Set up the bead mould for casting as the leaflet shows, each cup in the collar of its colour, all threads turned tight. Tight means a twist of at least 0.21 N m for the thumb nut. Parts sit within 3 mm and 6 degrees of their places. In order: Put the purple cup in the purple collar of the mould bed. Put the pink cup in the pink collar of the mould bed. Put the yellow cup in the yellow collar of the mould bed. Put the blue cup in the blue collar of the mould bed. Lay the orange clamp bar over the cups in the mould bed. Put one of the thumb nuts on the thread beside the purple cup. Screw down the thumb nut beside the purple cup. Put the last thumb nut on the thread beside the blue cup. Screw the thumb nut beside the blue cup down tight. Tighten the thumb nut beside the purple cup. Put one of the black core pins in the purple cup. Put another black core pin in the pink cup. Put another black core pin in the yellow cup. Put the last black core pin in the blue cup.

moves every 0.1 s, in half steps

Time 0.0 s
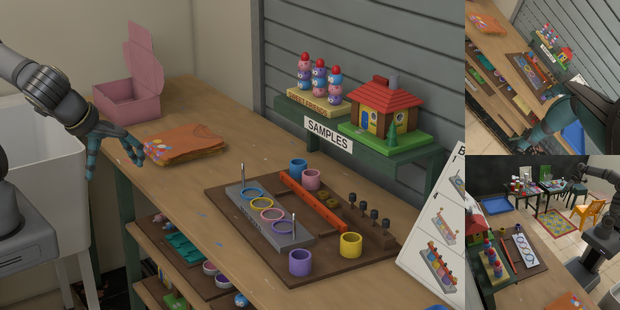C527 R437652542500600500582500557081t513490603i518589604m503590605e362604579

R502500502
B502498499
B508491498
B517482496
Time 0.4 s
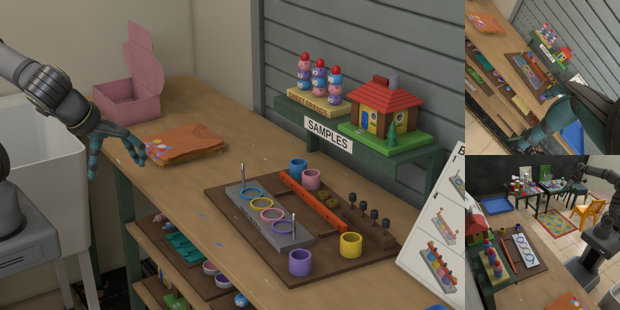C527 R439652541500600500582500557081t513490603i518589604m503590605e363604579

R508502499 B526474495
B533467493
B538460492
B542455490
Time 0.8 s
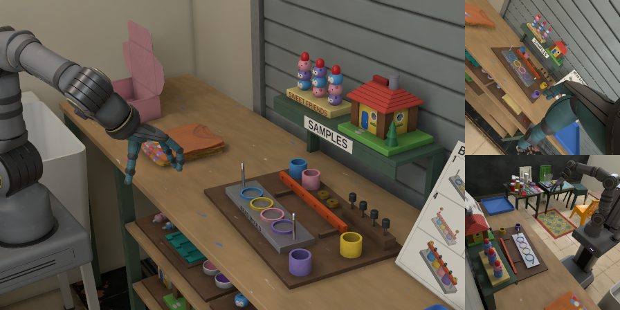C527 R456652536500600500583500555081t513490603i518589604m503590605e382604575

B545453490
B546452490
B545453490
B543455490
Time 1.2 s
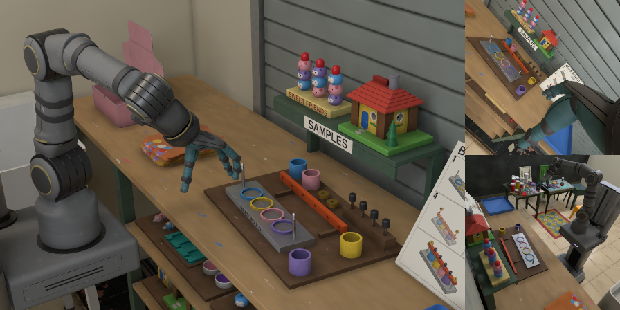C527 R485652525500600500585500552081t513490603i518589604m503590605e409604568

B539459491
B534464492
B527472494
B519480496
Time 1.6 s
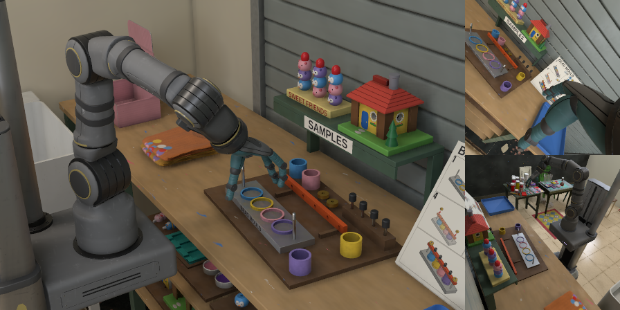C527 R502652519500600500586500550081t513490603i518589604m503590605e430604562

B511489498
hold
hold
hold
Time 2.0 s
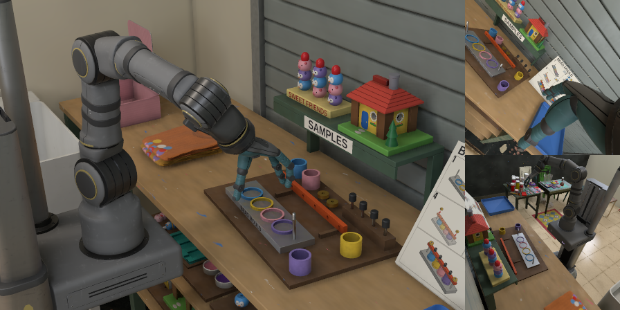C527 R505652518500600500586500550081t513490603i518589604m503590605e433604561

hold
hold
R502502502
R502512502e500512500
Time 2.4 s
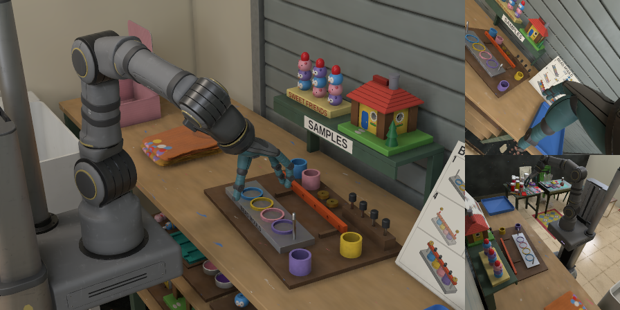C527 R505652518500600500587500550081t513490603i518589604m503590605e433604561

R502526500e500526500
R502542500e500542500
R500556500e500550500
R500564502e500554500
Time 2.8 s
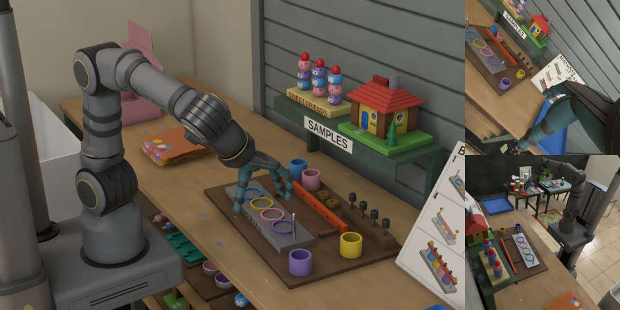C527 R505660518500600500586500550081t513490603i518589604m503590605e433609561

R500562502e500554500
R502556502e500554500
R502552502e500554500
R502554500e500554500
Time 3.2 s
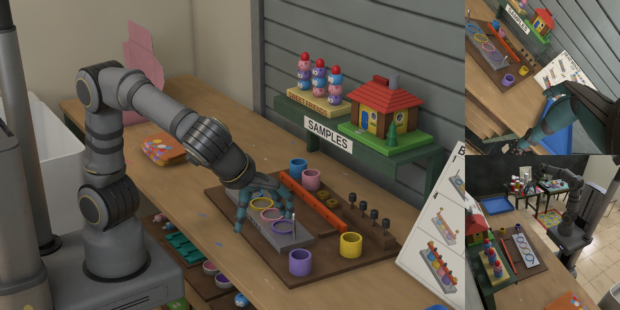C527 R505669518500600500586500550081t513490603i518589604m503590605e433618561

R502554500e500554500
R502554500e500554500
R502552502e500554500
R500552502e500554500
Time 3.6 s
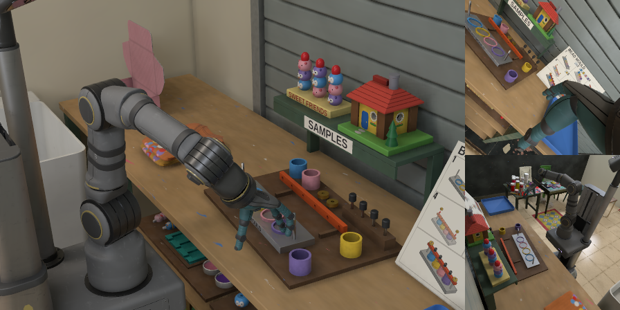C527 R506677518500600500586500550081t513490603i518589604m503590605e433627561

R500548502e500554500
R500540500e500554500
R502526500e500540500
hold
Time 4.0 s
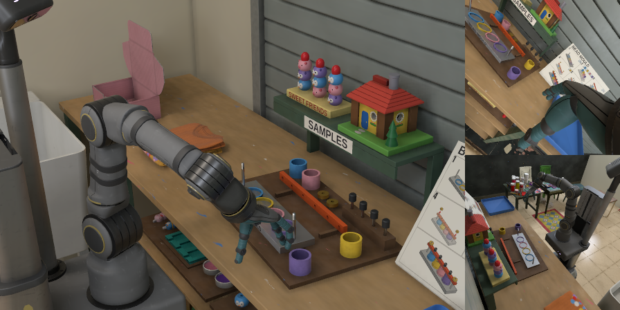C527 R505685518500600500586500550081t513490603i518589604m503590605e433636561

hold
hold
R502502502
R506502511t500506501i500494501m500494500
R511506525500502500500t500511501i500489501m500488500
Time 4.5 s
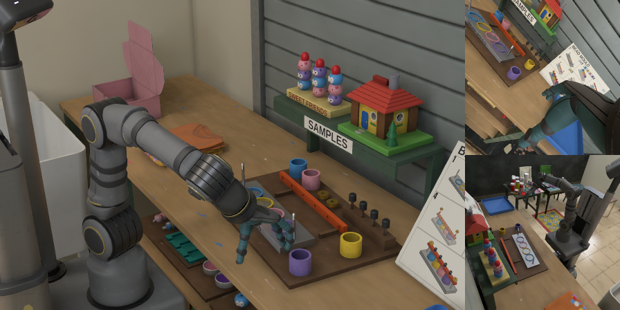C527 R506685518500600500587500550080t513493604i518585605m503586605e433637561

R523516550500504500500t500511501i500487501m500488500
R534530572500506500500t500511500i500490500m500489500
R542544591500506500500t500509501i500496501m500498500
R548556605500508500500t500501500i500500499m500499500
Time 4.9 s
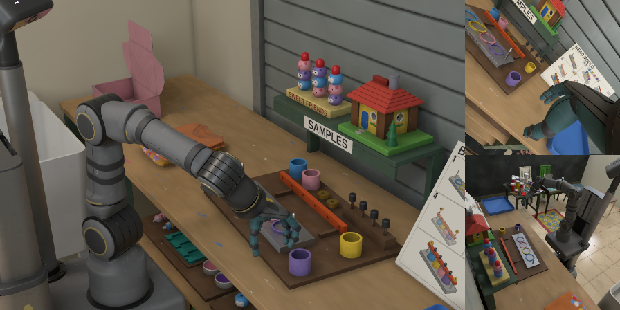C527 R510689528500600500588500548057t513505605i518574606m503575605e430636564

R549562611500508500500t500503500i500499500m500499500
R551566612500508500500t501516498i500490499m500493499
R551568612500508500500t500499500i500499500m500498500
R548570609500508500500t500505500i500496500m500496500
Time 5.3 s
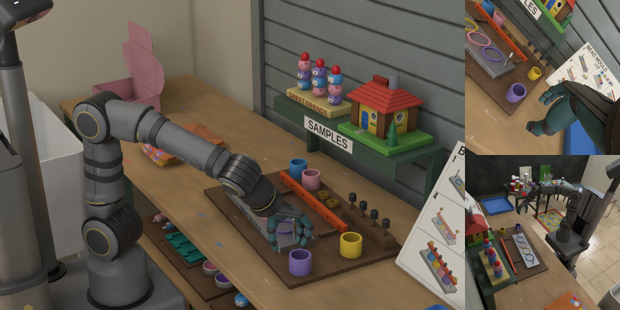C527 R520701549500600500590500543047t513511605i518570605m503572605e429636567

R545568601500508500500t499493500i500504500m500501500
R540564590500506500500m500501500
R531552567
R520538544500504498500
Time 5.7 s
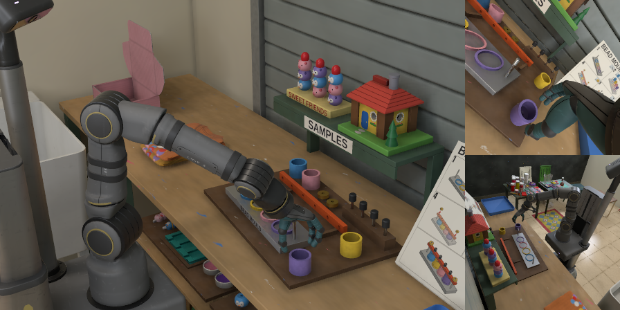C527 R526711563499600500592501540053t512507605i518572605m503573605e432636567

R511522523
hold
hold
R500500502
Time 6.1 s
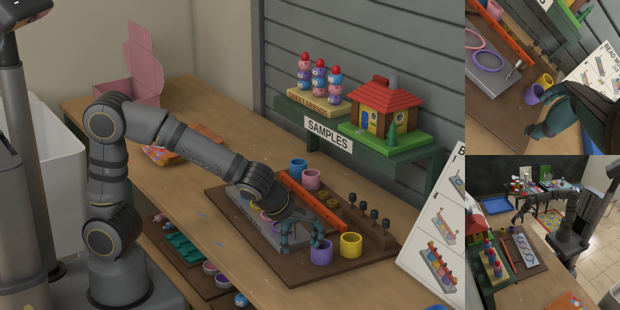C527 R527713565500600500592500539053t512507605i518572605m503573605e433637567

hold
hold
R506496503500502500500
R513492508500504500500
R531490520500510500500
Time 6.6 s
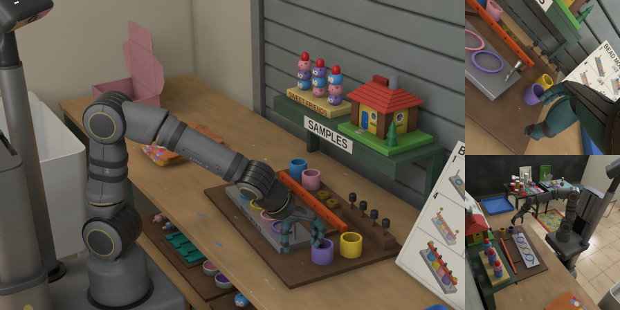C527 R528713565500600500592500538053t512507605i518572605m503573605e433637567

R545490533500518500500
R556494541500522500500
R558500545502522500500
R547506536502518500500
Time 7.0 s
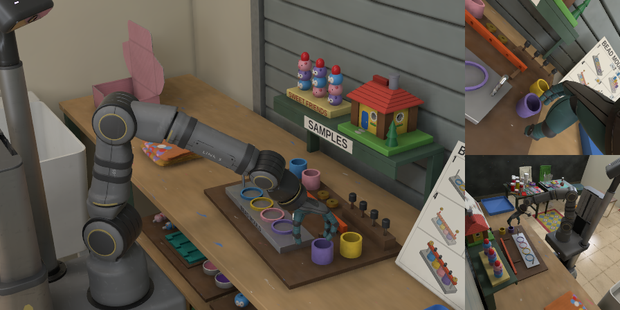C527 R535712571500600500596500528053t512507605i518572605m503573605e438637566

R533510524500512500500
R518508512
hold
R502502502
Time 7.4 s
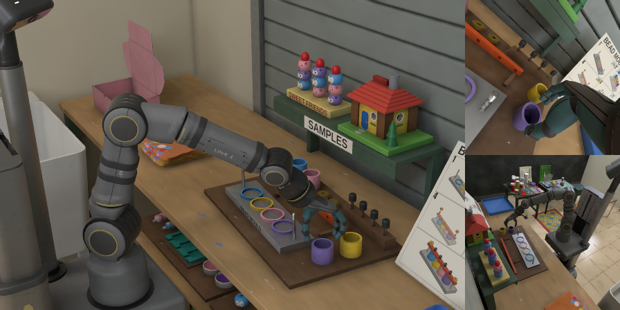C527 R540713574500600500597500523053t512507605i518572605m503573605e442638566

hold
hold
R502510502
R504522501t500503500i500497500m500497500
R504536501t500505500i500495500m500495500
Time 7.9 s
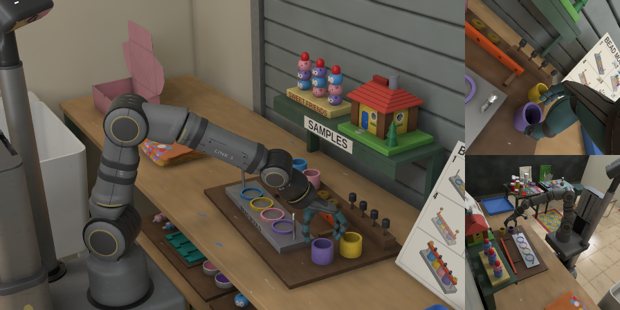C527 R540714574500600500597500523053t512507605i518572605m503573605e443638566

R502544502m500495500
R502534500t500505500i500495500m500495500
Rt500504500i500495500m500495500
Rt500499500i500500499m500498500
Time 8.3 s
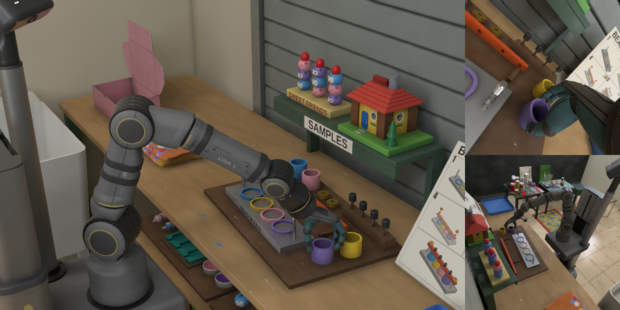C527 R540720574500600500597500523043t512511605i518567605m503567605e445639565

Rt501504500i500498500
Rt501509499i500496500
Rt501511499i500494500m500499500
R500494502i500493499m500497499
R500484502t500510499m500496499
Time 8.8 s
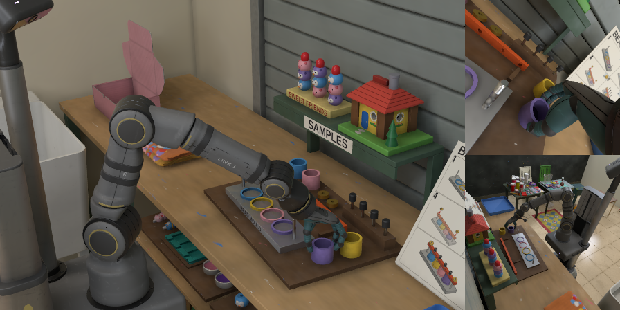C527 R540720574500600500597500523042t513512604i518567605m503567605e445639565

R497462504
R493436511
R485412522
R476394533
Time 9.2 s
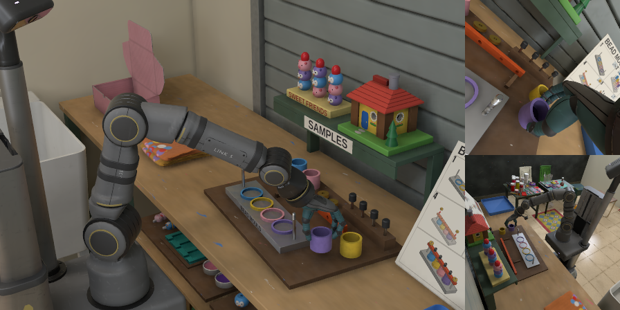C527 R539712576500600500597500523042t512512605i518566605m503566605e441638567

R465388545
R459388556
R452398565
R445414574
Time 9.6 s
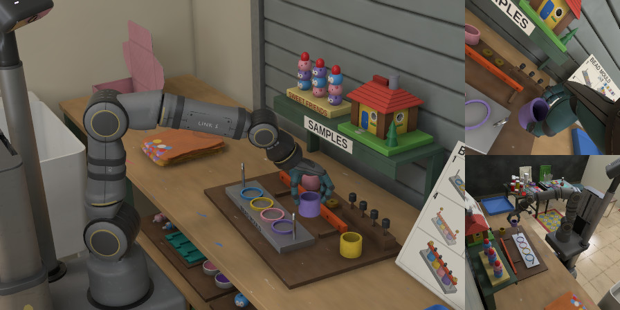C527 R533693584500600500597500523042t512512605i518566605m503566605e430636569

R443450576
R447492571e454502518
R455542560
R467584545
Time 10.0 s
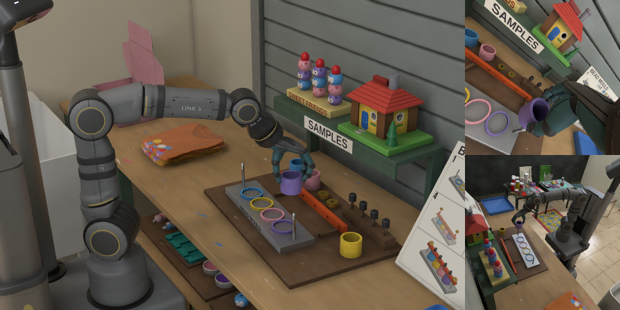C527 R524689596500600500597500523042t512512605i518566605m503566605e422637572

R478606531
R488610518
R493594509
R497572504
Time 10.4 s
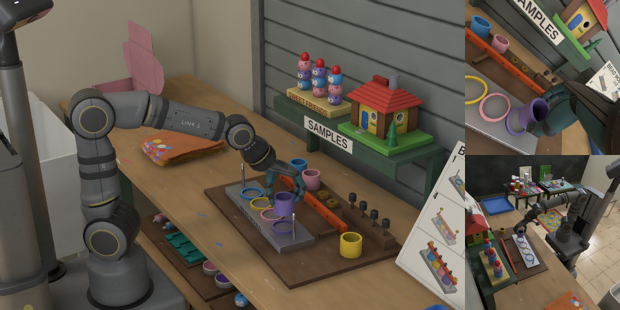C527 R521707601500600500597500523042t512512605i518566605m503566605e424636572

R498544502502500500500
hold
R502508500
R502502500
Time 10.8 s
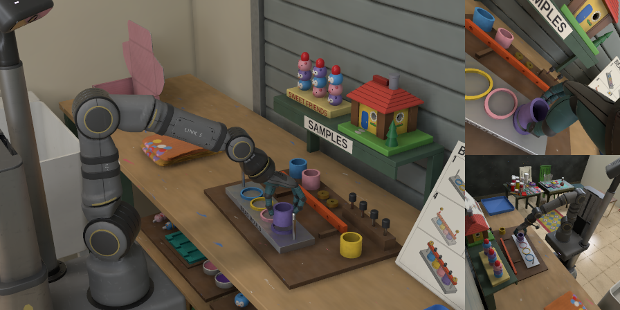C527 R520712601500600500597500523042t512512605i518566605m503566605e425636572

hold
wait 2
R502504498
R502508498
R502512498t502510499
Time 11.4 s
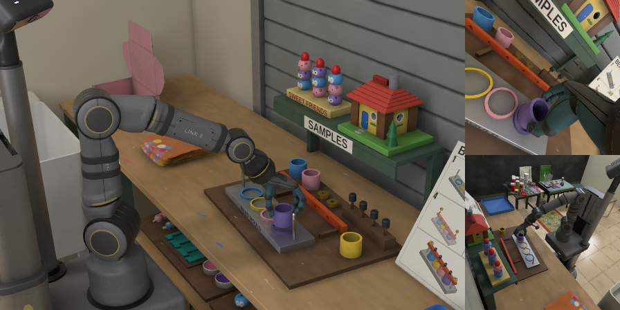C527 R520713601500600500597500523042t512512605i518566605m503566605e426636572

R502512498
R502512498
R502512500
R500510500
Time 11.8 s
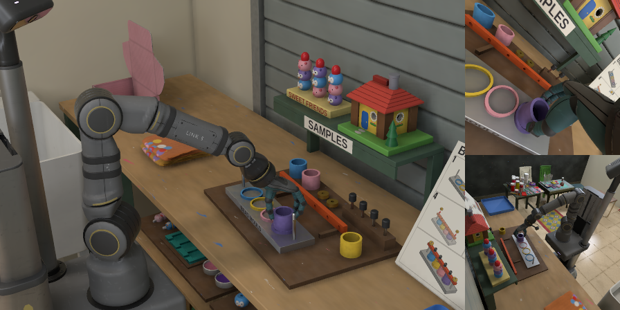C527 R521715600500600500597500523042t513512605i518566605m503566605e427636572

R500510502t500508499i499495500m500498500
Rt500503500i500498500m500499500
R502502500t500499500i500501500m500501500
Rt500499500m500501500
Rt500498500i500502500m500502500
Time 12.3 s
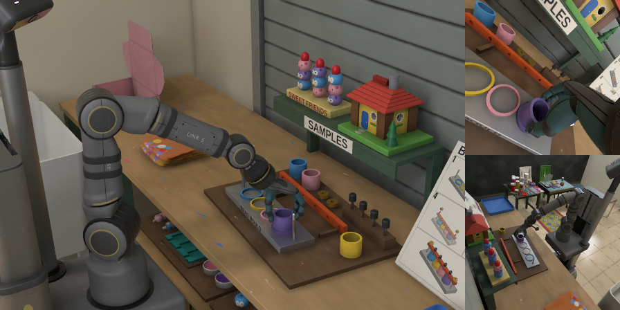C527 R520716601500600500597500523045t513510605i518568605m503567605e427636572

Rt500498500i500502500m500503500
Rt500495500i500505500m500505500
Rt500496500i500504500
hold
Rt500499500
hold
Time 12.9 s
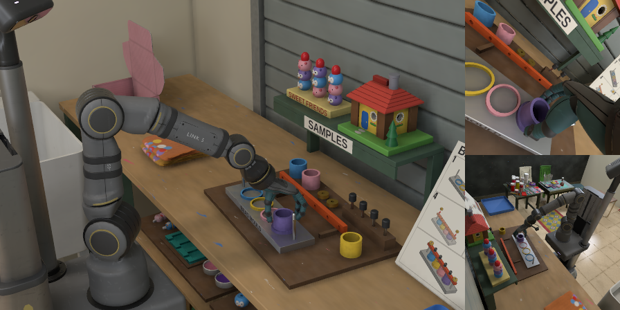C527 R520716601500600500597500523054t513506605i518572605m503572605e427636572

hold
R500488500
R502474502i500501500m500501500
R506460513500504500500
R512456529502508500500
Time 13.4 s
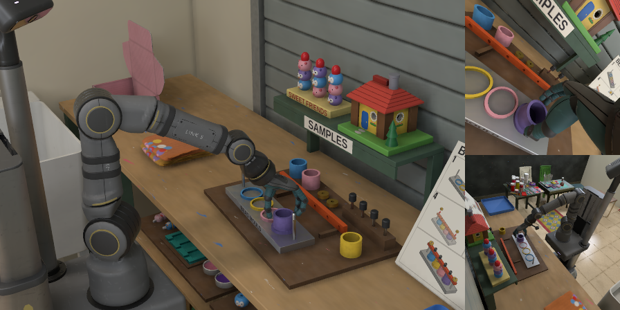C527 R521713601500600500597500522055t513506605i518573605m503573605e426636572

R520462560506518497500
R530472589509526495500
R539484614511534493500
R543492628513538490500
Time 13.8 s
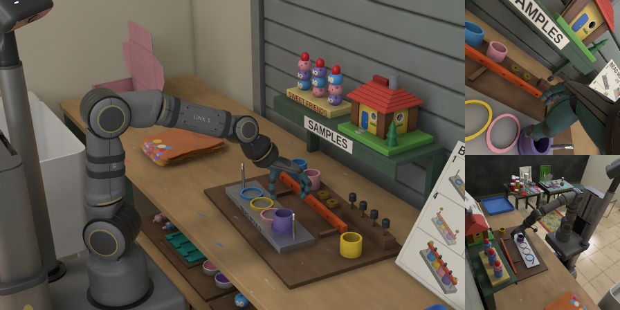C527 R525708614502600504599498510055t513505605i518573605m503573605e432637572

R548498633513540488500
R548504635512540486500
R548512635512540486500
R545518631512540486500
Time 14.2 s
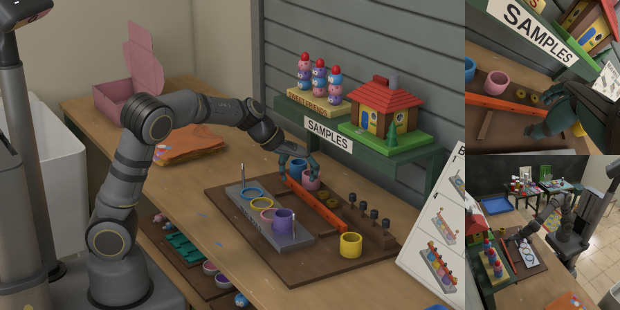C527 R533708636509599509599492487055t513505605i518573605m503573605e453642575

R542524622510538487500
R536528608508532487500
R527528581505524489500
R517526552503516494500
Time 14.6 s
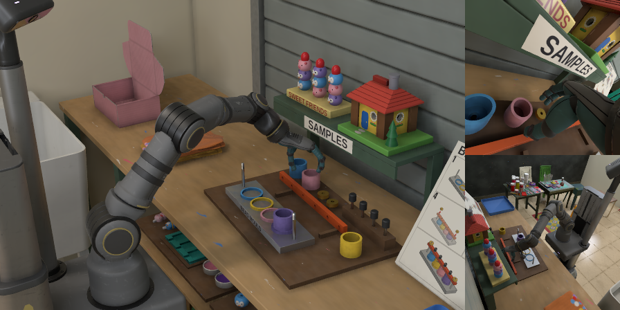C527 R539712655517598511594487468055t513505605i518573605m503573605e466654590

R507516525
R503508510
hold
hold
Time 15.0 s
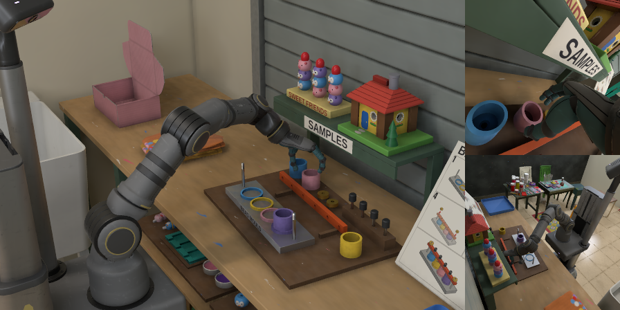C527 R540714658519598511592486464055t513505605i518573605m503573605e468657593

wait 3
R502498498
hold
hold
R508510501
R515522504
R517532504
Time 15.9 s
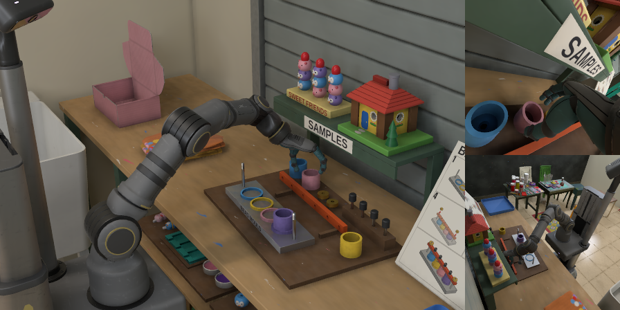C527 R541716659519598511592486464055t513505605i518573605m503573605e468658594

R510532503t500502500i500497500m500497500
R506526501t500505500i500495500m500495500
R502518500i500495500
Rt500504500i500495500m500495500
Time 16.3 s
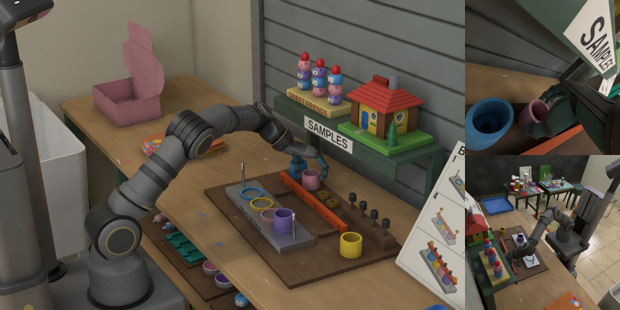C527 R543720659519598511592486464048t513509605i518569605m503569605e470660595

Rt500504500i500495500m500495500
Rt500504500i500495500m500495500
Rt500501500i500499500m501500500
Rt500506500i500498500m501500500
Rt500511499i499495499m500498499
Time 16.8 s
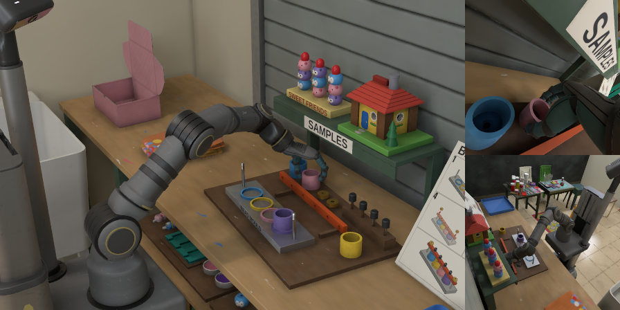C527 R543721659519598511592486464044t513510605i518566605m504566605e470660595

R502494500
R502484498t501510499i499493499m500496499
R498472496
R493462493
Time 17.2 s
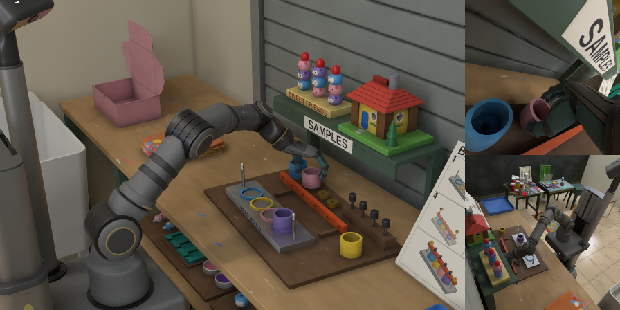C527 R543719659519598511592486464042t513511605i517566605m503566605e469659595

R482460488e489478481
R472462484
R463468477
R456474469500498500500
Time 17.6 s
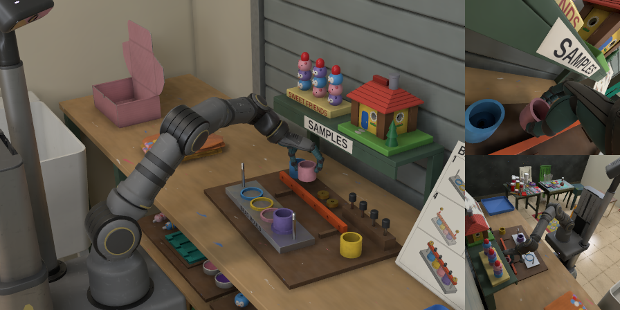C527 R539713657519598511592486464042t513511605i517566605m503566605e467655591

R451478452500496500500
R448482428500492500500
R447486404500490500500
R451490385498488500500
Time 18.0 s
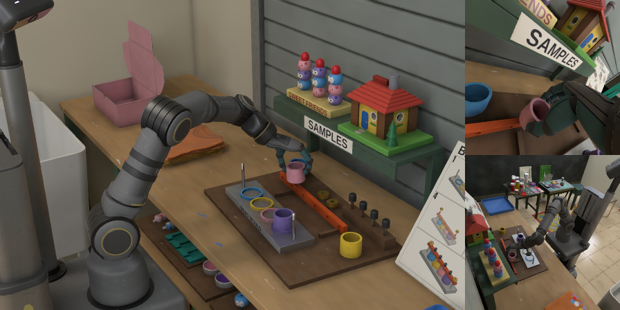C527 R531710649519597512593485467042t513511605i517566605m503566605e457645582

R450494377498488502500
R448498376498488502500
R446506382500490502500
R450514394
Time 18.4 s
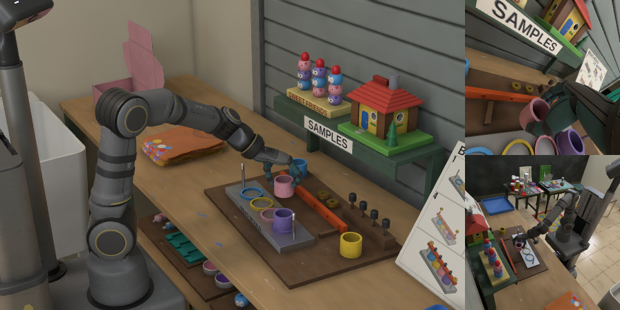C527 R521709627518597513596486475042t513511605i517566605m503566605e435637574

R459518415500496500500
R470518439
R481514464
R492508483
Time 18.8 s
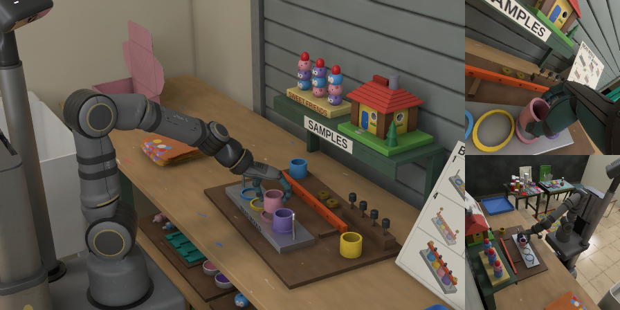C527 R515712615518597514596485477042t513511605i517566605m503566605e422637573

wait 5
R502500500
hold
hold
R502502500498500502500
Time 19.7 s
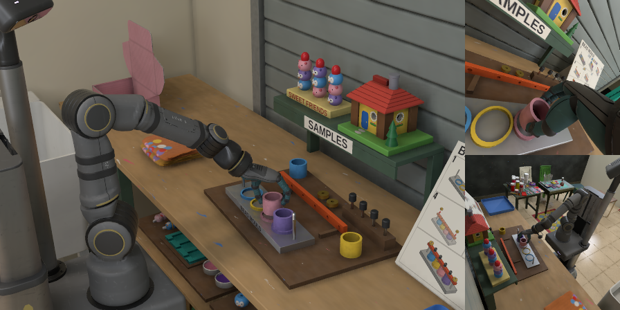C527 R515713614518597514596485477042t513511605i517566605m503566605e422637573

R500508500499500504500
R500512500499500504500t500510499i501493500m500496500
R500512500
R502512500
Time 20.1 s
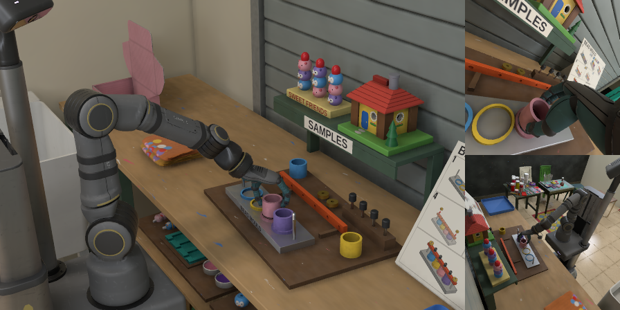C527 R515714614516598513596487477042t513511605i518566606m503566605e423636573

R502512500
R502512500
R502510500
R502508500t500506499i500496499m500498499
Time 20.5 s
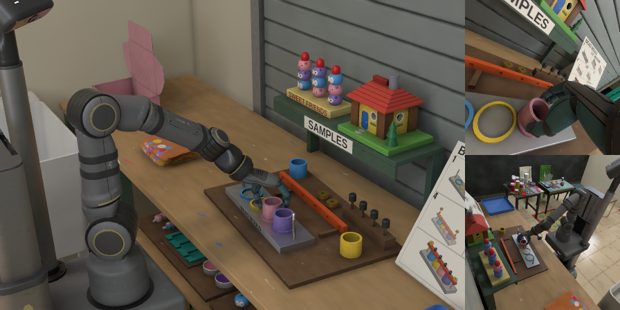C527 R515716614516598513596487477042t512511605i519566606m503566606e424636573

Rt500501500i500499500m500499500
R500502500t500499500i500501500m500501500
Rt500499500i500502500m500502500
Rt500498500i500503500m500503500
Rt500497500i500503500m500503500
Rt500496500i500506500m500506500
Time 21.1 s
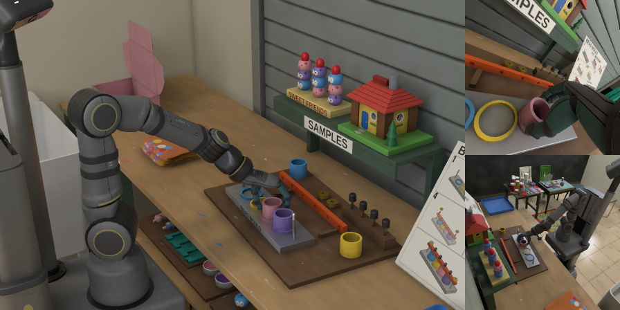C527 R515717614516598513596487477048t512508605i519569606m503569605e425636573

Rt500498500i499504500m500504500
hold
hold
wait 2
R502488500
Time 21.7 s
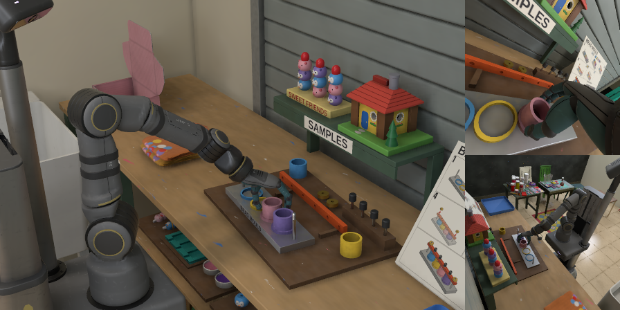C527 R515717614516598513596487477054t512506605i518573606m503572605e425636573

R504476499
R509452493500496500500
R522436483498492502500
R548432464495480505500
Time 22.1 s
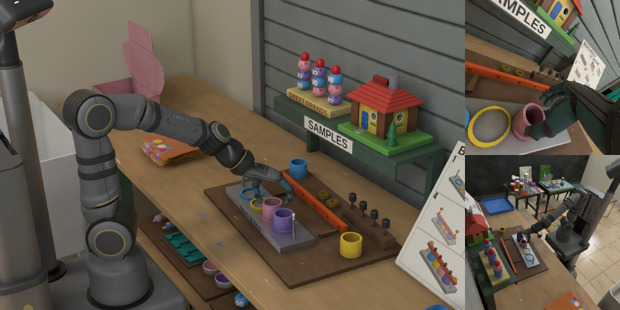C527 R516710613516598513597487479054t512506605i518573606m503572605e422637572

R573440444493470507500
R593458427491462509500
R603474420489458509500
R606492416487456508500
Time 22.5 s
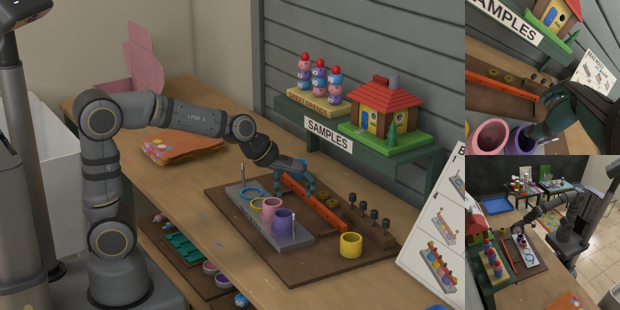C527 R529702603508599511600492497054t512506605i518573606m503572605e428636570

R608504415487454506500
R608516415487454506500
R604528418487456506500
R593540427488460504500
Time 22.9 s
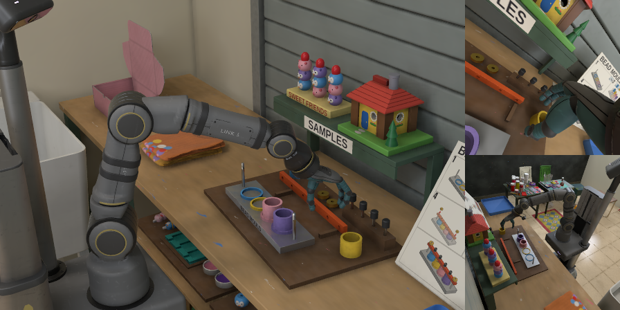C527 R546704589501600504597498523054t512506605i518573606m503572605e445639569

R577548440490466501500
R551546459494478501500
R529540476496488501500
R513526490
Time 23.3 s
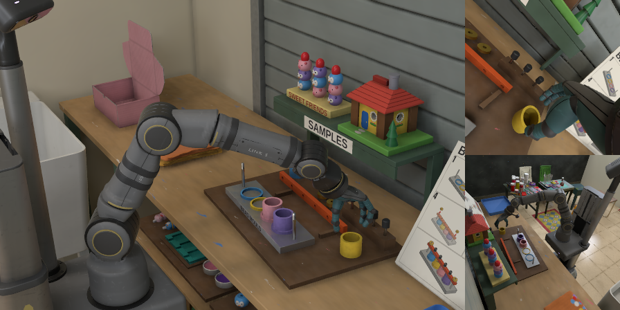C527 R556712580499600500593501538054t512506605i518573606m503572605e458644567

hold
hold
hold
R500508500500498498500
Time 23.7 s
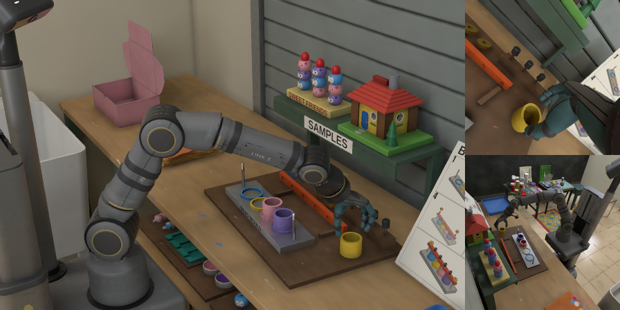C527 R557713580499600500592501538054t512506605i518573606m503572605e459644566

R500520500t500503500i500499500m500497500e503502490
R500536500t500505500i500497500m500495500
R500544500m500495500
R500534500t500504500i500496500m500495500
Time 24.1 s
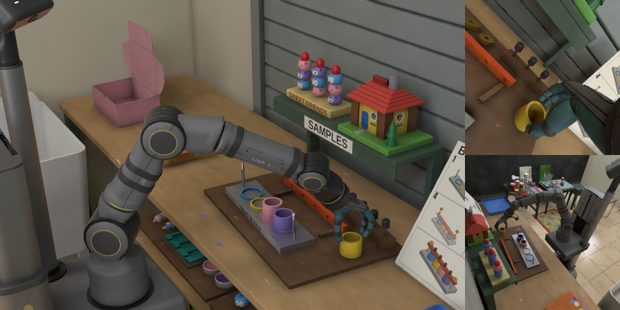C527 R557718580500600500592500539047t512510605i518571606m503568605e460645565

Rt500504500i500496500m500495500
R500506500t500499500i500496500m500497500
Ri500495500m500500499
Ri500494500
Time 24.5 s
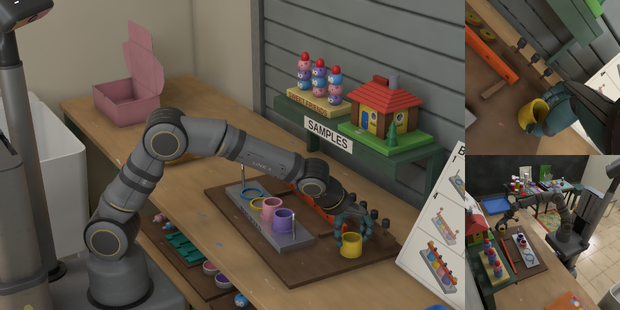C527 R557720580500600500592500539044t512509605i518566606m503566605e461645565

Ri500497500m500501500
Rt501505499i500498499m500498500
Rt501510499i499496499m500496500
Rt501511499i499495499
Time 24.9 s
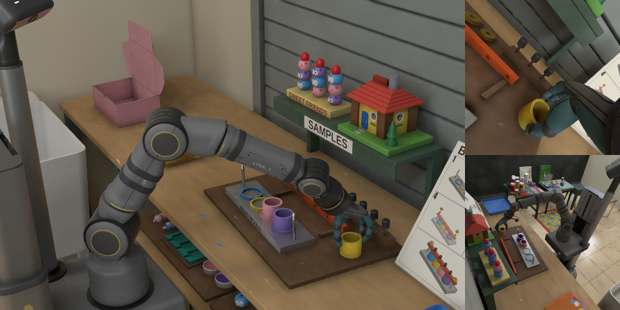C527 R557721580500600500592500539043t513509604i518565605m503566605e461645565

Rt501511499i500493499m500496499
Rt500510499
hold
hold
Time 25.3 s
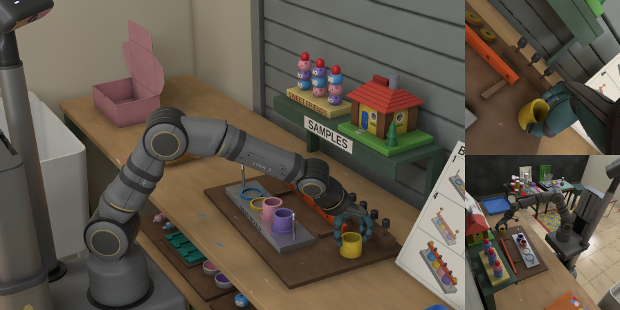C527 R557721580500600500592500539042t513511604i518564605m503565605e461645565

R498490502
R493478507
R479458523
R461440539
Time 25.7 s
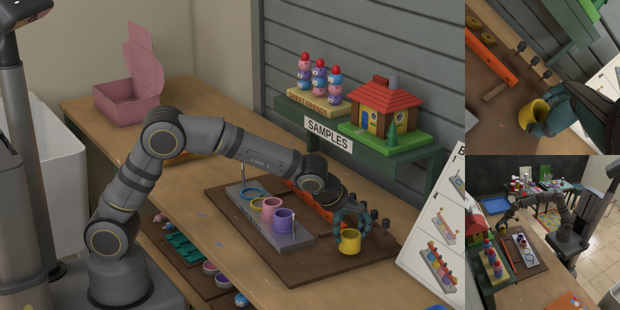C527 R556718581500600500592500539042t513511604i518564605m503565605e459644565

R443426556
R430416570
R423416577
R420418581
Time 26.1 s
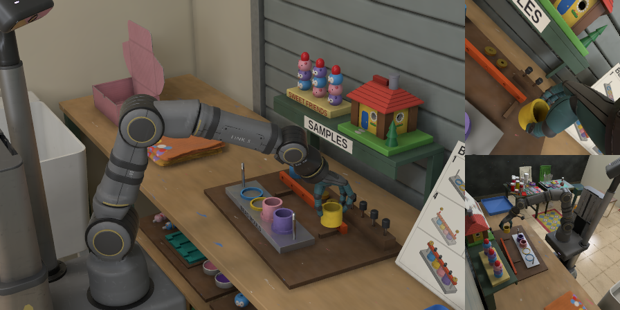C527 R545705592501600500592500539042t512511604i518564605m503565605e447639569

R416424584
R412430586
R409440590
R407450593
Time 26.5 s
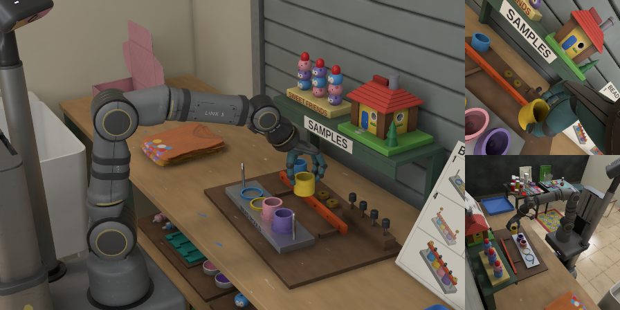C527 R533694604501600500592499539042t512511604i518564605m503565605e433636570

R405474595
R407500595
R418542583
R432576569
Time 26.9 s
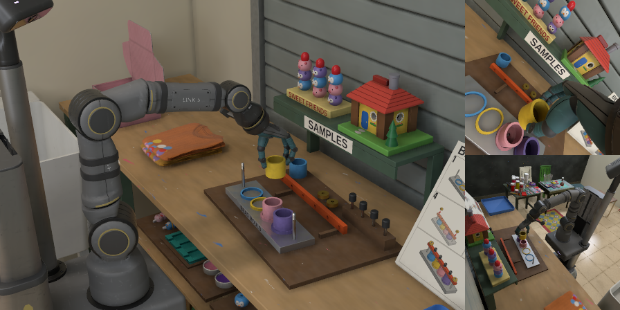C527 R515691622501600500592499539042t512511604i518564605m503565605e425636570

R454600546500498502500
R471604528
R486588514
R495564505
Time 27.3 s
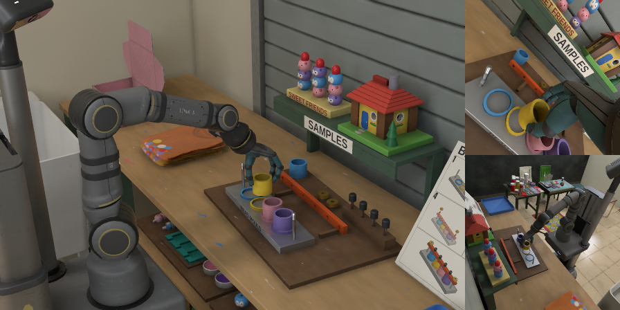C527 R509708628500600499592500540042t512511604i518564605m503565605e426636571

R498536502
hold
hold
hold
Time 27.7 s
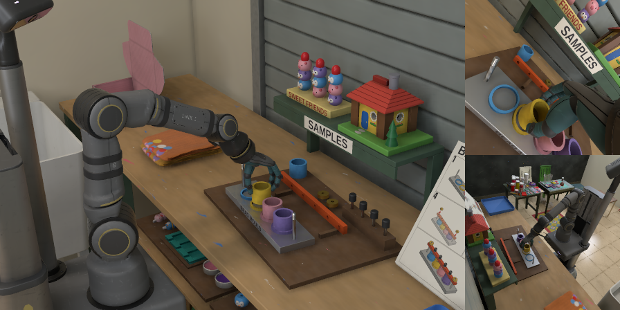C527 R509712628500600500592500540042t512511604i518564605m503565605e428636572

hold
R502502500
R502506500
R502510500
R502512500
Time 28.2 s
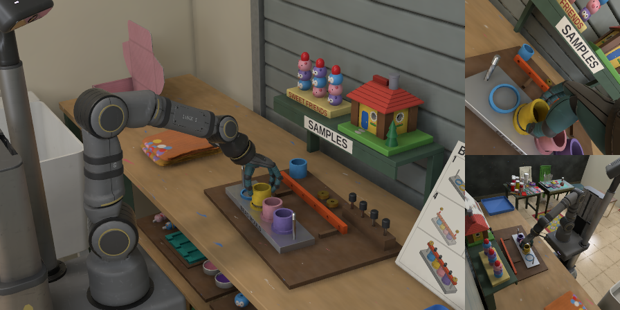C527 R509713628500600500592500540042t512511604i518564605m503565605e428636572

R502512500
R502512500
R500512500
R500510500
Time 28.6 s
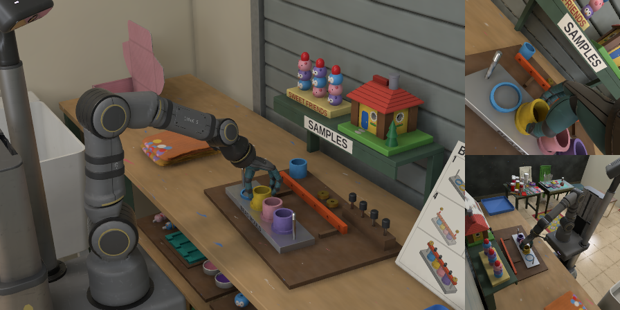C527 R509716628500600500592500540042t512511604i518564605m503565605e429636572

R500508500t500506500i499496500m500498500
Rt500501500i500499500m500499500
Rt500499500i500501500m500501500
Rt500499500i500502500m500502500
R502500500t500498500i500503500m500503500
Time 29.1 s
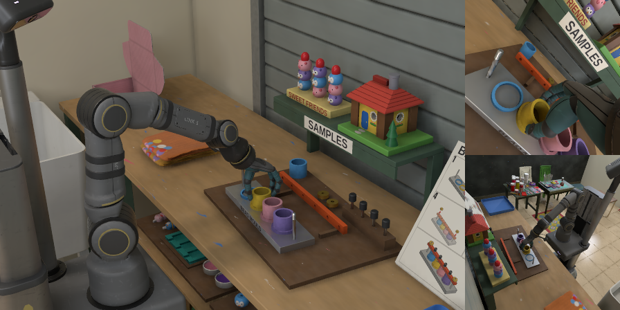C527 R509716628500600500592500540045t512509604i518566605m503566605e429636572

Rt500497500i500503500m500503500
Rt500496500i500506500m500506500
Rt500498500
hold
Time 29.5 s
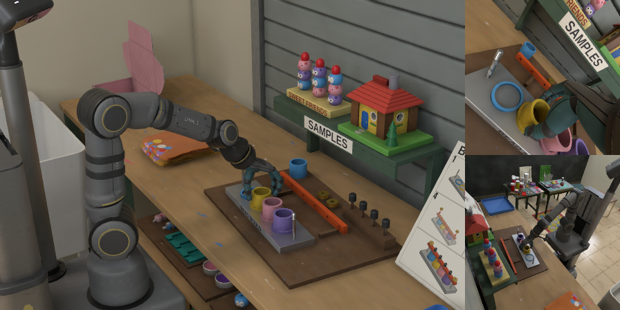C527 R509716629500600500592500540054t512506604i518572605m503572605e430636572

hold
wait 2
R502488500
R502474500i500501500
R502462504502502500500
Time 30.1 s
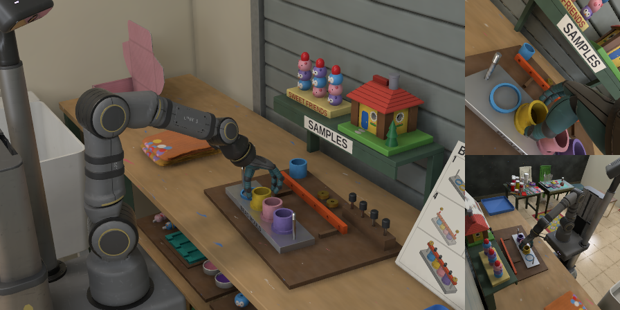C527 R509715629500600500592500540054t512506604i518572605m503573605e429636572

R505458509502504500500
R516466526506514497500
R526478545508522497500
R537490566512532496500
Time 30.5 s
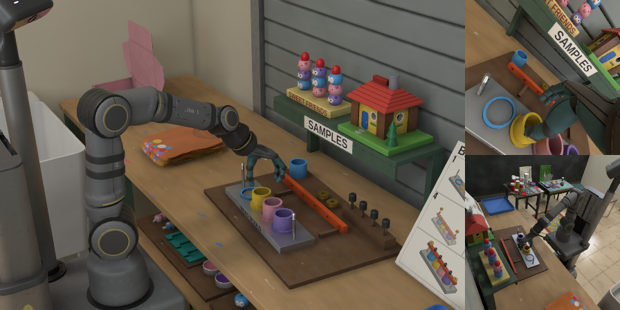C527 R511709633501600503595498532055t512505604i518573605m503573605e430636573

R543496583513538494500
R546498591515544492500
R549502595517546490500
R551504594517546488500
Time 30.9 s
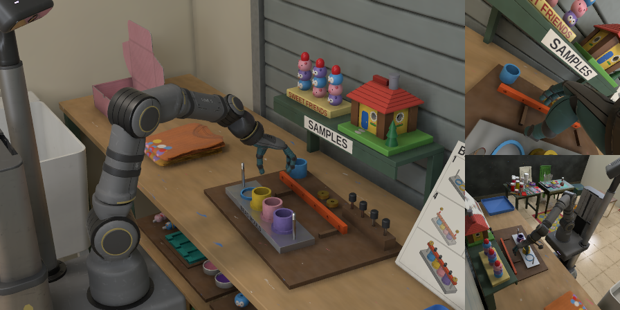C527 R519709649506599510599493508055t512505604i518573605m503573605e444639578

R551508594516546486500e583548568
R549510597514546486500
R547512595514544486500
R544518589512542486500
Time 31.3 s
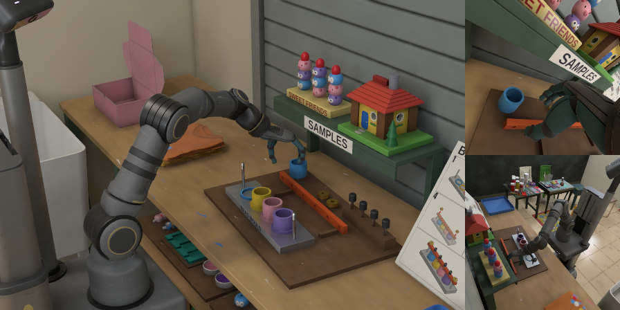C527 R528710665517598514597486481055t512505604i518573605m503573605e457648591

R539522580510538487500
R530524559507528489500
R519522540505520491500
R511514519
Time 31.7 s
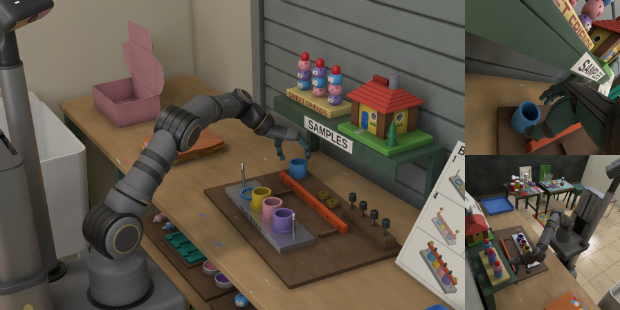C527 R533714674524596514592482466055t512505604i518573605m503573605e462660604

hold
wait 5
R502498498
hold
hold
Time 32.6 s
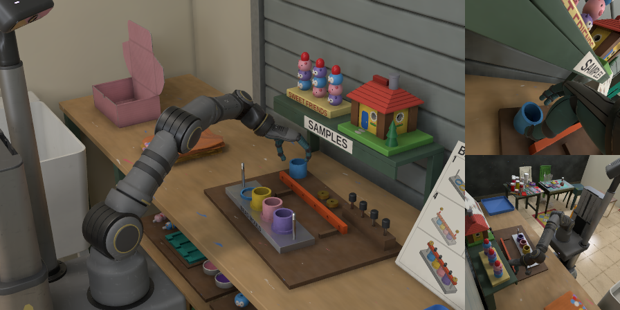C527 R533715675526596515591481464055t512505604i518573605m503573605e463661605

R508510501
R515522504
R517532504
R510532503t500503500i500498500m500497500
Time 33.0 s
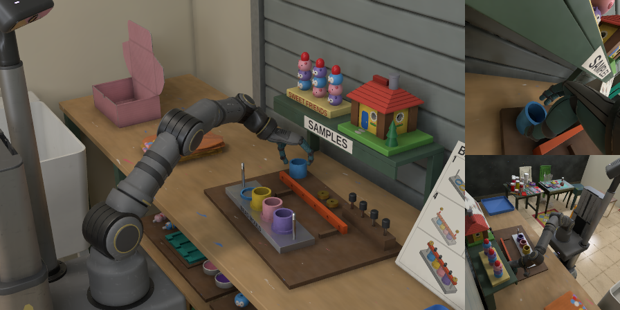C527 R535717676525596515591481464055t512505604i518573605m503573605e464663607

R506526501t500506500i500495500m500495500
R502518500
Rt500505500i500495500m500495500
Rt500504500i500495500m500495500
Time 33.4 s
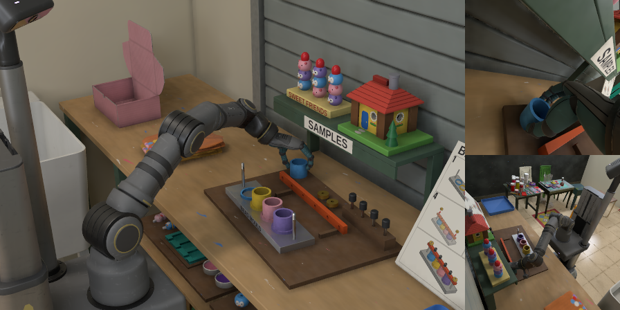C527 R535721676526596515591481464044t512510604i518568606m503567605e464665607

Rt501500500i500499500m501500500
Rt500505500i499498500m501500500
Rt501509499i499496499m500499499
Rt500510499i499494499m500497499
R500494498t500510499i500493499m500496499
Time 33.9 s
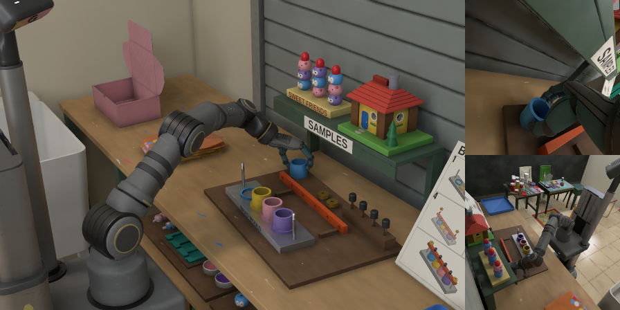C527 R535721676526596515591481464043t513512604i518568605m503567605e464665607

R500484498m500496500
R498472496
R493462495
R485460490
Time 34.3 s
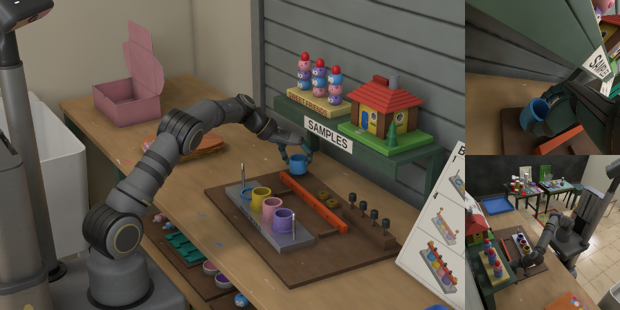C527 R535717675526596515591481464043t512512604i518567605m503567605e464663607

R476462483
R465468476500498500500
R458472471
R450470460500494500500
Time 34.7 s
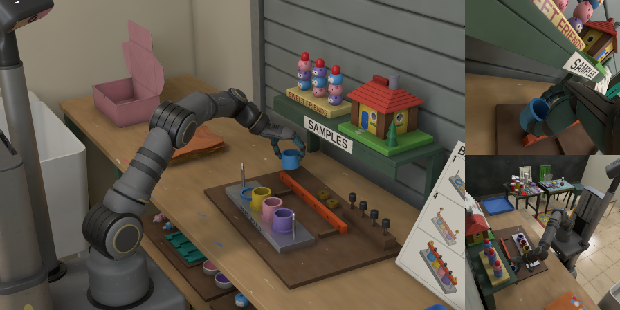C527 R529712672526595515592481465043t512512604i518567605m503567605e460657603

R442464445500490500500
R436460428500486500500
R430462412500484502500
R427474403498482502500
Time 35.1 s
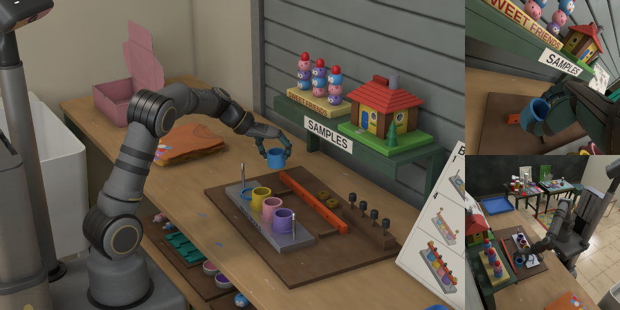C527 R519706662525595517594481471043t512512604i518567605m503567605e451645591

R424490397498484502500
R427512405498486500500
R435534420
R452546440
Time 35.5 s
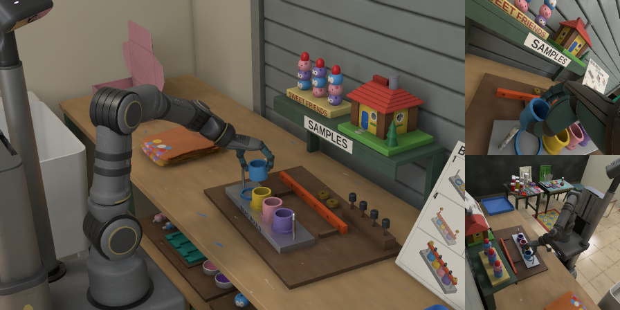C527 R506708645524595519596480480043t512512604i518567605m503567605e435637577

R469542462500498502500
R483530478
hold
hold
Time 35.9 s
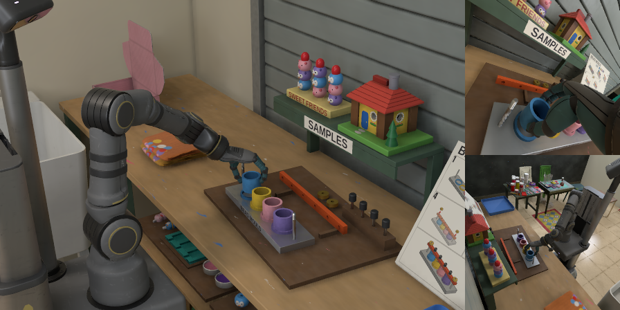C527 R503712642523595519596481480043t512512604i518567605m503567605e431637575

hold
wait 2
R502500500498500500500
R502504500496500502500
R502510500493500505500
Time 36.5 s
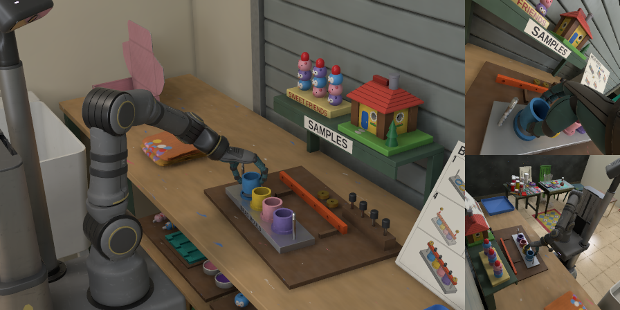C527 R502713642522596518596481480043t512512604i518567605m503567605e432637575

R502512500
R502512500
R502512500498500502500
R500512500
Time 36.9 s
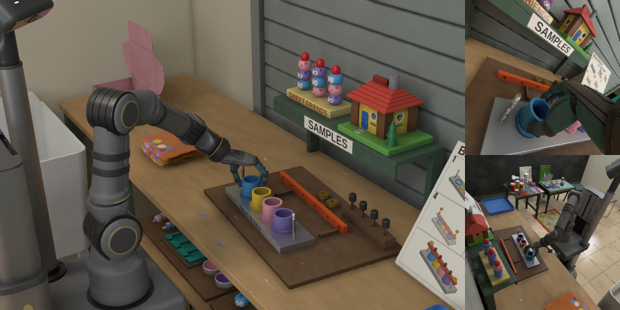C527 R502715642520597516597483481043t512512604i518567605m503567605e433637577

R502510500
R502508500t501508499i500495500
Rt500503500i500498500m500499500
Rt500499500i500501500m500501500
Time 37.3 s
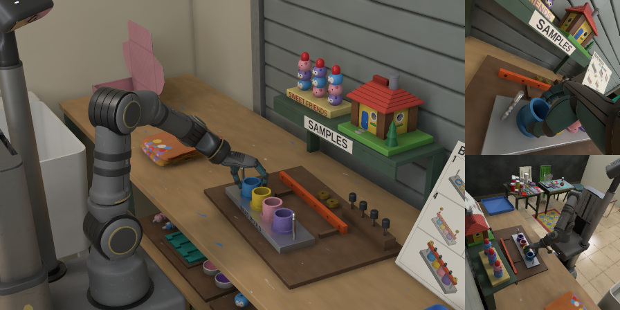C527 R503717642520597515597483481044t512511604i518567605m503567605e434637577

Rt500499500i500501500
Rt500498500i500502500m500502500
Rt500498500i500502500m500503500
Rt500496500i500504500m500505500
hold
Rm500502500
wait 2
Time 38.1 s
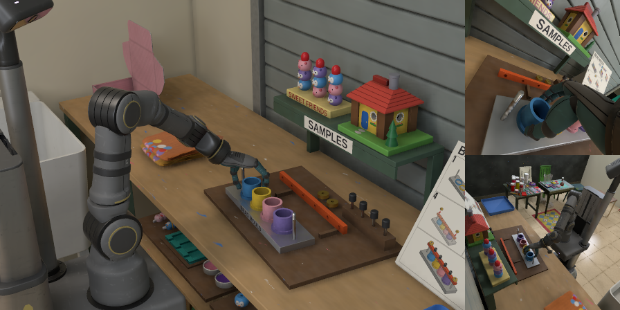C527 R503717642520597516597483481054t512506604i518573605m503573605e434637577

hold
R500488500
R502474500t500503500i500497500m500497500
R506454497500498500500t500509500i500491500m500492500
R514444496498494502500t500512500i500488500m500488500
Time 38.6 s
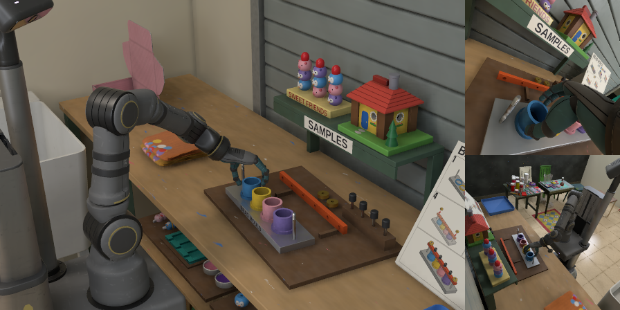C527 R503714642520597516597483481051t512507605i518571605m503571605e433637576

R535448493495484505500t500511500i500488500m500488500
R557460491493474509500t500510500i500495500m500494500
R577478490489466511500t500503500i500495500m500495500
R589490486487462512500t500503500
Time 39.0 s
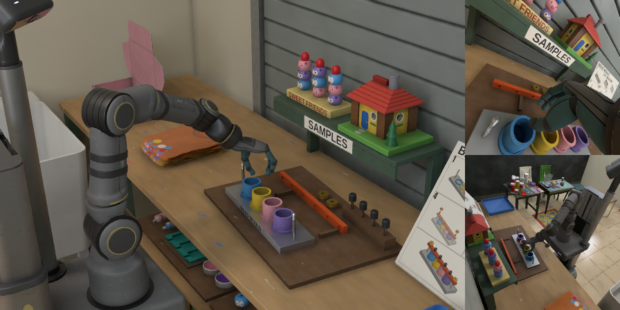C527 R510706640514598514599487493026t512520605i518559605m503559606e432637575

R597500485487458510500t501502499i499497499m500497499
R599510485487456510500t500502500i500499500m500499500
R599520485485456508500t500503500i500498500m500499500
R597530485485456508500t500506499i500496500m500498500e587524505
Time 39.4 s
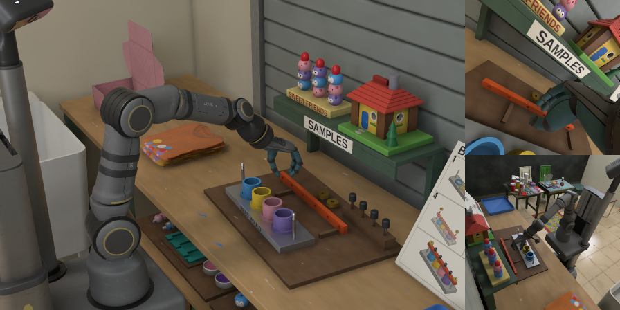C527 R525707638504600508598494518021t513523604i518556605m503556605e442639577

R587542489485458506500t500499500i499500500m501500500
R577550488486464504500t500498500i500502500m500501500
R553550491492474503500m500501500
R531542494496486501500
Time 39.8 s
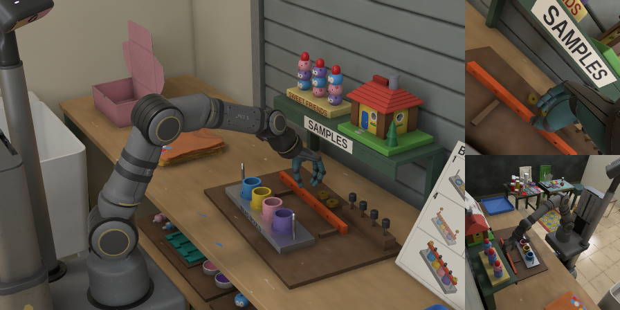C527 R538715636500600501592500539021t513523604i518556605m503556605e456644577

R514526496498494500500
hold
hold
hold
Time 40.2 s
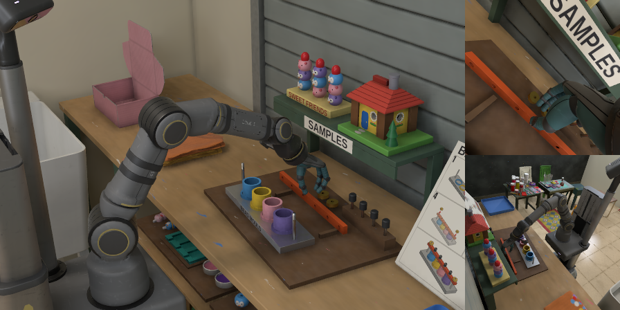C527 R540718636500600500591500541022t513522604i518556605m503556605e459645577

R500508500
R500516500t500503500i500498500m500497500
R500528500t500505500i500496500m500495500
R500534498i500496500m500495500
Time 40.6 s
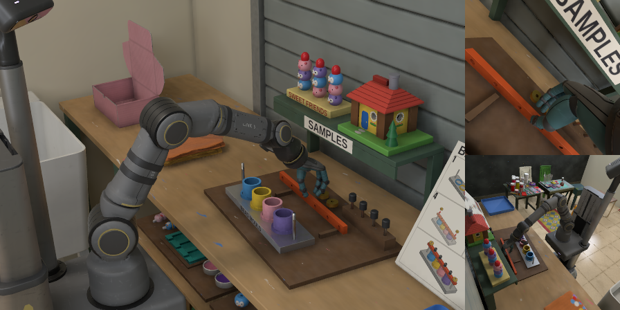C527 R540720636500600500591500541017t513524604i518555605m503554605e459645578

R500526498t500504500i500495500m500495500
Rt500504500i500495500m500495500
R500504500t500504500i500495500m500495500
Rt500499500i500495500m500500499
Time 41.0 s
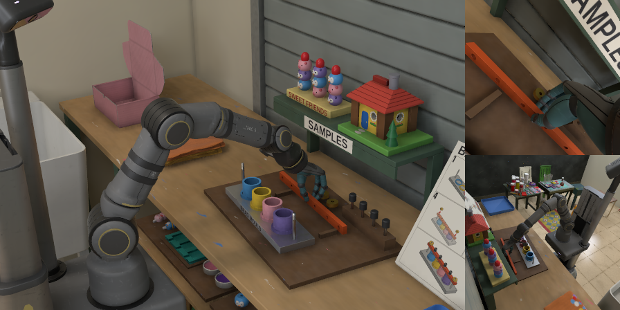C527 R540724636500600500591500541009t513527605i518549606m503549606e460646578

Rt500503499i500499499m500499499
Rt501507498i500498499m500498499
R502496500
R500486500m500497499
R497468504i499497499
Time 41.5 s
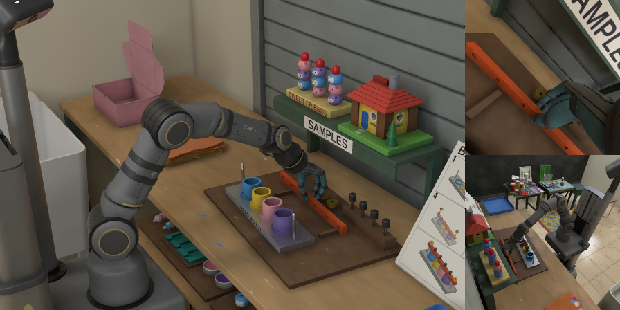C527 R540723636500600500591500541009t513528604i518549606m503549606e460646578

R492450515
R484448530
R474460548
R468488552
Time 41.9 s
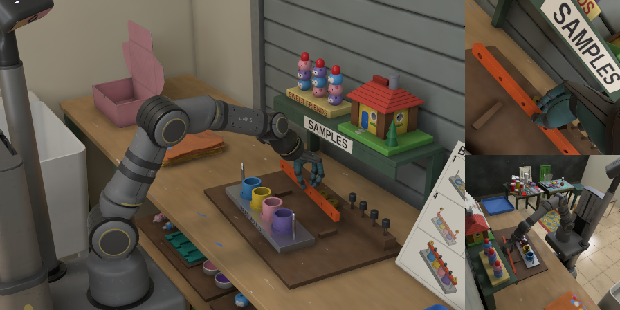C527 R538716640500600500591500541009t513528604i517549605m503549605e457645579

R472520548
R480540535
R488542520
R495530509
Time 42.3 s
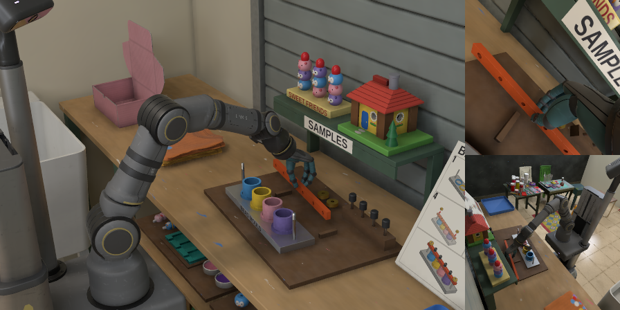C527 R534720647500600500591500541009t513528604i517549605m503549605e458646583

R498516500
hold
Rt499505499
hold
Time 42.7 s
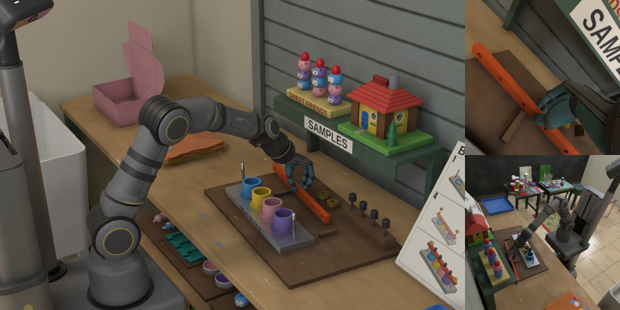C527 R533722647500600500591500541009t513528605i517549605m503549605e458646583

hold
R502500500500496502500
R504504499501488504500
R504506499501484504500
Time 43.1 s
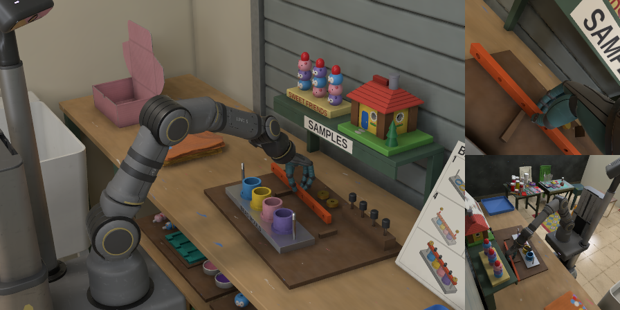C527 R533723647499600500590501543009t512528605i517549605m503549605e459646583

R504506499
R502506500t500503499i500498499m500499499
Rt501500500i500501500m500499500
Rt500499500m500501500
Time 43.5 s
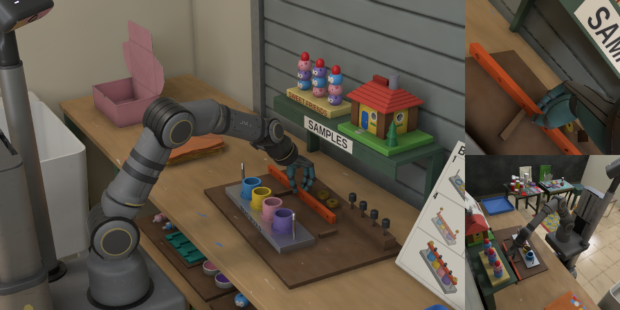C527 R534724647498600500588502548009t512527605i517549605m503549605e460647582

Rt500498500i500502500m500502500
Rt500498500i500503500m500503500
Rt500497500i500503500m500503500
Rt500493500i500508500m500509500
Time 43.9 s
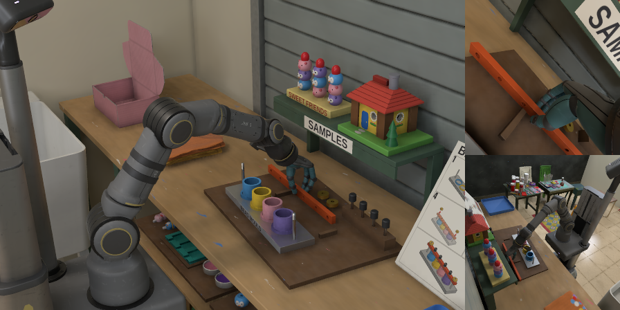C527 R534724647498600500588502548015t513525605i517552605m503552605e460647582

Rt500493500i500508500m500509500
hold
hold
hold
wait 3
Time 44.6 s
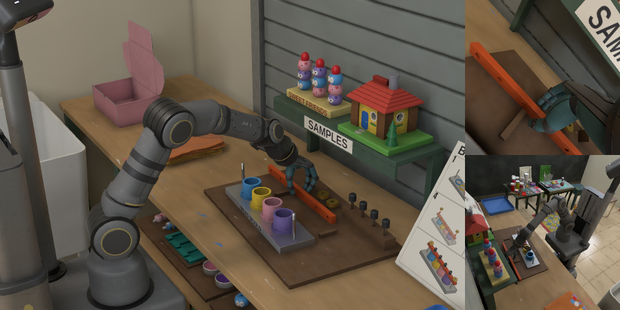C527 R534724647498600500588502548030t512518605i517560605m503561605e460647582

R500486500
R500474498
R493464495500504500500
R485464490500508498500
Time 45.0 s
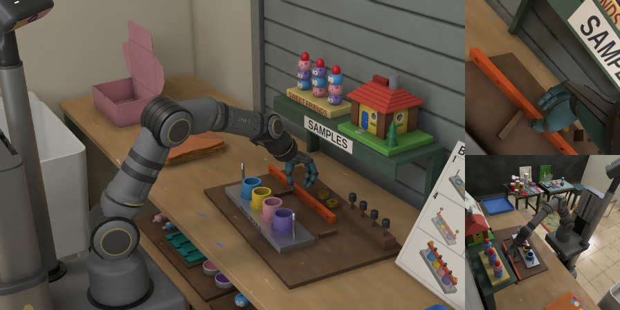C527 R533720647498600500588502547030t512518605i517560605m503561605e459646581

R478480489500512498500
R478496487499512496500
R485506490
hold
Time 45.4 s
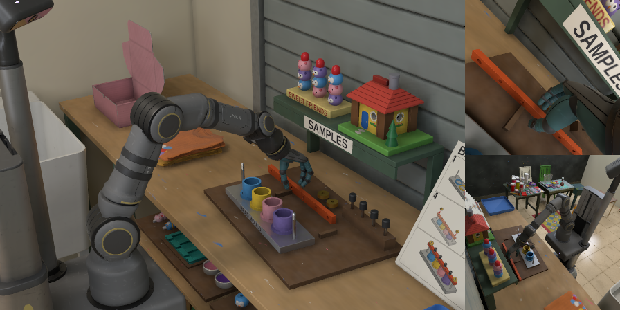C527 R530719645500600500591500542030t512518605i517560605m503561605e455644581

R498502498
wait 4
R502502500
hold
R500502500
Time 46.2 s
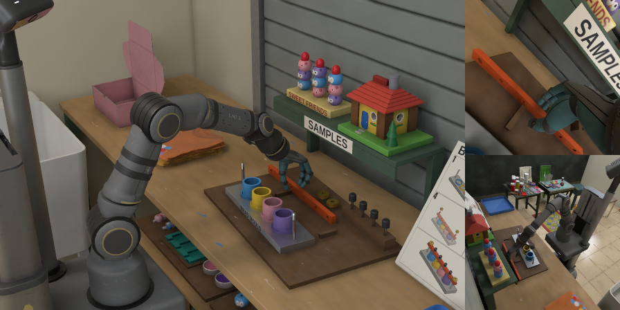C527 R530719645500600500591500542030t512518605i517560605m503561605e454643581

R500500500
R500500500
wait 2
R502504500500498500500
R502508500500496500500
R502510500
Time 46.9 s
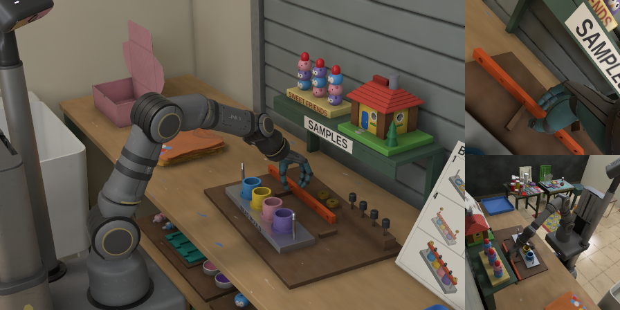C527 R530720645500600500591500542030t512518605i517560605m503561605e455644581

R502510500
R504506499
R504504501
R508504501
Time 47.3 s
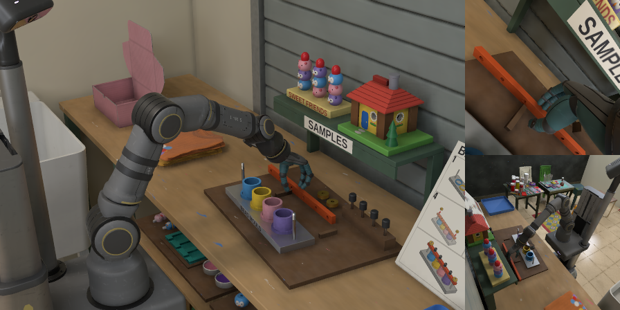C527 R530721645501600500590500543029t512518605i517560605m503559605e455644581

R510504503
R513504504
R513504504500500502500
R515506506
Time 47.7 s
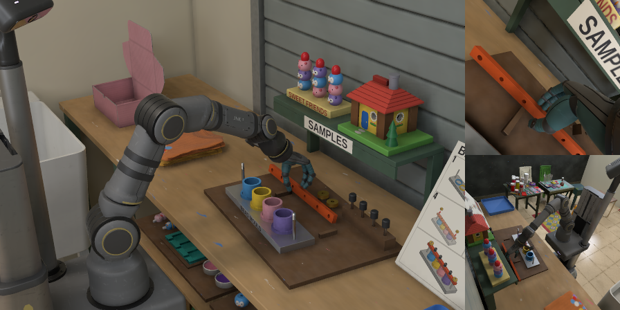C527 R532721646501600500590500543029t512518605i517560605m503559605e457645582

R513506504m501502502
R511500505
R508492503m500499500
R506490501
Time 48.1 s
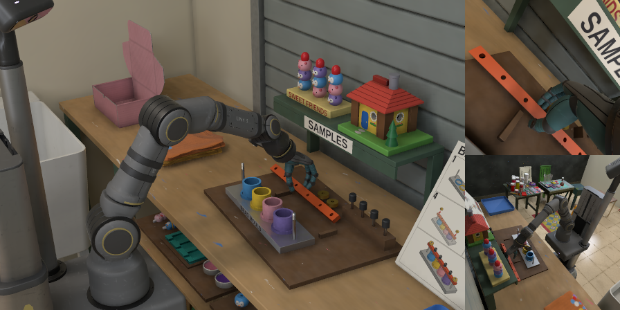C527 R534721647500600500590500543031t512518605i517561605m504561606e458646582

Rt500501500
hold
R500498500
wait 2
R511504505
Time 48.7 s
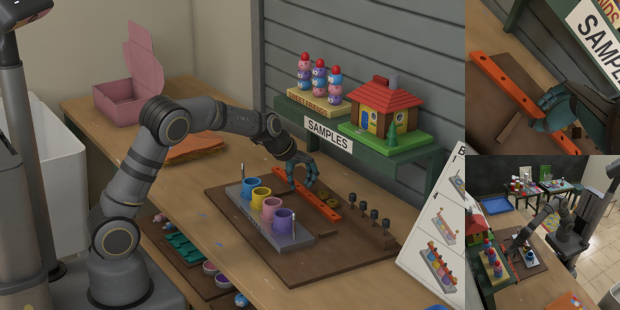C527 R534720647500600500590500543029t512519605i517561605m503560606e458646582

R519510510500502500500
R519514510
R511516505t500504500i500497500m500496500
R504522501t500506500i500495500m500494500
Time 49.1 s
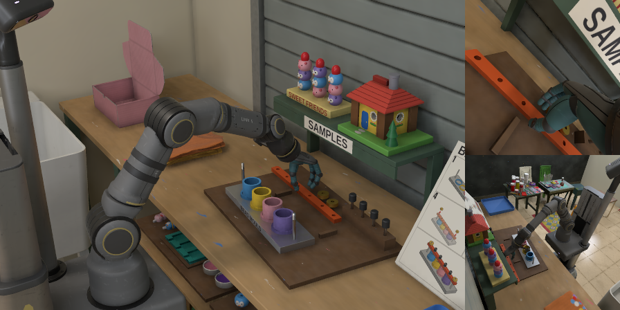C527 R537722648500600500590500543029t512519605i517560605m503560606e461648584

R500528500t500506500m500494500
R500524500t500505500i500495500m500494500
Rt500501499i500495500m500499499
Rt500503499i500499500m500498499
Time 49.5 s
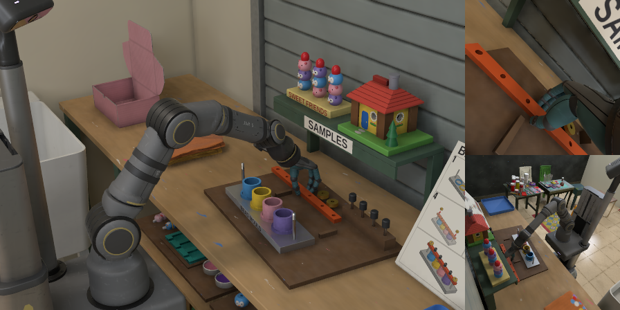C527 R537726648500600500591500542019t512523605i517555606m503555606e462649585

Rt501508498i500498499m500497499
Rt501512497i500496498m500496499
Rt501513497i500495499
R502496500t501511497m500495498
R500486498i500495498
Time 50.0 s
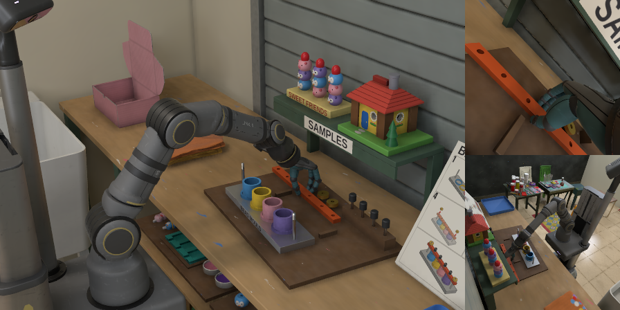C527 R537726648500600500591500542018t513525605i518555605m503555606e462649585

R497466494i500494498
R490440487
R477420475
R460408459500502500500
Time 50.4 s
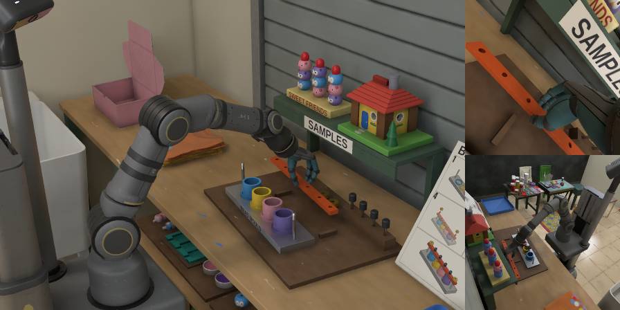C527 R534716646500600500591500542018t513524605i518555605m503555605e458646582

R446410440
R434420426
R427436419500502500500
R422450413
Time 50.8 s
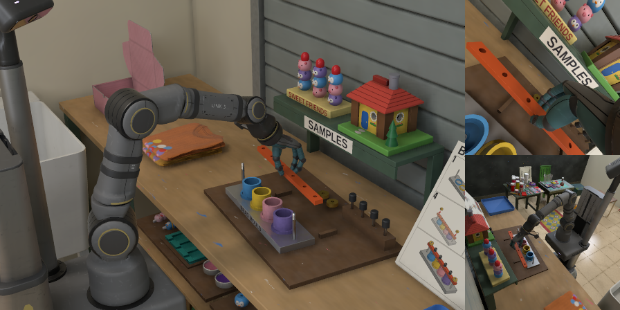C527 R525705636500600500591500541018t513524605i518555605m503554605e443638575

R423468417498504502500
R432486424
R448502442
R471514463
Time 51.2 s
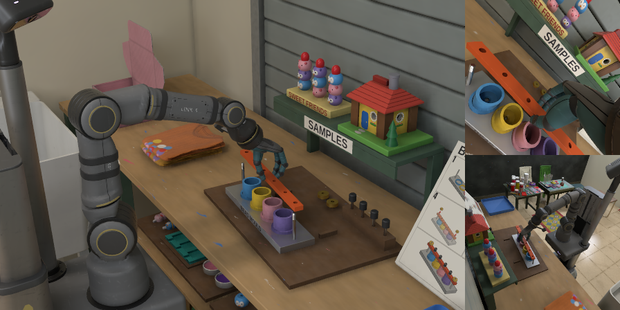C527 R512701623500600500592500540018t513524605i518555605m503554605e425636571

R488516483
hold
R500504498
hold
hold
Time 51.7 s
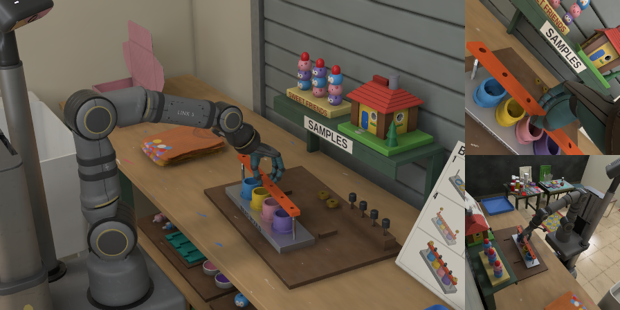C527 R511703621499600500592501540018t513524605i518555605m503554605e423636571

hold
Rt499511497
hold
R502500500498496500500
hold
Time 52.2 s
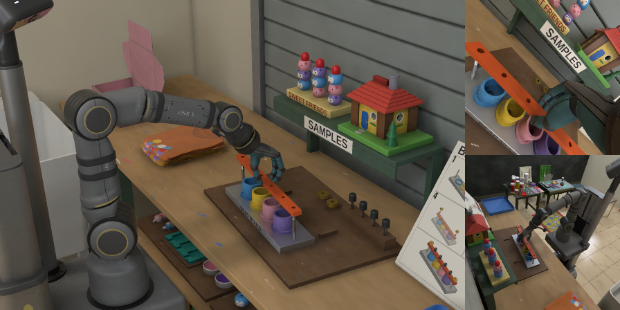C527 R511703621499600499592501540018t512525604i518555605m503555605e423636571

R500500502498494498500
R500502502
hold
R502506500
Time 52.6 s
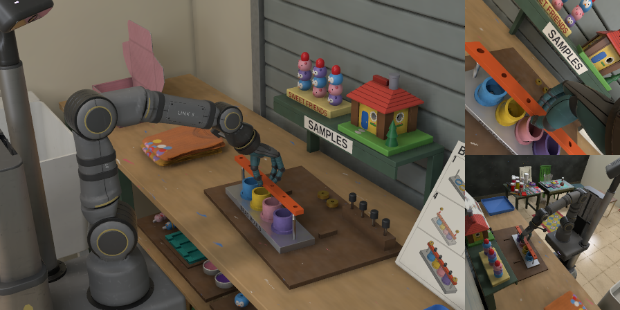C527 R511703621500600498591500542018t512525604i518555605m503555605e423636571

R502508500
R502512498
R500514498
R502500500
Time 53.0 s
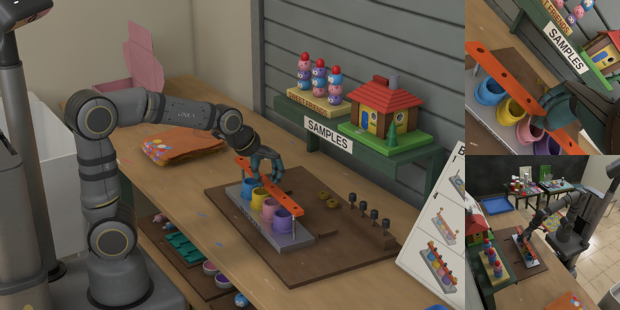C527 R511704621501600499590500543018t512525604i518555605m503555605e424636571

R502498500
hold
hold
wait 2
R500496500
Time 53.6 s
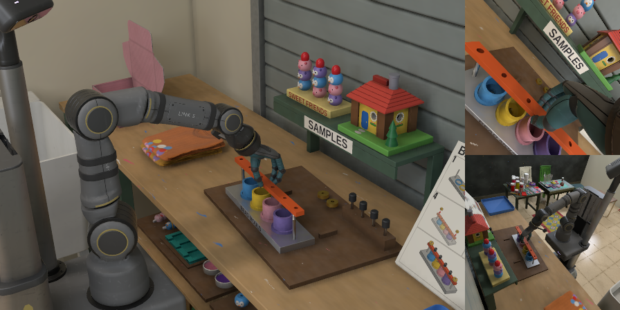C527 R512704621500600498590500543018t512525604i518555605m503555605e424636571

R500492500
R500488500
R500486500
hold
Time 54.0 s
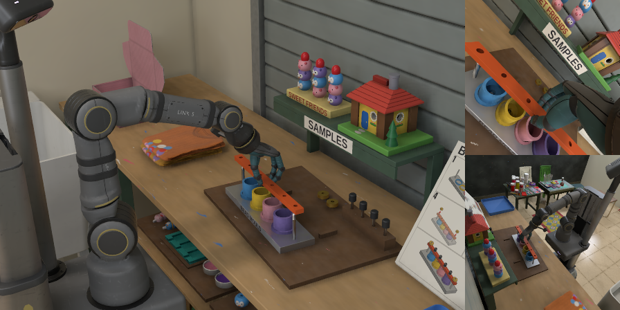C527 R511703621500600498590501543018t512525604i518555605m503555605e423636571

R502494500
hold
Rt501510498
hold
hold
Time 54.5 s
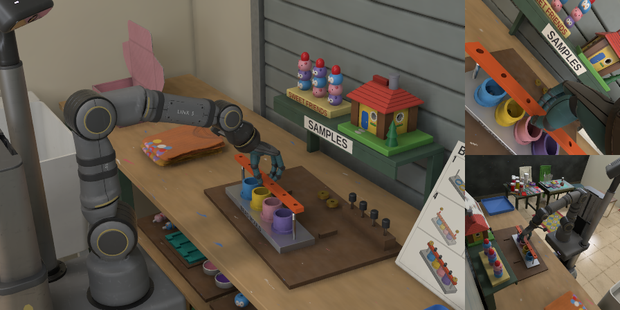C527 R511702621500600498590500543018t512524605i518555605m503555605e423636571

hold
R500502500500502500500
R500504500500504500500
R500506498500506500500
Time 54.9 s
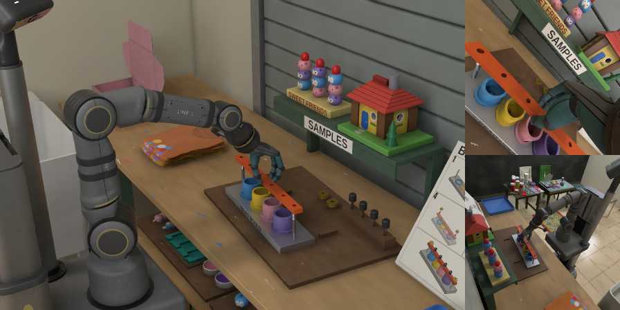C527 R511703622500600498591500541018t512524605i518555605m503555605e423636571

hold
R502504498
R502504500
R502508500
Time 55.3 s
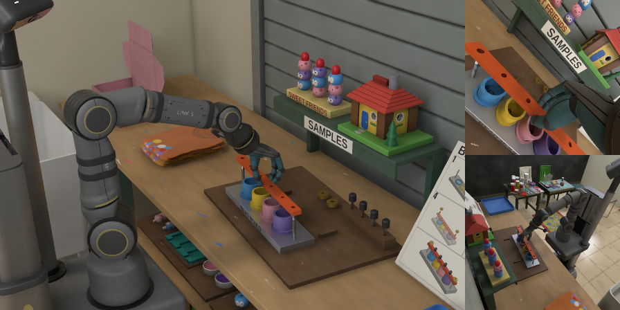C527 R511704621500600498592500540018t512524605i518555605m503555605e423636571

R502510500
R500514500
R500514500
hold
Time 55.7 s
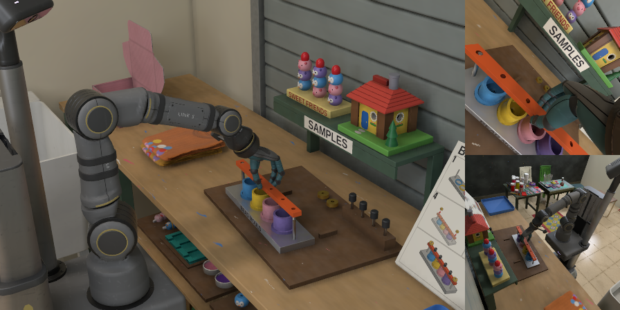C527 R511706621500600498592500540018t512524605i518555605m503555605e423636571

hold
hold
R502500500
R502506500
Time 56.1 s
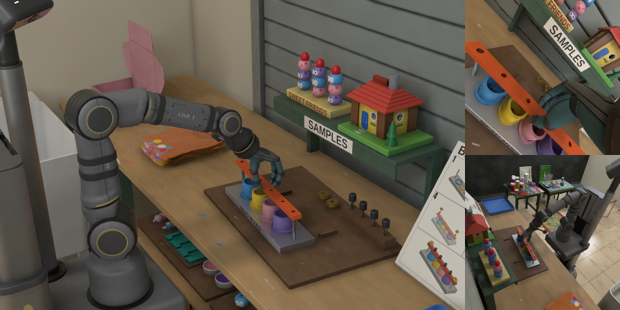C527 R511706621500600498592500540018t512524605i518555605m503555605e424636571

R502512498502500502500
R502518498
R502522498502500502500
R502522500502500502500
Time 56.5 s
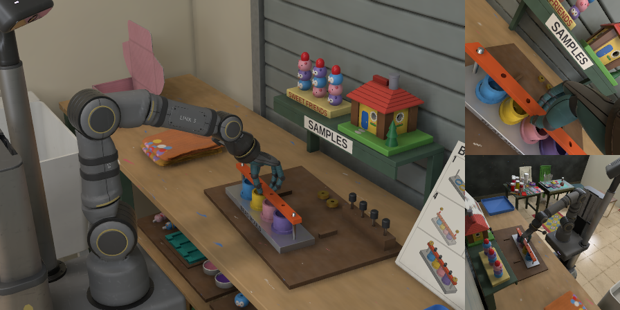C527 R511709621500600499592501540018t512524605i518555605m503555605e425636571

R502522500t501508498i499496499m501497499
Rt500503500i500498500m500499500
R502506500502500500500t500499500i500501500m500501500
Rt500499500i500501500
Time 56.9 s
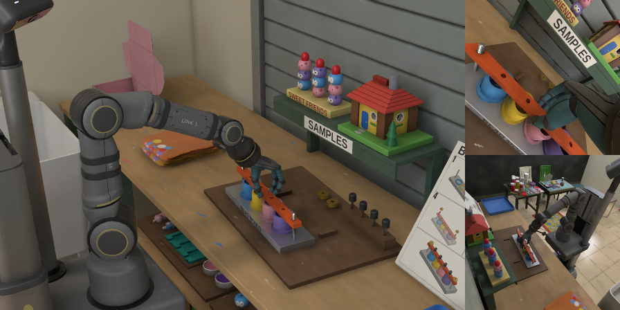C527 R511711621499600500592501540020t512523605i518556605m503556606e426636571

Rt500498500i500502500m500502500
Rt500498500i500503500m500503500
Rt500494500i500505500m500505500
Rt500496500i500503500m500503500
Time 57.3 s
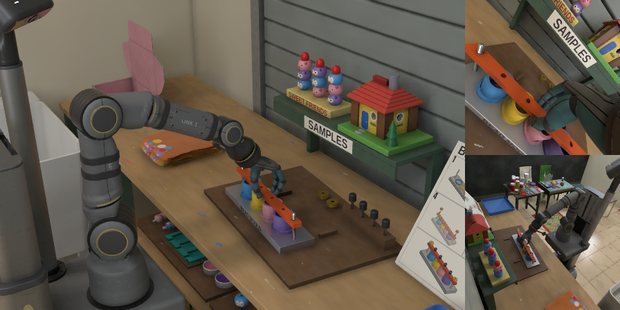C527 R511712621499600501592500540028t512519605i518560605m503559606e426636571

Rt500498499i500501500
hold
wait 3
R500490500
R502478500t500497500i500503500m500503500
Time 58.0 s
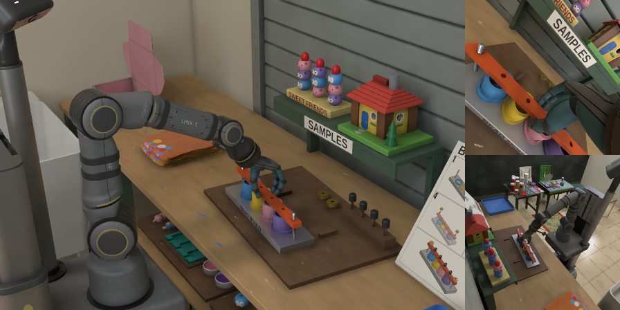C527 R511711621499600501592500540029t512518604i518560605m503560606e426636571

R514464502500496500500
R533460508500492500500
R565472516500482500500
R590492523500476500500
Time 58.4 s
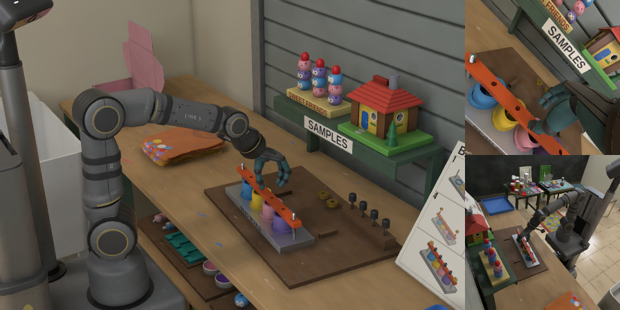C527 R516705623499600501590500544035t512516604i518563605m503563606e429636571

R610516526498470500500
R619530529500468500500
R621542531500466498500
R619550529502468498500
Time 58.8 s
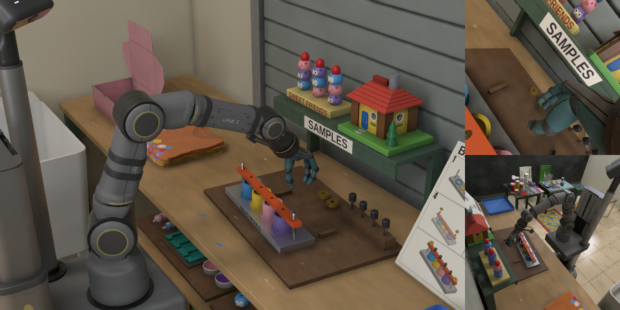C527 R534709627499600500581501559035t512516604i518563605m503563606e449640574

R608552526502470498500
R594552522502474498500
R567542518502482498500
R544532510500488498500
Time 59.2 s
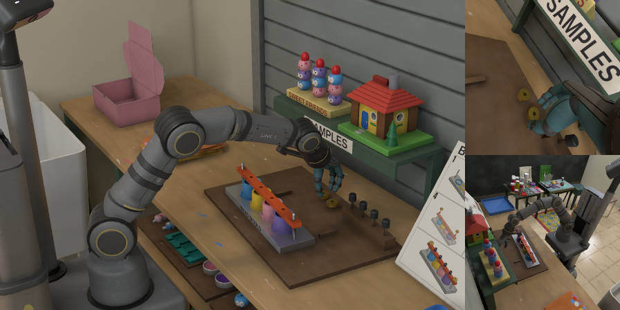C527 R550718631499600500570501571035t512516604i518563605m503563606e467650575

R523518505
hold
hold
hold
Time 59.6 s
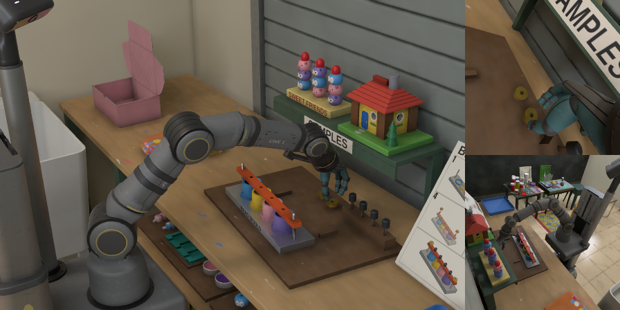C527 R553720632500600499568501573035t512516604i518563605m503563606e471653576

R500510498
R500520498t500503500i500497500m500496500
R500532498t500505500i500495500m500494500
R500534500t500505500i500495500m500494500
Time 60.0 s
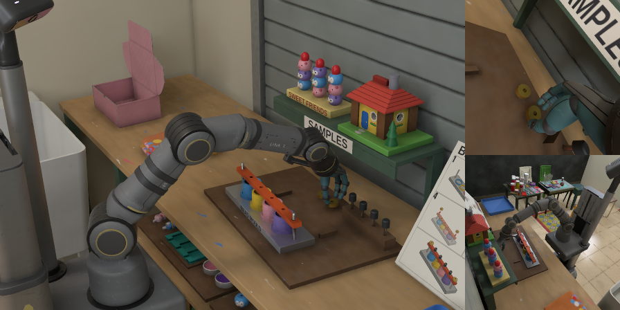C527 R553723632500600500568500573028t512519604i518559605m503559606e471654576

R500526500t500504500i500495500m500494500
Rt500504500i500495500m500494500
Rt500499500i501500500m500494500
Rt501503499i500498499m500499499
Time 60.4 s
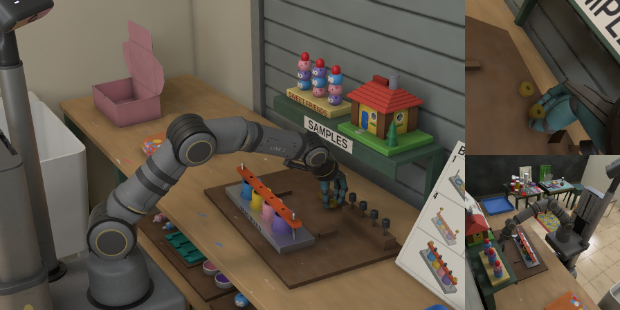C527 R553726632500600500568500573024t512519605i518557606m503554606e472654576

Rt501508498i500496498m500499498
Ri499496499m500500499
R500494498t500506499
R498484496500498500500
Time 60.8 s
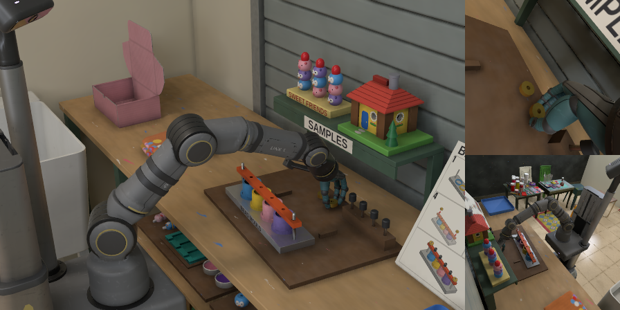C527 R553726632500600500568501573023t513521604i517557605m503555605e472654576

R492468487500492500500
R482452472500480500500
R474444455500470500500t500506499
R466442442500460500500
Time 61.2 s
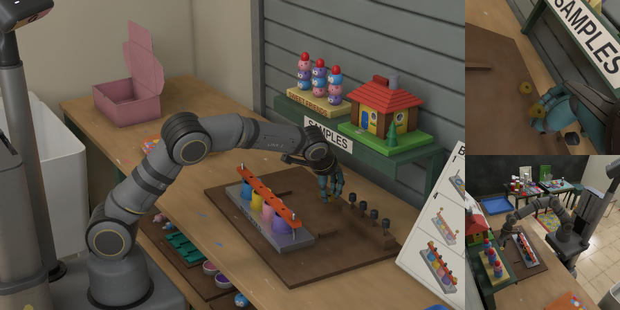C527 R550718627500600499560500580023t512521604i517557605m503555605e470652572

R461446434500456500500t500507499i500495499m501498499
R459450433502454500500i500494499
R457454431500452502500t501508499m500497499
R457458431500452502500
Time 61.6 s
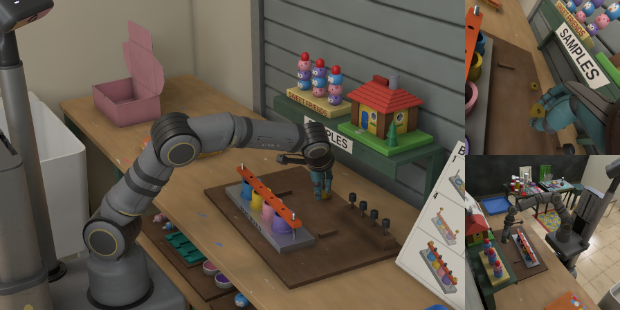C527 R543710616500600500537500593022t512521604i518557605m503554605e465648563

R457462431500452502500t501508498e483494460
R457464431500452502500e485496462
R457466431500452500500
R459468431500452500500
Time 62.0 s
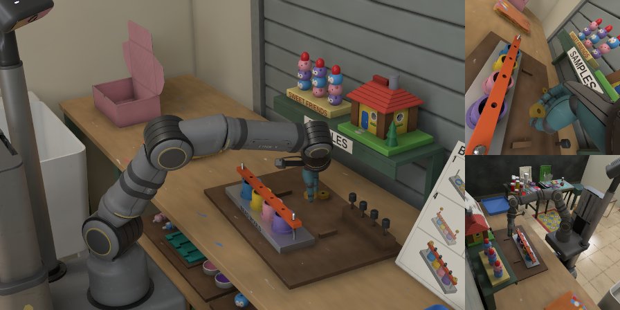C527 R536704604501600500510500599022t512521604i518557605m503554605e462647557

R459472431500452502500
R459476431500452502500
R459484435500456502500
R464492442500460502500
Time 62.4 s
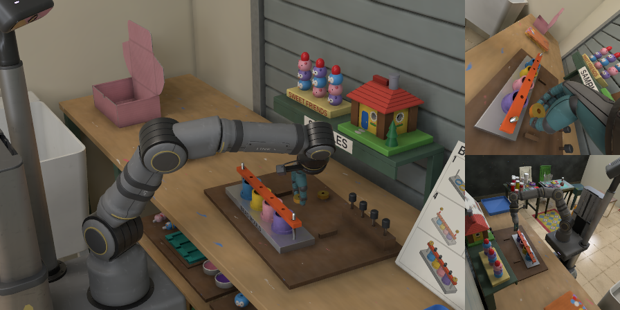C527 R529700593500600500484500599022t512521604i518557605m503554605e460647553

R472504453500468502500
R482514470500478502500
R490518483
hold
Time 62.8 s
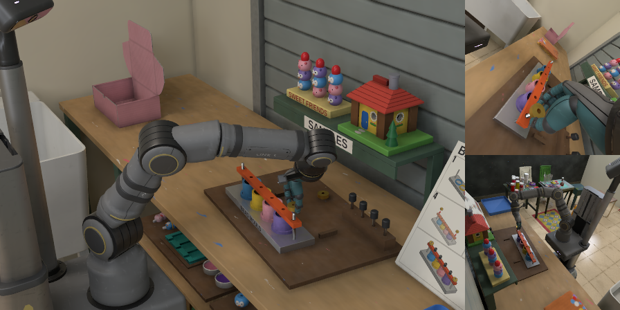C527 R526702588500600501472499596022t512521604i518557605m503554605e460647551

R500506498498498500500
hold
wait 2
R500500502
R501504504
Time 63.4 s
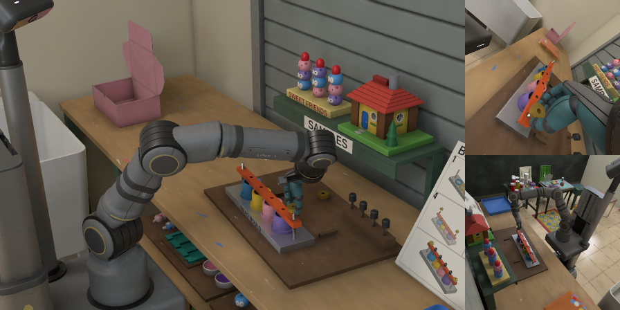C527 R526703588500600500471500596022t512521604i518557605m503554605e460647551

R501508504
R500510502
R500512500
R500512500
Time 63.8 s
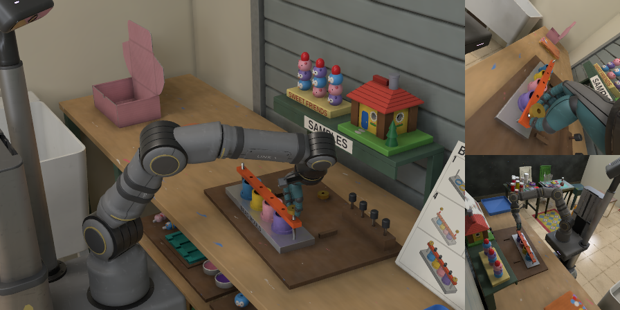C527 R526704589500600500471500596022t512521604i518557605m503554605e460647551

R502514500
R502514500
R502512500
R500508500
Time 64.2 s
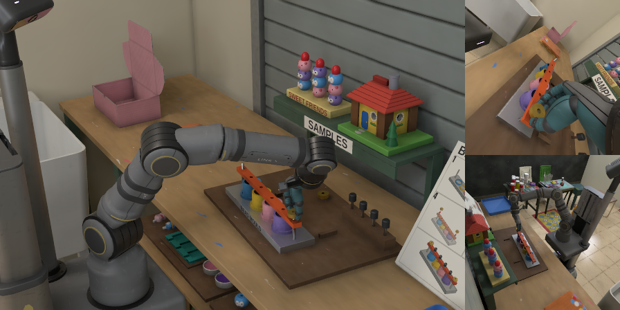C527 R526707589500600500471500596022t512521604i518557605m503554605e461648551

hold
hold
R500500500
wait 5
R500500500500544500500
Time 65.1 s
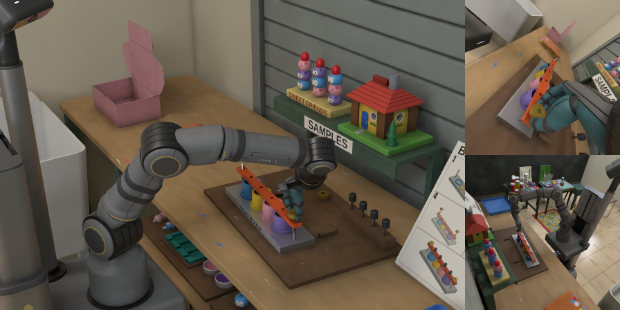C527 R526707589500600500472500596022t512521604i518557605m503554605e461648551

R500500502500586500500
R500498500500622500500
R500500500500632500500m500499500
R500500500500636500500
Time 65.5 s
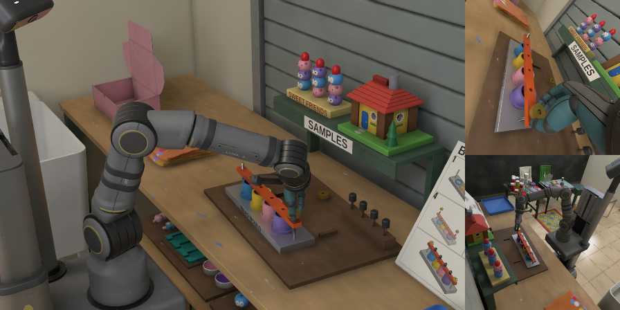C527 R526707589499600500536500593022t510520604i518556605m503554605e447640558

R500500500500636500500
R500500500500638498500
R500500500500636498500e414500598
R500498502500636498500
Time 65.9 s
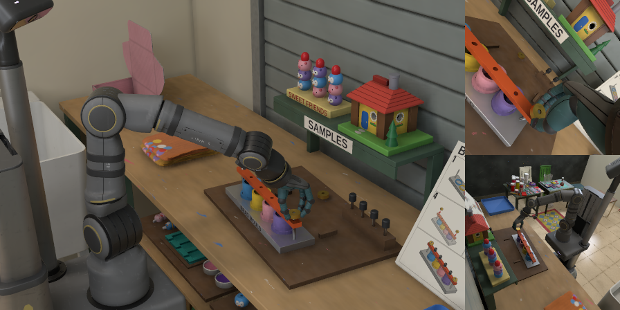C527 R526707588499600500592501540022t510521604i518556605m503555606e430636574

R500496502500636498500e446534642
R501498504500636498500
R502500502500636500500t504507499i500494498m501497499
R502504502498638500500e520618687
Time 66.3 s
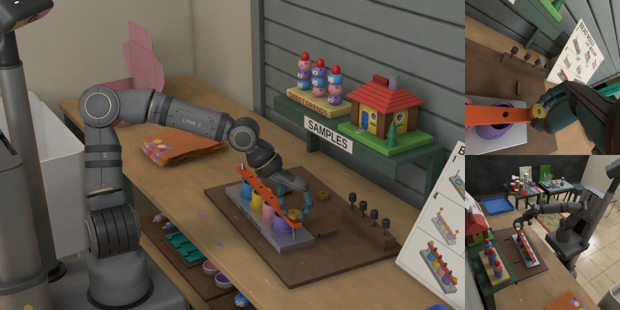C527 R526706588500600501594500465023t511521604i518557605m503556606e423644599

R502504502498638500500
R502504502498638500500
R502504502500638500500t503506499i499495499m500497499
R502504502500636502500t501502500i500499500m500499500
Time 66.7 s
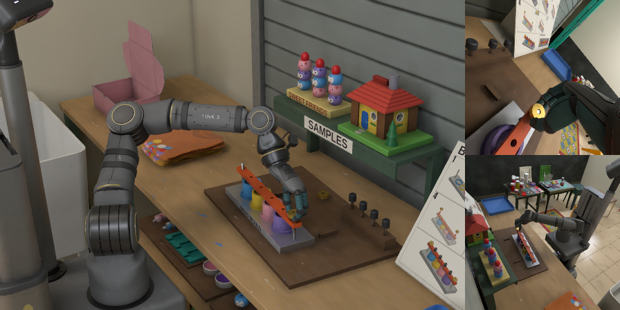C527 R526707588501600501541501409023t511521604i518557605m503555606e433664621

R502504502498630502500t500499500i500501500m500501500
R500504502498594502500t500499500i500501500m500502500
R500502502t500498500i500502500m500502500
Rt501498500i500503500m500502500
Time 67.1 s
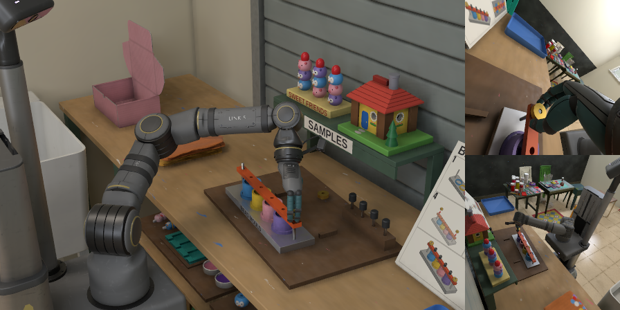C527 R526707589500600500492500400027t511519604i518559605m503558606e448673623

Rt501495500i500505500m500506500
Rt501497500i500505500m500506499
Rt501498500i500502500m500504499
hold
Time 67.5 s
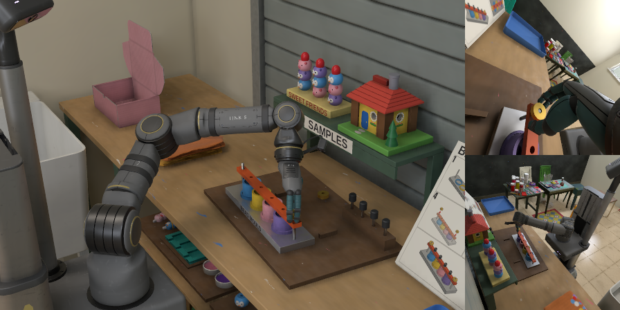C527 R526707589500600500491500400035t512516604i518563605m503564605e448673623

R500500498500488500500
R500500498500470500500t501500500
R499500496500434500500m500499500
R500500498500402500500e411456495
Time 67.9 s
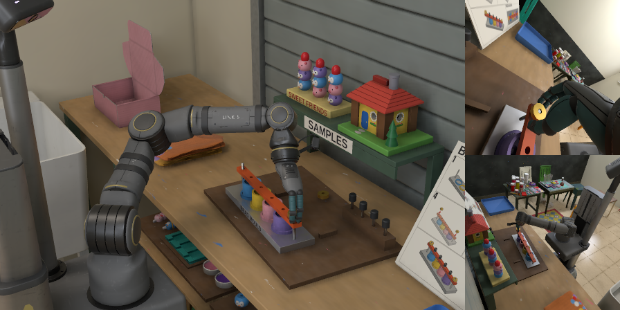C527 R526707588500600500506500400035t513516604i518563605m503564605e444671623

R500500498500376500500
R500500500500366500500
R500498498500364500500
R502498498500362498500
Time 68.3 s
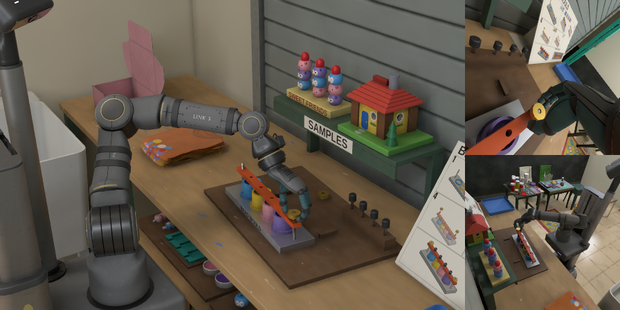C527 R525707589499600501578501438035t513516604i518563605m503563605e428657616

R502500500500362498500e466380333
R502500500500362498500
R502504498500362498500
R501508496498362500500
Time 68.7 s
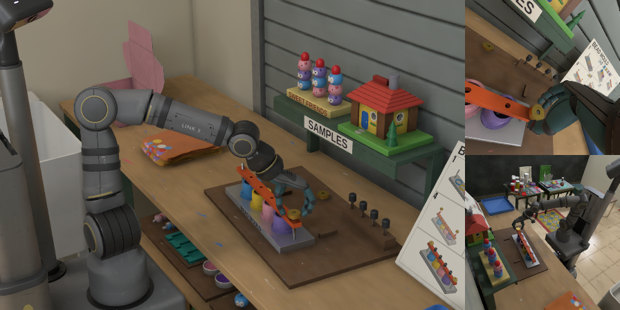C527 R525706589500600501600500502035t513516604i518563605m503563605e424639587

R504512498498362500500
R504508499498362500500
R504502499500362498500
R502500500502360498500t500501500i499498500m500498500e602520414
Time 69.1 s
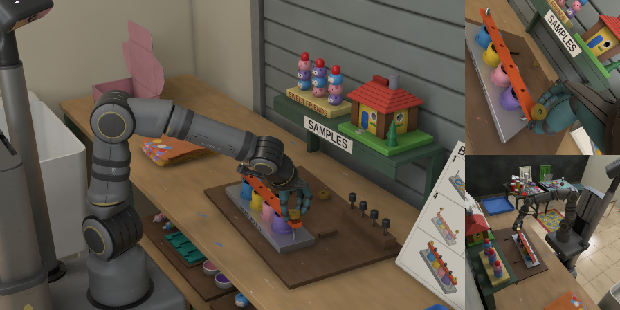C527 R525707589499600499561501579035t513516604i518563605m503563605e436637568

R502498498502360498500t500505500i499495500m500495500
R502498498502362500500i500495500m500495500
R501498496502362500500t500504500i500495500m500496500
R502500498502368500500t500501500i500499500m500499500
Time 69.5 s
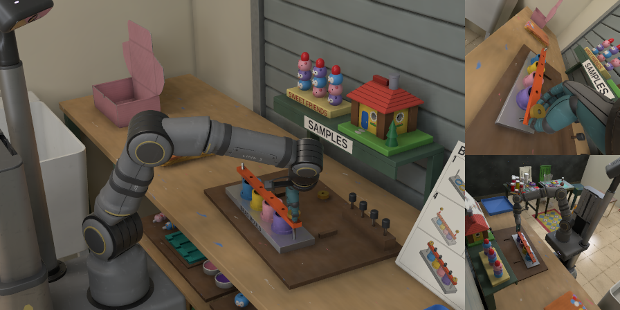C527 R525707588500600500485500599026t513519605i518558606m503558605e454643555

R502502498500436500500t500506499i500497499m500499499
R502502500500524500500t501512497i500493498m500497499
R498500500498598500500t501515496i500490497m500496498
R498498500500632500500m500497499
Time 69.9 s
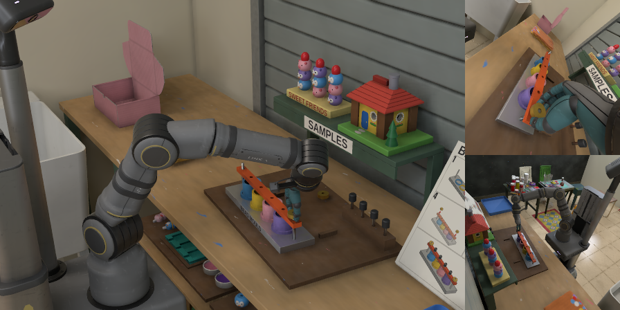C527 R526707588500600500496500600022t512522604i518557605m503556604e456645554

R500498500500642500500t502514496i499489497m500496499
R500498500500644500500t504515496
R500500500500646500500
R500500500500646500500t504514496
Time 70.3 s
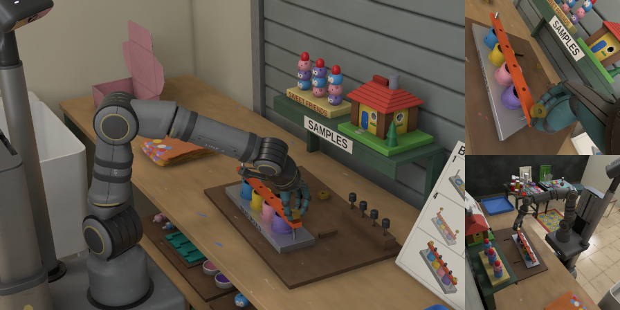C527 R526708588499600499570501571021t511522604i518556605m503555604e437637566

R500498500502644498500t504513497i499491498e411500592
R500496500502642498500t504511497i499492498m500498499
R500496500500642498500t504510498e446534644
R502496502500642498500t503508498i500493498m501498499
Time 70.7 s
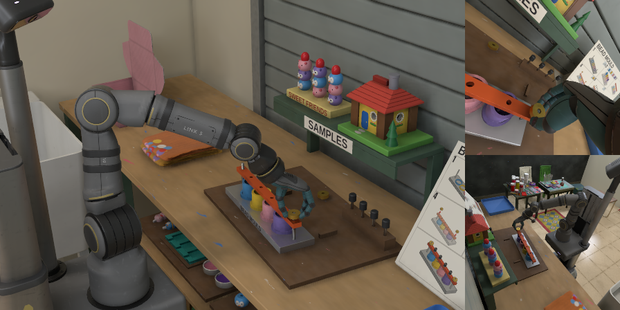C527 R525707588499600501600501498022t512522604i517557605m503556605e425638583

R502500502498644498500e498596702
R502504500498646500500t503507499
R502506500498646500500m500498500
R502506500498646500500i499494499
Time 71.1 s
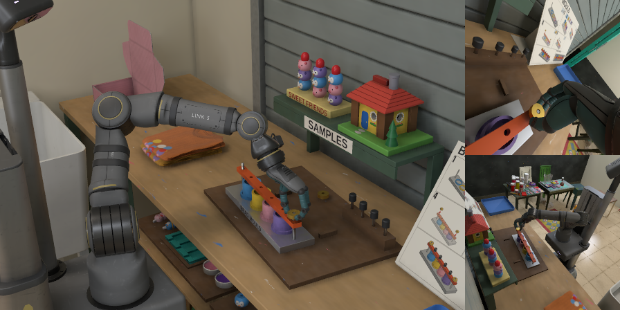C527 R525707588500600501567501425023t513521604i518557605m504556605e427654613

R502506500498646500500t501504499i500497500m500499500
R502506500498646500500t500500499i500501500m500501500
R502506500498614500500t500499500i500501500m500502500
R502504500498568502500t500499500i500502500m500502500
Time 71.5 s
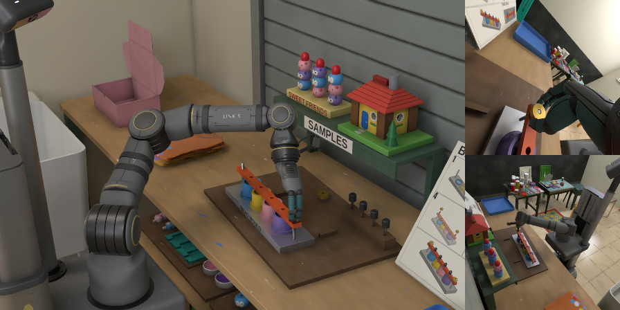C527 R526707588501600500498500400026t512519604i518558605m503557605e444670623

R500502500500530502500t501499500i500503500m500503500
Rt500497500i500504500m500504500
hold
R502500498500500500500t500497500
Ri500501500m500502500
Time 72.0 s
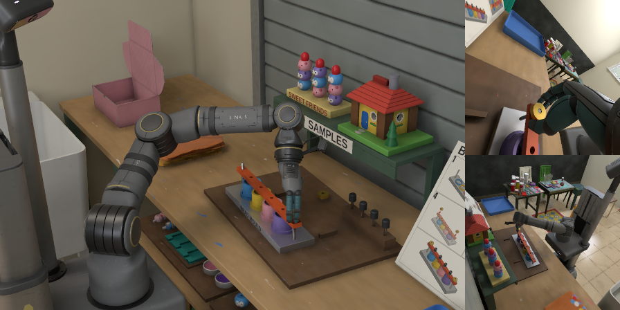C527 R526707588500600500491500400033t512516604i518562605m503562605e448671622

Rt501499500
R500500498500488500500
R500500498500472500500
R500500498500438500500
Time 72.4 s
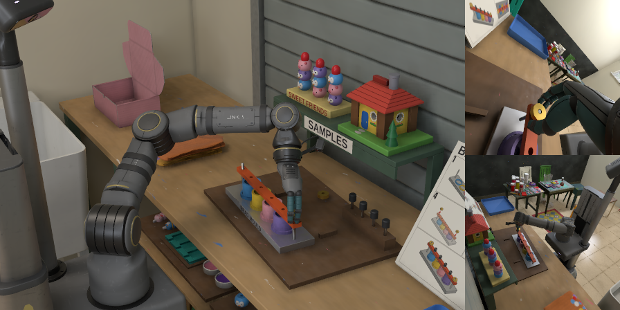C527 R526708588500600500500500400035t513516604i518563605m503563605e446671622

R500498500500404500500
R500498500500378500500
R500498500500366500500
R500500500500364500500e415398408
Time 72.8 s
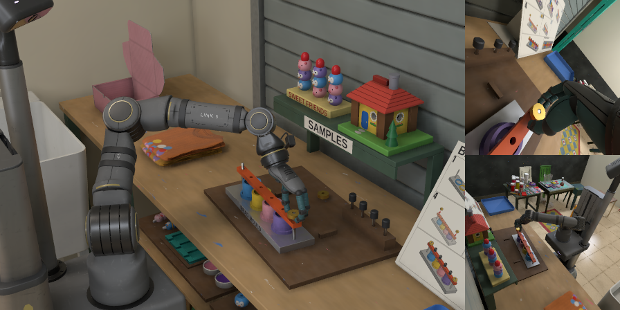C527 R525707588499600501563501422035t513516604i518563605m503563605e431660618

R502500498500362498500
R502500498500362498500
R502500498500362498500
R502506498500362500500
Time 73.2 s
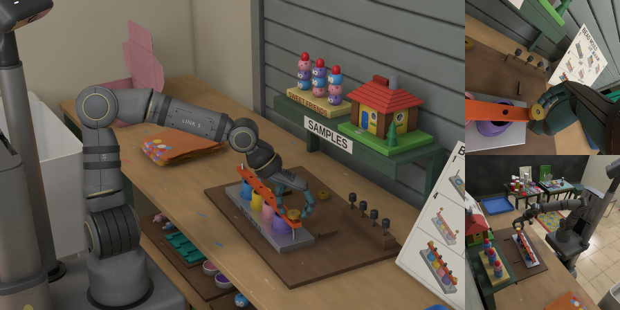C527 R525706588500600501600500491035t513516604i518563605m503563605e423641593

R502510498498362500500
R502512498498362500500
R504506499500362498500
R504502499502360498500
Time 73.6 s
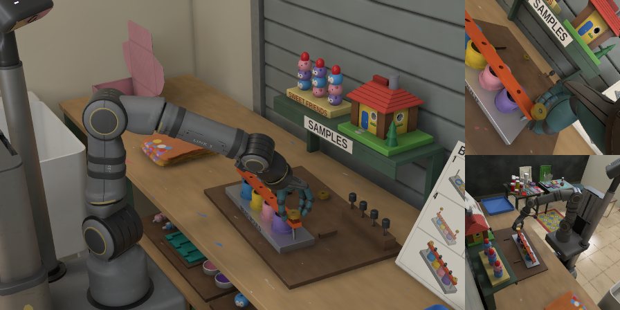C527 R525708588499600500583501556035t513516604i518563605m503563605e431636571

R504498499502360498500t500501500i500498500m500499500e603518420
R502498500502360498500t500505500i500495500m500495500
R502498498502360498500i500495500
R502498498502362498500t500504500i500496500m500495500
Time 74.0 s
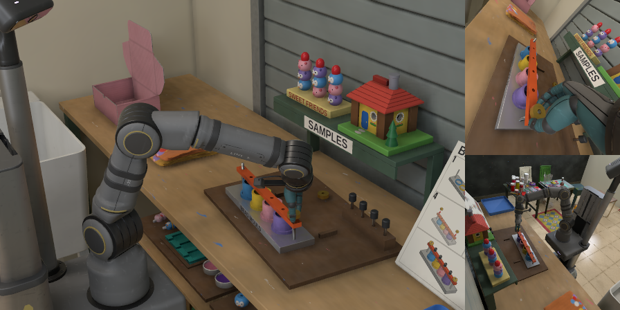C527 R525707589500600500517500599028t513519604i518559605m503559605e449641558

R502500498500364500500t500501500m500501500
R502500498500428500500t500507499i499495499m500499500
R502502500500514500500t501513497i499491498m500498499
R500500500500592500500t501513496i499491497
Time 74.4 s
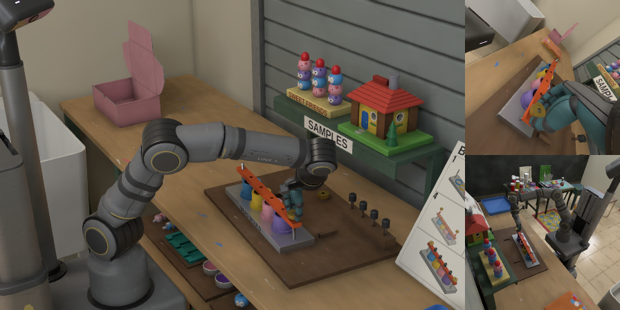C527 R526708588500600500475500597023t513522604i518557605m503557605e461647553

R498500500500628500500t500509498i500491498m500497499
R500500500500642502500t501505499i500494499m500499500
R500500500500644502500t502507499i500494499m500499500
R500500498500646500500t503510498i500493498m500499500
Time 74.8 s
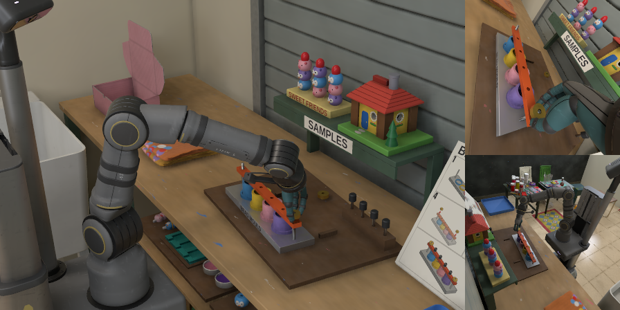C527 R526708588499600500552500585023t511521604i518556605m503556604e443638563

R500500498500644500500t504511498
R500498498500642498500t504512498i499492498m500498500e412496582
R500498500500636498500i499491498e429508594
R502496502500636498500t504509498i499491498m500497499
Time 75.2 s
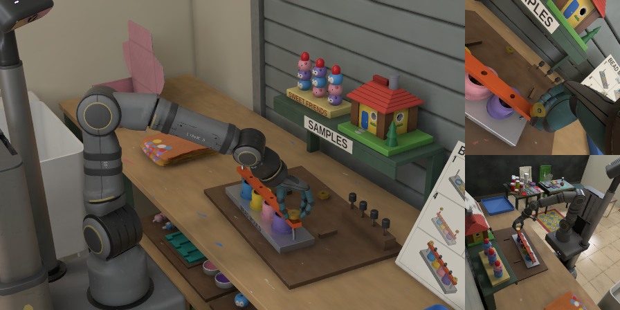C527 R525707588499600500595501530022t512523604i518558606m503556605e427637576

R502496502500638498500t503506498i499493498m500498499e467552664
R502498502498642500500t503504499i499494499
R502502502498644500500t502504499i499495499m501500500
R502508500498644502500t502503499i500496499
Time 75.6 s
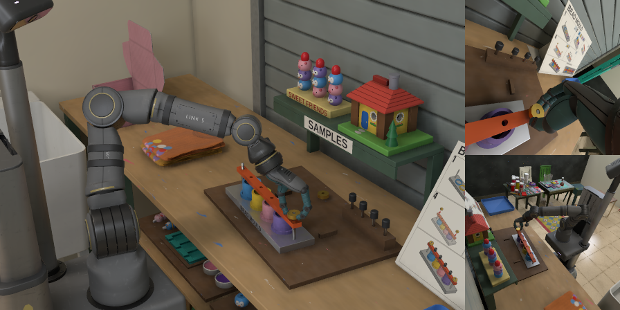C527 R525707588500600501583500444023t513521604i518557606m504556605e424647604

R502508500498644500500m500501500
R502506500498644502500t501502500i500498500
R502504502498646502500t500501500i500501500m499500500
R502504500498620502500t501500500i500502500m500501500
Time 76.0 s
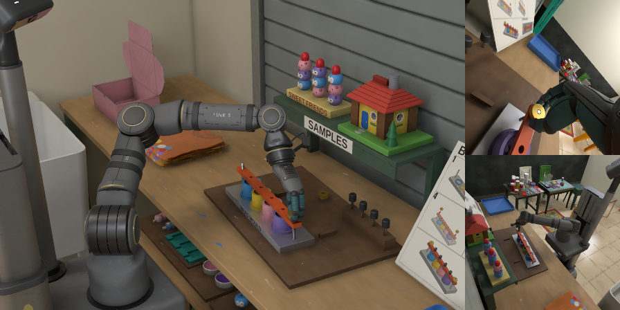C527 R526707588501600501525500403025t512519604i518557606m503557605e438665621

R500502500498576502500t501500500i500503500
Rt501499500i500503500m500502500
Rt500498500i500503500m500503500
Rt500496500i500505500m500505500
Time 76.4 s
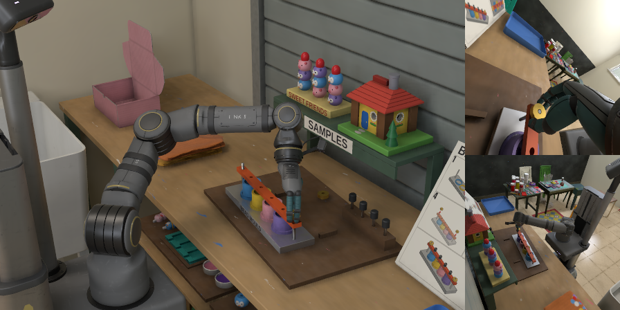C527 R526708588500600500492500400030t513518604i518561606m503559605e447670622

Rt500497500i500503500
hold
hold
R502500500500484500500
R502500500502464500500
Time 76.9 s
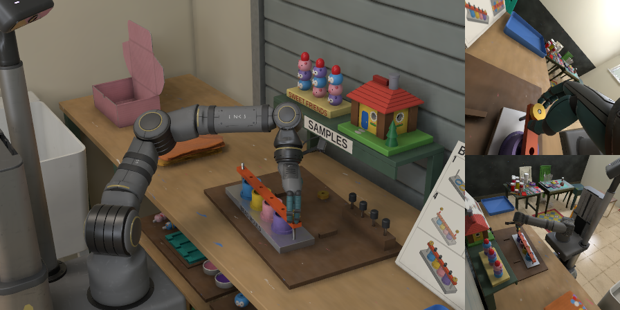C527 R526708588500600500493500400035t513516604i518563606m503563605e447670622

R500500500502428500500
R500500500502396500500
R500500500500374500500e396426463
R500500498500366498500
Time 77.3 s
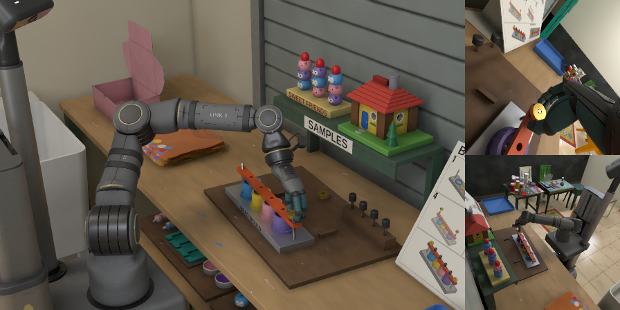C527 R526707588499600501543501410035t513516604i518563606m503563605e434661619

R500498498500364498500
R500498498500362498500
R502500500500362498500
R502502500498362498500
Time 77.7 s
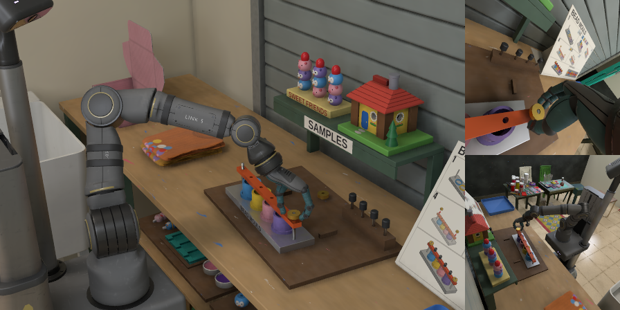C527 R525706589500600501595501467035t513515604i518563606m503563605e423643598

R502508498498364498500
R502512498498366500500
R504510498498366500500
R504504499500364498500
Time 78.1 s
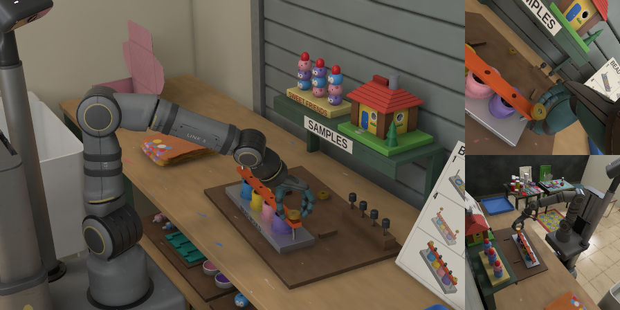C527 R525707588499600500594501534035t513515604i518563606m503563605e429636573

R504500499502362498500
R504498499502360498500t500503500i500497500m500499501e603522426
R504498498502362498500t500506500i500494500m500496501
R502498498502362498500i500494500m500495500
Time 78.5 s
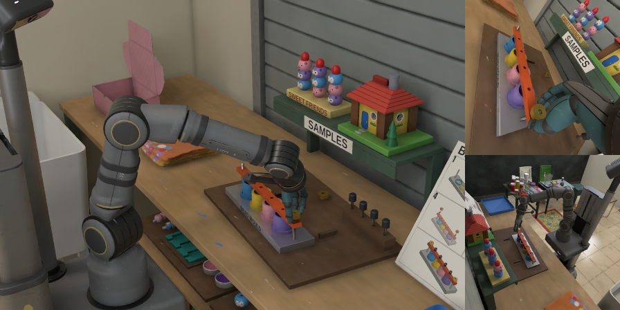C527 R526708589500600500532500595031t513518604i518561606m503562606e445639561

R500498498502362500500t500501500i500498500m500499500
R500500498500372500500t500506499i500496499m500498499
R502500498500444500500t501512497i499492498m500497499
R502500500498532500500t501517495i499490497m500495498
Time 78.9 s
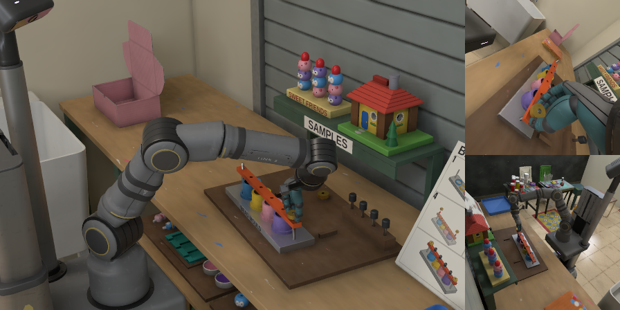C527 R526708588500600501465499594024t513521604i518558605m503558605e461647554

R500500500498602500500t500512497i499491498m500497499
R500500500500634500500t500510498
R500500500500642500500t501510498
R500500500500644500500t502512497m500498500
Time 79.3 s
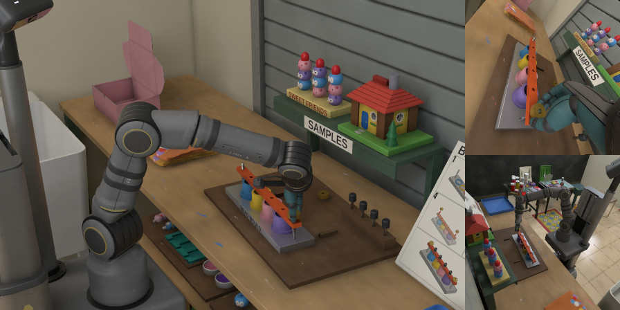C527 R525708588500600500528500596023t512521604i518557605m503556604e446639561

R502500500500644500500
R502500500500644500500
R502498500500640498500t503511498i500493498m500499500e416500582
R502496500502636498500t503508499i500494499e433512602
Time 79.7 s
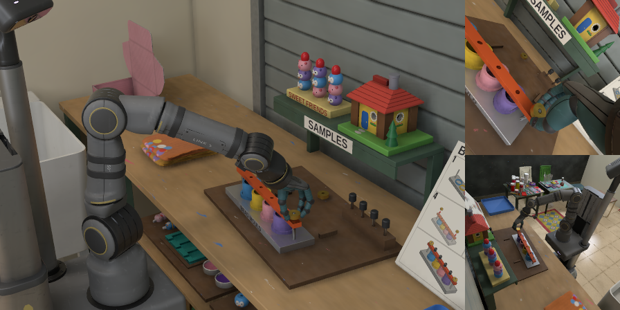C527 R525708588499600499585501553022t512522604i518557605m503556605e429636573

R502496500500636498500t503507499i500495499
R502498502500638498500t502505499i500496499m500500499e472558675
R502500500500642500500t502503499
R502506500500644500500t502503499i499497499m500501500
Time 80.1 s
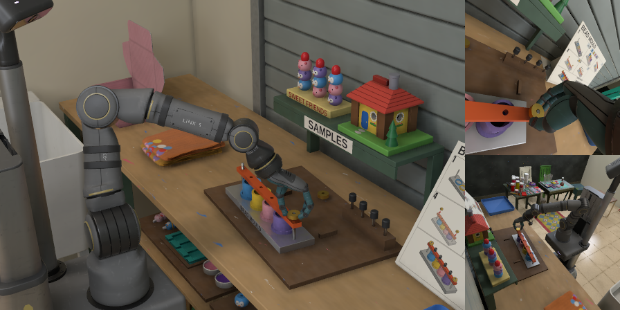C527 R525707588500600500597500478024t513521605i518558606m503557605e423644598

R504506499500646500500
R502506500500646500500t502505499i499496499m500499500
R502506500500646500500t501503500i500498500m500499500
R502504500500644500500t500500501i501500500m500500499
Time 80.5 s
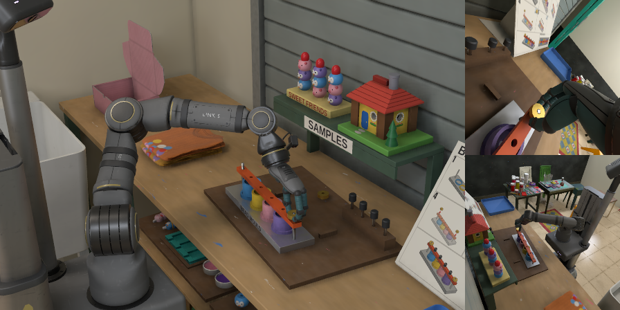C527 R525707588500600501549500413024t513520604i517557605m503557605e435662620

R502504500498612500500t500499500i501502500m500502500
R500502500498566502500t500499500i500502500m500503500
Rt500498499i500503500m500503500
Rt500496500i500504500m500504500
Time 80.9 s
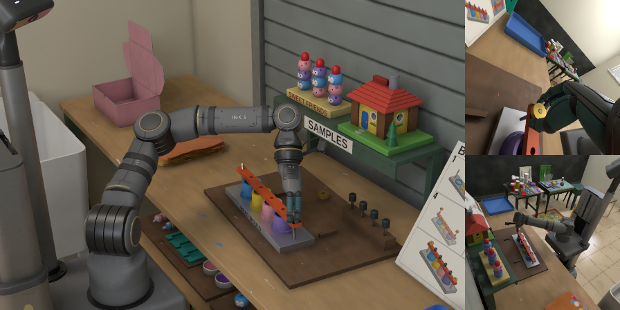C527 R526708588500600499491499400029t512519605i518560605m503559604e448670622

Rm500502500
R502498498i500503500m500502501
R502498498502496500500
R502498498502480498500i499500500
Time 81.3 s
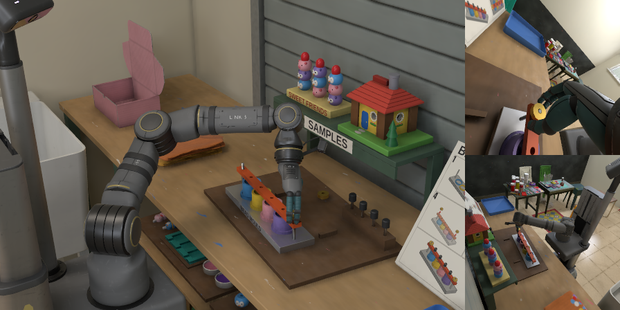C527 R526708588499600500491500400035t512515605i518563605m503562605e448670622

R502498500500456498500
R500498500500420500500
R500498500500392500500
R500500498500372500500
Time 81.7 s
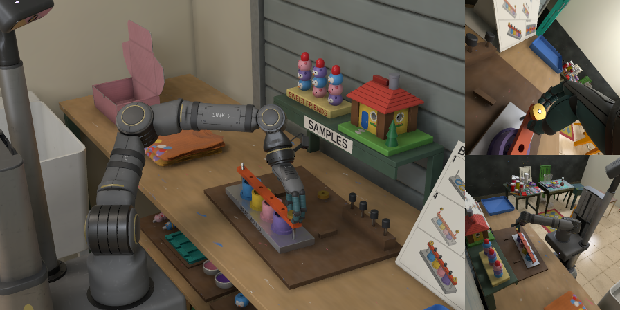C527 R526707588500600501537501407035t512515605i517563605m503563605e438665621

R500500498500364500500
R500500498500362498500e427394386
R502498500500362498500
R502500500500362498500
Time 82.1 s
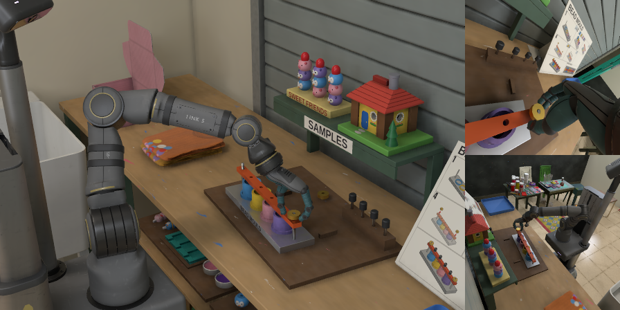C527 R525707588500600501588501453035t512515605i517563605m503563605e424647604

R502502500500364498500m500501500
R502508498498366500500
R502512498498366500500
R504510498498364500500
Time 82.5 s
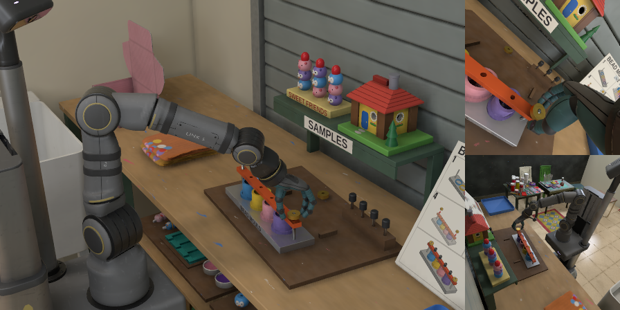C527 R525708588499600500593501537036t512515605i517563605m503564605e427637576

R504504499500362498500
R504498499502362498500
R502498500502360498500t500504500i500496500m500496500e603522424
R502498498502360498500t500506500i500495500m500495500
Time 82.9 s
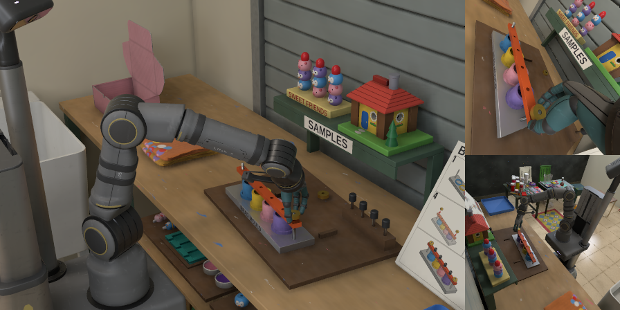C527 R525708589499600500538501592032t512517605i517561605m503562605e442638564

R501498496502362498500t500506500i500494500m500495500
R502498498502362500500t500503499i500498499m500499499
R502500498500384500500t501508498i500495499m500498499
R502502498500462500500t501514497i500491498m500497499
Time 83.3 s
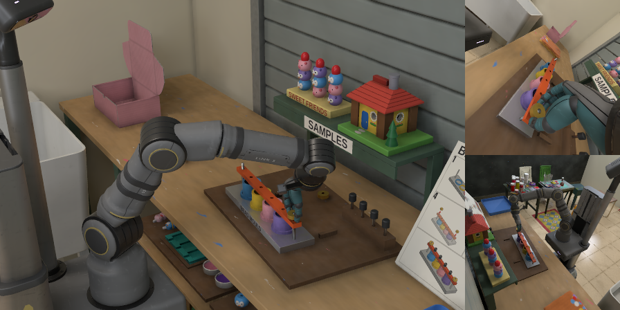C527 R526708588500600500466500594025t514521604i518558605m503558605e460646554

R500500500500548500500t500516496i500490498m500496499
R498500500500610500500t500512497i500491498
R498500502500636500500t501510498
R500500502500642500500i499493498
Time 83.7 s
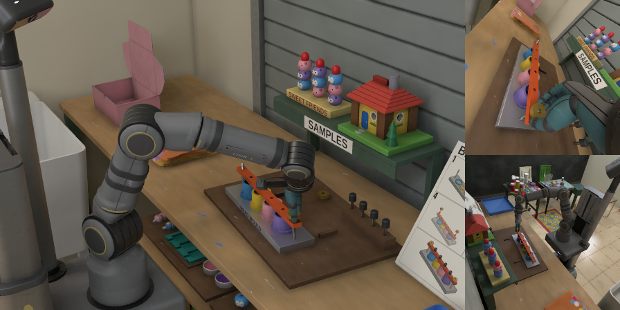C527 R525708588500600500522500598023t511521604i518557605m503556604e450641558

R500500500500646500500i499493498
R502500500500646500500m500499500
R502500498500646500500
R502498500502640498500t503510498i500494499e420502585
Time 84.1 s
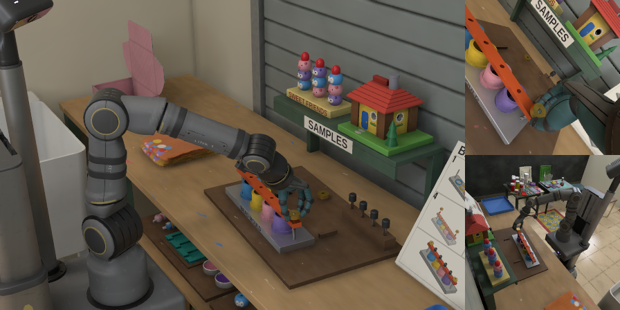C527 R525708588499600499587501549023t512521605i518557605m503557605e432636571

R502498500502636498500t503507498i500495499
R502496502502636498500m500499500e457536647
R502498502500640500500t502506499i499495499
R502502500500644500500t502507499
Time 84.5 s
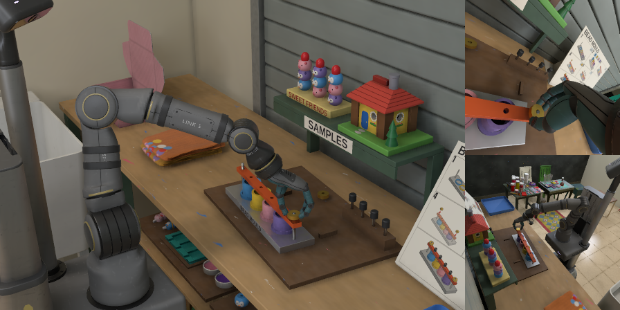C527 R525706589500600500597500474023t513522604i518558605m503558605e423641592

R502510498500646500500t501508498i499494498
R502510498500646500500m501498499
R502508498500646500500t500506499i499496499
R502506498500644500500t500502500i500499500m500499500
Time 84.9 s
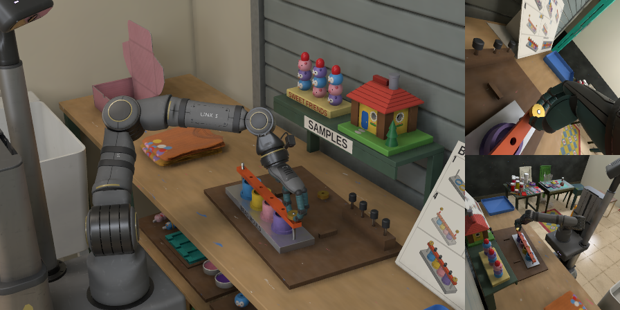C527 R526707588500600501545500411023t513521604i518557605m504557605e431659618

R500506498500640502500t500499500i500501500m499501500
R500504498500602502500t500499500i500502500m499502500
R500502500500558500500t500499500i500502500m500503500
R500498500500522500500t500498500i500503500m500503500
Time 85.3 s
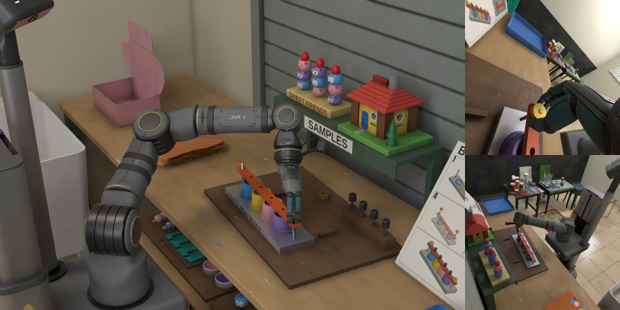C527 R526708588500600500492500400028t513519605i518559605m503560605e447670622

Rt500496500i500504500m500504500
hold
hold
R502498498500484500500
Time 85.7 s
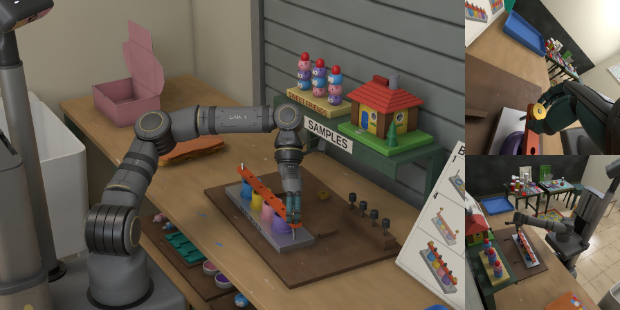C527 R526708588500600500491500400035t513516605i518563605m503563605e448670622

R502500498500462500500
R500500498500426500500m501500500
R500498500500394500500e405448486
R500498500500374500500
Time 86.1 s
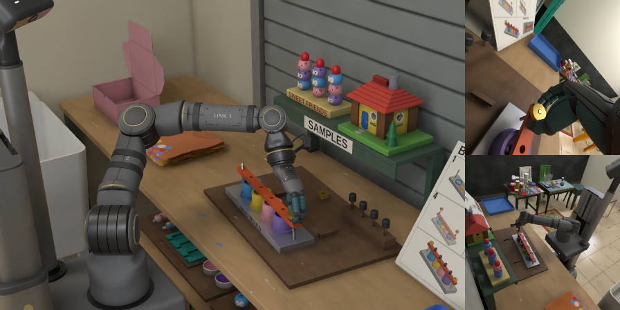C527 R526708588500600500534501406035t513515605i518563605m504563605e439665621

R500498498500366500500
R500500498500364498500
R500500498500362498500
R502500500500362498500
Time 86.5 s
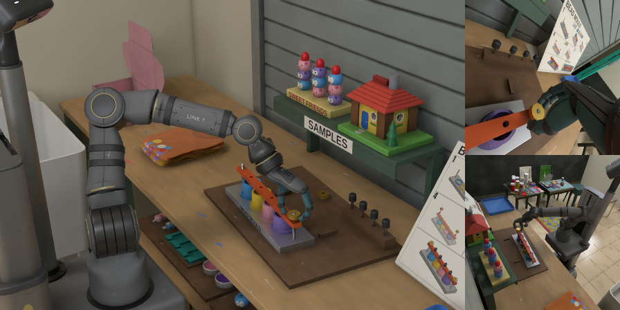C527 R525707588500600501591500458035t513515605i518563605m504563605e424648606

R502502500500362498500e504414310
R502508498500364500500
R502510498498366500500
R504508498498366500500
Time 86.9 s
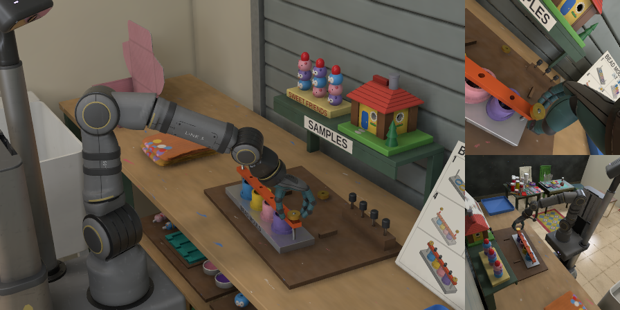C527 R525708588499600500594501534035t513515605i518563605m504563605e426637577

R504504499500364498500
R504500499500360498500
R502498500502360498500t500503500i500498500m500499500
R502498498502360498500t500506500i500496500m500496500e611536423
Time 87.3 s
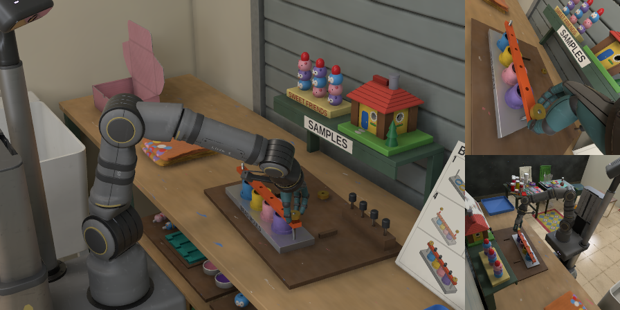C527 R525708588499600500542501591033t513517605i518562605m504562605e441637565

R502500498502362498500i500496500
R502500498502362500500t500504500i500496500m500496500
R502500498500372500500t500502499i499500500m500501500
R502500498500444500500t500507498i500496499m500499499
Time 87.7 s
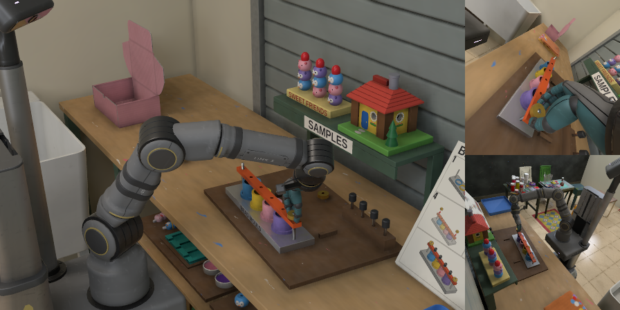C527 R526708588500600500467500594027t514520604i518559605m504559605e459646554

R500500498500532500500t500513497i500492498m500497499
R500498500500602500500t500513497i500491498
R500498500500634500500
R500500500500642500500t502513497i499491498m500496499
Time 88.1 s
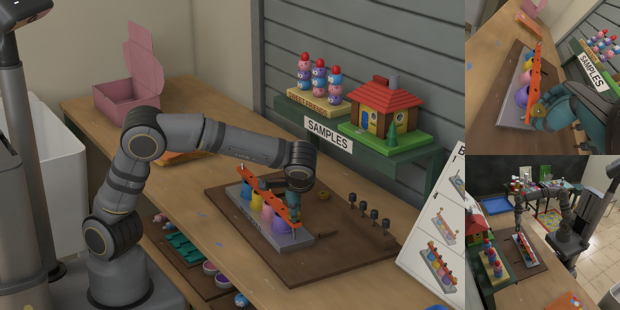C527 R525708588500600500518500598023t512522604i518558605m504558604e451642557

R502500500500644500500t502515496i499490498
R502500500500644500500m500496499
R502500498500644500500m500496499
R502498498502640498500e416498584
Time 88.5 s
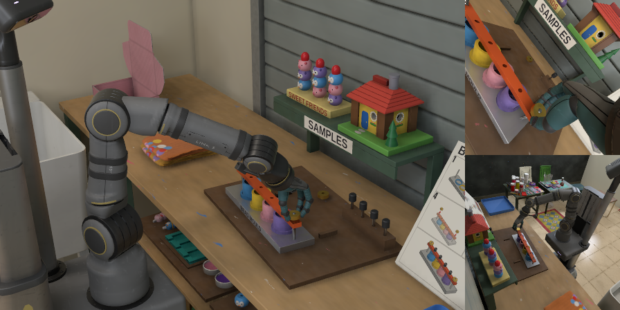C527 R525708588499600499579501562023t513523604i518558605m504557604e433636570

R502496500502636498500
R502496500502636498500e453530637
R504496499500638500500t502512497i499490497
R504500498500642500500t501511497i499491498m500496499
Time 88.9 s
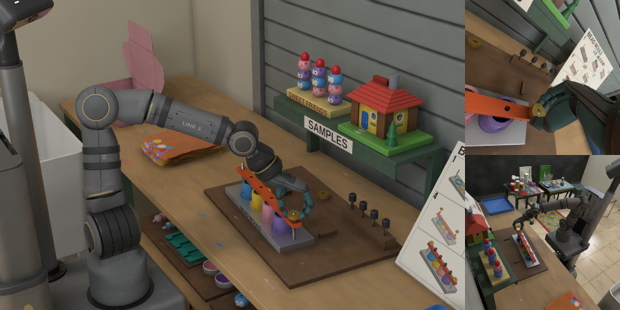C527 R525707588500600500598500479023t513522604i518558605m504557605e423640590

R504504498500646500500t501510497i499493498m500497499
R502504498500646500500t501509498
R502504498500646500500t501508498i499495499m500498500e582622620
R502504498498646500500t500504499i500498499m500499500
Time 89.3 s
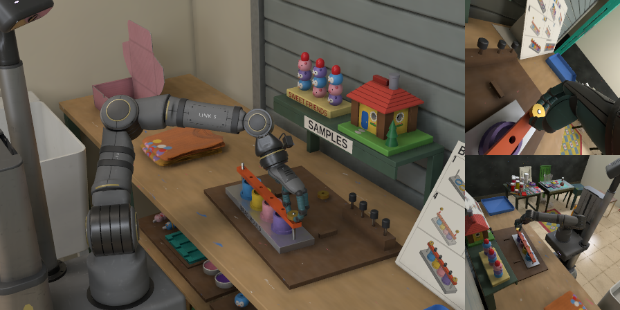C527 R526707588500600501550501413023t513521604i518557605m503557605e430658617

R502504498498644500500t500501500i500501500m500501500
R500504498498612500500t500499500
R500502498500566500500t500499500i500502500m500502500
Rt501498500i500503500m500503500
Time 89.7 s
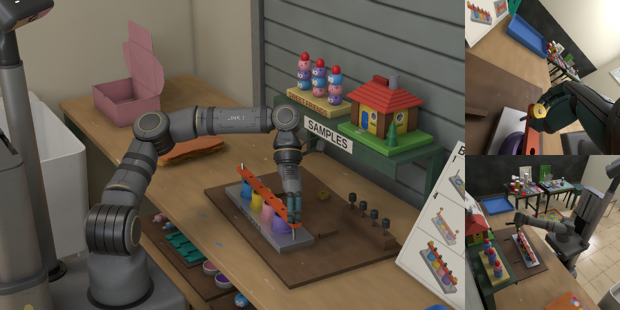C527 R526708588500600499493499400027t513519605i518559605m503559605e447671622

R500496498502508500500t501497500i500504500m500504500
Rt501496500
R500498500t500497500i500502500
R500500500500494500500
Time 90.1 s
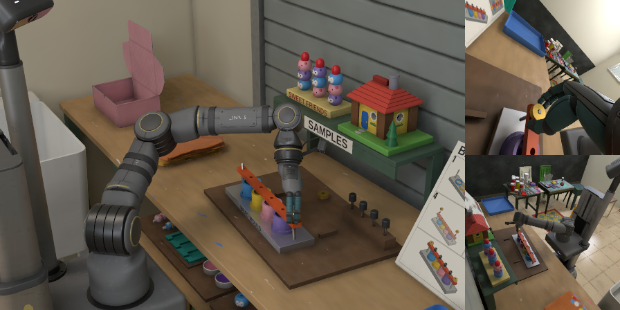C527 R525708588500600500491500400034t513516605i518563605m503562605e448671622

R500500500500480500500m500501500
R502500500500456500500
R502498500500422500500
R500498500500390500500
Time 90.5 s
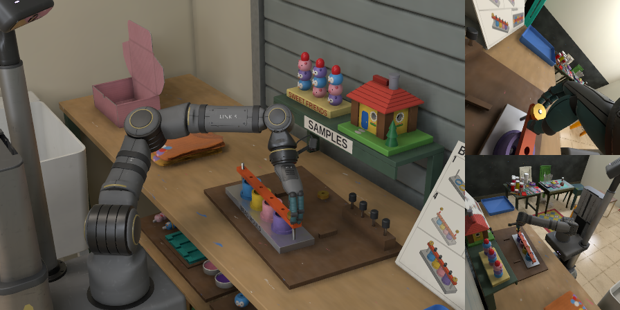C527 R526708588500600500520500402035t513515605i518563605m503563605e442668622

R500498498500372500500
R500500498500364500500
R500500498500362500500t499500500
R500500500500362498500
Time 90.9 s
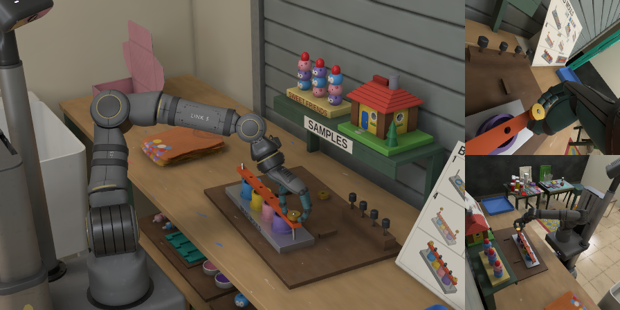C527 R525707588499600501583501445035t513515605i518563605m503563605e426652611

R502500500500362498500
R502504498500364498500e508422313
R502508498498366500500
R502510498498366500500
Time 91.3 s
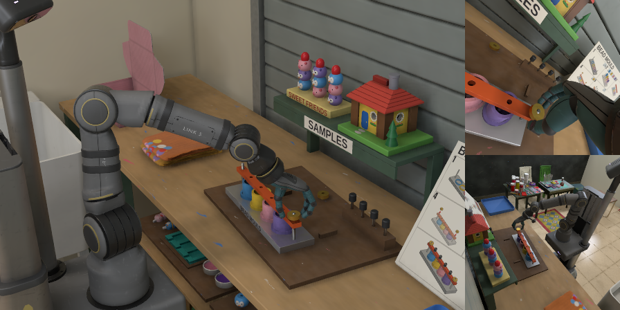C527 R525707588499600501598500519035t512515605i518563605m503563605e425637581

R504508499498364500500
R504504499500362498500
R504500499502362498500
R502498498502362498500t500504500i500497500m500497500
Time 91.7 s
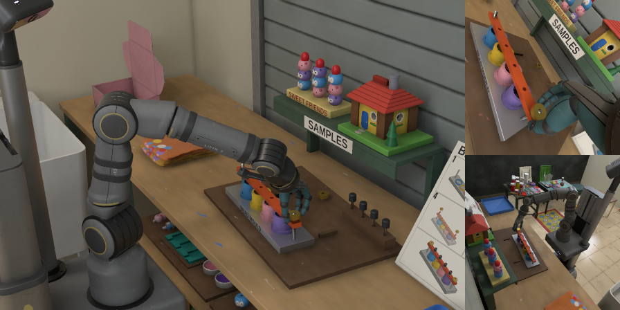C527 R525708588499600500564501577035t512515605i518563605m503563605e437637567

R502498498502362498500t500506500i500496500m500496500e611538423
R502500498502360498500i500496500m500496500
R502498498502362500500t500502500i500498500m500498500
R502500498500382500500t500504499i500499500m500501500
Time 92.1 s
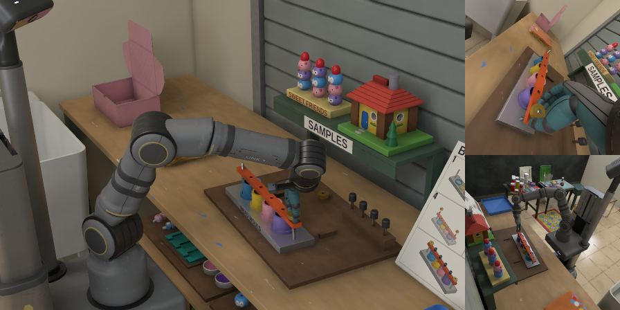C527 R525708588500600500479500598027t513520605i518559605m503559605e456644555

R502500498500462500500t501509498i500495499m500499500
R500500500500548500500t501515496i499491498m500497499
R498498500500610500500
R500498502500636500500t501515496i499489497m500495499
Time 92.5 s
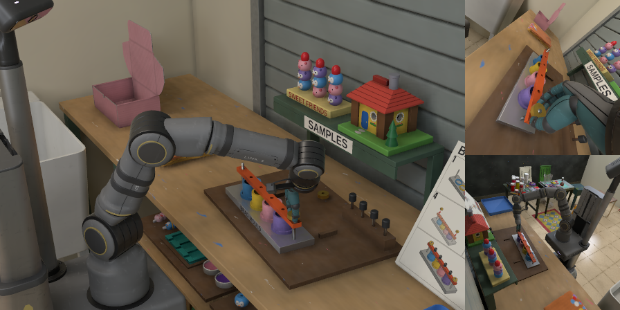C527 R525708588500600500501500600023t513522604i518558605m503558604e455644555

R502500500500644500500
R502500500500646500500
R502500498500646500500
R502498498500644500500
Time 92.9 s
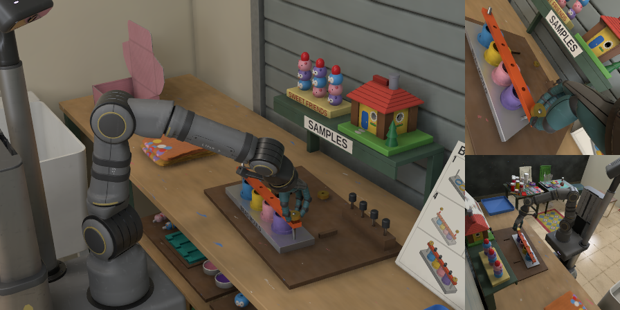C527 R525708588499600499575501566022t513522604i518557605m503557605e436637568

R502498498502642498500e419502587
R502496500502638498500
R502496500502640498500e455538653
R504496499500642498500t501513497i499491498m500497499
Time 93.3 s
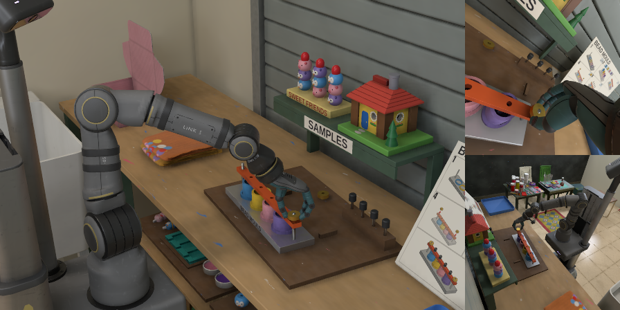C527 R525708588500600501600500503022t513523604i518558605m503557605e424638584

R504500498500644500500t501512497
R504504498498646500500t501511497i500492498
R501504496500646500500t501509497i500494498m501498499
R501504496500646500500t501506498i500496499
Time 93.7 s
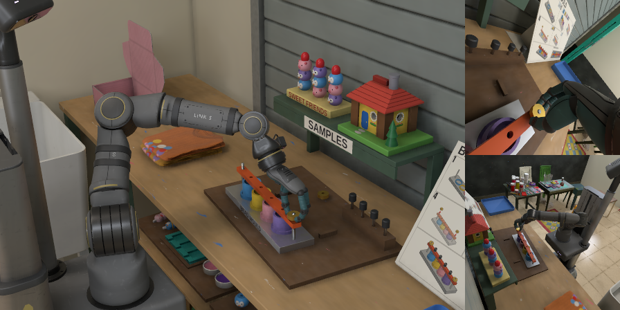C527 R525708588500600500562500421023t513522604i518557605m503557605e428655614

R502504498500646500500t500503500i499499500m500499500
R500502498500638500500t500501500i499501500m499501500
R500502498500598502500t500499500i499502500m499502500
R500500500500554502500i500503500m500503500
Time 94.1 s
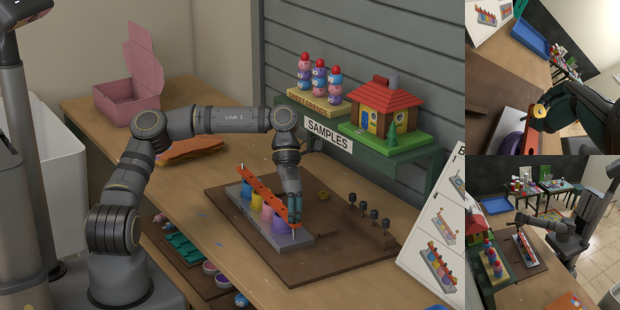C527 R526708588500600500496500400027t512519605i517558605m503558605e445669622

R500498500t501499500i500503500m500503500
Rt501496500i500504500m500504500
hold
Rt500497500
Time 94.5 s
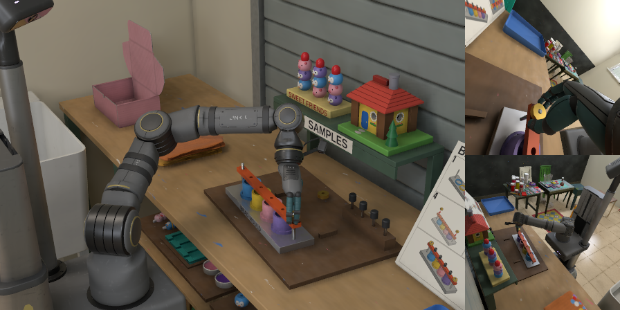C527 R526708588500600500491500400034t513516604i518563605m503563605e448670622

hold
hold
R500498498
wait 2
R502498500500484500500
R502500500500462500500
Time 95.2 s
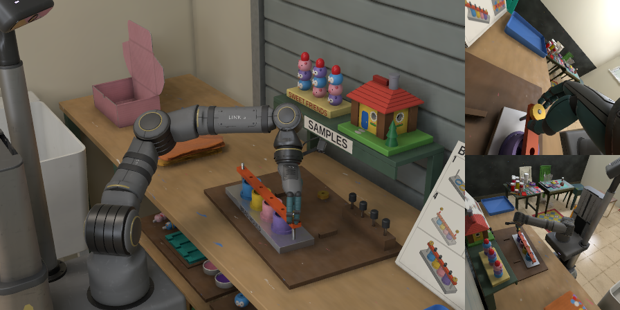C527 R526708588500600500495500400035t513516605i517563605m503563605e447670622

R500500500500426498500
R500500498500396498500e406450488
R500498498500374500500
R500498498500366500500
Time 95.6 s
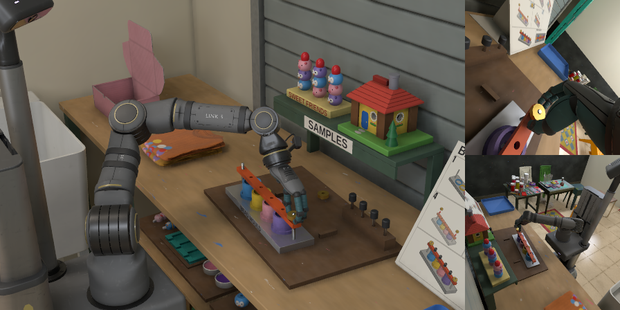C527 R526708588500600501543501410035t513516605i517563605m503563605e434663620

R500498500500364500500
R500500500500362498500
R502500500500362498500
R502502498500362498500
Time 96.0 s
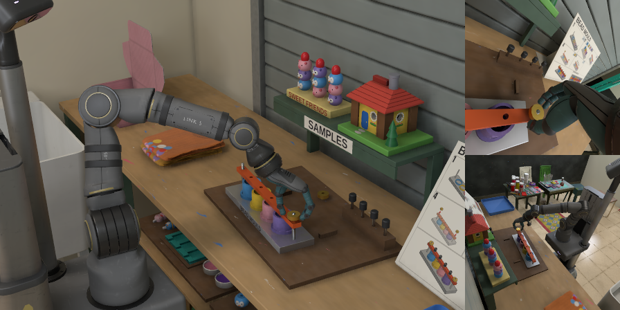C527 R525707588500600501597500477035t513516605i517563605m503563605e423644598

R502508498498364500500m501500501
R502512498498366500500
R504510499498366500500
R504504499500364498500
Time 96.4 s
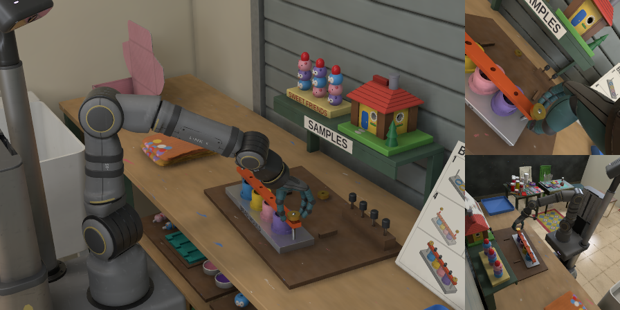C527 R525708588499600500586501551035t513515605i517563605m504563606e429636573

R504500499502362498500
R502498498502360498500t500503500i500499501m500497500e603522424
R502498498502360498500t500505500i500496501m500494500
R502498498502362498500t500505500i500495500
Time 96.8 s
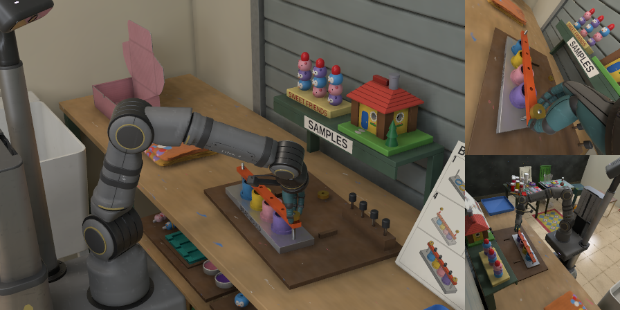C527 R525708588500600500523500597029t513518605i517561606m504559606e445639561

R502498498502362500500t500501500i500498500m500499500
R502500498500372500500t500505499i500495499m500498499
R502502498500444500500t500511497i500492498m500496498
R500500500500532500500t501517496i500488497m500494498
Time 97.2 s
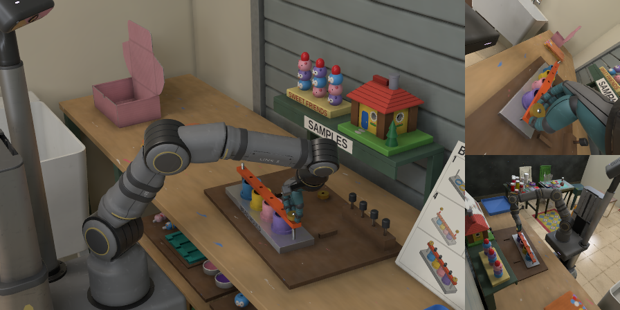C527 R526708588500600500465500594024t514521604i518558605m504557605e462648554

R500498500500602500500t500515496
R500498500500634500500t500515496
R502500500500642500500
R502500500500644500500t501514497i499491498
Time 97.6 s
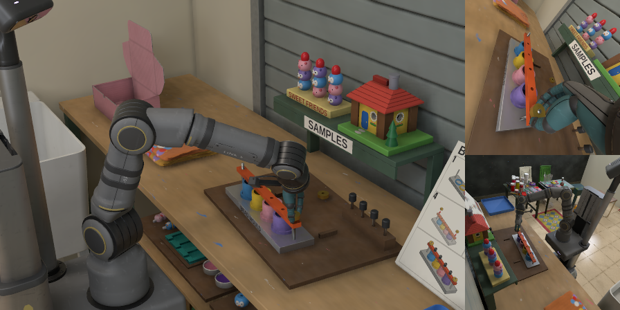C527 R525708588500600500538500593023t512521604i518557605m504556605e446639560

R502500498500644500500t502512497i499492498m500496499
R502500498500644500500t502511497i499494498m500497499
R502498498502642500500t502509498i499495498e416500585
R502496500502640498500t501507499i499495499m500498500
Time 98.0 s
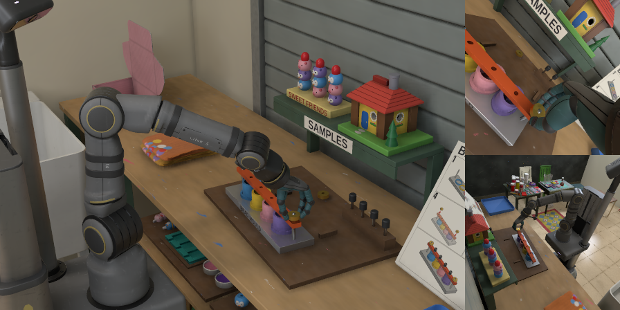C527 R525708588499600500594501535023t513522604i518558605m504557605e429636573

R502496500500640498500t501508498i499494498m500497499e450534646
R502496500500642498500t501510497i499492498m500496498
R502502498500644500500t501509498
R504506498500646500500m500496499
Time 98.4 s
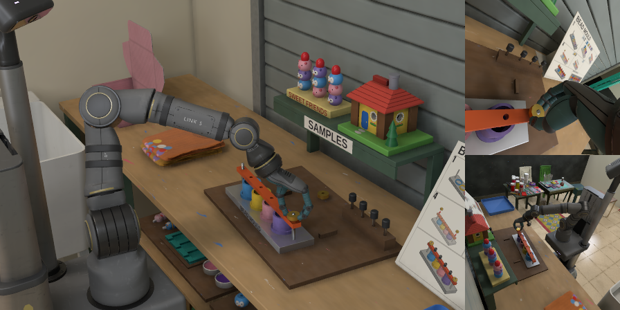C527 R525707588500600501590501457023t514522604i517557605m504557605e423644599

R504506498500646500500t500511497i500492498m500495499e560626654
R502506498498646500500t500511497i500493498m500496499
R502504498500646500500t500505499i500497499m500499499
R500504498500642500500t501500500i500501500m500501500
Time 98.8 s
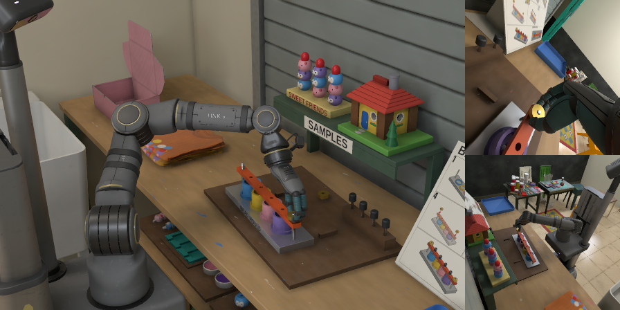C527 R526707588500600500528500404024t513521604i518557605m503557605e435664621

R500504498500608500500t501499500i500502500m500502500
R500504500498562500500t501499500i499503500m500502500
R500500500t500498500i499503500m500503500
Rt500497500i500504500m500504500
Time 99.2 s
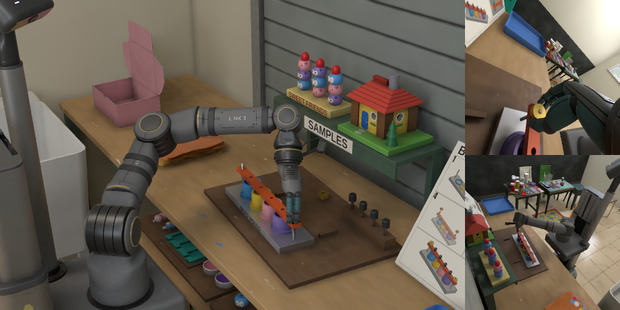C527 R525708588500600499491499400029t513519604i517560605m503560605e447671622

Rt500497500i500502500
Ri500502500
R500494500m500501500
R500482500m500501500
R502470502500498500500
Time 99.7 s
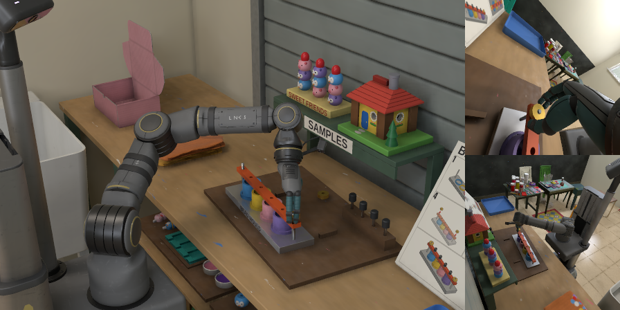C527 R525707588500600499491499400034t513516604i517563605m503562605e448671622

R507466509500492500500
R513468523500482500500t499499500
R517480540500470500500
R523490555500462500500
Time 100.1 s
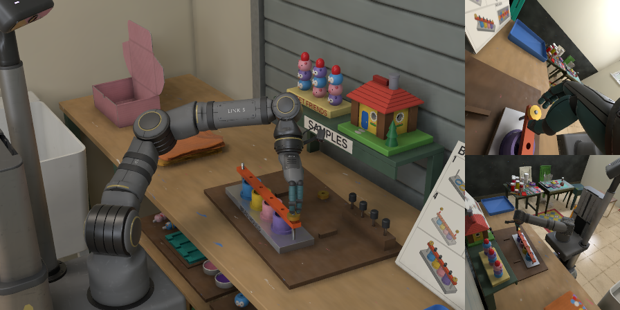C527 R527702591500600499499499400035t513516604i517563605m503563605e447669621

R527500565502456500500
R529506569502452500500
R529510569502450500500
R531514569500450500500
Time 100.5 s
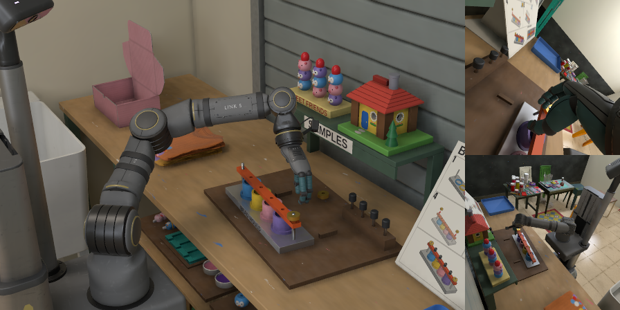C527 R532703602500600500526500403035t512515604i517563605m503563605e445669622

R531516571500450500500
R531518571500452500500
R529518571502452500500
R529520569502452500500
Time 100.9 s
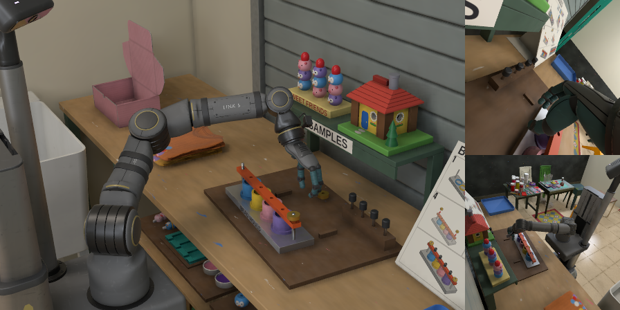C527 R537706614500600500552500414035t512515604i517563605m503563605e444669622

R529522569502450500500
R529524569502450498500
R531524569502450498500
R531526569500450500500
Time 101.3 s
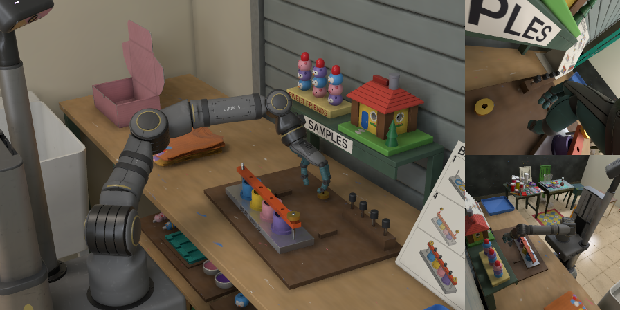C527 R542710626500600500574500433035t512515604i517563605m503563605e444669622

R531528569500452500500
R529530569500452500500
R526532563502456500500
R523532553502460500500
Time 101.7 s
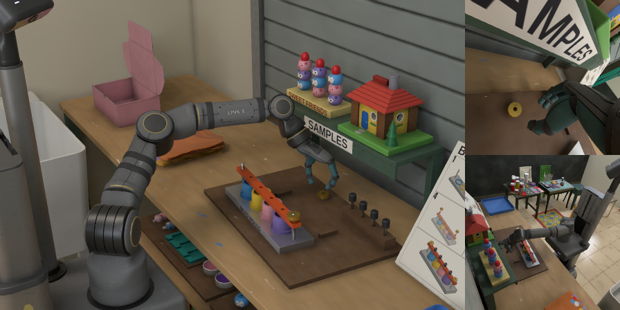C527 R546714636500600500588500453035t512515604i517563605m503563605e447671622

R517530540502470500500
R513524524502482500500
hold
R502506504500496500500
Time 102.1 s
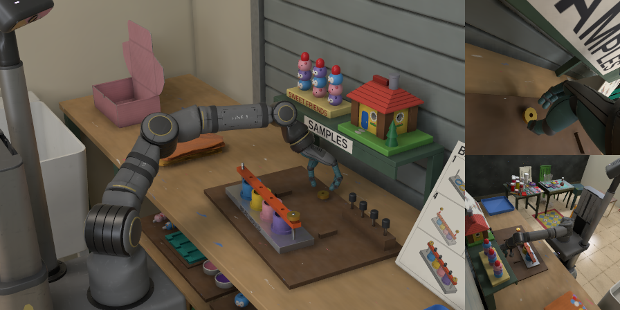C527 R549719643500600500595500468035t512515604i517563605m503563605e449672622

hold
hold
hold
R501508496
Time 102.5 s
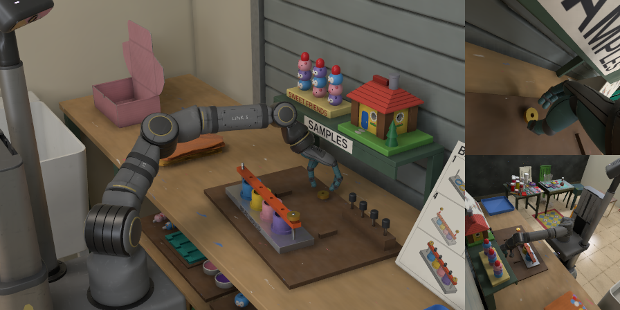C527 R549719643500600500595500469035t512515604i517563605m503563605e449672622

R503520496t500503500i501498500m500498500
R501532496t500505500i501496500m500496500
R502536498m500496500
R500526498t500504500i500496500m500496500
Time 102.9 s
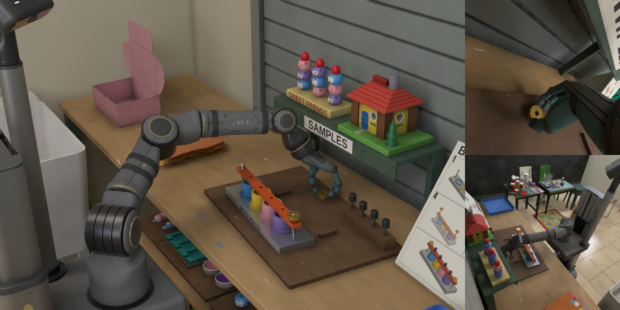C527 R549724643500600500595500469028t513519604i518560605m503560605e449673623

Rt500504500i500497500m500496500
Rt500499500i500497500m500496500
Rt500501500i499500500m500501500
Rt500505499i499498500m500500499
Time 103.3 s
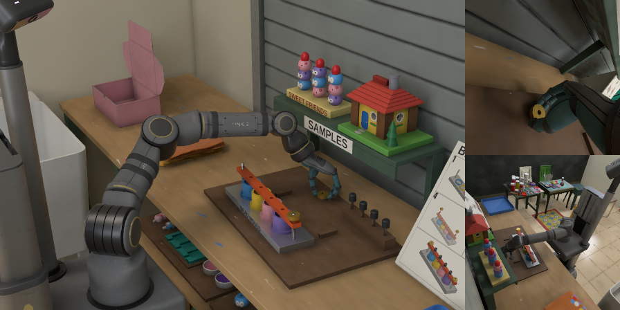C527 R549725643500600500595500469026t513520605i518558605m503557605e449674623

R502500498t501510498i500497499m500499499
hold
Ri500495499m500497499
R502500498
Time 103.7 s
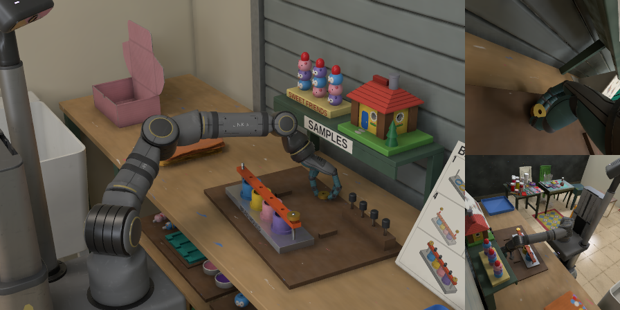C527 R549725643500600500595500469023t513522604i518557605m503558605e449674623

hold
R502500498
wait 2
R500488498500498500500
R496478499502494500500
R486464502502486500500
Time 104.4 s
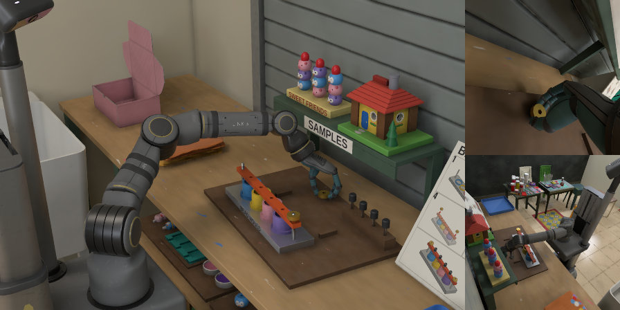C527 R549724643500600500595500470023t513522604i518557605m503558605e449673623

R474460503500476500500
R463458507500466500500
R457460508500458500500
R453464508500454500500
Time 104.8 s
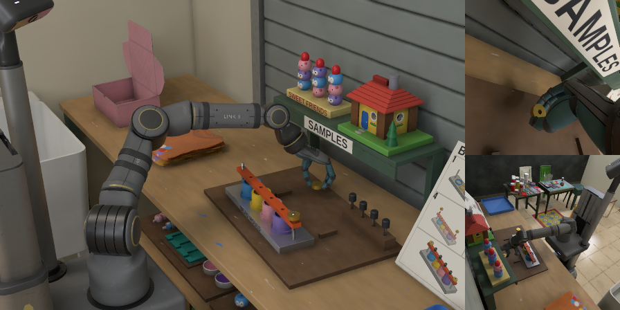C527 R544717644500600501599500486023t513522604i518557605m503558605e443665620

R453466508500454500500
R453470508500454500500
R453472508500454500500
R453472508500454500500
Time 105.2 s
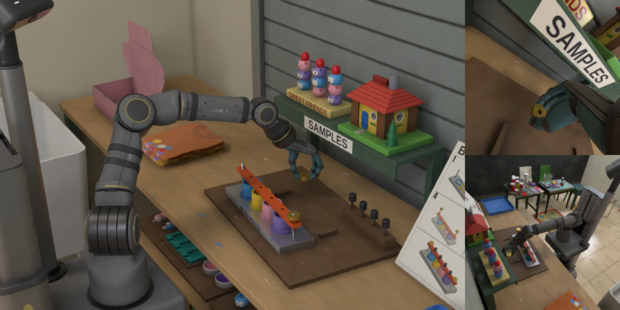C527 R536712645500600501599500513023t513522604i518557605m503558605e437655613

R451474508500454500500t499507499m500497500
R451474508500454500500
R453476508500452500500
R453476508500452500500
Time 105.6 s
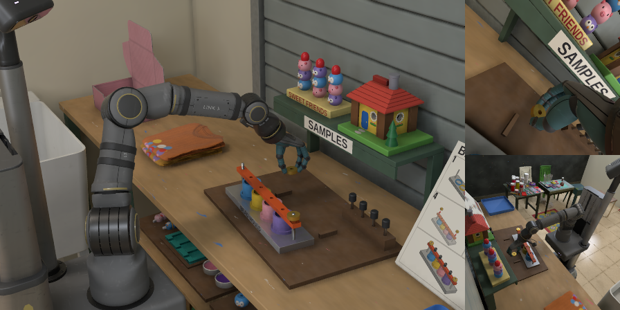C527 R527708647501600500592499539023t512522605i518557605m503558605e434647603

R453476508500454502500
R453478508500454502500
R453478510500454500500
R453480508500454500500
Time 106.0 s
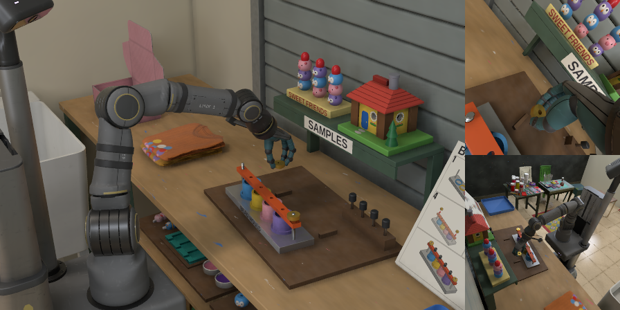C527 R519705649500600501578499563023t512522605i518557605m503558605e434641593

R453480510500454500500
R453482508500454500500
R453484508500454500500
R453486508500452502500
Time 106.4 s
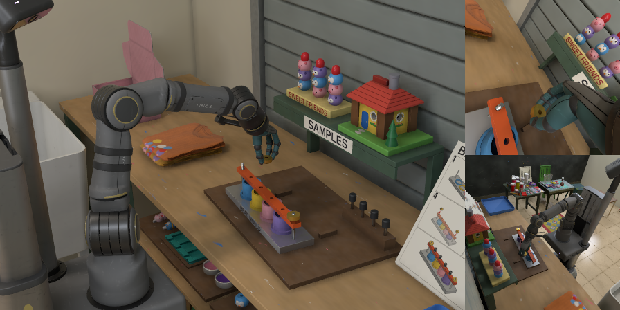C527 R512702650501600500561499579023t512522605i518557605m503558605e434639585

R453486508500454502500t501507498
R453488510500454502500
R453492510500454500500
R457498508500458500500
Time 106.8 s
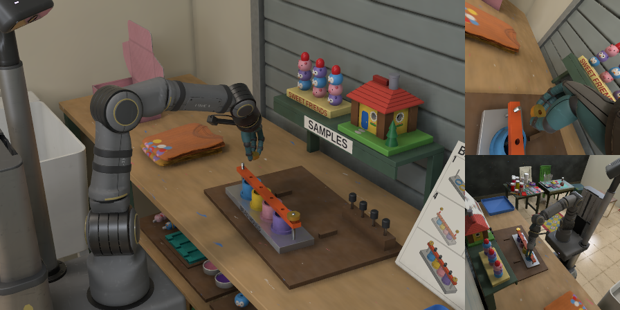C527 R503700652500600500535500594023t512522604i518557605m503558605e434638582

R463504507500464500500
R474512503500474500500
R484518502500484500500
R494514501500492502500
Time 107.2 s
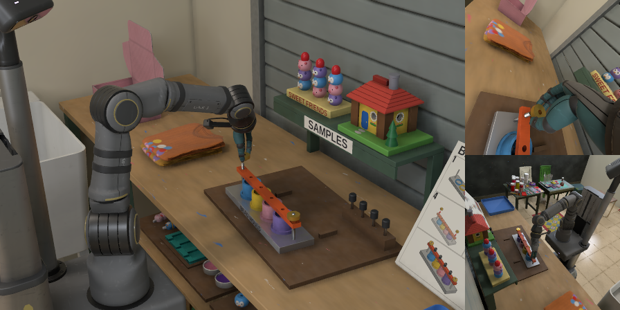C527 R498701653501600500519499598023t512522604i518557605m503558605e434638582

hold
hold
hold
hold
R500502500
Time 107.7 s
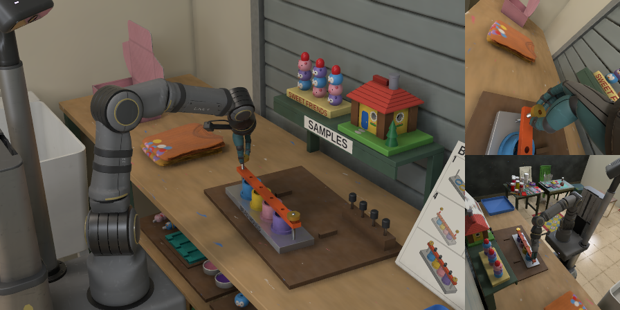C527 R498702653500600501517500599023t512522604i518557605m503558605e434638582

R498504500
R498508500
R498510498
R500512498
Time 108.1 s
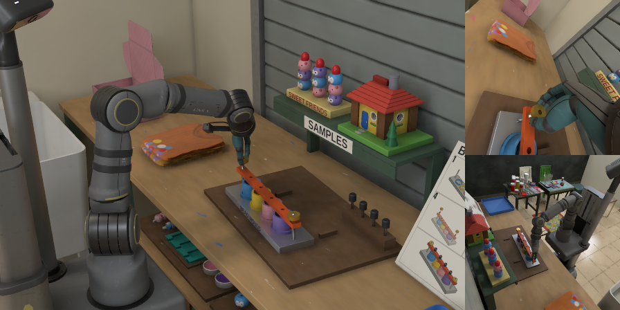C527 R497704653500600500517500599023t512522604i518557605m503558605e434638582

R500514498
R502514500
R502512500
R502510500
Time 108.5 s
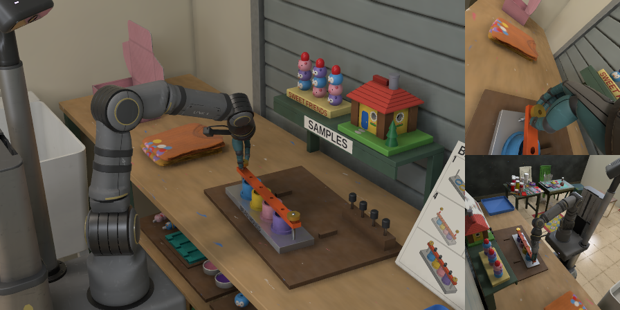C527 R497706653500600501517500599023t512522604i518557605m503558605e434638583

hold
hold
R502502498
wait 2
R502502498498532500500
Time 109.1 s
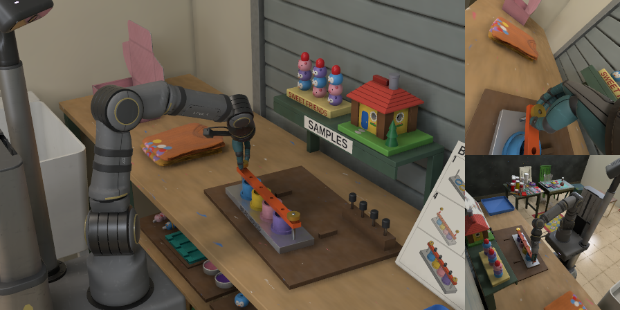C527 R497707653500600501517499599023t512522604i518557605m503558605e434639584

R502502498498566500500
R502500498498590500500
R502500498500594500500
R502500500502590498500t501504499m501495498
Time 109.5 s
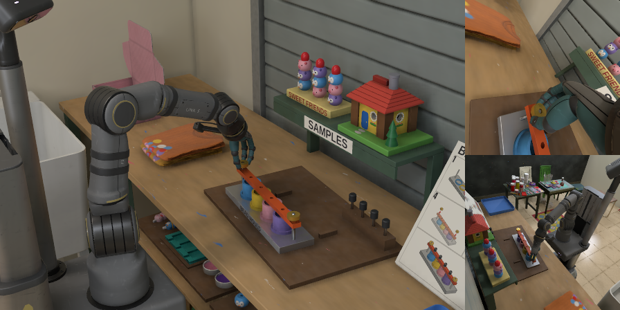C527 R497707653499600499555502583023t512524604i518559605m503559605e432637577

R502502500502592498500e477500509
R502500500502606498500e436510563
R502498498502622498500
R502496498501634496500
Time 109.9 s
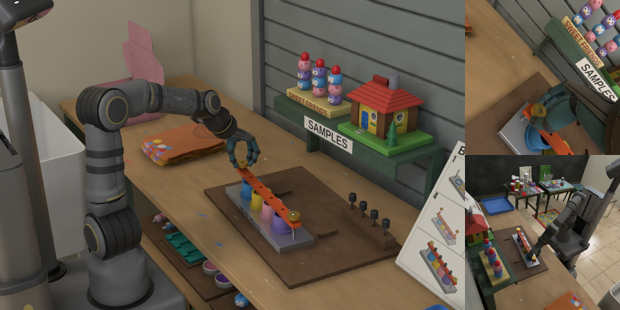C527 R497707654499600500592501540023t514523604i518558605m504558605e425638584

R502498498499638496500
R502500498500640498500e452590645
R500500498500640500500t499504499i499496499m500498499
R500502498500638500500t500502500i500499500m500499500
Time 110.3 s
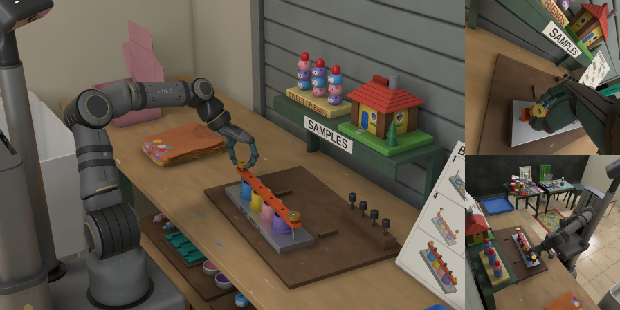C527 R497707653500600501592500462024t514521604i518557605m504557605e414652608

R498502498500628500500t500501500i500501500m500501500
R498502498498588500500t500499500i500502500m500502500
R498502498498546502500t500499500i500503500m500503500
Rt500498500i500503500m500503500
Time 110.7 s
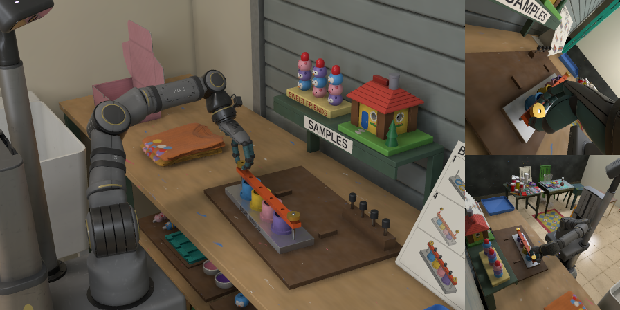C527 R497707654501600500557500418027t514520604i518560605m504559605e422663621

Rt500497500i500503500m500503500
Rt500497500
Rt500497500
R504500498500490500500
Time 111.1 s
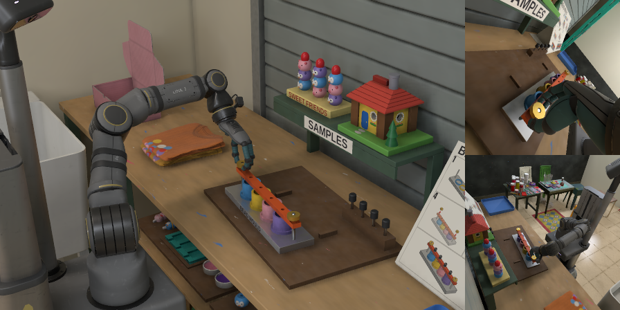C527 R497707654500600500555500417033t513517604i518563605m504562605e422664621

R506500497500474500500t499498500m500501500
R506500497502442500500e465458460
R504498498500408500500
R502498498500382500500
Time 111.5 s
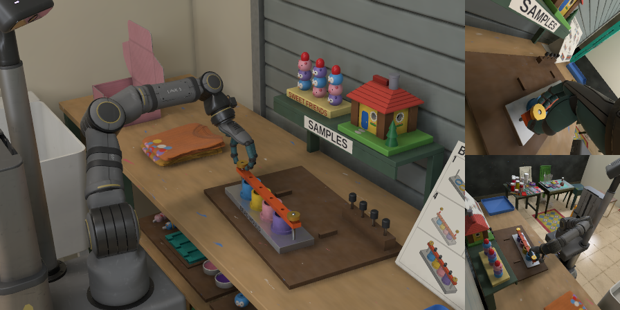C527 R498707653500600501576500435035t513516604i518563605m504563605e417658616

R500500498500368498500e476406380
R500502498500362498500
R500502498500362500500
R500502500500368500500
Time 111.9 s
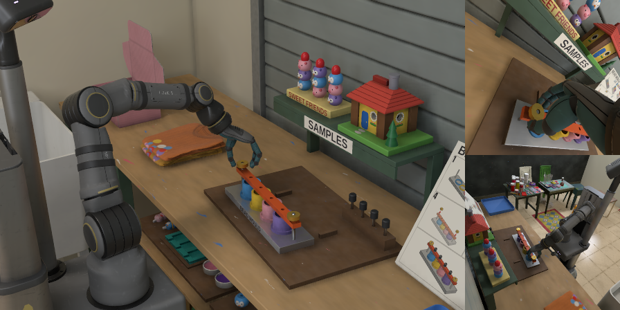C527 R498707653500600500600500506035t513515604i518563605m504563605e417643595

R500504502500378500500
R500502500500388500500
R502500500500398500500
R502496498502404500500
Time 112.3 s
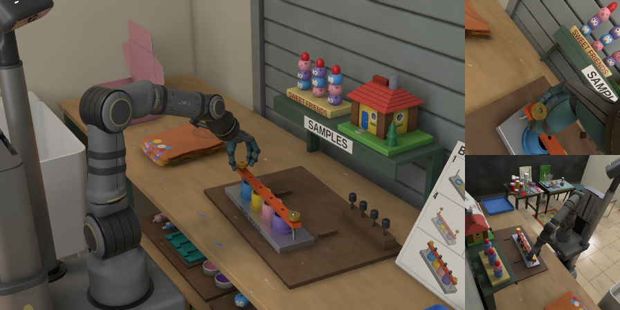C527 R497708653499600499574501567035t513515604i518563605m504563605e430637578

R504496498502408500500
R504496499502400500500
R502498502502388500500
R503498506504374499500
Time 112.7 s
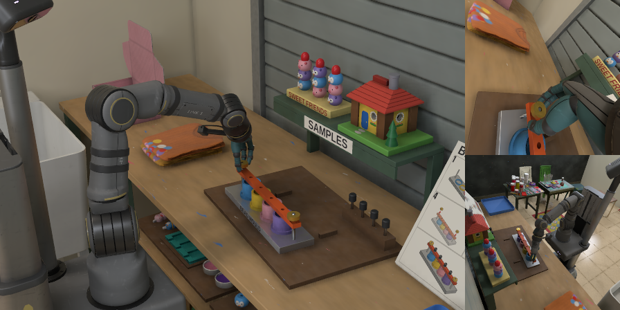C527 R497707652500600498528502596035t513515604i518563605m504563605e432638584

R502498504504366499500t500501500i499499500
R502500502504362501500t500505500i499495500m500496500e564568619
R502500500502360502500e571584616
R500502500500360502500t500505500i500495500m500496500
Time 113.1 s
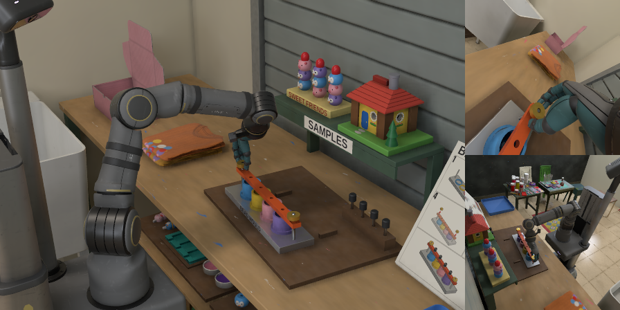C527 R498707653501600500453500588029t513519604i517560605m504560605e441647602

R500502498500362502500t500499500i500499500m500501500
R499502496498424502500t500504499i500496499m499500500
R499502496500514502500t500510498i500492498m500498500
R500500498500590500500t501515496i500490497m500496499
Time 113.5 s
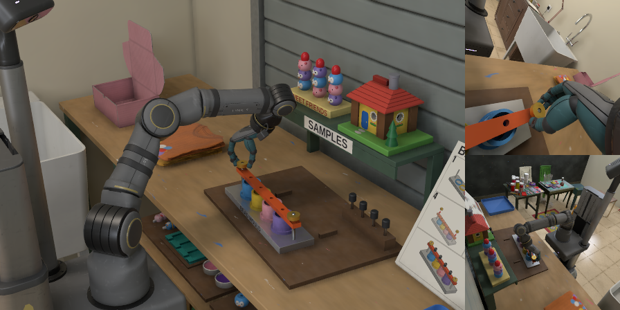C527 R498707653500600500417500555025t512521604i518559605m503559605e450657610

R500498498500628500500t501511497i500491498m500497499
R500498498500640500500t502509498
R500498498500644502500i499493498m500499500
R500498498502646502500t503510498i499492498
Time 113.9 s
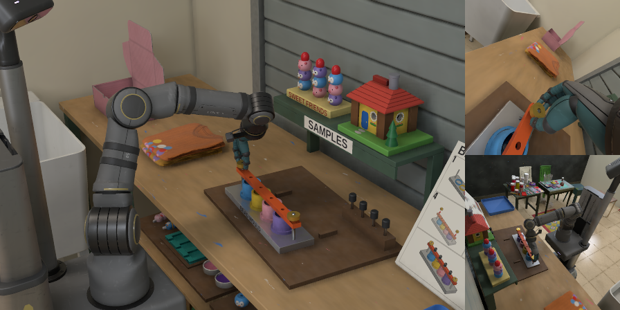C527 R498707653501600499467501595023t511522604i518558605m503557604e434646601

R500502498502646502500t503512497i499491498m500498500e396470447
R500502498500646500500t504514496i499490497
R500500500500644498500t504515496i499489497m500497499
R500496500501644496500e357604597
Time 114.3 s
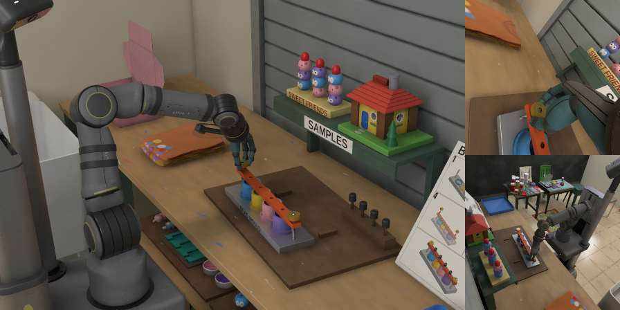C527 R497708653498600499557502582022t512523604i517558605m503557604e416645599

R500496502501644496500
R502496502501644496500i500488497
R502498502500644498500
R502500502500646498500e513620585
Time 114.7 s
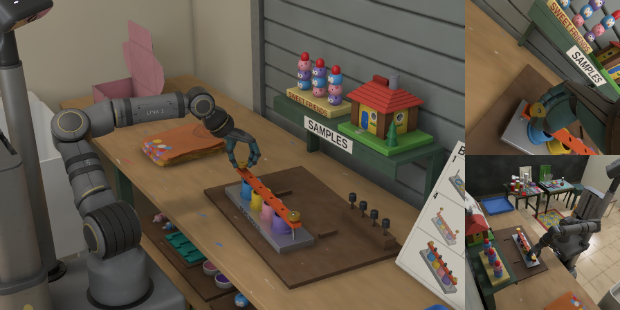C527 R497707653499600500597501524022t513522604i518558605m503556604e400668617

R502500500498646498500t503513497i499490498e551572564
R502500500498646498500t502506499i500496499m500499500e583534550
R504498499498644498500t501500500i500500499m500501500e608516540
R504498498498614498500t500499500i500501500
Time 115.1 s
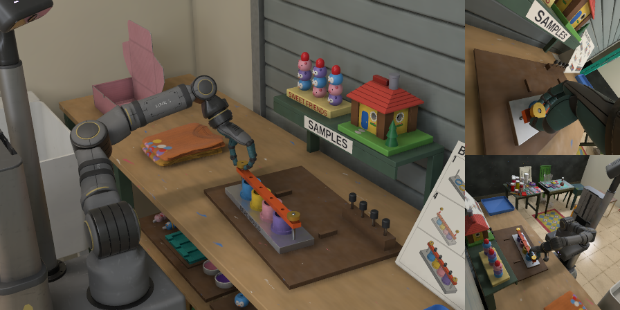C527 R497707653499600501577501437024t512521604i518558605m503557604e411677626

R504498498498568498500t501498500i500502500m500502500
Ri500502500m500502500e529498504
Rt501497500i500503500m500504500
Rm500503500
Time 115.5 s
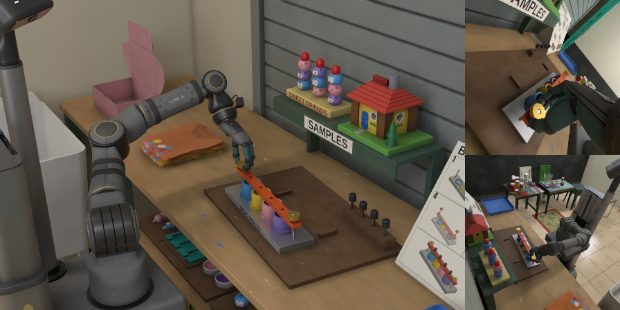C527 R497707653500600500555500417029t512518604i518561605m503559604e419678628

hold
R502500500500496500500i500501500m500501500
R502500500500480500500t500499500m500501500
R502500500500458500500i500501500m500502501
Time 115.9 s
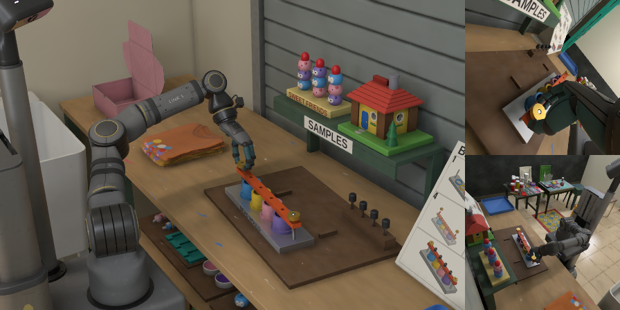C527 R498707653500600500558500418033t513516604i518562605m503562604e418677628

R502500498500422500500
R500498498500390500500
R500498498500372500500
R500498498500364498500
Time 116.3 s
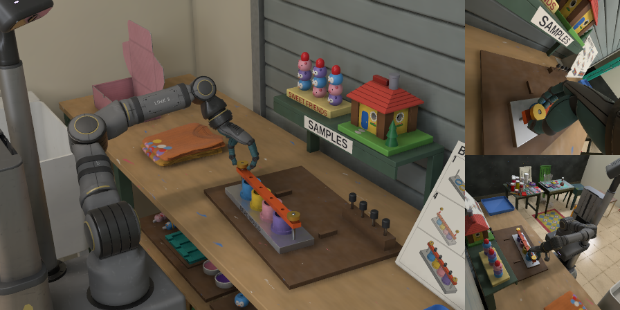C527 R498707653500600501592501460035t512516604i518563605m503563605e406670621

R502500498500362498500
R502500498500362498500
R502502498500362498500
R502504498500364498500
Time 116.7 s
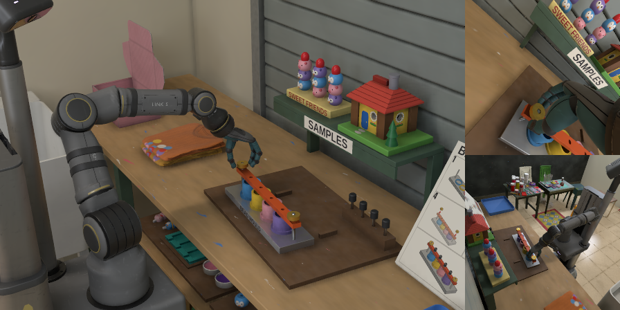C527 R497707653499600500593501537035t512516604i518563605m503563605e408648601

R502504500500370500500e649418358
R504500498500374500500e622460414
R504492499502374498500
R502490500504372498500
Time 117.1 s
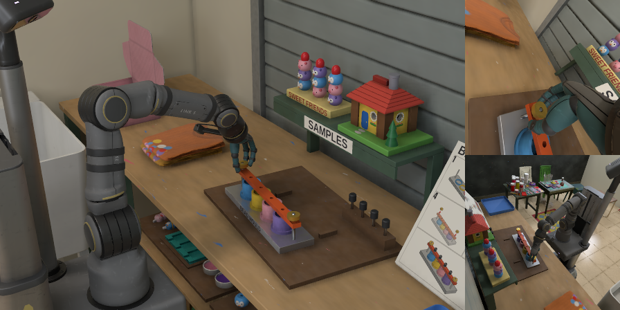C527 R497708653499600498544502590035t512516604i518563605m503563605e429638584

R502492502504366499500
R502498504504364501500t500502500i500499500m500498500
R504500501502360504500t500505500i500496500m500495500e575566611
R502502500502360504500m500495500
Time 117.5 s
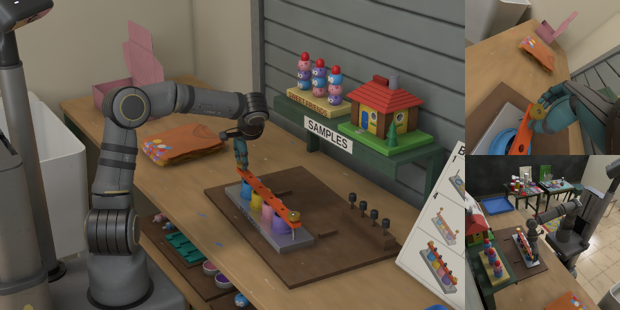C527 R498707653502600499469501595031t513518604i518562605m503561605e438644598

R502504498500360502500t500504500i500496500m500495500e583590594
R502504498500366502500t500501500i500499500m500499500
R500504498498434502500t500507498i500496499m500498499
R500502498498522502500t501513497i499492498m500497498
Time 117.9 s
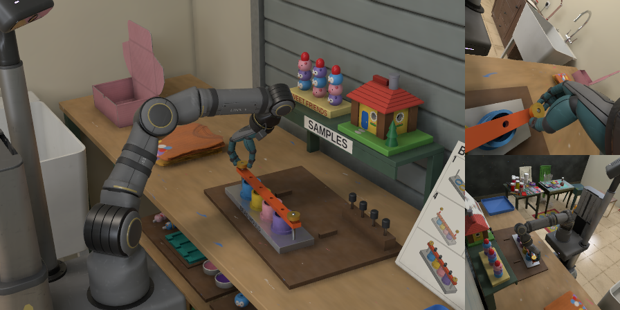C527 R498707654501600500414501551025t513521604i518559605m503557605e450657610

R499500496500596502500t501514496i499491498m500496498
R500498498500632502500t502514497i499490498m500496499
R500498498502642502500t503514496
R500500498502644500500
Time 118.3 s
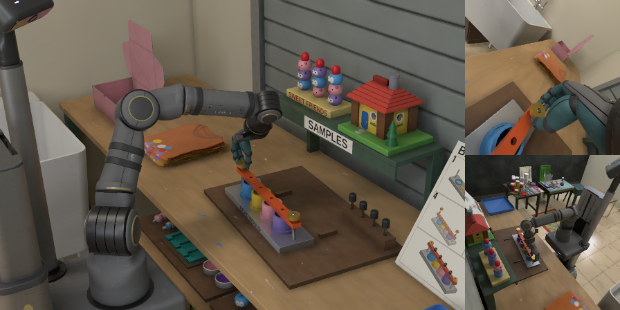C527 R498707653501600500460501592021t512522604i517557605m503555604e438649605

R500500498502646500500e396452431
R500502498500646502500t503512497i500492498
R500502498500646502500t503511497i500493498m501498499
R500500500502646500500t503510498m501499500e361566562
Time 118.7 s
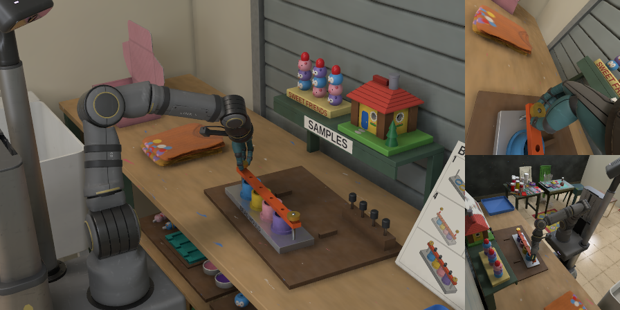C527 R498708653499600499541501591021t512523604i518558605m503555604e420644598

R500498500502644498500
R500496502501644496500t503512497i499491498m500497499
R502498502499644496500e426664612
R502500502499646496500
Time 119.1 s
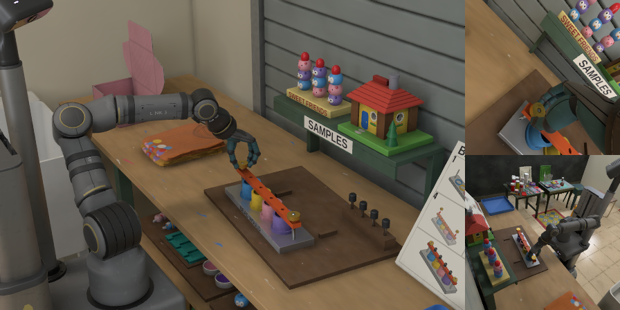C527 R497707653499600500594501533022t512523604i518558605m503556605e401663614

R502502502500646498500t503511497i500492498e518604574
R502500502500648498500t503510498i500494499m500498500e554560556
R504500499498648498500t501504499i500497499m500499500e587526545
R504500499498644498500t500499500i499500500m500501500e608512538
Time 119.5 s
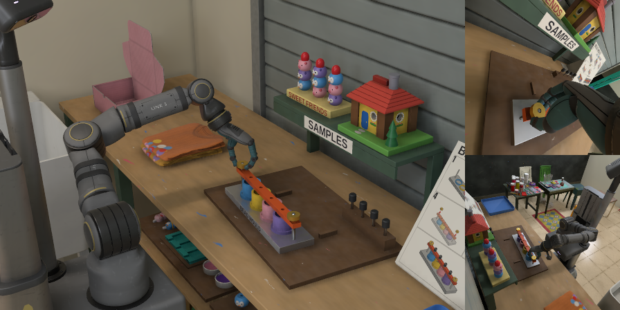C527 R497707653499600501592502462022t511522604i518558605m503556605e407677625

R504500498498610498500i500501500
R504498498498564498500t501498500i500502500m500502500e560498510
Rt501498500i500503500m500502500
Rt502497500i500504500m500504500
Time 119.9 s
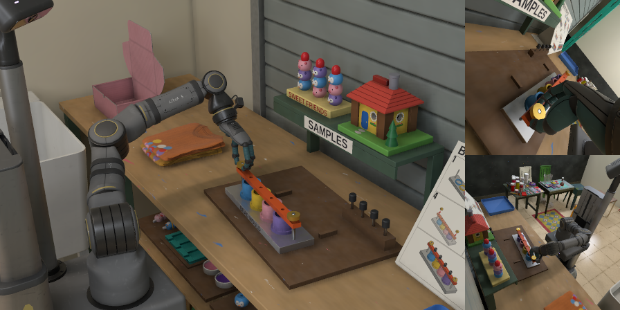C527 R497707653500600500556500417028t511519604i518560605m503558605e418677628

Ri500502500
Rt501498500
R502500500500494500500m500502500
R502500500500480500500
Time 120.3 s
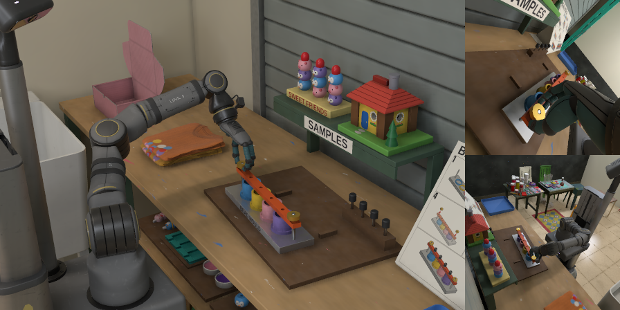C527 R498707653500600500556500417033t512517604i518562605m503561605e419677628

R502500500500454500500t501499500i500501500
R500500498500418500500m500501500
R500498498500388500500
R500498498500370500500
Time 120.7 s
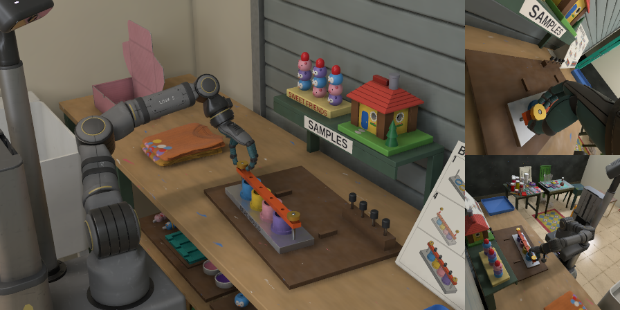C527 R498707654500600500583501445034t513516604i518563605m503563605e409672624

R502498498500364498500
R502500498500362498500
R502502498500362498500
R502502498500362498500
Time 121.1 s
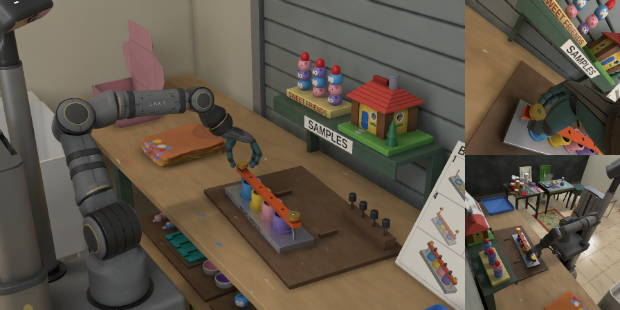C527 R497707653499600500598501520035t513516604i518563605m503563605e405653606

R502504498500364498500
R502504500500370500500e646424366
R504500499502376500500e615464425
R504492499504376499500
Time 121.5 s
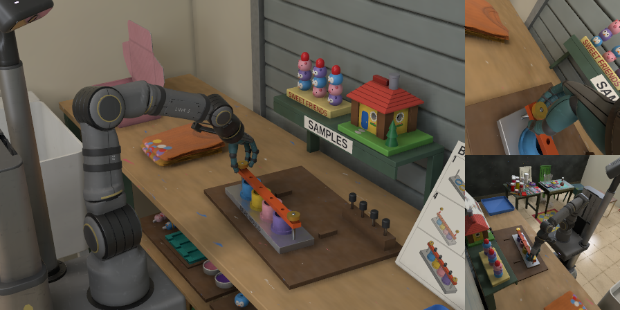C527 R497709653499600498557502582035t513516604i518563605m503563605e426638584

R502490502504374499500
R502492502504370499500
R502498502504366501500t500501500i500499500m500499500
R504500499502362502500t500504500i500496500m500496500e573568610
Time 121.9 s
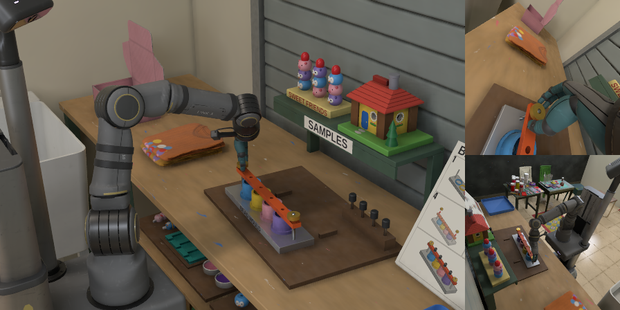C527 R497707653501600499498501600035t513516604i518563605m503563605e435642594

R504502499502360502500e579584609
R502504500500360502500t500504500i500496500m500496500
R500504498498366502500t500499500i500501500m500501500
R499504496499434504500t500505499i500497499m500499500
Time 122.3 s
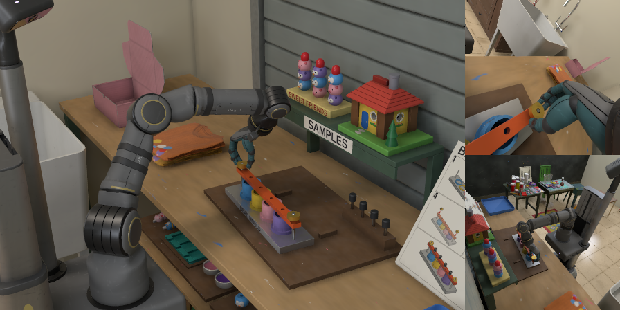C527 R498707654502600500421501561027t513520604i518559605m503559605e448655609

R499502496501522504500t501511497i500492498m500497499
R500500498500596502500t501516497i500489498m500495499
R500498498500632500500t501513497
R500498498500642500500t503514497i499490498m500497500
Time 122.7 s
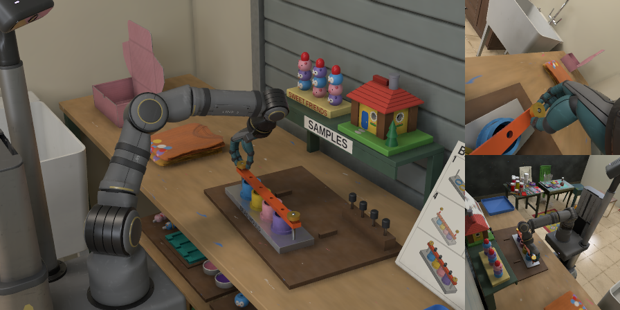C527 R498708654501600500442501581022t511523604i518557605m503556604e443651607

R500498498502644502500m500497499
R500500498502646502500e400450428
R500502498500646502500t504512497i499492498m500499500
R500502498500646500500t504510497i499494498m501500500
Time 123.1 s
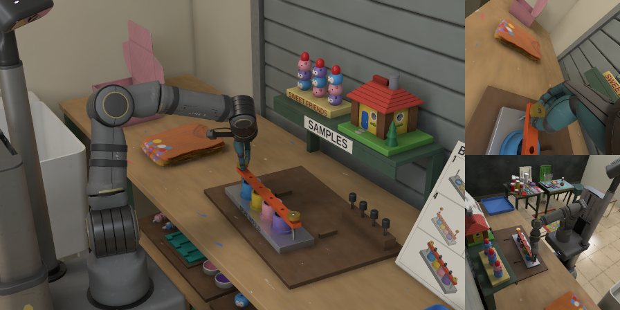C527 R498708653500600500511500599021t511522604i518557605m503555604e426643597

R502500500502644498500t504508498e361562560
R500496500501644496500t503507499i500494499
R500496502501644496500t503510498i500491499m500498500
R502496502502646498500t503514496i499489497m500497499
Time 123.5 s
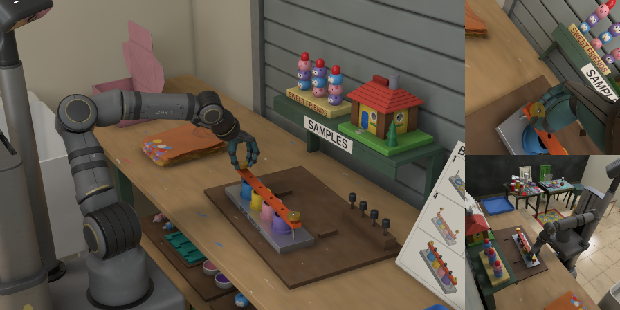C527 R497708653499600500586501551022t512522604i518558605m504556605e404656609

R502500502500646498500t503513496i499490497
R502500502500646498500t503510498i499493498m500499500e517614581
R502500502498646498500t503508499i500495499e554570562
R502500500498646498500t501503500i500498500e585534547
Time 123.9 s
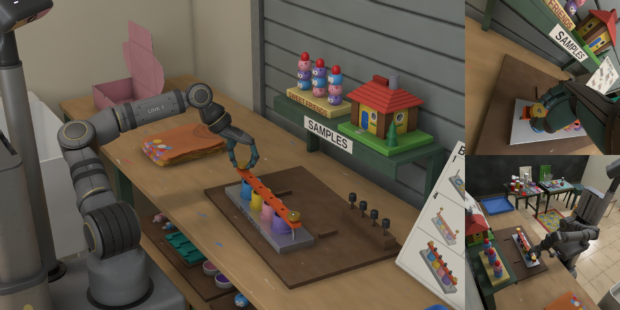C527 R497708653499600501596502472022t512522604i518558605m503556605e403676623

R504500499498644498500t501500500i500499500m500500499e608510536
R504500499498610496500t501499500i500501500m500501500e594498524
R504498498498564498500t501498500i500502500m500502500
R502498498498526498500t501498500i500503500m500502500
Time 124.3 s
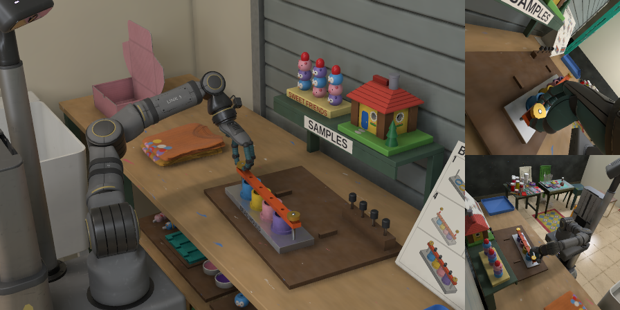C527 R497708654500600501561501421025t511520605i518558605m503557605e418677628

Rt501497500i500504500m500504500
Rt501496500m500504500
Rt501497500m500504501
Rm500502500
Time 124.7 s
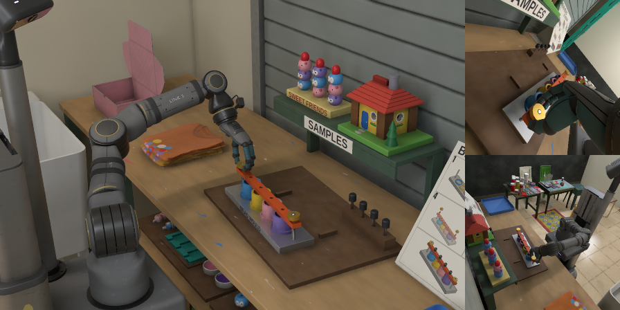C527 R498707653501600500555500417034t512516605i518563605m503562605e419677628

R502500500500492500500
R502500500500476500500m500501500
R500500498500446500500
R500498498500412500500
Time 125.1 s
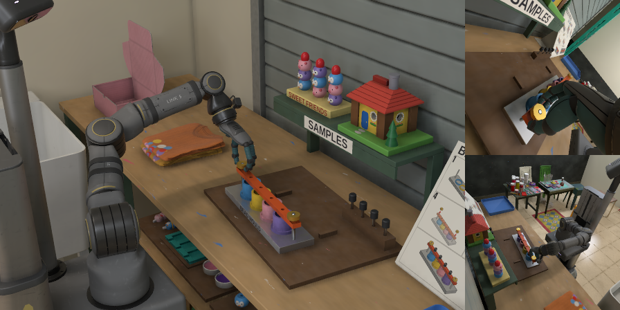C527 R498708654500600500565500424035t512515605i518563605m503563605e415675627

R500498498500384500500
R500498498500368500500
R502500498500364500500
R502502498500362498500
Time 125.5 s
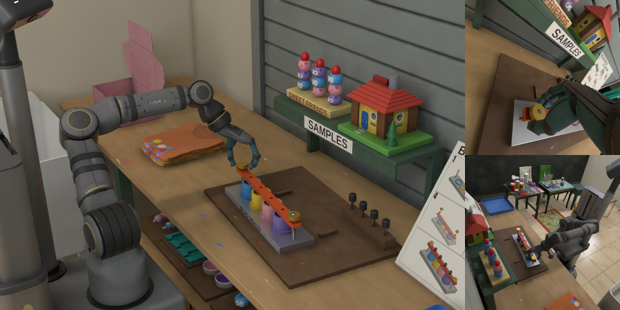C527 R497707653499600501599501484035t512515605i518563605m503563605e404663615

R502502498500362498500
R502502498500362498500
R502504500500366498500
R504502499500372500500e641436377
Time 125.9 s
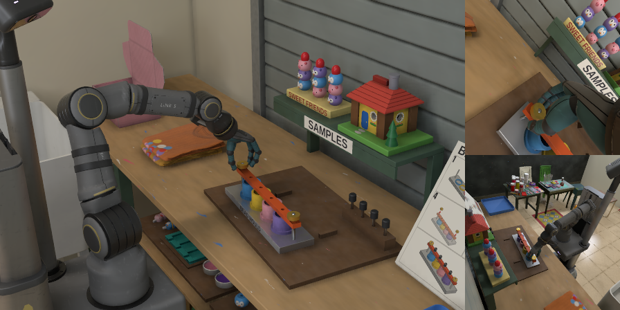C527 R497708653499600499581501559035t512515605i518563605m503563605e417641591

R504498498502376500500e605474440
R504490499504376499500
R502490502504374499500
R502494504504368499500
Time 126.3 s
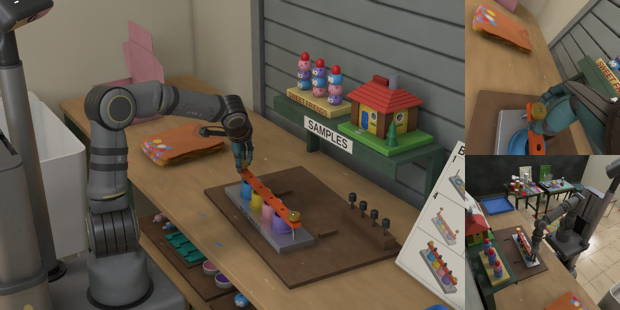C527 R497708653500600498523502597035t512515605i518563605m503563605e431639587

R502498502504364501500t500503500i500497500m500497500
R502502500502362502500t500506500i500494500m500495500e575572609
R502502498500360502500m500495500e578586605
R500504500500360502500t500502500i500499500m500499500
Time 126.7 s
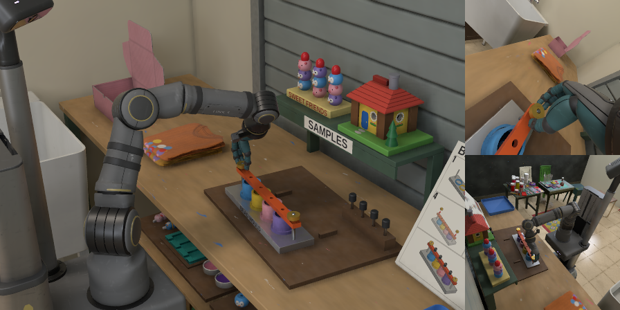C527 R498707654502600500447501585027t513519605i518559606m503559605e442649603

R500504498498376502500t501505499i500497499m500500499
R502504498499452504500t501511497i500493498m500498499
R501502496500538502500t501517495i499488497m500494498
R500500498500606502500
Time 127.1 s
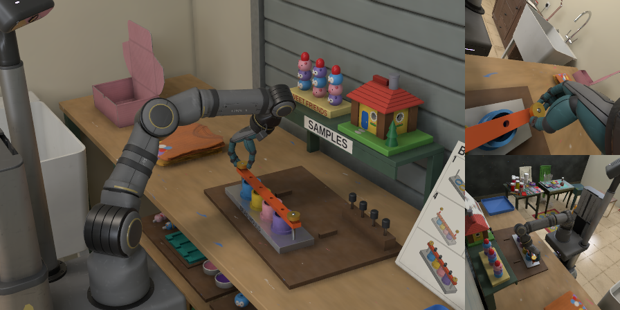C527 R498708654501600500419501559022t513523604i518558605m503557604e449656610

R500500498502634500500t501514496
R500500498500642502500m500498500
R500500498502644502500t503514496
R500500498500646502500e400452428
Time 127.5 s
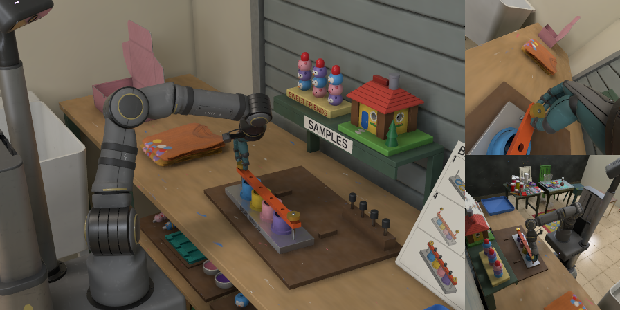C527 R498708653501600500474501596021t511522604i518557605m503555604e433646601

R500502498500646500500t504512497i500491498
R502502500500646500500t504511498i500492498m500499500e375520514
R502500500502644498500t504509498i500493498
R500498500502644498500t504508498e361620607
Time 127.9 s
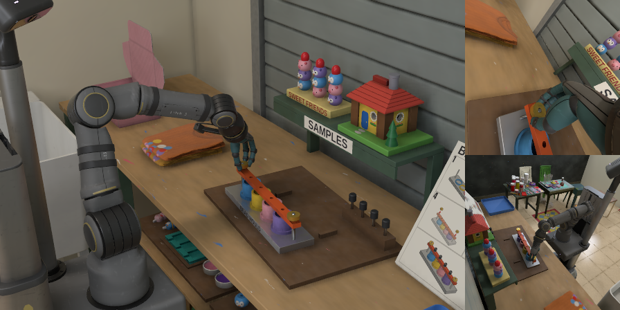C527 R498708653499600499554502584021t511523604i518557605m503556605e414646600

R500496502501644496500t504507499i499493499
R500498502499644496500
R502500502500646498500i499492498
R502502502500646498500t503507498i499494498m500500499e524602576
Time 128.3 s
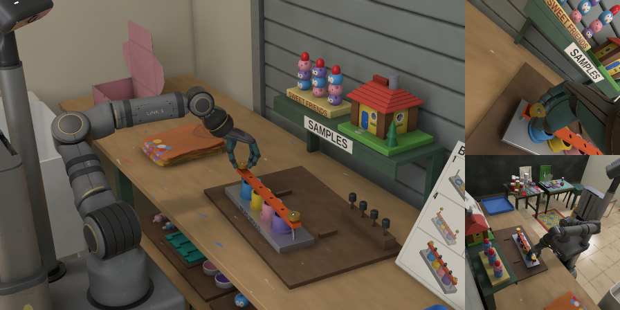C527 R497707653499600501600501508022t512522604i518557606m503556605e400670618

R502502500498648498500t502504499i500496499e560560559
R502500500498646498500t501502500i500499500m501500500e591526547
R502500500498640498500t500499500i500501500m500500501e609504534
R504500498498600498500t500499500i500501500m500501500
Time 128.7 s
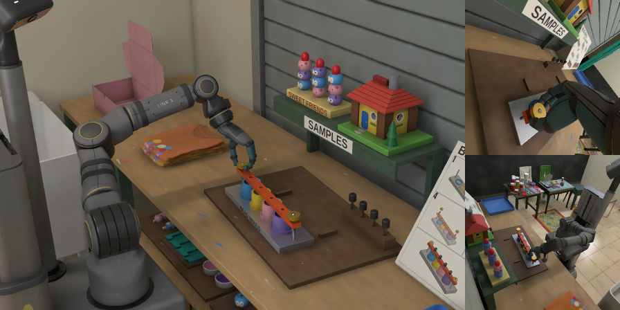C527 R497708654499600501574501432024t511521604i518558606m503557605e412677627

R502498498498556498500t501498500i500502500m500502500
Rt501498500i500503500m500502500
Rt501496500i500505500m500505500
hold
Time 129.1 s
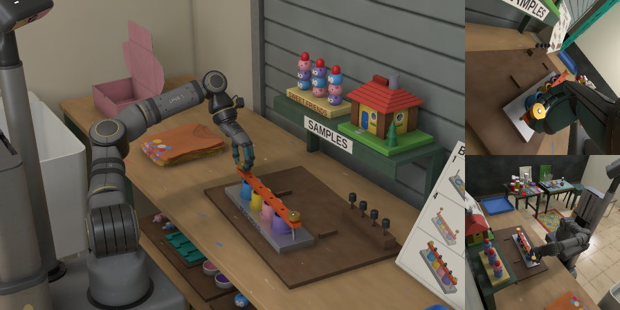C527 R497708653500600500555500416030t512518604i518562606m503560605e419677628

Ri500502500m500503500
R502500498500490500500
R504500498500476500500
R504500498500446500500
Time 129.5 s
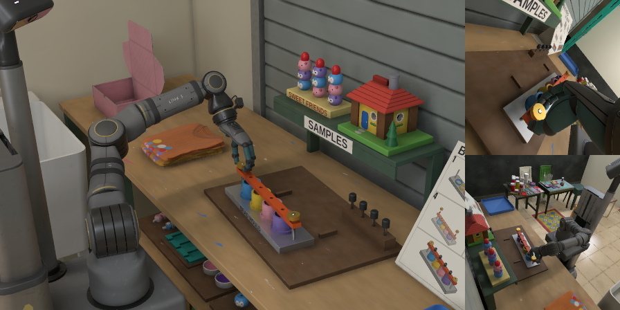C527 R497708653500600500559500419035t512515604i518564606m503563605e417677628

R502498498500412500500
R500498498500382500500
R500498498500368500500
R502500498500364498500
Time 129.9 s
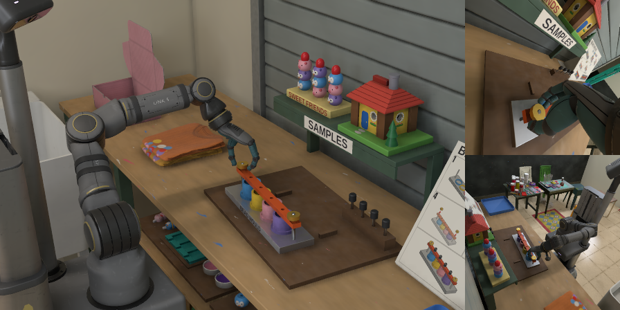C527 R498707653499600501594501465035t512515604i518564606m503563605e405668619

R502500498500362498500
R502502498500362498500
R502502498500362498500
R502504500500366498500
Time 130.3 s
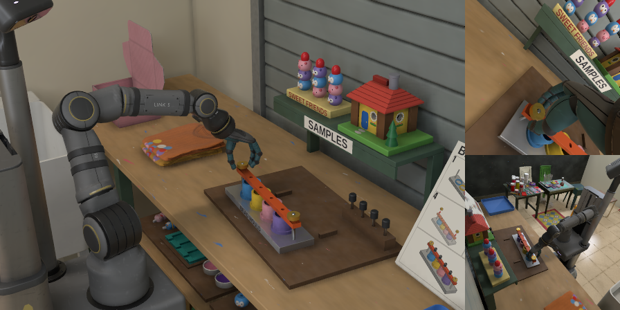C527 R497708653499600500591501542035t512515604i518564606m503563605e410646598

R502502500500372498500e643432373
R504498498502378500500e607472436
R504492499502378500500
R502490502504372499500
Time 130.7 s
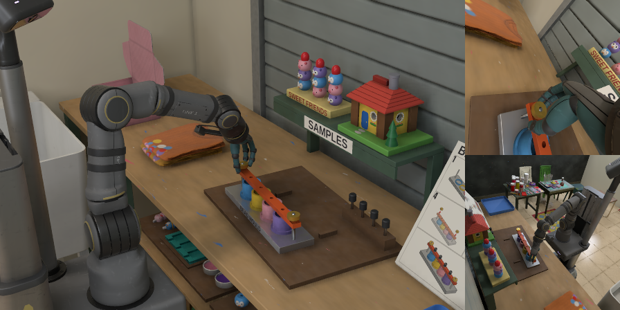C527 R497709653499600498548502588035t512515604i518564606m503563605e429638584

R502494504504366499500
R502498502504362501500t501503500i500496499m500498500
R504502499502360502500t501506500i500494499m500496500e575572611
R502502500501360504500i500495500m500496500e578586607
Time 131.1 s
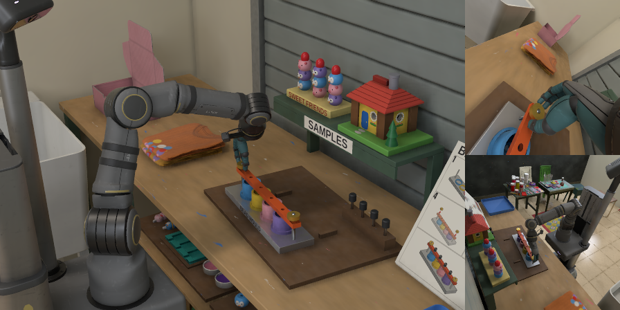C527 R498707653502600500465501594030t513518604i518560605m503561605e439645599

R500504500501360504500t500504500i500496500m500496500
R500504498499376504500i500499500m500501500
R499504496500450502500t500509498i499496499m500500499
R499502496500538502500t501514496i499492498m500498499
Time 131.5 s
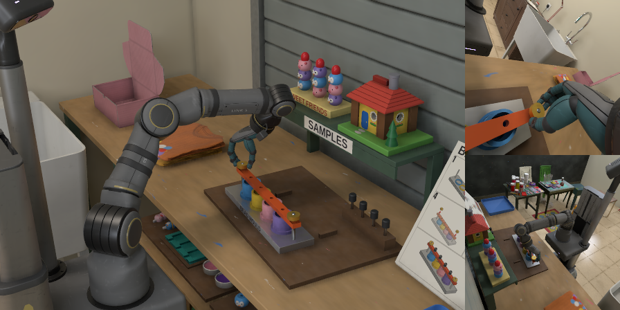C527 R498708654501600500414500551025t513521604i518559605m503559605e451657610

R499500496500606500500
R500500498500634502500t502514496i500489497m500495499
R500500498500644502500
R500500498502646502500
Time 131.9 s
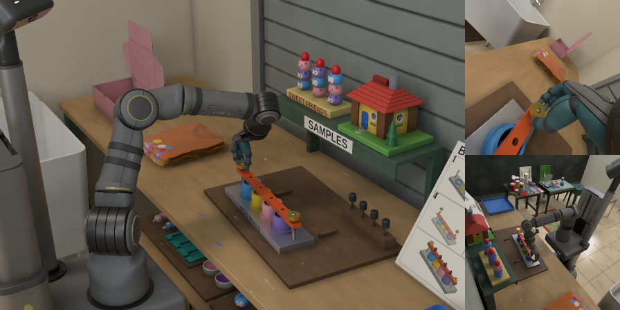C527 R498708653501600500463501593021t511523604i518557605m503556604e438648604

R500500498500646502500e400452426
R500502498500646502500t504515496
R502502500500646500500e375520512
R502500500502646498500
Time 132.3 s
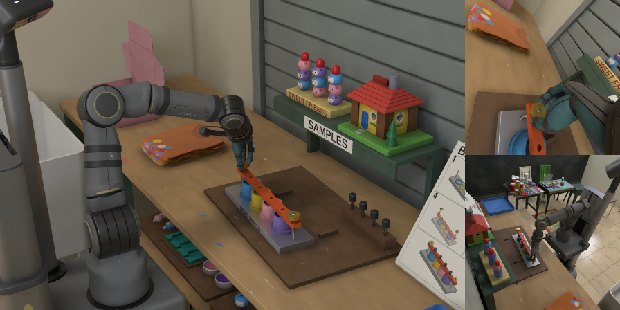C527 R498708653499600499544502590021t511523604i518557605m503556604e421643597

R500496500501646496500
R500496502501646496500e384652618
R502498502501646496500
R502500502502646498500t504513497
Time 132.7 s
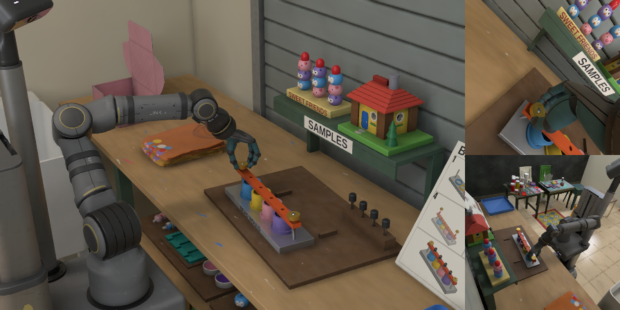C527 R497708653499600500596501529021t511523604i518557605m503556604e401664614

R502500502500646498500e524602576
R504500501500646498500t504510498i499493499m500499500e560560559
R504500499498648498500t501503499i500498500e591526545
R504500499498640496500t500499500i500501500m500501500e608512536
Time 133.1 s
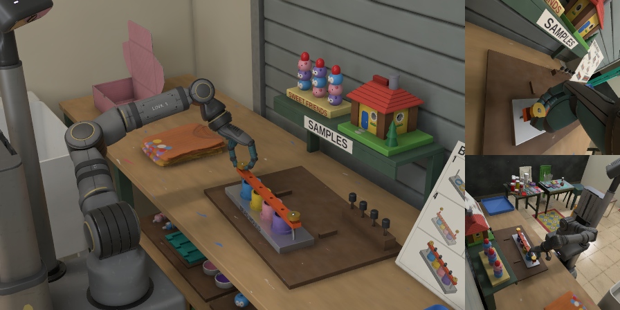C527 R497708653499600501586502449022t511522604i518558605m503556604e408677625

R504498498498602496500i500501500m500501500
R504498498t501499500i500502500m500502500
Rt501499500i500503500m500503500
R502498498500506500500t502497500i500504500m500504500
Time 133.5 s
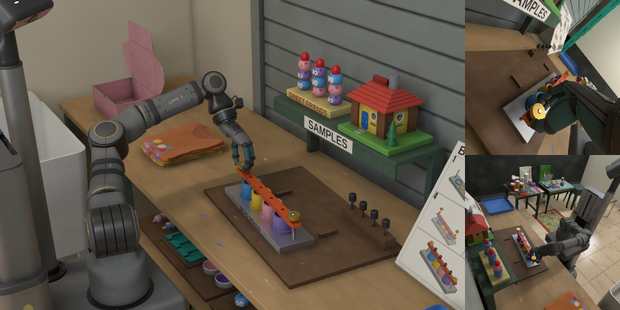C527 R497708653500600500556500417027t510519604i518560605m503558604e418678628

Ri500501500
hold
R502500500500492500500
R502500500500476500500t500499500i500501500
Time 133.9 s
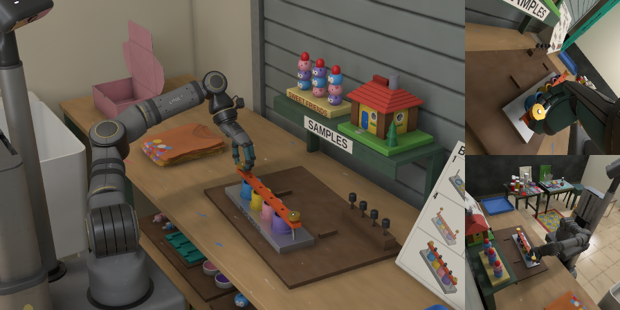C527 R498708653500600500556500417032t512517604i518561605m503561604e418678628

R502500500500446500500t501499500m500501501
R500500500500410500500m500502501
R500498500500384500500t501499500i499501500
R500498498500368500500m501501500
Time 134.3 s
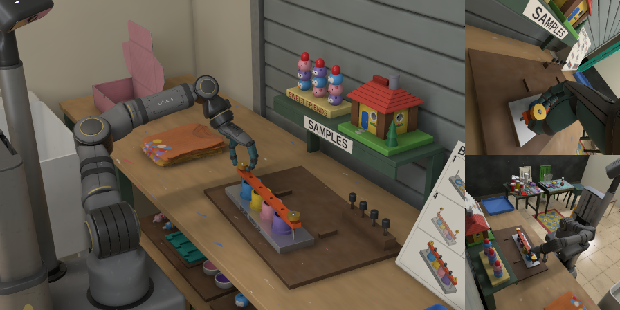C527 R498708654500600500580500440034t512516604i518562605m503562605e408672623

R502500498500364498500
R502500498500362498500
R502500498500362498500
R502502498500362498500
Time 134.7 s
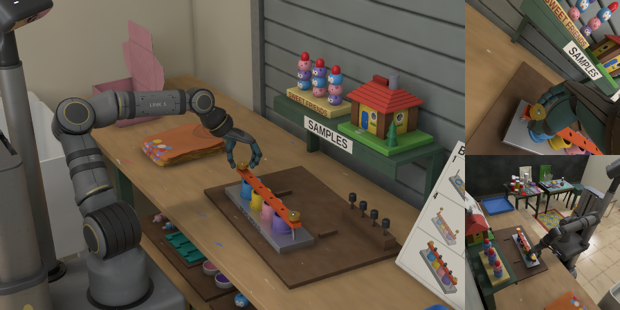C527 R497708653499600500597501524035t512516604i517563605m504563605e406653605

R502504498500366498500
R502504500500372500500e645428372
R504498499502376500500e612470433
R504490499504374499500
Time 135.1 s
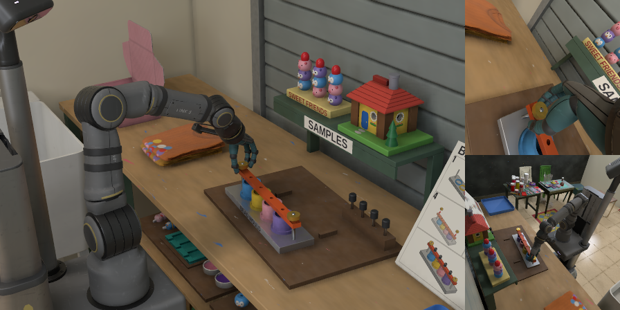C527 R497709653499600498562502579035t513516604i517563605m504563605e427638585

R502490502504370499500
R502494502504364499500
R502498502504362501500t500503500i500497500m500497500
R504500499502360502500t500505500i500496500m500495500e575570609
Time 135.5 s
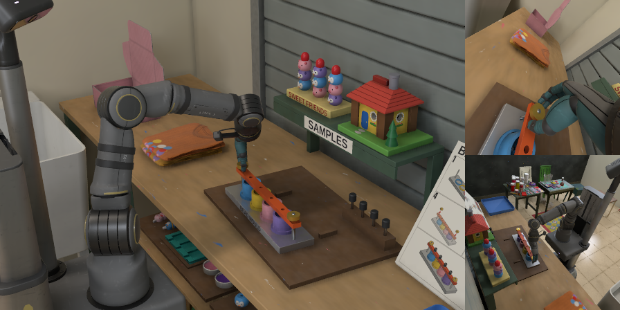C527 R498707653501600499482501598034t513516604i517562605m504562605e436643595

R502502500500362502500i500496500e578586607
R500504500500360502500t500502500i500498500m500499500
R500506498499382504500t500503500i500498500
R499504496499460504500t501511498i500493499m500497499
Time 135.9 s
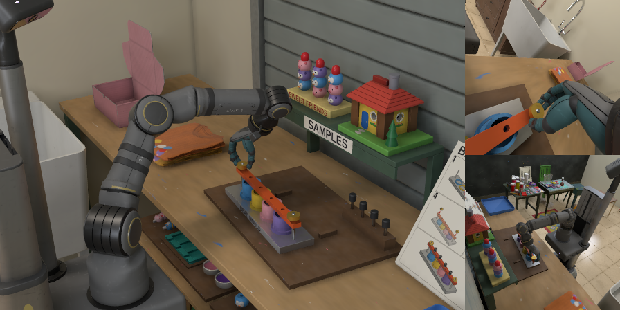C527 R498708654501600500418501558027t513520604i517559605m504559605e449656610

R499502496500546502500t501516495i500489497m500494498
R499500496500610500500t501514496
R500500498502636500500t502514496i499488497m500496499
R500498498500644502500i499489497
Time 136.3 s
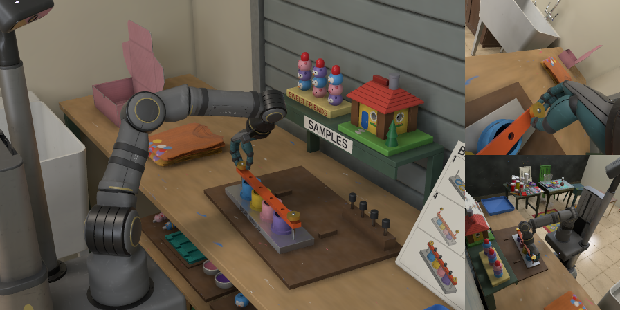C527 R498708654501600500439501579021t511523604i518557605m504556604e441650606

R500498498502646502500t504515496
R500500498500646502500i500491498
R500502498500646502500t504513497m500498500
R500502498502646500500t504512497i499493498m500499500
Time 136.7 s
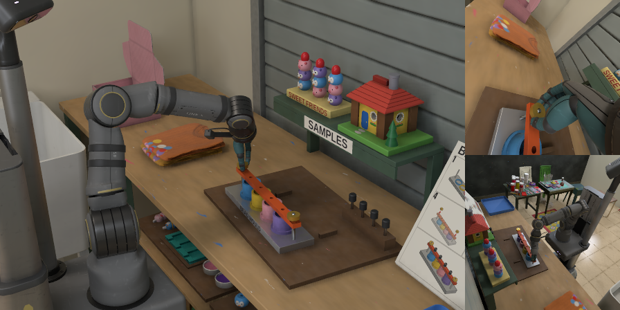C527 R498708653499600499527501596021t511523604i518557605m504555604e424643598

R500498500502646498500t505510498
R500496500501646496500t505508499i499494499m500499500e366622602
R500496502501646496500t504507499i500494499
R502498502501646496500
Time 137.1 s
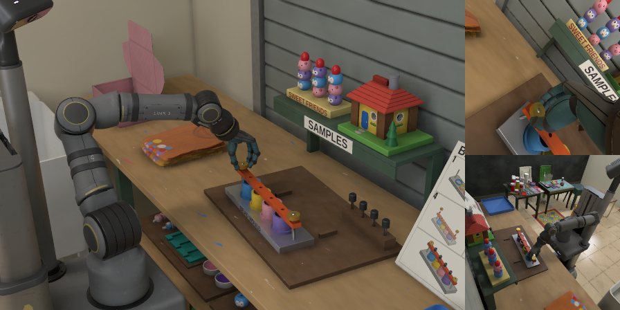C527 R497708653499600499589501546022t512522604i518558605m504556605e403659611

R502500502502646498500t503507499i500495499m500500499
R502502502500646498500t503505499i499496499m500501500e529590567
R502502502500646498500t502503499i500498499e565548552
R504500499498648498500t501501500i500499500m500500501e594522542
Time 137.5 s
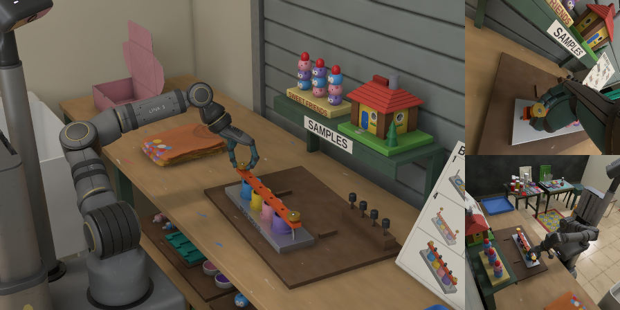C527 R497708653498600501594502466023t512522604i518558605m503557605e404676624

R504500499498638496500t500499500i501500500e609508534
R504498498498598496500t500499500i500501500m500501500
Rt500499500i500502500
Rt501498500i500503500m500502499
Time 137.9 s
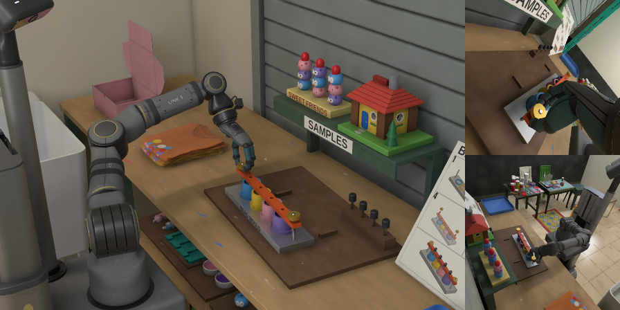C527 R498708654500600500557500418027t512519605i518559605m503558605e418677628

Rt501495500i500505500m500505500
Ri500503500
Rt500498500
hold
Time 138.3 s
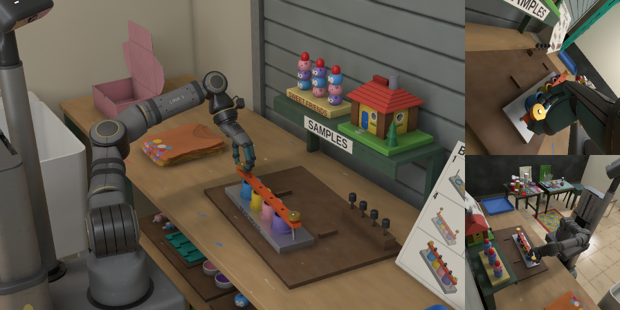C527 R498708653501600500555500417035t512515605i518563605m503563605e419677628

hold
R500498500
hold
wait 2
R502500500500484500500
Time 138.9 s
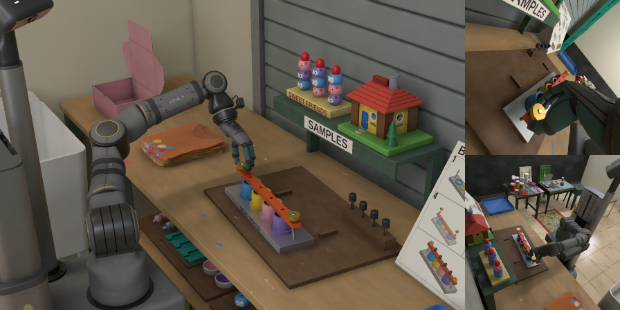C527 R498708654501600500555500417035t512515605i518563605m503563605e419677628

R502502500500464500500
R502500500500426500500
R500500498500396502500
R500498498500374500500
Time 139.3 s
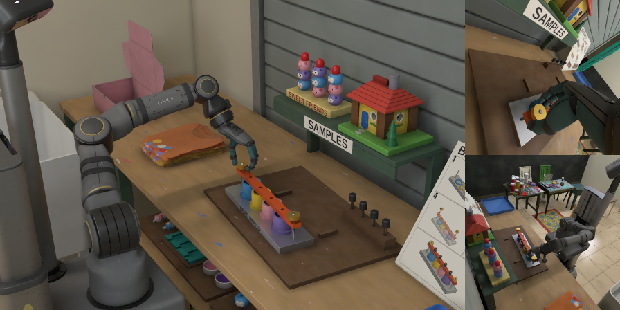C527 R498708654500600500585500448035t512515605i518563605m503563605e410674625

R499500496500366500500
R502500498500362498500
R502500498500362498500
R502500498500362498500
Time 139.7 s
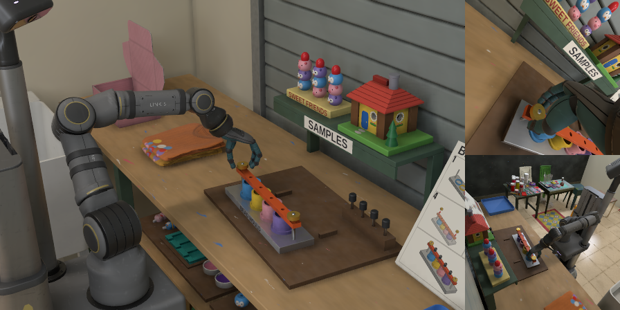C527 R497708654499600500597501524035t512515605i518563605m503563605e404655608

R502502498500364498500
R504504498500366500500e650410353
R504502499500370500500e629452405
R504494499504372499500
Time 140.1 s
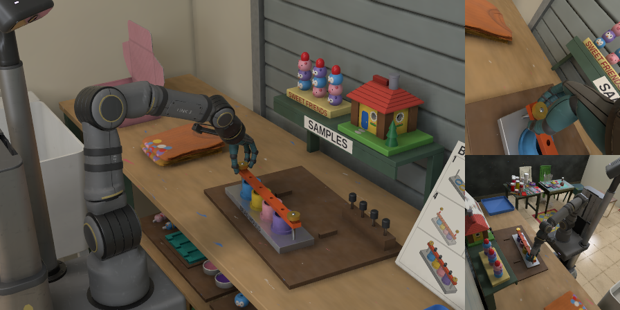C527 R497709653499600498554502584035t512515605i518563605m503563605e425639586

R502488502504372498500
R502492502504370499500
R502496502504366499500t500502500
R504500501502364502500t500506500i500495500m500495500e571564610
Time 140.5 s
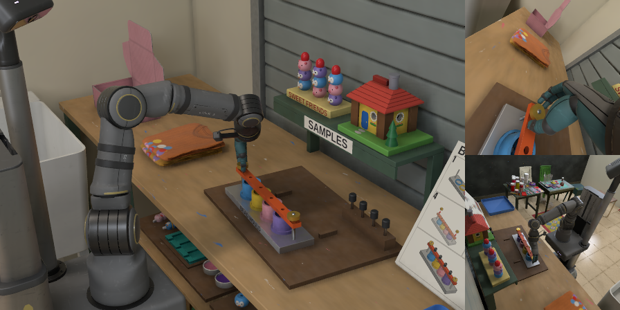C527 R497708654502600499482501598034t512516605i518563605m503563605e435642593

R504502499502362504500t500506500e575582611
R502504500501360504500i500495500m500495500
R500504498501360504500t500503499i499499500m500500499
R500502498498416502500t500509498i499496499m500499499
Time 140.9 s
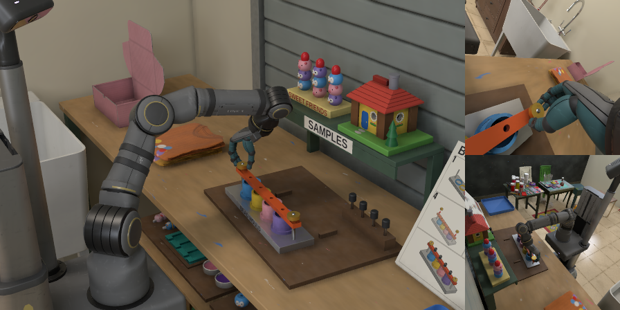C527 R498708654501600501423501564026t513520605i518559605m503558605e448655609

R499502496500504502500t501515496i499492498m500497499
R500500498500584500500t501515496i500491497
R498500498500626500500t501510498i500493499
R500500498500642502500t503512497i500492498
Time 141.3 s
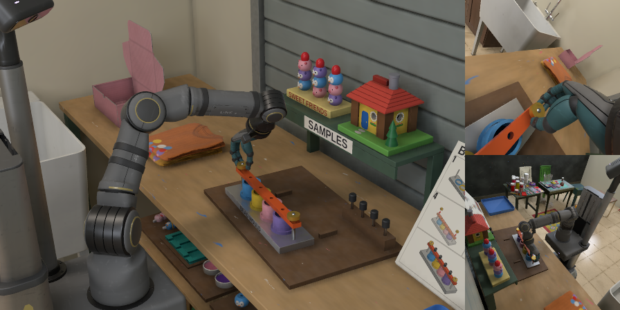C527 R498708654501600500446501584022t511522604i518557605m503556604e444652607

R500500498502646502500t503514496i499491498m500498499
R500500498502646502500
R498502498500646502500t503512497i499493498m500499500e396468445
R500502500500646502500t504511497i500494498
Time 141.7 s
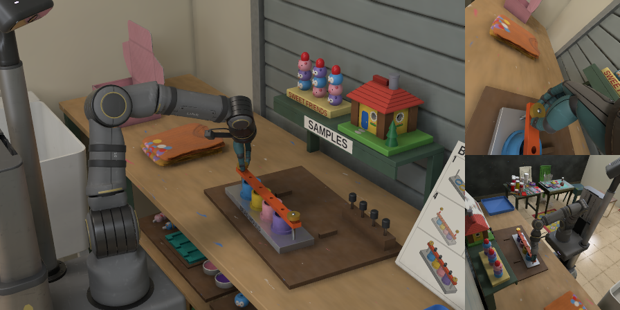C527 R498708653500600499526501597022t511522604i517557605m503555604e427643597

R500500500502646500500t504510498i500495499m500500501e363548546
R500498502502646498500t505509498
R500496502503646496500t505510498i499493499m500499500
R500496502501646496500m500498499
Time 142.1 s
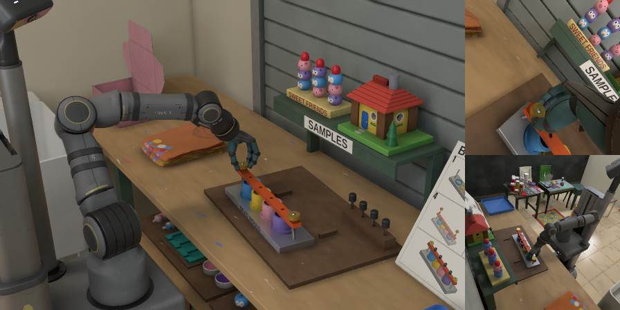C527 R497708653499600499589502546022t511522604i517558605m503556605e406654608

R500498502501646496500t504509498i500494499
R502500504500648498500t504508498i500495499m500499499e507626586
R502502502500648498500t504506499i500496499e547578565
R504500501500648498500t502503500i500498500m500499500e579540550
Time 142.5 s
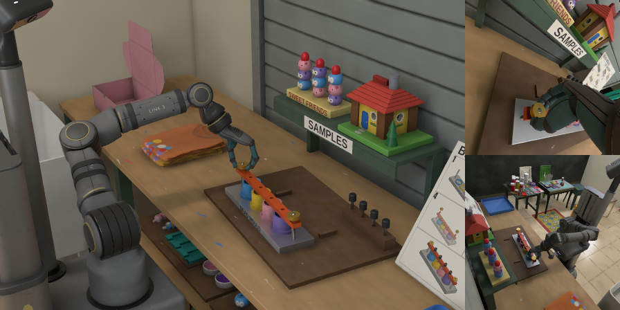C527 R497708653498600500597502476022t511522604i518558605m503556604e403675623

R504500501499648496500t501500500i499500500m500500501e604514539
R504498499498618496500t500499500i500501500m500501500e598502526
R504498498498574496500t500499500i500502500m500501500
Rt501498500i500502500m500502500
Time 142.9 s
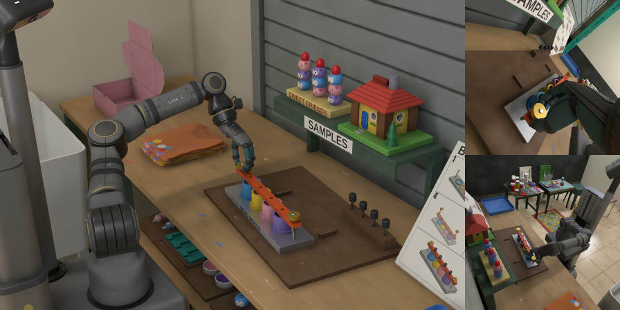C527 R497708654500600500557500418027t511520605i517560606m503558605e418677628

Rt501497500i500503500m500503500
Rt501495500i500503500m500504500
Rt501497500m500504500
hold
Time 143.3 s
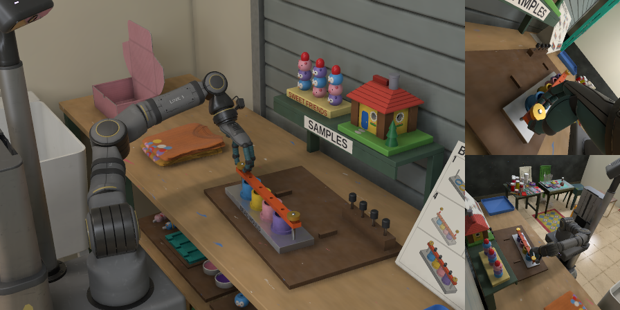C527 R498708653500600500555500417034t512516605i517563606m503562605e419677628

R500498500502492500500
R500500500502478500500
R500500500500450500500
R502500498500416500500
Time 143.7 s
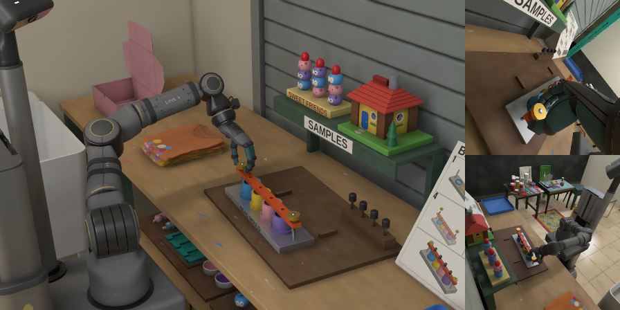C527 R497708654500600500569500427035t512516604i517563606m503563605e416676627

R502498498500386500500
R502498498500370500500
R500498498500364498500
R502500498500364498500
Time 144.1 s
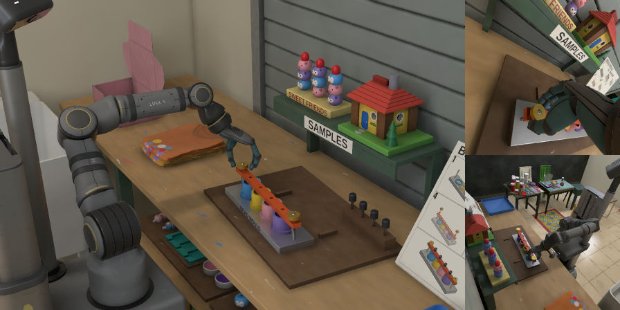C527 R497708654499600501600501492035t512516604i517563606m503563605e404664616

R502502498500364498500
R502502498500364498500
R502504498500366498500
R502502498500372498500e644426368
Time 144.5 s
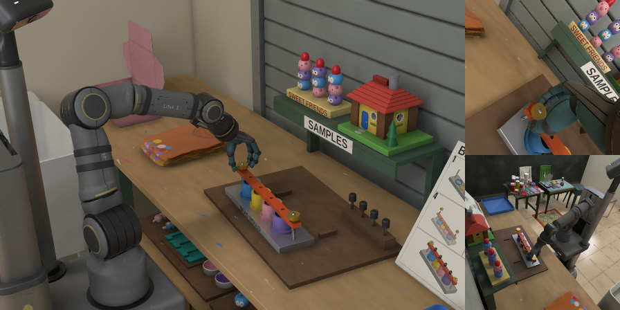C527 R497709653499600499577501564035t512516604i517563606m503563605e416642593

R504498498500376500500e612466429
R504492499502376500500
R502490502504372499500
R502494504504366499500
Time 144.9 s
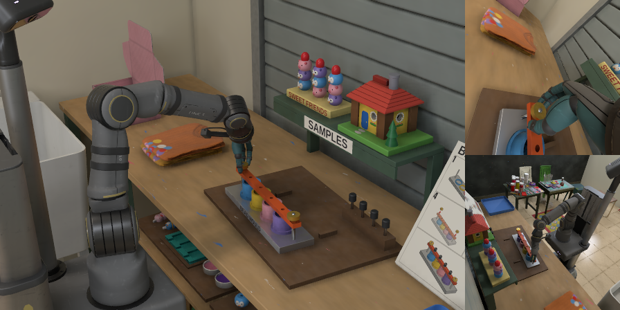C527 R497708653500600498516502599035t512516605i517563606m503563605e431639587

R502498504504364501500
R502502502502362502500e571570614
R502502500502362504500t500501500i500499500m500499500
R502504498501360504500
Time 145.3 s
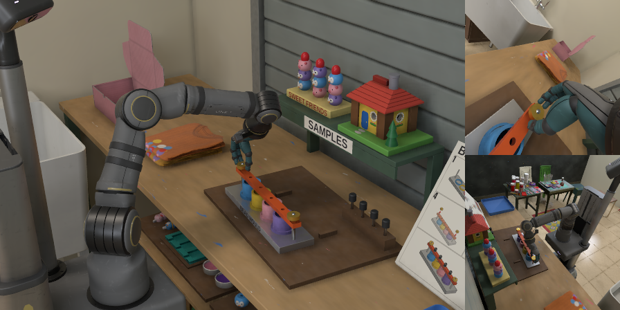C527 R498708654502600500441501581034t512516604i517563606m503563605e442648603

R501502496501368504500e579588568
R501504496498406502500
R500502498500450502500
hold
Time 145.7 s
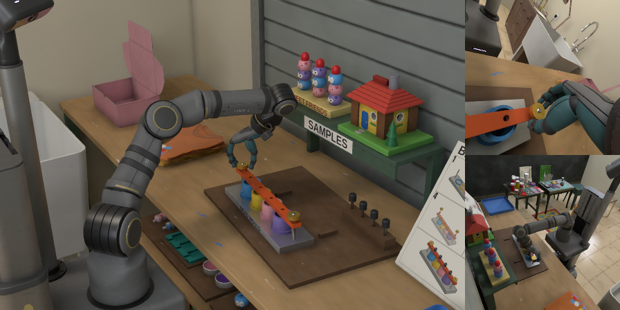C527 R498708654500600500409500542033t512517604i517562606m503562605e452659612

hold
hold
R500500498t500502500i500497500m500497500
Rt501507499i500495499m501498500
Rt500502500i500498500
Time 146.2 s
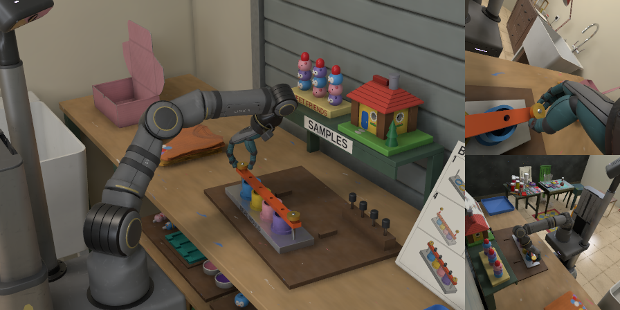C527 R497708654500600501409500541027t513520604i517559605m503560605e452660612

Rt501508499i500494499m500497500
Rt500498500i500498500
Ri501500500m500495500
Rm500495500
Rm500495500
Rt500506499i499496499m500499499
Rt501517496i499489497m500496497
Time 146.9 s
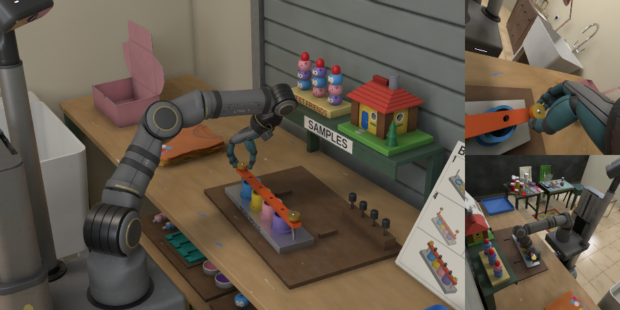C527 R497708654500600501409500541024t513520604i518558605m503556605e452660612

Rt502524492i499484495m500493496
Rt502518495i500488497m500494498
R500498498500506500500i500487496m501494498
R500498498500542500500t501517495
R500498498500582500500
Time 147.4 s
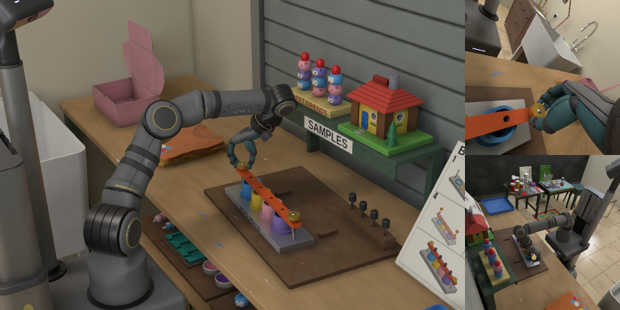C527 R498708654500600500412500547021t513522604i519557605m503555604e451659611

R500498498500614500500i499488497
R500498498500628500500t503517495
R500498500500632500500t504520494i498487496m500494498
R500498498502630502500t505523492i498485495m500493498
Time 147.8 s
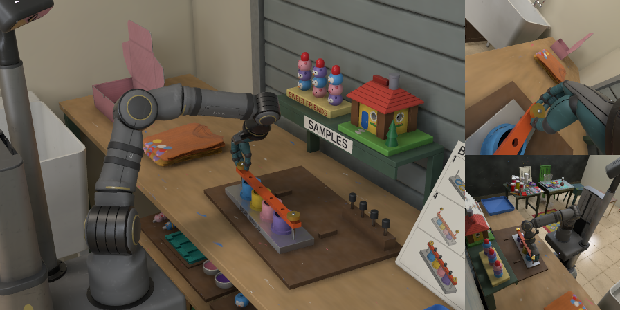C527 R497708654501600500461501592021t511522604i518556605m504555604e437649605

R500498498502610502500t506526490i498483494m500492497
R500498498502590502500
R502498500500572500500
R500498500500566500500i500483494
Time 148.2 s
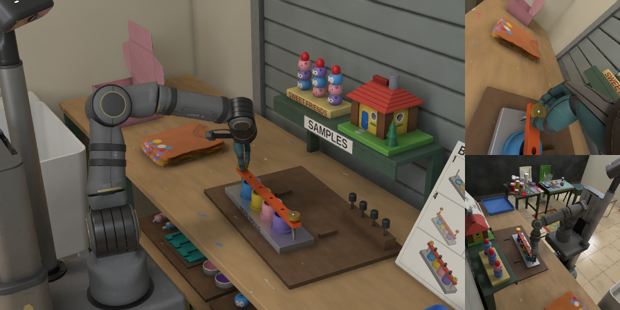C527 R497708653500600500518500598021t511522604i517556605m503555605e425644599

R500500500500562498500
R500498500500562498500
R500498500500562498500
R500498500500562500500e433546541
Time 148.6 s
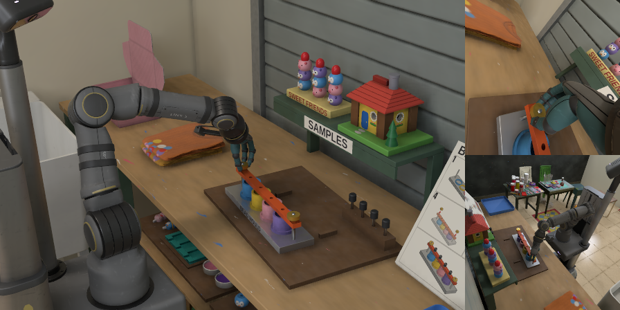C527 R497708653500600500552500585020t511523604i518556605m503555605e415646601

R500498500500562500500
R500498500500562500500
R500498500500564500500
R502498500500564500500t508525491
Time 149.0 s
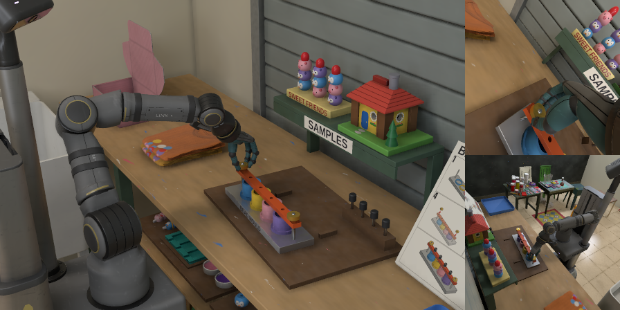C527 R497708653500600500579500562020t510523604i519556605m503555605e405655608

R502498500500564500500
R502498500500564500500
R502500500500564500500e478578549
R502500500500564500500t510525490
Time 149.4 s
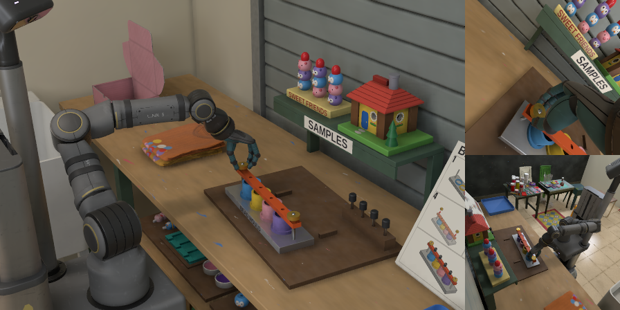C527 R497708653500600500595500530020t509523604i519556605m503555605e400667616

R502500500500564500500
R502500500500562500500
R502500500500552500500e509532521
R500498500500538500500t513525490i498483494m500492497
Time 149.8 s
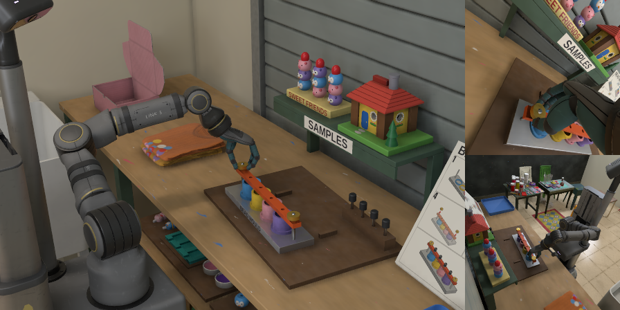C527 R497708654501600500600499496020t508523603i519555605m503555605e400677622

R502498500500528500500e509502505
R502498498500524502500
R502498500500522502500t515525490e510496503
R502498500500522500500
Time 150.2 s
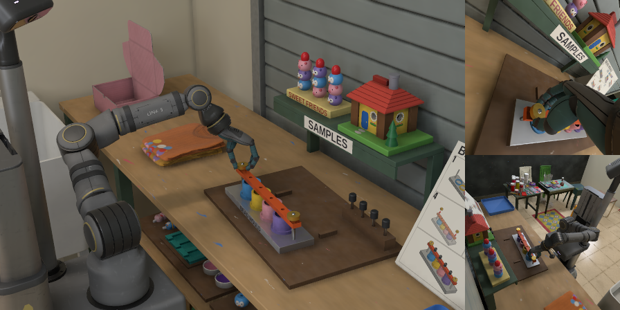C527 R497708653500600500598500482020t508523603i519555605m503555605e401677623

R500498500500522500500
R500500500500522500500t516526489e511504507
R502500500500522502500
R502500500500500500500t517526489i498482493e500500500
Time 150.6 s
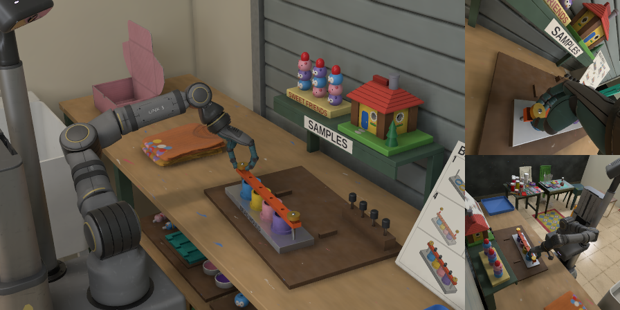C527 R497708653501600500595499470020t508523603i519556605m503555605e403677624

Re496500499
hold
hold
hold
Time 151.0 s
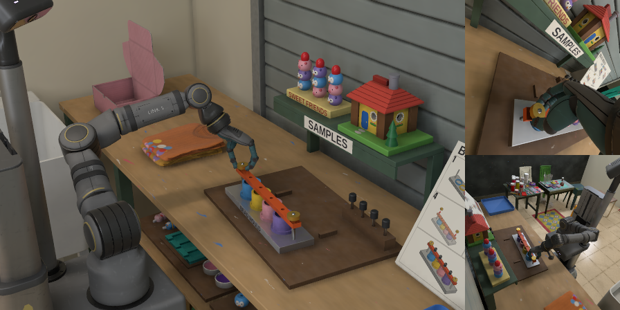C527 R497708653501600500596499473020t509523604i519556605m503555605e402677623

R502500500500494500500t512524492i498484494m500493498
R502500500500490500500t508511497i499492498m500497499
Rt500499500i500501500m500501500
hold
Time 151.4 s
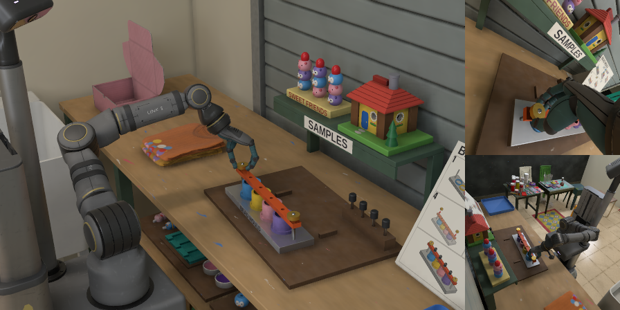C527 R497708653501600500598499478023t508521604i519557605m503556605e402676623

R502500500500498502500t500499500i500502500m500502500
Rt501498500i500502500m500502500
Rt501496500i500504500m500504500
R502500498500500500500t503493500i499506500m500506500
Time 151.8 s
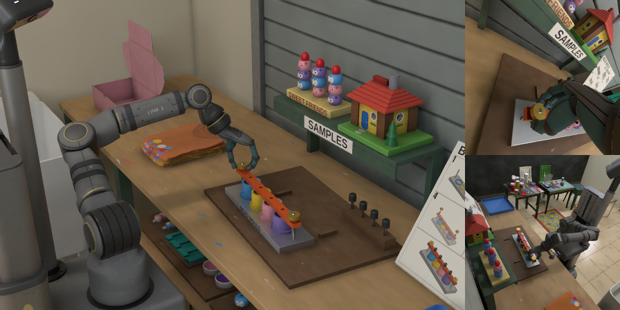C527 R497708654500600500598500478029t509519604i519560605m503559605e402676623

Rt503495501i499504500m501505500
Rt503498501
R502492500i499500500
R502480500
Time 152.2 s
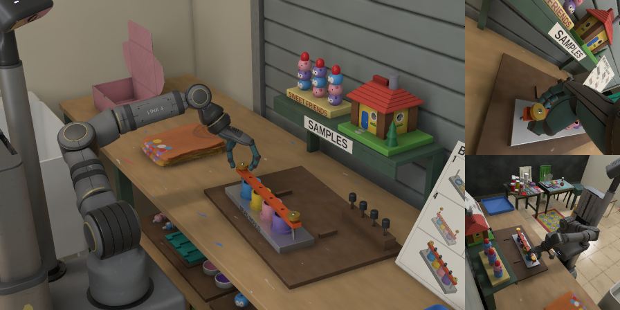C527 R497708654501600500598499478036t512515605i518563605m504563605e402676623

R503466494500496502500
R508452485500488502500
R513448472500476502500t501500500
R519454461500466500500
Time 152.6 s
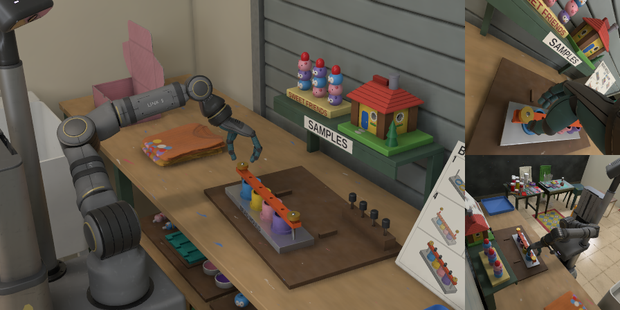C527 R498701651500600500599500487036t512515605i518563605m504563605e403672621

R522466453500458500500e497446462
R523478447500454500500e499444458
R525486444500452500500
R525490444502452500500
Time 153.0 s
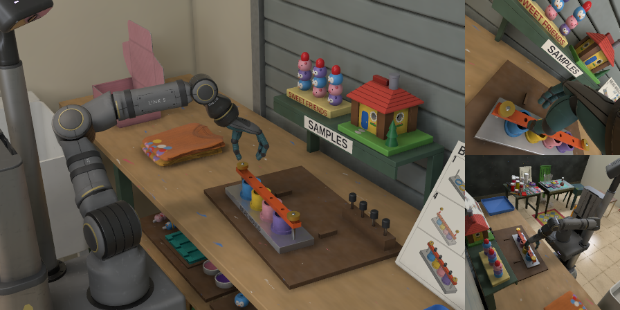C527 R502697642500600500599500513036t513515605i518563605m504563605e402662614

R525492446500452500500
R525494446500452500500
R525496444500452500500
R525498444500452500500
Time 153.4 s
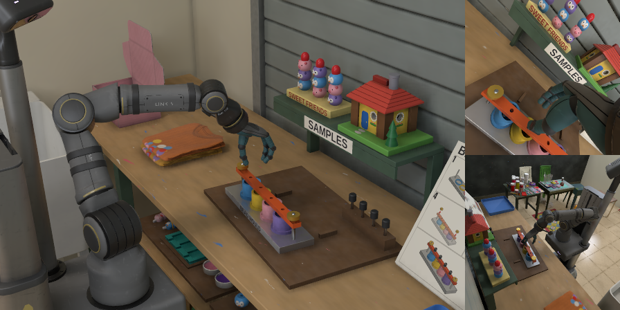C527 R506696634500600500592500540036t513515605i518563605m504563605e406650603

R527500444500452500500
R525502446500452500500e550454431
R525502446500452500500
R525502446500452500500
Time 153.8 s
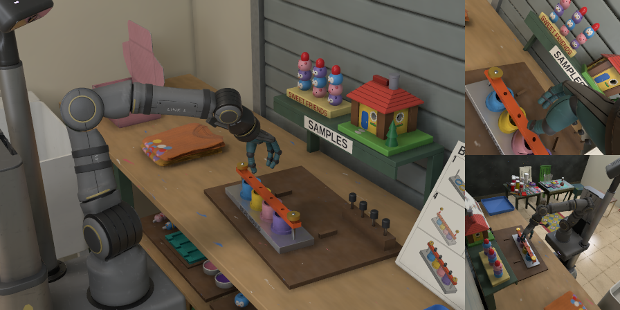C527 R510696625500600500577500563036t513515605i518563605m504563605e414642591

R525502444500452500500
R525504444500452500500
R525504444500452500500
R525506446500452500500
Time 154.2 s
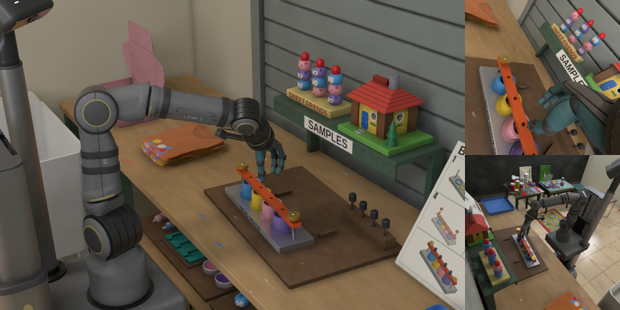C527 R514696615500600500557500582036t513515605i518563605m504563605e424637580

R525506446500452500500
R525506446500452500500
R525506446500452500500
R525508446500452500500
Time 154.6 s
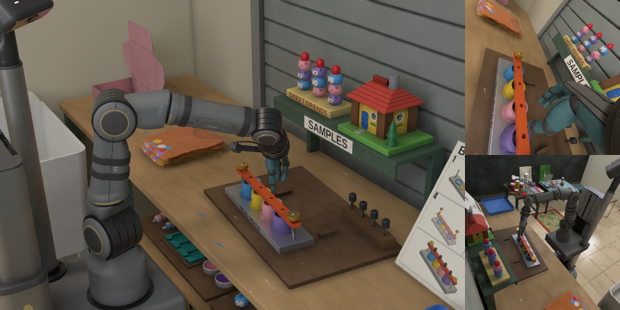C527 R518697607500600500532500595036t513515605i518563605m504563605e435637570

R525510446500452500500
R523510447500452500500
R523510447500452500500
R523510447500452500500e565530441
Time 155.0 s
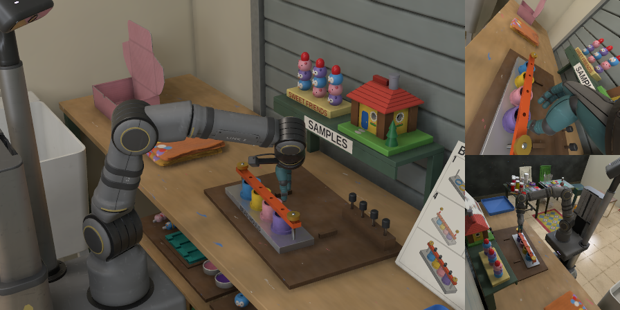C527 R521699598500600501504499600036t513515605i518563605m504563605e446639560

R524512449500454500500
R522514451500458500500
R519514459500464500500
R514514470498474500500
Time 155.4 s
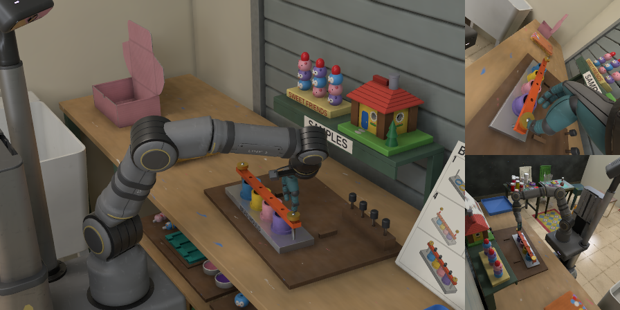C527 R525701590500600501480499598036t513515605i518563605m504563605e456645552

R510510483498484500500
hold
R502502498500496500500
hold
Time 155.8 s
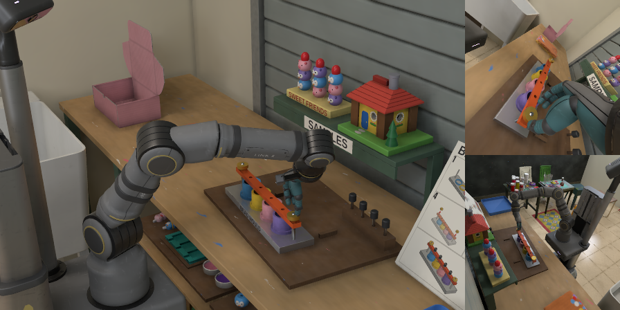C527 R526702588500600500475500597036t513515605i518563605m504563605e459647550

hold
hold
R500508500
R498518500t500501500
R498528500t500505499i500497500m500499500
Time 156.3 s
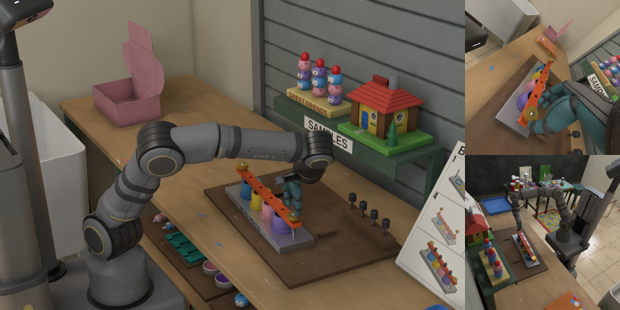C527 R525704588500600500475500597036t513515605i518563605m504563605e459647550

R498532500t500503500i500498500m500498500
R500526500t500505500i500495500m500495500
R502518500t500504500i500495500
Rt500504500i500495500m500495500
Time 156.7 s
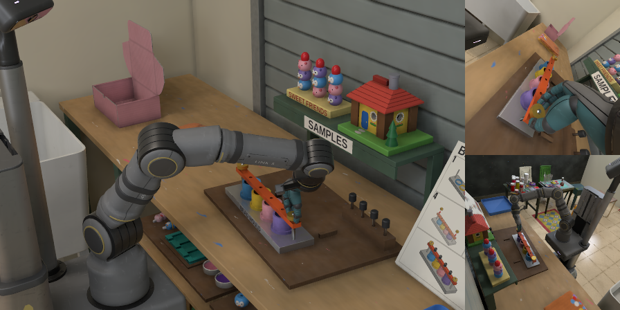C527 R525708588500600500475500597027t513520605i518559605m504559605e459648550

Rt500499500i500501500m500495500
Ri500501500m500495500
Rt500505499i500496499m500499500
Rt501516496i500489497m500497498
Rt502523493i499485496m500495498
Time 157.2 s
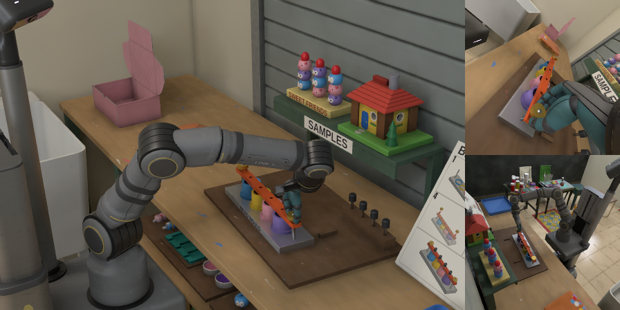C527 R525708588500600500475500597024t513520604i518558605m504556605e460648550

R500500500500512500500t501520494i499487497m500494498
R500500500500530500500
R502500502500548500500t501522492i499485495m500493497
R502500502500560500500t503524492i499484495m500492497
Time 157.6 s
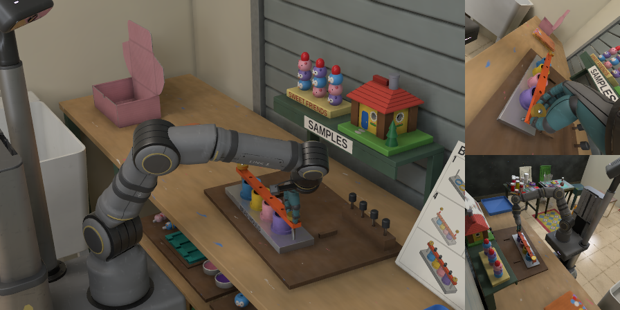C527 R525709588500600500484500599022t512522604i518556605m503556605e456645551

R502500502500564500500t505526490i499483494m500491496
R502500500500564500500t506527490m501490496
R502500500500564500500t507527489
R504500499500564500500
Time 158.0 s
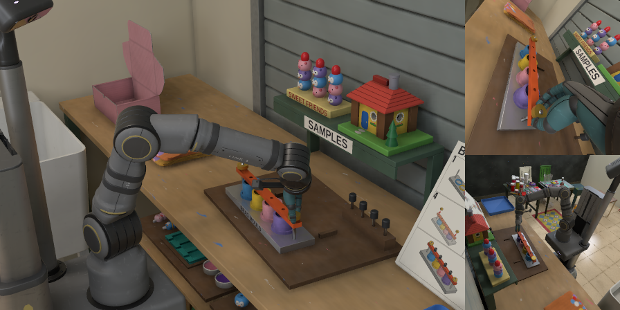C527 R525709588500600501524500597021t509523604i519555605m504557605e447640556

R504500498500564500500
R502500498500564500500t508526490
R502500498498564500500
R502500498498566500500
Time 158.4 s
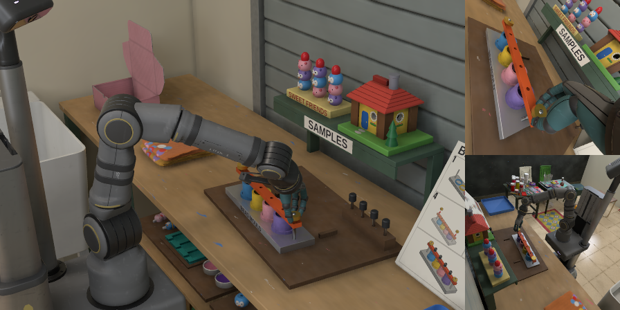C527 R525709589500600501557500582021t510523604i519555605m504557605e439637564

R502500498500566500500
R504500498500566500500t509526490
R503500496500556500500
R501500496500544500500
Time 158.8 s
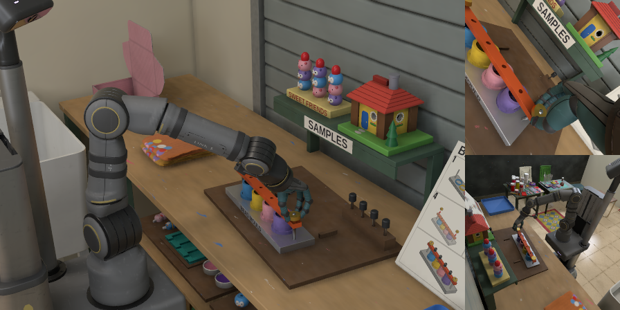C527 R525709589500600501582500557021t512523604i519555605m504557605e432636572

R502500498500532500500
R502500498500526500500
R501500496498522500500e487502524
R501500496498522500500
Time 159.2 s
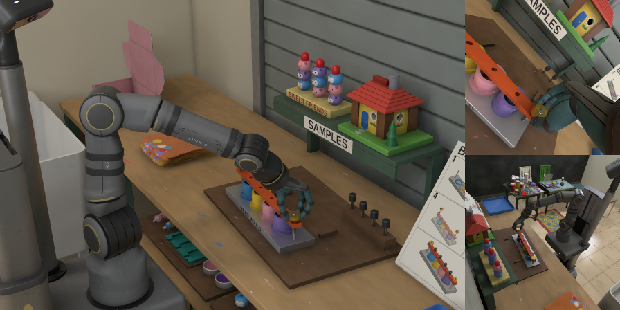C527 R525709589500600501591500542021t512523604i519555605m504558605e429637576

R501500496498522500500t509526490m499488496
R502500498500522500500
R502500498500522500500
R502500498500522500500
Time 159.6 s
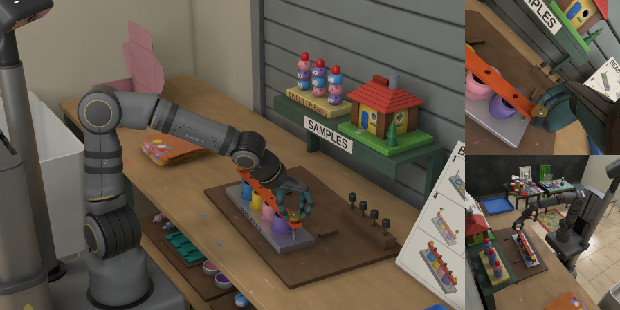C527 R525709589500600500595500531021t512523604i520555605m502557605e427637580

R502500498500522500500
R502500498500522502500
R502500498500522502500t510527489i497484494m501490496
R501500496500524502500
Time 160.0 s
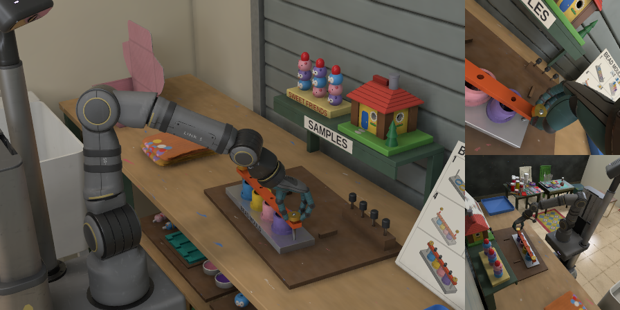C527 R525709589500600501598500520021t512523604i520555605m502557605e426638583

R501500496500522500500
R501500496500522500500
R501500496498522500500
R501500496498524500500
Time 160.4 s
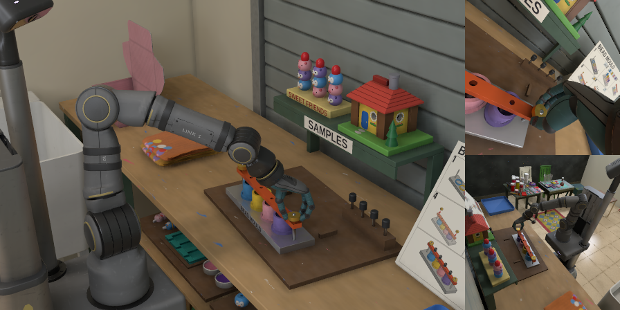C527 R525709589500600501600500508021t512523604i519555605m502557605e425639587

R502500498500524500500
R500500498500524502500
R502500498500496500500
hold
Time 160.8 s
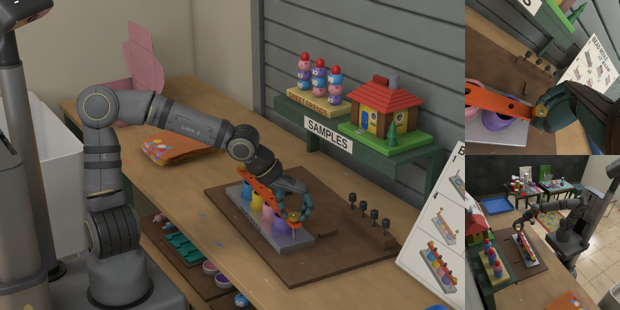C527 R525709589500600500600500498021t512523604i519555605m502557605e424641592

R502500498
hold
hold
R502500498500494502500t508519494i498488496m501492497
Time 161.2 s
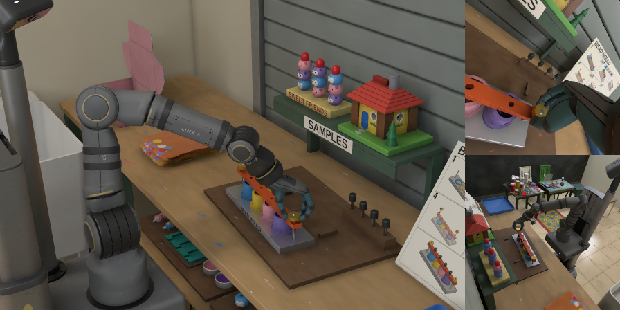C527 R525709589501600500600499503021t512523604i519555605m502557605e424640589

R502500498500490502500t502506499i499497499m500498499
Rt500499500i500501500m500501500
Rt500499500i500501500m500502500
R500500500500498500500t500499500i500502500m500502500
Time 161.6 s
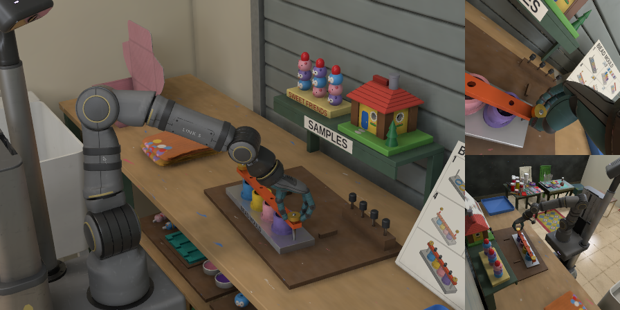C527 R525709588500600501600500507025t512520604i519557605m502558605e425639587

R500500500t500498500i500502500m500503500
Rt500494500i500505500m500505500
Ri499506500m501503500
Rt501497500i499504500
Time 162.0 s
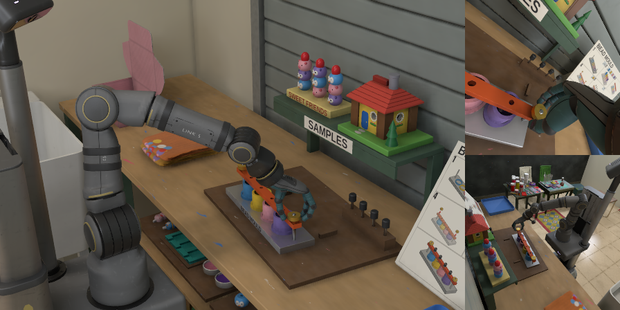C527 R525709588501600501600499508032t512517604i519561605m502562605e424639587

hold
hold
R502488500
R502476500
R502476500e494500497
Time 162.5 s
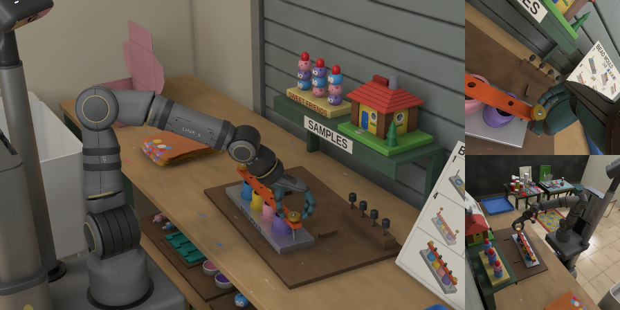C527 R525707588501600501600499508036t513515604i518563605m503563605e424639587

Re498496482
Re500492470
R506496499t500504500i500497500m501497500e505490463
R520484497t500505500i500495500m501495500e517490461
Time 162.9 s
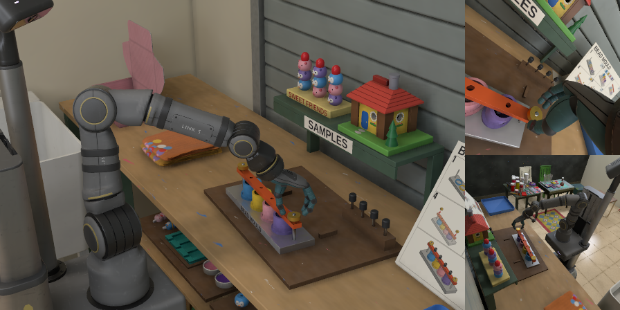C527 R525705588501600501600499508034t513516604i518563605m503562605e424638583

R542472497500496498500t500502500i500499500m501500500
R578474496501492494500t500509498i500495499m500498499
R608480496503488492500t500502500i500498500m500498500
R630488495506488487500t500507499i500494499m500497500
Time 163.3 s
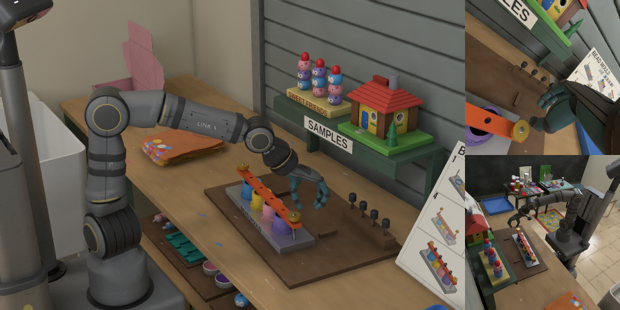C527 R533702588502600500599498511025t513522604i518559605m504560605e434636572

R640496494508488485500t501515496i499489497m500494499
R644510493508486485500t500498500i500501500m499500500
R642522494506486487500t499493501
R632528495504488487500m500503501
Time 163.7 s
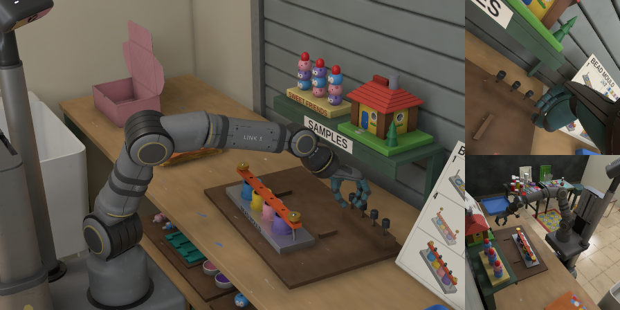C527 R559701587509599506598490519019t513525603i518556604m503557605e456645553

R616530495503488490500
R586528497503492492500t500498501
R556522499501494494500
R530514500
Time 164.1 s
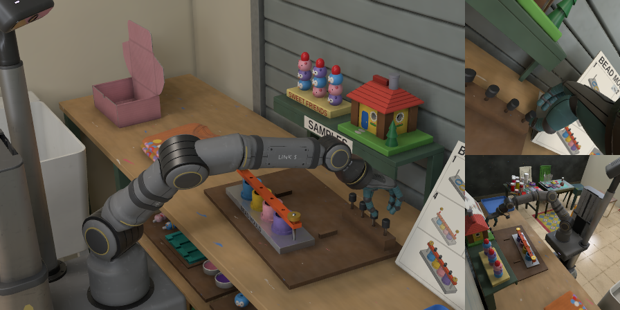C527 R575706586513599508596485524026t512520604i518558605m504558605e470655551

hold
hold
hold
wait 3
R498498502
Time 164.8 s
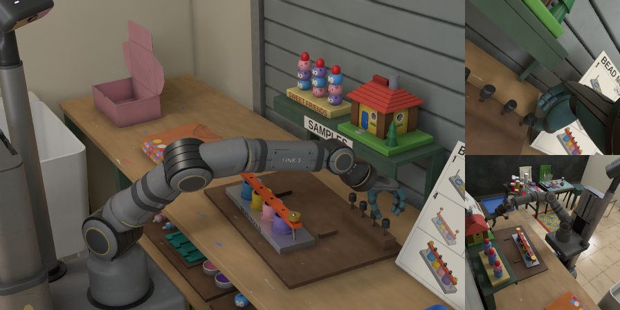C527 R577707586515599508596484525026t512520605i518558605m504558605e471656551

hold
hold
hold
R500502500
R500508498
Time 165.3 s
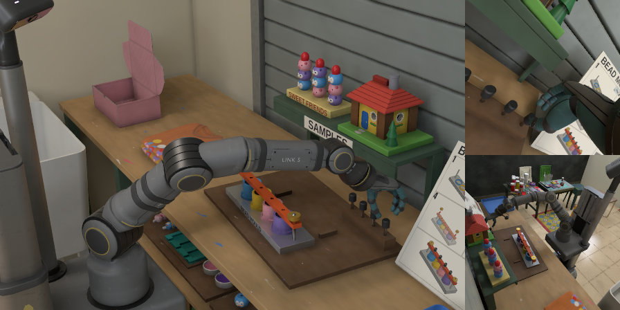C527 R577707586515599508596484525026t512520605i518558605m504558605e471656551

R500518498t500504500i500499501m500497500
R500530498t500506500i500497501m500495500
R500536500t500506500i500495500m500495500
R500530500t500505500i500493500m500495500
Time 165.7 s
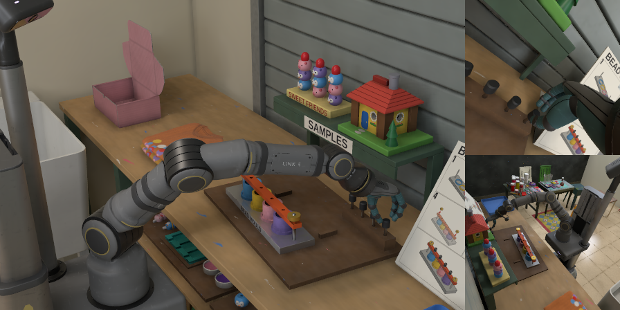C527 R577711586514599508596484525017t512525605i518555606m504554605e472657551

R500516500t500505500i500493500m500495500
Rt500501500i500496500m500495500
Rt501504498i500497498m500499499
Rt501507498i499497498
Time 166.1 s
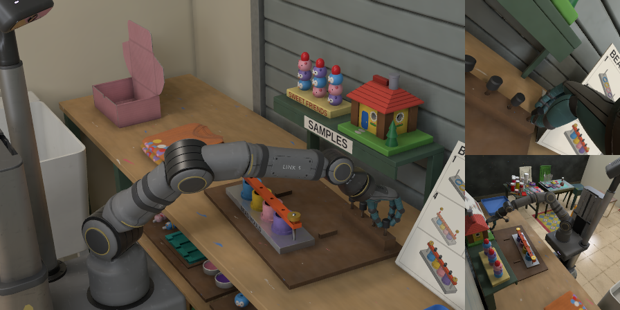C527 R577713586515599508596484525013t512525605i518551606m504551606e472657551

Rt501508498
Rt501506498
Rt500505499
R500494500t500504499i500497499
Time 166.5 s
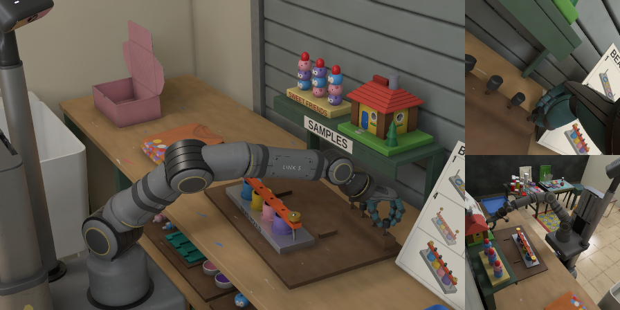C527 R577713586514599508596484525013t513527604i517552605m504552605e472657551

R500484500
R500468500
R500452500
R488446504
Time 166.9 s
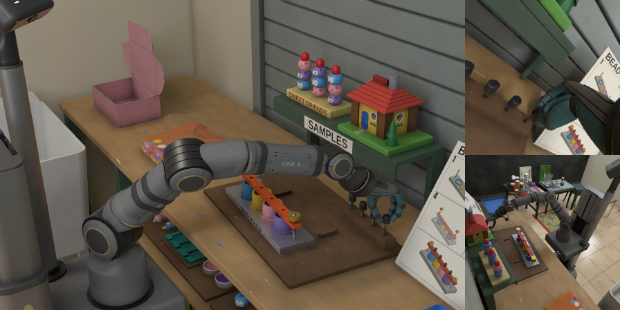C527 R577709586515599508596484525013t513527604i518552605m504552605e471656551

R469448508
R442454516
R414458521500498500500
R392460526
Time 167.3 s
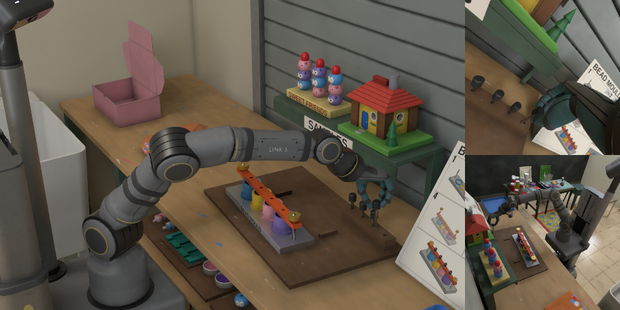C527 R569701588515599508595483525013t513527604i518552605m504552605e463649552

R381464528
R390474526t500505499
R416486521t500506498m500498499
R440492516
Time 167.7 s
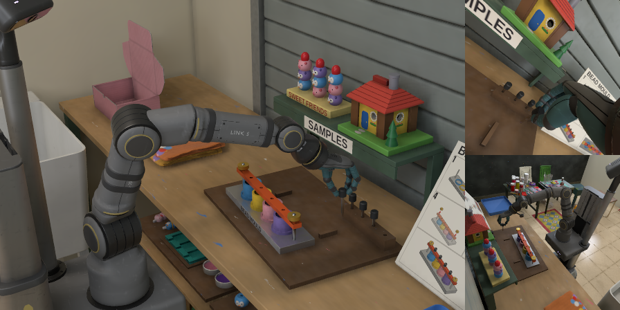C527 R551695592516598508595483525013t512527604i518552605m503552605e446640557

R453492512500498502500
R459494509t500505499
R461498509500498502500e461490525
R457500510e463494497
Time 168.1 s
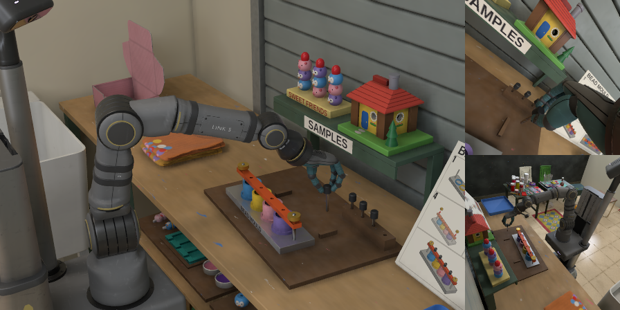C527 R543694594515599508595483526013t512527604i518552605m503552605e438637562

R439496514e458500457
R422488518e449506430
R410484522e443512421
R406488522e446518422
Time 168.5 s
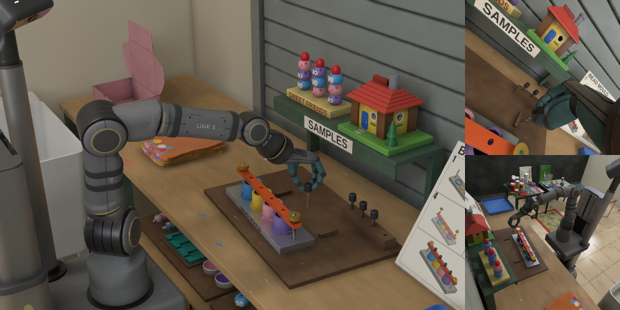C527 R532694597514599509595484526013t512527604i518552605m503552605e430638554

R420498520e457520435
R443508513500498500500e474516455
R469512508e489510475
hold
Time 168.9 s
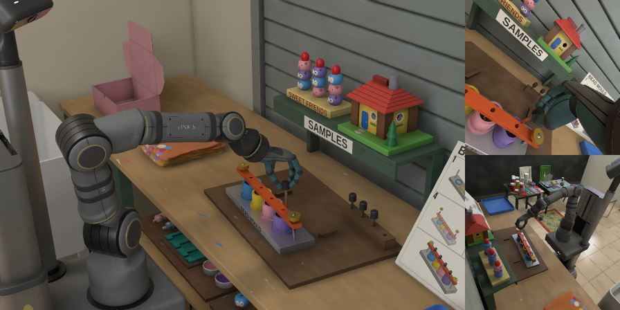C527 R521694600515599509595483527013t512527604i518552605m503552605e424640545

hold
hold
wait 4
R502502500
hold
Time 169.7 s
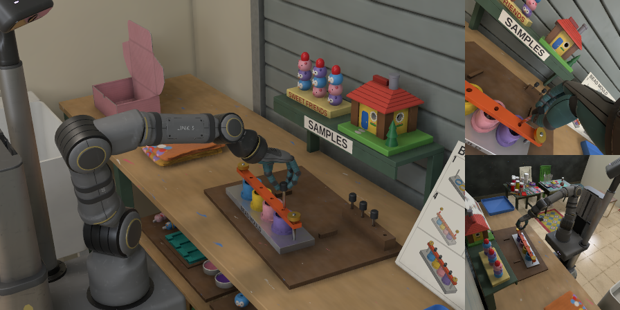C527 R520695600514599509595484527013t512527604i518552605m503552605e424640544

hold
R502500500
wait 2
R500500502498500502500
R500502502497500504500e510500499
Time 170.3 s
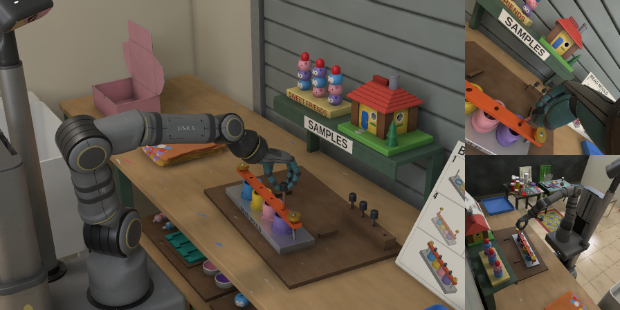C527 R520695600514599508595484527013t512527604i518552605m503552605e424640545

R500508500497500504500e512502496
R500516500e511502494
R502524500498500502500e511502493
R502532500e513502492
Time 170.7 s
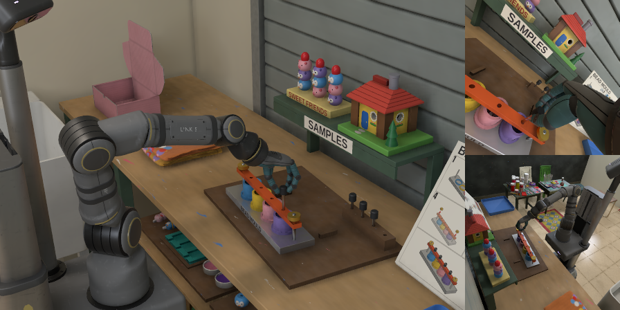C527 R520698600512599507595487527013t512527604i518552605m503552605e426641544

R502540500e515502494
R500544500e514502496
R500540502
R500536500
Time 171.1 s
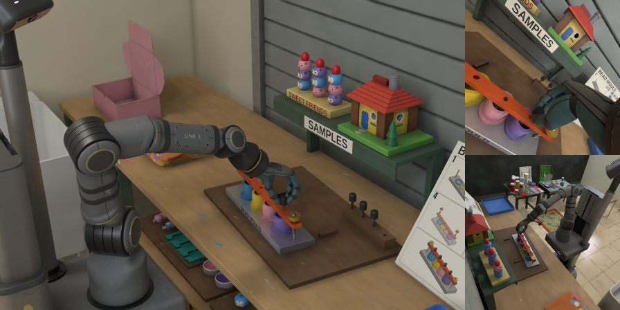C527 R520705600512599507595487527013t512527604i518552605m503552605e428641543

R502528500
R502522500t500504499m500499500
R502512500t500501500i500499500
Rt500499500i500501500m500501500
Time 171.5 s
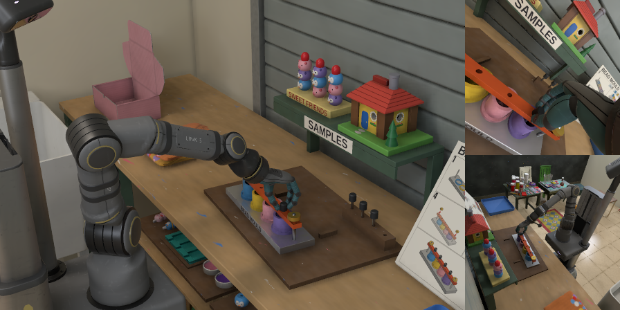C527 R520708600512599507595487527014t512526605i518552605m503552605e429640545

Rt500499500i500502500m500501500
Rt500498500i500502500m500502500
Rt500497500i500503500m500503500
Rt500494500i500505500m500506500
Rm500504500
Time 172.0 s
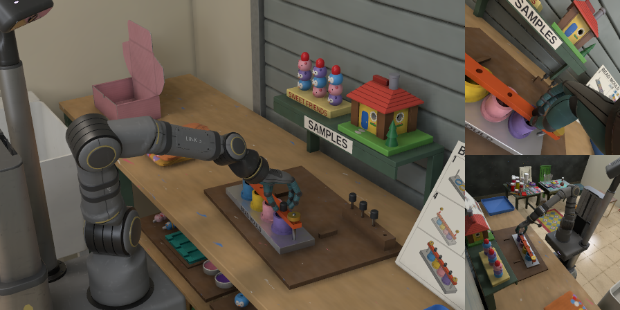C527 R520708600512599507595487527023t512522605i518557605m503557605e429640545

Rm500503500
Rt501499500
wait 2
R500488500
R504476499t500501500i500499500m500499500
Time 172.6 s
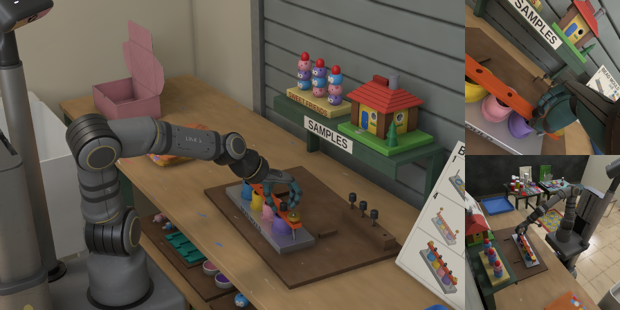C527 R520708600512599507595487527027t513520605i518559605m503559605e429640545

R520462499
R542458499502502498500
R576468496503504496500
R606480494505504495500
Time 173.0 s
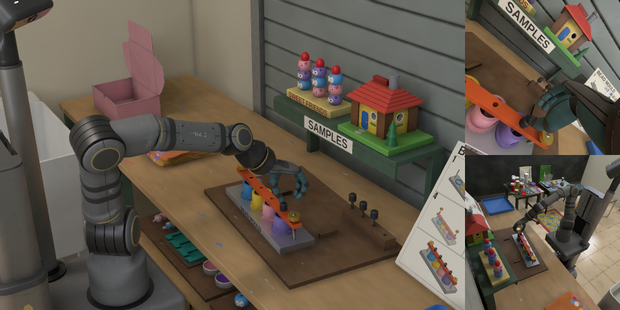C527 R524702600512599507595486527025t513521605i518558605m503558605e432640545

R626490492505504493500
R634496491505504491500e593510532
R638502488505506489500e604526511
R640514490505506489500e615544497
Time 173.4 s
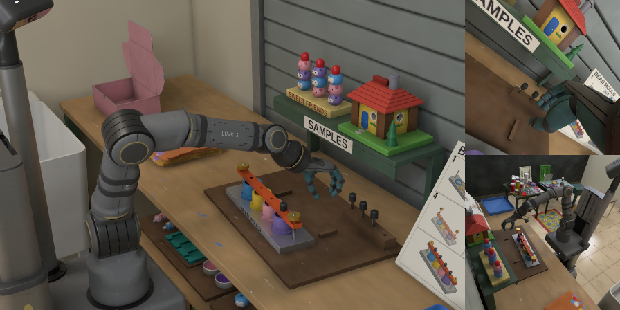C527 R547700598516598510595482524025t513521605i518558605m503558605e446641550

R636524490505506489500e612554495
R626530492505506491500
R598530493
R568528495501504496500
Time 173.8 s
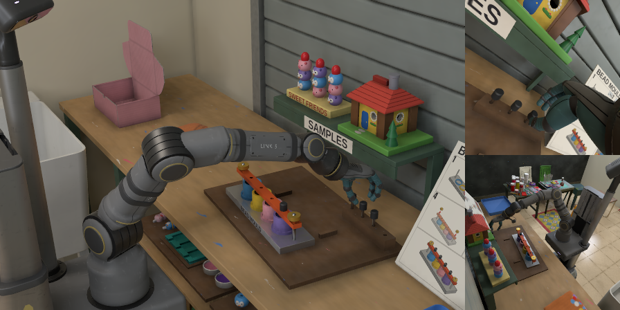C527 R568704597521597513595477520025t513521605i518558605m503558605e464651549

R538520497
hold
R506504499500500498500
hold
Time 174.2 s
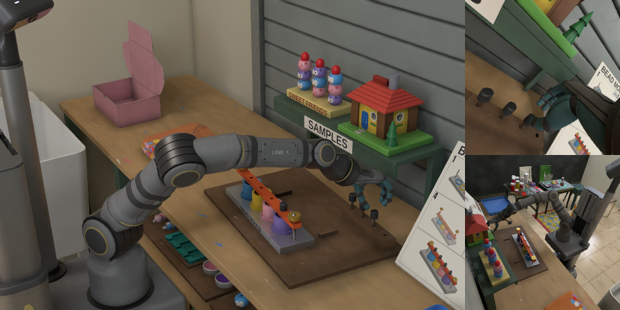C527 R572707596522597512595476519025t513521605i518558605m503558605e468653550

hold
R500508500
R500516498t500503500i500497500m500497500
R500530500t500506500i500495500m500495500
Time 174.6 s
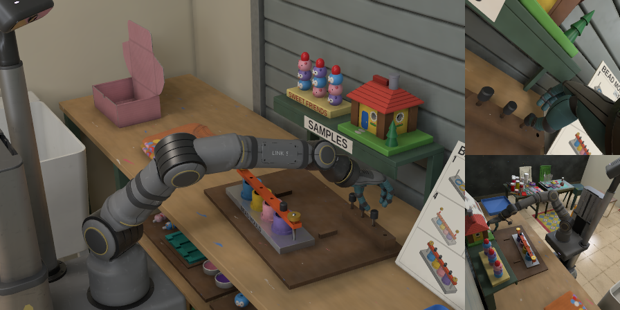C527 R572708596522597512595475520024t513521605i518557605m503558605e468653550

R500536500i500495500m500495500
R500530500t500505500i500495500m500495500
Rt500505500i500495500m500495500
Rt500501500i500498500m500499500
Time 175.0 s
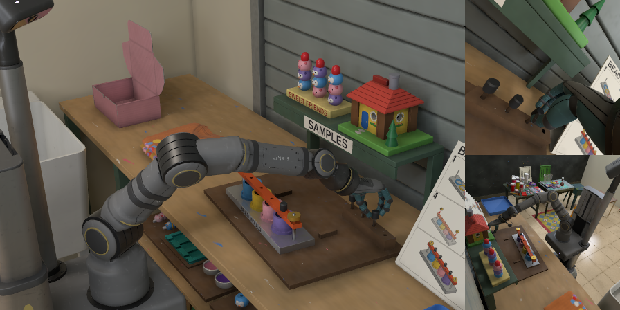C527 R572713596522597512595475520013t513526605i518552606m503552606e469654551

Rt500505498i500498499m500499499
Rt500506498i500497499
Rt500507498i499496499m500497499
Rt500505499
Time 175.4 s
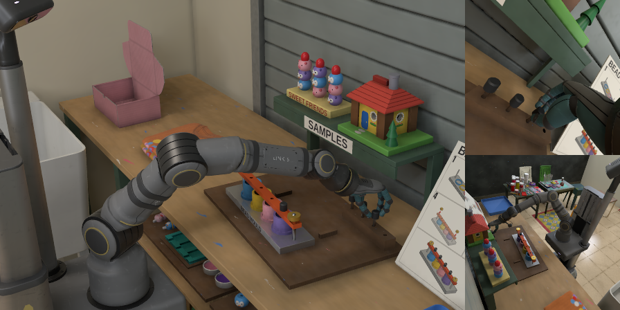C527 R572713596522597512595476520012t513527604i518551606m503553605e469654551

hold
R502494500i500497499
R500484500
R500468500
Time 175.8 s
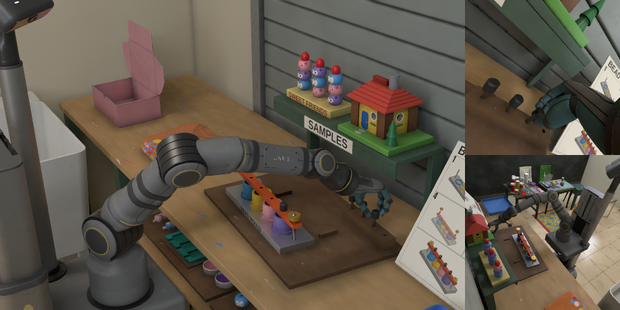C527 R572712596522597512595476520012t513527605i518551605m503552605e468654551

R498452500
R488444504
R467448508
R438454520
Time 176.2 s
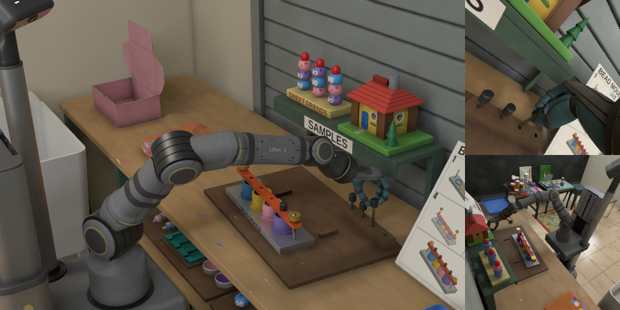C527 R570704597522597513595475520012t513527605i518551605m503552605e465651551

R411456528500498500500
R389460533e400440521
R378464536500498500500e387444529
R380474536t499506498m501497499e387454531
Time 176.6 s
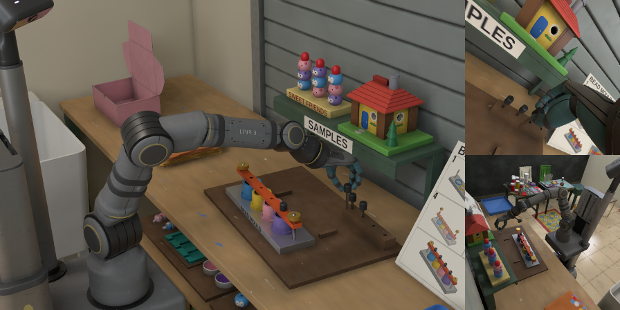C527 R554697602523596513595474520012t513527605i518551605m503552605e450642554

R388484535t499507498i500497499e403470515
R397492531499498504500e425488483
R393490532e438500454
R385484533500498502500t501507498e445512433
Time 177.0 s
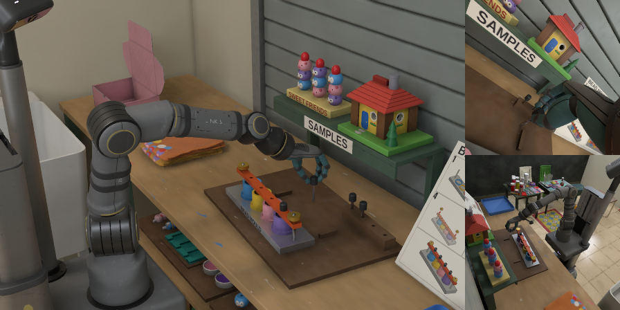C527 R538695607522597513595475521012t512527605i518550605m504552606e436638554

R383484533e456518423
R393488530e472524423
R418498523e490522439
R447508515e499516460
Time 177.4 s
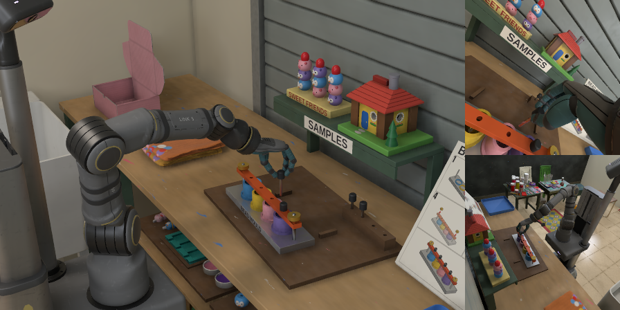C527 R518693613522597513595476521012t513527604i518551605m504552606e430641542

R475510507e503510479
R490506503500498500500
hold
hold
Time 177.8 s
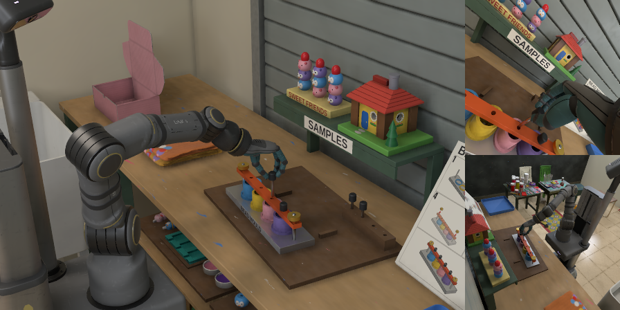C527 R514695614522597513594475522012t513527604i518551605m504552606e430643540

hold
R501502504494500499500
R499504504490500497500e507496509
R499510504490500497500
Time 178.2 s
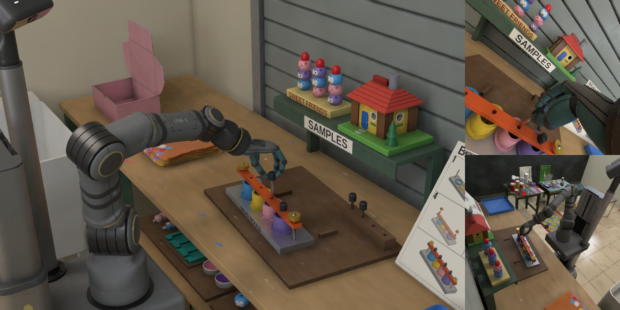C527 R514695614523597511594475523012t513527604i518551605m504552606e431642540

R500516502e514500500
R500524500e518504496
R500530500e520504495
R500538500e514500502
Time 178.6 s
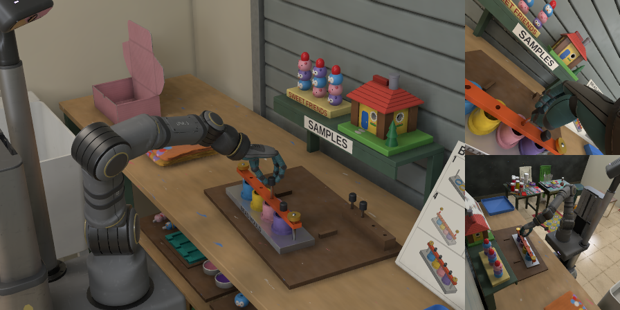C527 R514699614523597508594475523012t513527604i518551605m504552606e433642540

R502544500e508496513
R502542500
R502538500
R500528500
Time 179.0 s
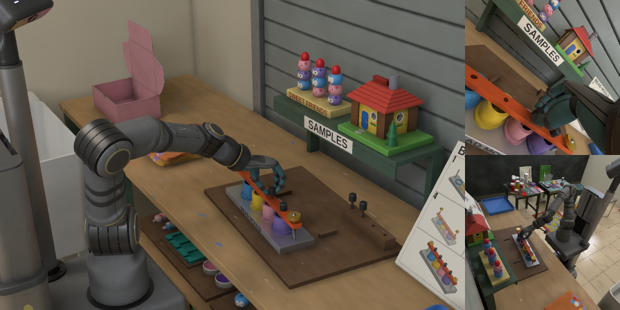C527 R514705614523597508594475523012t513527604i518551605m504552606e434642542

R500522500t500505499i500498499
R502512500t500502500i500499500m500499500
Rt500499500i500501500m500501500
Rt500499500m500502500
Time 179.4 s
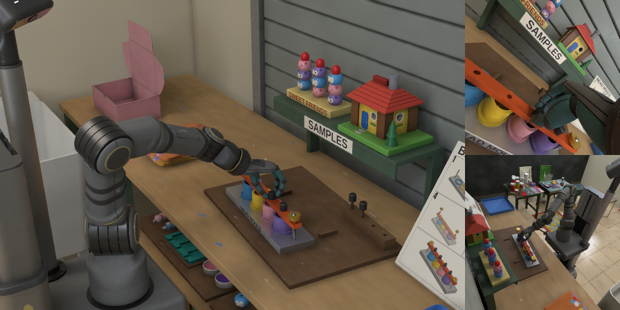C527 R514708614523597508594475523015t513526605i518552605m504554606e434641544

Rt500498500i500502500m500502500
Rt500498500i500503500m500503500
Rt500495500i500506500m500505500
Rt500495500i500506500
hold
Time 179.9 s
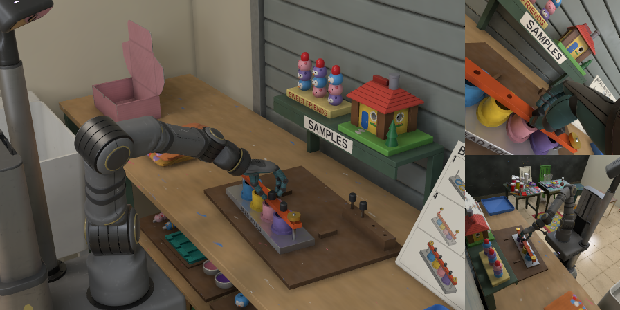C527 R514708614523597508594475523024t513521605i518557605m504558606e434641544

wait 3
Ri499500500
hold
hold
R500490500
R502478500t500501500i500499500m500499500
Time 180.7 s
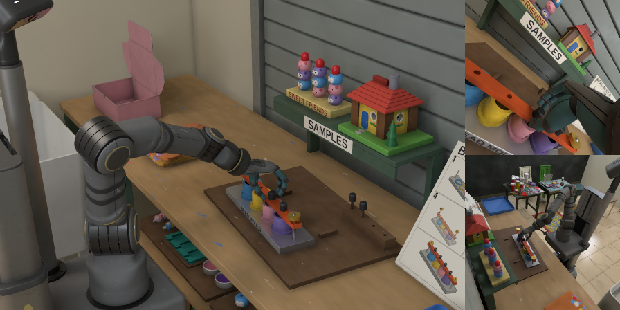C527 R514708614523597508594475523027t513520605i517559605m504559606e434641544

R510464499500502500500
R522456497502506500500
R552460493504512501500
R581472489506518503500
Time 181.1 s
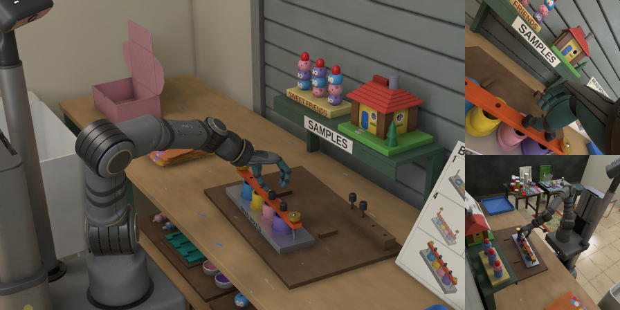C527 R517701614523597508595475520025t513520605i517558605m504558606e435642542

R607488488507522505500e520474590
R619500485507524505500e519474618
R609502486508522503500e521482612
R591496486508520499500
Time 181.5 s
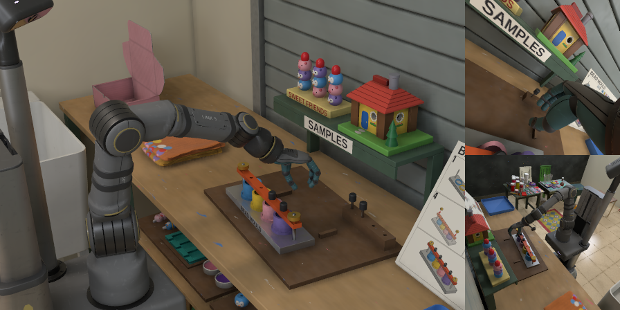C527 R534701611520597509598479507025t513521605i517558605m504558606e439638558

R573494490506516497500
R567498491506514497500
R581510489506518501500
R603518485508522501500
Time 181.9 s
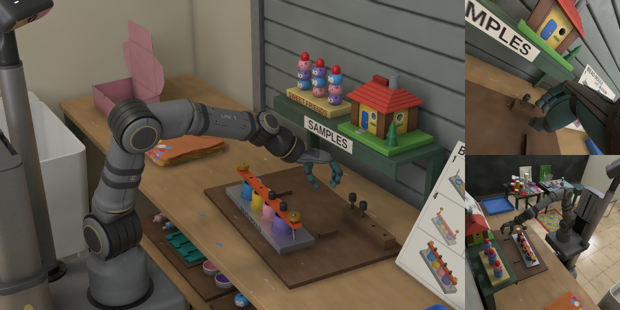C527 R547700610522597511598478498025t513521605i517558605m504558606e448640560

R611526484508524503500
R607528484506524501500
R581528487504518501500
R556524493504512499500
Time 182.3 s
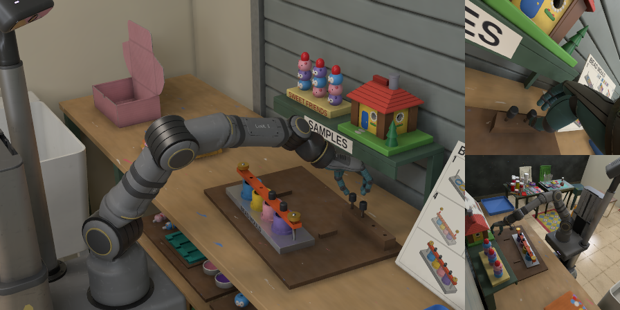C527 R564705607522597512597480484025t513521605i517558605m504558606e465649559

R530516496
R514506498
hold
hold
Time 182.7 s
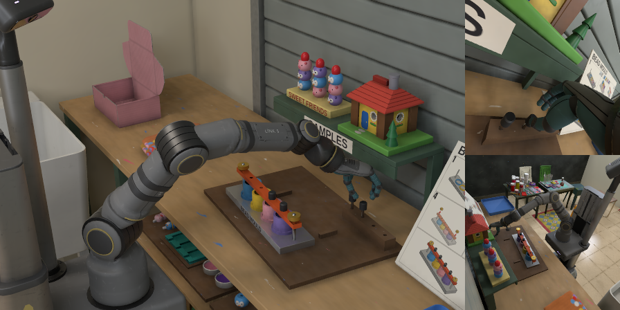C527 R568707607522597513596480481025t513521605i517558605m504558606e468651559

R502500500500502500500
hold
R500500500
hold
R500502500
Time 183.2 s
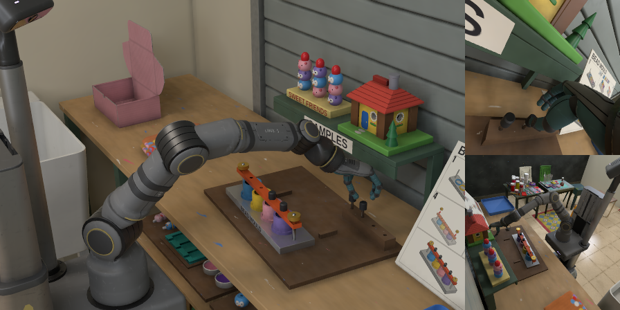C527 R568707607523597513596480480025t513521605i517558605m504558606e468651560

R500510498
R500520498t500505500i500496500m500494500
R498532498t500506500i500495500
R498536500t500506500i500495500m500494500
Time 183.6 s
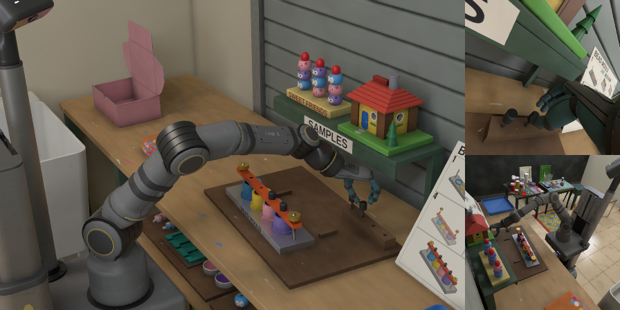C527 R568710606523597513596480480017t513525605i517554605m504553606e469651560

R500528500t500506500i500495500m500494500
Rt500506500i500495500m500494500
Rt500504499i500498500m500498499
Rt500507498i500497499m500498498
hold
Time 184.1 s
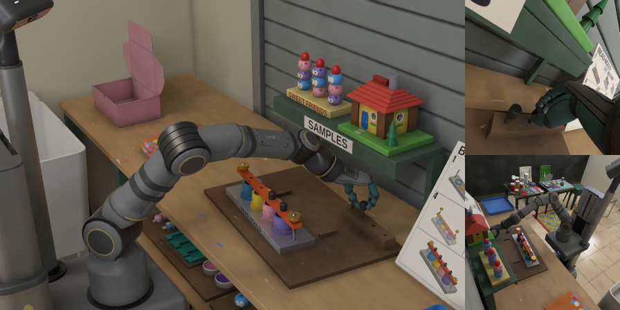C527 R568713606523597513596480481013t513526605i518552606m503551606e469652560

hold
Rt500505498
hold
R500490500
R500478500e497498492
R500460500
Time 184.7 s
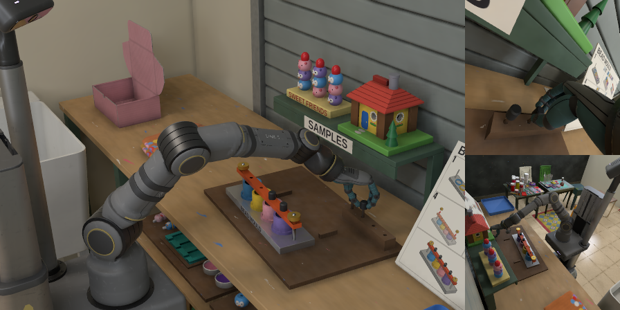C527 R568712606523597512596480480013t513527605i518552606m503552606e469652560

R498448500
R481444507
R456448516
R425454526500498500500
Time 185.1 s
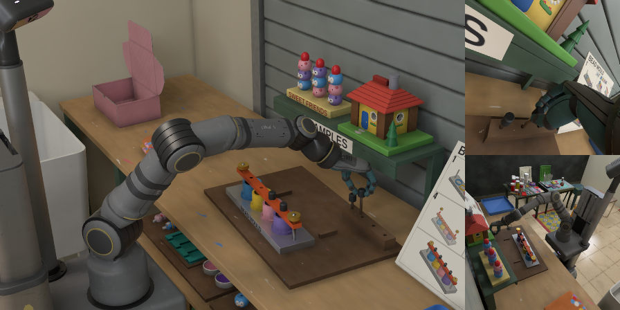C527 R565703607523597513596480481013t513527604i518552606m503552606e465649559

R400458535
R382462541500498500500
R375468545500498500500e382450540
R373472545
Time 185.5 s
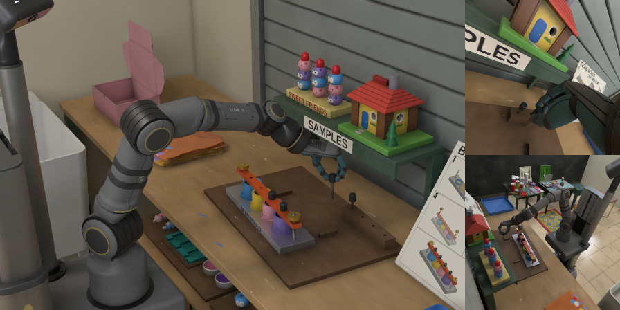C527 R547696614523596513596479482013t513527604i518552606m503552606e449640564

R372482543498498502500
R375486545
R375486546498498502500
R381484544
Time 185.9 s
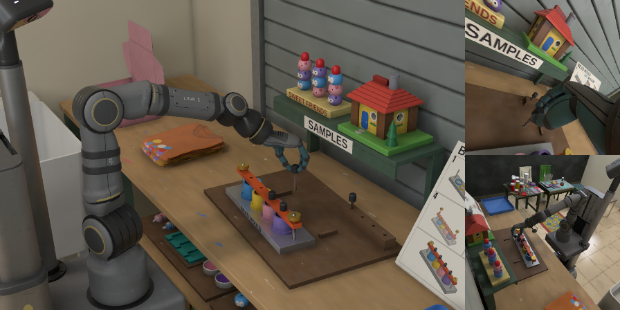C527 R526694621523597512596480483013t513527604i518552606m503552606e422638581

R388490539502498500500
R413500529502498500500
R442510520
R471512510
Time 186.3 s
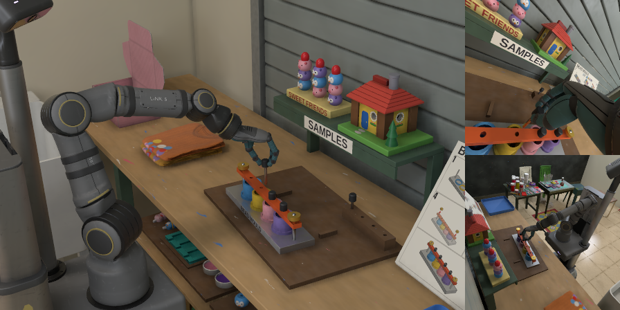C527 R510693627523596513596479484013t513527604i518552606m503552606e407641583

R488510504
hold
hold
hold
R502502500500500502500
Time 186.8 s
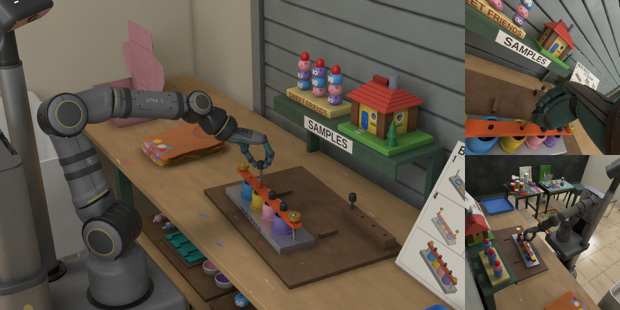C527 R508694628523596513597480484013t513527604i518552606m503552606e406642583

R502506500
R500510500
R502516498
R502524498
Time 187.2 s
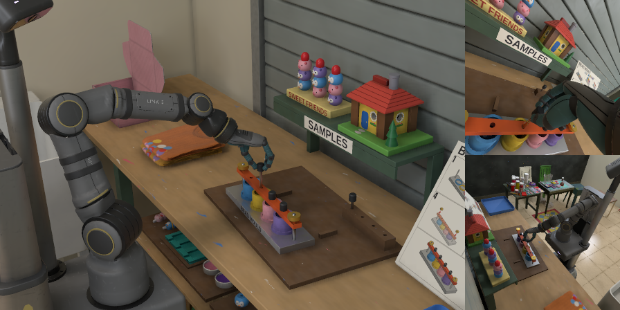C527 R508696627522597514597480484013t513527604i518552606m503552606e406641583

R502532500
R502538500
R500544500
R502542500
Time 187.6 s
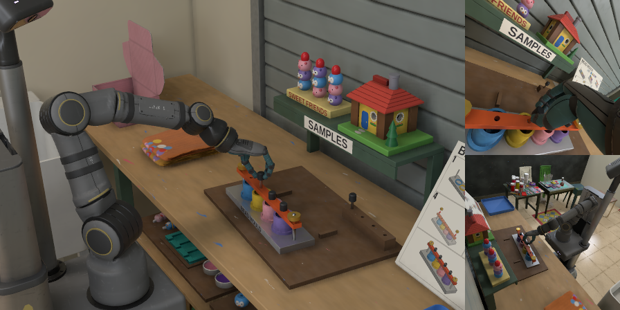C527 R508703628522597514597480484013t513527604i518552606m503552606e406642585

R502538500
R502528500
R502520500t499504499m500498499
R502512498t500501500i500499500m500499500
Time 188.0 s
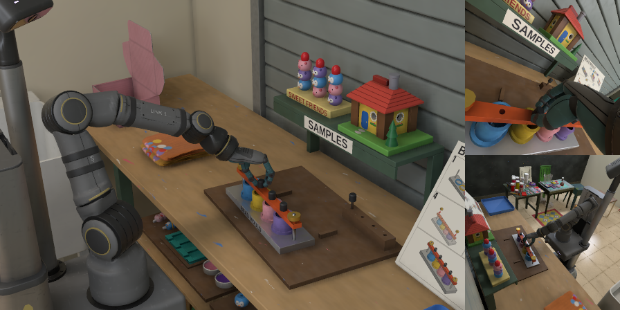C527 R508708628522597513597480484013t513527605i518552606m503552606e407642587

Rt500499500i500501500m500501500
Rt500499500i500502500m500502500
Rt500498500i500502500m500502500
Rt500497500i500503500m500503500
Rt500493500i500505500m500506500
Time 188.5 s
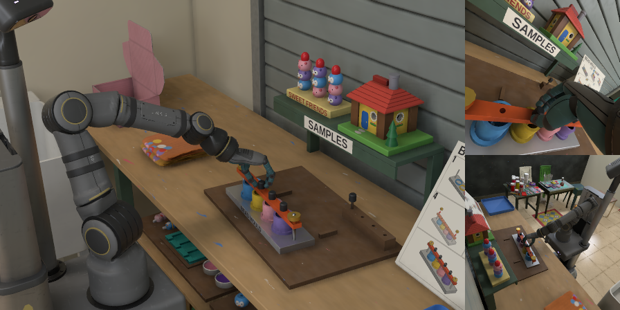C527 R508708627522597514597480484016t513526604i518554606m503554606e407642588

Rt500491500i500505500
hold
Rt500498500
Rt500501500m500500499
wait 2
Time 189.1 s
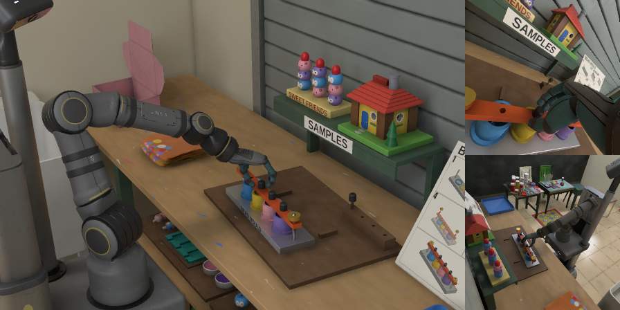C527 R508708627522597514597480484028t513519604i518560606m503559605e407642588

R500488500
R502476500i500498499
R510462497t500501500m500499500
R524458495500504500500i500499500
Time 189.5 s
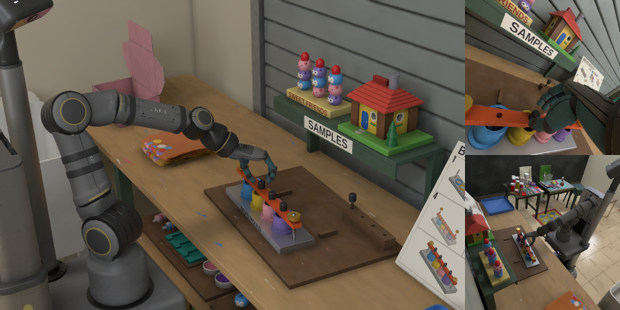C527 R509704627522597514597480484026t513520604i518558605m503559605e407642586

R553462489500508502500
R583474483502512502500
R602488481502514504500e597482504
R606496480504516501500e601488505
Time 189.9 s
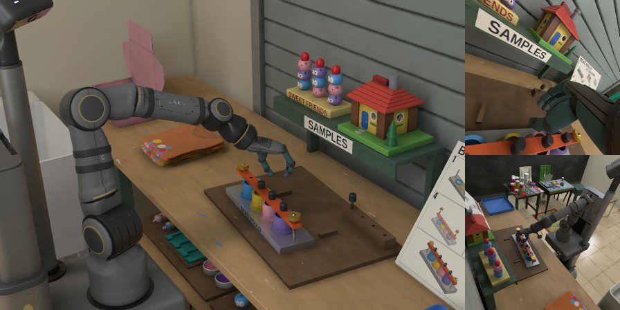C527 R521700625521597512596482477026t513520604i518558606m503558605e417640587

R608498480504516501500e588502525
R612502477504516499500e578518554
R620510476504516501500
R626520476504518501500
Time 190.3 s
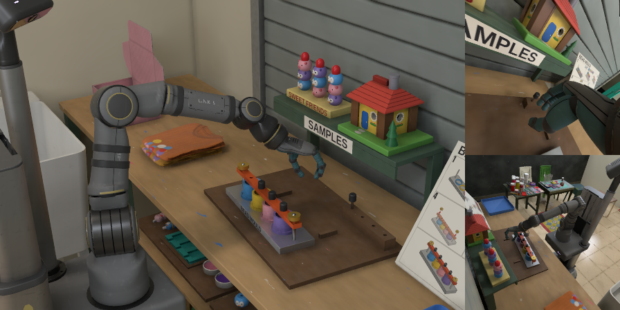C527 R540700622522597512593483468026t513520604i518558606m503558605e431641593

R628526473504518501500
R620528474504518501500
R604530476504516501500e586556543
R576526482e565548532
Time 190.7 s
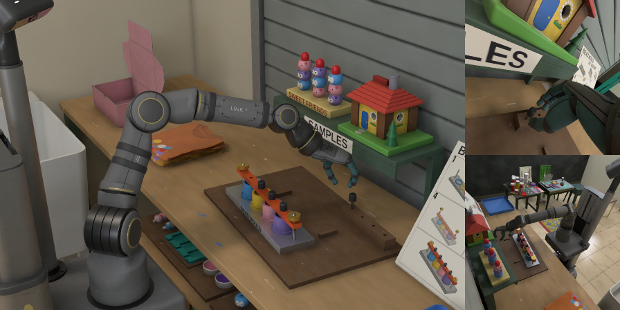C527 R559704618522597512590485458026t513520604i518558606m503558605e447649602

R549522490502506500500e539536523
hold
R510506497
hold
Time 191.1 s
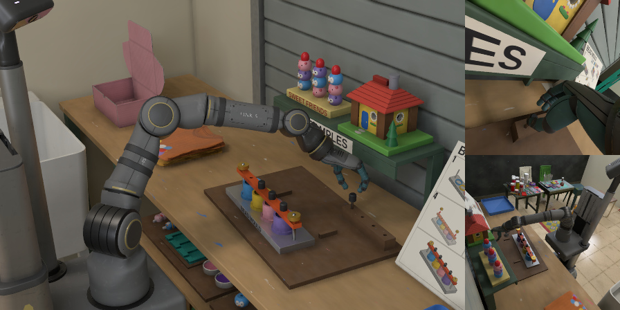C527 R563707617522597512589485457026t513520604i518558606m503558605e452654605

hold
hold
R502508498
R502518498t499503500i500496500m500498500
R501530496t499505500i500494500m500496500
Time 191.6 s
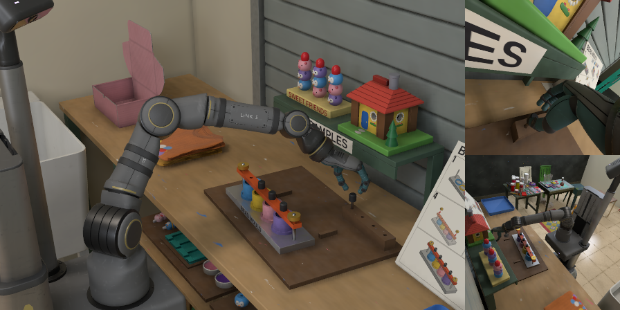C527 R563708617522597512589485457025t513521604i518557606m503558605e452654605

R500538498i500494500m500496500
R500530498t500504500i500494500m500496500
Rt500504500i500494500m500496500
Rt500504500i500494499m500496500
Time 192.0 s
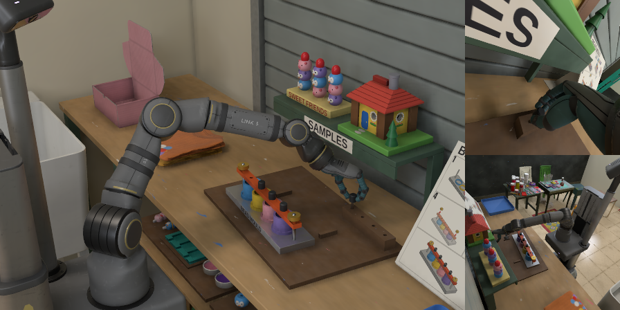C527 R563713617523597513589485457014t513525605i518550606m503553605e453655607

Rt500499500m500495500
Rt500504499m501500500
Rt501507498i500497499m500500499
hold
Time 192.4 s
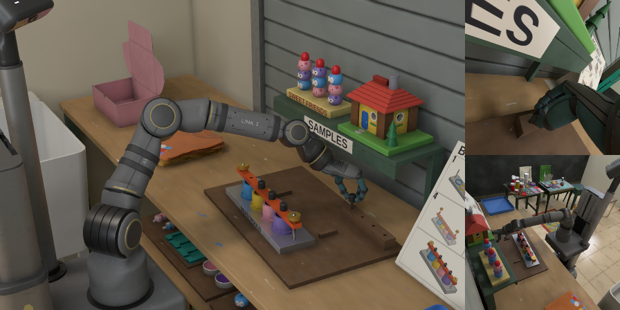C527 R563713616522597513589485457012t513525605i518548605m503551606e453655607

Rt500507498i499497499m500498499
R500492500i499496499m500497499
R500480498t500504499i500497499
R500464498
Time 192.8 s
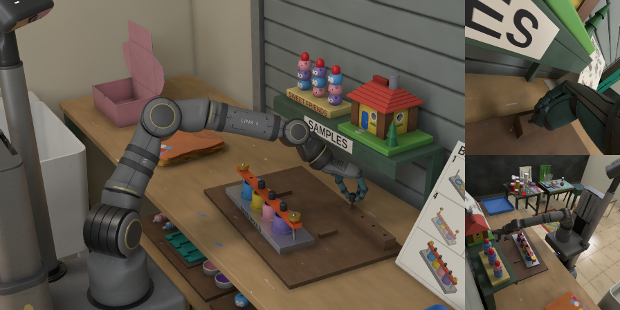C527 R563712617522597513589485457010t513527604i518547605m503552605e453655607

R498450500
R485446506500496500500
R462448515500492500500
R431454527500486500500
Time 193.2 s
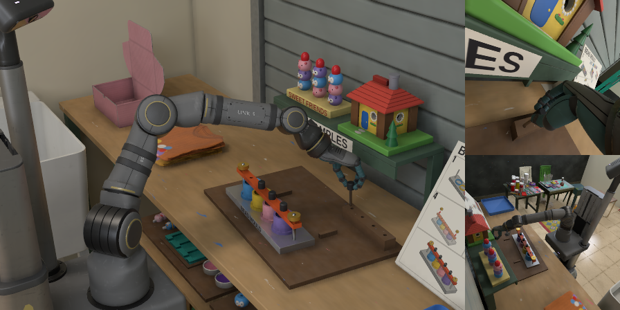C527 R562705617522597513589485458010t513527604i518547605m503552605e450652604

R404456539500482500500
R385462545500478500500t500505499
R375466548500476502500
R371472551500474502500t500506499
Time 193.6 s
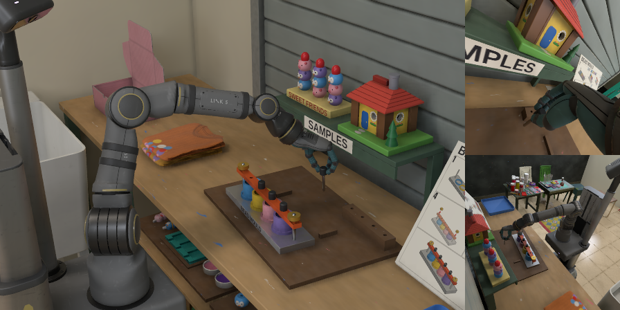C527 R543697625521596515594484469010t513527604i518547605m503552605e435644598

R371476551500474502500
R371482551500474502500m501497499
R370486551500474502500
R373490549500474502500
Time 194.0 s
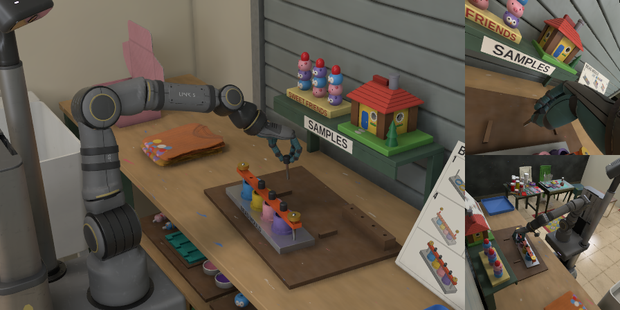C527 R522693634518596519597485483010t513527605i518547605m503552605e420640588

R383492545500476500500
R406498536500482500500
R435508525500488500500
R464512515
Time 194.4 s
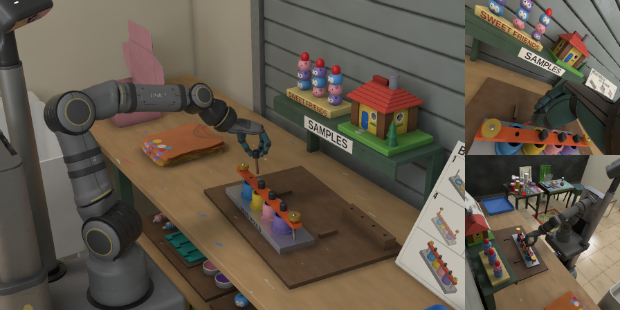C527 R505693640516596521599484495010t513527605i518547605m504552605e409641584

R485510506500496502500
hold
hold
hold
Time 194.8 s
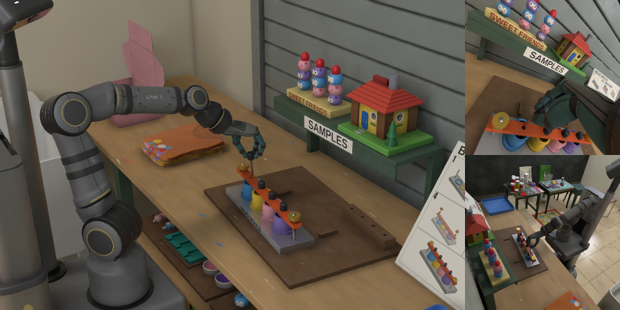C527 R503694641515597521599485496010t513527605i518547605m504552605e407641583

R502500502494500503500
R503502506488500504500
R501504508483500506500
R501504508483500506500
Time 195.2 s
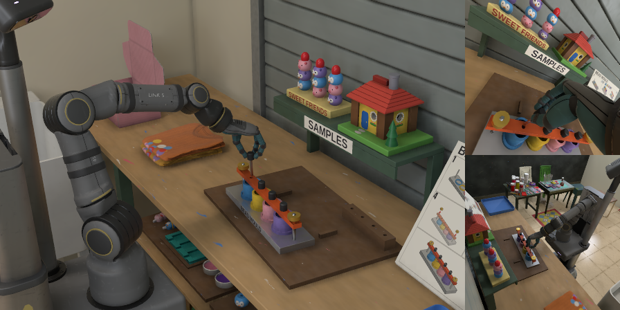C527 R502695642514598516599487497010t513527605i518547605m504552605e409641584

R501508504486500504500
R502514502
R502524500498500500500
R502532500
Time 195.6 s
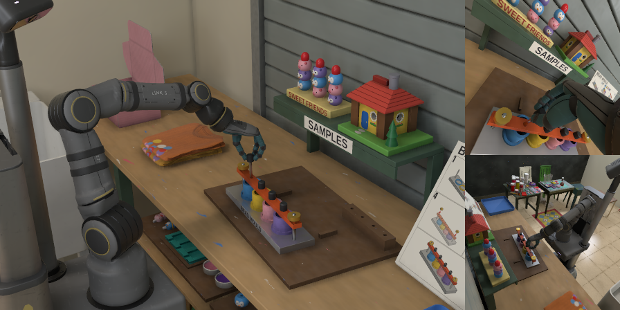C527 R502697642512599510599488498010t513527605i518547605m504552605e411641586

R502538500t501506498m500496498
R502542500
R502540498
R502538498
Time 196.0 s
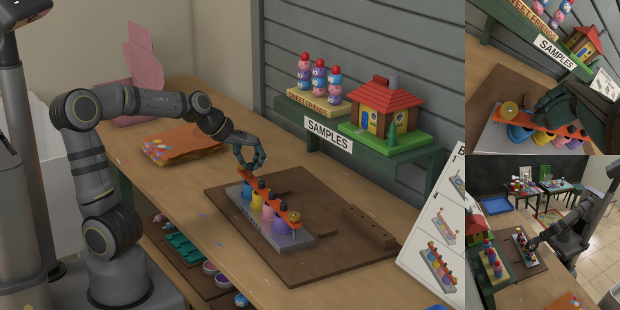C527 R502704643512599510599488498010t513527604i518547605m503552605e411641588

R502530498
R502522500t500504499i499498500m500498499
Rt500501500i500499500m500499500
Rt500499500i500501500m500501500
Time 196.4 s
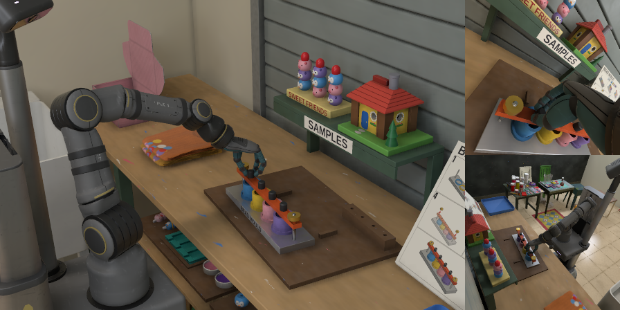C527 R502708642512599510599488498011t513527604i518547606m503552605e411642590

Rt500499500m500501500
Rt500498500i500503500m500502500
Rt500497500i500503500m500502500
Rt500495500i500508500m500506500
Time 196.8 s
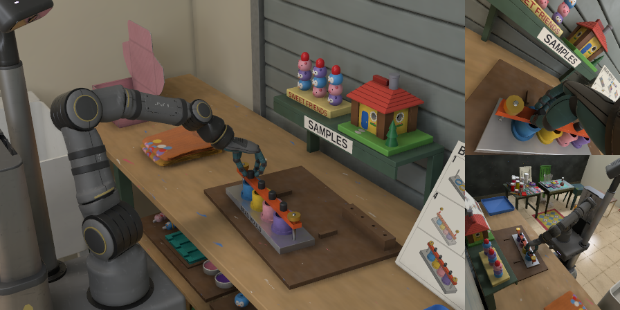C527 R502708642512599510599488498015t513524605i518549605m503554605e411642590

Rt500495500i500509500
Ri500508500m500503500
hold
hold
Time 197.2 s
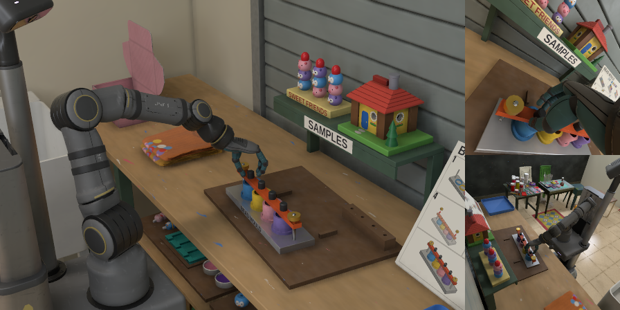C527 R502708642512599510599488498027t513520605i518559605m503559605e411642590

hold
hold
Ri499500500
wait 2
R502488500
R502478500
R502478500e504492487
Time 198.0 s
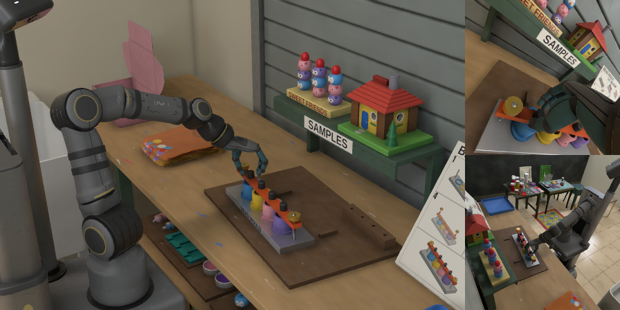C527 R502707642512599510599488498027t513520605i517559605m503559605e411642589

Re512490484
R500492498t500497500i500503500m500503500e518488480
R497478494t500491500i500509500m500509500
R490458487t500486500i500514500m500514500
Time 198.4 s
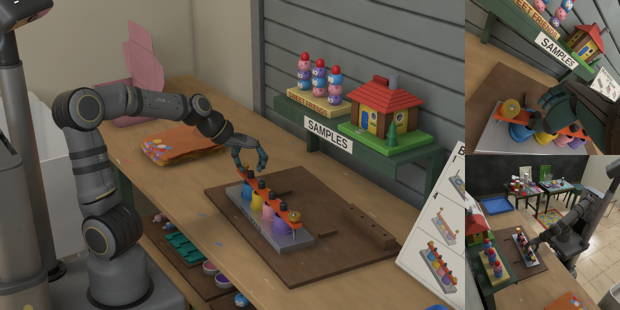C527 R502704642512599510599488498033t513517605i517562605m503562605e413640586

R474436473t500483500i500517500m500517500
R460420459t500486500i500513500m500514500
R446410444
R439408437e428518439
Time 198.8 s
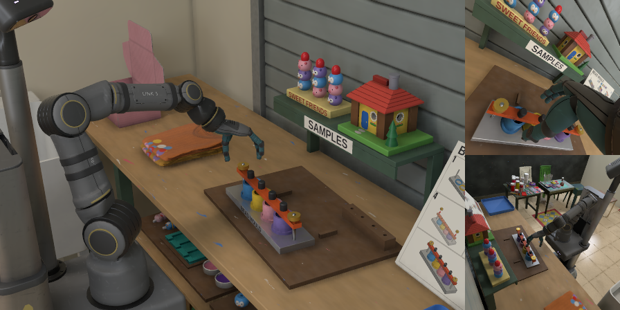C527 R497692637512599510599488498068t513499605i517579606m503580605e405641579

R437414438e433522438
R444426443
R456450453
R470470468
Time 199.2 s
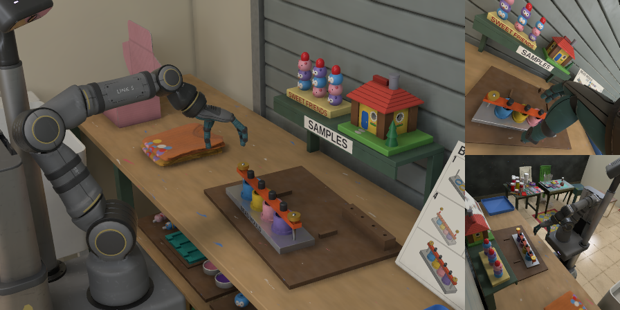C527 R487680627512599511599488498070t513498605i517580606m503581605e395644570

R486488482
hold
hold
hold
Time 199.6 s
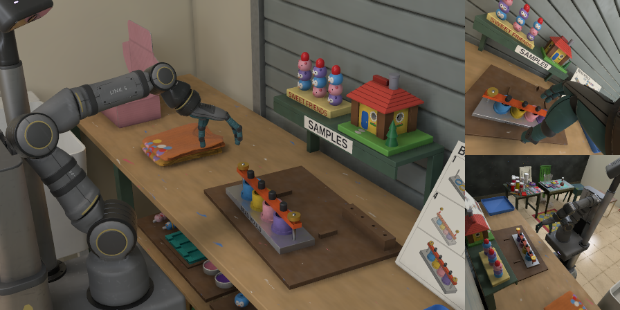C527 R485678625512599510599488498070t513498605i517580606m503581605e393646568

hold
hold
hold
hold
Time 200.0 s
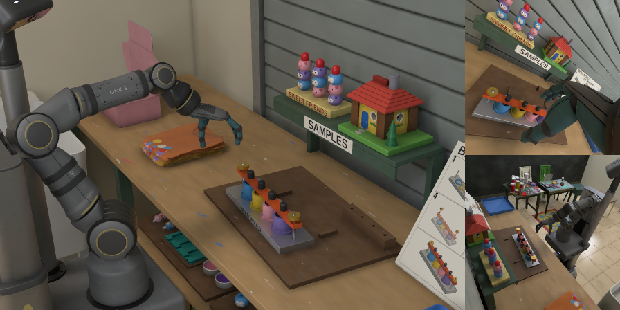C527 R485678625512599510599488498070t513498605i517580606m503581605e393646568

hold
hold
hold
hold
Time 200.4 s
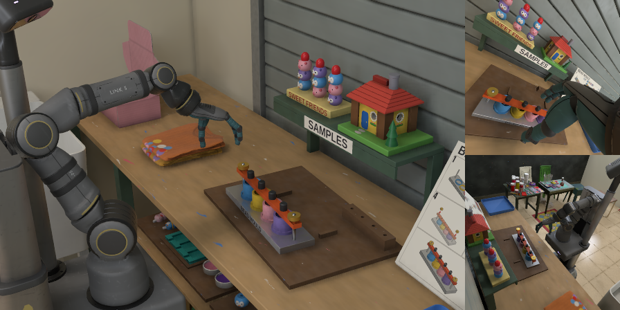C527 R485678625512599510599488498070t513498605i517580606m503581605e393646568

done
